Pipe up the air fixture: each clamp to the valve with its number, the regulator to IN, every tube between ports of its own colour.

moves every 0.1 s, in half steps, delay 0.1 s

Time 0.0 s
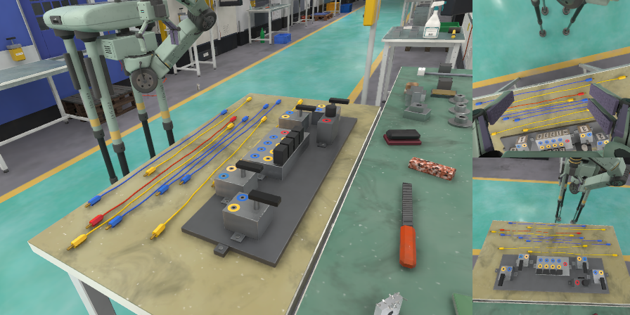C530 R431543526500600500569500573120e462526598

hold
B502498500
B508492500
B515483500
B522475500
B527470500
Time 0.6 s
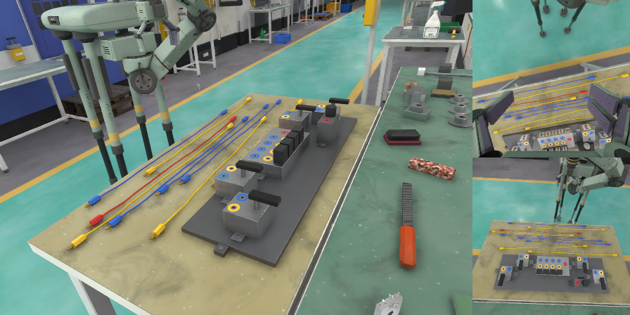C530 R431543520500600500569500573120e462526594

B532466500
B534463500
B534463500
B533464500
B530467500
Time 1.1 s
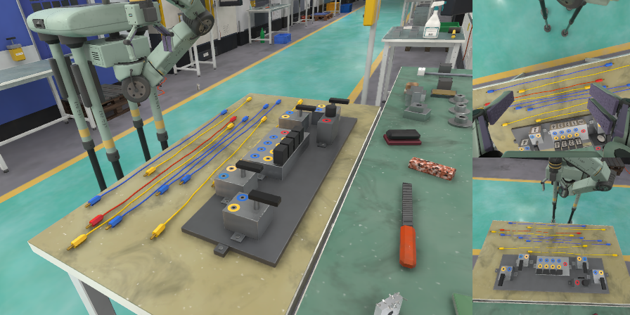C530 R431543493500600500569500573120e462526568

B525472500
B519478500
B512487500
B506494500
hold
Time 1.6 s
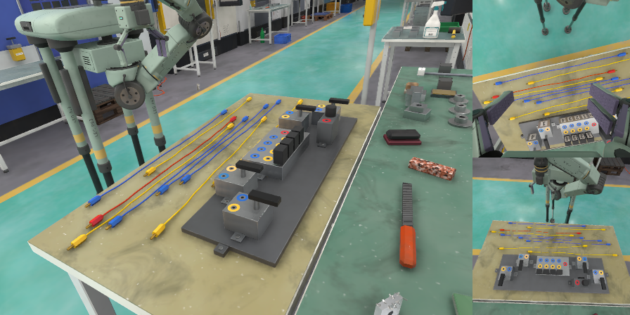C530 R430543477500600500569500573120e461526550

hold
hold
hold
hold
R513526507491488503460
R529552516483476505460
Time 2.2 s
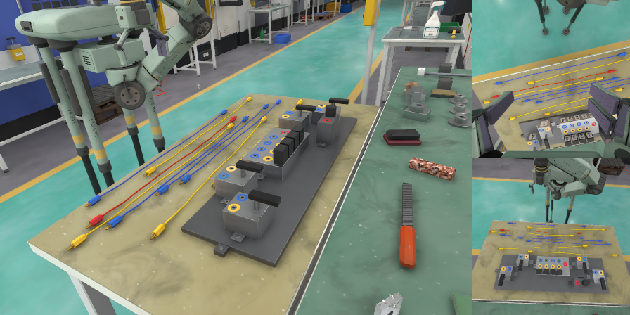C530 R430543477500600500569500573120e461526549

R542558520483470505460
R546554522487466504460e505548574
R549550525490466501460e495540569
R555548528494464500460e491536565
R562546532499462499460e486528558
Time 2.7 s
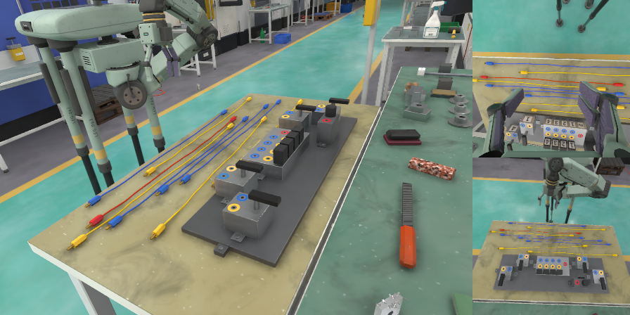C530 R441557482499599487546513588090e464539567

R565540535501464499460e485524551
R567538535504464499460e484520546
R569536536506462500461
R570534538506462500500
R570532538506464500500
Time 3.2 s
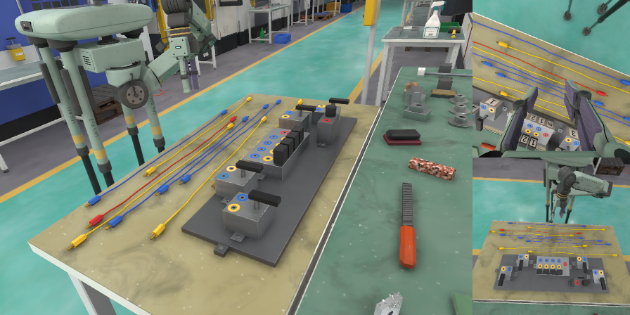C530 R459568492503599488512511599044e460546581

R570532538507464502500
R574532539507462502500e486504522
R573532538504464501500e487504518
R570532538504464501500e490506515
R569534536504462501500e494508511
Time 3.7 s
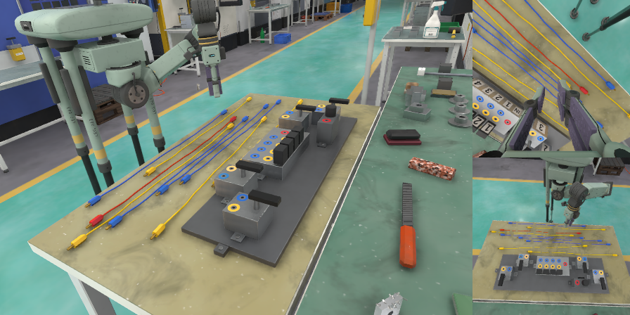C530 R479577502504600495478506597023e457549587

R567534535504462501500e496504507
R566532533504464501500
R566534533501462501500
R560534531500464500500
R558534530501464501500
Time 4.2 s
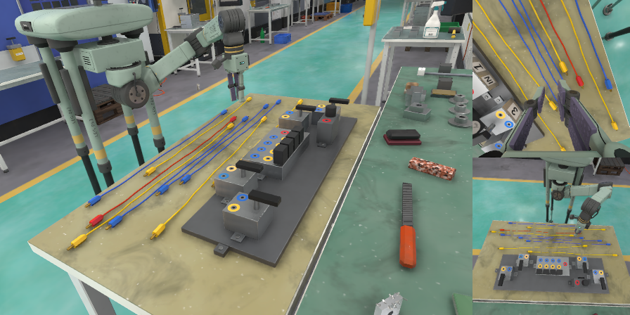C530 R497587512502600499445502584023e456551589

R552534528501464501500
R548536523501464499500
R541536522501466499500
R536536520500468500500
R528538515500470500500
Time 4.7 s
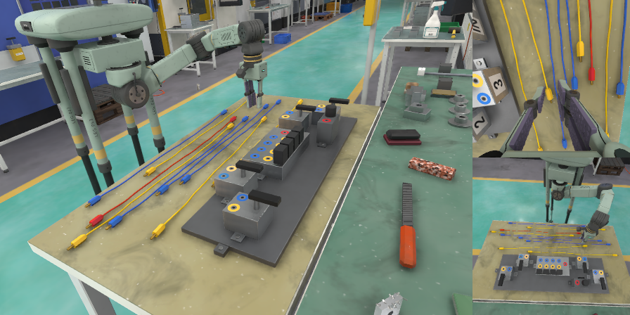C530 R511597519501600501420500560023e457554589

R521536510500474500500
R511522506500484500500
hold
hold
hold
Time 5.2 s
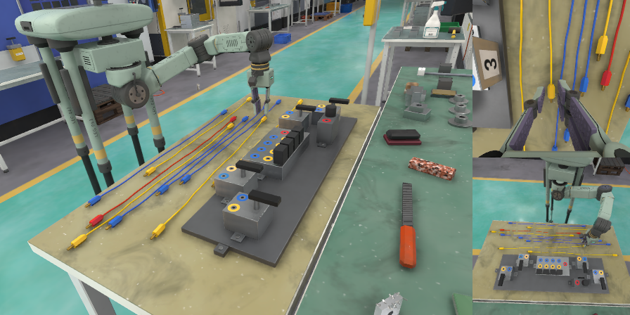C530 R516604522500600500410500544023e458556590

R500520500
R501540501500498497500
R501542501
R500532500
R499522501
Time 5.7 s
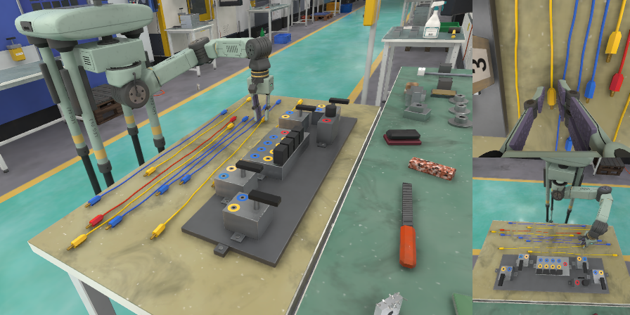C530 R516611522501600501410501544023e458559591

R500514500
hold
hold
R500506500500500500477
hold
hold
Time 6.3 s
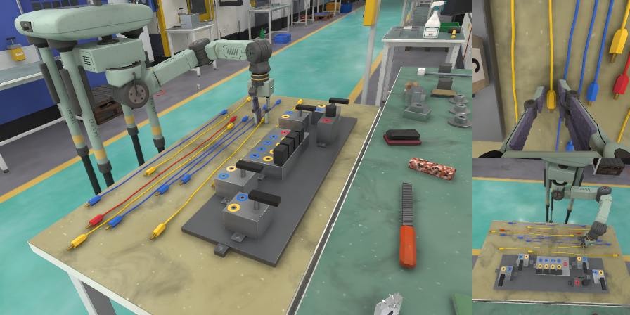C530 R516613522501600501410501544023e458561591

hold
hold
hold
hold
hold
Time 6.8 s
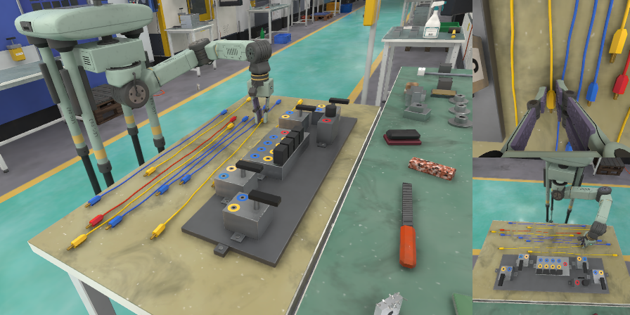C530 R516613522501600501410501544016e458561591

hold
hold
R506486500497498508500
R507464502496496515500
R511448503494494520500
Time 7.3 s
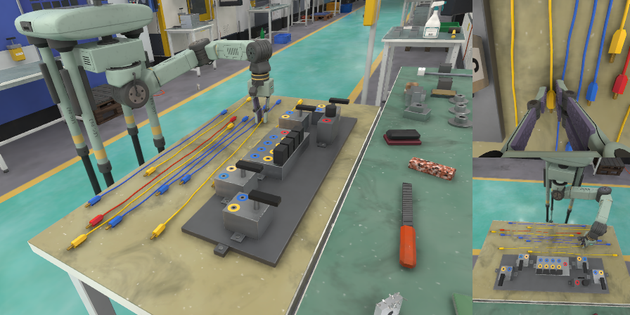C530 R516612522499600500410499543015e459560590

R514444503493492521500
R515446504491490523500e517480469
R517446503488488522500e507464470
R517446500486484520500e507472473
R517450500481482515500e507492485
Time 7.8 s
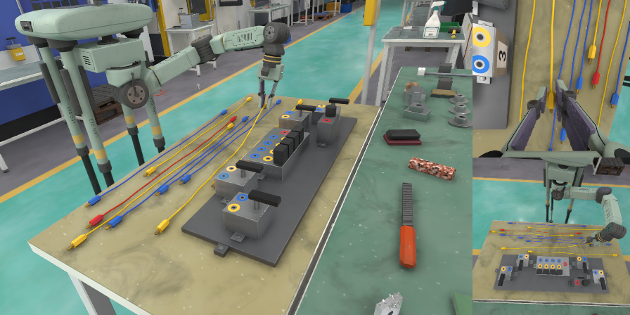C530 R520599523481598492408485537015e463555583

R516456499479478512500
R514460497476476510500
R511464495474474505500
R509468492475474502500
R506474489475474500500
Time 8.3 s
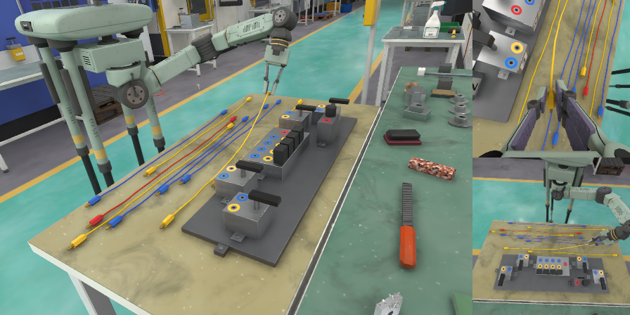C530 R524585522473590466404479520015e463555582

R504480487475472494500
R503484486475472491500
R502486484475474488500
R500488483475474488500
R499492482475474488500
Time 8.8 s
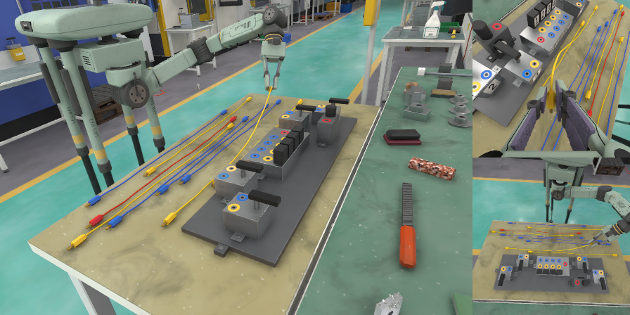C530 R525580519488581443401486502015e456560594

R500494480476474487500
R500496480475474486500
R500498480473474487500
R502498482475474488500
R502500482475476486500e457532533
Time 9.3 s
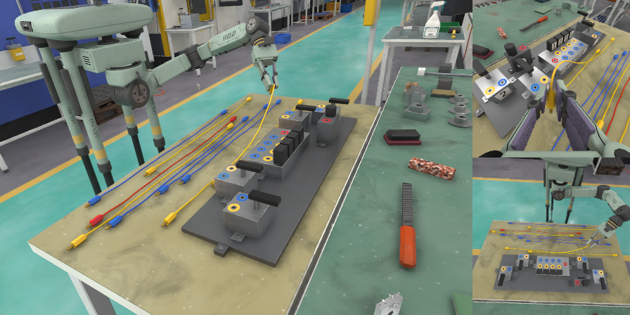C530 R525578513516564425403496477015e445569606

R500502480475476486500
R502504479473476487500
R503506477472478485500
R506508477473480484500
R507512476473480484500
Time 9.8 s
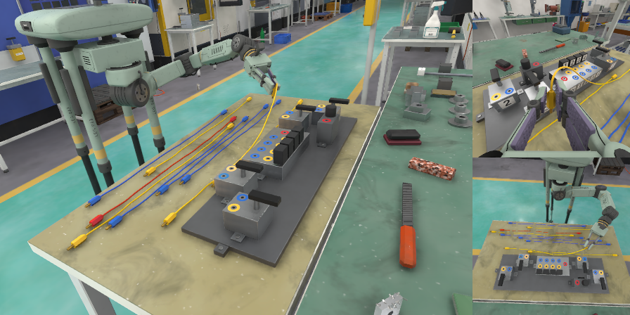C530 R526578507540541418410500456015e434578613

R509516477473482484500
R510518476476486484500
R514520475478488486500
R516522473479490487500
R515524472483494488500
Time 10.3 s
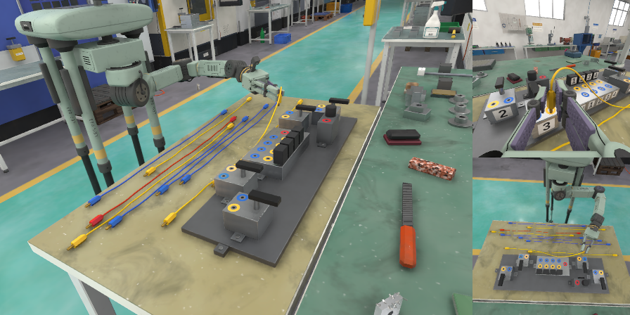C530 R529583501557514419418501443015e431583615

R516522476487496490500e530402476
R513514490492496494500e522434479
R506504497e509478492
Re501498499
hold
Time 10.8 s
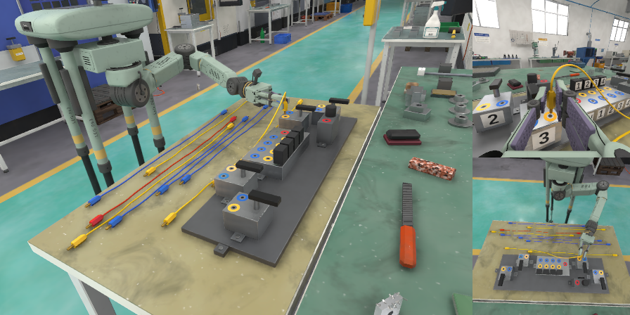C530 R532588496561502420420500439015e436568611

R500500500
R501502501
R503510500
R503516500
R501518499
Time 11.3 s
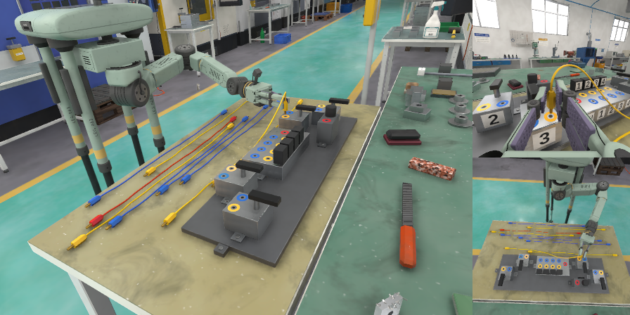C530 R532588496561502421420500439015e437569611

R500516500
R500514500
R501516499
R501518499501500501500
R501520499503500503500
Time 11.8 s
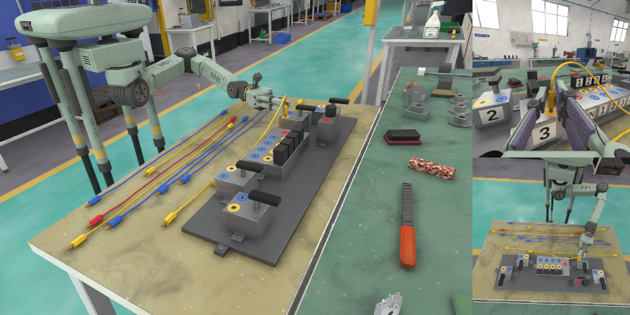C530 R532591496561501421421500439015e437572611

Re501494499
hold
hold
hold
R501518499
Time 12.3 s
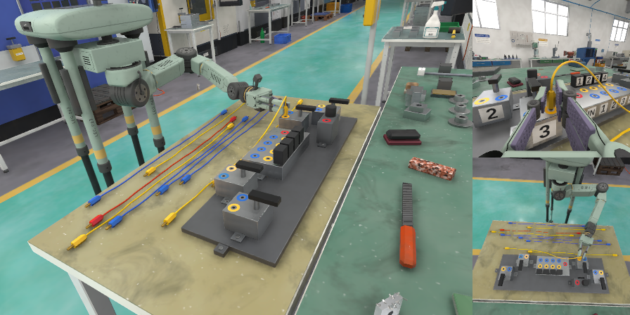C530 R532592496561501421421500439015e437572611

R501522499504500504500
R501526499
R501526499
hold
hold
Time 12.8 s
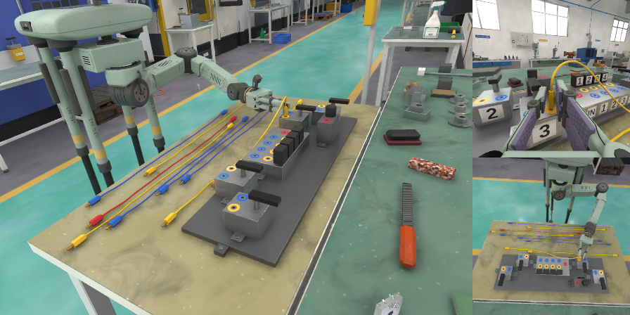C530 R532592496561500421421501439015e438572611

R503536500508500509500
R503546500
R503548500510500510500
R503546500
hold
R503544500
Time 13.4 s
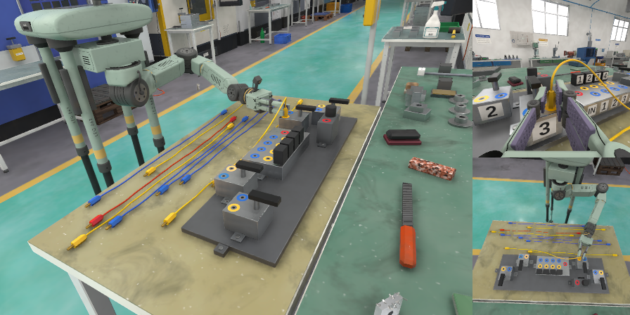C530 R532594496561501421421501439015e438572611

hold
hold
R503550500e504490496
R503554500e506494494
R503558500e504498496
R503560500e504498496
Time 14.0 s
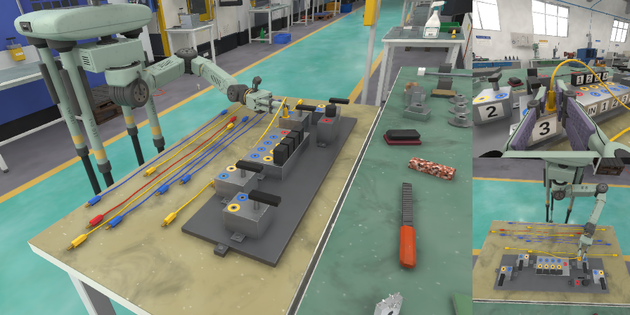C530 R532594496561499421421501439015e438573611

R501560499513502513500e504490496
R501548499e504488496
Re504488496
hold
R501544499
R501528499507500507500
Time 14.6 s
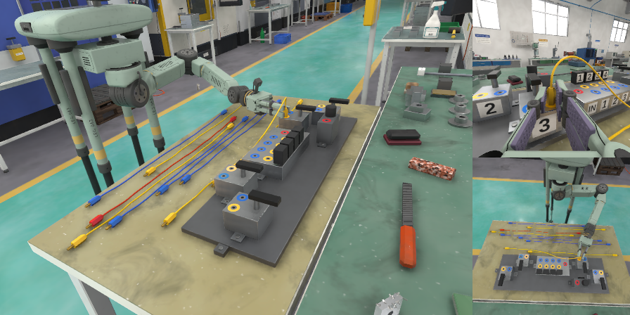C530 R532596496561500421421500439015e438574611

R501512499504500504500
R501504499
R501496499
R500496500503500500500
R500496500
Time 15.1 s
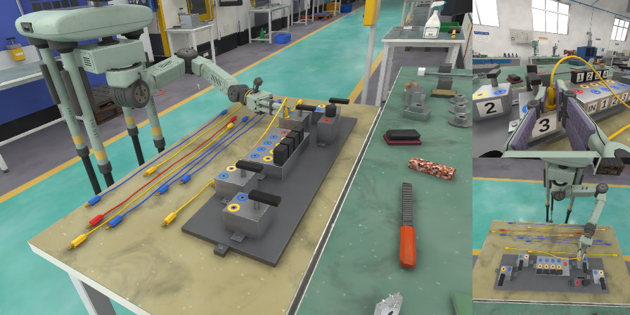C530 R532595496561502421421500439015e438573611

hold
hold
R500496500500500500510
R500496500500500500509
hold
hold
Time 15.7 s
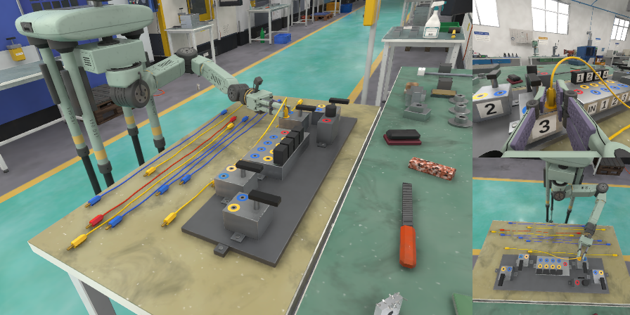C530 R532595496561502421421500439020e438572611

Re497528506
Re493554510
Re493562507
hold
Re496540501
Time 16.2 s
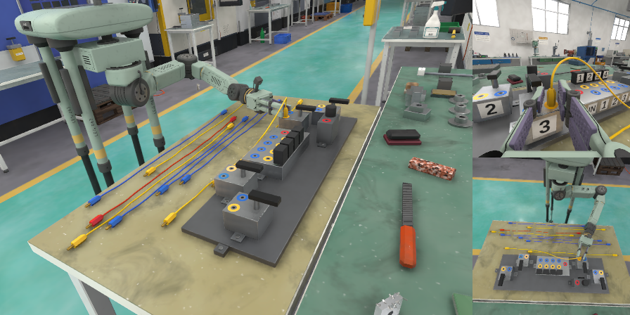C530 R532595496561502421421500439024e437580612

hold
hold
Re499522499
hold
hold
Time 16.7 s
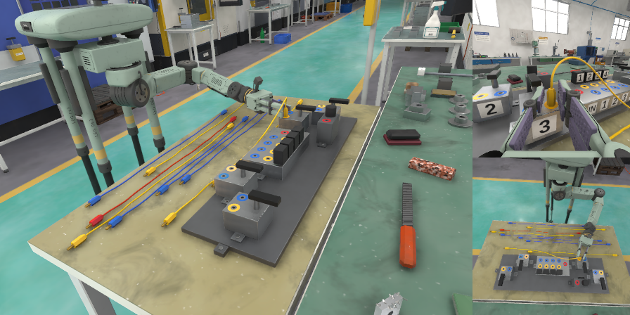C530 R532595496561503421421500439024e436587612

hold
hold
R497500503499500499500
R488492514494494497500e482520507
R481486527492488494500e467516515
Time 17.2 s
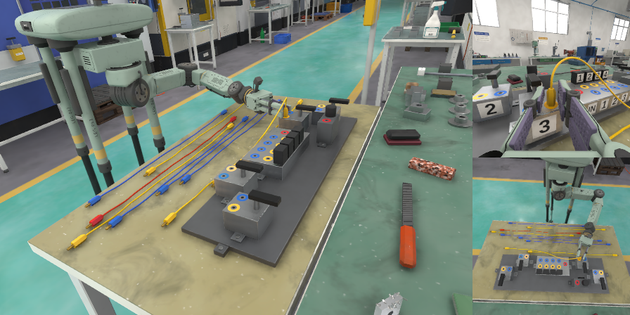C530 R532595496561502421421500439024e435589613

R480478528490484496500e467504515
R481474524489480494500e474488514
R484470518490478496500
R486466514492476497500
R487462507493472498500
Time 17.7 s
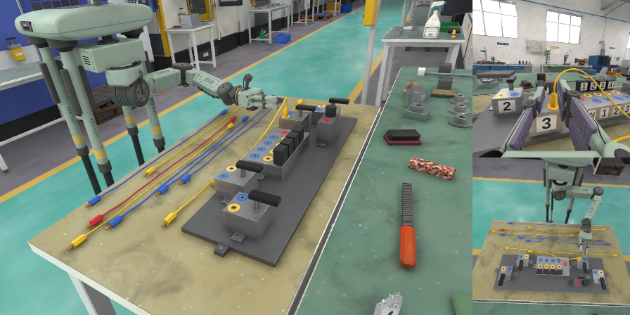C530 R527589502573492432431497427024e428587616

R489464500496472501500
R490466490500472506500
R492466483500472508500
R489468474501472513500
R488474470503472517500e550424446
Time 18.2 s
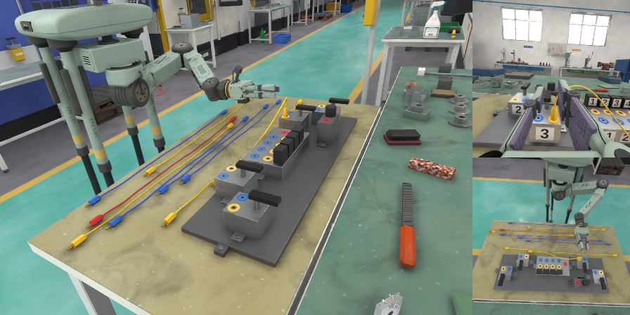C530 R524580502586492450450494414024e434564611

R485480462504474521500e557450441
R481486454504476524500e567472434
R477494447505476526500e580492428
R475502443504478527500e585506418
R470510437501480530500e579496406
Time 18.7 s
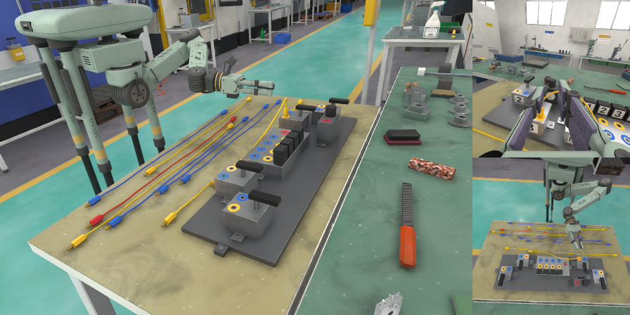C530 R519574491596513475476490403024e451552595

R464514432501480533500
R461518426501482533500
R459522423500482534500
R456524420498482535500
R453526420498484533500e531490383
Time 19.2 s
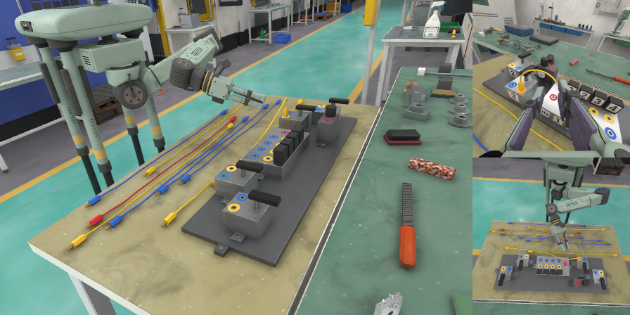C530 R510578472591541492497487401024e470549566

R452526419497484534500e520486389
R450524417497484534500e516496387
R447526414494482534500e514512388
R447526417492482532500e507520393
R445524417494482531500e494502402
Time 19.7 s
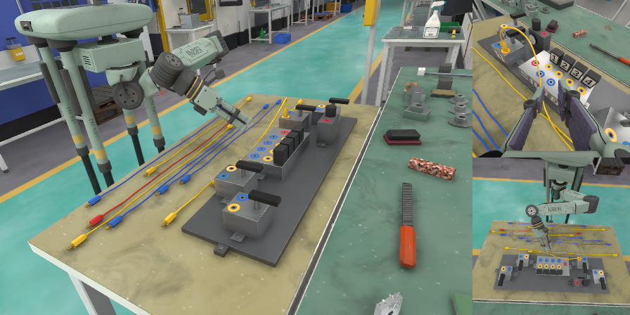C530 R498584452576565502515486402024e476548534

R442522417494482531500e484492406
R442518417493480530500e483502408
R443516421491478528500e484518412
R442516420491476528500e476508418
R443516424490478527500e470496429
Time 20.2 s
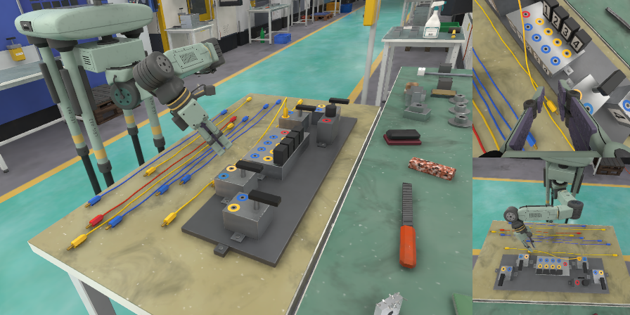C530 R480591427549586511540488409024e472550507

R442512426488476525500e471506430
R446512430488474522500e474520433
R447516431488472522500e474526439
R451518436488472522500e475526446
R456518440487472521500e478524454
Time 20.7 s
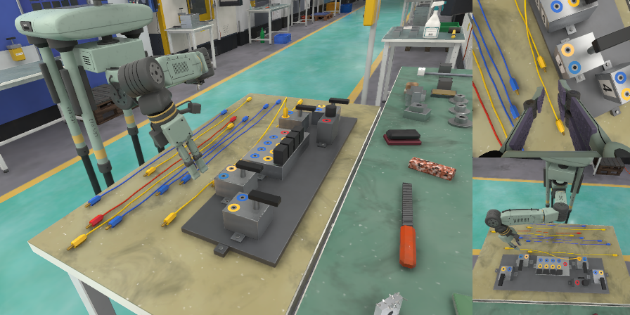C530 R465595407525596511563492423024e464553488

R461520449487472518500e484524463
R467524454487472518500e489524474
R474526461487472515500
R481530471487476513500
R488530481489480511500
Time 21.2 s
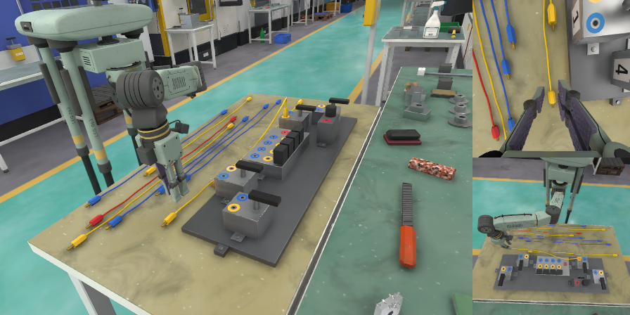C530 R455601393506600505582498443024e460559478

R496518493494488506500
R499504499
hold
hold
hold
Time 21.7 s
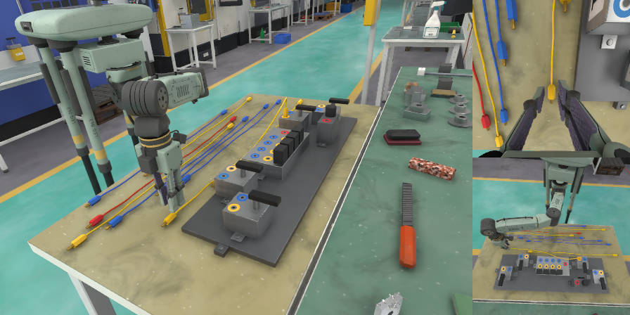C530 R453605391501600500587499451024e461563479

hold
R501500501
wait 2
R500504500499500501500
R500518500
R501532499499500501500
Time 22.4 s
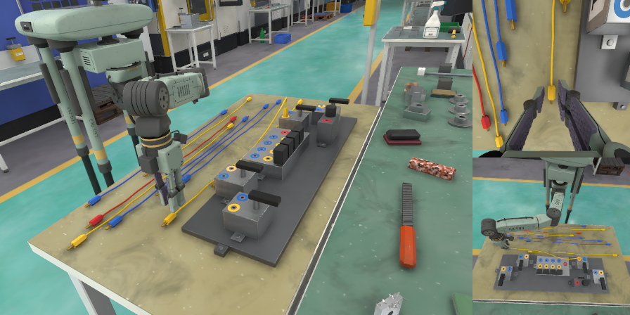C530 R453605391500600499587500451024e462563479

R500538497
R499532499
R500522500
R500512500
R500504500
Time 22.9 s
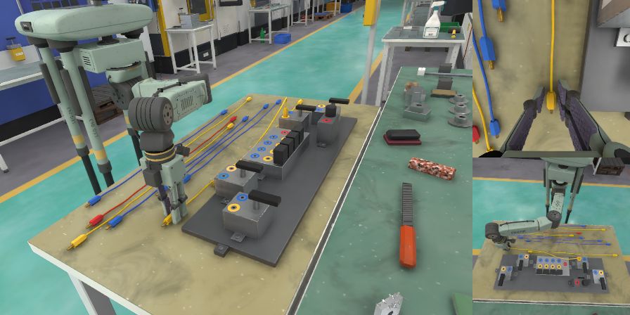C530 R454613391500600499587500451024e463568480

R500502500
R500502500500500500490
R500502500500500500490
R500502500500500500490
R501502499500500500481
hold
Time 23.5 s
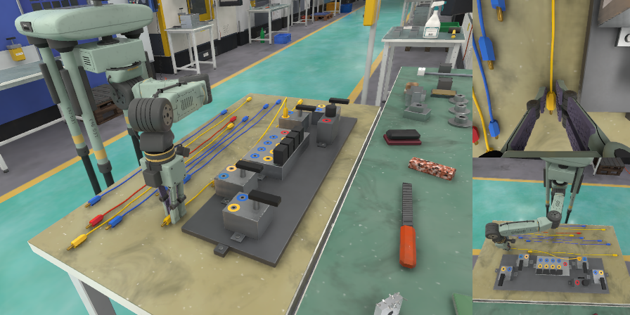C530 R453613391500600499587500451016e463568480

hold
hold
hold
hold
hold
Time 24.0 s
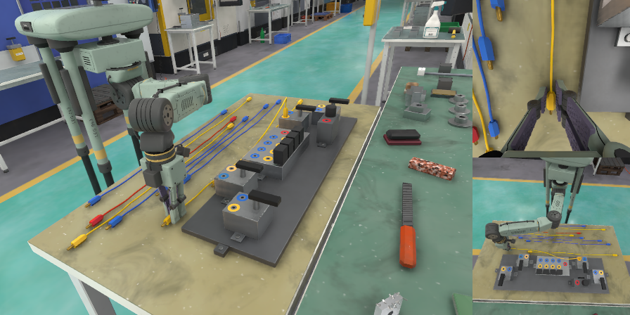C530 R454613391500600499587500451015e463568480

R501482504504508496500e493480496
R506464509509518492500
R510454516510524487500
R514460520512526486500
R519466526512528483500
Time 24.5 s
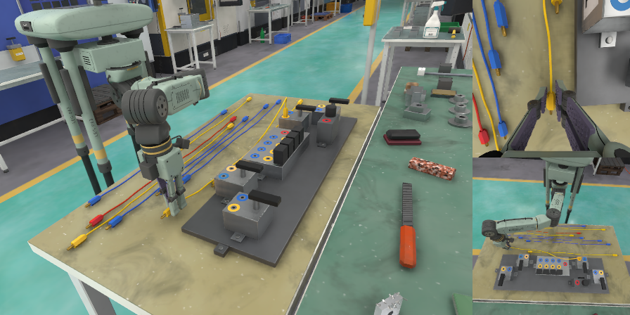C530 R454609392504600503583498444015e461563479

R522468531512528480500
R526470536513528479500
R529472539512528480500e507466524
R532476541510528479500
R536478543510528476500
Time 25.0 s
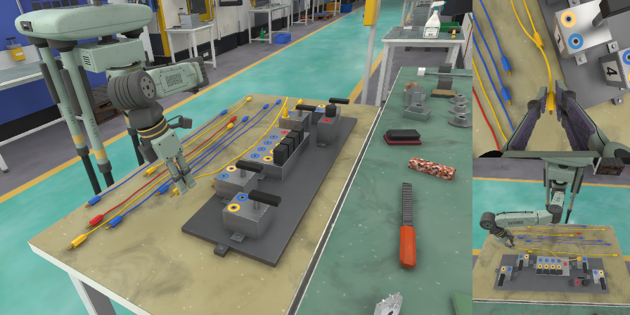C530 R461599401525596510562492422014e462555483

R536480543510528476500
R538480544510528476500
R538480544510526476500e513470548
R540484544509524475500e512468552
R540486544507522473500e512472552
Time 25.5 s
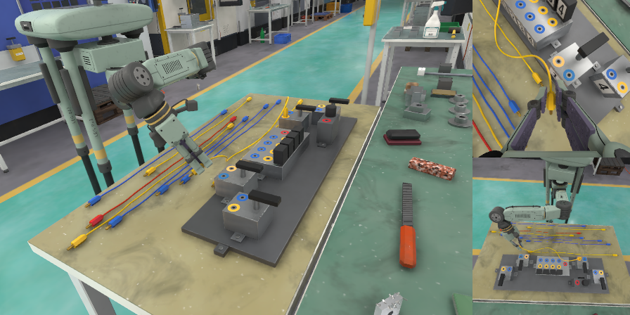C530 R471593413549587508536488407015e466548495

R543484544509524472500e511472557
R545486543509522472500
R545488543507522470500
R546490542506522469500e518500558
R543488539505520470500e519508557
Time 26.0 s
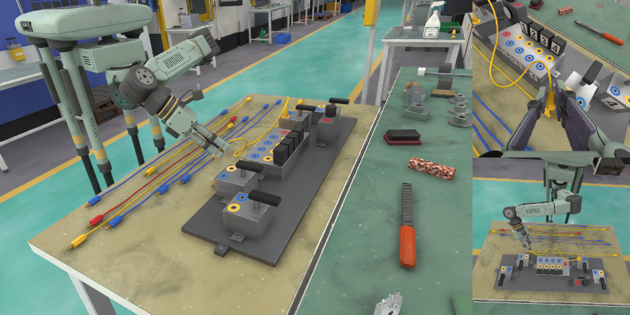C530 R483589425571570501512489401015e469541510

R545492537503518469500e516508557
R545492535502518467500e518516558
R545494532502518467500e518522558
R543496527502518467500e519528560
R545498523500518466500e515524558
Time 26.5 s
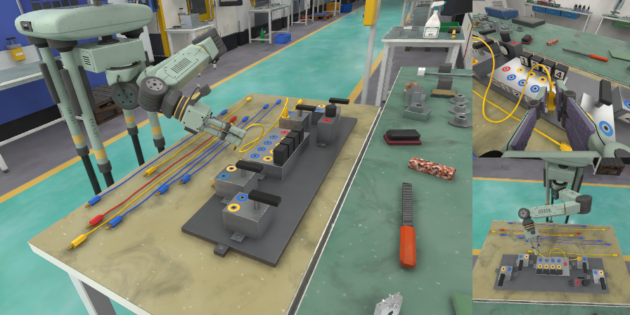C530 R494587434586549489493491401015e474545526

R544500519499518467500e512526555
R544504513499518470500e511532551
R542508509498518472500e506526544
R542512503495516472500
R540514498495514474500
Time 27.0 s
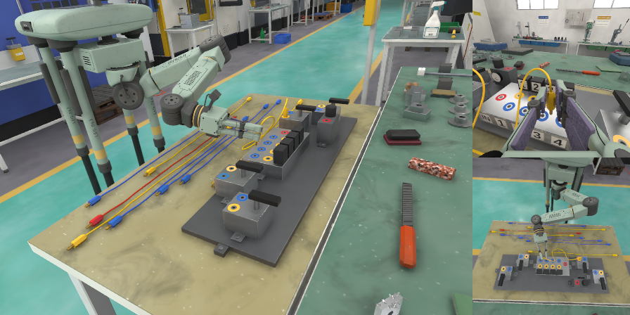C530 R507587440594519472472496404015e477552540

R538518493497512480500
R533518491499510484500
R520512495499506490500
R507504499
hold
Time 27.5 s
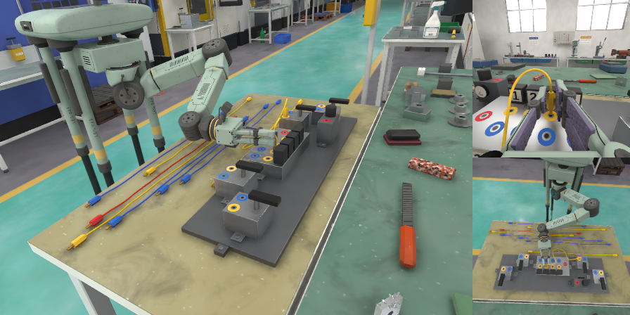C530 R516592438593502462462499407015e478556543

hold
hold
R500502500
R500508500
R500516500
R501518499503502500500
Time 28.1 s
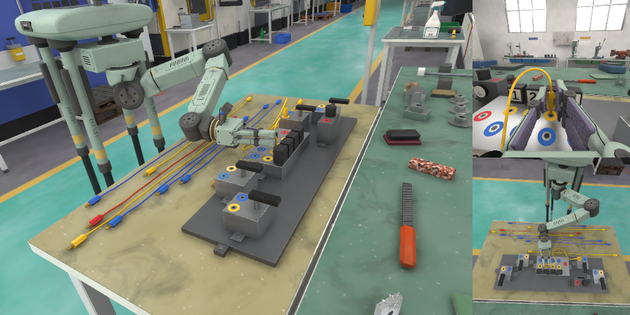C530 R516592439593502462462499407015e478557543

R501522499
R500534500503500506500
R500546500503500509500
R501546499504500510500
R503550500505500511500
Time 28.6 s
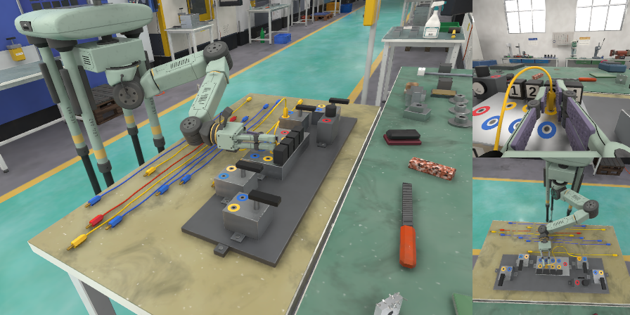C530 R516595439592501462462500408015e479559543

R503546500
hold
hold
hold
R503528500506500509500
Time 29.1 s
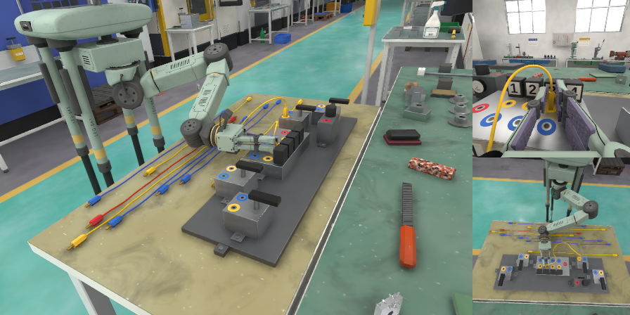C530 R516596439592500462462499408015e479561542

R503512500504500504500
R503502500
R501496499503500503500
R501494499
hold
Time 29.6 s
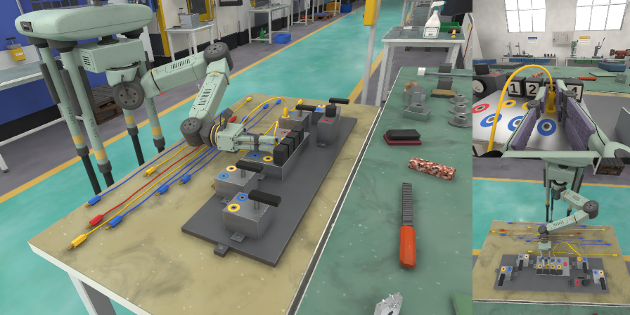C530 R516596439592502462462499408015e479560543

hold
R500494500501500499510
R500494500501500499509
hold
hold
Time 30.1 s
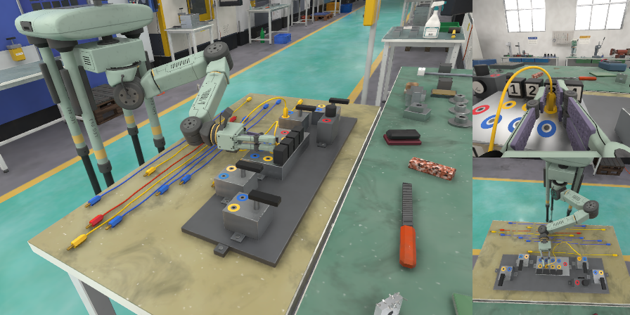C530 R516595438592502462462500408020e479559543

R490500501500498506500
R470492504501494513500
R452484502501490521500e495478480
R439482495501486527500e498482469
R435484488502484531500
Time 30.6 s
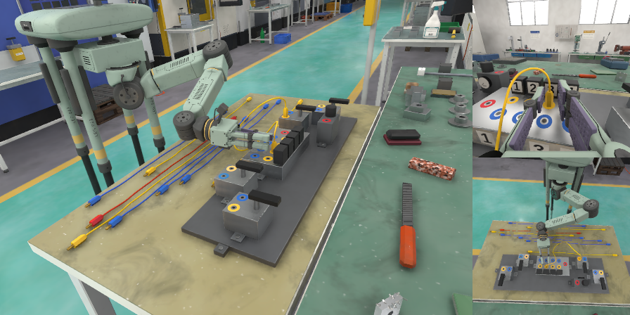C530 R511594439593510466466497406024e478556542

R439490486501482533500
R444492488501480533500
R449494491501480533500
R456498492498480533500e496496453
R462502495498480533500e491480459
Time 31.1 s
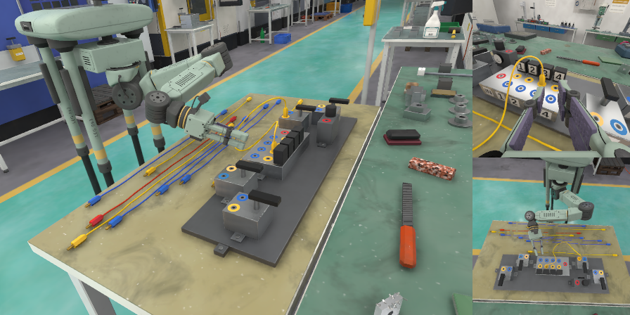C530 R495590436590538481483490402024e479557529

R465504495497480531500e488474464
R466506497497478531500e488474470
R466506497497478531500e488476473
R468506495494478531500e489478480
R468506495493478530500e492490477
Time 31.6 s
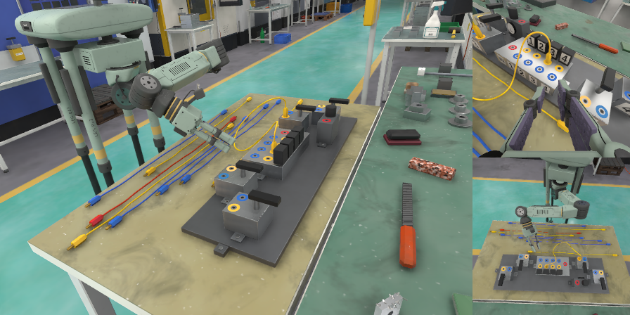C530 R485591435577563496506486401024e476551519

R469508497494478528500e496502479
R469510497494476528500e493492482
R469508497494476528500e493490487
R467506498494474528500e499504487
R469506500493474527500e496496493
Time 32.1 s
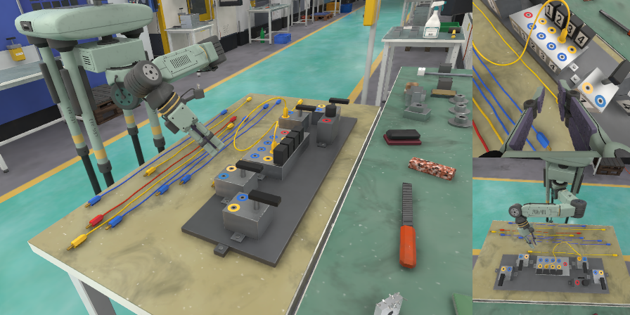C530 R476593434557582506532485406024e474548514

R470508498491474525500e494488497
R470506498491474525500e500500497
R469508497491474525500e506514497
R470512498491472525500e508520500
R470512498490472524500
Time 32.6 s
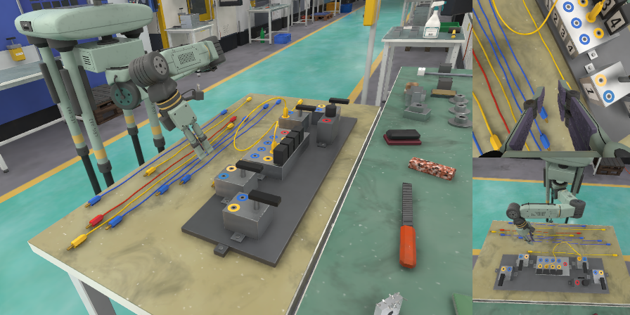C530 R467595434533594511557489419024e473549513

R472514497488472522500
R475518497488472522500
R475522497487472521500
R479524498487472521500
R483526497487474518500
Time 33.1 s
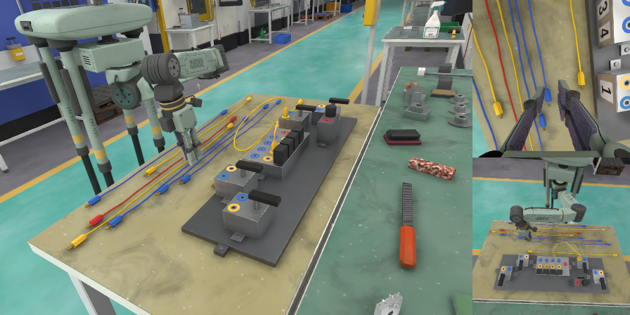C530 R460600433510599506578496438024e477556515

R487522498490480513500
R494510500496490507500
Re500496506
hold
hold
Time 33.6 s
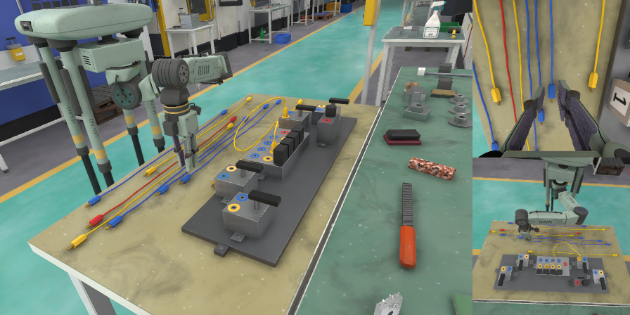C530 R457604432499600500587500450024e479561519

R501520499499500499500
R500540497
R500544497
R500534500
R500522500
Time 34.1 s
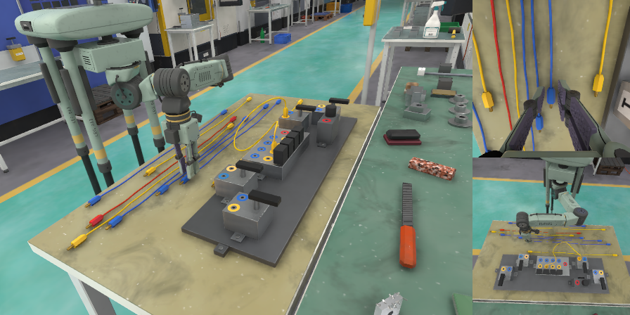C530 R457610432500600499587500450024e479564519

R500512500
R500506500
hold
R500502500500502500490
R500502500500502500490
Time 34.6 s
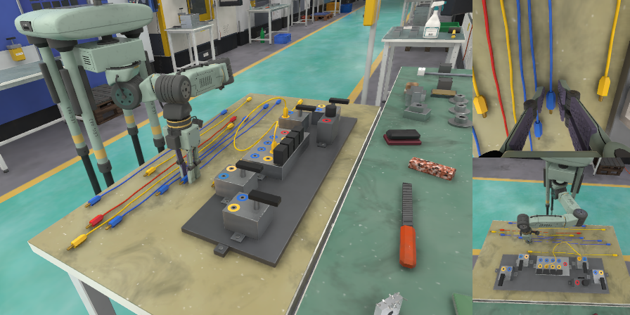C530 R457613432500600499587500450024e480566519

R500502500500500500490
R500502500500500500481
hold
hold
hold
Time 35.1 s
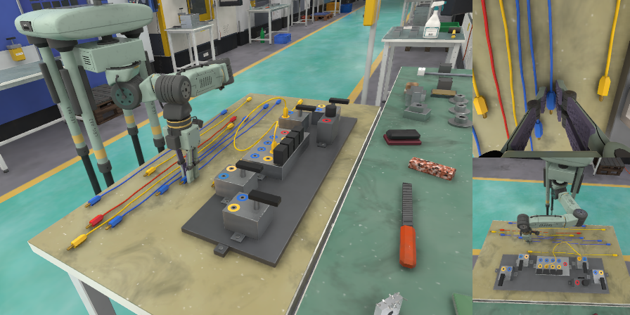C530 R457613432500600499586500449015e480566519

hold
hold
hold
R504482501504508496500e494480491
R508464503509516489500e490466484
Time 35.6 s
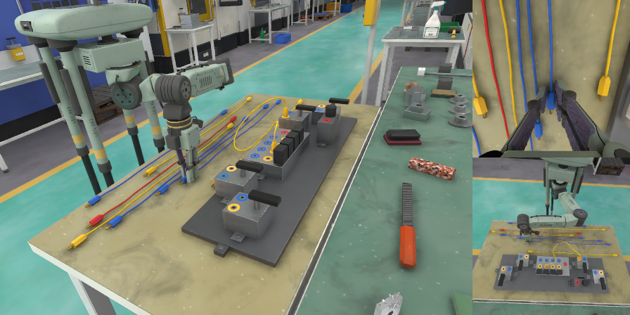C530 R457613432500600500586500449015e480566519

R511458503512522486500e488460481
R515464504513524485500
R520468506513528482500
R524472507512528480500
R525478506512528478500
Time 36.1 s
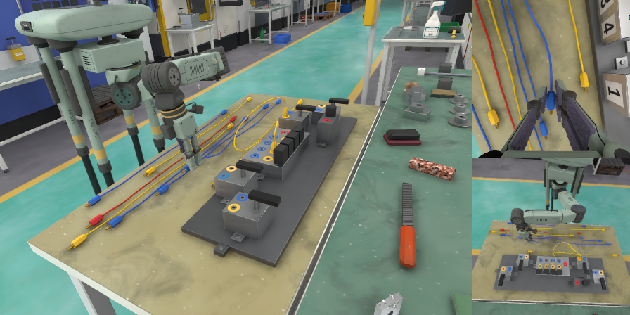C530 R461603433516598508571495430015e477557515

R528480506512528478500
R530482507512528478500
R532482508510526476500e491472506
R532482508509526475500e491470511
R532484508509526475500e491472511
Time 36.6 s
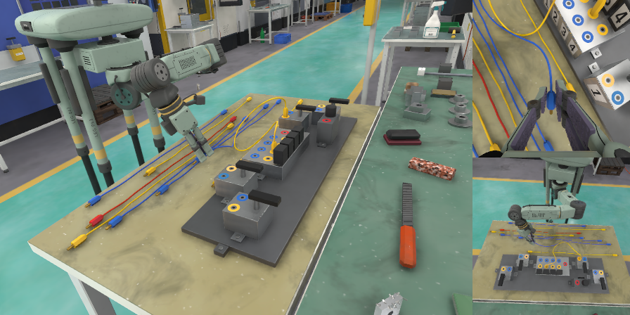C530 R470598435539591511549489414015e474550514

R535484508509526475500
R535486508507526473500
R532486508506524472500
R532486508507522470500
R534486506507522470500
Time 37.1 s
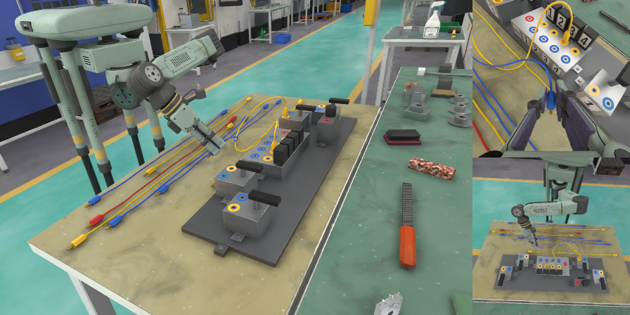C530 R479594437563577505524487404015e472544518

R535486508506520469500
R534486509505518468500e503498520
R531486509506518466500e505506517
R530488507505516465500
R530486507505514465500e501502513
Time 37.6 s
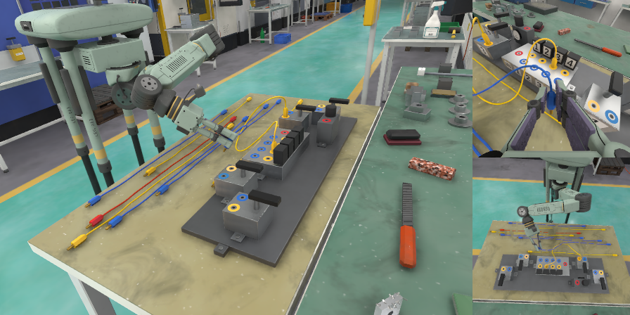C530 R488590439584555496502489401015e472541523

R531488506505510465500e508514509
R532492508505508465500e506510506
R534496506503506463500e506510500
R537498506502504465500e510518502
R540504506502502467500e509518497
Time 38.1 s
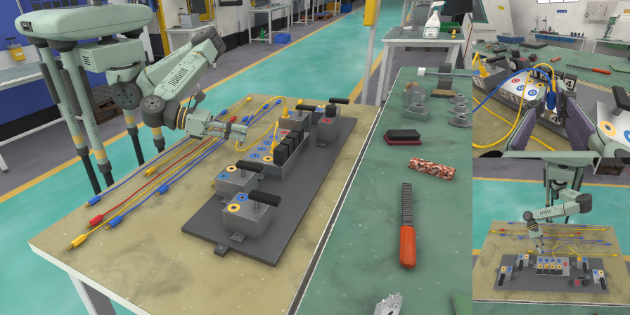C530 R497588441596524490491494401015e473543525

R540510506505500470500
R540514503503498475500
R535516502502498482500
R521512502502500490500
R507502502
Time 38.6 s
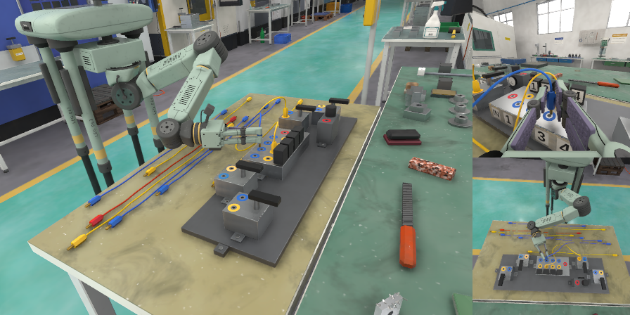C530 R507591442600502491491499400015e475547523

R501498501500500500500
R500500500
hold
R501504501
R503510503503500500500
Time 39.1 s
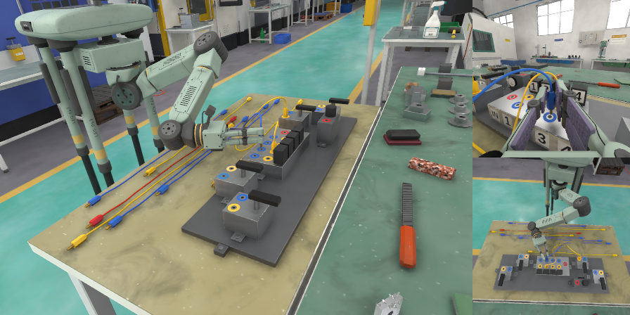C530 R508591442600501491491499400015e475547523

R503514503
R500516500
R499518501
R500524500500500503500
R501534501500500506500
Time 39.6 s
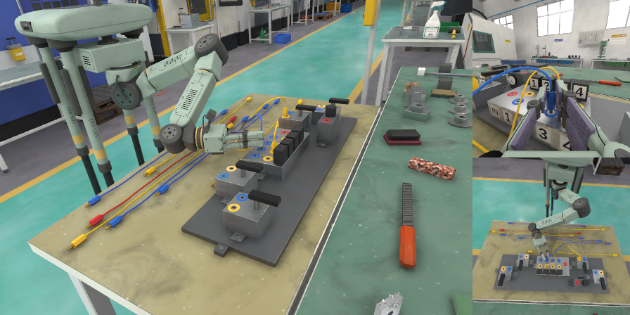C530 R508594443600500491491500400015e475549522

R503544500501500510500
R503546500
R503550500504500513500
R503544500
R503542500
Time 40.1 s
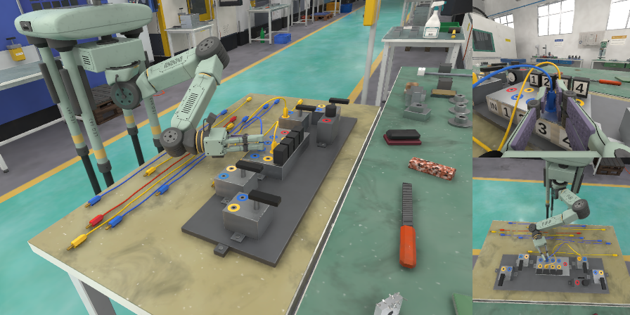C530 R508597443600501491491498400015e476552521

R503528500506500509500
R503512500506500506500
R503502500504500504500
R503496500503500503500
R503494500
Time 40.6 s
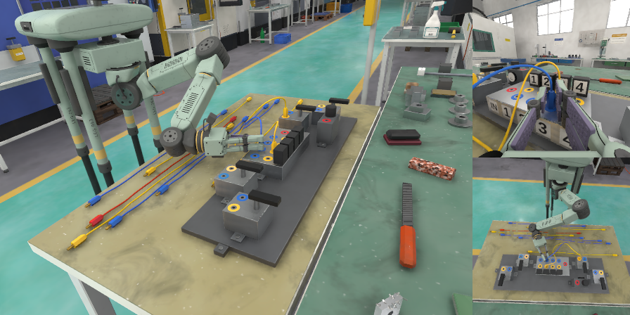C530 R508597443600501491491499400015e476551521

hold
hold
R501494501501500499510
R501494501501500499509
hold
R500502500500500500500
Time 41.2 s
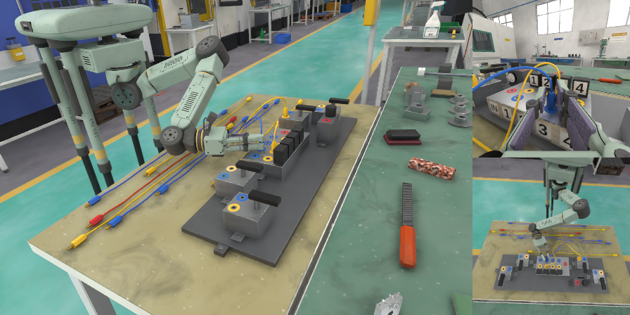C530 R508596443600502491491500400021e476550522

R490496498500504500500e496490501
R470486498500512500500e497484514
R458474499500520500500e501490535
R458466497500526500500e504498552
R463460494500530500500e502498568
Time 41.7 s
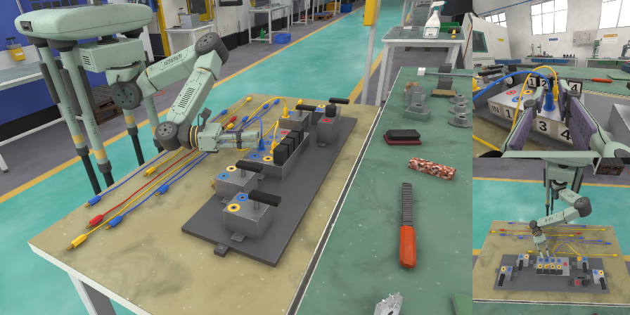C530 R503593443598502482482500402024e475548525

R470456495499532499500e499498576
R475454497499536499500e496504593
R480454500500538497500e494520606
R487456504499538496500e491538620
R496456510499538496500e481544627
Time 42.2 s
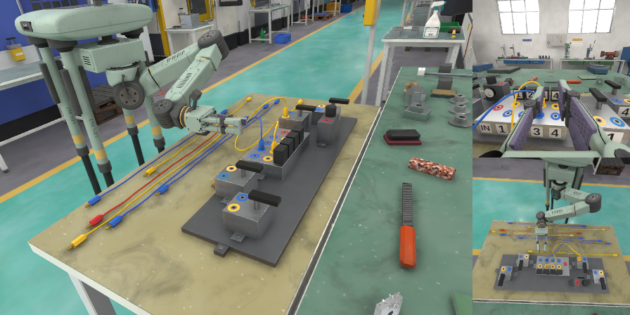C530 R494581442588501453453500412024e475549548

R503458517499538496500e463524625
R507462521499538499500e449510622
R511470528500538500500e438508619
R514476534500538500500e432512614
R516482543503538500500e428516601
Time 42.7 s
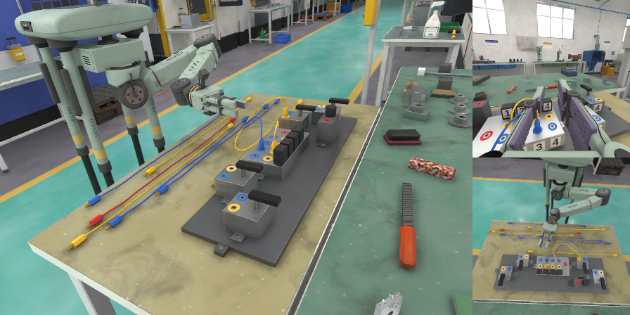C530 R495570446567499426426501433024e465555580

R518488550506536503500
R518496558508536503500
R519500565510534504500
R520506570514534506500
R520510572517532506500
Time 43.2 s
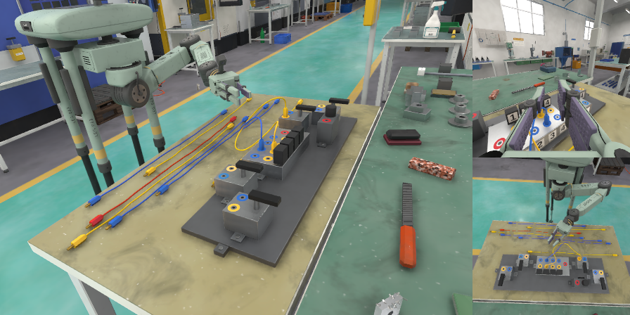C530 R499567460540505408408502460024e446558602

R519514577520530503500
R520518581523528503500
R523520584525528503500
R526522587527526502500
R526524587528524500500
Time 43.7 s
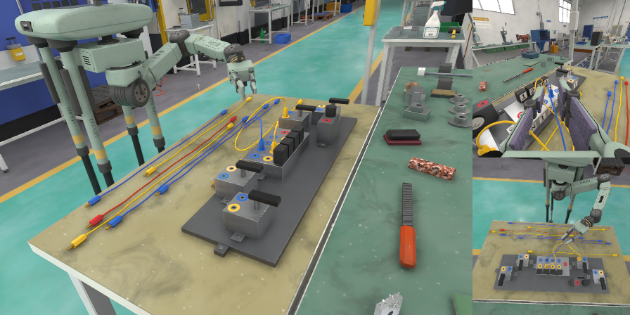C530 R504571482513524404401504488024e435552608

R526522587528524500500e509488489
R528522589533522499500e519498488
R531526590534520498500e526510489
R531526590534518495500e524500485
R530526588534518495500e524496482
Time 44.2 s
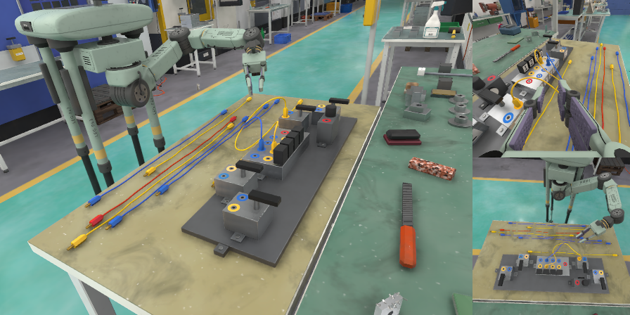C530 R511577507494550414401505510024e437551606

R530526588537516495500e527500482
R530528585535514493500
R531528587535514493500e524502482
R531528584535514491500e523498481
R530528580535512491500
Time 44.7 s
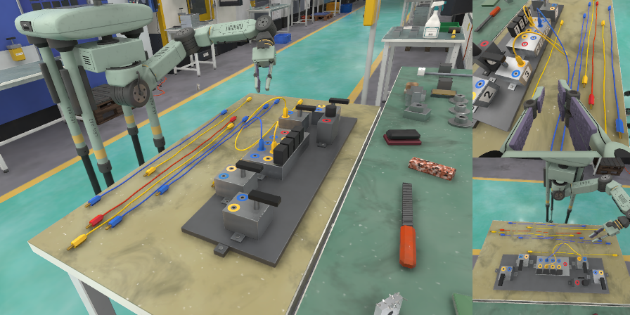C530 R519584531486575435404505526024e443551602

R529528575537512489500
R529528573537512489500
R529528570536512488500
R526530564536512488500
R526530561536512488500e506496492
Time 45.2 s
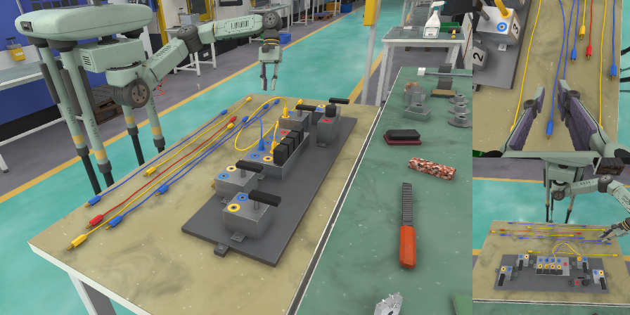C530 R526592553488592463408503538024e446547597

R523530553533512488500e506510500
R521532544531512486500e501512504
R516532534527510488500
R511534526524508488500
R508526517519506490500
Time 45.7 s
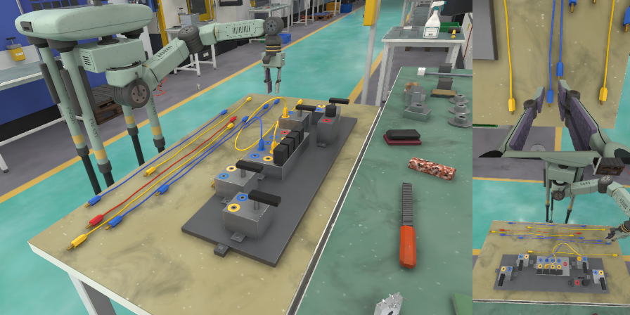C530 R531600567496600493412500548024e447548597

R504512507
hold
hold
R503522497500502500500
R506542497
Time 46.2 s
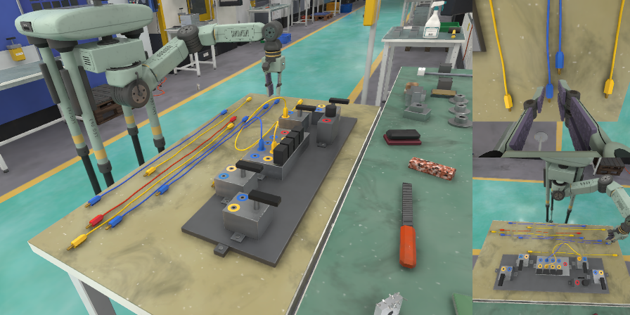C530 R533604569501600501414500551024e447548597

R507544499500502500500
R503532500
R500520500
R500514500
hold
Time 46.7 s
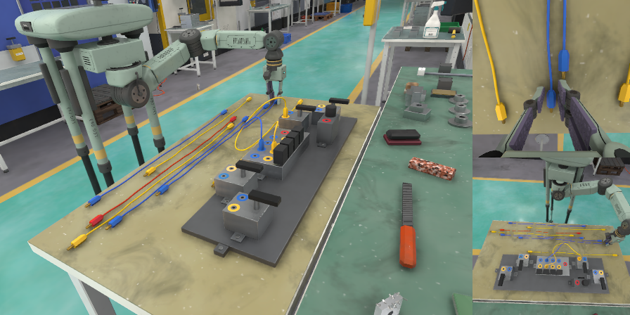C530 R534613569501600501415500552024e448552598

hold
R500502500500500500476
hold
hold
hold
hold
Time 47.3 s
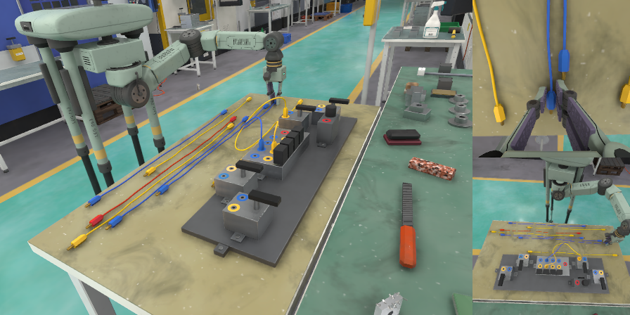C530 R533613569500600501414500552016e448552598

hold
hold
hold
hold
hold
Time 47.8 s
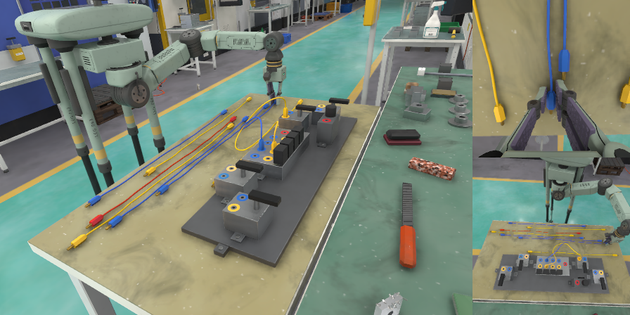C530 R534613569501600501415500552015e448552598

R497482494494492503500
R496462490489484505500
R493450484486480505500
R492450480484478507500
R492452474482476507500
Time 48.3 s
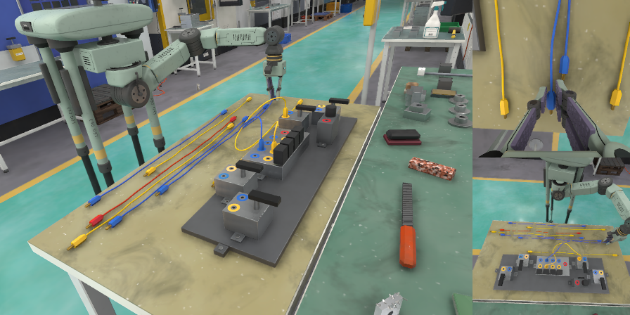C530 R533608567498600495411501545015e448551598

R492456469477474505500
R493458465474474505500
R495462463472476505500
R496466462470476504500
R496470459472478502500
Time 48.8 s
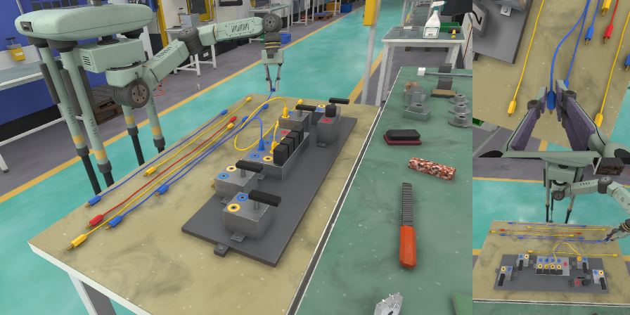C530 R531595558497596472402503520015e447550598

R499472453469478502500
R501474452467478501500
R502478453469478500500
R503478452467478498500e480518522
R505480451467478498500
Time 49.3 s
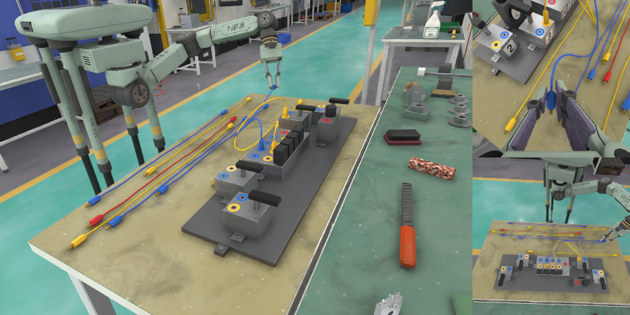C530 R531587546504584446400504498015e443554603

R506484449466480497500
R506486452468480495500
R506486449469478494500
R506490452469478494500
R506492452469480491500
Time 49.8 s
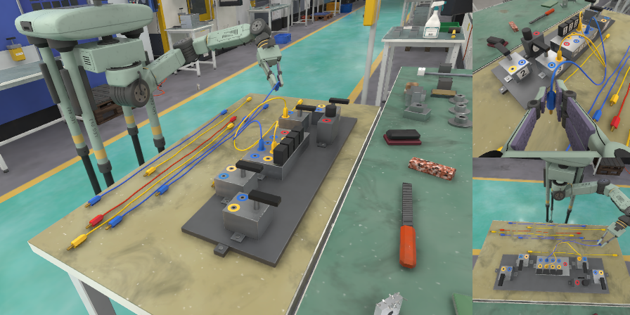C530 R532583532520564426403503477015e438562609

R506494455469478491500
R505496456470478490500
R505500459470476490500
R503502460472476488500
R501504463473476487500
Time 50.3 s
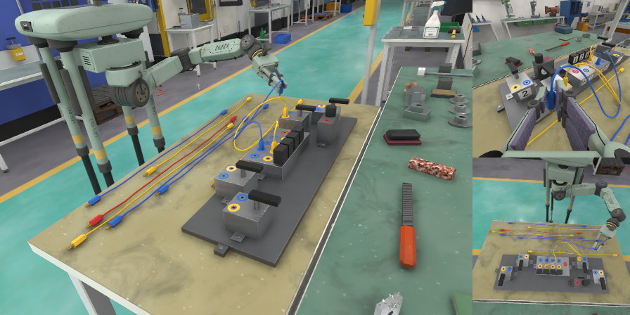C530 R534581519541540418410502457015e432572614

R502508465475476488500
R503512466476478487500
R505516470479480487500
R506518472482482487500
R507518470485484487500
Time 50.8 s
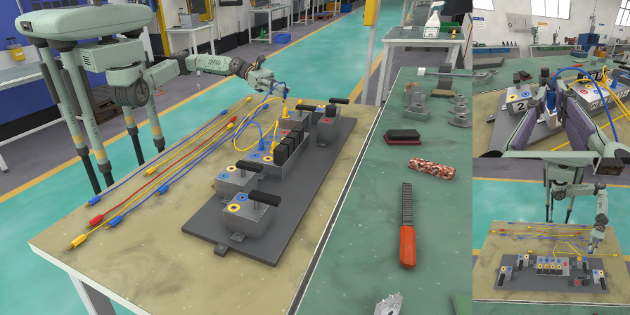C530 R534584510561515422421499439015e428575616

R510520470489484489500
R513520473492486491500
R509512486
R503504497
R500500500
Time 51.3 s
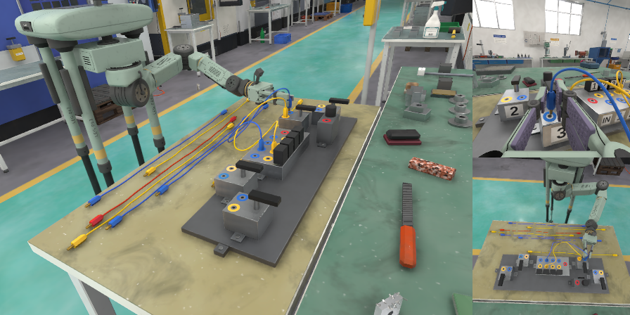C530 R537589503571502429429499429015e435568612

hold
hold
R503504500
R503508500
R501514501
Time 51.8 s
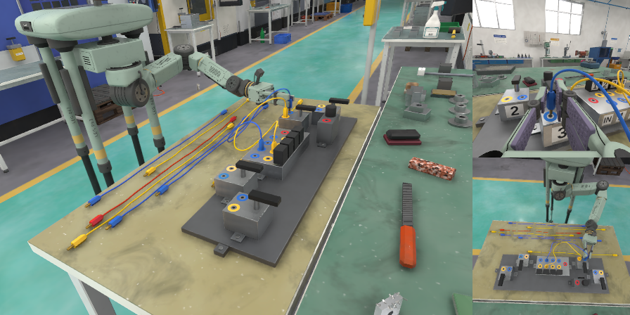C530 R537589503570502429429499430015e435568612

R500516500
R500518500
R501524499
R501534499504500504500
R501542499506500506500
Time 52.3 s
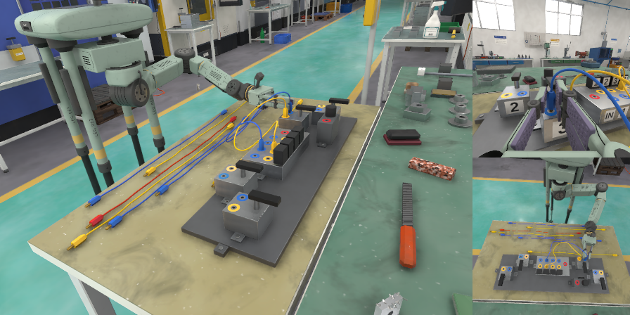C530 R537592503571501429429500429015e435573612

R501548499506500509500
R503552500507500510500
R503546500
hold
R501530499506502509500
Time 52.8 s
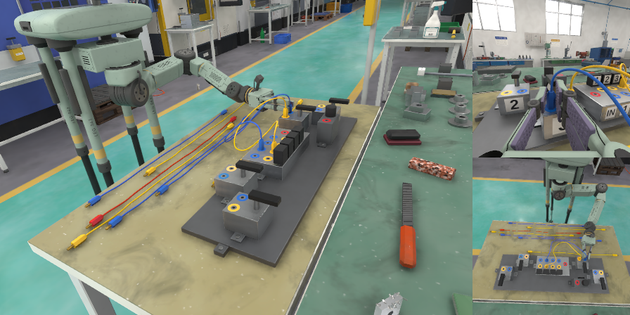C530 R537594503571500430430501429015e436574612

R501514499504502507500
R501504499503502506500
R501498499500500503500
R501496499
hold
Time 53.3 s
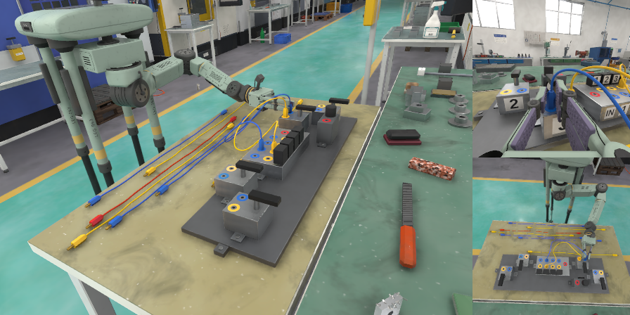C530 R537594503571502429429499429015e435574613

hold
R501496499501500499510
R501496499501500499509
hold
hold
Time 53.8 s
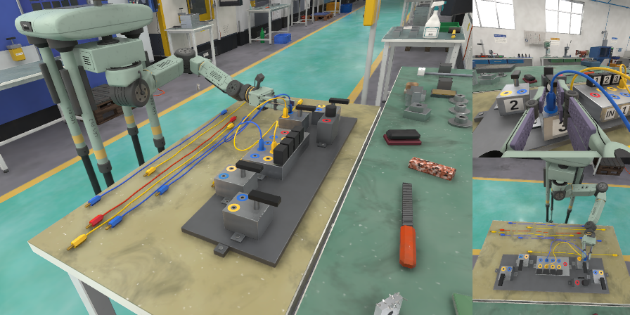C530 R537593503571502429429500429023e436572612

R494498508501504501500
R484492521506508506500
R480484531511514509500
R480482531514518512500
R485484531518518513500
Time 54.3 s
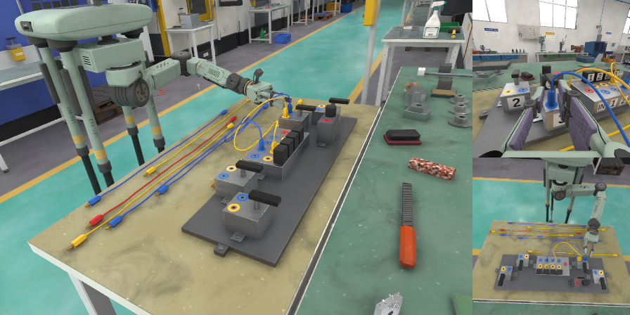C530 R534591507565509425424500435024e430576615

R493486530524520513500
R500488528525524512500
R507492533525524512500
R512496536525524512500
R516498537527524510500
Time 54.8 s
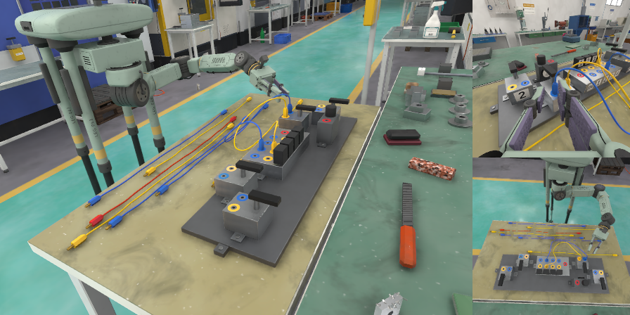C530 R534588516547534418413504452024e429580616

R518502538528524509500e541460477
R519504540530522507500e541454474
R521504541531522506500
R521506544531522506500
R522508546531522506500
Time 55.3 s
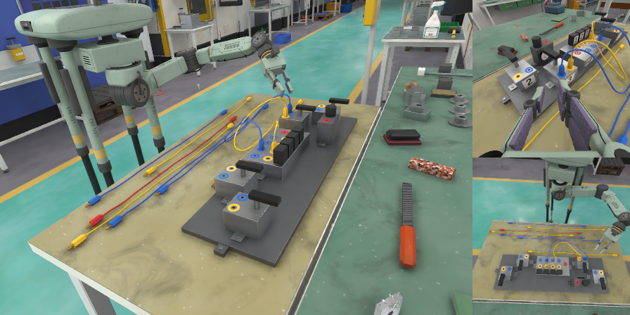C530 R539588527525558423404507474024e440572609

R522510546531522503500
R522512546533522502500
R522514546533520502500
R525514546531520500500
R526514547531522500500
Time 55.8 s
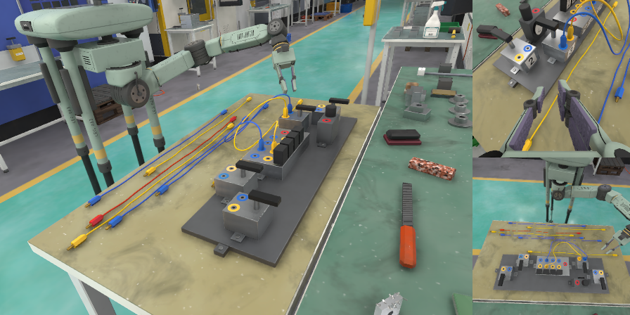C530 R545591540509579439400509496024e452563598

R525514546533522499500
R523516544533522499500
R525518543533522496500
R525520540533522496500
R524520536533520496500
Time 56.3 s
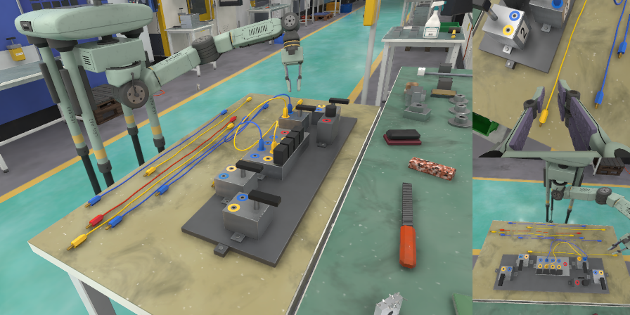C530 R551595552499593462402507520024e463557584

R521520533531522495500
R519524529531524495500
R518526527531524495500
R515526519527522493500
R511526514524520493500
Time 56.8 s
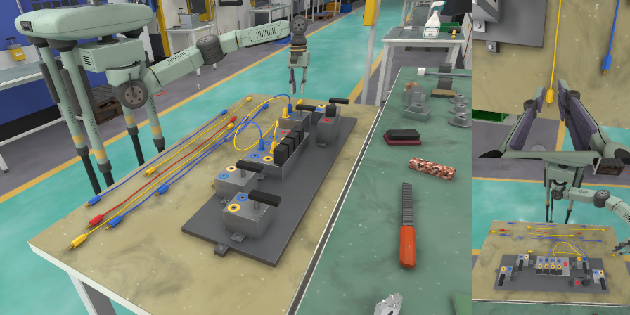C530 R557601560498599490409503542024e469556573

R507520510520514495500
hold
R500502500501502499500
hold
R500500500500500500500
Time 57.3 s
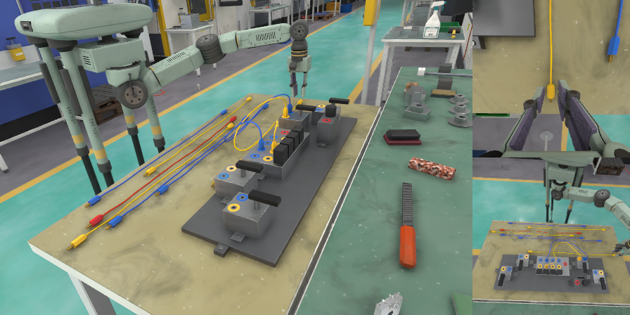C530 R558604562501600500413501550024e469555574

R503512500
R503530500500502500500
R503542500
R500538500
R499528501
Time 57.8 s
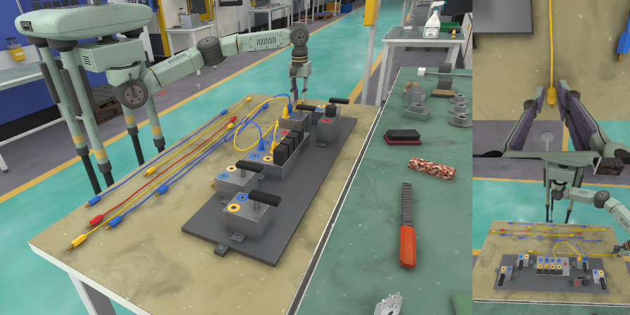C530 R558610562501600501414500551024e469558575

R499516501
R500510500
hold
R501502499500500500476
hold
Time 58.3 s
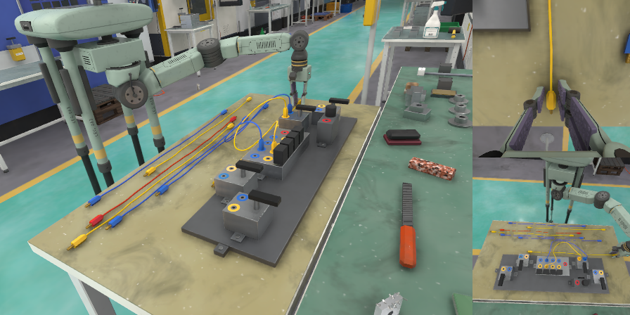C530 R558613562501600500414500551024e469560576

hold
R500502500
hold
hold
hold
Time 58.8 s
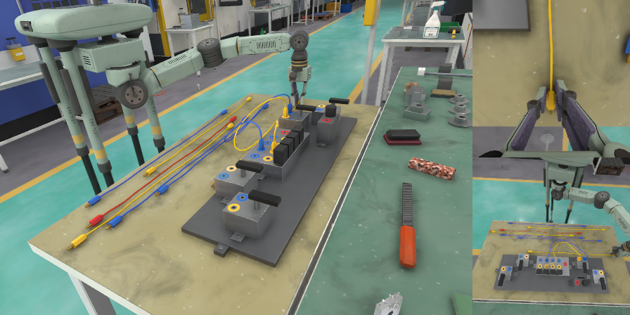C530 R558613562501600500414500551016e469560576

hold
hold
hold
R496482499491496506500
R490462496483492511500
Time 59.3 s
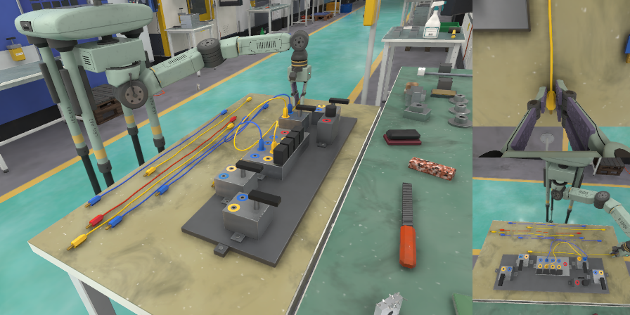C530 R558613562500600500414500551015e469560576

R483452494477490514500
R477454491476488515500
R475456488473486515500
R473460487470486515500
R473460487469486514500
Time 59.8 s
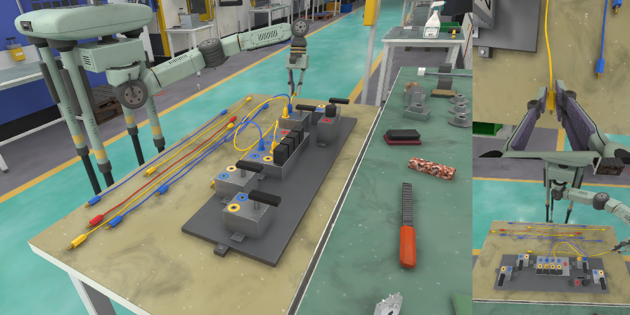C530 R553601559489597476409499540015e471559572

R476464484467484512500
R482466484469484511500
R485468484467482509500
R489470480467482509500
R492472480467482507500
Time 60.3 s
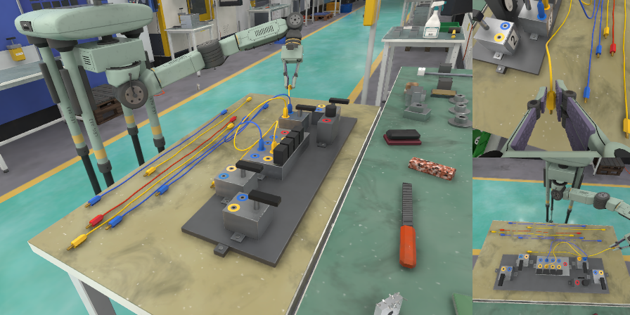C530 R547591555486584447403500526015e469560575

R496476476467480504500
R499476476467478504500
R500478475469476502500
R503482472469476500500e455528560
R505486470470476495500
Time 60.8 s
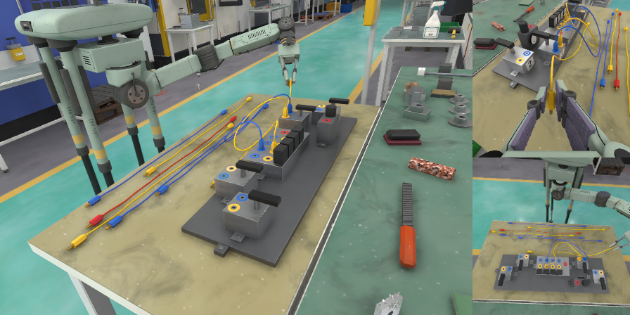C530 R547585548496564424400501506015e462566588

R506488469472474497500
R506490466473472495500
R508492465473472493500
R510494465473470493500
R510496465476470493500
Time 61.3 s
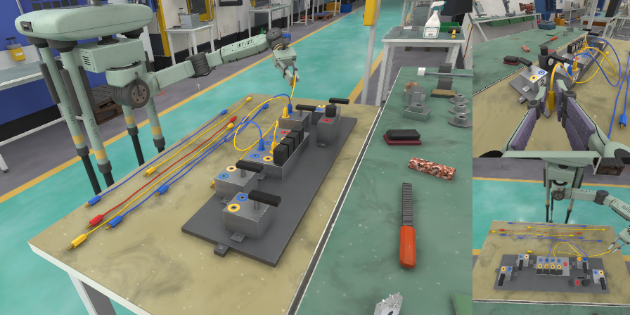C530 R549582539520542412402504480015e450576602

R510498465479470493500
R512500463480470491500
R512502463480468491500
R513504465482468490500
R515504463483466488500
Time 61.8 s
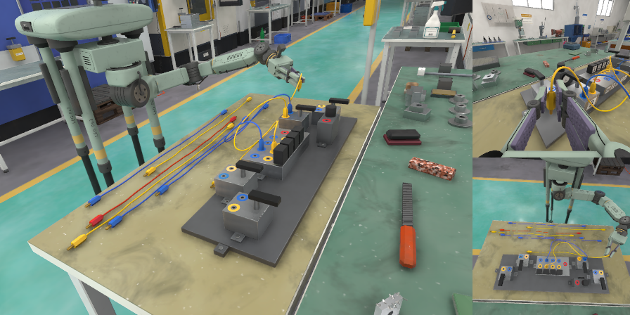C530 R552581530547523415412504452015e440587610

R517506463485466490500
R519510465486466491500
R520512466487466493500
R523514466489464494500
R526514469492466494500e532360466
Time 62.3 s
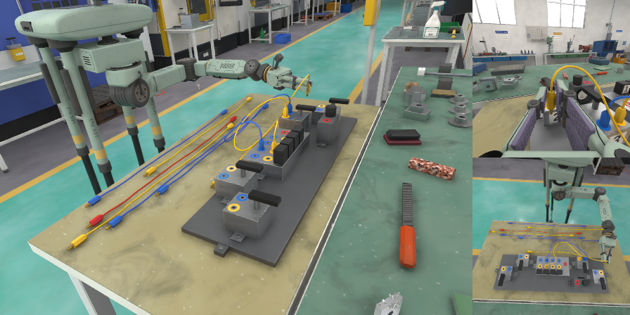C530 R557583520573507432432501427015e436582612

R529516472494468494500e543372447
R533520476497468497500e550400437
R534520478499472499500e552430436
R533518482500478500500e545458445
R521512490500486500500e527478465
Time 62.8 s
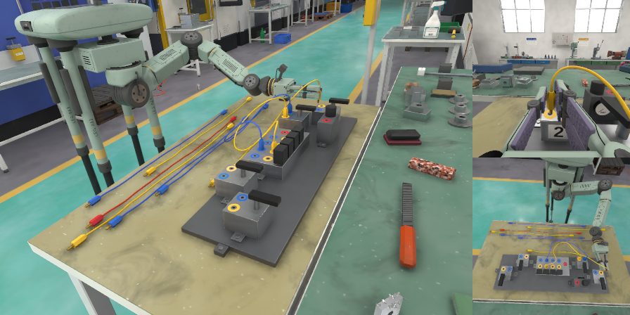C530 R565588513589501454454500411015e448555600

hold
R501498499
hold
hold
hold
R500504500
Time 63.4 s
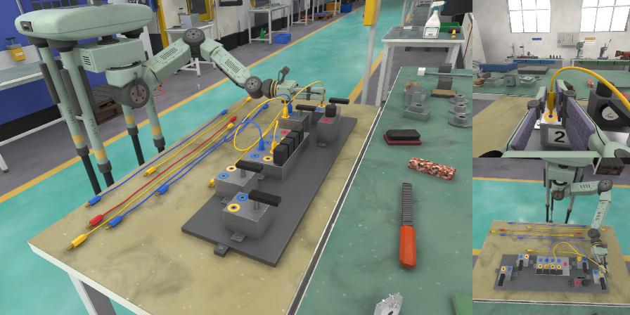C530 R567589512591501458458500409015e451552595

R500508500
R500512500
R500514500
R500518500
R500522500500500503500
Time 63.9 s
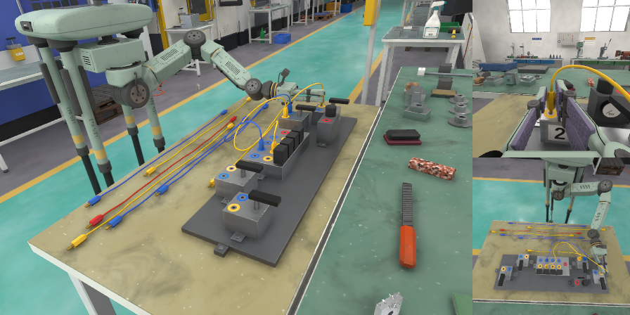C530 R567591512591501458458500409015e452554595

R500538500503500506500
R501552499504502510500
R500554500
R500558500503500511500
R500552500
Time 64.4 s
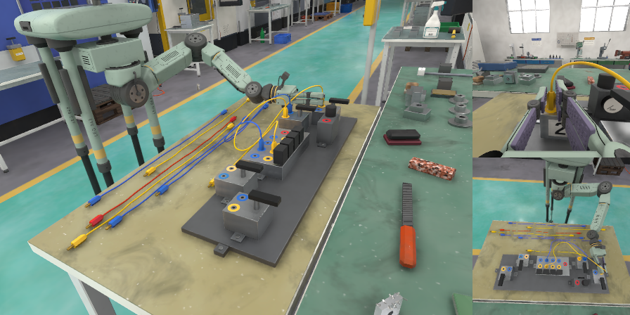C530 R567594512591500458458500409015e453557596

R501550499
R501532499504502510500
R501514499503502509500
R501504499
R501498499501500504500
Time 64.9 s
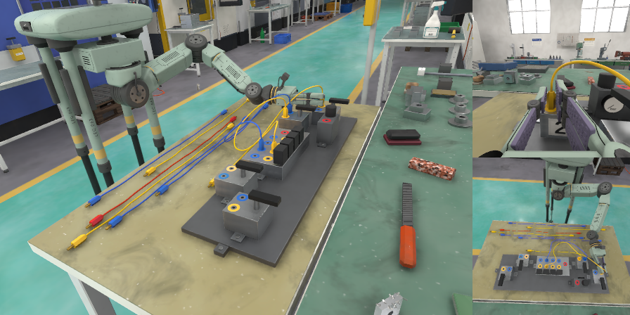C530 R567594512591500458458500409015e453557596

R500496500
hold
hold
R499496499500500500510
R499496499501500499509
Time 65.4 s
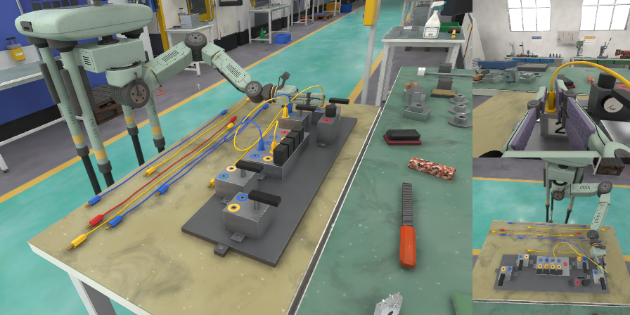C530 R567594512591502458458499409015e452556596

hold
hold
Re500514506
Re497538517
R501502501e494560525
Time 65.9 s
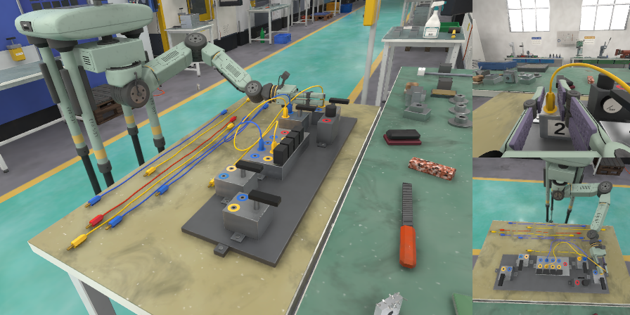C530 R567593512591502458458500409024e452556596

R501502501e493570527
Re494566520
Re491568520
Re493566513
R493494510499494501500e490540513
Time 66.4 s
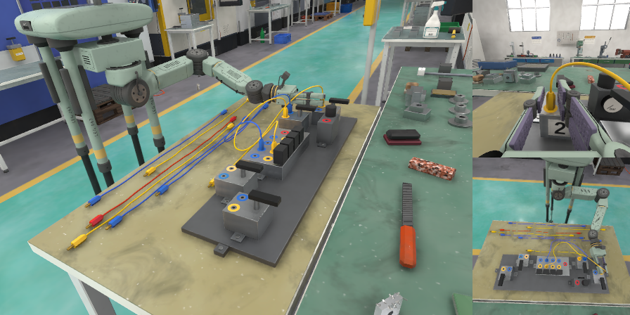C530 R567593512591502458458500409024e450573602

R480492522499486504500e486498511
R468476531500480506500e481452510
R461480535501476510500e479430507
R457470531501474516500e480406497
R454468522500472520500e483400488
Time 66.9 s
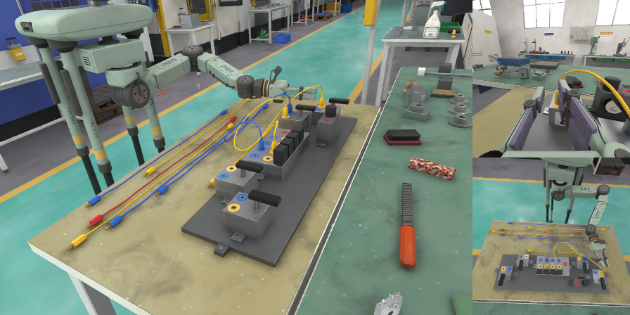C530 R560589519596508473473498404024e446569605

R448466506500472523500e489414480
R445466489498474527500e499442479
R442466472498476530500e517472475
R437466458497476531500e534490469
R434474447494478531500e549502458
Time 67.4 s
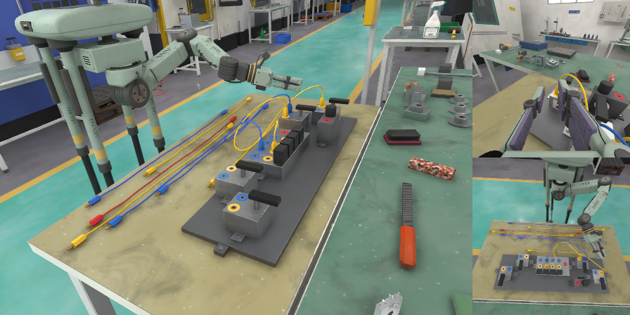C530 R545580517595531495497493400024e445552601

R433476440494480531500e555494444
R432480433492482532500e565500432
R430484425491482534500e568498420
R432492421491482534500
R433496420490482532500
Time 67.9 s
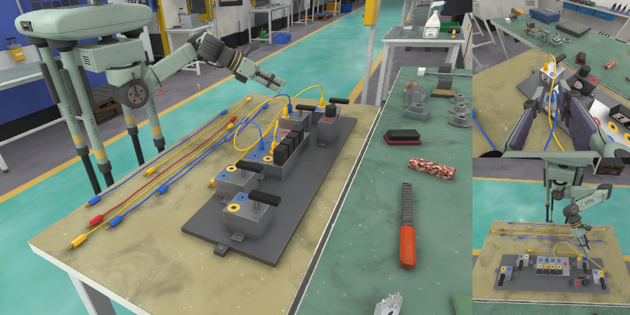C530 R526575500581558508517489402024e459552586

R430504417490482532500e538466407
R432512416490482532500e531468406
R436518414488482531500e532486407
R438524416488482531500e532502410
R438528413488480531500e530510407
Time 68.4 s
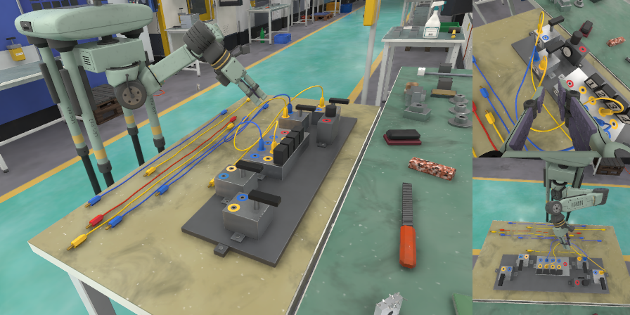C530 R508578477559580513537487408024e470545561

R442528414487478530500e524514410
R443530413488478528500e515508415
R446532416487478527500e504492421
R449532416488476525500e502500428
R452534419488474525500e505516428
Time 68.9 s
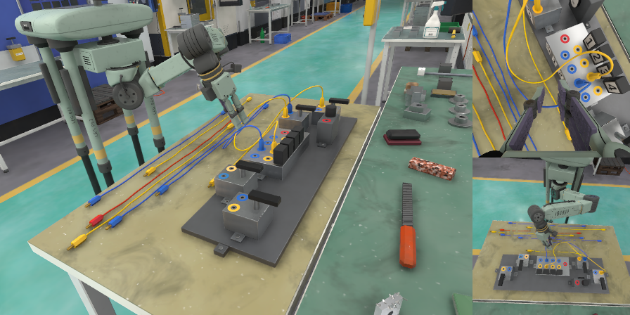C530 R492586454533594513558491419024e475546537

R454538422487474524500e507528435
R459538429486474522500e506532446
R464540434486474520500e506534455
R468544442487474518500
R475548452487476518500
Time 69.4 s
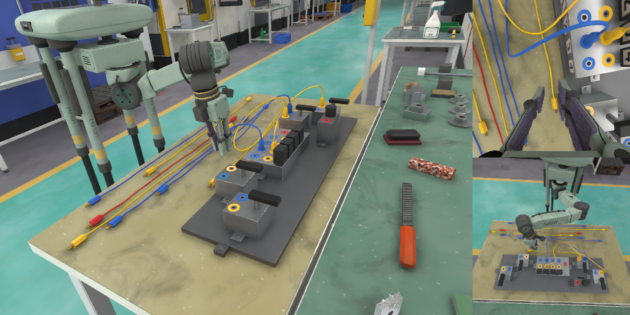C530 R481596434510599507578497437024e476553520

R481548460487476515500
R489532477491484508500
R494514491
hold
hold
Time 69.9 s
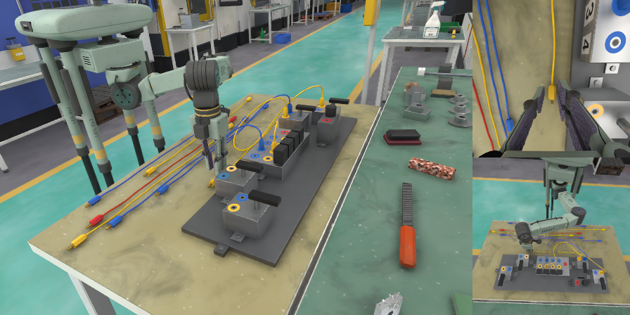C530 R477605427500600501586500449024e478561515

R503516500497500500500
R503532497496502501500e506516509
R503536497e504514507
R501530499
R501522501
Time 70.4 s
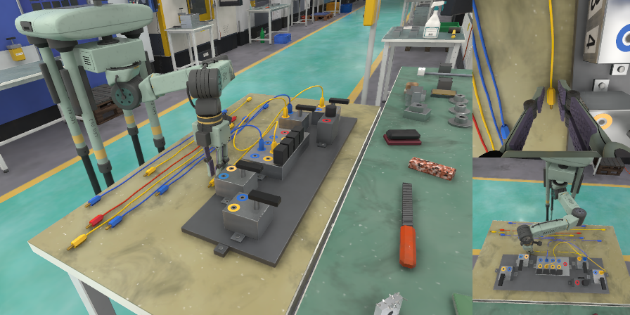C530 R478611427499600499586500448024e479564517

R500514500
hold
hold
R500502500500500500476
hold
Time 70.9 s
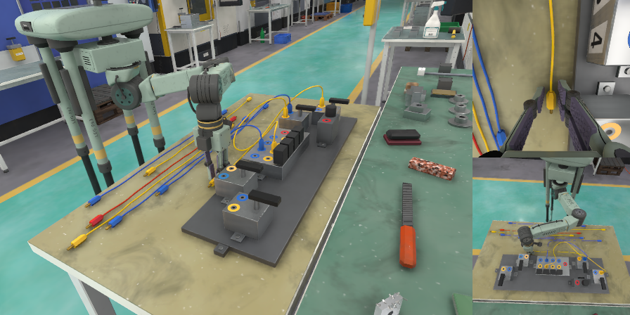C530 R478613427499600499586500448024e479565517

hold
hold
hold
hold
hold
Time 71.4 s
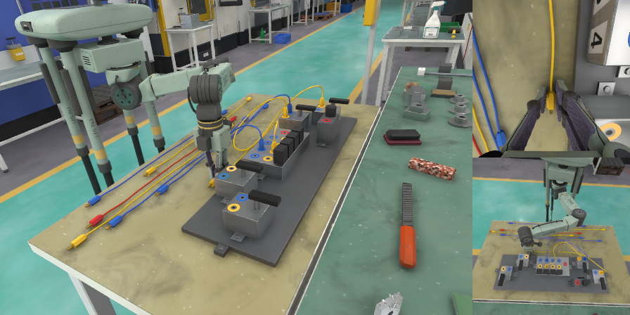C530 R478613427500600499586500448015e479565517

hold
hold
hold
R501480504506508494500
R506462509509516489500
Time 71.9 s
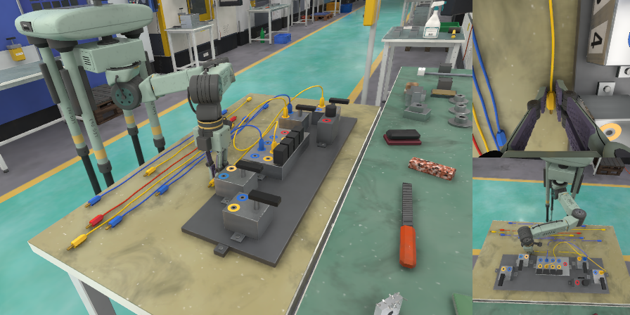C530 R478613427500600499585500448015e479565517

R510454510512520483500
R513458513513524482500
R514462514513526479500e486454491
R515464516513526479500
R517466517513526476500
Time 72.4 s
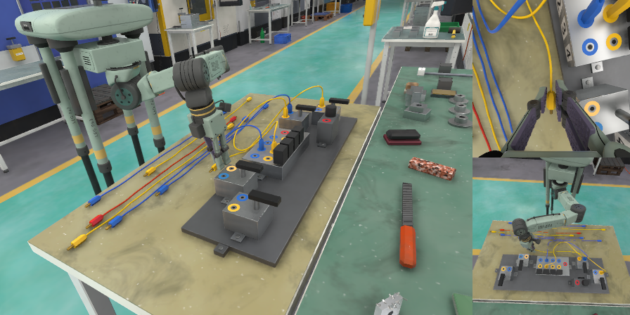C530 R481602430517598508571493430015e476556515

R521468519513526476500
R522470520512526475500
R522470520512526475500
R521470522510526473500
R522470523510524473500
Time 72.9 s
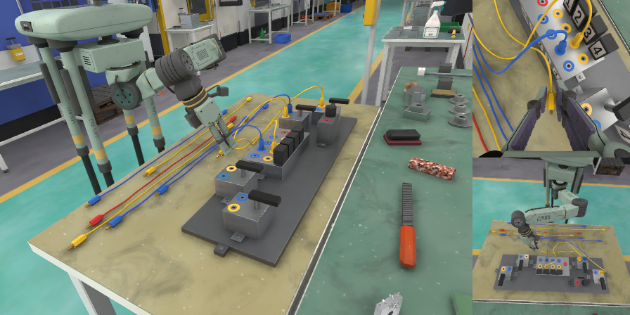C530 R486593435542590512550488414015e474547517

R524470522509524472500
R524472522507522473500e488466534
R524472522507522470500e494476537
R525472523507522470500e504500535
R525476520505522470500e504504538
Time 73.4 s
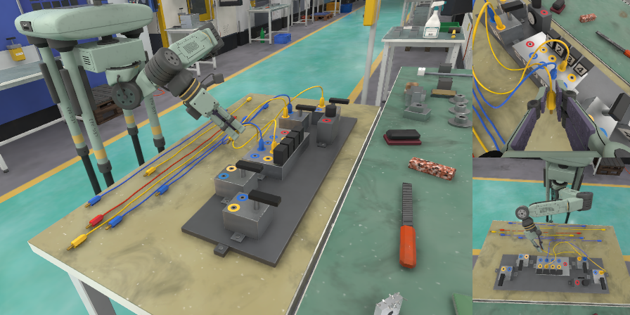C530 R493585442566574506526485405015e472540525

R527478522506522469500e507508541
R525478520505520468500e508514540
R527482519503520469500e505510543
R529486519503520469500e506520547
R529488519503520469500e506522550
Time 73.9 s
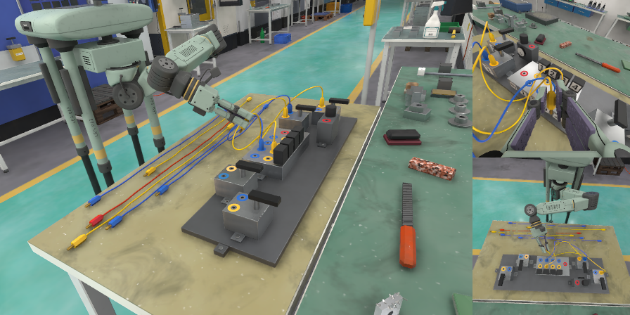C530 R500579447585552493501485401015e473542536

R529494516502520467500e505524551
R531498515500520469500e508534554
R534504512500522469500e505534557
R535510508502524470500
R537520503500524472500
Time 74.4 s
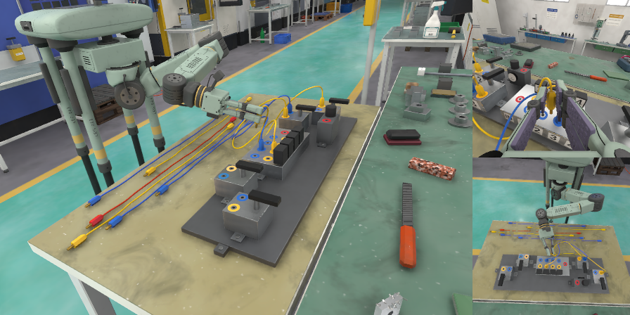C530 R509579451594526476478489403015e475550551

R538530499500524475500
R540536495500524477500
R538538491500524480500
R536538488499522484500
R530534488500518489500
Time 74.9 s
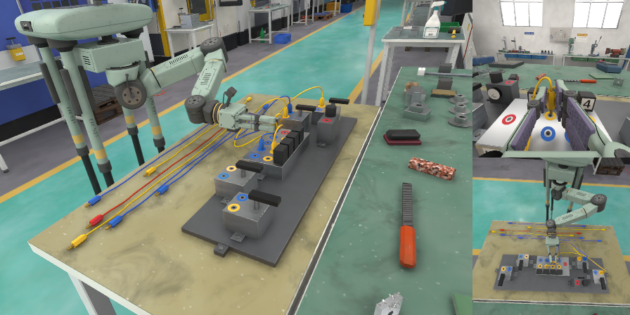C530 R519588449589505455455497411015e474557562

R517520492
R507508496501502499500
hold
R500500500500500500500
hold
R500502500501500499500
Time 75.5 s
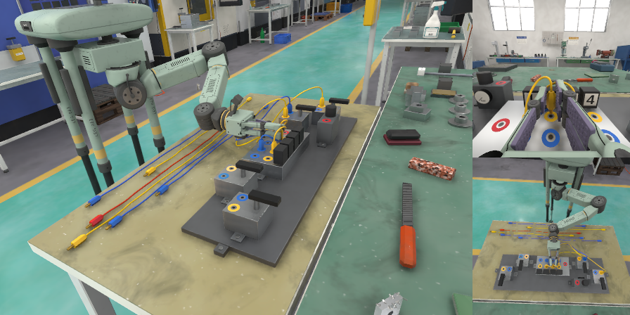C530 R522591448587502450450499413015e474561564

R500506500
R500512500
R501516499
R501518499
R500522500
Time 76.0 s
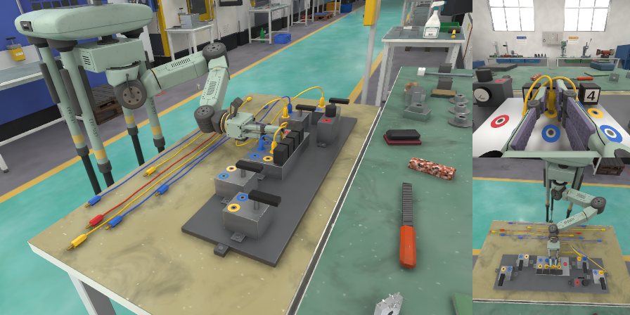C530 R522594448587502450450500413015e475563564

R501536501504500504500
R503548500506500509500
R503548500505500511500
R503552500
R503554500
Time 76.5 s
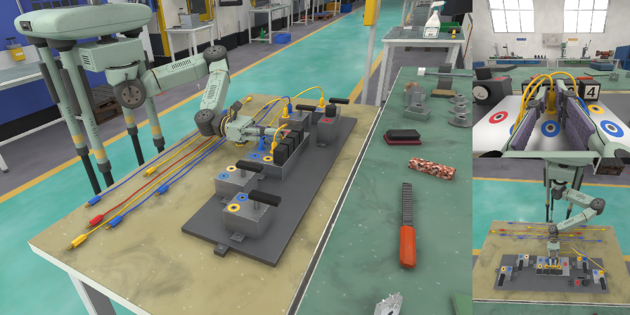C530 R522596448586500450450500414015e476566563

R503548500
R504532501507500510500
R504516501504500507500
R503506500
R503500500503498503500
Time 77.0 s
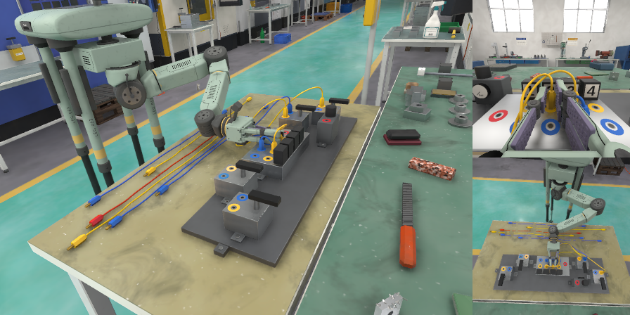C530 R522596448586501449449500414015e476566564

R503498500
hold
hold
R501516501503500503500
R501530501503500506500
R501540501504500507500e503506494
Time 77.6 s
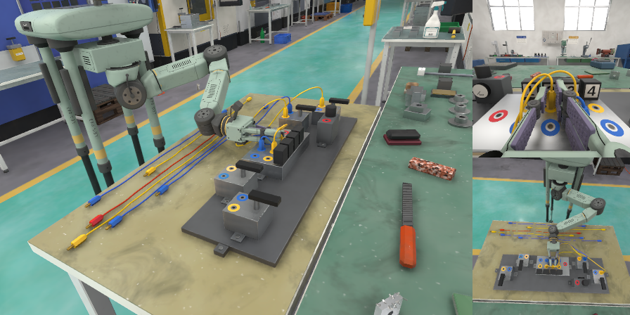C530 R522596448587502450450500413015e475565564

R503546500
R503550500507500510500
R504552501
hold
hold
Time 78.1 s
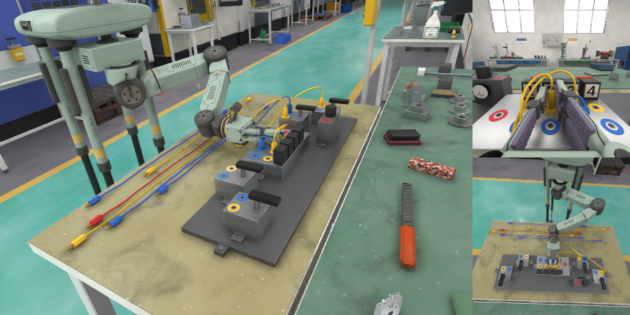C530 R521596448586500450450500414015e476566563

hold
R503526500506500509500
R503504500503500506500
R503500500
R500498500501498501510
R500498500501498499509
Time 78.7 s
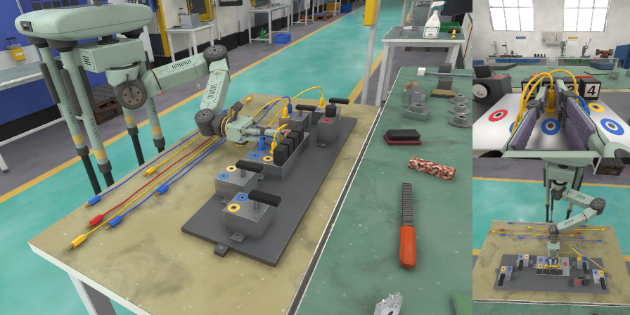C530 R522596448586502449449500414015e475565564

hold
hold
hold
R501488496501502504500
R503476494504502507500
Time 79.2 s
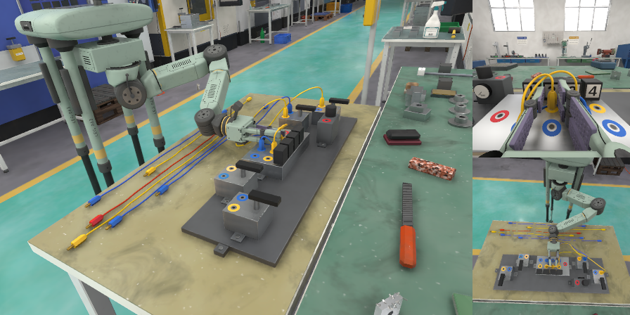C530 R522596448587502450450501413023e475564563

R500478494503500506500
hold
R500500497
R500500500
R500500500500500500490
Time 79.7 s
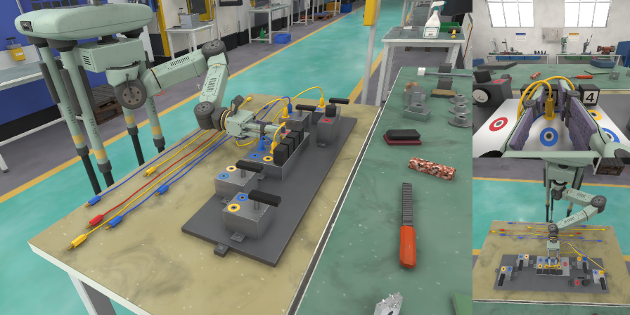C530 R522592447586506450450500413024e475560563

R500500500500500500490
R500500500500500500490
R500500500500500500490
hold
hold
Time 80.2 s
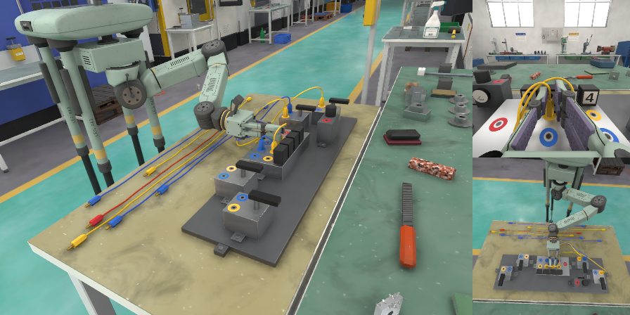C530 R522592447586506450450500413010e474560563

R501506501
R501514501
R501524501
R501532501
R501542501501500501497
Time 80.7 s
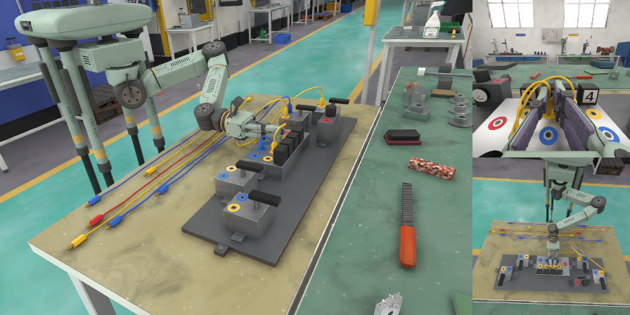C530 R522593447586504450450500414010e475561563

R501550501503500506508
R503552500
R503554500
R503542500
R503522500
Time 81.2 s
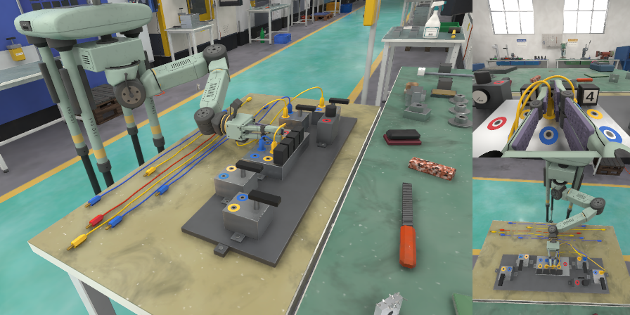C530 R522593447587499450450501413009e476565563

R504508496500500500500
hold
hold
hold
hold
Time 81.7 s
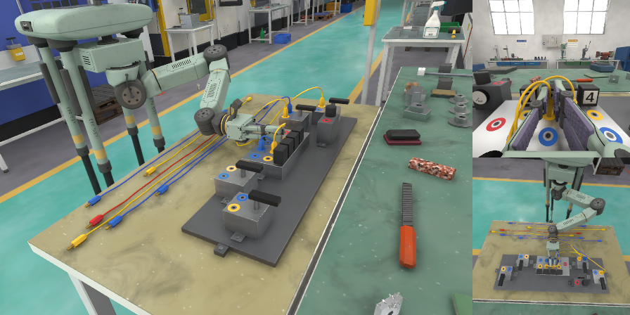C530 R522593447587499450450501413009e476564563

R503508500501500501515
hold
hold
hold
hold
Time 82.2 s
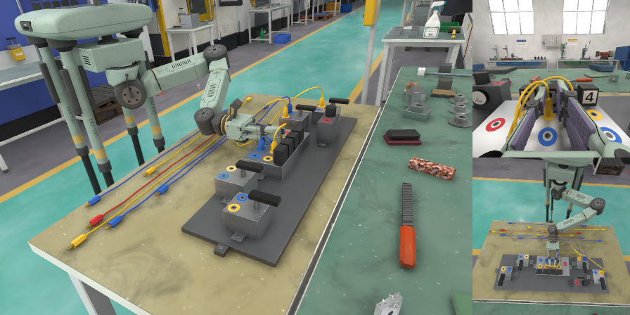C530 R522593446586499450450501414021e476564563

hold
R501512501500500503500
R501518507501500507500
R501522510501500510500
R500528508
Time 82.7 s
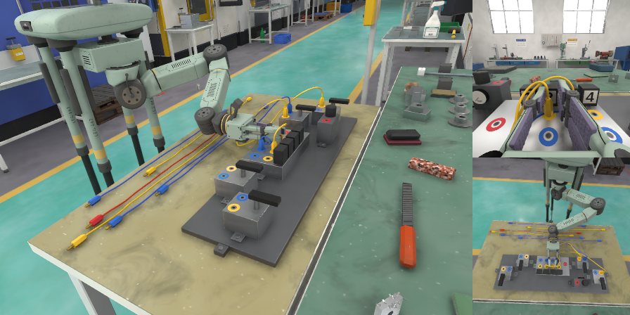C530 R522593447586500449449501414022e476564563

R500532508503498506477
R500532508503498506500
hold
hold
hold
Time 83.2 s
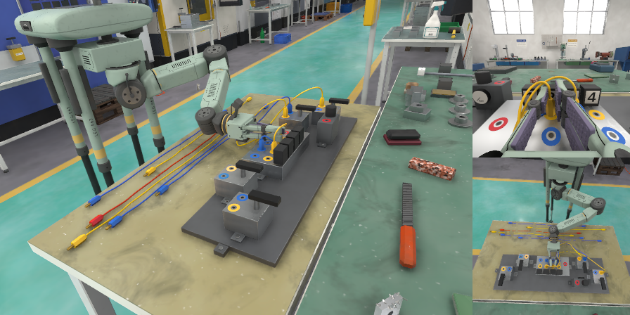C530 R522593448586499449449500414012e475565564

hold
hold
hold
R500528503
R500522506504500507500
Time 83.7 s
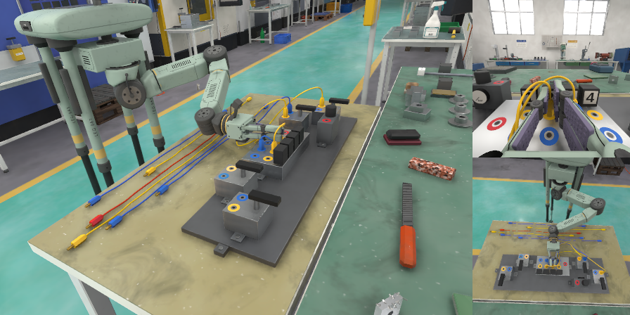C530 R522593447586499449449500414008e476565563

R501516507
R503508509504498504500
R504498510504498501500
R504490510
R504478510
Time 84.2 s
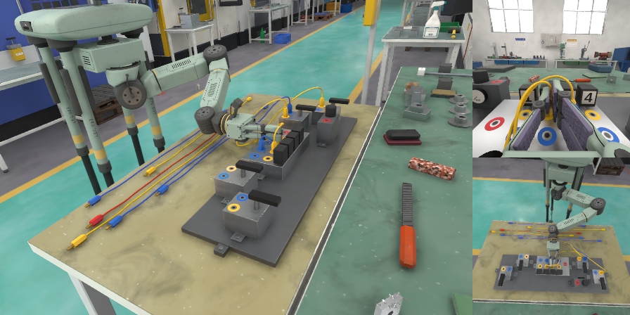C530 R522593447586500449449499414002e475565564

R503464511503496500500
R501446510503496500500
R503428511
R501418510500498492500
R498450507
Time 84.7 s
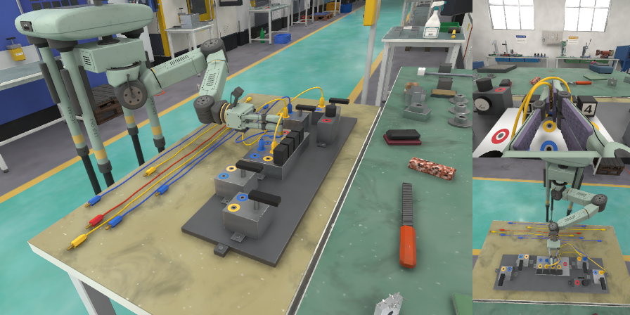C530 R522583448587503450450499413002e473558565

R503476497
R501490499
hold
hold
hold
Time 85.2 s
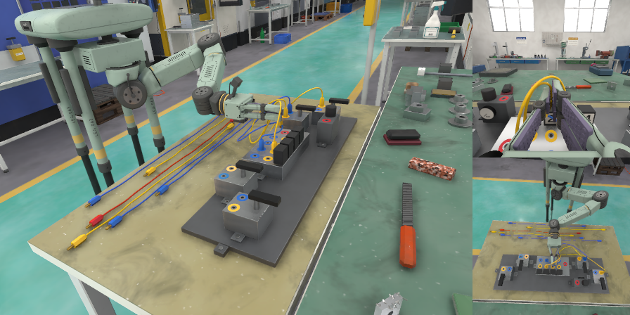C530 R522579448586503450450500414002e471553566

hold
hold
R487500504500490506500e507506490
R474500508501482513500e513514479
R467502509501478516500e515510469
R469502511500478517500e510496465
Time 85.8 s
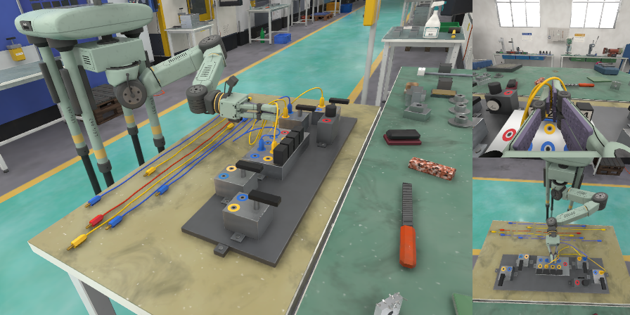C530 R519579449590509457457497410002e473555564

R462502509500476520500
R455502505500476523500
R455498499500474525500
R462492495500474528500
R465494490500476531500e505484436
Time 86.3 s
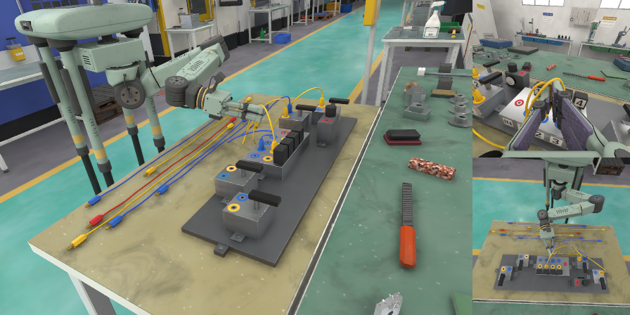C530 R508579451593528478479490403002e476553553

R466500485498478530500e502482439
R468506484497478531500e504494438
R471510484497478531500
R471514481497478531500e502502445
R472518480497480531500e492480452
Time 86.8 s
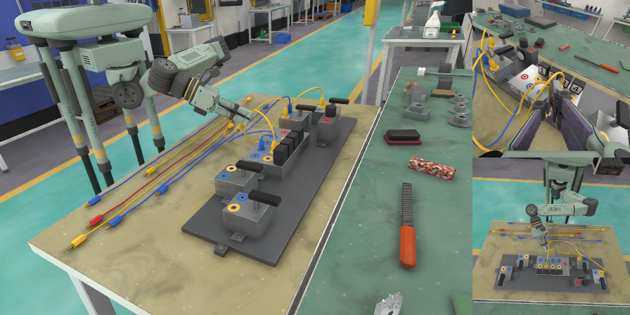C530 R499580447584554496504486401002e477551536

R472520480495480530500e489474457
R471522481495478530500e493490459
R472526480495478530500e493492462
R473526478493478530500e493494465
R472526480491478528500e499510467
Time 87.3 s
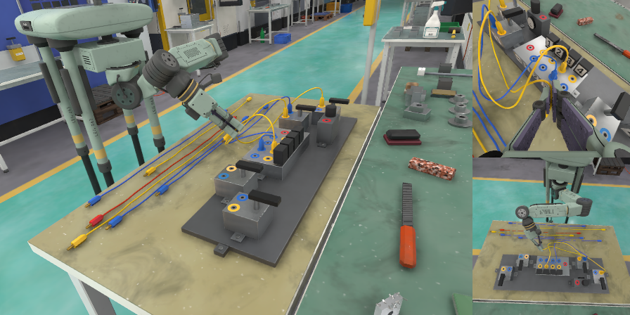C530 R491586441565575508528486405002e475548524

R472528480491478528500e499510470
R475530477491476528500e495498474
R475528477490476527500e499508476
R475528480490476524500e505524479
R475532480488474525500e502514484
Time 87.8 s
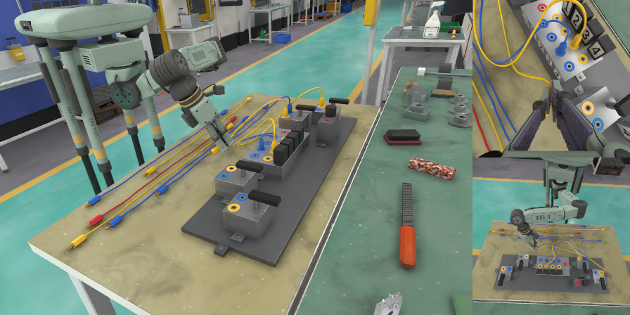C530 R484594435541590513552489415002e475549516

R476532481488474525500e500504492
R480530483488474522500e503512494
R490526490487476521500e510526504
R497522497487476518500e511526514
R501518501487476518500
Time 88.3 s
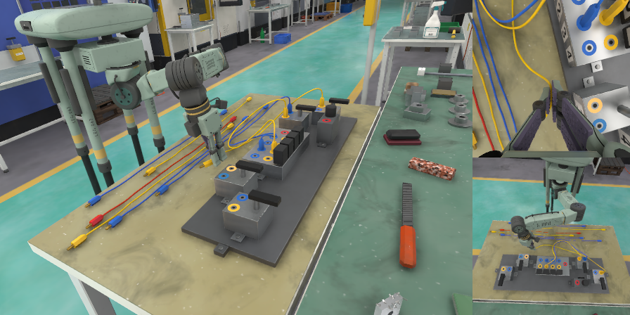C530 R479602431517598510572494431002e476554514

R501516501487476518500
R504518501487476518500
R503520500490478515500
R497528494493486510500
R492534489
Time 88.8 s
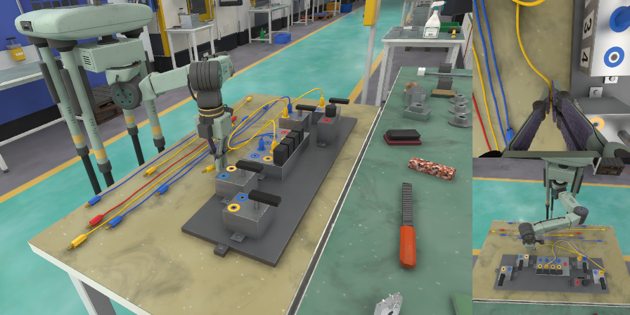C530 R480607431501600501586500449002e479561519

R493530487
R494522491501502499518e499500490
R497512497e499496496
R499502499
hold
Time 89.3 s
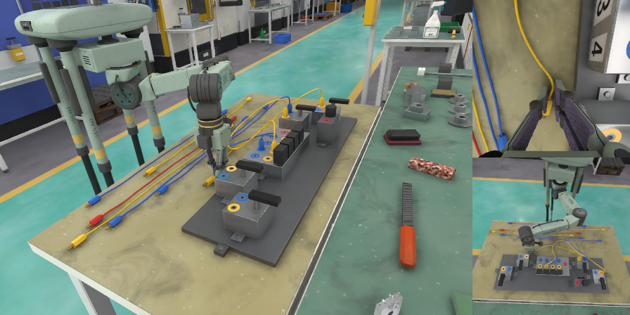C530 R478613429501600501586500449010e479564518

hold
hold
R500496500
R500482500
R499468499
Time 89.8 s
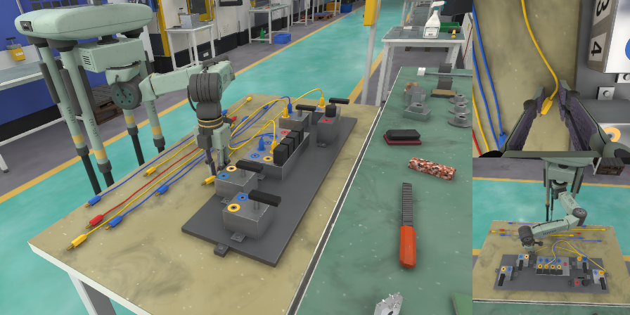C530 R478613429500600501586500449024e479564518

R487460493499500501500
R480464488
R485478490
R494494497
hold
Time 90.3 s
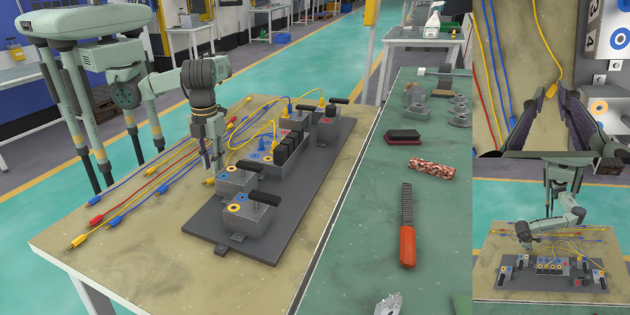C530 R475604427500600500586500449024e478561516

hold
R501504499500514500500
R504510499500530500500e501504501
R504512499500536500500
R504510499500536500500
R504510496499536501500
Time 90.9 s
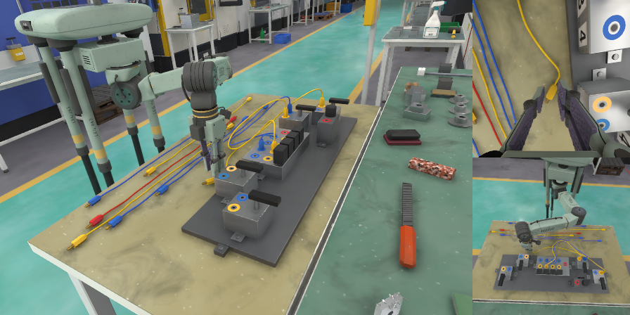C530 R476606427500600500576500435024e478562516

R506512497499536501500
R506512497499534499500
R503512497499532499500e501506501
R501520499500520500500e501506501
R500526500500508500500
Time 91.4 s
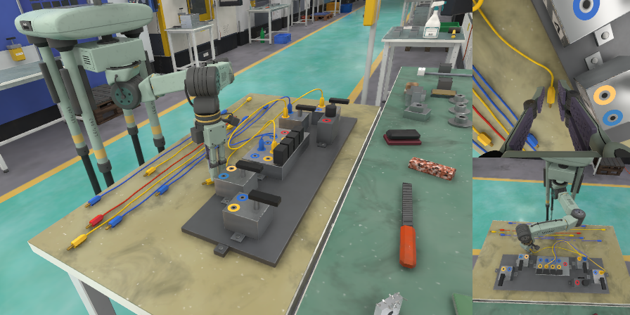C530 R477609426500600499550499414024e479565515

R500522500
R500512500
hold
R500502500
R500502500500500500476
hold
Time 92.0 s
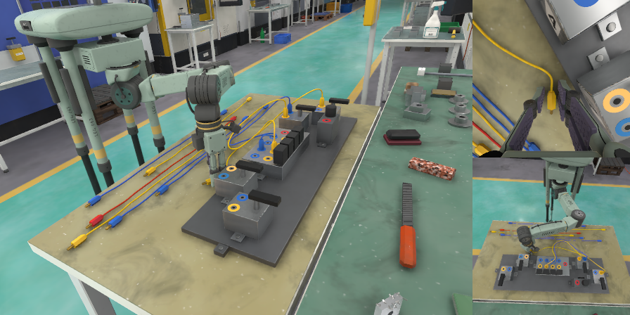C530 R477613426500600499547499412024e479567516

hold
hold
hold
hold
hold
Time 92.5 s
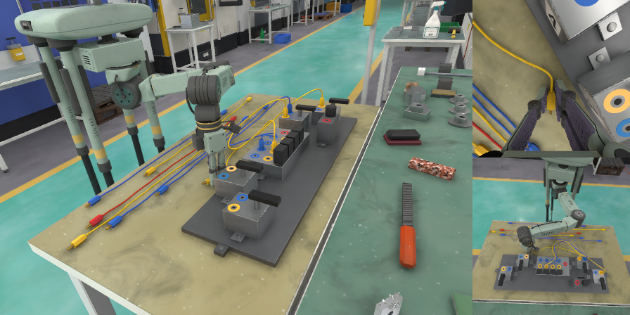C530 R477613426500600499547500412014e479567516

hold
hold
hold
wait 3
R500500497
hold
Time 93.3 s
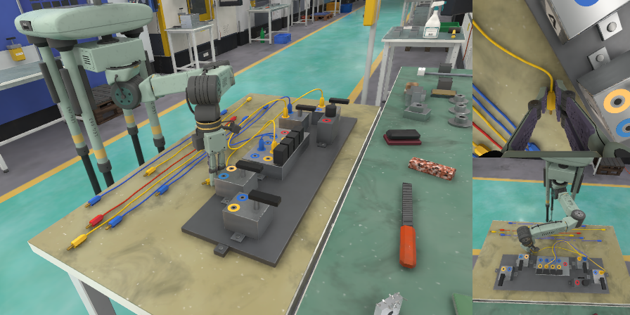C530 R477614426500600499547499412013e479567516

hold
hold
R504480504503504492500
R507462507507510482500
R511452509509514475500
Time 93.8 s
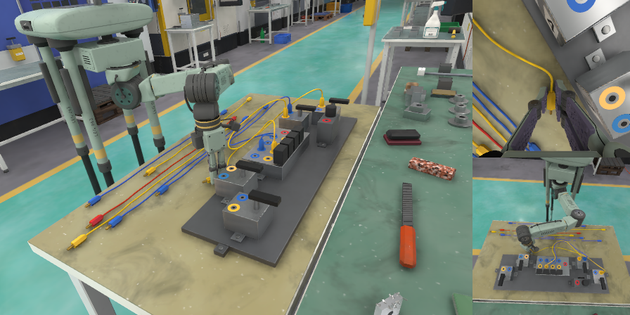C530 R478611426504600501545499411013e479566515

R515456513510516473500e487450496
R520458517510518470500
R522460517509518469500
R524462519508518468500
R527462522508516468500
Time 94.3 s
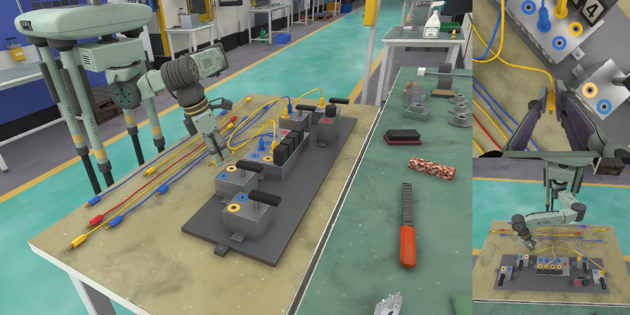C530 R482599430531595506530496405013e476554515

R528462523508516468500
R531464523506518469500e488460528
R531466523505518468500
R532466524505516468500
R531468523503518466500e495482535
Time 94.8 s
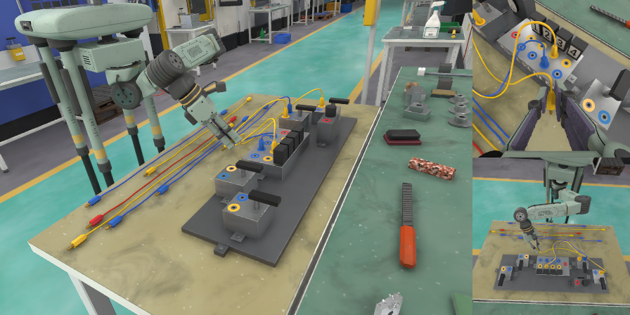C530 R490589436559581504513495401013e473544522

R531470523503518466500e505502540
R531470523503518466500e504502541
R531472523503516466500e499494542
R528472523500516466500e504506544
R527474522499516467500e506516547
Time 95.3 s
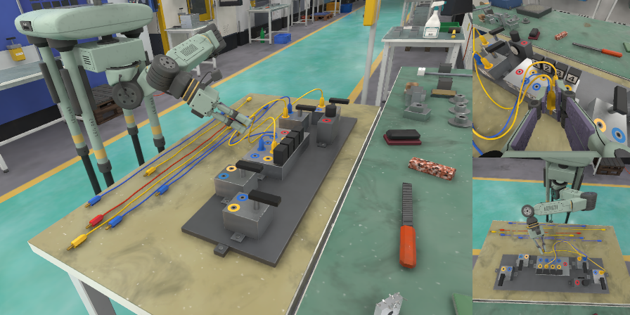C530 R499581443581558494495497400013e473541532

R528478520499516467500e508522548
R525478517499516467500e506524547
R521480516499516470500e502518548
R518482513498514475500e502518542
R510490507499508484500e504516527
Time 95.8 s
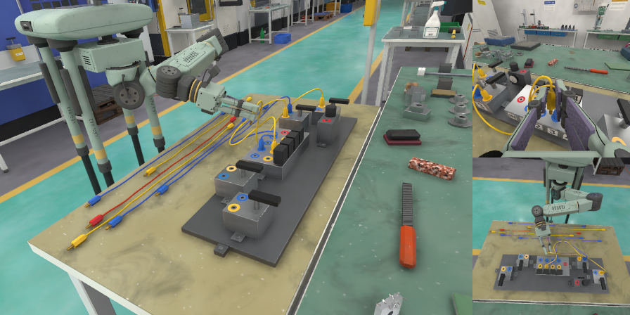C530 R505575448593532480479499402013e474547545

R503498503
hold
R500500500500500500500
R503498500499502499500
R513484502497508491500
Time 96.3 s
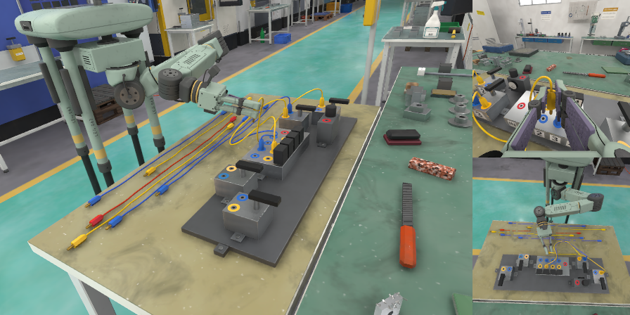C530 R506574448594527477476500403013e475549549

R524468502495516483500e497518542
R535466502493518479500e502540551
R545474501492518477500e501542555
R548486498492518480500
R547498496492520483500
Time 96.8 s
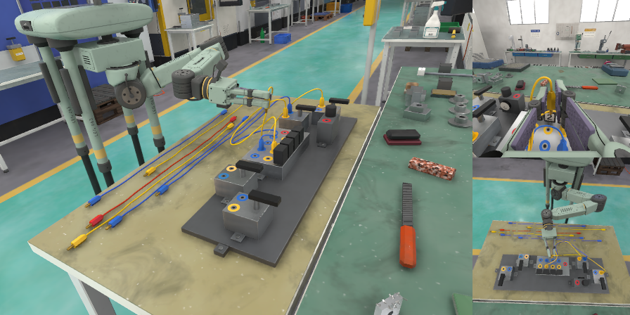C530 R515567449592510463463500407013e475555559

R544514496495518486500
R537530495496514490500
R524544496497510494500
R510556496499506499500
R501562499500504500500
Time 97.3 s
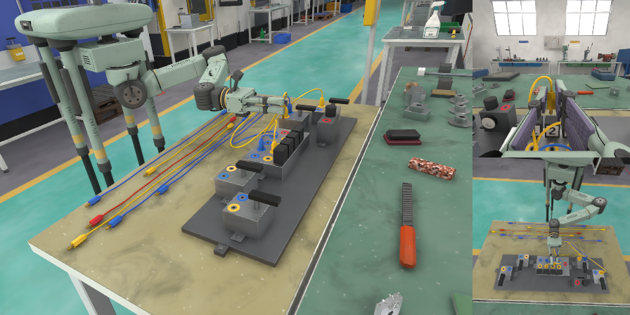C530 R524574447587500451451500413013e474565567

R497564497
R493558501
R489550503
R489536503500500503500
R493522501499500504500
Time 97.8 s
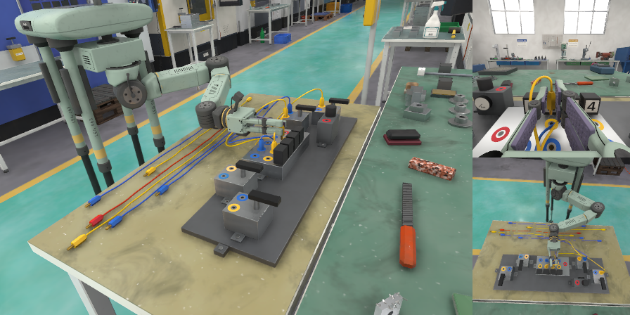C530 R523589448587500450450500413013e475575568

R496512501
hold
hold
R500504500501500501500
R500510500
R500514500
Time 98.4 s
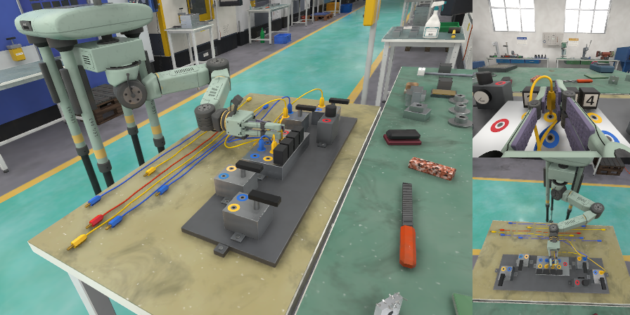C530 R522591448587501450450498413013e475577568

R500516500
R500518500
R500524500501500501500
R500536500503500506500
R500548500504500510500
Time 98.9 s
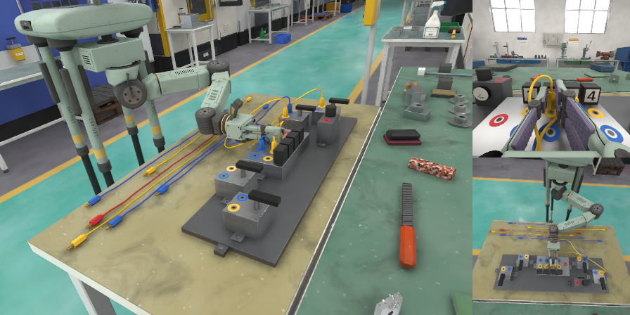C530 R522594448587500450450499413013e476580567

R500548500505500511500
R500552500
R500552500508500511500
R500546500
hold
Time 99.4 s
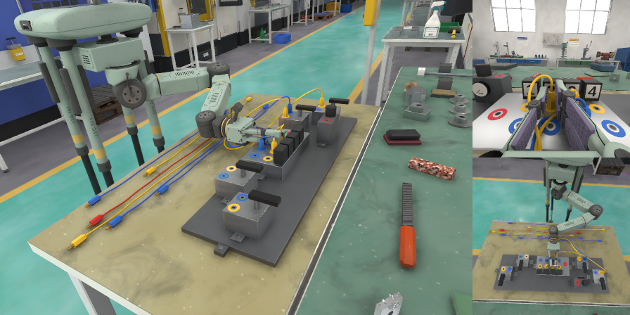C530 R522597448587500450450498413013e476582567

hold
R500528500506500506500
R500512500503500503500
R500504500
R500496500
hold
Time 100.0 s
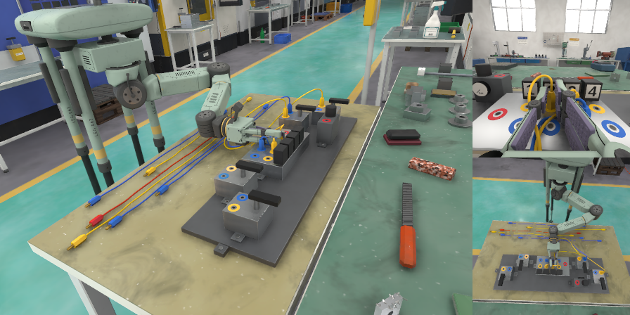C530 R522597448587501451451498413013e476581567

R500496500
hold
hold
R500496500500500497511
hold
hold
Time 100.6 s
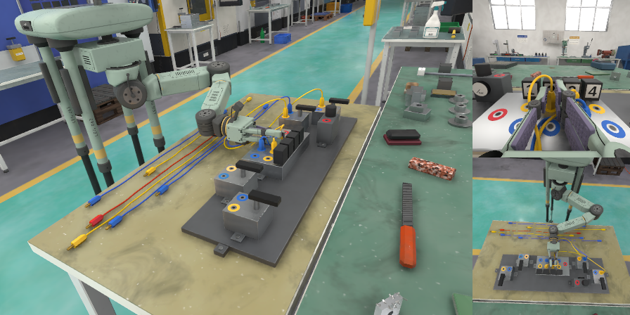C530 R522596448587502451451498413014e476581567

hold
hold
hold
R490498501501506501500
R474494505501514501500
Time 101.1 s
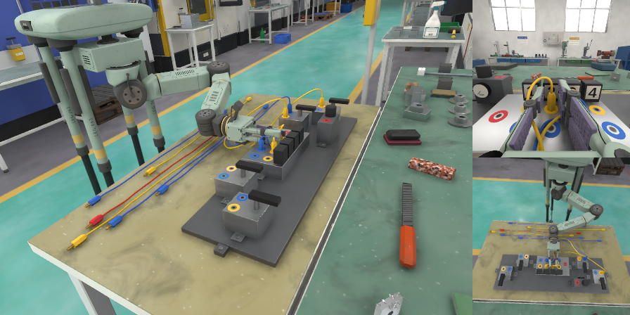C530 R522596448587502450450499413024e476580567

R453488512501522501500e477474548
R428484520501530501500
R409480530501534501500
R401476533501538501500
R416476537503538500500
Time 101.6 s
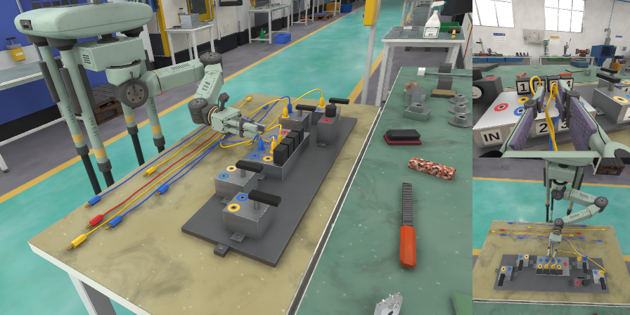C530 R505592453572503431431499428023e468574582

R434478542504540501500
R454480542506538503500
R471482545508538503500
R488484548510538502500
R501486552513536502500
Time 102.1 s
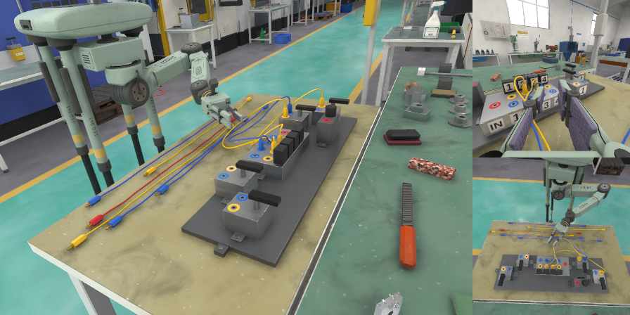C530 R490586464544509411410501456024e446566605

R508488557514534503500
R510492560517534503500
R513496565521532502500
R516498571524532502500
R517500572524528502500
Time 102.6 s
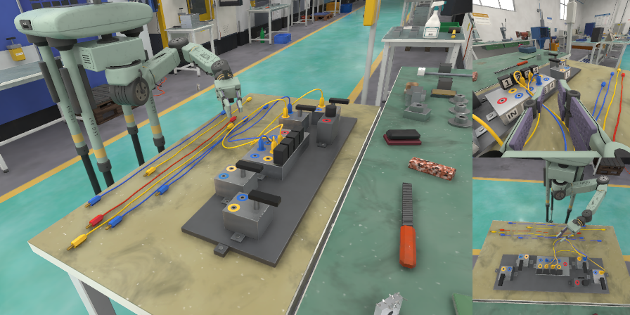C530 R492584481514526404401504487024e431560612

R522502574527526499500e493456487
R524504577528524498500e499452482
R526506578531522498500e504460482
R529508578533520496500e514488489
R531510581534518495500e523508492
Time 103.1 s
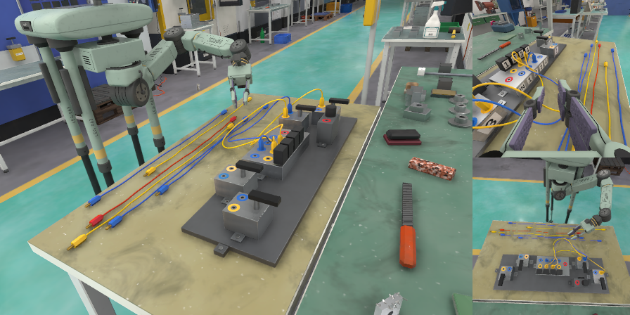C530 R497586502493550414401505511024e429550610

R534512581534516495500e520498489
R537514581534514492500e523498486
R537514581535512491500e524502488
R536516577535512491500e524504488
R536516577535512491500e523492483
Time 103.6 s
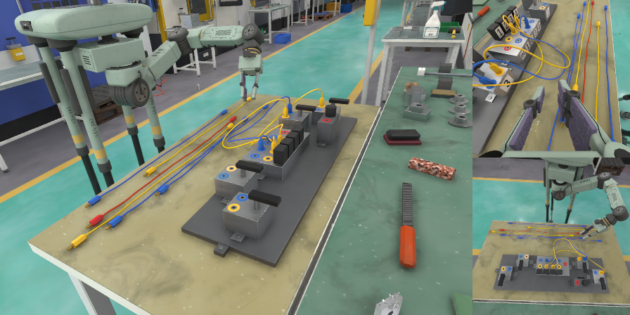C530 R505589522486572432403505525024e434551608

R533518574535512491500e523494483
R533518571537512489500e519494485
R533520566536510488500
R530520563536510488500e512486486
R527522557534512489500e516502490
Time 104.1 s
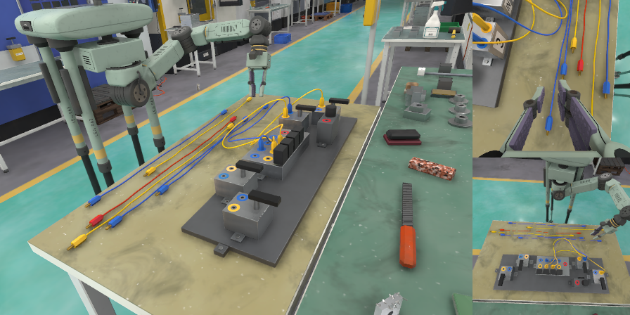C530 R514594544489593464407503538024e439549604

R528524548534512486500e513498490
R525526543534510486500
R518526533531510486500e503488492
R514530523527510488500e507506499
R510524513521506490500e507514502
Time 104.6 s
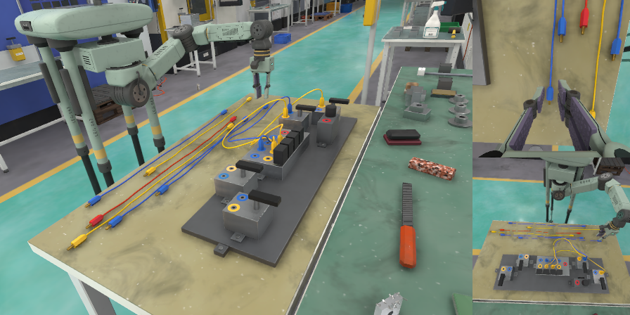C530 R519601555497600494412500548024e441548601

R504512504
hold
hold
R501522499499502499500
R503542497499504499500
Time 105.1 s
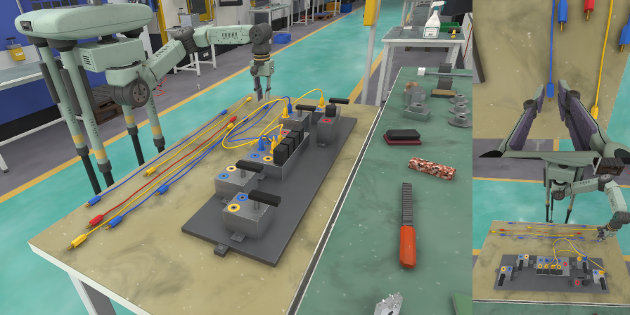C530 R520604556501600501413500549024e442549602

R501546499
R500534500
R500522500
R500512500
R500506500
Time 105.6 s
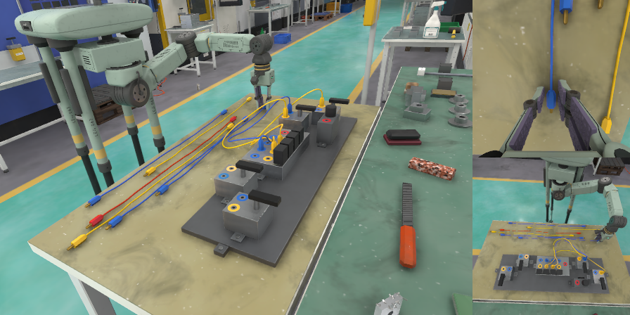C530 R520613556501600501414501551024e443554603

hold
R500502500500500500476
hold
hold
hold
hold
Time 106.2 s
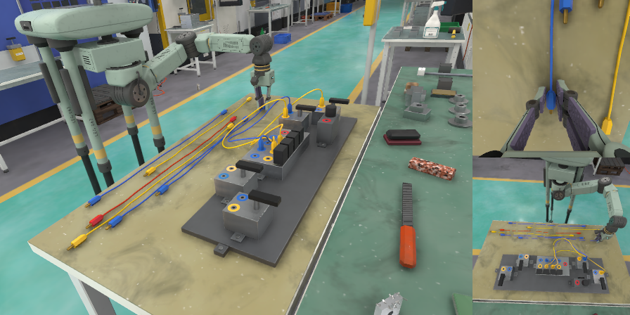C530 R520613556501600500414500551016e443554603

hold
hold
hold
hold
hold
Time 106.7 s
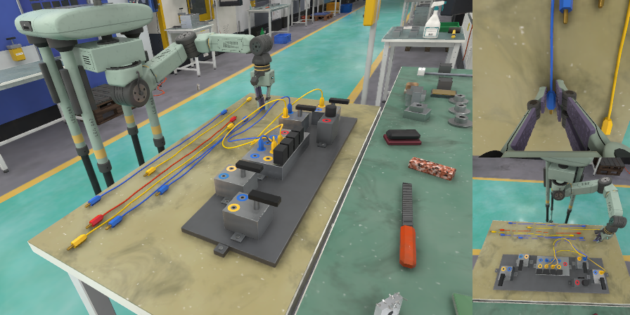C530 R520613556501600500414500551015e443554603

R500480494490496504500
R502458487479492510500
R503450483473488512500
R505452479472488514500
R507456476470486512500
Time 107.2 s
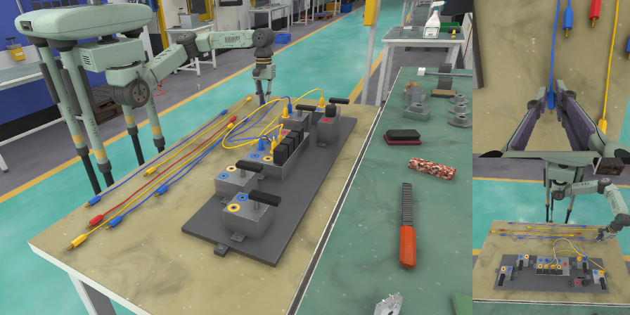C530 R521606554495599487411502546015e444555603

R509456472467484512500
R512458466469484511500
R515458463467484509500
R516462462467482509500
R519464459467480507500
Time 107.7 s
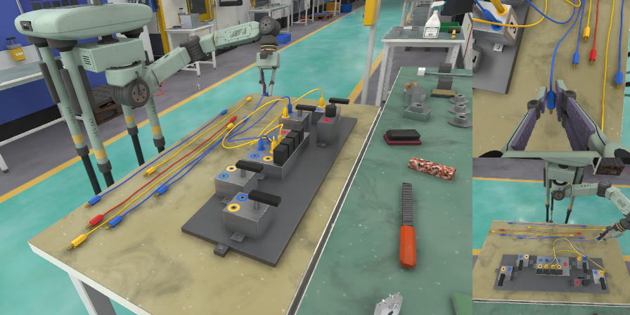C530 R523594546489590458405503532015e447559601

R522464454467480507500
R522466454469480505500
R526468452467480504500
R528470451469478502500
R528472451469478502500e501520504
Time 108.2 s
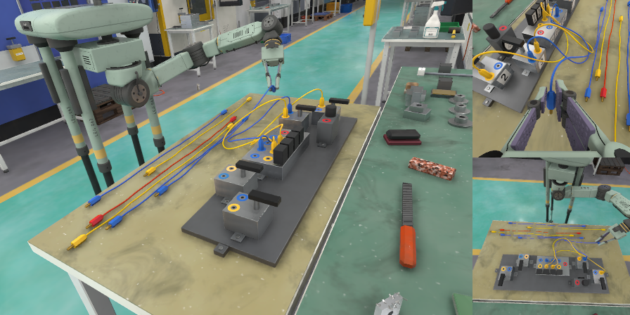C530 R529585535493575434401504514015e450565601

R529474449469476500500e497526508
R532476450469474500500e497530508
R533478451470474498500
R532482452472474497500
R532486455473474495500
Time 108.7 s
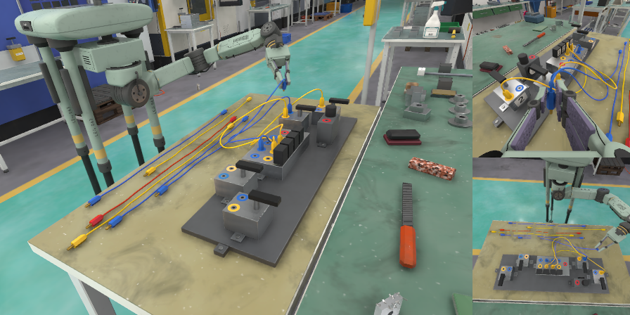C530 R538578519511551415401503489015e450572602

R533488457473472495500
R533490457475470494500
R532494461476470493500
R532498464476470493500
R532504466479468493500
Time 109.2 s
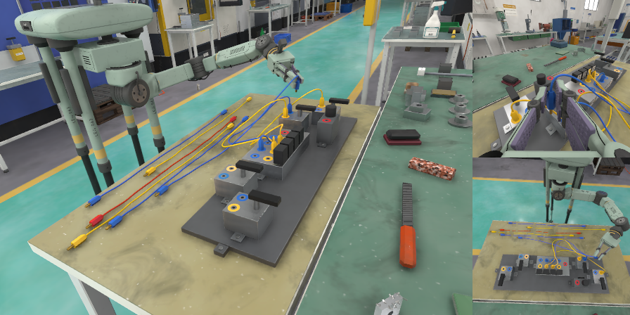C530 R547574507536529411407502463015e448581604

R530506471482468490500
R527510479485468490500
R526516486486470491500
R527524493489474491500
R525530500490476493500
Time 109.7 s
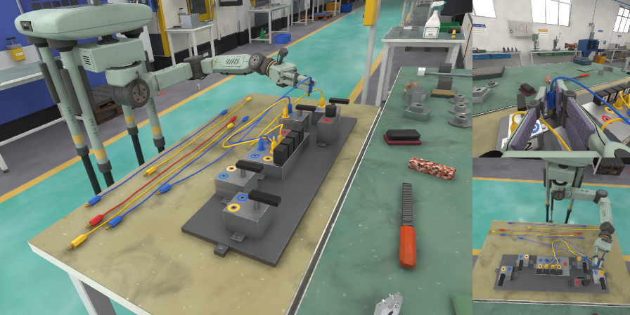C530 R555576500561510422421499438015e447578605

R524534507492478494500
R524536516494480494500
R521538519499480496500
R515536519501482499500
R507522513500488500500
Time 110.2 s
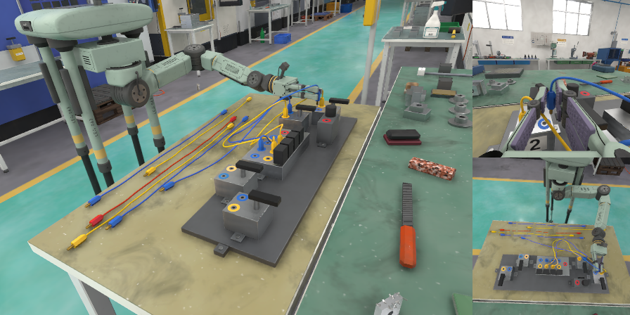C530 R561584502575501434434499425015e449566602

R503508506
hold
hold
hold
R503504500
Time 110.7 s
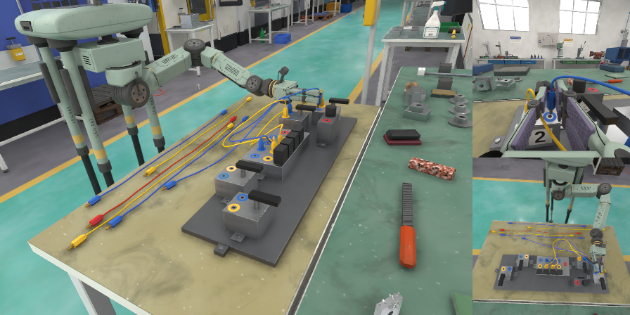C530 R562588504579501439439499421015e449562601

R504510501503500500500
R503514500
R501516501
R501518501
R501522501
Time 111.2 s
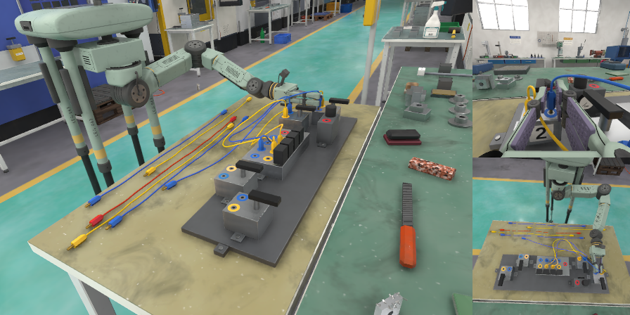C530 R563591504579502439439500421015e450564601

R500538500503500506500
R500552500506500509500
R501552501
R501556501506502511500
R503556500
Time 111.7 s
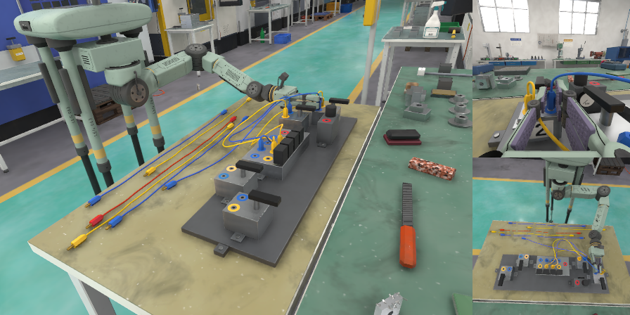C530 R562594504579500439439501421015e451568601

R501548501
hold
hold
R501530501504500507500
R501512501501500504500
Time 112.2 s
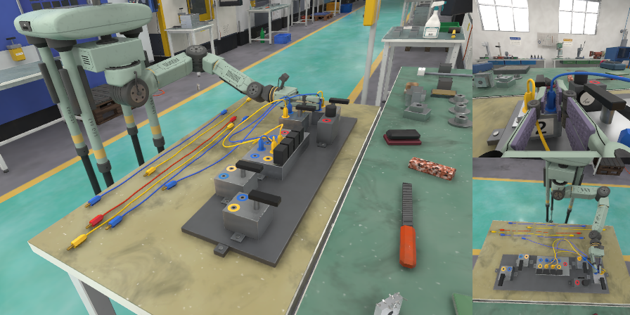C530 R562594505579500439439500421015e451569601

R503502500
R501496499503500503500
R500494500
hold
hold
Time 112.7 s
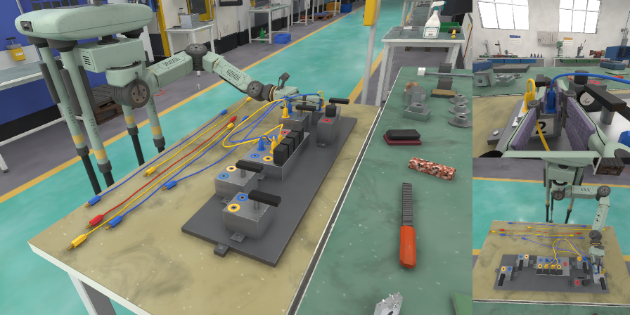C530 R563594504579502439439499421015e450568601

R500494500500500500510
R500494500500500500509
hold
hold
hold
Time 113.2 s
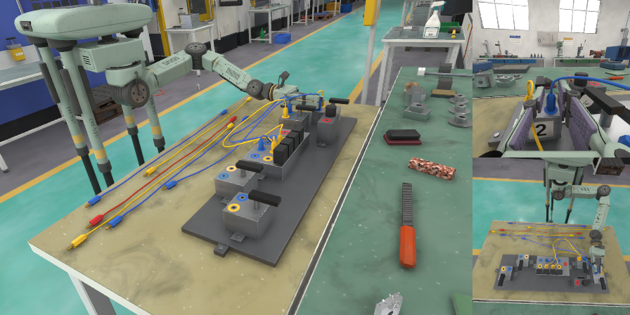C530 R563593504579502439439499421024e450566601

hold
Re499514504
Re496536510
R501502501e494548511
Re496552510
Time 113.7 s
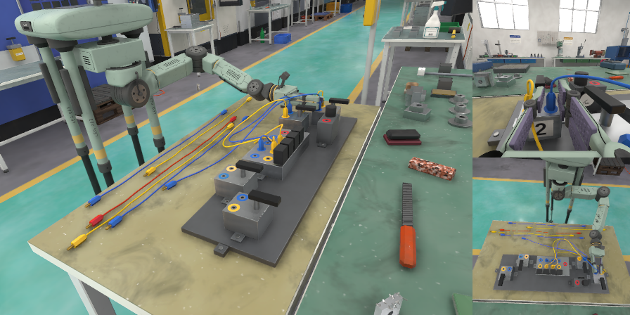C530 R563593504579502439439499421024e450570602

Re493544510
Re496542507
R496500501499498499500e493540507
R486486508496494496500e484528513
R474482517494490494500e479512518
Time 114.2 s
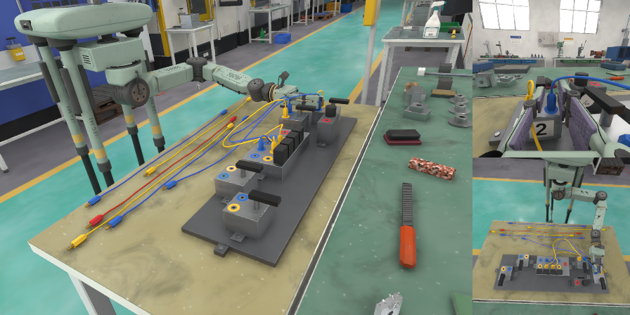C530 R562593505580501440440499420024e449581604

R461466524493484493500
R452458522493482496500
R443450519493480498500
R439456512496478501500
R436460501497476506500
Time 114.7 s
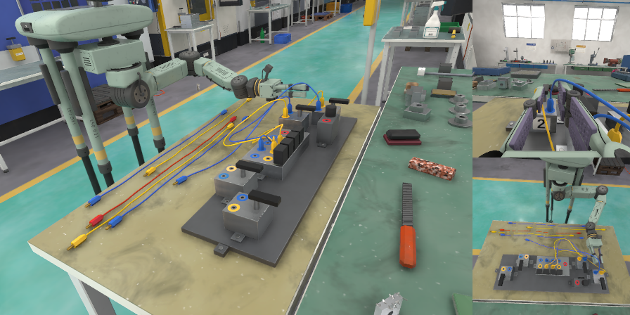C530 R550583510589495454454496412024e441575609

R437466489498476510500
R438472477501478516500e505406473
R438478465503478520500e519430468
R437484458501478524500e533460462
R437492452501480527500e546486458
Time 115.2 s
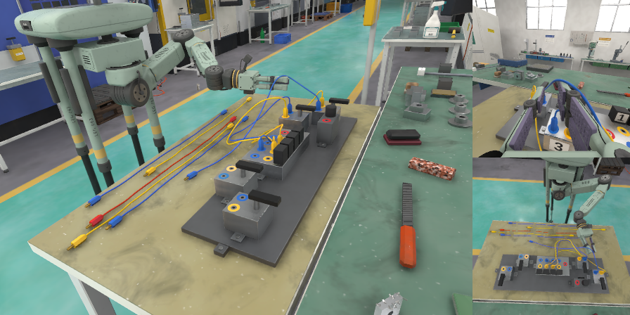C530 R532575505596508474475492404024e440552604

R433496445501482530500e562500449
R434502444501484533500e573514437
R434508441501484533500e576506423
R434512438500484534500
R433516434498484535500
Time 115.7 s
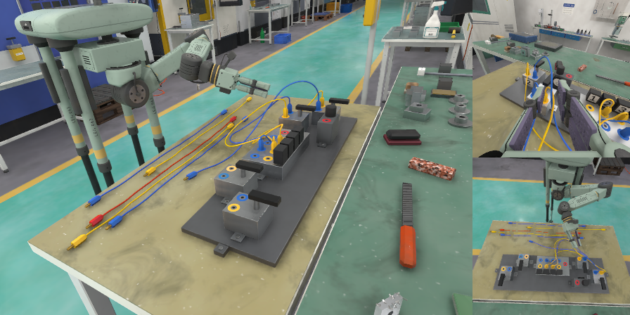C530 R514576491593537490494489401024e456551590

R434518433497486534500
R434522430495486535500
R432524427495486535500e534472397
R432526427495486535500e525474400
R432526430495486535500e524492404
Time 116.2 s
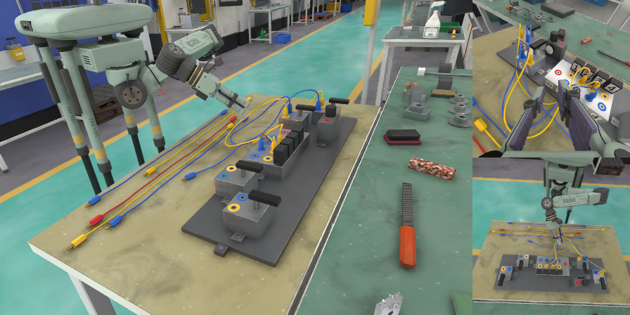C530 R495581472577564500511486402024e470545563

R432528430494486534500e523506403
R432528430494484534500e520512406
R432526430494482534500e515516410
R432526433492482532500e508518414
R432526433494482531500e501508421
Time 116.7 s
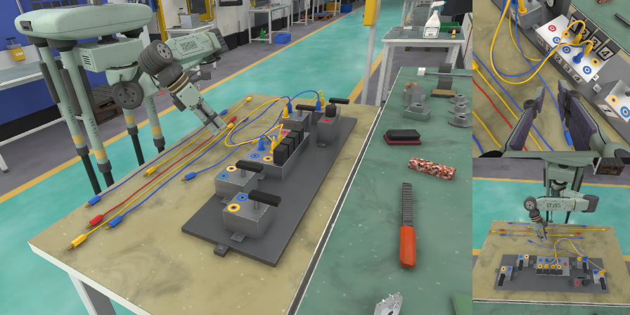C530 R477588453552585506531488406024e475546536

R433524434493480530500e492492432
R437522438493478530500e492496440
R440522444490478530500e498516446
R444526445490476530500e502528453
R450528451490476527500
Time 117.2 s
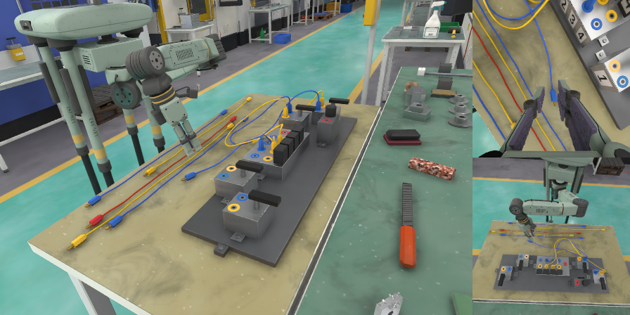C530 R459595436525597507552493415024e474547517

R455528460490476524500
R462530467490478524500
R472534474490478521500
R482534481491482517500
R492520491
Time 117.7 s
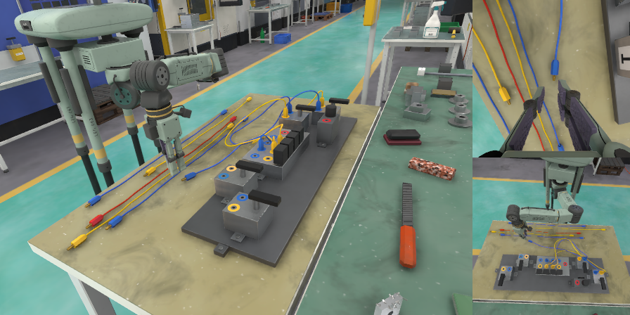C530 R449602427504600502569499427024e476557510

R499504499499498501500
hold
R500500500
R506502503e500496506
R517508512499504501500e505502520
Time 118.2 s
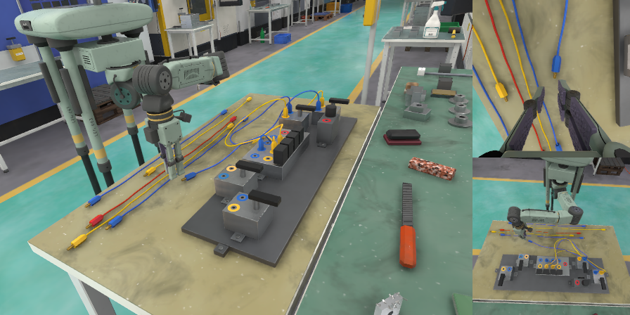C530 R448605426500600500571500430024e476559510

R531510523499508501500e511510534
R542512529499510501500e512514538
R543512530500510500500e511512540
R539514529500510500500
R532516522500510500500
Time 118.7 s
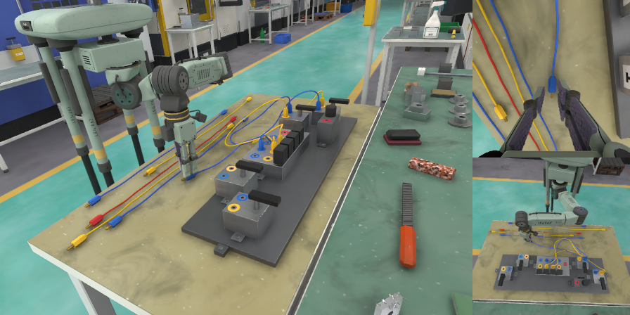C530 R457608432499600500566500425024e479561518

R517522512
R506526503
R500520500
R499512499
hold
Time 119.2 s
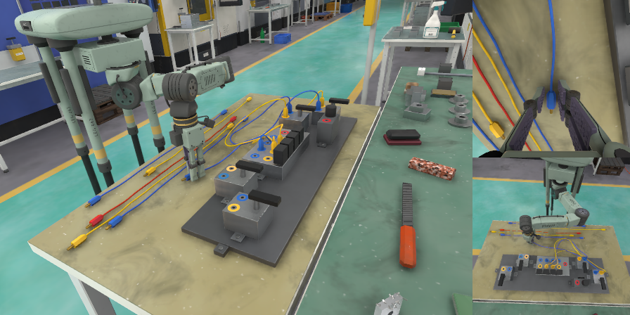C530 R461613435499600500563500423024e480565522

hold
R500502500499500501476
hold
R500502500500500500500
hold
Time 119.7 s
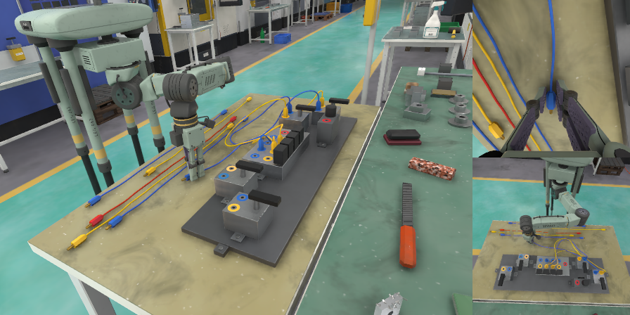C530 R461613434499600499563500423016e480566523

hold
hold
hold
hold
hold
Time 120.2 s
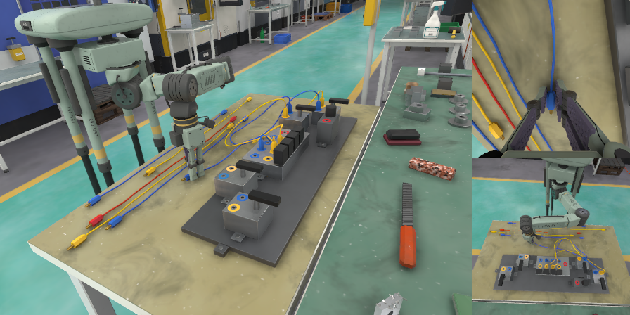C530 R461613434499600499563500423015e480566522

hold
R503484503504506493500
R506464506509512486500e490460487
R511456509510516479500e487450487
R518462513510518476500e487456490
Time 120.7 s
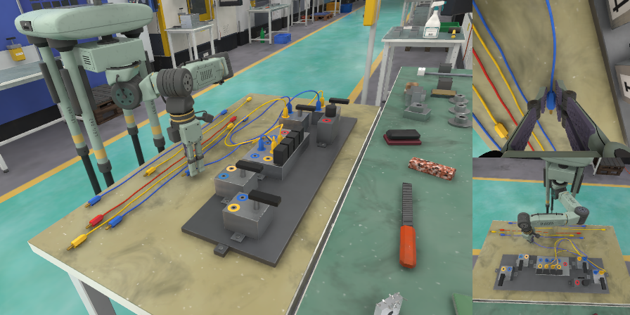C530 R462609435506600503559498419015e479562521

R524468516512520475500e487458496
R528470517512522472500
R529474519510522470500
R532476522510520470500
R535478525509520469500
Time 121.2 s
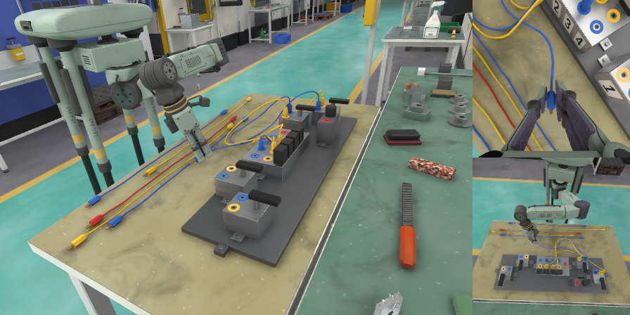C530 R469601440532594509541494409015e476551520

R538478525509520469500
R538482525508520468500
R539484523506518469500e488468528
R541484525506518469500
R539482523506518466500
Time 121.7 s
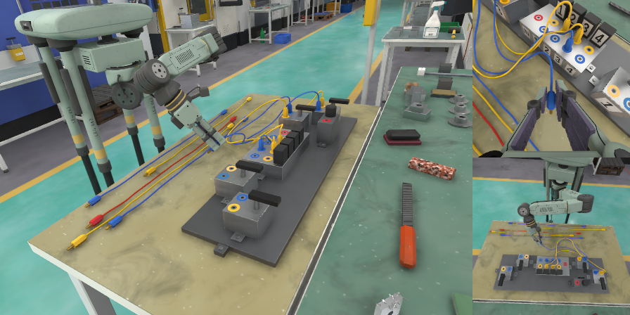C530 R479595446560580506521492403015e474543527

R539484523506518466500e495488530
R541486522505516468500e505510531
R539486520503516466500e504510533
R538488519503516466500e497496531
R538488516503514466500e504508530
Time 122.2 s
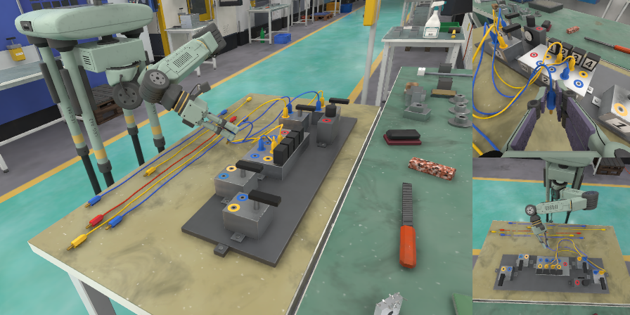C530 R490591452582557498503492400015e473541536

R538488513502514465500e508518531
R539492512501516463500e508524531
R539494509500514466500e508524531
R540496503499514467500e504518524
R540500498498514469500e504520521
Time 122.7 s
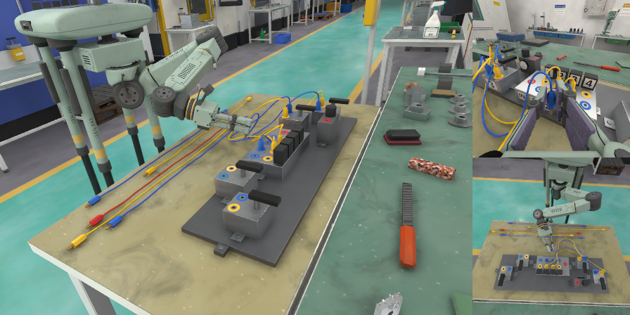C530 R500589456594531488488495401015e474545544

R541504493498512472500e511532520
R540508489498512475500e510528513
R537512486499512479500e506518506
R533514485499510484500e507526504
R520508492499504490500e508524506
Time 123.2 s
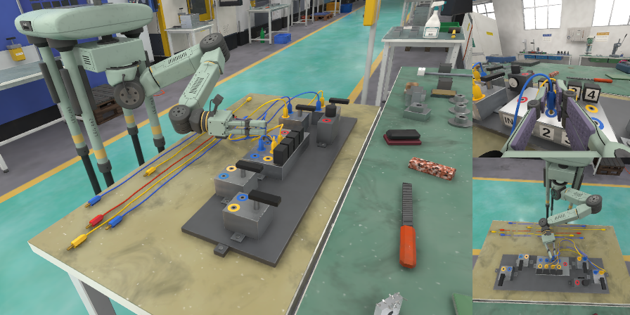C530 R511591453597505475475498403015e476552548

R507504499
R500498500500500500500
hold
R500500500
hold
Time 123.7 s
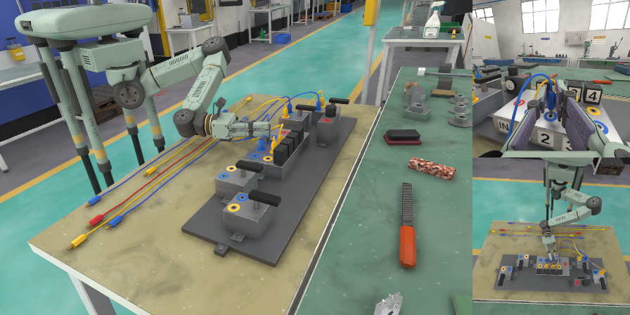C530 R513592452597502474474498403015e477555548

R500502500
R500506500501500499500
R500510500
R500514500
R500518500
R500524500501500501500
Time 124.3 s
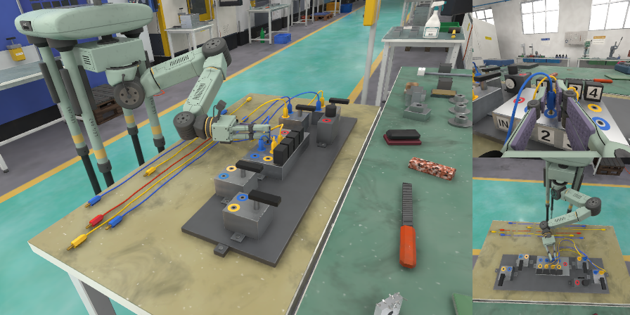C530 R513593452597502474474499403015e477556547

R500534500503500506500
R503542500503500509500
R503546500503500511500
R503550500505500514500
hold
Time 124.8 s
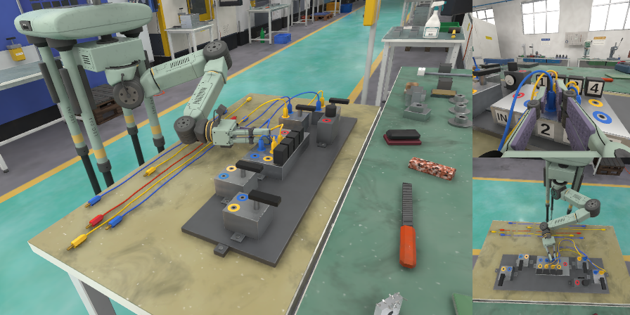C530 R513597452597501474474498403015e479559546

hold
R501528499506502509500
R501512499506502506500
R501504499504500504500
R503498500501500501500
R501496501
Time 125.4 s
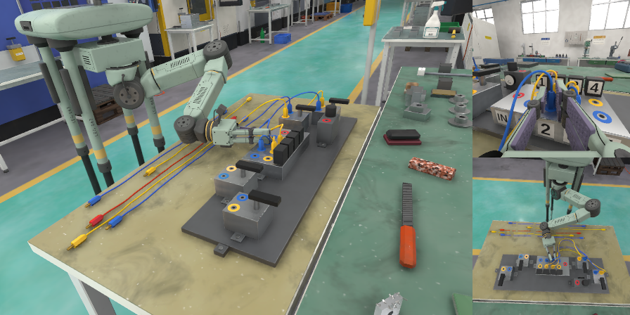C530 R513597452597502474474499403015e478558547

hold
hold
R500496500501500499510
R500496500501500499509
hold
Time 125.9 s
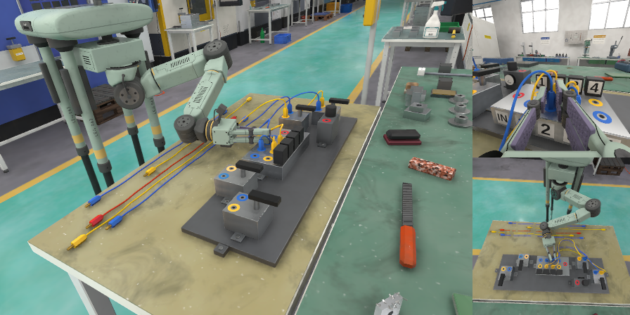C530 R513596452597502474474499403017e478558547

hold
R491500503500498506500
R472498508501496516500
R457496508503492523500
R450498506502490528500e500496489
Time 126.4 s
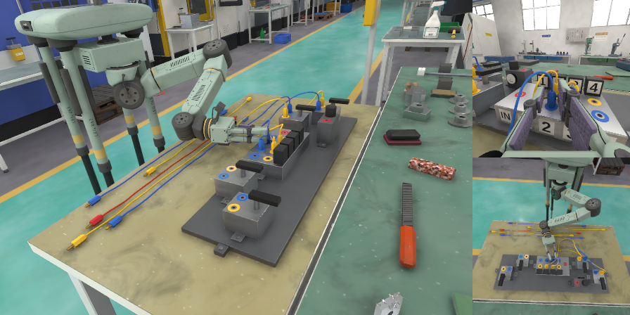C530 R510596453597507475476499403024e478557548

R446502499501490533500
R443504496501488535500
R442506495501488535500e505502468
R442506495501488535500e496474465
R443506496498486535500e491460465
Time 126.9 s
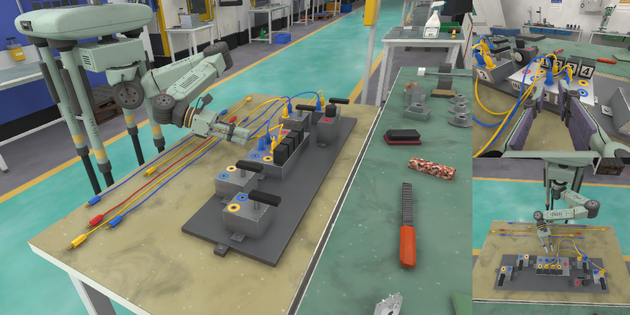C530 R496596453592536485486494401024e479558542

R442506495497484534500e492470463
R439506492495484535500e491472465
R439506492495482535500e492478466
R438504493495482535500e489472469
R435506493495482532500e493484470
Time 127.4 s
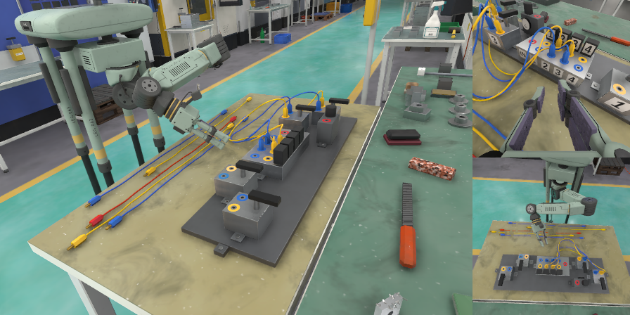C530 R479597452577563495503489401024e476549533

R435504493494480531500e499500467
R436504492494478531500e495492472
R436500492493476530500e489480474
R435498493494476528500e495490477
R435498493493474530500
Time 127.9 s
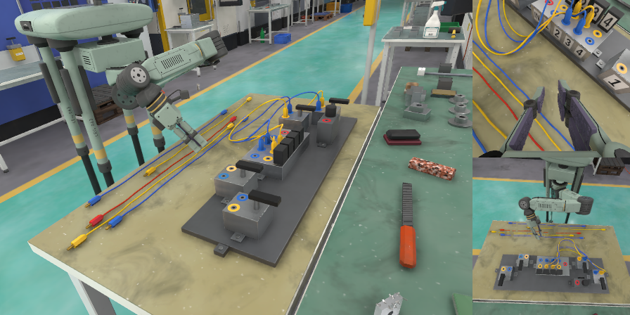C530 R462598450556583504526487404024e474545525

R438498493493474527500
R441498494493474524500
R442498492493472524500
R445498492491470523500
R449500494491470523500e500504492
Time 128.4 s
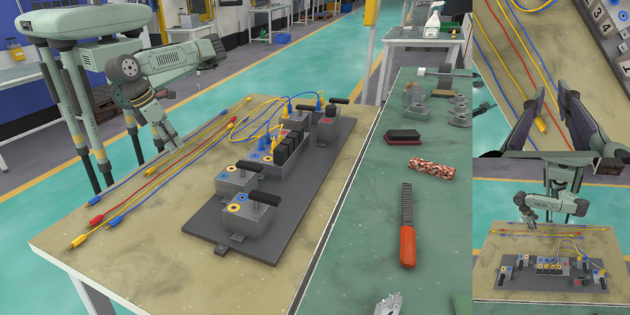C530 R445597448532594509551490415024e474548518

R451504495491470523500
R456508495491470520500
R465514495490470518500
R472518497490470518500
R477522497488468517500
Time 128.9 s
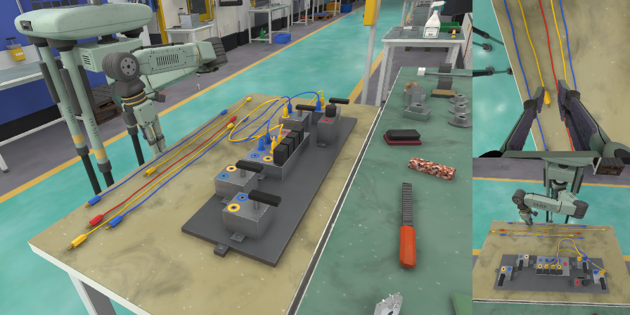C530 R432599447512599506575495434024e475550517

R483526497488470514500
R490520498491478511500e507516518
R497510500e503504511
hold
hold
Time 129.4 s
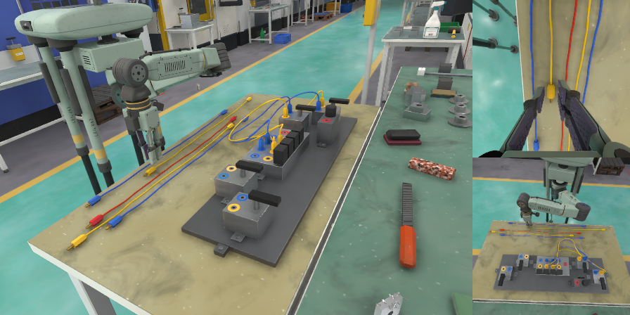C530 R428604446500600500588500452024e478555522

hold
R500518500
R499538499500502500500
R499542499
R500532500
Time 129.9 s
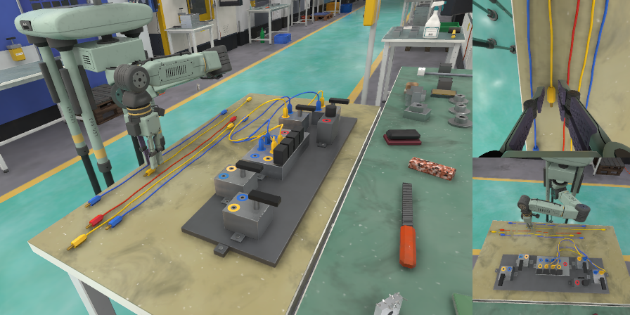C530 R428609446500600500587500451024e478557521

R500520500
R500512500
R500506500
hold
R500502500500500500476
hold
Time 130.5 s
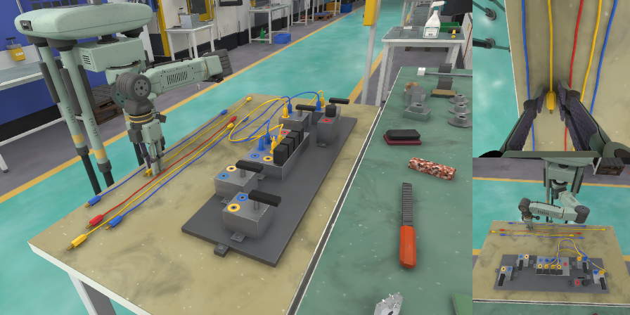C530 R428613446500600499587500451024e479560521

hold
hold
hold
hold
hold
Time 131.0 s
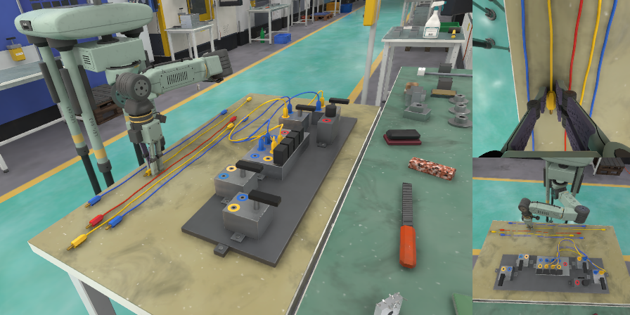C530 R428613446500600500587500451016e479560521

hold
hold
hold
R504480499503510494500e494480494
R510462499507520490500e489468486
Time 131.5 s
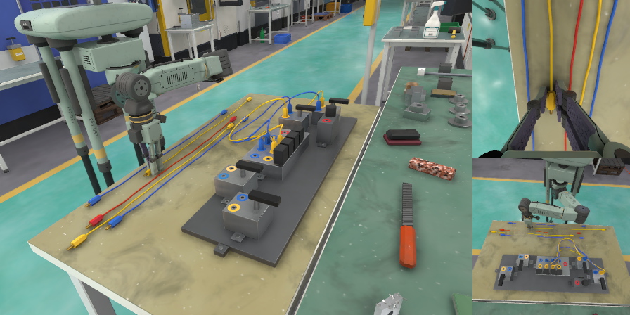C530 R428613446500600499587500451015e479560521

R514458497509526489500e486466480
R518464496509528486500e488472479
R523470495509530483500e488474479
R524476493510532482500
R528480492509532480500
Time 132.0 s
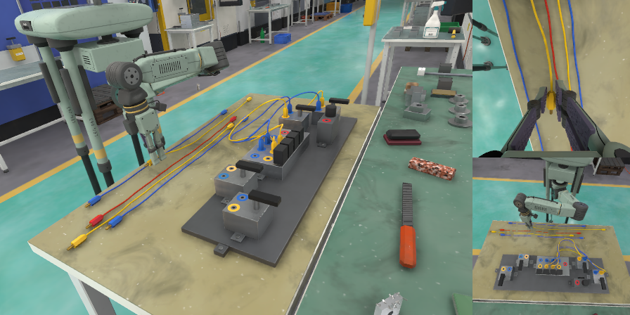C530 R432604445512599505573495431015e476552516

R531482492507532479500
R533484491507530479500
R534486489506530480500
R537488489505530479500e492482500
R538490488506530477500e491478503
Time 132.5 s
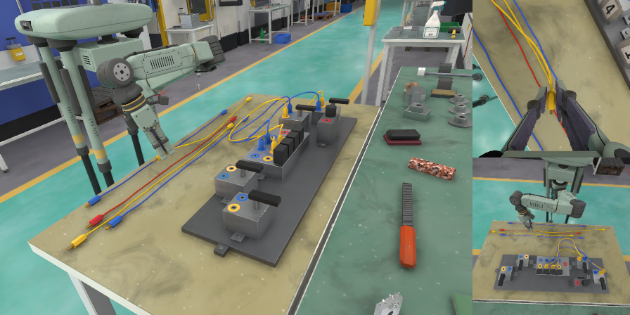C530 R441599443532594506548490413015e473548513

R537490486505530476500
R538488485503530475500
R537488486503528475500
R538488485503528475500
R537488484502526473500
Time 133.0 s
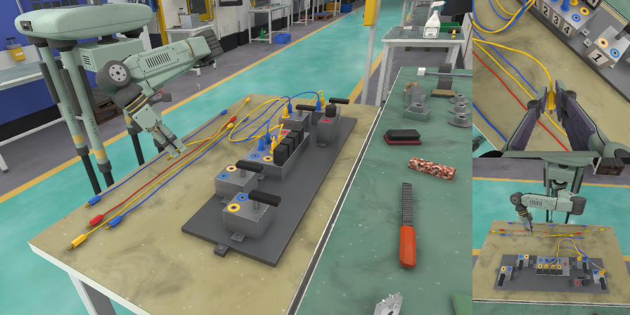C530 R451596439553585498519486403015e471543514

R536486485502526473500
R534486486500526472500
R534484483499524470500
R533484482498524472500e504504513
R534484481499524470500e508512514
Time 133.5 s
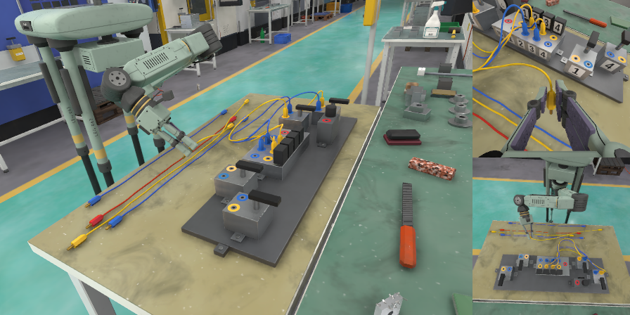C530 R461592435571568484491486401015e470539517

R531484481498522469500e510512513
R530482482496522470500e513520516
R530484482496522470500e511514520
R533488479495522469500e512520521
R530488476492522469500e514526523
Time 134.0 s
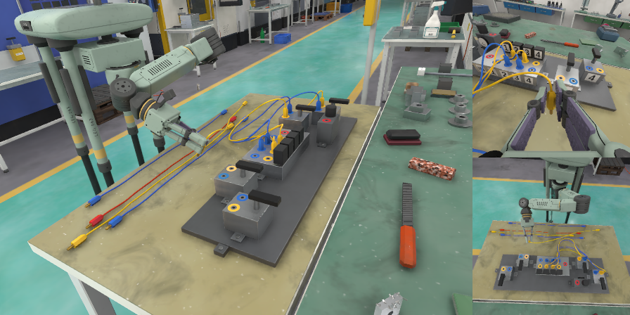C530 R470588430582546466467490406015e473543521

R530492476491522470500e518536527
R534494475491522470500e519540529
R536498474491522470500e515532530
R534502472490522473500e511536526
R534506472489520474500e515546527
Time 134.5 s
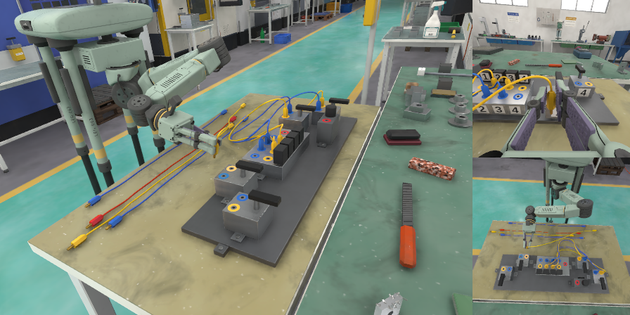C530 R479586423583519447447495415015e477552528

R534510472490516479500e512540519
R533514474492514483500
R520510483
hold
hold
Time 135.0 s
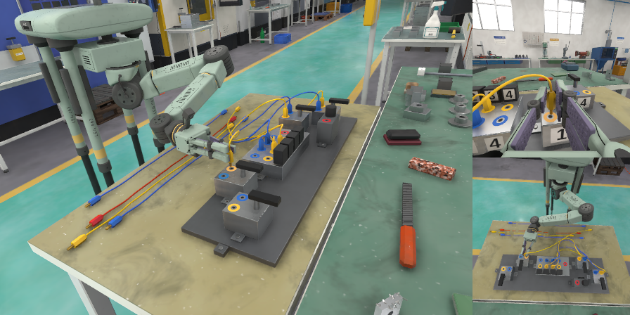C530 R487589416576501436436499424015e480560532

hold
R500504500501500499500
R500508500
R500512500
R500516500
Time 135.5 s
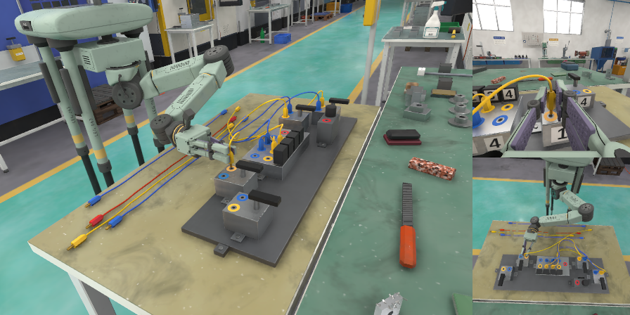C530 R487589416576501436436500424015e480560532

R499518501
R500524500501500501500
R500534500504500504500
R500546500507500507500
R500548500507500510500
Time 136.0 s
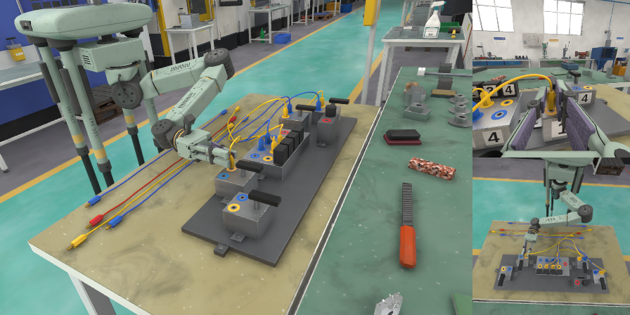C530 R487593416577500436436500423015e480563531

R501552499
R503548500510500510500
hold
R501528499507500507500
R501512499506500506500
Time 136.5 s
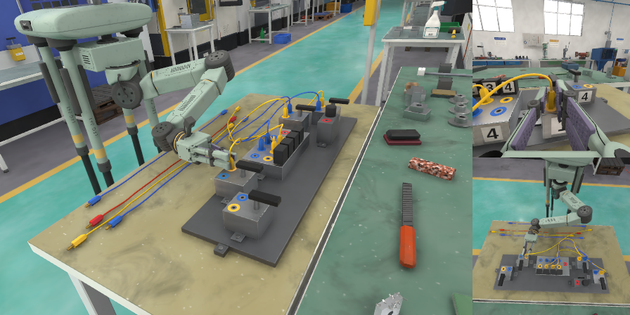C530 R487594416577500436436500423015e481565530

R501502499506502503500
R500496500
R500496500500500500500
R500496500500500500500
hold
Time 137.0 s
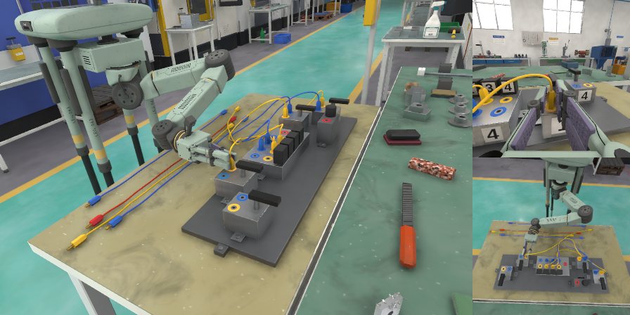C530 R487594416576502435435500424015e480564531

hold
R500496500499500499510
R500496500499500499509
hold
R500502500
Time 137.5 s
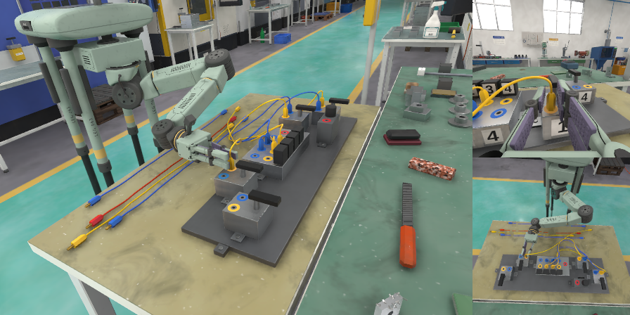C530 R487593416576501435435500424024e480563532

R497502500
R482496507500510500500
R466490514500520500500
R459484518501526501500e492472558
R456484518503530500500e488468565
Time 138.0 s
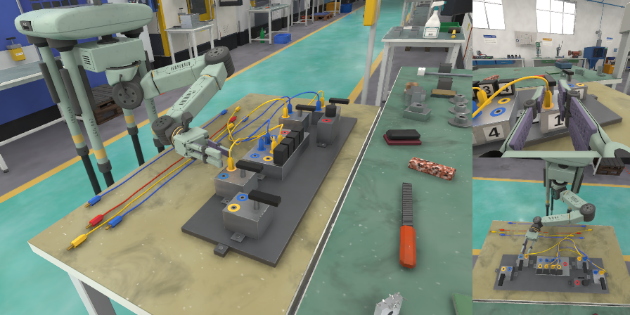C530 R482592418570501428428500430024e480562536

R456486521503534500500e483472578
R459486526501538501500e477474594
R468486534503538503500e469480603
R477488539506538503500e462490613
R487492546507538502500e453500618
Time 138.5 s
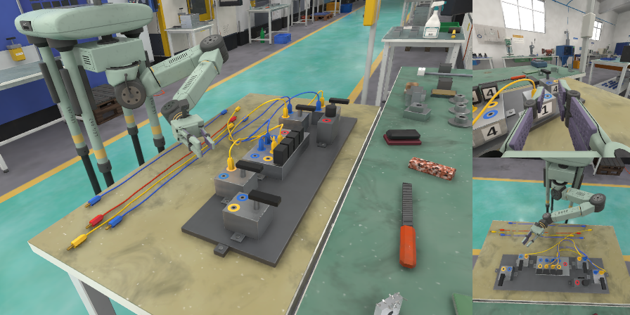C530 R472588424546504411411500454024e475554558

R492492555508538503500
R499494562511536503500
R505494568513534502500
R509496575516534502500
R509496578518532502500
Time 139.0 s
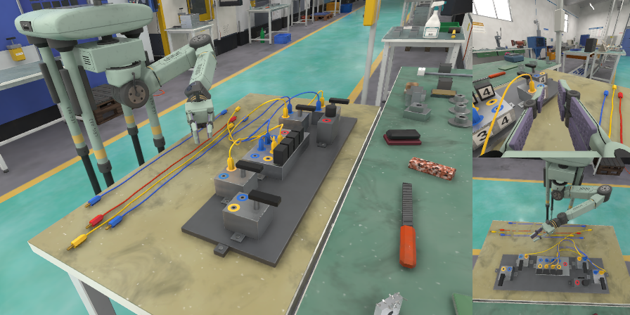C530 R470586442511515402401501489024e460557588

R512496584523530500500
R514494589525528500500
R516494594528526498500
R516496594530524496500e457468522
R517498595531522498500e463458511
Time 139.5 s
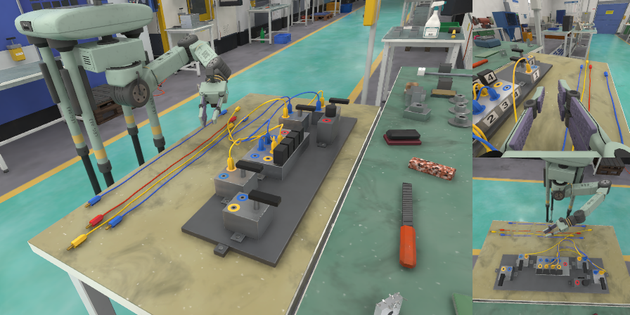C530 R473585466487537408401501515024e445558603

R521498596533520496500
R523498598533518493500e474472505
R521498596534516492500e482484504
R526500598535514491500e489492503
R526502598535514491500e494498503
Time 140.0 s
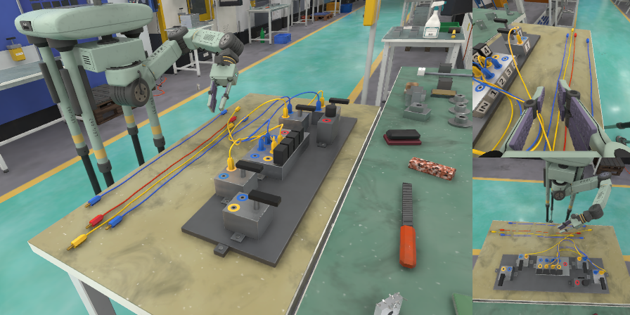C530 R478585492476564427405499531024e436550606

R527506599535512491500e499506504
R526508595535510491500e496498501
R526510598537510489500e499502501
R526512595536510488500e494492500
R524518591534508486500e484476498
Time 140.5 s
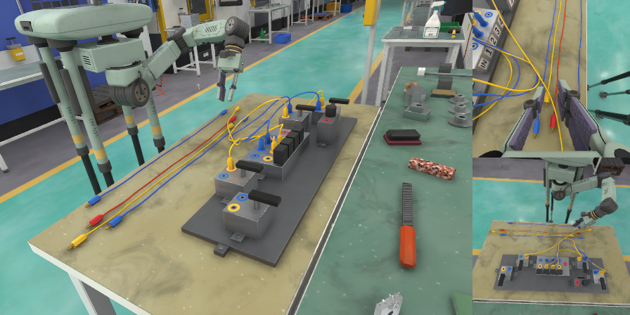C530 R484586516476584451408497539024e434550608

R521520591536508485500e487488501
R519524585536508485500e493506507
R519528579534506484500e487502507
R516534574531506483500e477492508
R512540569529506483500
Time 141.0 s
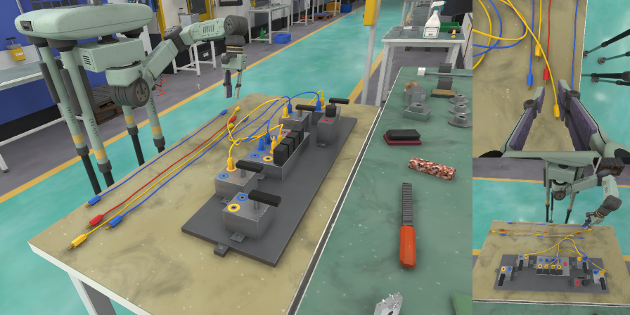C530 R489593542488598485411496545024e430549609

R508548562523506481500
R502550554517506483500
R501532533510504490500
R501510510504500496500
R500500500
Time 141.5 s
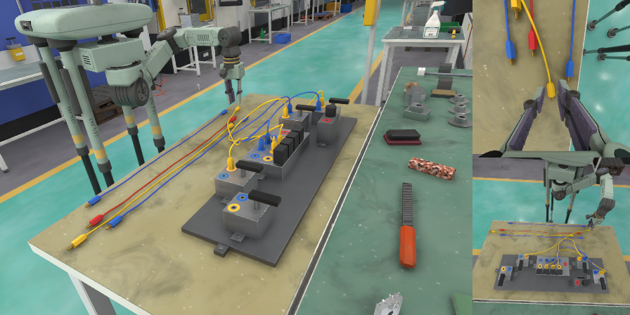C530 R491604555500600501413500549024e422550613

hold
hold
hold
R500522497500488500500
R501540496497478500500
R501542496497482500500
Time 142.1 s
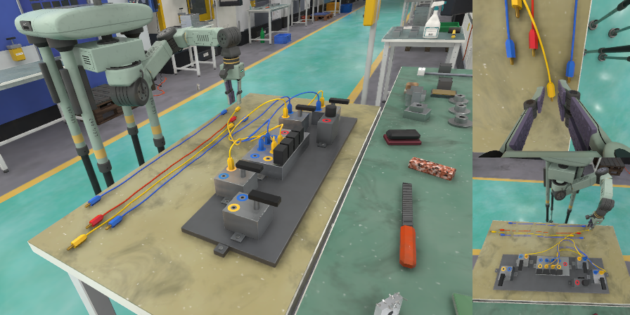C530 R491604555501600501412500547024e422550613

R500532497
R499522499
R500514500
hold
hold
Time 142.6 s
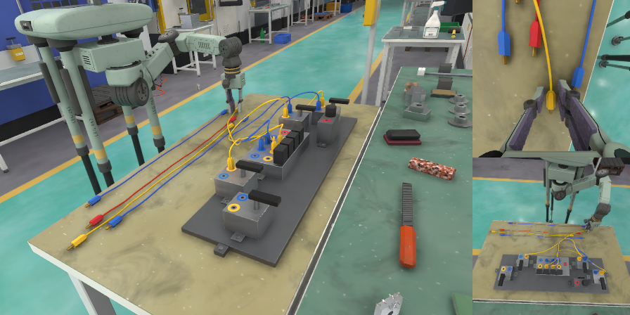C530 R491613554501600500407501538024e422553614

R500502500500500500476
hold
hold
hold
hold
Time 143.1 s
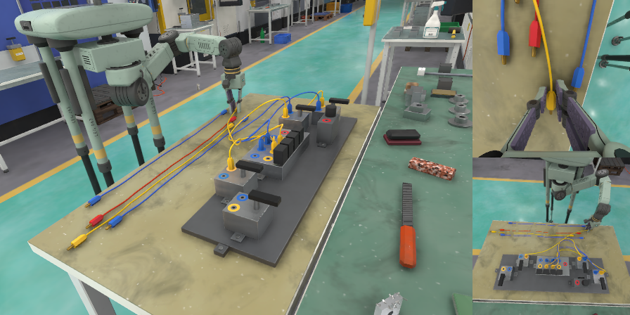C530 R490613554500600500407500538016e422553614

hold
hold
hold
hold
hold
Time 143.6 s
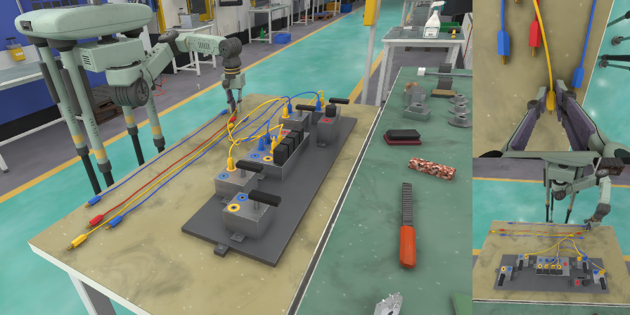C530 R491613554500600500407500538015e422553614

R504480496494500508500
R506458489487502518500
R507446482480502522500
R506448475474498522500
R506450469470496521500
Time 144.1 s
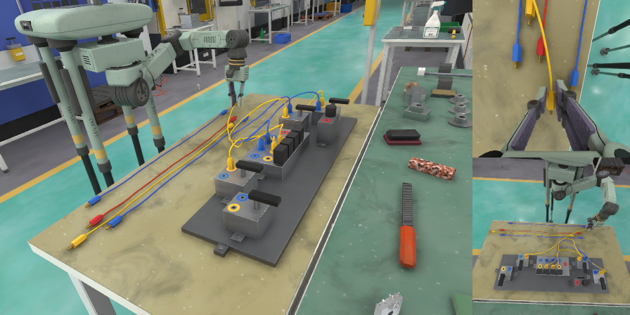C530 R492605551488599489408493539015e426553612

R508454465470496518500
R508454459469494517500
R508454453466490516500e520516495
R508456451463490514500
R508460448466490511500
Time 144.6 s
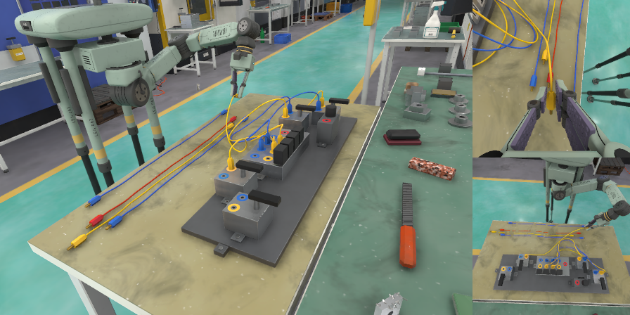C530 R494592540474587459407489535015e433557611

R508460445465488509500
R509462444465486509500
R511464439466484508500
R514466437466484505500
R514470434466484505500e506536503
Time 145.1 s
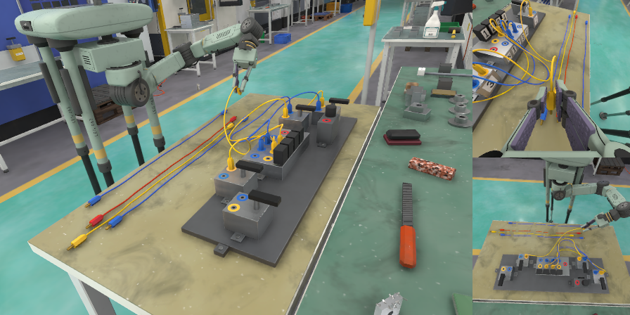C530 R496581525475567431404491527015e437565610

R516472434466482505500e503534503
R518476432466480505500
R519480431466478502500
R521482430467476501500
R521486432469476500500
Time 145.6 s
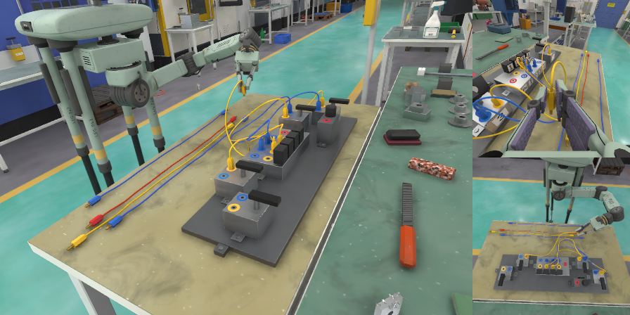C530 R501574506487541410401494512015e439576611

R522490431470474498500
R524494430472472497500
R525498434475472497500e504524496
R525502437476472495500
R526506438477470494500
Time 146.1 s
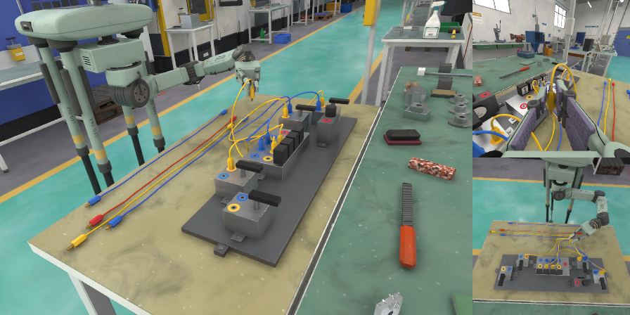C530 R508572488510517402401495489015e440586610

R529510441480470494500
R529514447483470494500
R528518448486472494500
R529524452490472493500
R530530454493472493500
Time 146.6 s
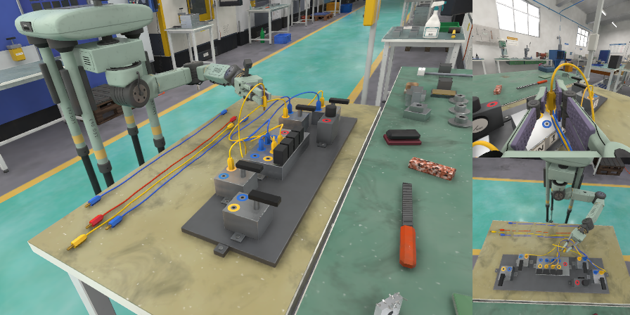C530 R515575472536499407407496464015e445585607

R532536458496472496500
R533540462500474497500
R532544466504476499500
R530544468507476499500
R526540472507480502500
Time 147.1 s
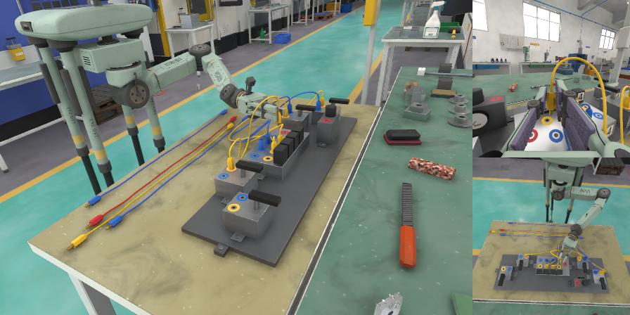C530 R524585461557496418417497444015e456567595

R519532479508484503500
R510518487
R503506494
hold
hold
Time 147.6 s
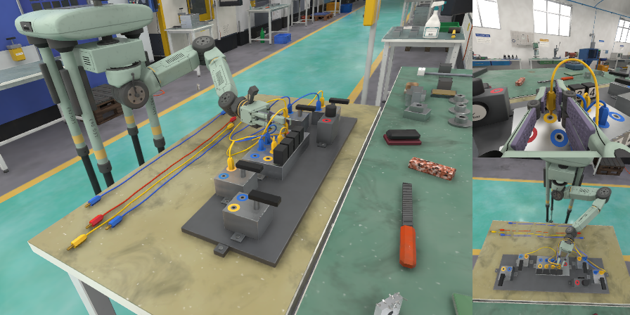C530 R527591458564500423423499436015e462559585

hold
hold
R500506500
R501510501501498501500
R501514501
R500516500
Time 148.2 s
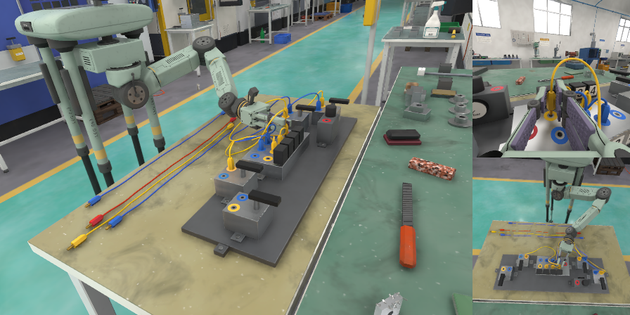C530 R528592458564501423423499436015e462559585

R501518499
R500524500
R500536500504502504500
R500548500507502507500
R500548500508500509500
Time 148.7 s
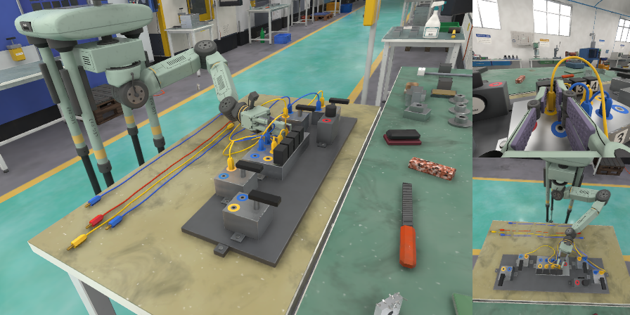C530 R528595458564500423423500436015e464563585

R501552501
R501552501
R501544501
R500528500508500509500
R500512500504500507500
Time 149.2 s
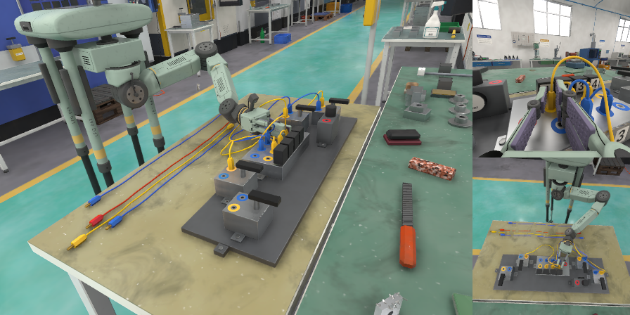C530 R528597458565500424424500435015e464565585

R500504500501502504500
R500498500
R500496500
hold
hold
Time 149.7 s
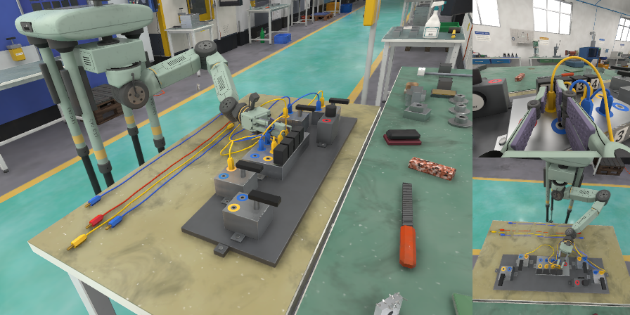C530 R528597458564502423423499436015e463563585

R499496501501500499510
R499496501501500499509
hold
hold
R497498503501502501500
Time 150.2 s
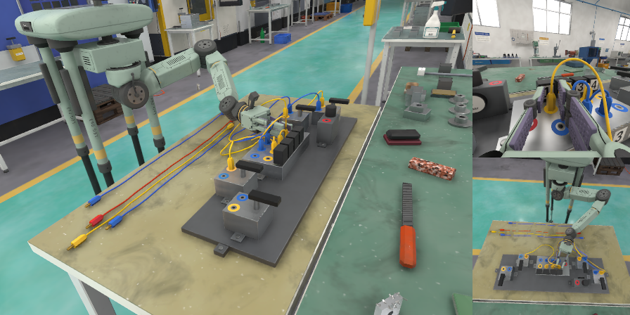C530 R528596458564502423423499436024e463562585

R490490513504508504500
R484478527508516506500
R474464542511522506500
R467458552515524507500
R462456559518524507500
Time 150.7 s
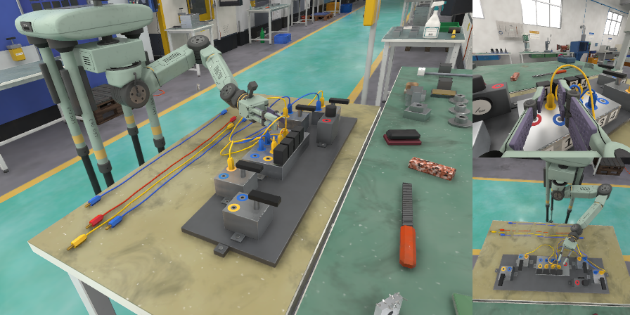C530 R523590465553510416416500446024e456558593

R462460559521526507500
R464468560524528507500
R467476558524528507500
R468482556525526506500
R468488556527526505500
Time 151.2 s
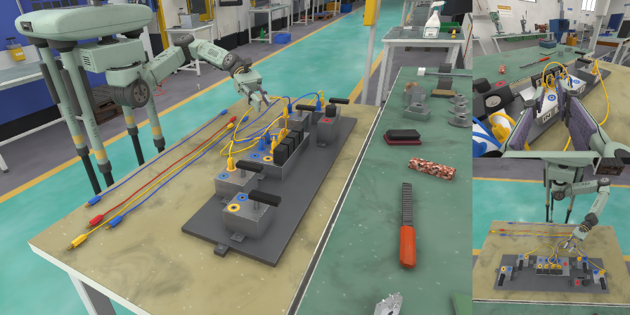C530 R513581481531532410405503468024e440558607

R470496555530524505500
R474502553530524505500
R477506551531522503500e494472494
R479510551533522502500e494464491
R480516548531522500500e496462487
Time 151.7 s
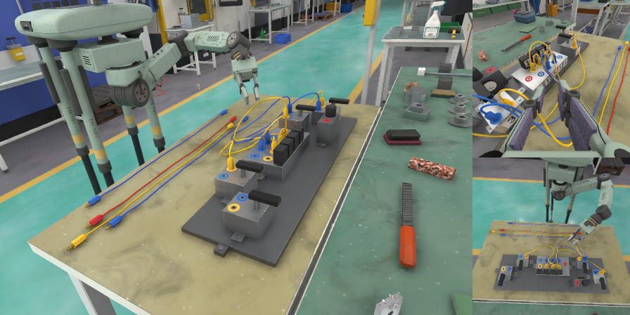C530 R505581496511557419401505490024e434553609

R482520545531520500500e503478489
R485522545533520499500e511496492
R485524545533520499500e514500492
R488526542534518498500e516500490
R491526539534518498500e520502489
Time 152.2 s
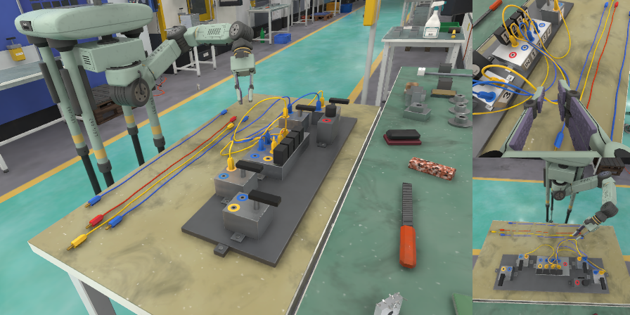C530 R501587509498578438401506510024e434549607

R491528539534520498500e521506490
R491528537534520495500e521508490
R491528534533518493500e520508489
R494530531533518493500e516496487
R495530530533518493500e520500486
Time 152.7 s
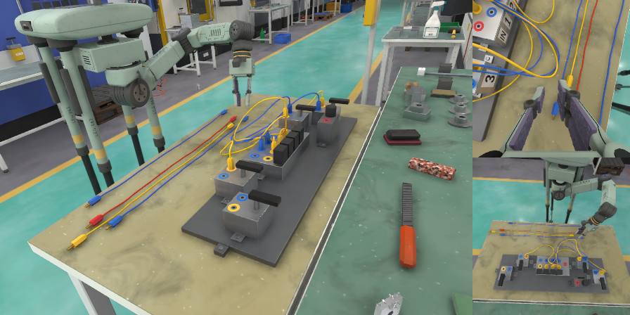C530 R498594519494594466404504529024e439551604

R495528527531518492500e520502486
R497528523533518491500e514494486
R497526520530518491500e510478482
R498524516527516490500e512488486
R498518510518512493500e513502490
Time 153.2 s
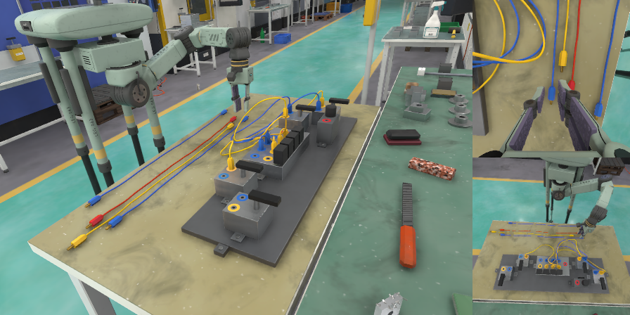C530 R497602526498600495411501546024e443549601

R501510504e507504496
R501502501501500499500e501504501
hold
R499500499500500500500
R500512500
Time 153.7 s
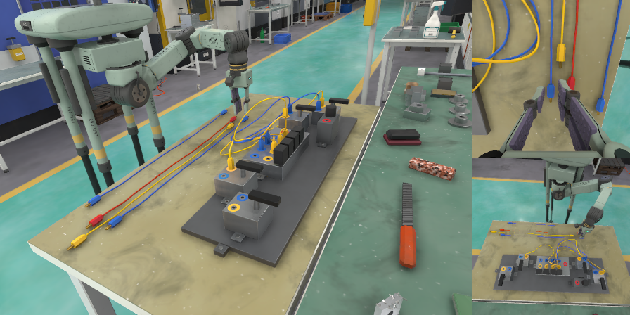C530 R497604526501600501413500549024e445549600

R503532500500502500500
R503542500499502501500
R500536500
R500528500
R500518500
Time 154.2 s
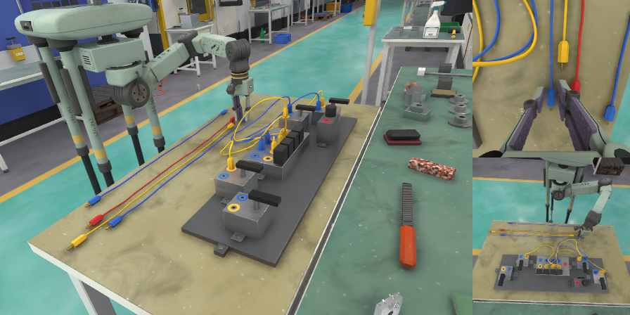C530 R498612526500600501413500550024e446553600

R500508500
hold
R500502500500500500490
R500502500500500500476
hold
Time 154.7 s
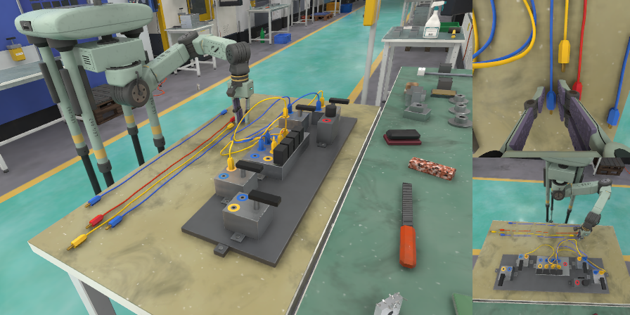C530 R498613526500600500413500550020e446554601

hold
hold
hold
hold
hold
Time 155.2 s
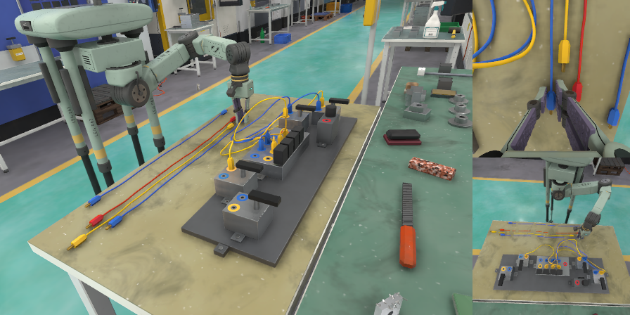C530 R498613526500600500413500550015e446554601

hold
hold
R497480503490502507500
R494458506480502514500
R494448506473502518500
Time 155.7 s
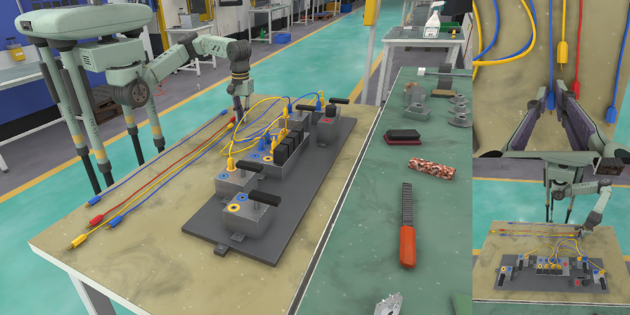C530 R497610527497600495414499550015e446555601

R494450503471502519500
R493450498470500521500
R493450496469500522500
R494452491469498522500
R497454486470496521500
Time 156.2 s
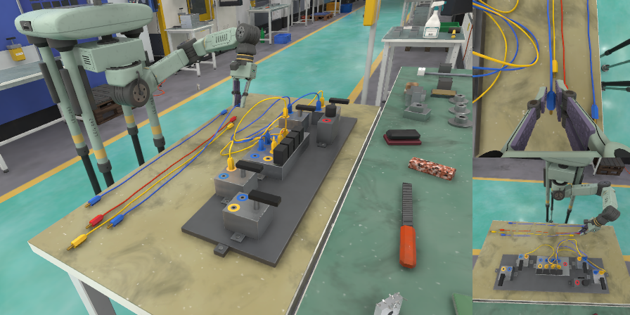C530 R495596527479592468414498551015e444561605

R497454480469494519500
R497456477469492519500e504522501
R500458472469490519500e504524501
R502460467467488518500e504528501
R505464465469486517500
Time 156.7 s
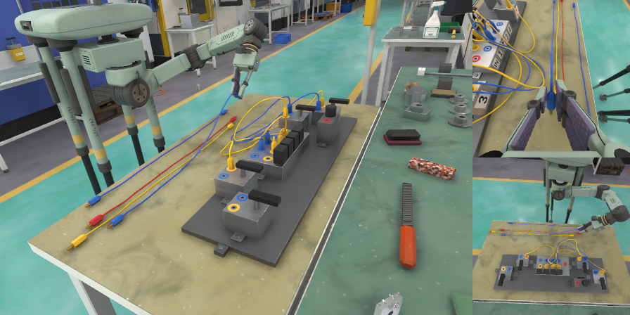C530 R495584520467574442411496546015e445568605

R506464460467484515500
R509468455469484514500
R511472451469482514500
R512476449470480512500
R513480448470478509500
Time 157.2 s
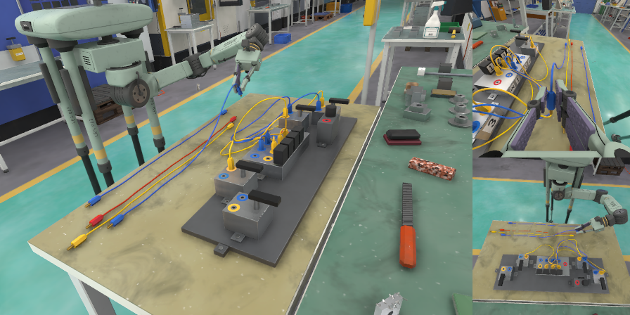C530 R497576509469549419406495533015e446577606

R515484446469476508500
R516488445470474507500
R518494447474472505500e484542507
R519500445476470504500e486536505
R521506447476470501500e486538505
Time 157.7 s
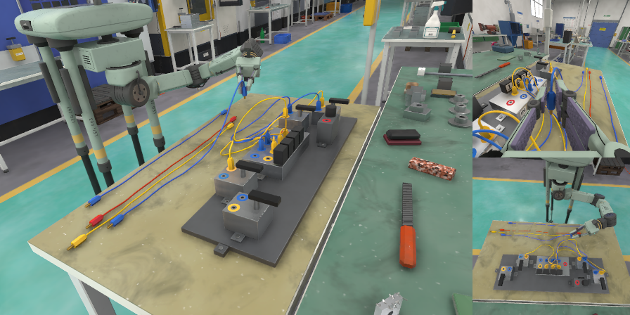C530 R502572493487523404401494511015e445590606

R522510448477468500500
R521512449479466498500
R520516452480466497500
R522522456482466496500
R522524459486468494500
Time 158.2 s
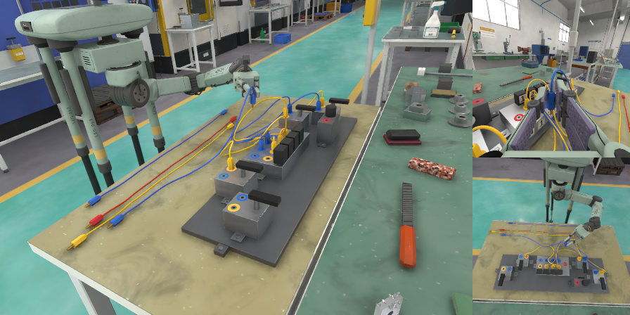C530 R508575480517503401402494483015e442598607

R522528462490468496500
R523532464493470496500
R523534469499474496500
R523536469503476497500
R522536471506478497500
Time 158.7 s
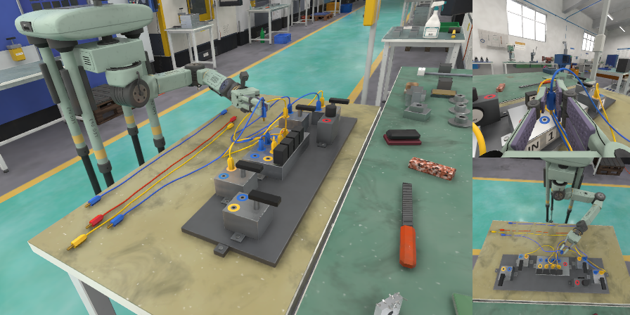C530 R514583470542495409409496458015e445587606

R522534473507480499500
R519530476508482500500
R514526478510484502500
R507516487507490502500
hold
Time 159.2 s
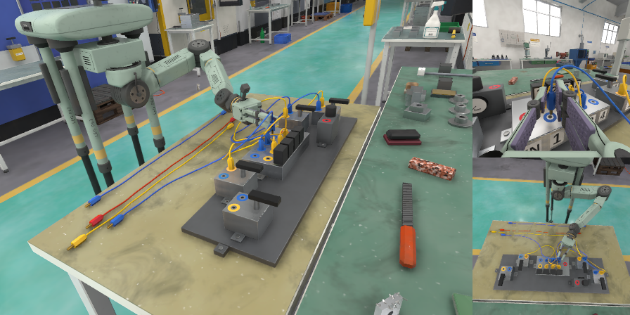C530 R519591463556501417417499444015e455563595

R500500500
hold
hold
hold
R501504499
R503508500
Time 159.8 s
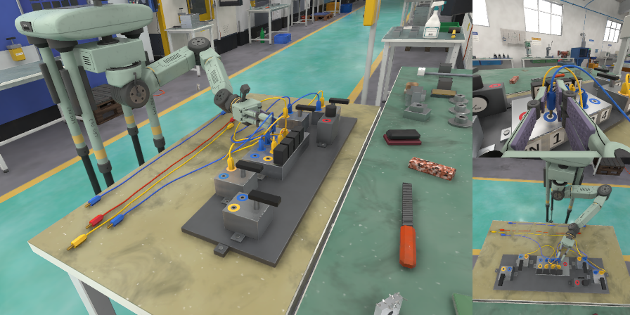C530 R519591463557501418418499443015e456560594

R503512500
R500514500
R500518500
R500524500
R500534500506500503500
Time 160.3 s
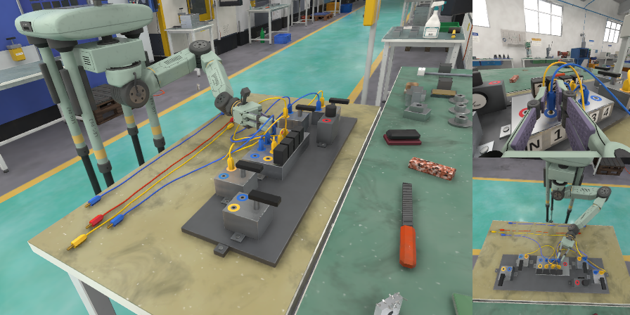C530 R519594463557500418418500443015e457563594

R501544499508500506500
R501546499508500509500
R503550500
R503550500510500510500
R501542499
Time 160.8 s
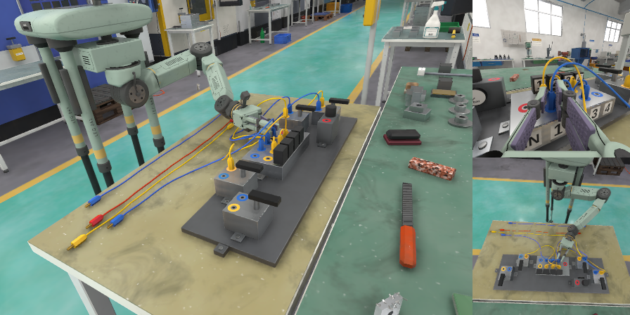C530 R519596463557500418418500443015e458566594

R501528499507500507500
R501514499504502504500
R501504499503502503500
R500498500501500501500
R500496500
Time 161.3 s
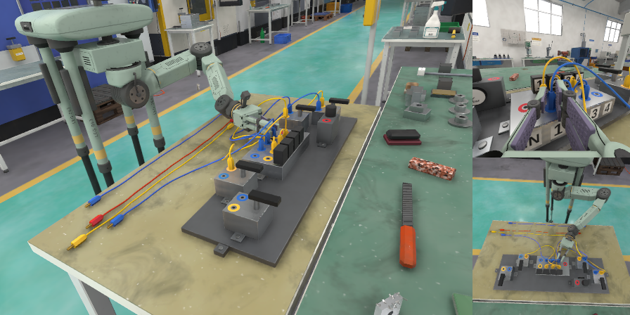C530 R519596463557501418418500443015e457566594

hold
hold
R500496500500500500510
R500496500500500500509
hold
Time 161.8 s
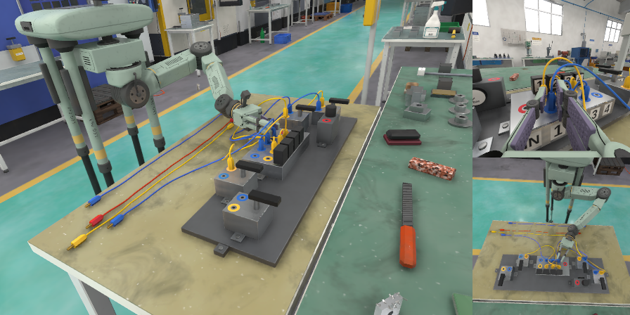C530 R519596463557501418418500443020e457565594

hold
Re501514501
Re497538514
Re496558515
Re494562514
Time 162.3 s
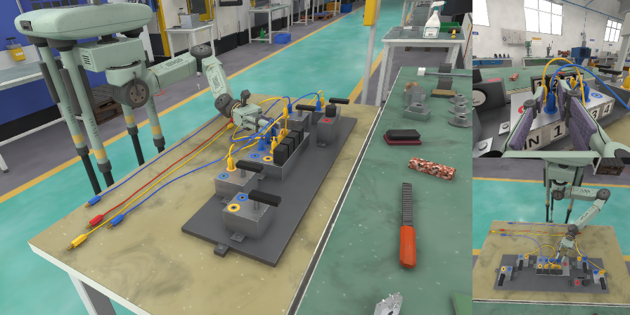C530 R519596463557501418418500443024e457568595

Re493562513
R500502500e493558510
Re493552507
R496494510501494501500e490524510
R491486525503484503500e487480515
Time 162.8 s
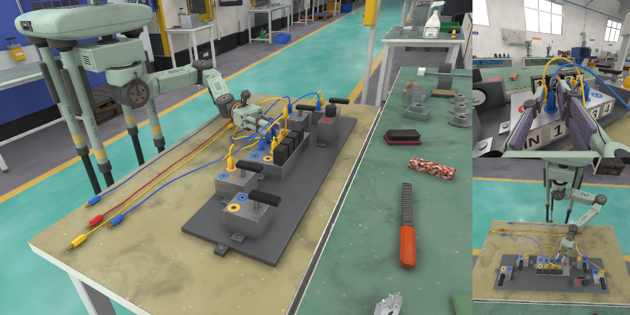C530 R519596463558501418418499442024e455584598

R485478534504478504500e487442513
R483472537504474507500
R480468534505472511500
R480468531505472514500
R478464527507470516500
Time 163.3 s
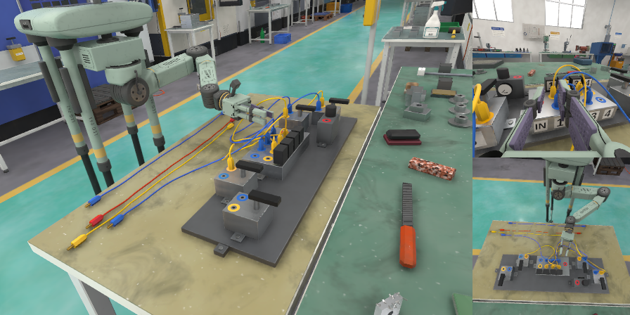C530 R515589472574510434433497425024e452569600

R478462521507470518500e493410470
R476460510507472521500e499428467
R473460501507474524500e508444462
R470460493505474526500e523462458
R468464487505474528500e539484448
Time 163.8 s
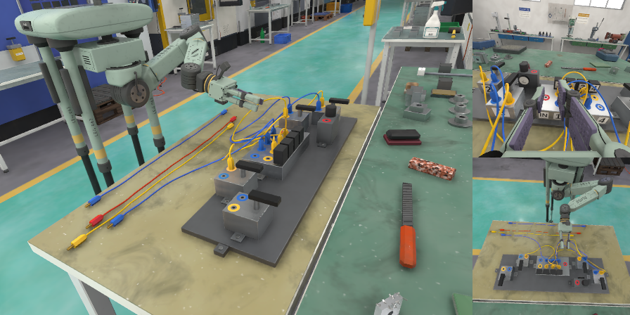C530 R508578476585529456456492411024e451547593

R462472475504478530500e553500437
R458478468502480531500e562510426
R451484461501480533500e565512409
R448492455501480533500e549490402
R444498445501480533500e535470396
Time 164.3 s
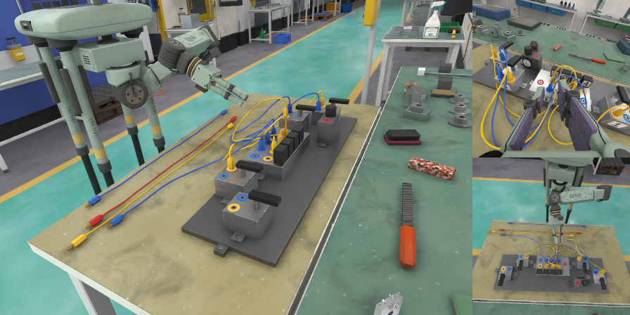C530 R498572470581551472476486404024e464547576

R440502441501482533500e524466396
R437508435500482534500e518472396
R434514433498480533500e514478394
R436520431498480530500e511488397
R434522430497480531500e507496398
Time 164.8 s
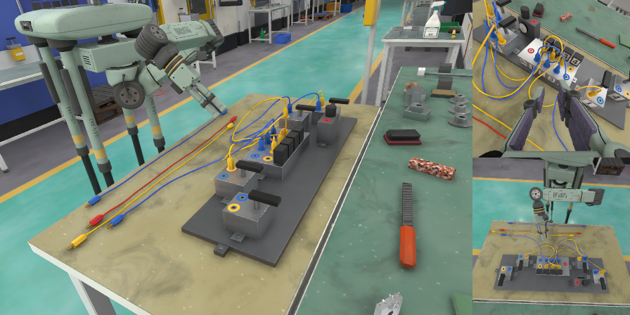C530 R481574453565575486499482402024e471539547

R435526427497478531500e503502400
R432530424495478530500e499508398
R432530424495476527500e494512402
R430530425495474527500e489514405
R429528424495472527500e483514408
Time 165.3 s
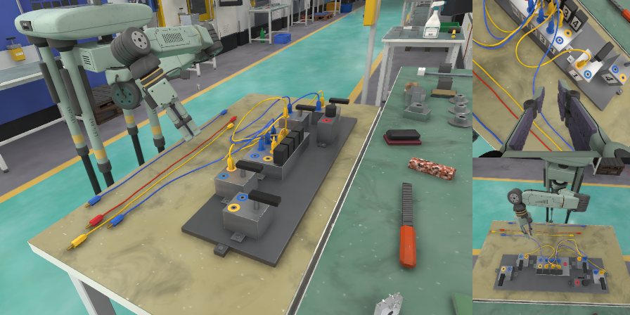C530 R461582431542591496528483406024e471540519

R430528425495472524500
R430526428495472521500
R432526430494470520500e473520420
R432526433494468520500e470518429
R436526437494468517500e470520435
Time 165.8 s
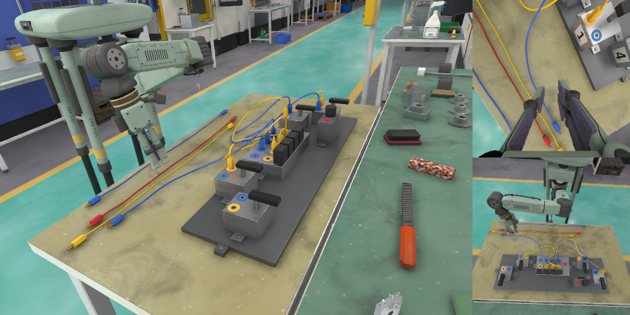C530 R442589412522598501556488418024e465545494

R440528438494468517500e473524440
R446530444496468515500e474526447
R450534451494468514500e478524457
R455538457494470514500e483524469
R465540464494472511500
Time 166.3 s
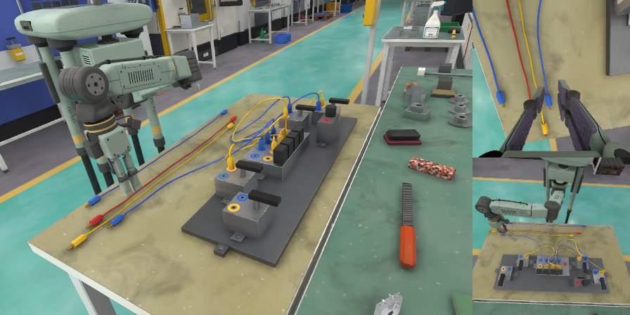C530 R426598396507600502580496440024e457551478

R475542474496474510500
R486528486496484507500
R494512494497494503500
hold
hold
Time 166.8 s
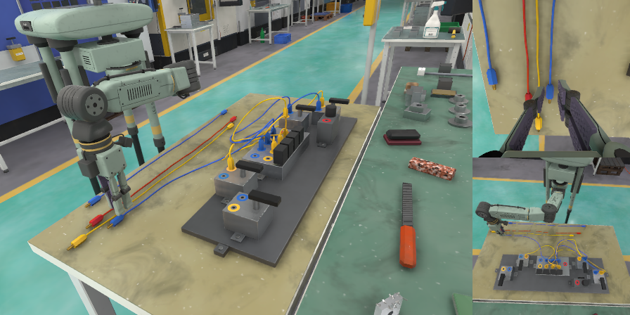C530 R421605392500600500588500453024e455557474

R499514501499504501500
R497530503499506501500
R497536503
R499532501
R500522500
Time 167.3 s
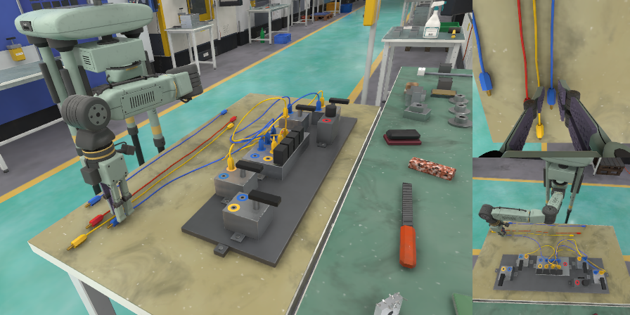C530 R421611392500600499587500450024e457560475

R503514500
hold
hold
R500504500500500500476
hold
hold
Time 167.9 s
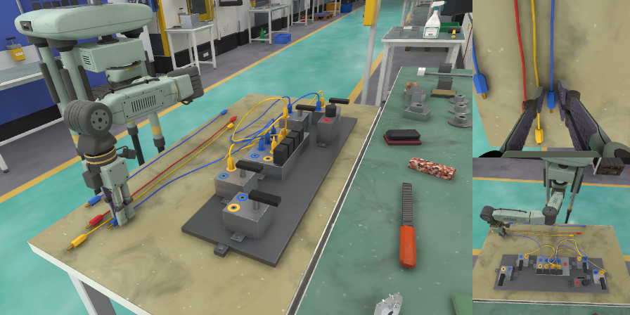C530 R421613392499600499587500450024e458561475

hold
hold
hold
hold
hold
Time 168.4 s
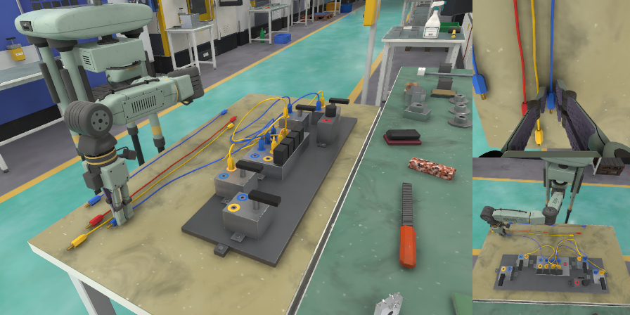C530 R421613392500600499587500450015e458562475

hold
hold
R504480501504510496500e489480494
R510462502509520489500e478466488
R516456502510526485500
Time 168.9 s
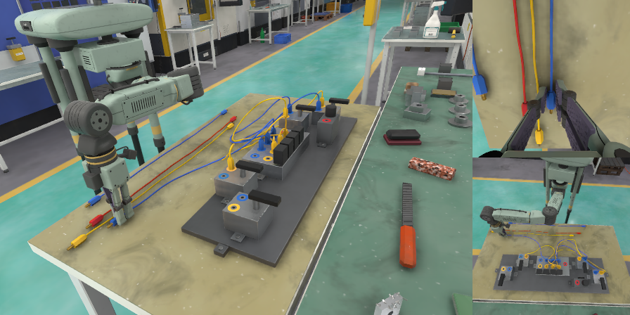C530 R421612392501600500586499448015e457560475

R520462503510528482500
R525468503510530479500
R527472502510530479500
R531474503510530479500
R534480503507528479500
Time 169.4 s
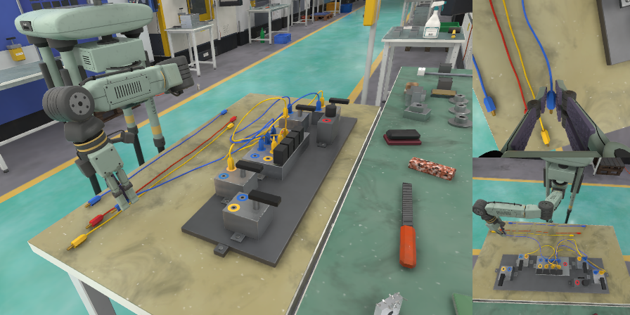C530 R426603393517598507570493429015e451553471

R537482503507530476500
R537484503507528476500e493474507
R538486502507528476500
R542484503507528476500
R544484505506528475500
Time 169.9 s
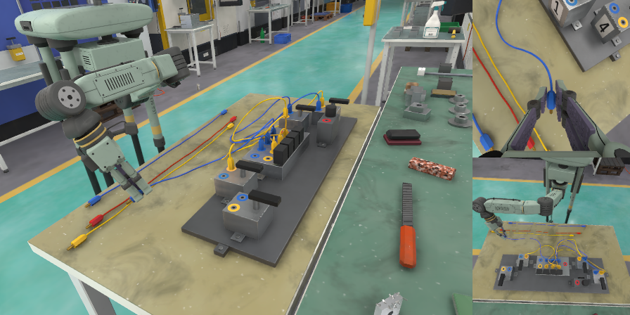C530 R437597393541591506543486411015e449547472

R542486506505526473500
R542488506505526473500
R542486506505526473500
R544486508503524472500e507474524
R542484509505522470500e512484524
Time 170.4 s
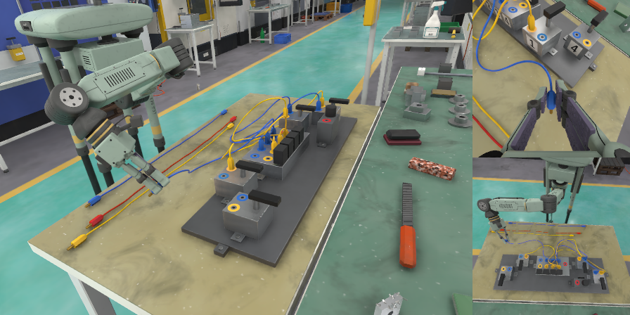C530 R449593395562578497516484403015e451542478

R541484510503520469500e519500523
R539484512503520469500e525510523
R539482515502518467500e524508524
R538482516500514466500e517498523
R538484519502512465500e518504521
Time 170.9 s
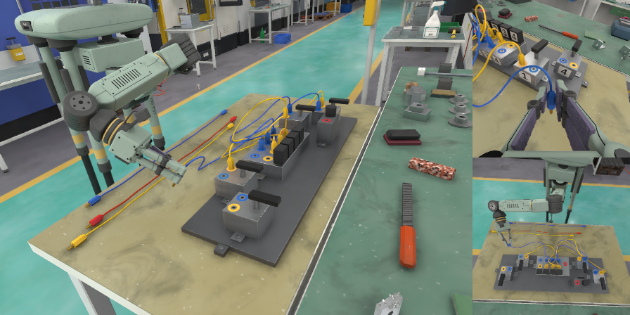C530 R460589398581557485492486401015e456541485

R539486520503510463500e518506519
R539490520502506462500
R542494520501504460500
R544502519501500463500
R546508519502496467500
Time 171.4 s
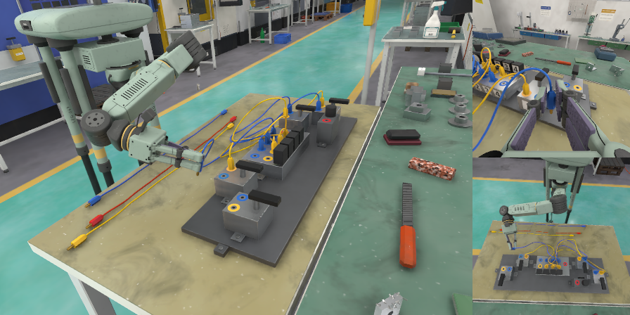C530 R471585403594526478479492402015e459540489

R545512515503494469500
R539516512502494473500
R523512506502496484500
hold
hold
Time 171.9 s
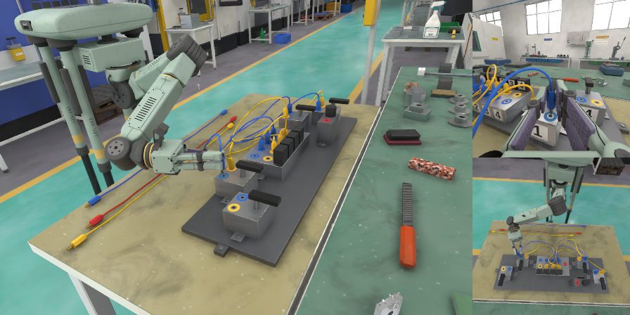C530 R481588407598502482482499402015e459543487

hold
R501500501
hold
R500500500
R500502500
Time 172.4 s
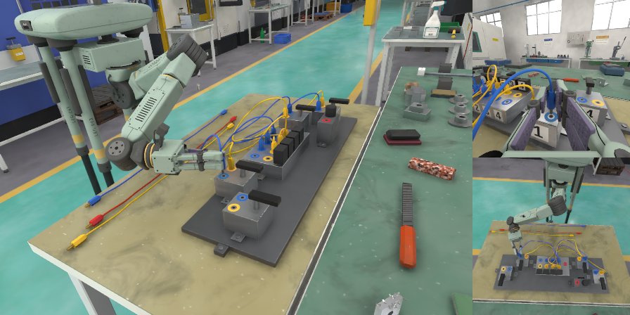C530 R481588407598502482482499402015e459543487

R503508500
R504512501
R501514501501500499500
R500516500
R500520500
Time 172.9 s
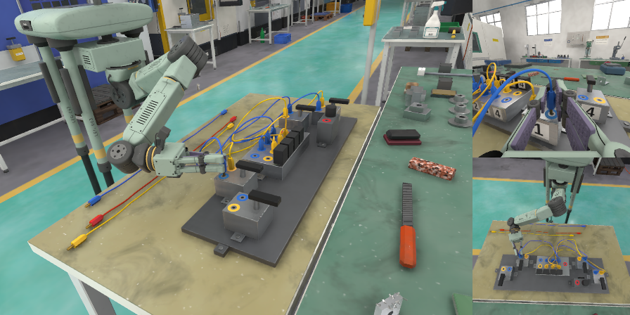C530 R482591407598501482482500402015e460544487

R501526501500500503500
R503538500501500507500e503516494
R503544500504498510500e503516494
R503550500506500511500e504518496
R503552500
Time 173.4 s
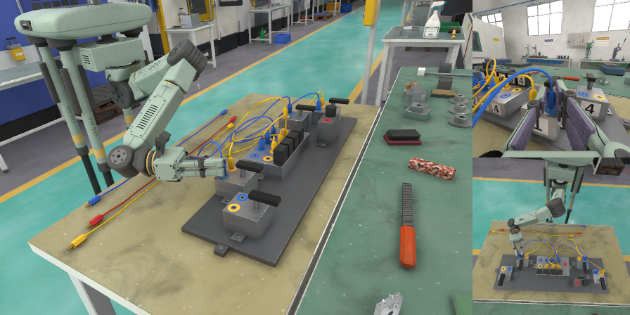C530 R482594407598501483483498402015e460547485

R503546500
R504540501
R504522501507500507500
R504506501506500506500
R503498500506500503500
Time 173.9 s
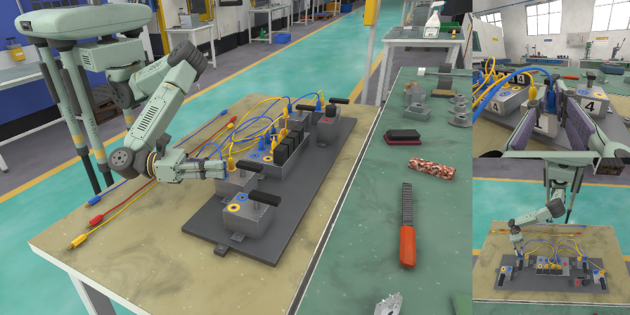C530 R482594407598501482482498402015e460547485

R501494501
R501494501501498499500
hold
hold
R503494503500500500510
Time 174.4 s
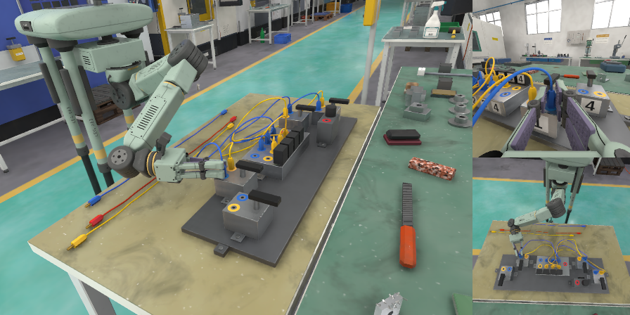C530 R482594407598502482482500402015e460546485

R503494503500500500509
hold
hold
R493498498500502503500
R475492500500506511500
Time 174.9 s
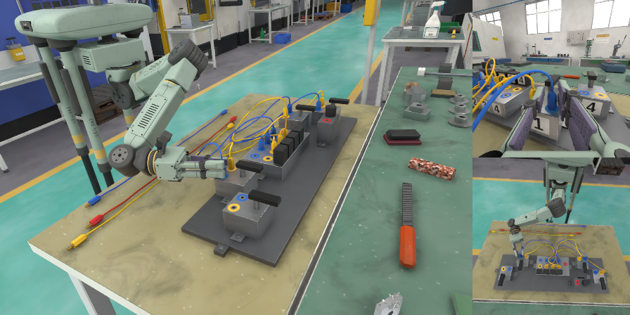C530 R482594407598503482482500402024e460546486

R459490498501508521500
R452490494501510527500
R452494491502508531500e501484516
R449498488504506535500
R448500484504502538500
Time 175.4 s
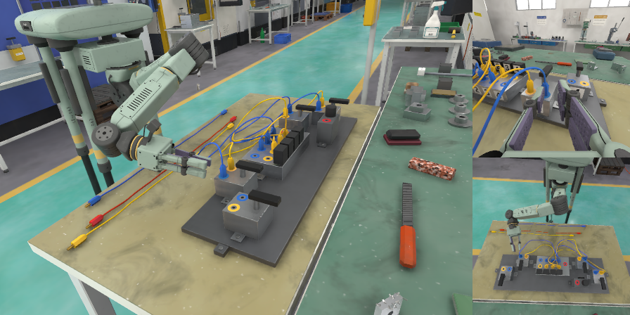C530 R470591406593526475475496403024e461542490

R451504481505498537500
R449506479504496535500
R447506477504492535500
R449508477504488535500
R449508477502484534500e481516463
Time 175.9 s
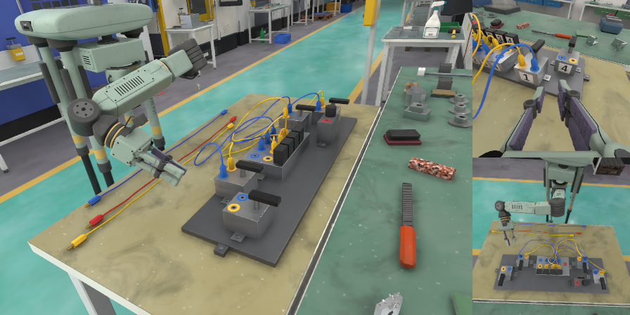C530 R456593400580557480481492402024e460545486

R448508475501482533500
R445506475500480531500
R447508477500480531500
R448508475498478530500e471516461
R449506477497476528500e465496467
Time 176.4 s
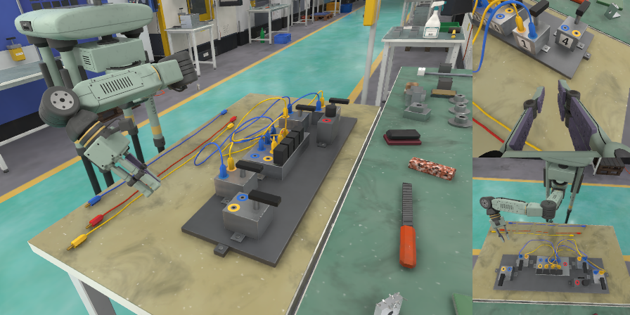C530 R441595394561579494502490401024e454551475

R447504477497474525500e462492470
R447502477495474524500e466504468
R449504477495474524500e469514468
R452504477495472524500
R451502478494470523500e469504477
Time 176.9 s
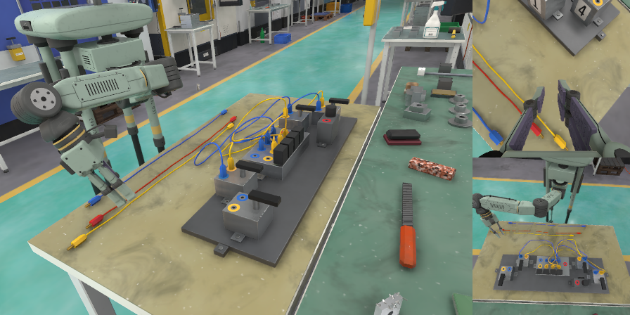C530 R427596387541591504530491405024e444552466

R451502478493470521500e471494481
R455502480493470518500e473500481
R458506480493468518500e479508484
R459508478493468518500
R462510481491468517500
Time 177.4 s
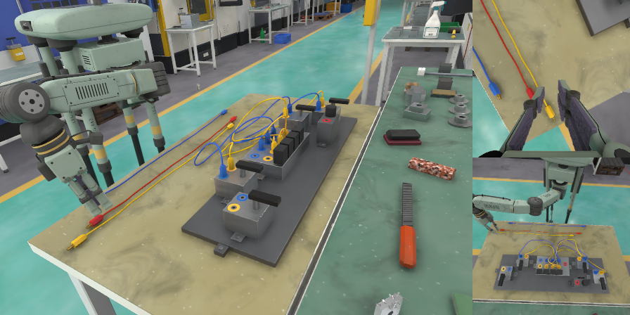C530 R415597382521597507558494419024e436553460

R466512483491468517500
R472516485490468515500
R478520488491468514500
R482522490491470514500
R487524493491472511500e520510509
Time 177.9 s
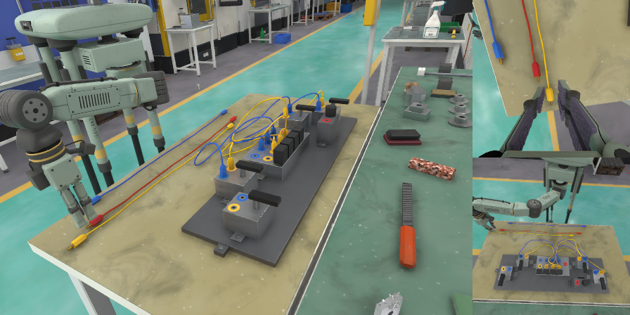C530 R407601378505600503580498440024e435558458

R492520494494478508500e515510507
R496508499496490504500e511504506
hold
R500500500500500500500
hold
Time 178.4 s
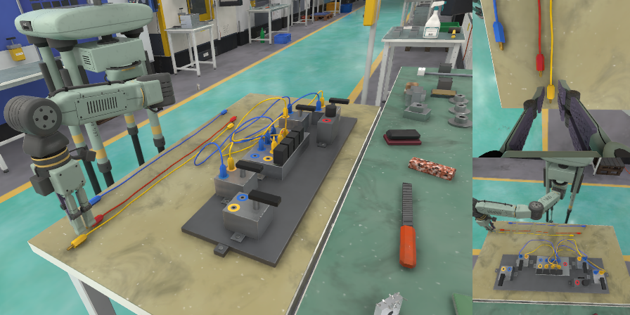C530 R405604377500600499587500451024e439560459

hold
R500520500500502500500
R499538499500504500500
R499542499
R500532500
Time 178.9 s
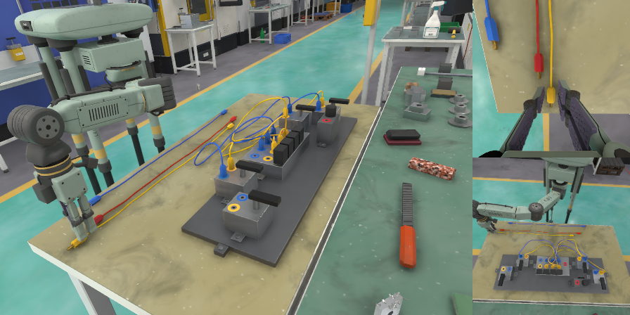C530 R405610376500600499586500450024e439563459

R500522500
R500512500
R500506500
hold
R500504500500500500490
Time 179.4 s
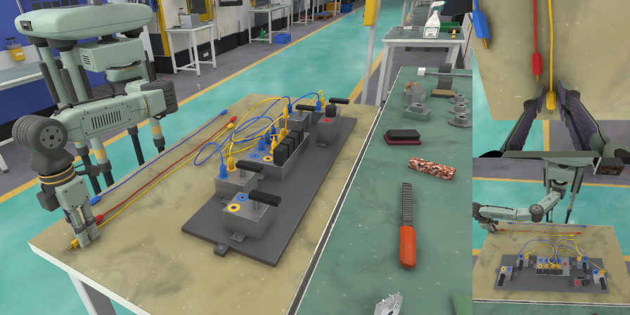C530 R405613376500600499586500449024e440565459

R500504500500500500490
R500504500500500500477
hold
hold
hold
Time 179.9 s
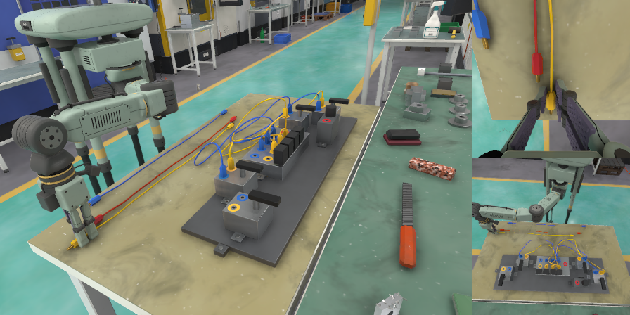C530 R405613376500600499586500449016e440565459

hold
hold
hold
hold
R506482500504508496500
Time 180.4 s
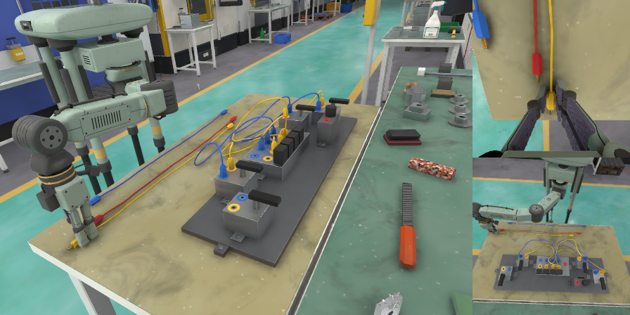C530 R405613376500600499586500449015e440565459

R510464502507518490500
R514458503509524486500
R521462505510526485500
R528466506512528483500e475470494
R532472508512528480500e479472498
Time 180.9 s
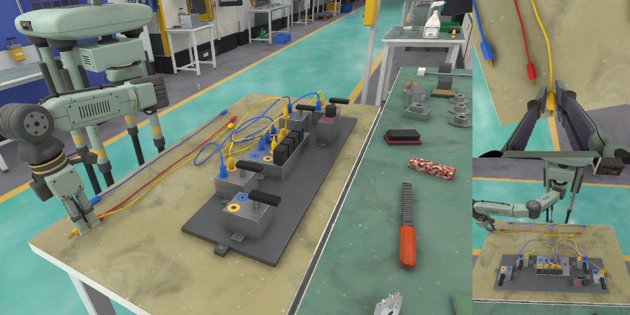C530 R409605377511599506575496434015e435561457

R537474509510530479500e486476500
R541478508510530479500e491480503
R547480508510530479500
R549482508509530477500
R551482509507528476500
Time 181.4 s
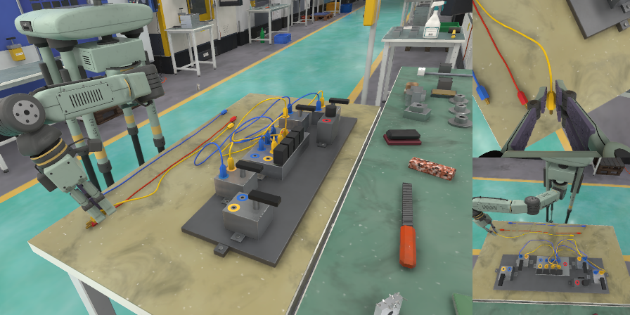C530 R418599379530595509555491417015e432554457

R552484508507528476500
R554484506507528476500
R556486506507526473500
R558484508506526472500e519474523
R556484506505526473500
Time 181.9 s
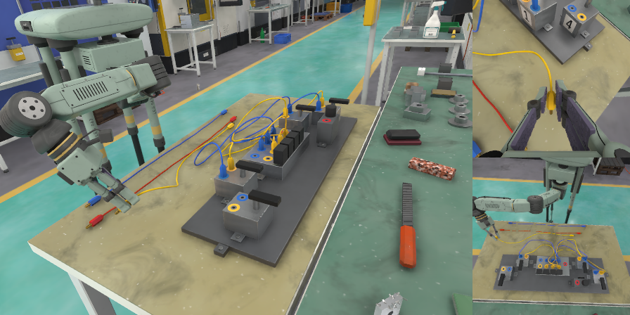C530 R435594381555584504526488404015e436550461

R556484506505526473500
R558484508505526473500
R556484506503524472500
R556484506500524472500
R557486504500524472500e533492534
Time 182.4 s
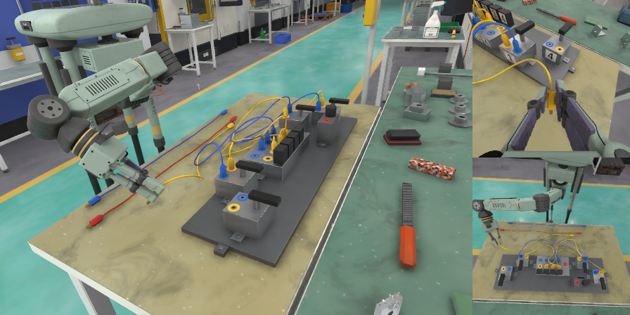C530 R450590383574567491499488401015e443544469

R557486504500524472500e539502534
R554486504500524472500e543510536
R554486504499524470500e549520539
R551488501495524472500e548522540
R551492498495524472500e546524542
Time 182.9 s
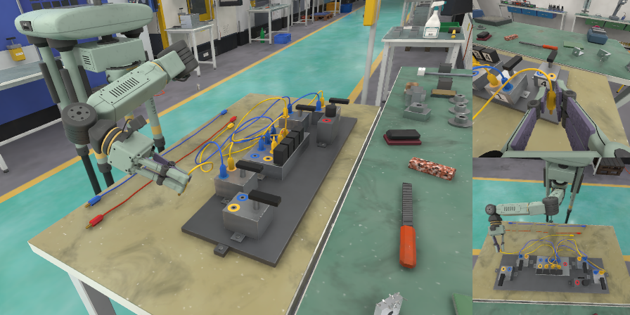C530 R465586384585545472473491404015e454545479

R551494495495524472500e547534543
R550498494492524472500e547542543
R548500489490524473500e539530543
R545502486490524473500
R543506484492524474500
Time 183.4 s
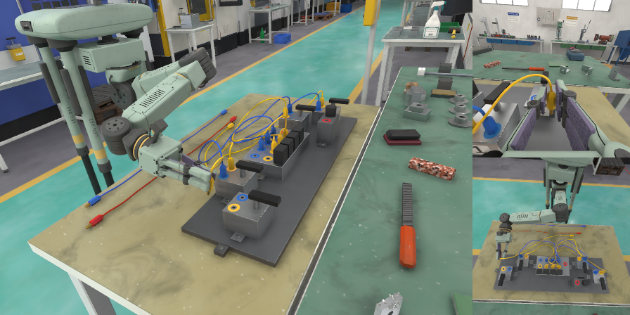C530 R479585382585520451451495413015e466553490

R540512481492522477500
R537516481492518483500
R531518481493514487500
R520512489496508493500
hold
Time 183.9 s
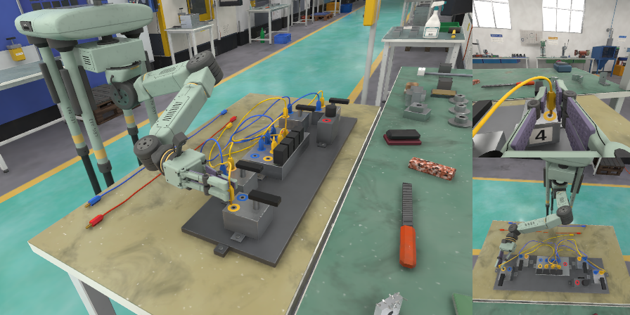C530 R488589377577502436436499423015e470557496

R500498500
hold
hold
hold
R500504500501500499500
R501508501
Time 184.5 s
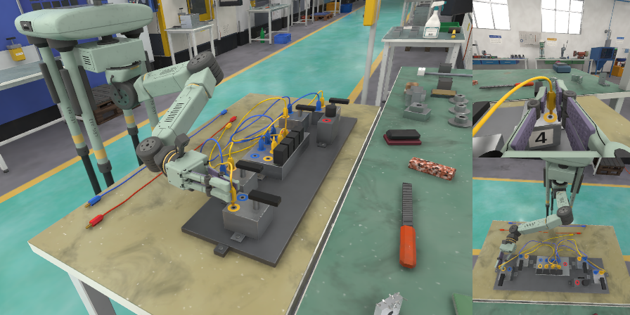C530 R489588377577501436436499423015e471558496

R501514501
R500516500
R500518500
R500524500501500501500
R501538499504500504500
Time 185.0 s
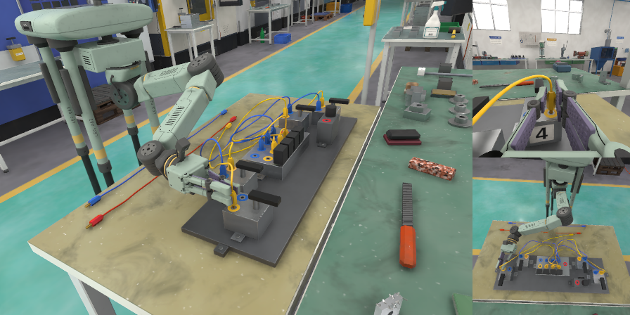C530 R489591377577500436436500423015e471560496

R501554499507500507500
R501556499508502509500
R501560499
R503560500e500506497
R501550499e499502496
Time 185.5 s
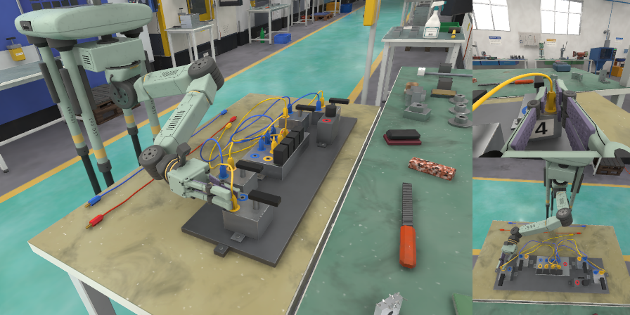C530 R489594377577499436436499424015e472563495

R501532499510500507500
R501514499507500504500
R501504499
R501498499503500503500
R501496499
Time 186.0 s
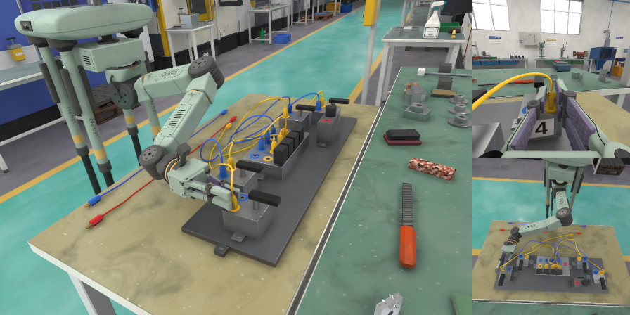C530 R489594377577501436436500423015e471561496

hold
hold
hold
R501496499501500499510
R501496499501500499509
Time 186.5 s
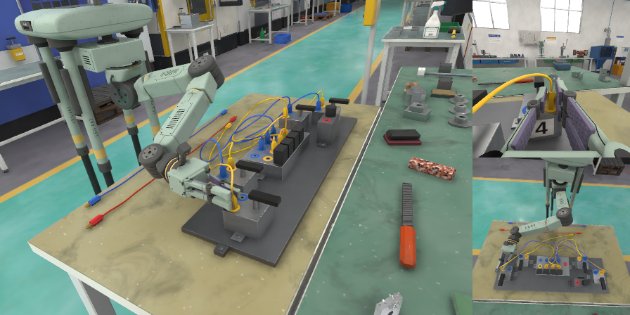C530 R489594377577502436436500423015e471561496

R500498500
hold
hold
R487496504500506500500
R472492511499516499500
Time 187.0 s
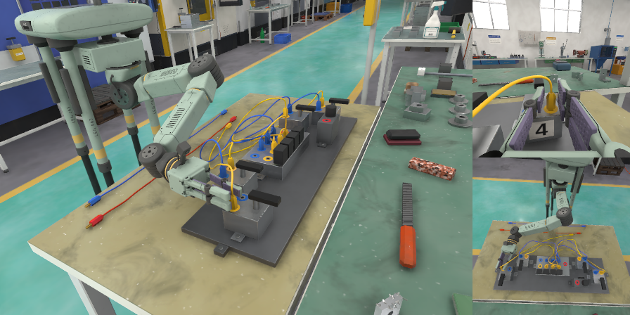C530 R488593377576502435435500424024e471560496

R460486516499524499500
R452486519499528499500
R450488526499532499500
R450490535501536499500e523500578
R454488545501536499500e524504594
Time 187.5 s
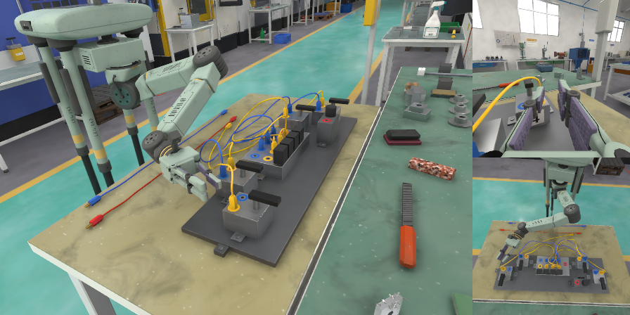C530 R477590383558500419419501442024e474556507

R460488556503538500500
R467492566506538500500
R475494575507538502500
R482496582508538503500
R487498588511538503500
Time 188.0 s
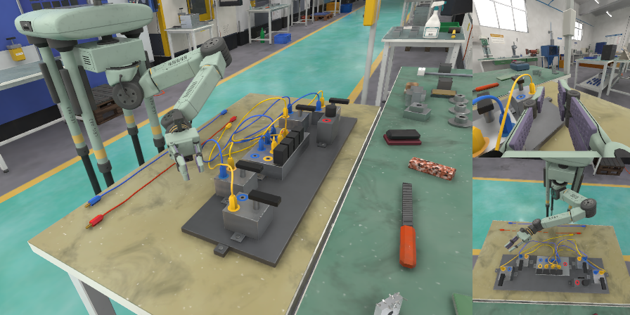C530 R467588400527505404404502473024e478553536

R493500593516536502500
R499500596517534500500
R501502599520532500500
R504504599523530500500
R510504602527530499500
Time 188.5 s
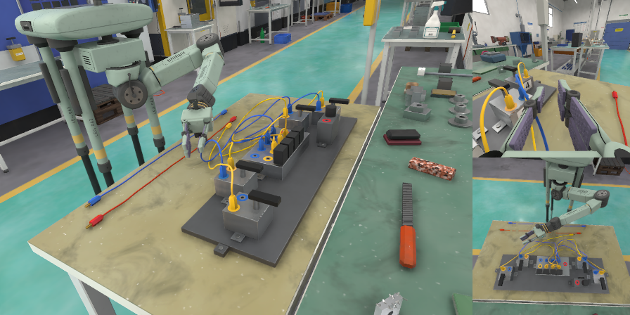C530 R466588426496521402400503504024e470554571

R513506602528528498500
R514506601528524495500
R517506601530522493500
R518506602534518492500
R520506601535516491500e459470529
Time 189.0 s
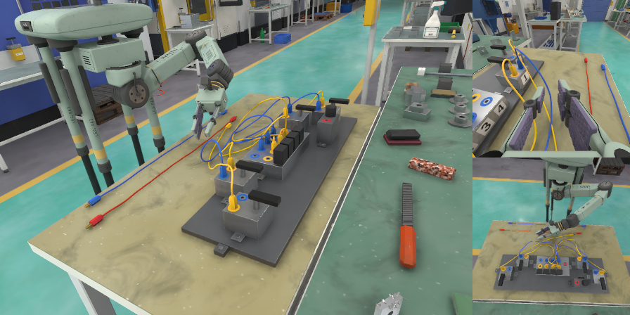C530 R469589453477546414404503527024e456552590

R517506595534514489500e470494526
R520508592534512489500e480510525
R521508591536510488500e483506520
R520510589536508488500e481498515
R519510585537506486500e483496514
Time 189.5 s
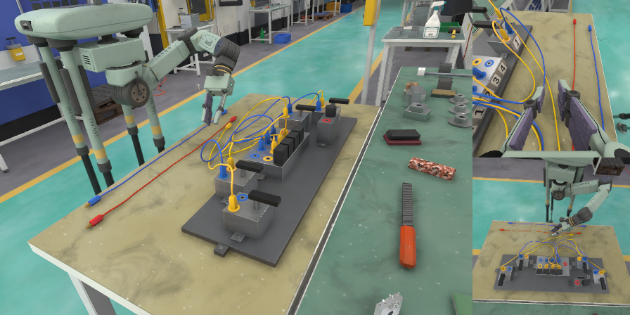C530 R474592479476573436408503538024e447550598

R519512582537504486500e490502510
R517512575536504485500e494502506
R516514571536504485500e496496501
R516516565537502486500e500492497
R516520560537502486500e503492494
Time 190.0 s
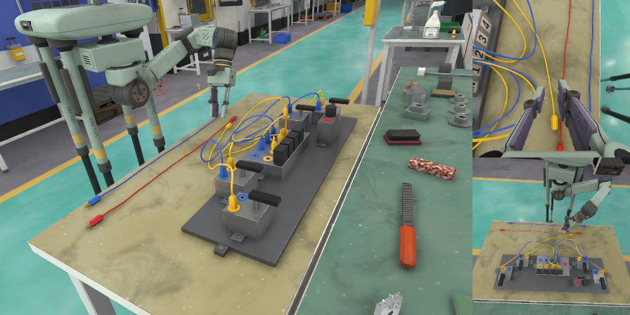C530 R477595498484591461409502542024e444550601

R512524550536502485500e509496492
R509524541534502484500e514502489
R509526533533502485500e520502483
R507528521530502488500e520490478
R503520511521502490500e513486482
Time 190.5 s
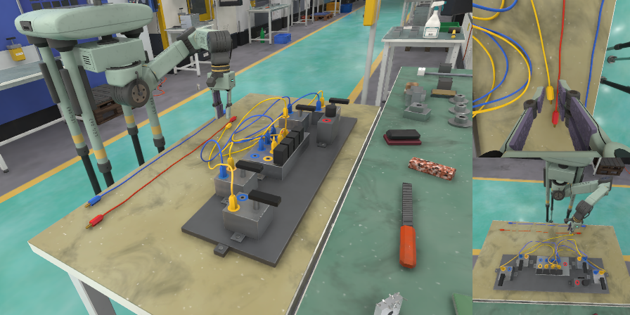C530 R481602512498600494410501544024e446550599

Re506492492
hold
hold
R503512497499496501500
R506522494499490501500
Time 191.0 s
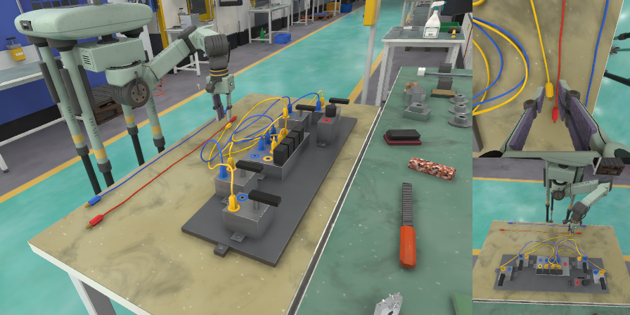C530 R481604512501600501410501545024e448548596

R506526497499488501500
R503526497500490500500
R501528499
R501528499
R500522500
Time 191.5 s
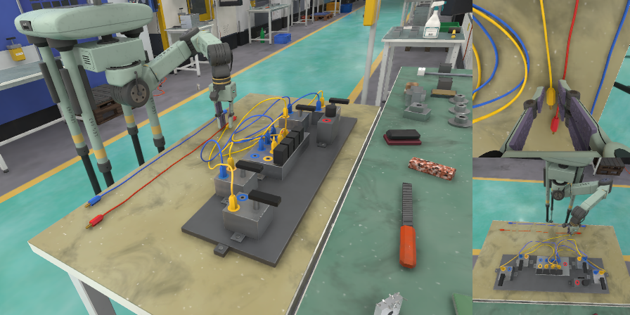C530 R482611512500600501407500538024e450550596

R500512500
R500510500500500500476
hold
hold
hold
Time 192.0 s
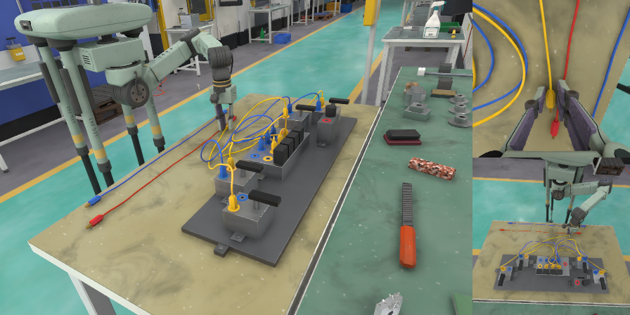C530 R482613512500600501407499537018e450551596

hold
hold
hold
hold
hold
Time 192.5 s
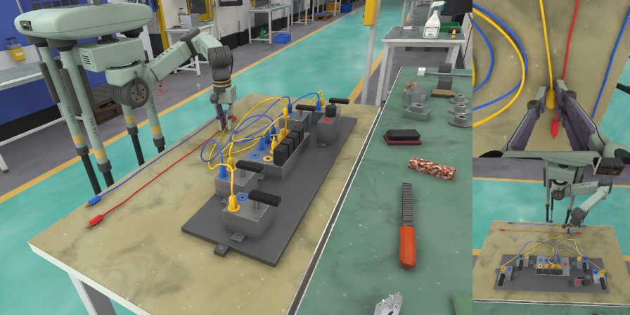C530 R482613512500600501407499537015e450551596

hold
R501488501489504505500
R503466503479506510500
R501452504474508514500
R499448501473508515500
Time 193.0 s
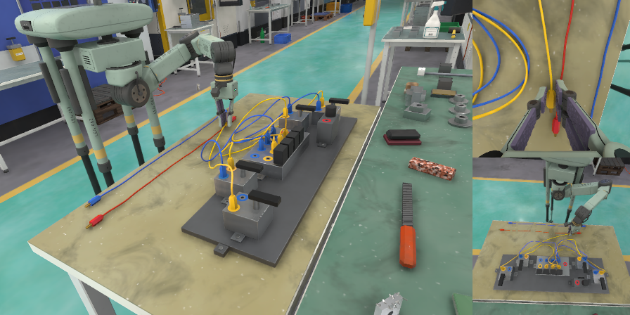C530 R482608512495599491409499540015e448554599

R497450497471508517500
R497450494470508518500
R497448491470506521500
R496448487469504522500
R496448482469502519500
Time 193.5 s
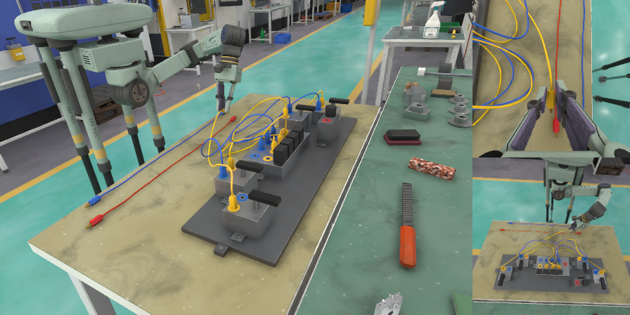C530 R481594511477591465412496547015e446563604

R497448480469500519500e506526500
R496450476467498521500
R498450469467496521500
R499450465469494519500
R499452462469492519500
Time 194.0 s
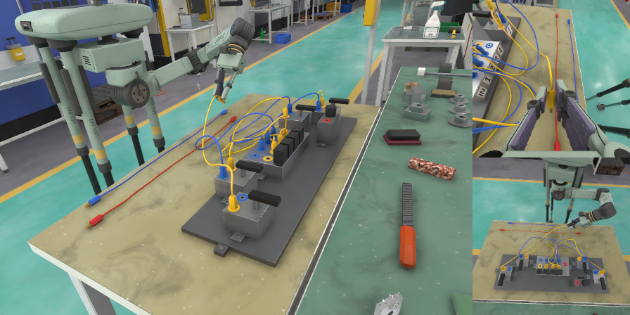C530 R480579504463571440412494547015e448572603

R501454458469490519500
R502456453467488518500
R502460451469484517500
R502462448470484515500e501532499
R504466446469482514500
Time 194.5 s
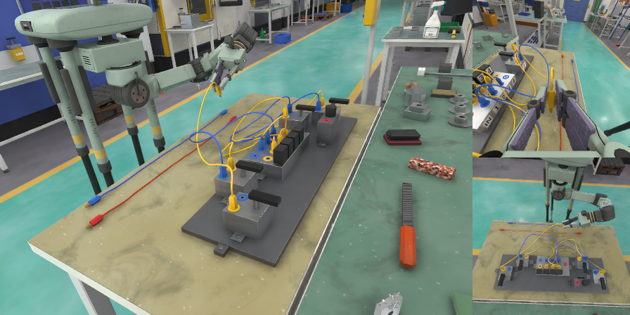C530 R481567492461544419408491539015e451582602

R505470445469480514500
R509474446470478512500
R512478444472476511500
R512484444472474508500
R513488445472474508500
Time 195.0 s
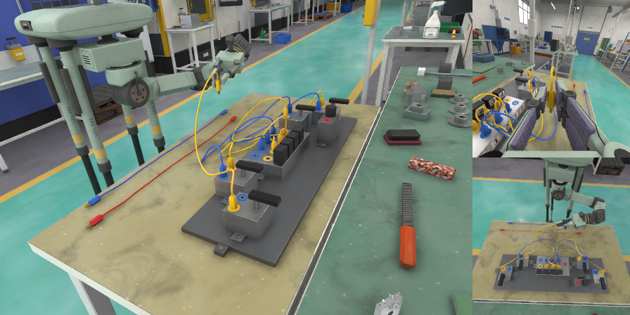C530 R483560476475515404403489524015e452591600

R518494449472472505500
R519500451476470504500
R520504452477470503500
R522508456480470500500
R522512459483470497500
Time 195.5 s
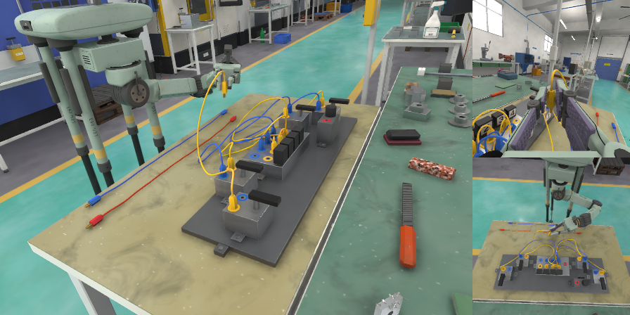C530 R488559463500491400401488501015e451599599

R520516461486470497500
R520520464492470497500
R520524466494470497500
R520526469499470496500e520366480
R520530469503470497500
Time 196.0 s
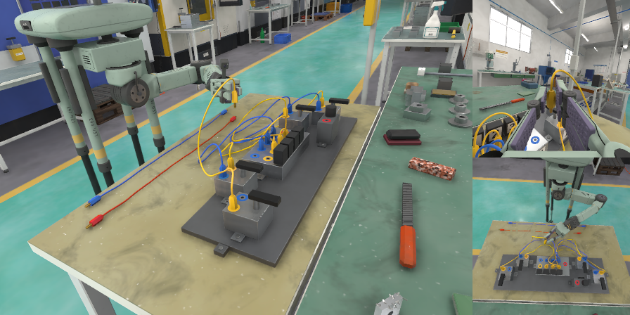C530 R494563453527481406404489475015e455583599

R520532469506468497500
R520532472507468499500
R520534472510466502500e532426427
R520536469511466503500e539458423
R519538468511464503500e546492421
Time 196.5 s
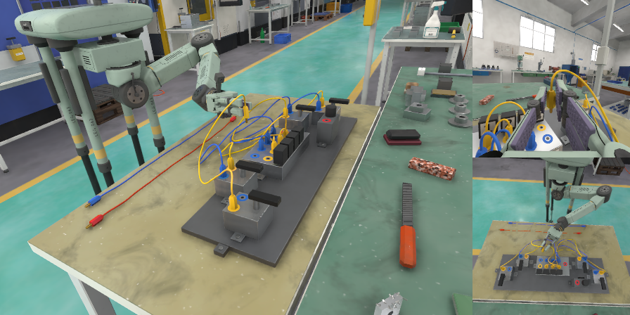C530 R499572444553486417415492447015e462555584

R517542466513464504500e548504412
R517544463511464506500
R519542465511464506500
R520540466510466507500
R522540471508468506500
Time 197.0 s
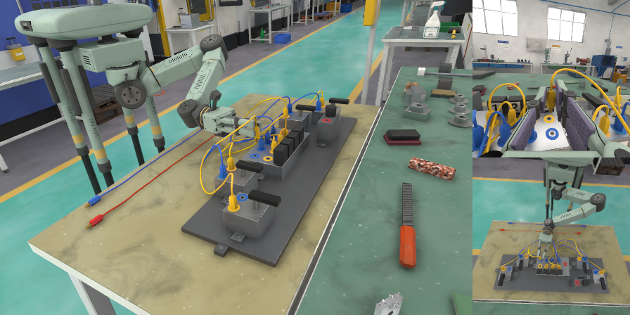C530 R504583436576495435435496424015e474554559

R526538475507472504500
R529534478507478504500
R519520488503488503500
R506506497
hold
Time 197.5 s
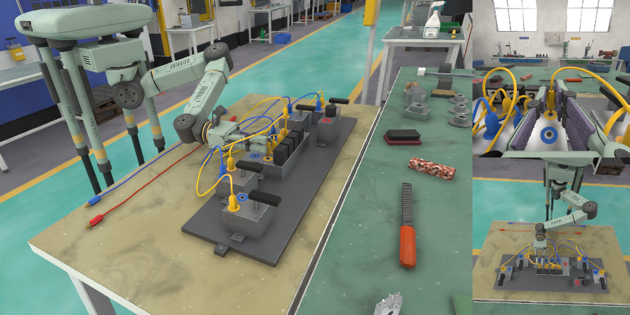C530 R510592430589502454454499411015e479559540

hold
hold
R500502500
R500506497
R500512497
R500514500
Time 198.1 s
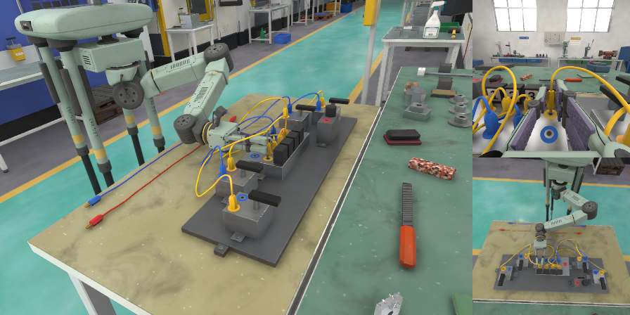C530 R511592430589502454454498411015e479560540

R500516500
R499522499501500501500
R500534500504500504500
R500546500506500509500
R500548500505500511500
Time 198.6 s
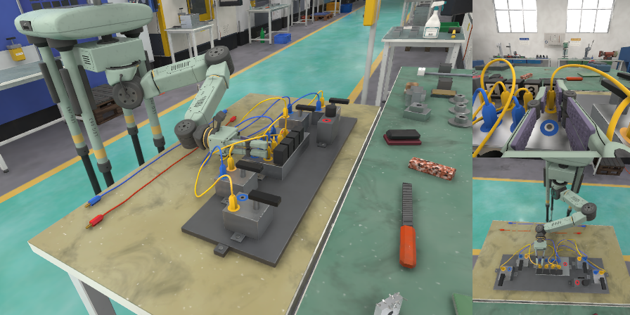C530 R511595430589500454454499411015e480562539

R500552500
R500544500
hold
R500528500507500510500
R500512500504500507500e497486503
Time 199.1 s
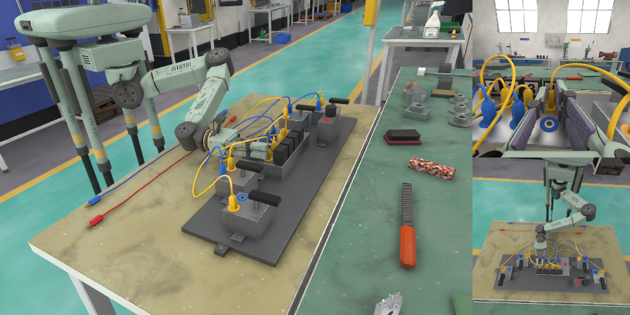C530 R511597430589500454454498411015e480564538

R500502500504500504500
R500496500503500503500
hold
hold
R499496499500500500510
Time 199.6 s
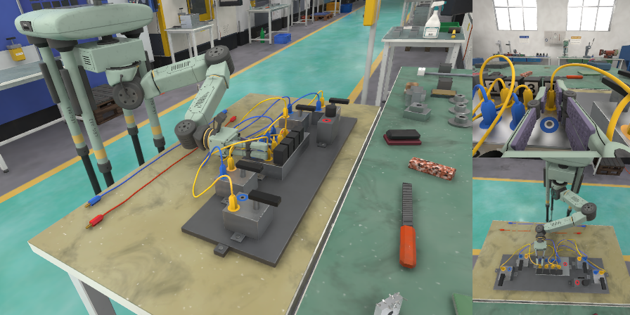C530 R511597430589502454454498411015e480562539

R499496499500500500509
hold
hold
R499502501501502499500
R493498501504506499500
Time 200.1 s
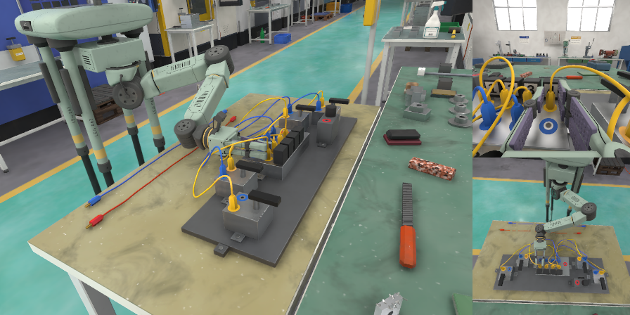C530 R510596430589502454454499411024e480561539

R487490510506512500500
R481476527506516500500
R480464545504522499500e476470593
R478456558504526499500e466484623
R481456563504528499500e454498639
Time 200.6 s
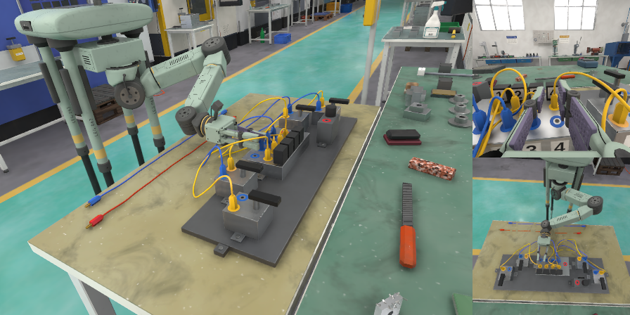C530 R506590437581504441441503419024e477555551

R484458566503532497500e440512648
R486462566501534499500e424510640
R489468566501536499500e413506629
R489474563503538500500e411510612
R492480564504538501500
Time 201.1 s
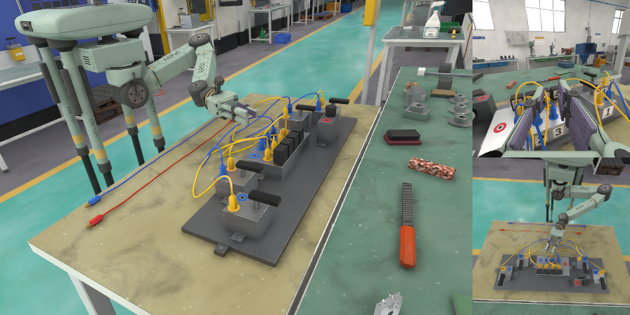C530 R502580453563505422422506438024e459556588

R492486564507536504500
R491494562510536504500
R489500561514534506500
R491506562518532507500
R488508559523530506500
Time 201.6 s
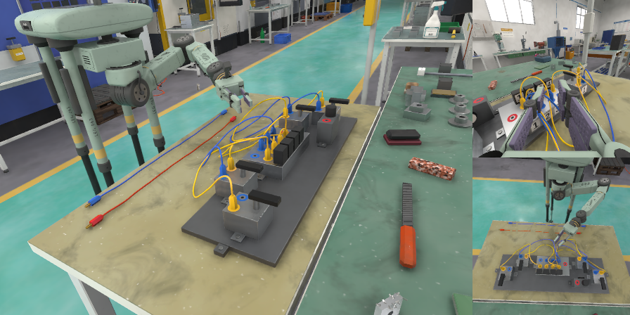C530 R499578470534514407406507467024e439559608

R488512559525528506500
R488516556527526505500
R489516555530524502500
R489516555533522502500e487468493
R489518555533520502500e494482494
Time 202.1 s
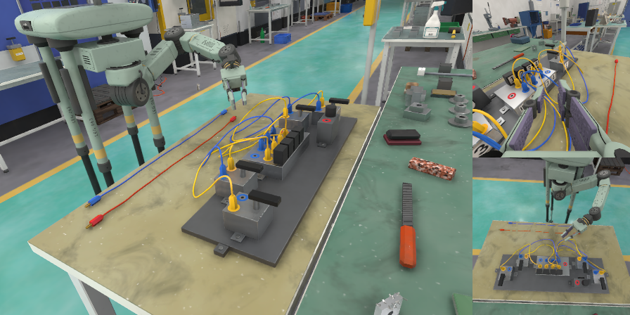C530 R495581487508540409400508495024e430550610

R489520555534520500500e500494497
R488520554534518500500e504500499
R489520552534516498500e507506499
R491520551535516496500e510508499
R489522549535516496500e514510497
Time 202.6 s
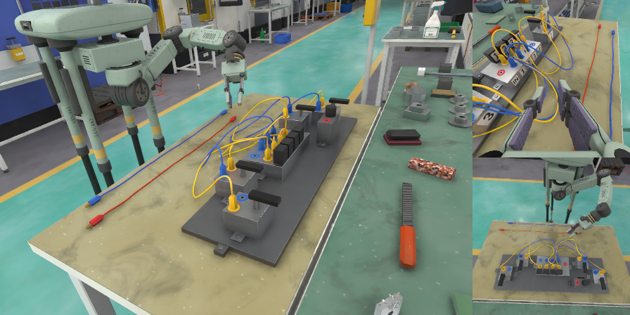C530 R491587502494566425401507514024e429549610

R491522548535514496500e513504496
R489522547534514495500e510496493
R491522545535516493500e511500495
R491522542535516491500e513500493
R492524541535514491500e513500493
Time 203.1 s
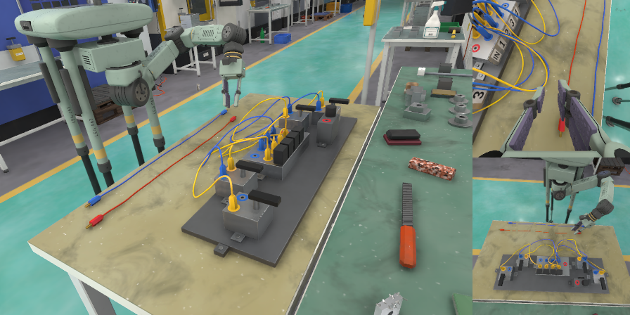C530 R488593515489587452405505530024e431550609

R491522537535514491500e514498492
R492524535535514491500e517502492
R494524531533514491500e516500490
R494524528533514491500e517498489
R495524521531512489500e519496488
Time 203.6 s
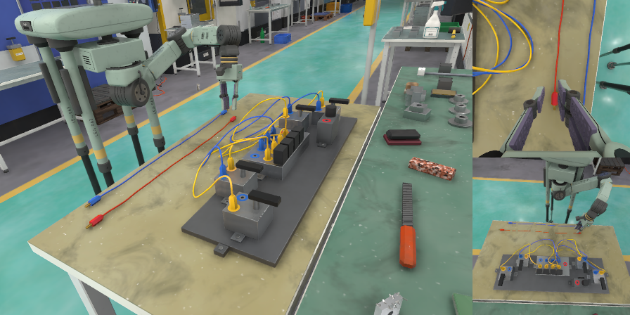C530 R486599525494598482410502543024e434550607

R497526514528512489500
R498520510521508490500
R500508506510504496500
hold
R500500500
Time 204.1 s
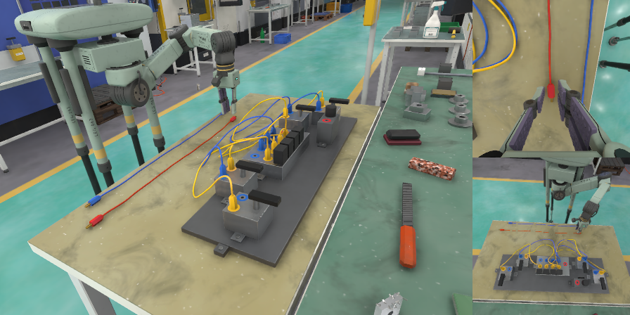C530 R486604528500600501413500550024e437548604

hold
R500512500500496500500
R501532499500490500500
R501542499499488499500
R501538499
R500528500500498500500
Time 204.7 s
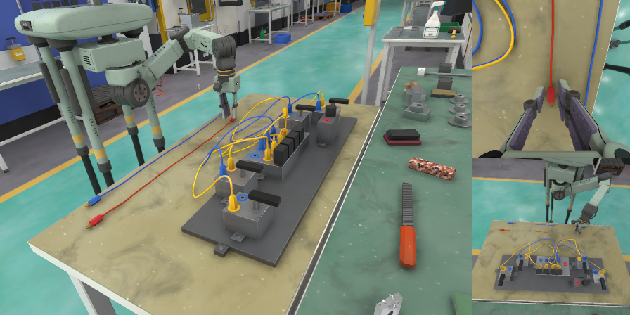C530 R486609528501600501411500545024e438549605

R500518500
R500510500
hold
R500502500500500500476
hold
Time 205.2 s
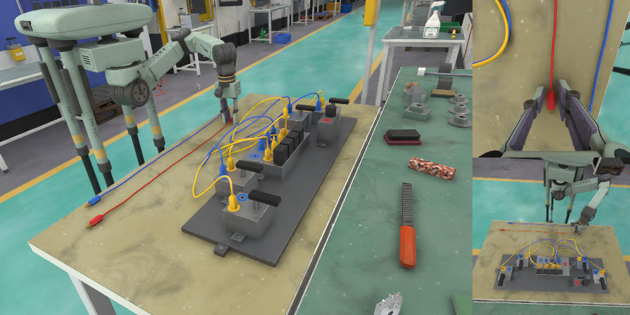C530 R486613528500600501410500544024e439551605

hold
hold
hold
hold
hold
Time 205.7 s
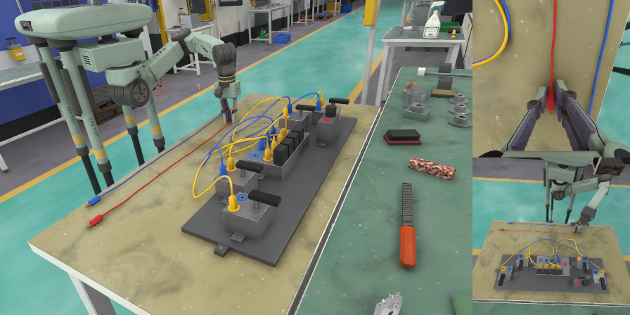C530 R486613528500600501410500544015e439551605

hold
hold
hold
R504480499489498505500
R509458497476498512500
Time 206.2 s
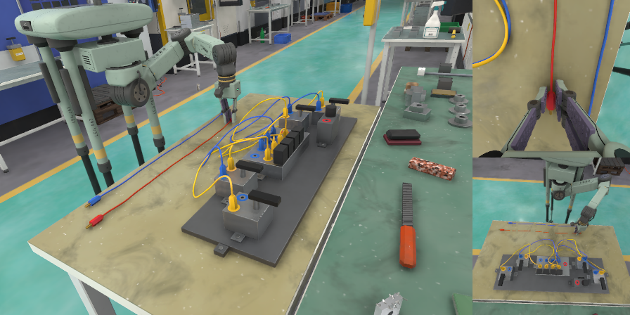C530 R486613528500600500410500544015e439551605

R510448496469498514500
R510448493467496515500
R510448490467496515500
R512448486466494516500
R513450482467494515500
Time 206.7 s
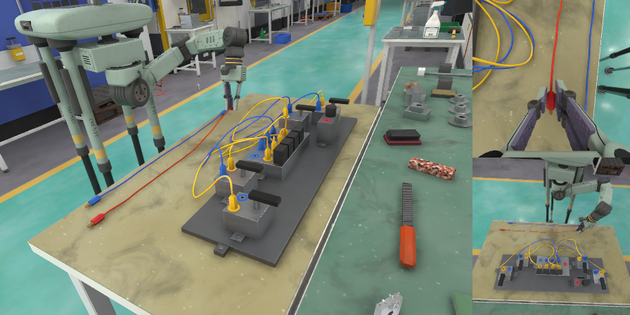C530 R488599526487595470409500541014e436559609

R514450480466492514500
R516452476466490514500
R517454472466490514500
R519454468464488512500e510528499
R520454464466486511500
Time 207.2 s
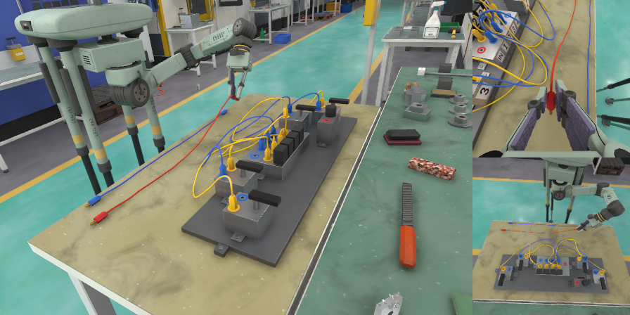C530 R493585520479578441406500533014e439567609

R522456462466486511500
R523460461465486509500
R525462456466484508500
R526464452467482507500
R528466451466480505500
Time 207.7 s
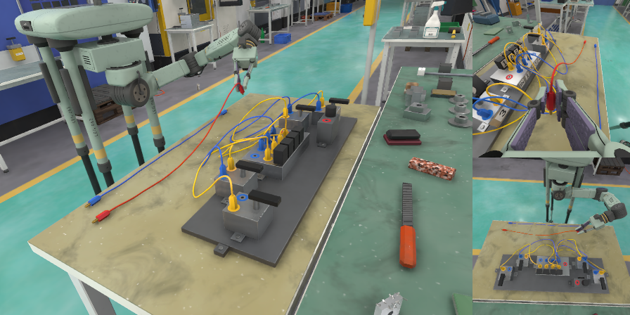C530 R499574508483553417402499520014e442576609

R530468451467480504500e507534496
R532472450467480504500e504538496
R532474447467478501500e509540492
R532478450469478500500e503544494
R535484450469476500500e506544492
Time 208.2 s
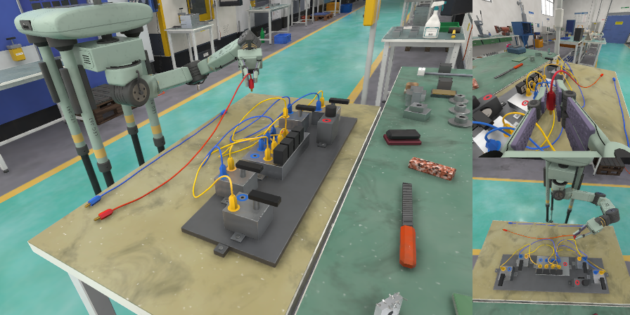C530 R508566494499526403400499501014e445586607

R537486452469474500500
R537490455472474500500
R537492458473474498500
R542496460475472497500
R543500464477470494500
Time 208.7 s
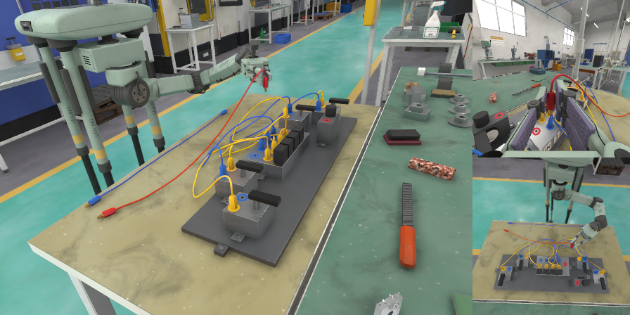C530 R518562482522499402402497478014e447596604

R543500467480468494500
R543502469483468494500
R543504475489468494500
R543504481493470496500
R543504484496470496500
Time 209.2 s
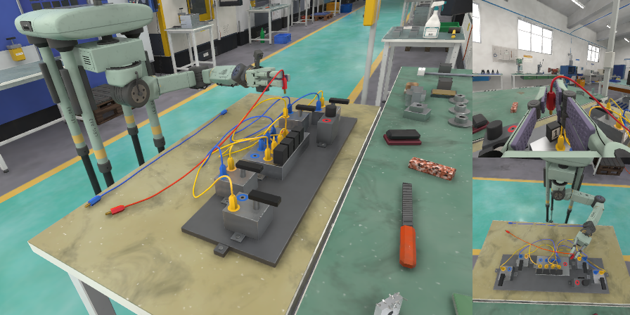C530 R530563474548482414412496452014e451589602

R545508486500466494500
R544512491503466497500
R544516494507466502500
R544520494510464504500
R541526493511464506500e525440442
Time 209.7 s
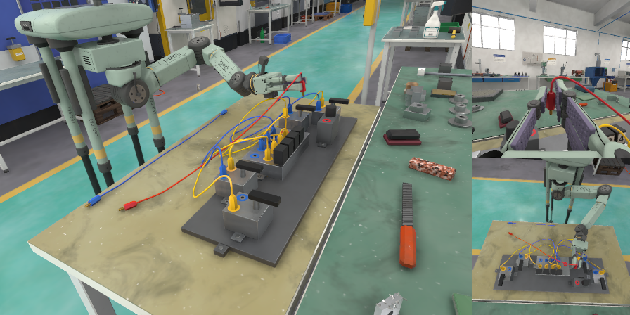C530 R542565471571482432430498428014e457559592

R538532493511464509500e530478448
R537538495510464513500e535500450
R535540493510464513500e537512450
R535542491507468513500e538512444
R535544491504470513500e535504438
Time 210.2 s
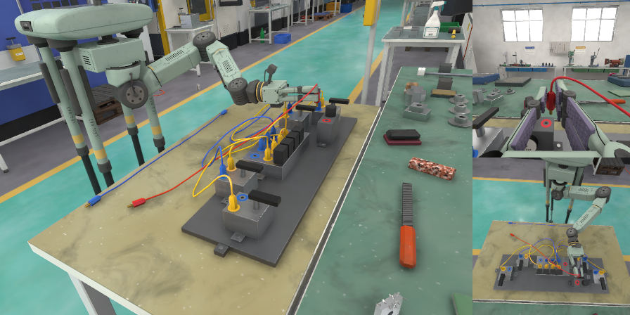C530 R552575469590495457457500410014e465553578

R533540493503474511500e530508442
R530536493501478507500e526514452
R518522496
R507508499
R500498500500500500500
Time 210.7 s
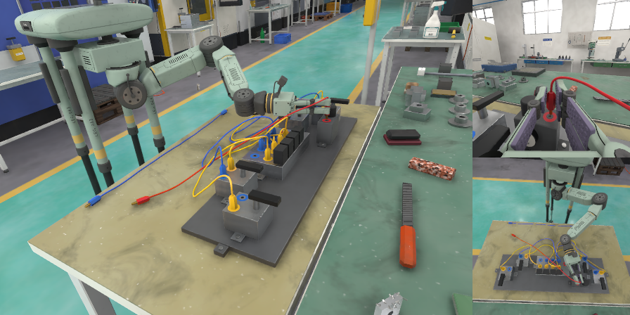C530 R560583467597501474474499403014e473556565

hold
hold
R500500500
R500502500
R501506501
R501508501
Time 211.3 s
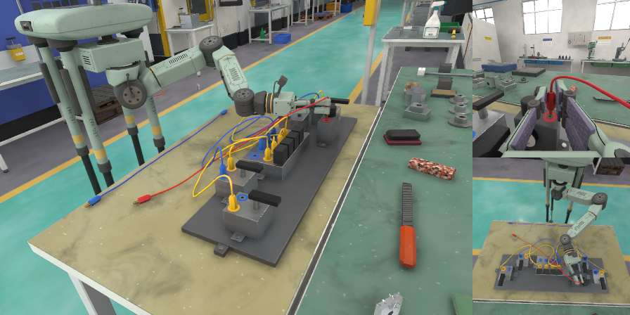C530 R560583467597501474474499403014e473556565

R501512501
R500516500503500500500
R500520500
R500528500500500503500
R501544499501500507500
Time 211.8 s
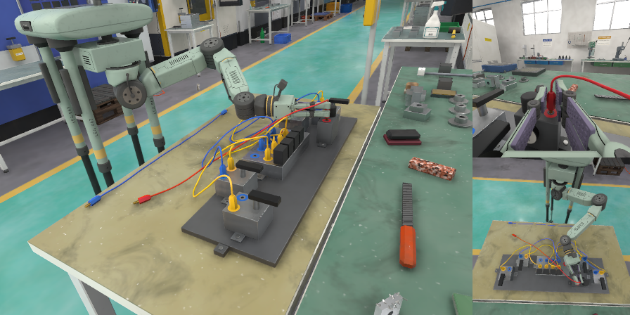C530 R560586468597501474474500403015e473558565

R501554499501500510500
R503556500503500511500
R503560500
R503556500
R503546500503500511500
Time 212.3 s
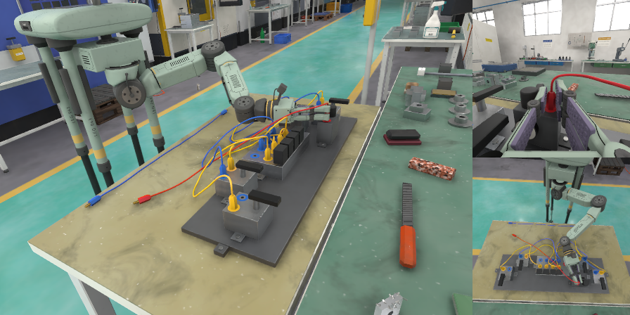C530 R560589468597499474474500403015e474561565

R503526500501500510500
R503510500503500509500
R501502499503500506500
R501496499501500501500
hold
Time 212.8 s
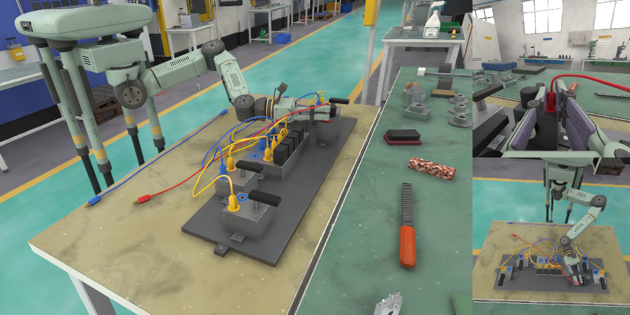C530 R560588468597502474474499403015e474560565

hold
R501496499500500500510
R501496499500500500509
hold
hold
R496498504503498503500
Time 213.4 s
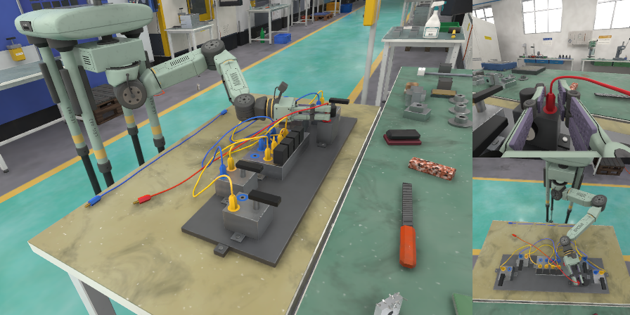C530 R560588467597502474474499403024e474560565

R484488513504492510500
R471474522505486517500
R456462532505484526500e483472522
R443452536507484530500e484492532
R433454532505484531500e490502524
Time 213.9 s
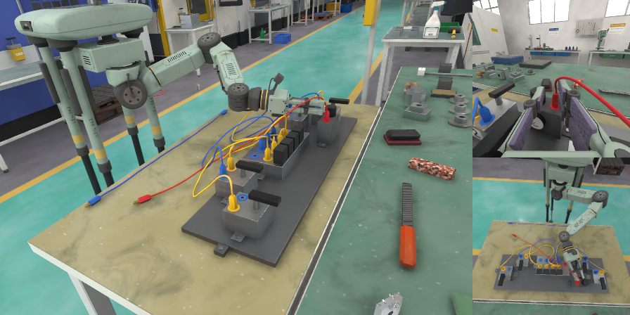C530 R554583472597515483483500402024e471553567

R426464519504484533500e494490503
R421476502500484534500e500480483
R415484485498484535500e512488463
R413496471498486535500
R410502462495486535500
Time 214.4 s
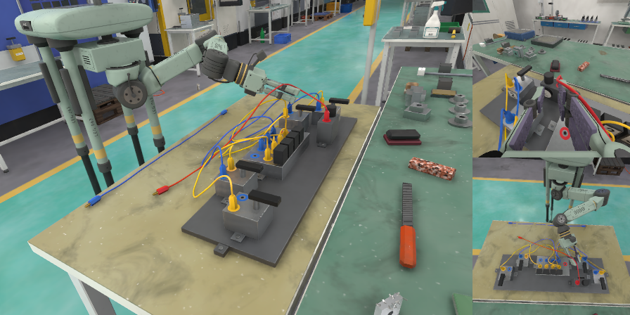C530 R534574475589544496496499400024e470551567

R410506456495486535500
R407510451495486535500
R407514448494488534500e515494427
R406514444492488535500e512496427
R410516442491486534500e502480431
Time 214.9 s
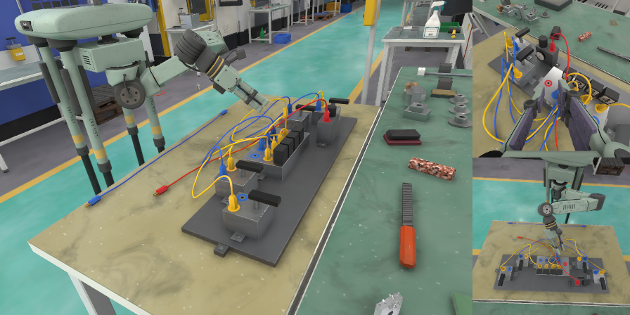C530 R508576463570571503508496400024e475549550

R409518438491486534500e498478432
R410518439491488534500e502496431
R412520438491488531500e504510429
R413522437493486530500e494492436
R415524438493486530500e490486440
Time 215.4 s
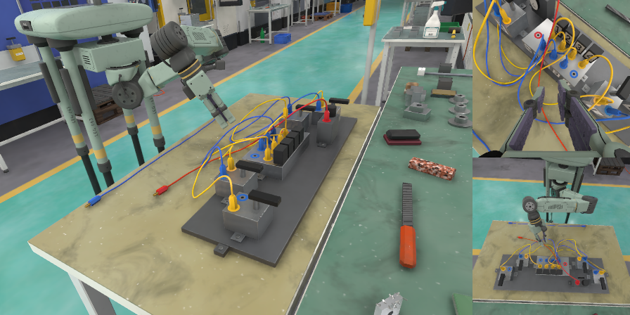C530 R486580449547588503520493402024e475547531

R413522437493486527500e492500435
R416524437494486525500e495514432
R416528437495484524500e494520431
R419532439494484523500e492522435
R420534441494486520500e490524438
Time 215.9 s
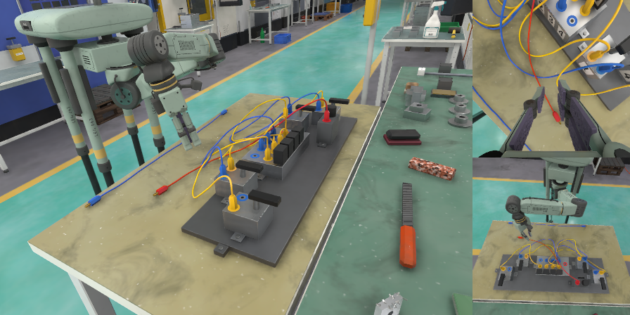C530 R460587430521598503537495407024e473547512

R422538442496486518500e488526439
R429542447497486517500e488528445
R436546451496486515500e489528452
R444554457496488513500
R458548468496492510500
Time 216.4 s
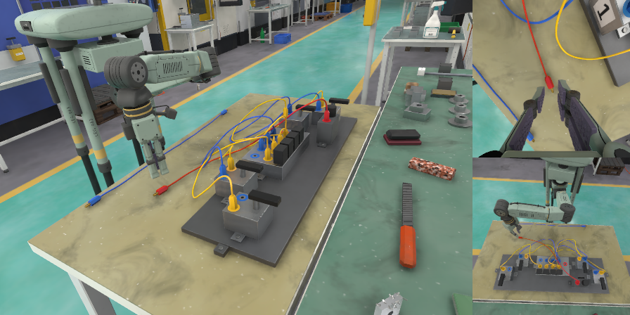C530 R439598415504600502550499414024e470554496

R478528483
hold
R500498500500500500500
hold
hold
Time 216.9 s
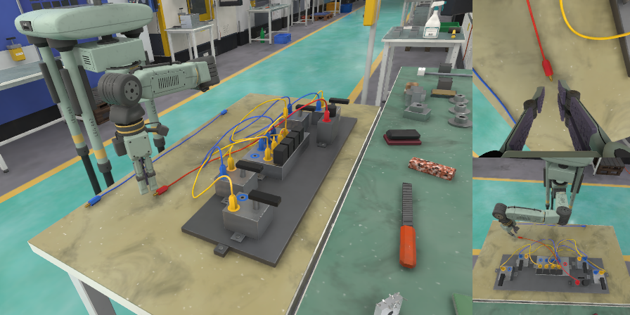C530 R434605410500600500553500415024e469558492

R511506511500488500500
R522510523499478501500
R531514532499474501500
R532514533500474500500e519500543
R531514532500472500500e516498540
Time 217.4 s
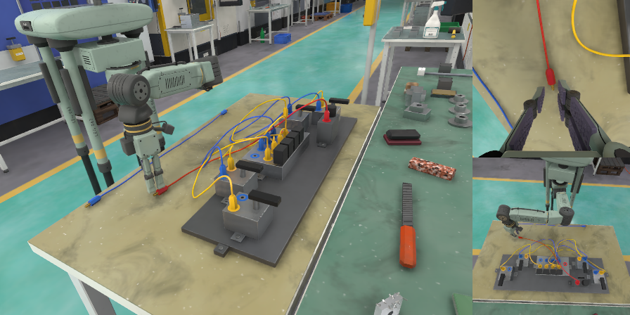C530 R438607415499600500564500423024e472560498

R525514526500474500500e512500533
R515522516500484500500
R506526503
R500522500
R500514500
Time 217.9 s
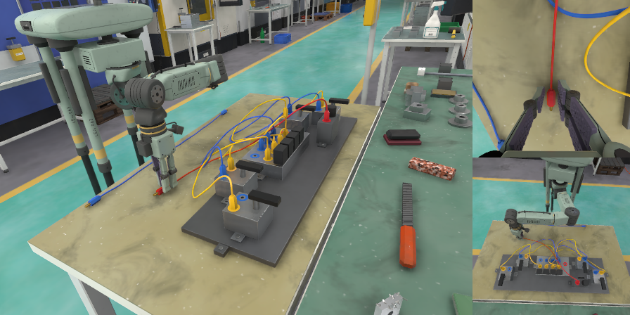C530 R443612420500600499577500436024e475561505

hold
R500502500
R500502500500500500476
hold
hold
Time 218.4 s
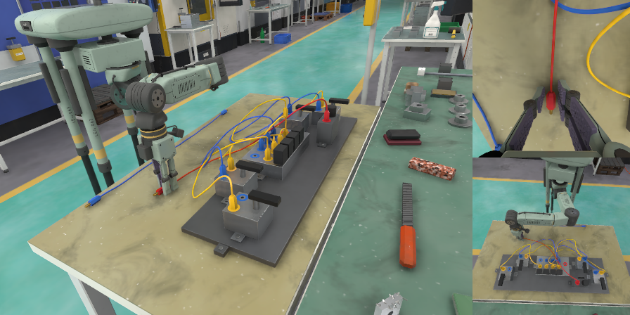C530 R443613420500600499577500436023e475562505

hold
hold
hold
hold
hold
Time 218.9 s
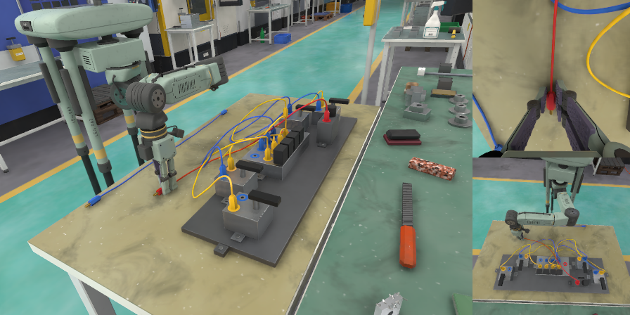C530 R443613420500600499577500436015e475562505

hold
hold
R503482503503508494500
R507462507507516490500
R514454514509520486500
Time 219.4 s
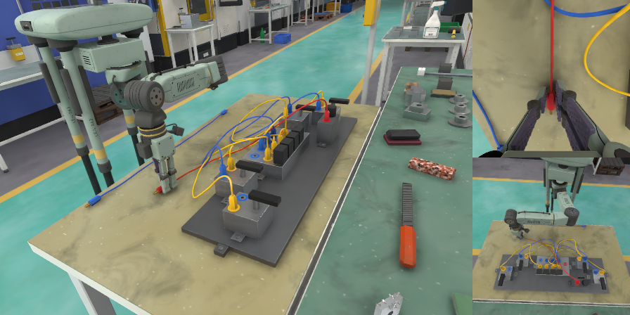C530 R444611421502600501574499432015e475561504

R524458522509522483500e490458507
R532460530507524482500
R538462536509524480500
R545466540509524477500
R552466545509526475500
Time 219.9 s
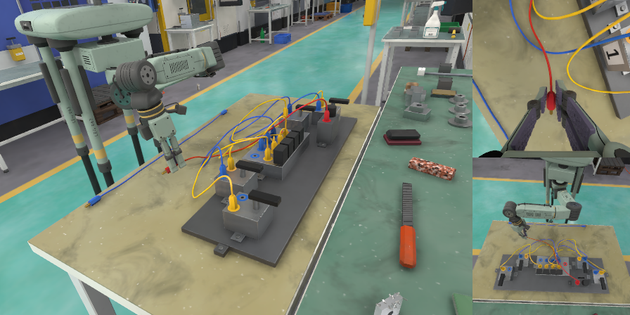C530 R451600428520598506557493418015e473551507

R553468549507526473500e499466548
R559470552506524472500e498464558
R563472553507522470500e498468564
R564472555507522470500e496474565
R566472553506520469500e495476569
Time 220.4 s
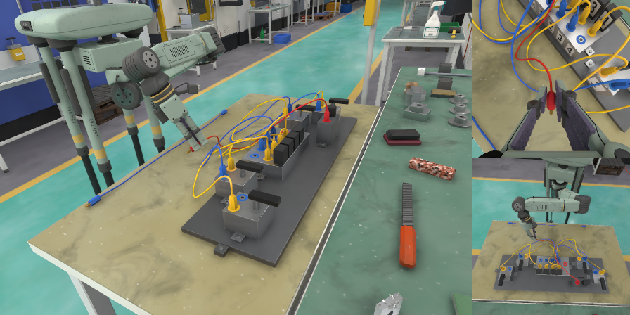C530 R465592440543590505536488408015e473543521

R569470553505518468500e492478572
R567472552505518465500e490480573
R567472552505516465500e489486572
R566474548503514466500e499510568
R569474548505514465500e500520566
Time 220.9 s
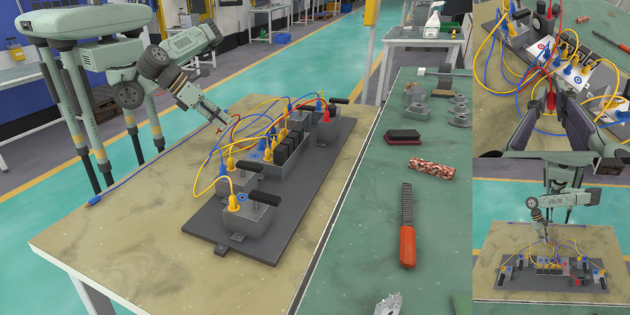C530 R486584456571570498513484402015e471538541

R566476545503512463500
R562478540503512463500e492516564
R560484536503512463500e498532561
R562490532502512465500e495530561
R559494526502514465500e498542558
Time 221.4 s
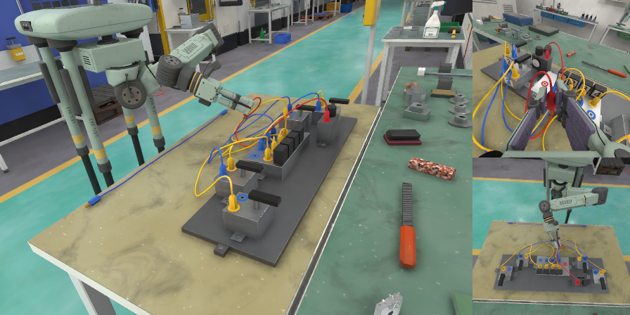C530 R503578467590543490496486401015e470544559

R556500523502514465500e496544557
R552510516502516467500e491532551
R547516511502518470500
R544522505502518473500
R538530499503520477500
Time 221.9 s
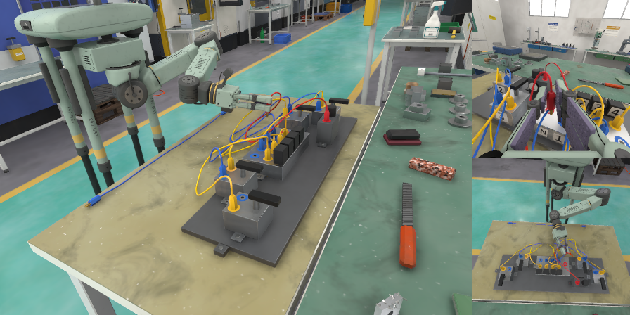C530 R517580472596515477478491403015e468552573

R535538493504520482500
R531538489503520486500
R530536485502520490500
R530530485502516493500
R517518492501510496500
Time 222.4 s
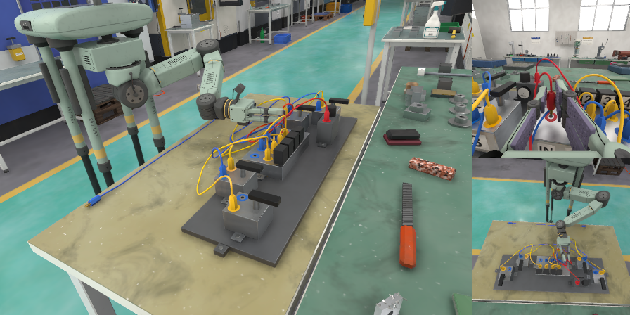C530 R527590469592502460460498408015e467561580

hold
hold
R503500500
R501498499
R493484501
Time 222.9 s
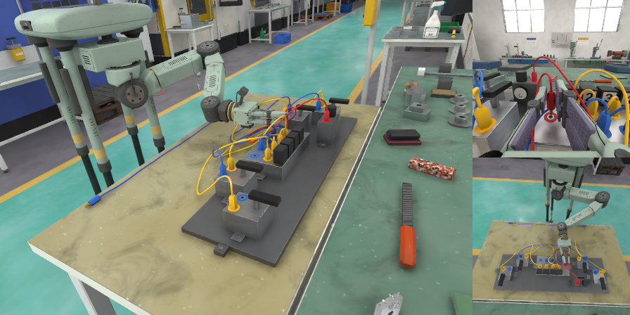C530 R528591468590501457457499410015e467563581

R486468505
R480458505
R479456504
R487458501
R500460500
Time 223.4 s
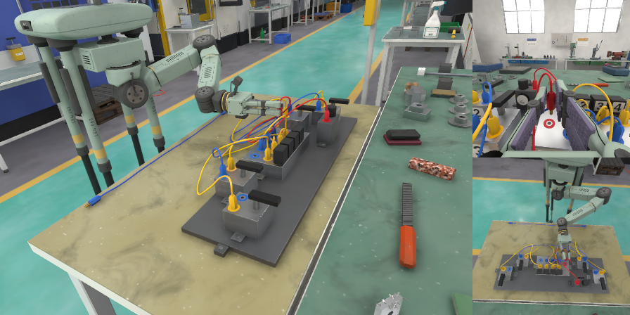C530 R524582470591502458458499409015e464557582

R516472496
R530488493
R533512493
R527532496
R514544497
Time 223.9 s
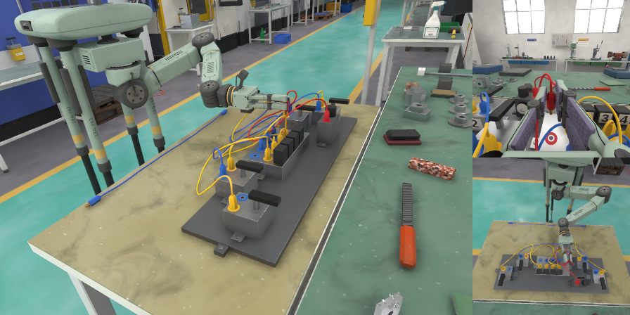C530 R529579468591502458458499409015e464554581

R504548499
R496546499e510522493
R490538501e507518493
R487524501
R487512501
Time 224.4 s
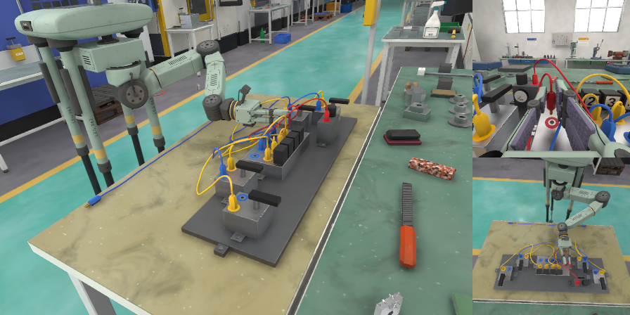C530 R529590468591501458458499409015e467562580

hold
R497502500
hold
hold
R499504499503500500500
R497508500
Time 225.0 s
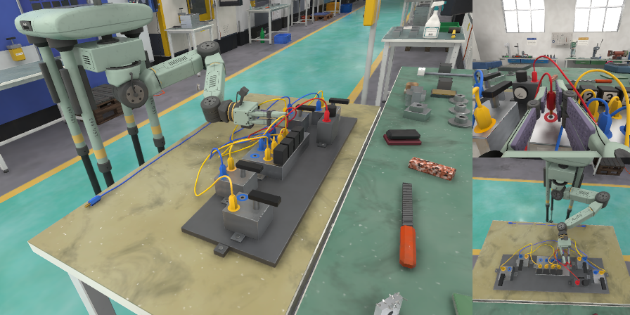C530 R528591468591502458458499409015e467563580

R497512500
R500516500
R500518500
R500522500
R500534500503500506500
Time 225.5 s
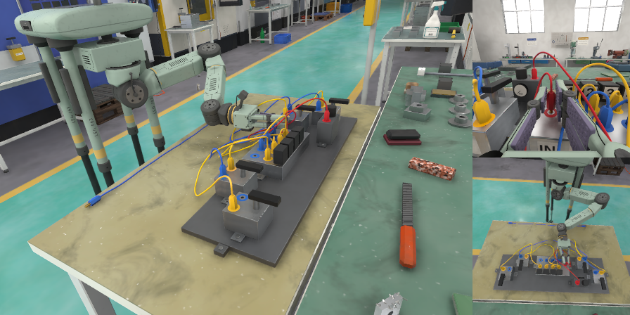C530 R528594468591501458458500409015e468565580

R500546500504500510500
R500548500506500511500
R500552500
R500546500
R500544500
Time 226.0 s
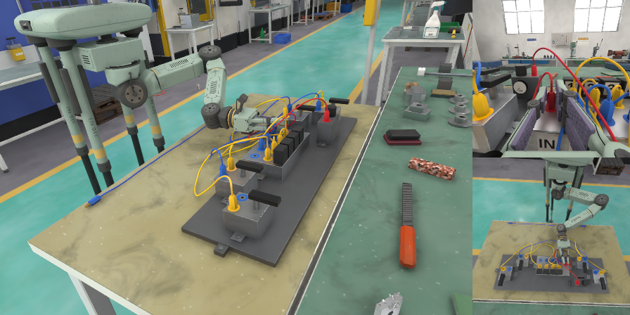C530 R528596468591500458458501409015e468568580

R501530501505500511500
R500514500503500509500
R500506500503500506500
R500498500503500503500
R500498500501500501500
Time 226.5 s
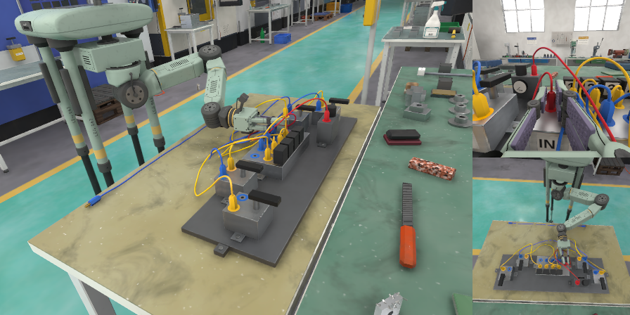C530 R528596468591502458458500409015e468567580

hold
hold
R500498500500500500510
R500498500500500500509
hold
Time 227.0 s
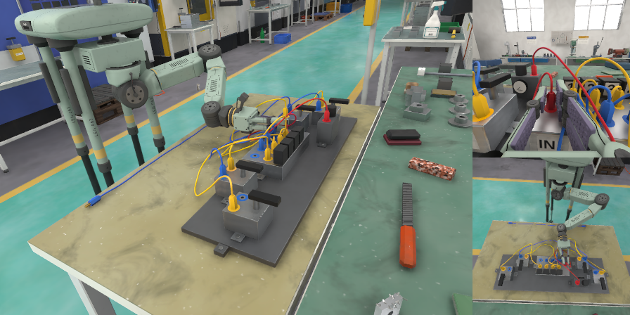C530 R528596468591502458458500409019e468566580

hold
R497500503500498500500
R491502506500496503500
R484494507500496508500
R476478507500494511500
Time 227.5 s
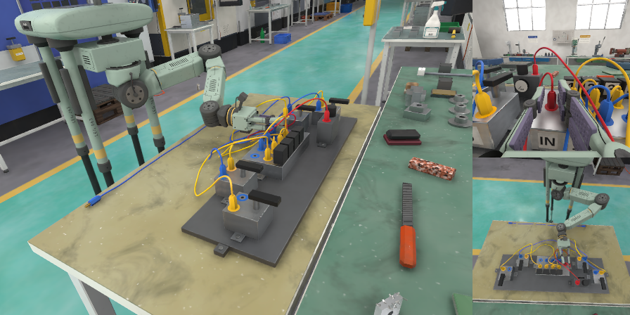C530 R527596469591504459459499409024e468566580

R467460504498492513500
R459450498500492517500
R449444488500490523500
R439442478500490525500e505460468
R434446469501490527500e518482458
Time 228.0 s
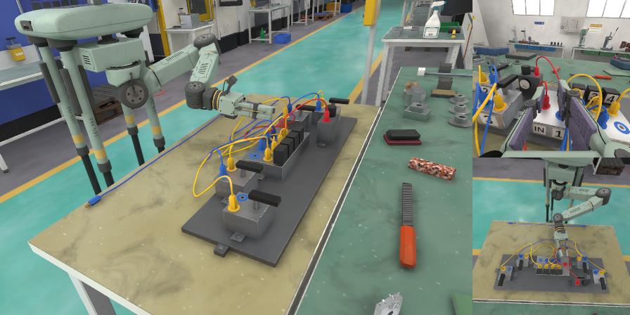C530 R516584469592519466467493406024e466555578

R430452465502490531500
R427462459502490534500
R423470455502490534500
R420482455504490535500
R420496455502490537500
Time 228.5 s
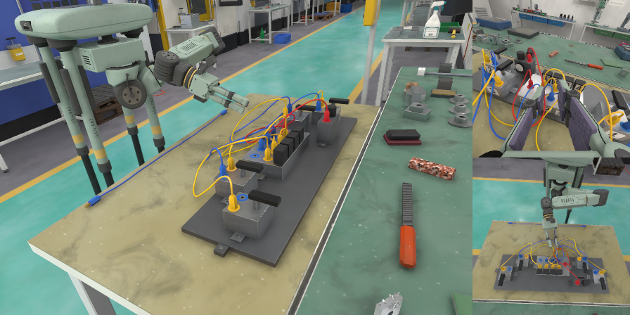C530 R496574458585546475478487403024e471547562

R420506455501488535500
R420516458501488535500e507482415
R420524458501488535500e498476424
R419528459500486534500e498488424
R414532458498484535500e501502418
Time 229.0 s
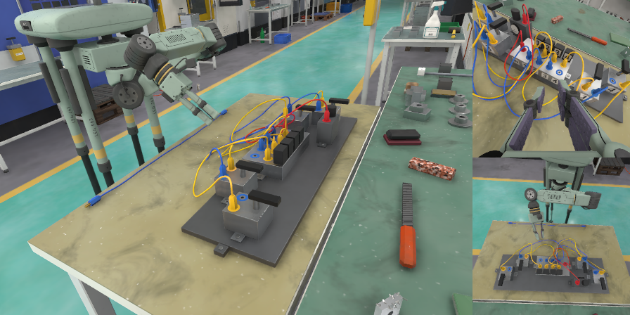C530 R474577447567572484495483402024e473542539

R417532458500482534500e501508418
R414530458498480533500e497510417
R411528458497480531500e493512421
R411526458498478530500e488512422
R409526458497474528500e484512423
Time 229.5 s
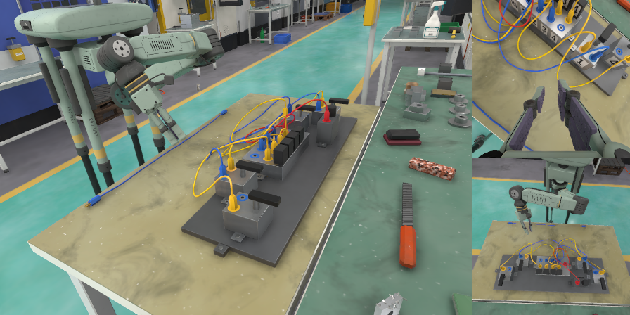C530 R450585435544589493518484403024e472543517

R411524461497474525500e481512429
R413522462498472524500e478512432
R416520462497470523500e477512436
R417520463495468521500e475512440
R420520466497468520500e475510446
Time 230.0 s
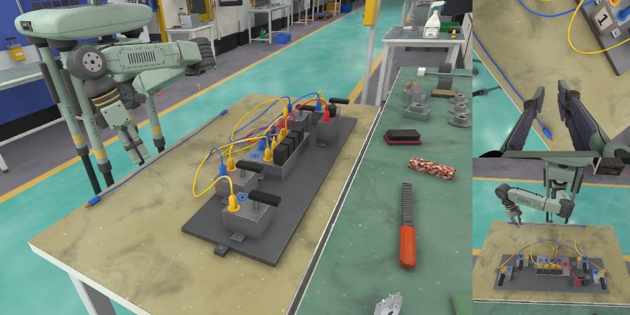C530 R426591425524597500546489412024e467546497

R424520468497468517500
R433522471496468515500
R438524474496466515500
R445524478497468514500
R451526481496468513500e488510479
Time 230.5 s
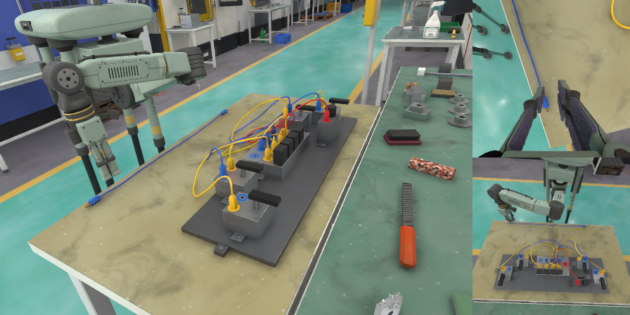C530 R406597417508600502573496431024e460550484

R462528484494470511500
R475530488496474510500
R486526494496482507500
R494514497499490504500
hold
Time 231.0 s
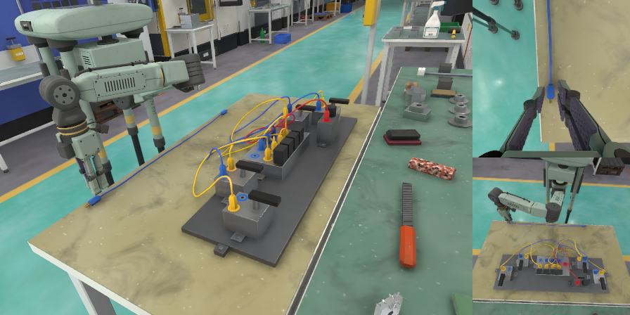C530 R399605413500600500587500450024e459554480

R500500500500500500500
hold
R500508500
R499524501499502499500
R499536501
R500536500e507512502
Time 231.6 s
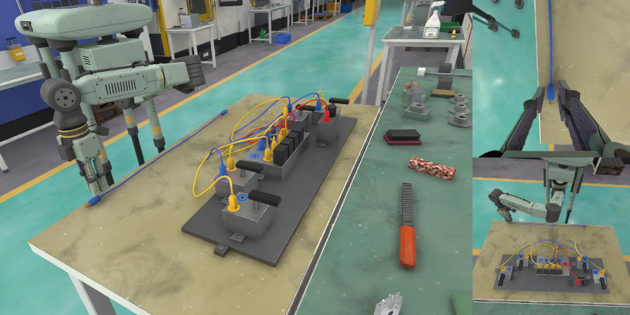C530 R398607413500600500587500450024e459555480

R500528500
R501516501
R500510500
R500504500
hold
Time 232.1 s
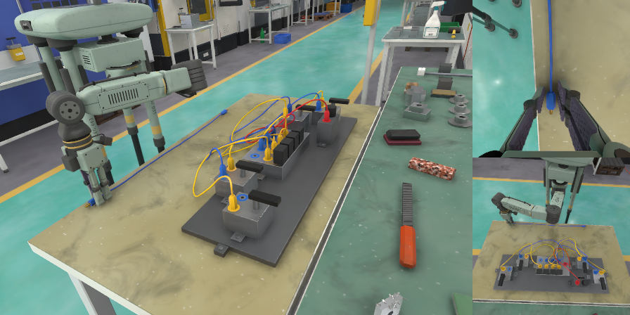C530 R398613414500600500586500450024e460558479

R500502500500500500476
hold
hold
hold
hold
hold
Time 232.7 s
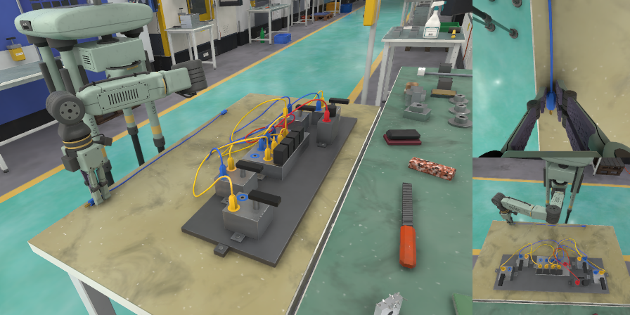C530 R398613414500600500586500450016e460558479

hold
hold
hold
hold
R504480499501510496500
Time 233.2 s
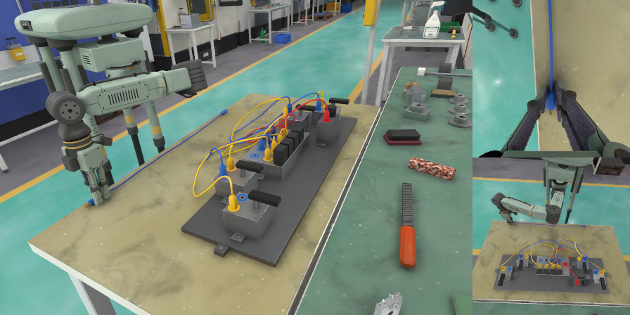C530 R398613414500600500586500450015e460558479

R511460497504520490500
R523452497507526487500
R535456493506530486500e487468501
R550460491506532483500
R560462490507532482500
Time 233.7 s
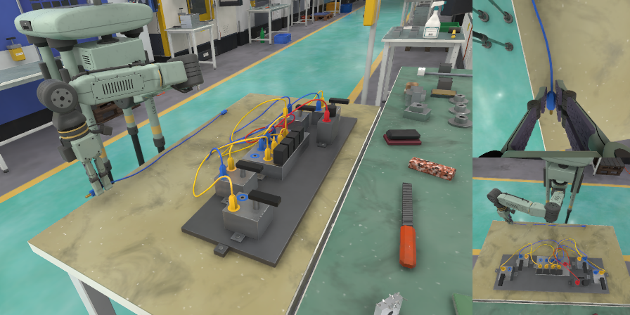C530 R403605413508600502576495435015e458552479

R567466485506532480500
R574470484505530479500
R581472483505530479500e500478514
R584474483505530479500e501474518
R589474483505530476500
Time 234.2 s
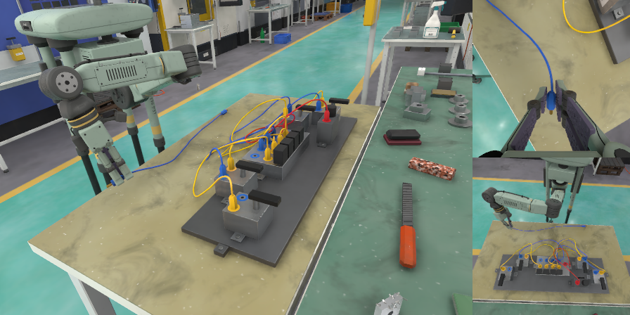C530 R420596409525597503554489417015e457547481

R592472483505528473500
R594470481506526472500
R591472481505524470500e501478518
R591470481503524469500e501476521
R588468481503524469500e501478521
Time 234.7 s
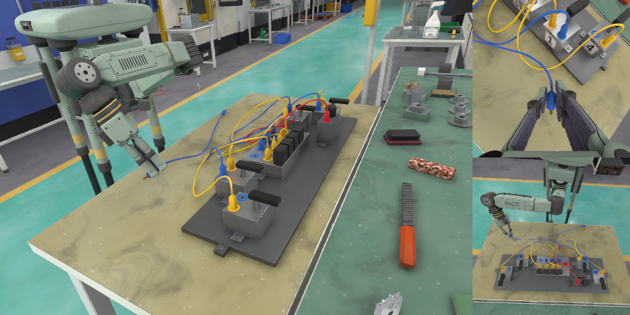C530 R447588404549587498525484404015e458542486

R587466483503522469500
R584468483505518468500e510502513
R581468483503518466500e510506510
R577472481502516465500e514510512
R572472483501516463500e515514510
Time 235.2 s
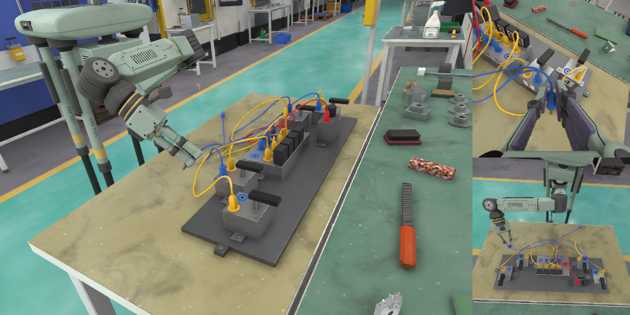C530 R470579399571569490501484401015e459539490

R565478481501516463500e518522510
R560488481501514463500e518526507
R554494481502514465500e520530506
R547500479501514463500e520532506
R538508479499514465500e514524506
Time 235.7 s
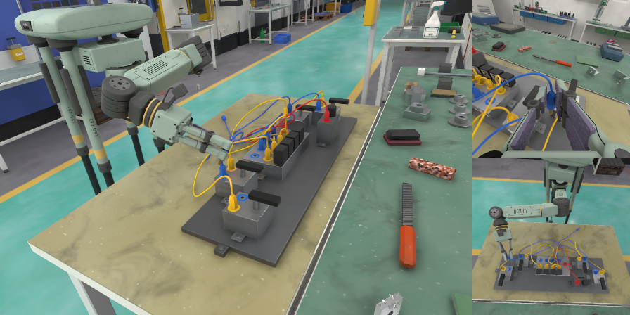C530 R488574394588542480483489402015e464545492

R527520479498514466500
R519528479498514469500
R506538477499514470500
R497544477499514473500
R489544477497512477500
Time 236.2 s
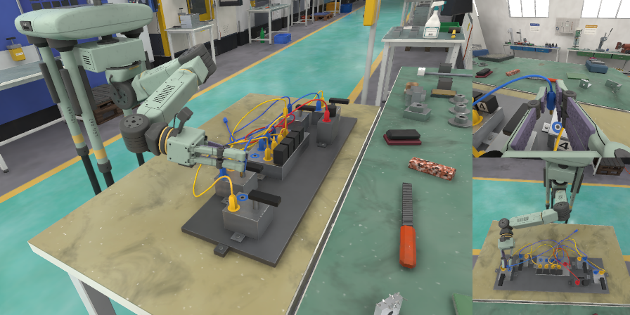C530 R495580388594513468468495405015e466551491

R486540477497510483500
R489524486499506490500
R497508497
hold
hold
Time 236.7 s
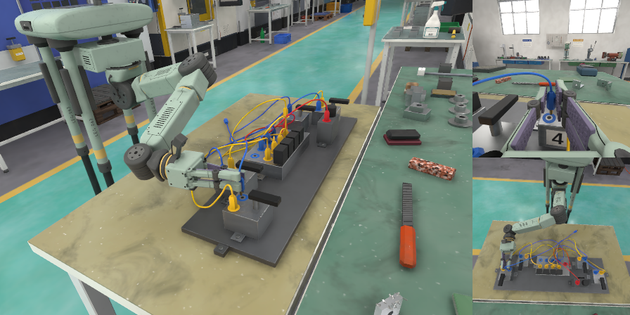C530 R493588384592500461461499408015e466557488

R503502500501500501500
R504504504
R504506504503500500500
R501510501
R500512500
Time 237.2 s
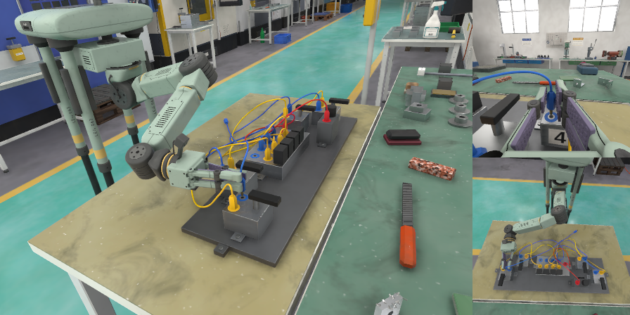C530 R493589385592501461461500408015e466557488

R500514500
R500518500
R500522500
R500538500503500506500e500512494
R501552499504500510500e501516496
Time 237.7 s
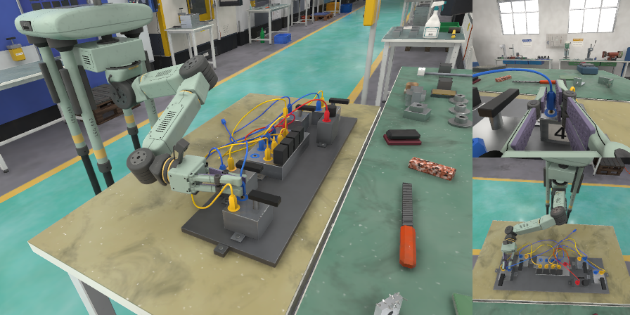C530 R493592385592500461461499408015e466559487

R500554500e503518497
R501558499507500510500
R503556500
R503546500
R501530499507500507500
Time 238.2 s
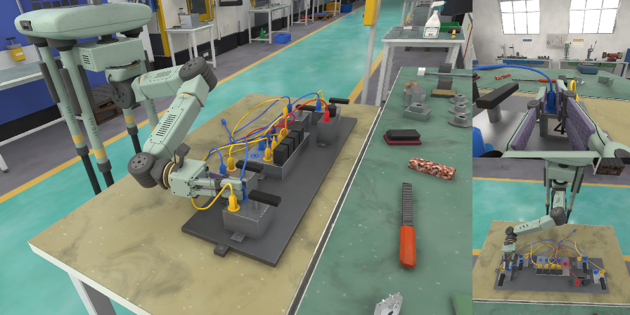C530 R493594385592500461461498408015e466561486

R501512499506500506500
R501502499506500503500
R503496500
R503494500
hold
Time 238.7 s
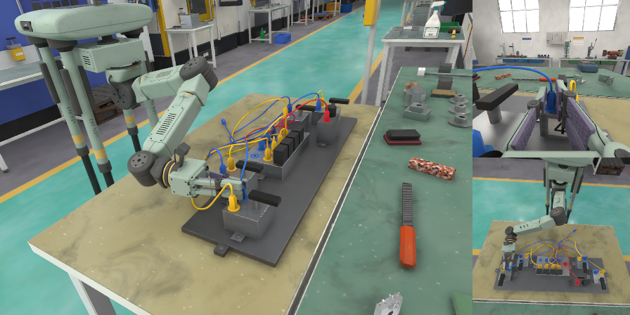C530 R493594385592502461461499408015e466560487

hold
R500494500499500499510
R500494500499500499509
hold
hold
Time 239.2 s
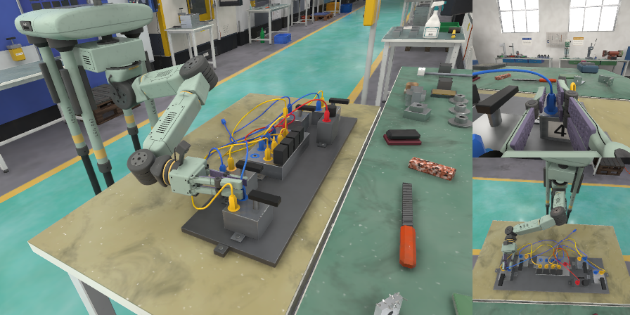C530 R493593385592501461461499408023e466559487

R489500503501504499500
R470488507500512497500
R455476514497520497500
R445470523497526497500e519480548
R440470533497530497500e525486560
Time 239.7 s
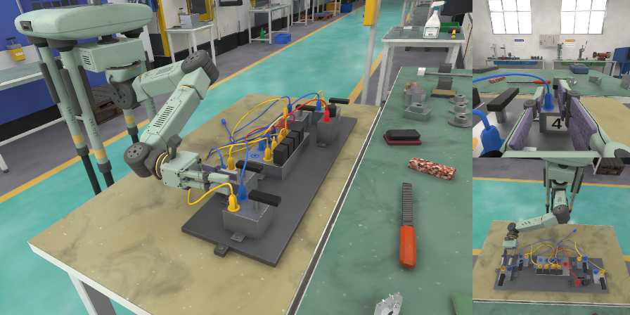C530 R486589387587499451451499413024e467556491

R440466542496532496500e517462570
R447468549496536496500e512448581
R454474556496538496500e511454595
R468480562497536497500
R478484566496538499500
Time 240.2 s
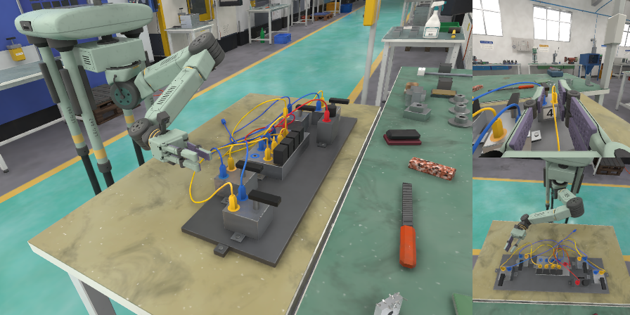C530 R471582400567495426426499433024e472546512

R486488569497538500500
R493494571501538501500
R500500575503538503500
R503502578506536503500
R505506582510534504500e458512652
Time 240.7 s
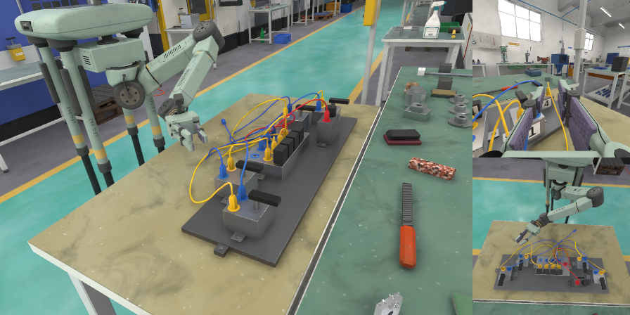C530 R469580419538496408408498462024e471541548

R507508585514532506500e448526651
R507510585517530506500e446550645
R509514589521530505500e442574638
R511514592524528505500
R513514591527522502500
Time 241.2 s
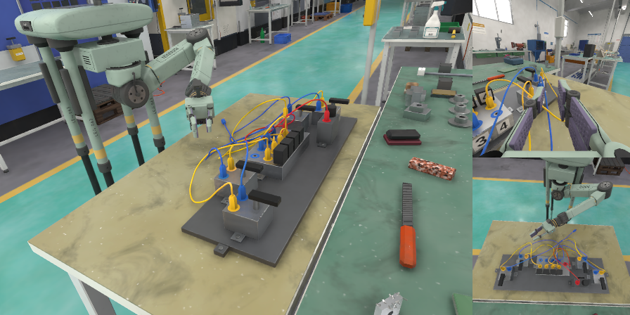C530 R470582442511512401401497489024e458550587

R514514592530520502500
R513514588533518502500
R514514586534514500500
R516512588535512502500
R514512586537508501500
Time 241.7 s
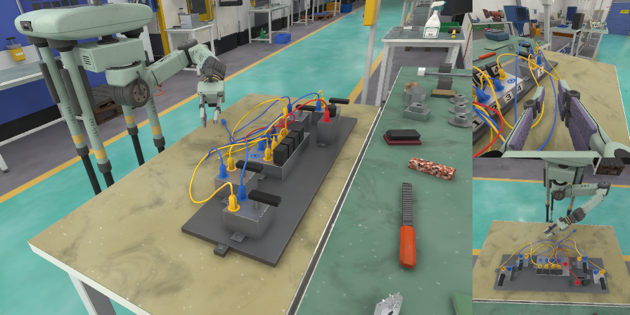C530 R473586467496540409400497504024e443563606

R513512585538506499500e459446509
R513512582538504499500e459438504
R513512579538502499500e465444498
R512512578538498499500e473464498
R510512577538496499500e483484503
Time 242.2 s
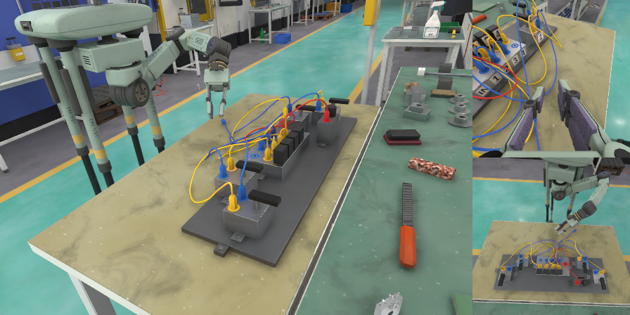C530 R476590489493569428400496506024e432550609

R508514571538494499500e493494501
R508516568538492499500e499498499
R506516564538492499500e504500499
R505516562538490499500e509502497
R503520558538488499500e513502493
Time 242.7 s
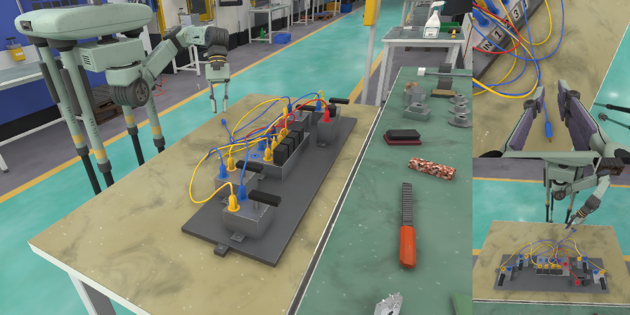C530 R478594507498590456400496498024e429549609

R502522551537488501500e513494490
R502522545537488501500e517488486
R501524541535488502500e523490483
R500526534535490502500e531496481
R501528524533490502500e537500478
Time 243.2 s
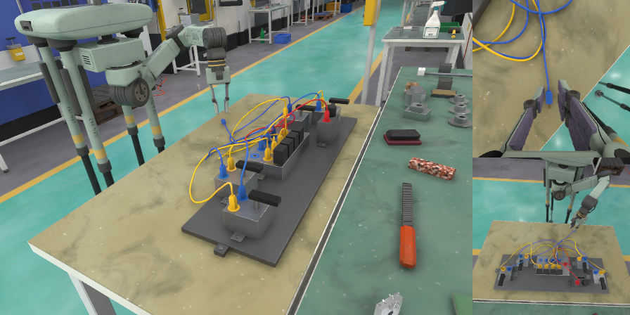C530 R478600520500599487401498486024e433548607

R500522514523492500500e530502482
R500510506e514502492
R500500500503498500500
R500500500
hold
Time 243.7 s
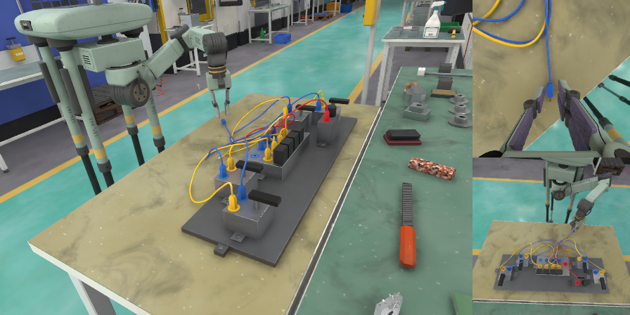C530 R478603523500600501402500481024e439548604

R500512500
R503534500499502501500
R506544500
R503538500
R500528500
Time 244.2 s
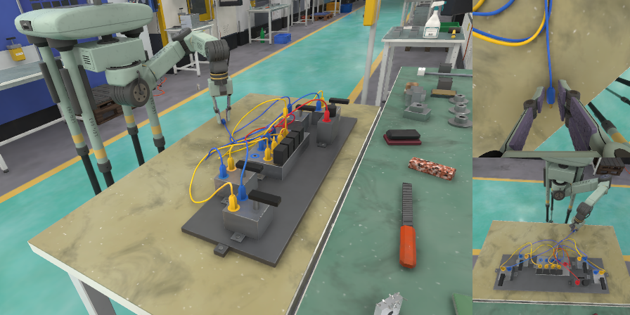C530 R479610523499600501402499482024e440551604

R500518500
R500508500
R500504500
hold
R500504500500500500490
R500504500500500500490
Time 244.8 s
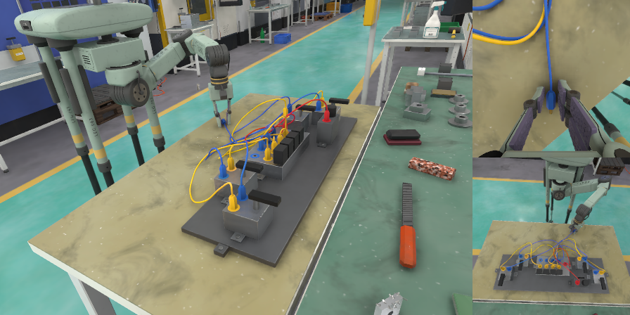C530 R479613523500600501402500482024e440553604

R500504500500500500490
R500502500500500500481
hold
hold
hold
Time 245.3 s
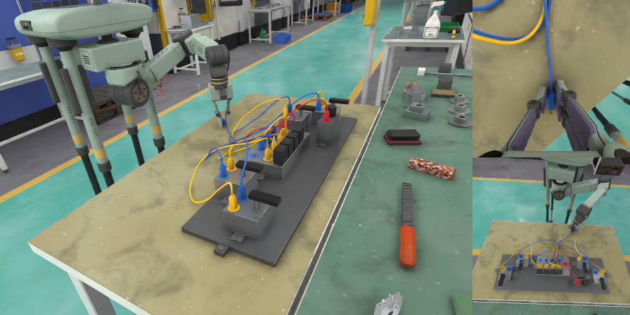C530 R479613523500600500402500482016e440553605

hold
hold
hold
R506478489493496498500
R512454478487492496500
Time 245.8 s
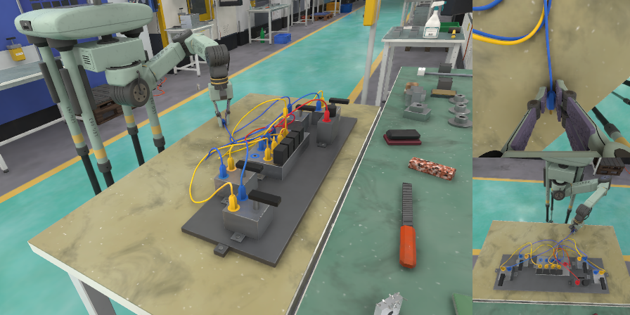C530 R479614523500600500402500482015e440553605

R509442466483488494500
R502438459480488491500
R499436453477488491500
R496436448476488490500
R494442442476488490500
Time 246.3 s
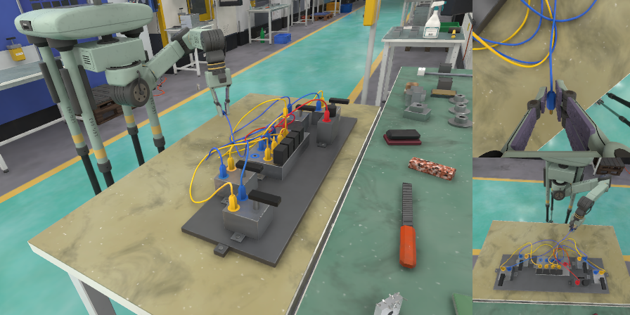C530 R480598514507599485404503472015e439550605

R492442438475486488500
R492444435475486488500
R492448435476486487500
R494456436476486487500e509492489
R495458435476484487500e523506486
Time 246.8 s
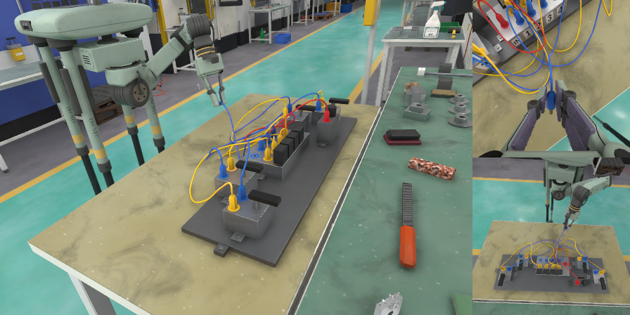C530 R478583497521591465409505459015e439546602

R498464438476484487500e524502482
R499470439478482486500e527500479
R499474439478482486500e531502475
R504478441479482487500e537504469
R506482444480482486500e539502465
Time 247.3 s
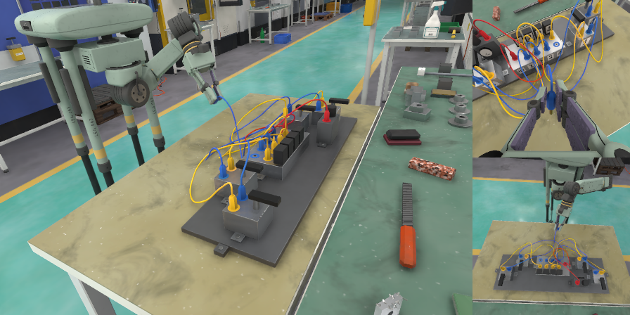C530 R478573479539579452418506444015e446546597

R508484445480480486500e540500458
R512490446482478484500e544500454
R515494446480478483500e546500444
R515498446482478481500e546500438
R516502448482476481500e549502427
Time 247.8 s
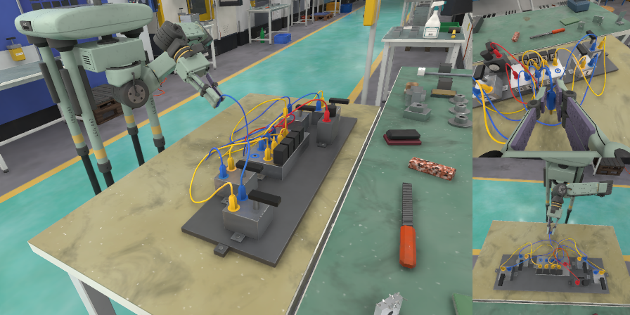C530 R480570466556565449429506430015e458546584

R521506449482476479500e555516416
R525510451482476479500e555526410
R528516451483474477500e545512403
R528522451483472474500
R529526455485474473500
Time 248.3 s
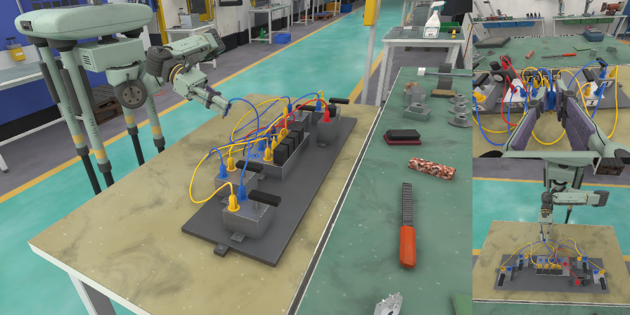C530 R487572450579541455450503414015e472549561

R533530459486476474500
R536538462488476476500e511498403
R536542468489476477500e506500405
R534546472492480477500e507514415
R533548476495482480500e508526425
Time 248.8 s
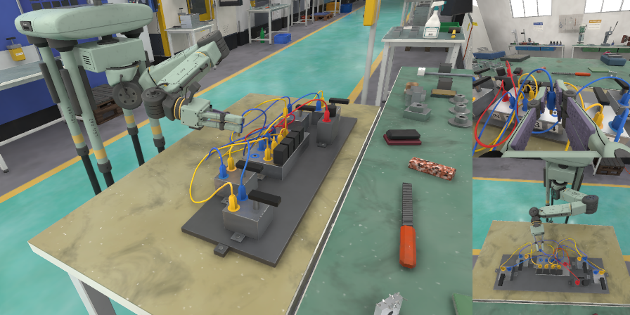C530 R495581439595516472471500404015e476548535

R529546481496486484500e502518436
R521540485497490489500e495502449
R514524492497494494500e495498469
R506508497499498499500
hold
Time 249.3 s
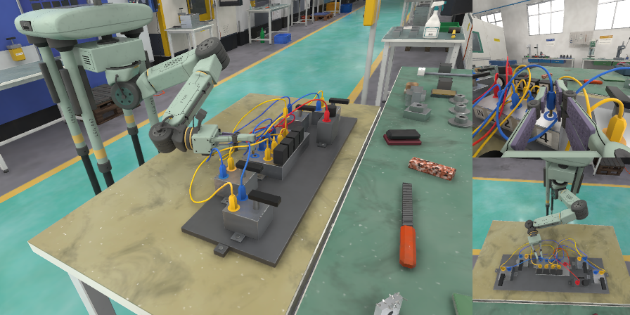C530 R501591434598501482482500402015e476551519

hold
hold
R501502501
R503504503
R503510503503500500500
R501514501
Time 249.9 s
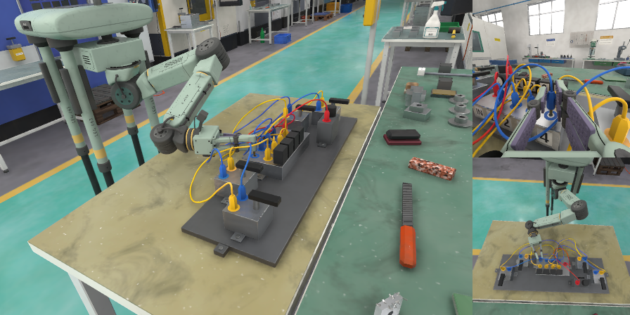C530 R502592434598501482482499402015e476552519

R500518500500500500500e500502494
R500522500e496496487
R500532500503500506500e495492486
R500542500504500510500e499502490
R500544503503500511500e503512497
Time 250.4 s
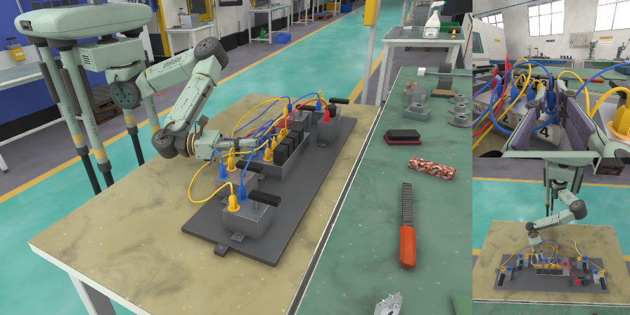C530 R502595434598500482482499402015e475551516

R501548501504500513500
R500544500
R500540500
R500526500506500509500
R501512501506500506500
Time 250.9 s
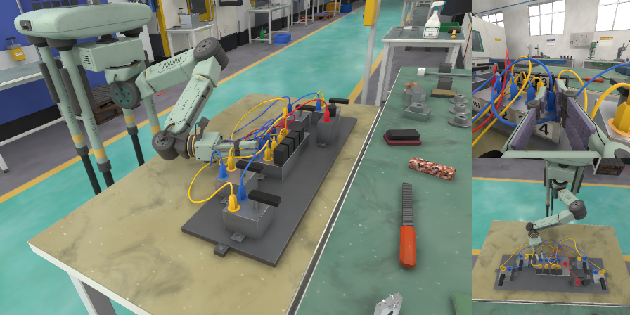C530 R502597434598500482482498402015e475552515

R501502501504500504500
R500496500
R500494500503500500500
hold
hold
R499494501501500499510
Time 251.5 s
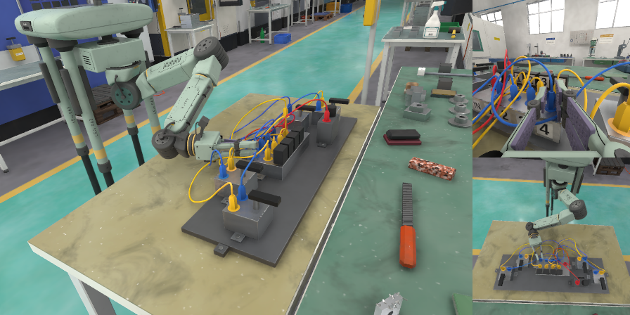C530 R502597434598502482482500402015e475550516

R499494501501500499509
hold
hold
R499502501500500503500
R482494507500500508500
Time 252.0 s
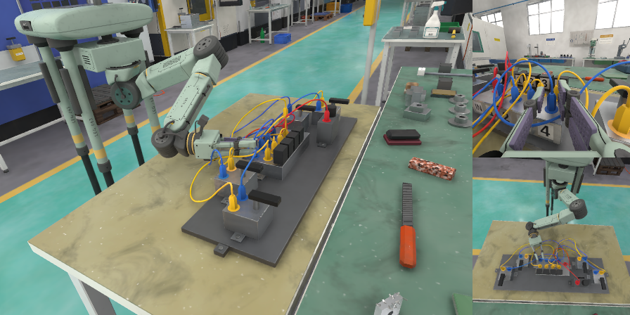C530 R502596434598501482482500402024e475550516

R464486512503500514500
R463474514504498521500
R470462512504498524500
R487450510505498526500
R500440506505500526500
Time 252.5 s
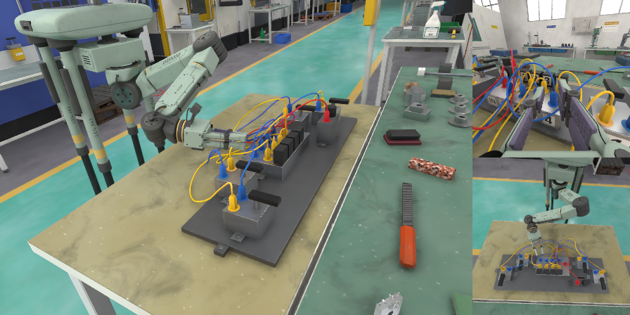C530 R495590437597516483483500401024e474546522

R506432503504500527500
R507428502504500527516e501498535
R503428500505500526500e504506524
R500430503505500523500
R494434503504502521500
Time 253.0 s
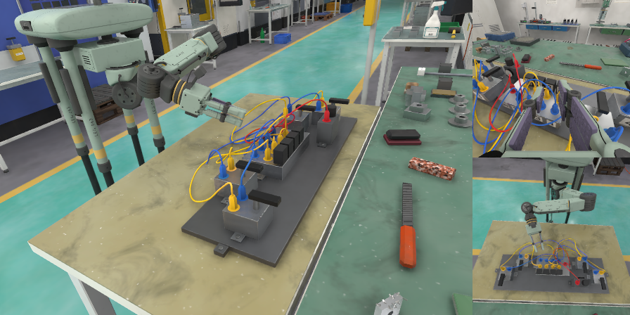C530 R496572438590541485483500401029e473542532

R491444503504502518500
R496468501503500511500
R499488499
hold
hold
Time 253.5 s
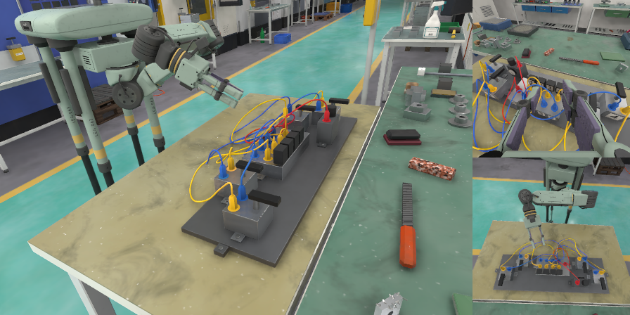C530 R494560439583554485482501402040e472539533

hold
hold
hold
hold
hold
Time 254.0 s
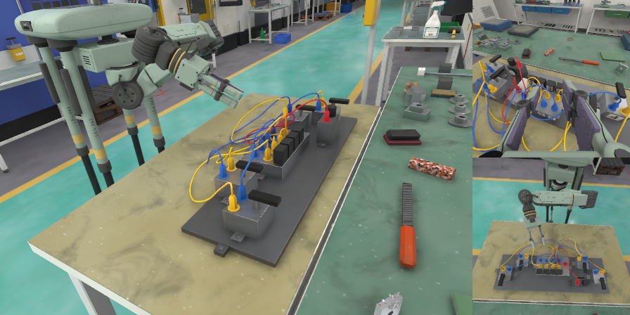C530 R494560438583553485482501402040e472539533

hold
hold
hold
hold
hold
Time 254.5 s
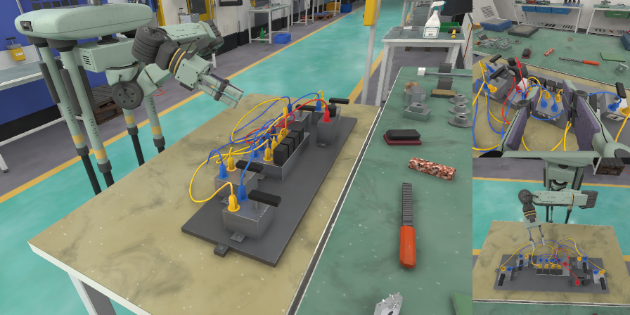C530 R494560438583553485482501402040e472539533

done
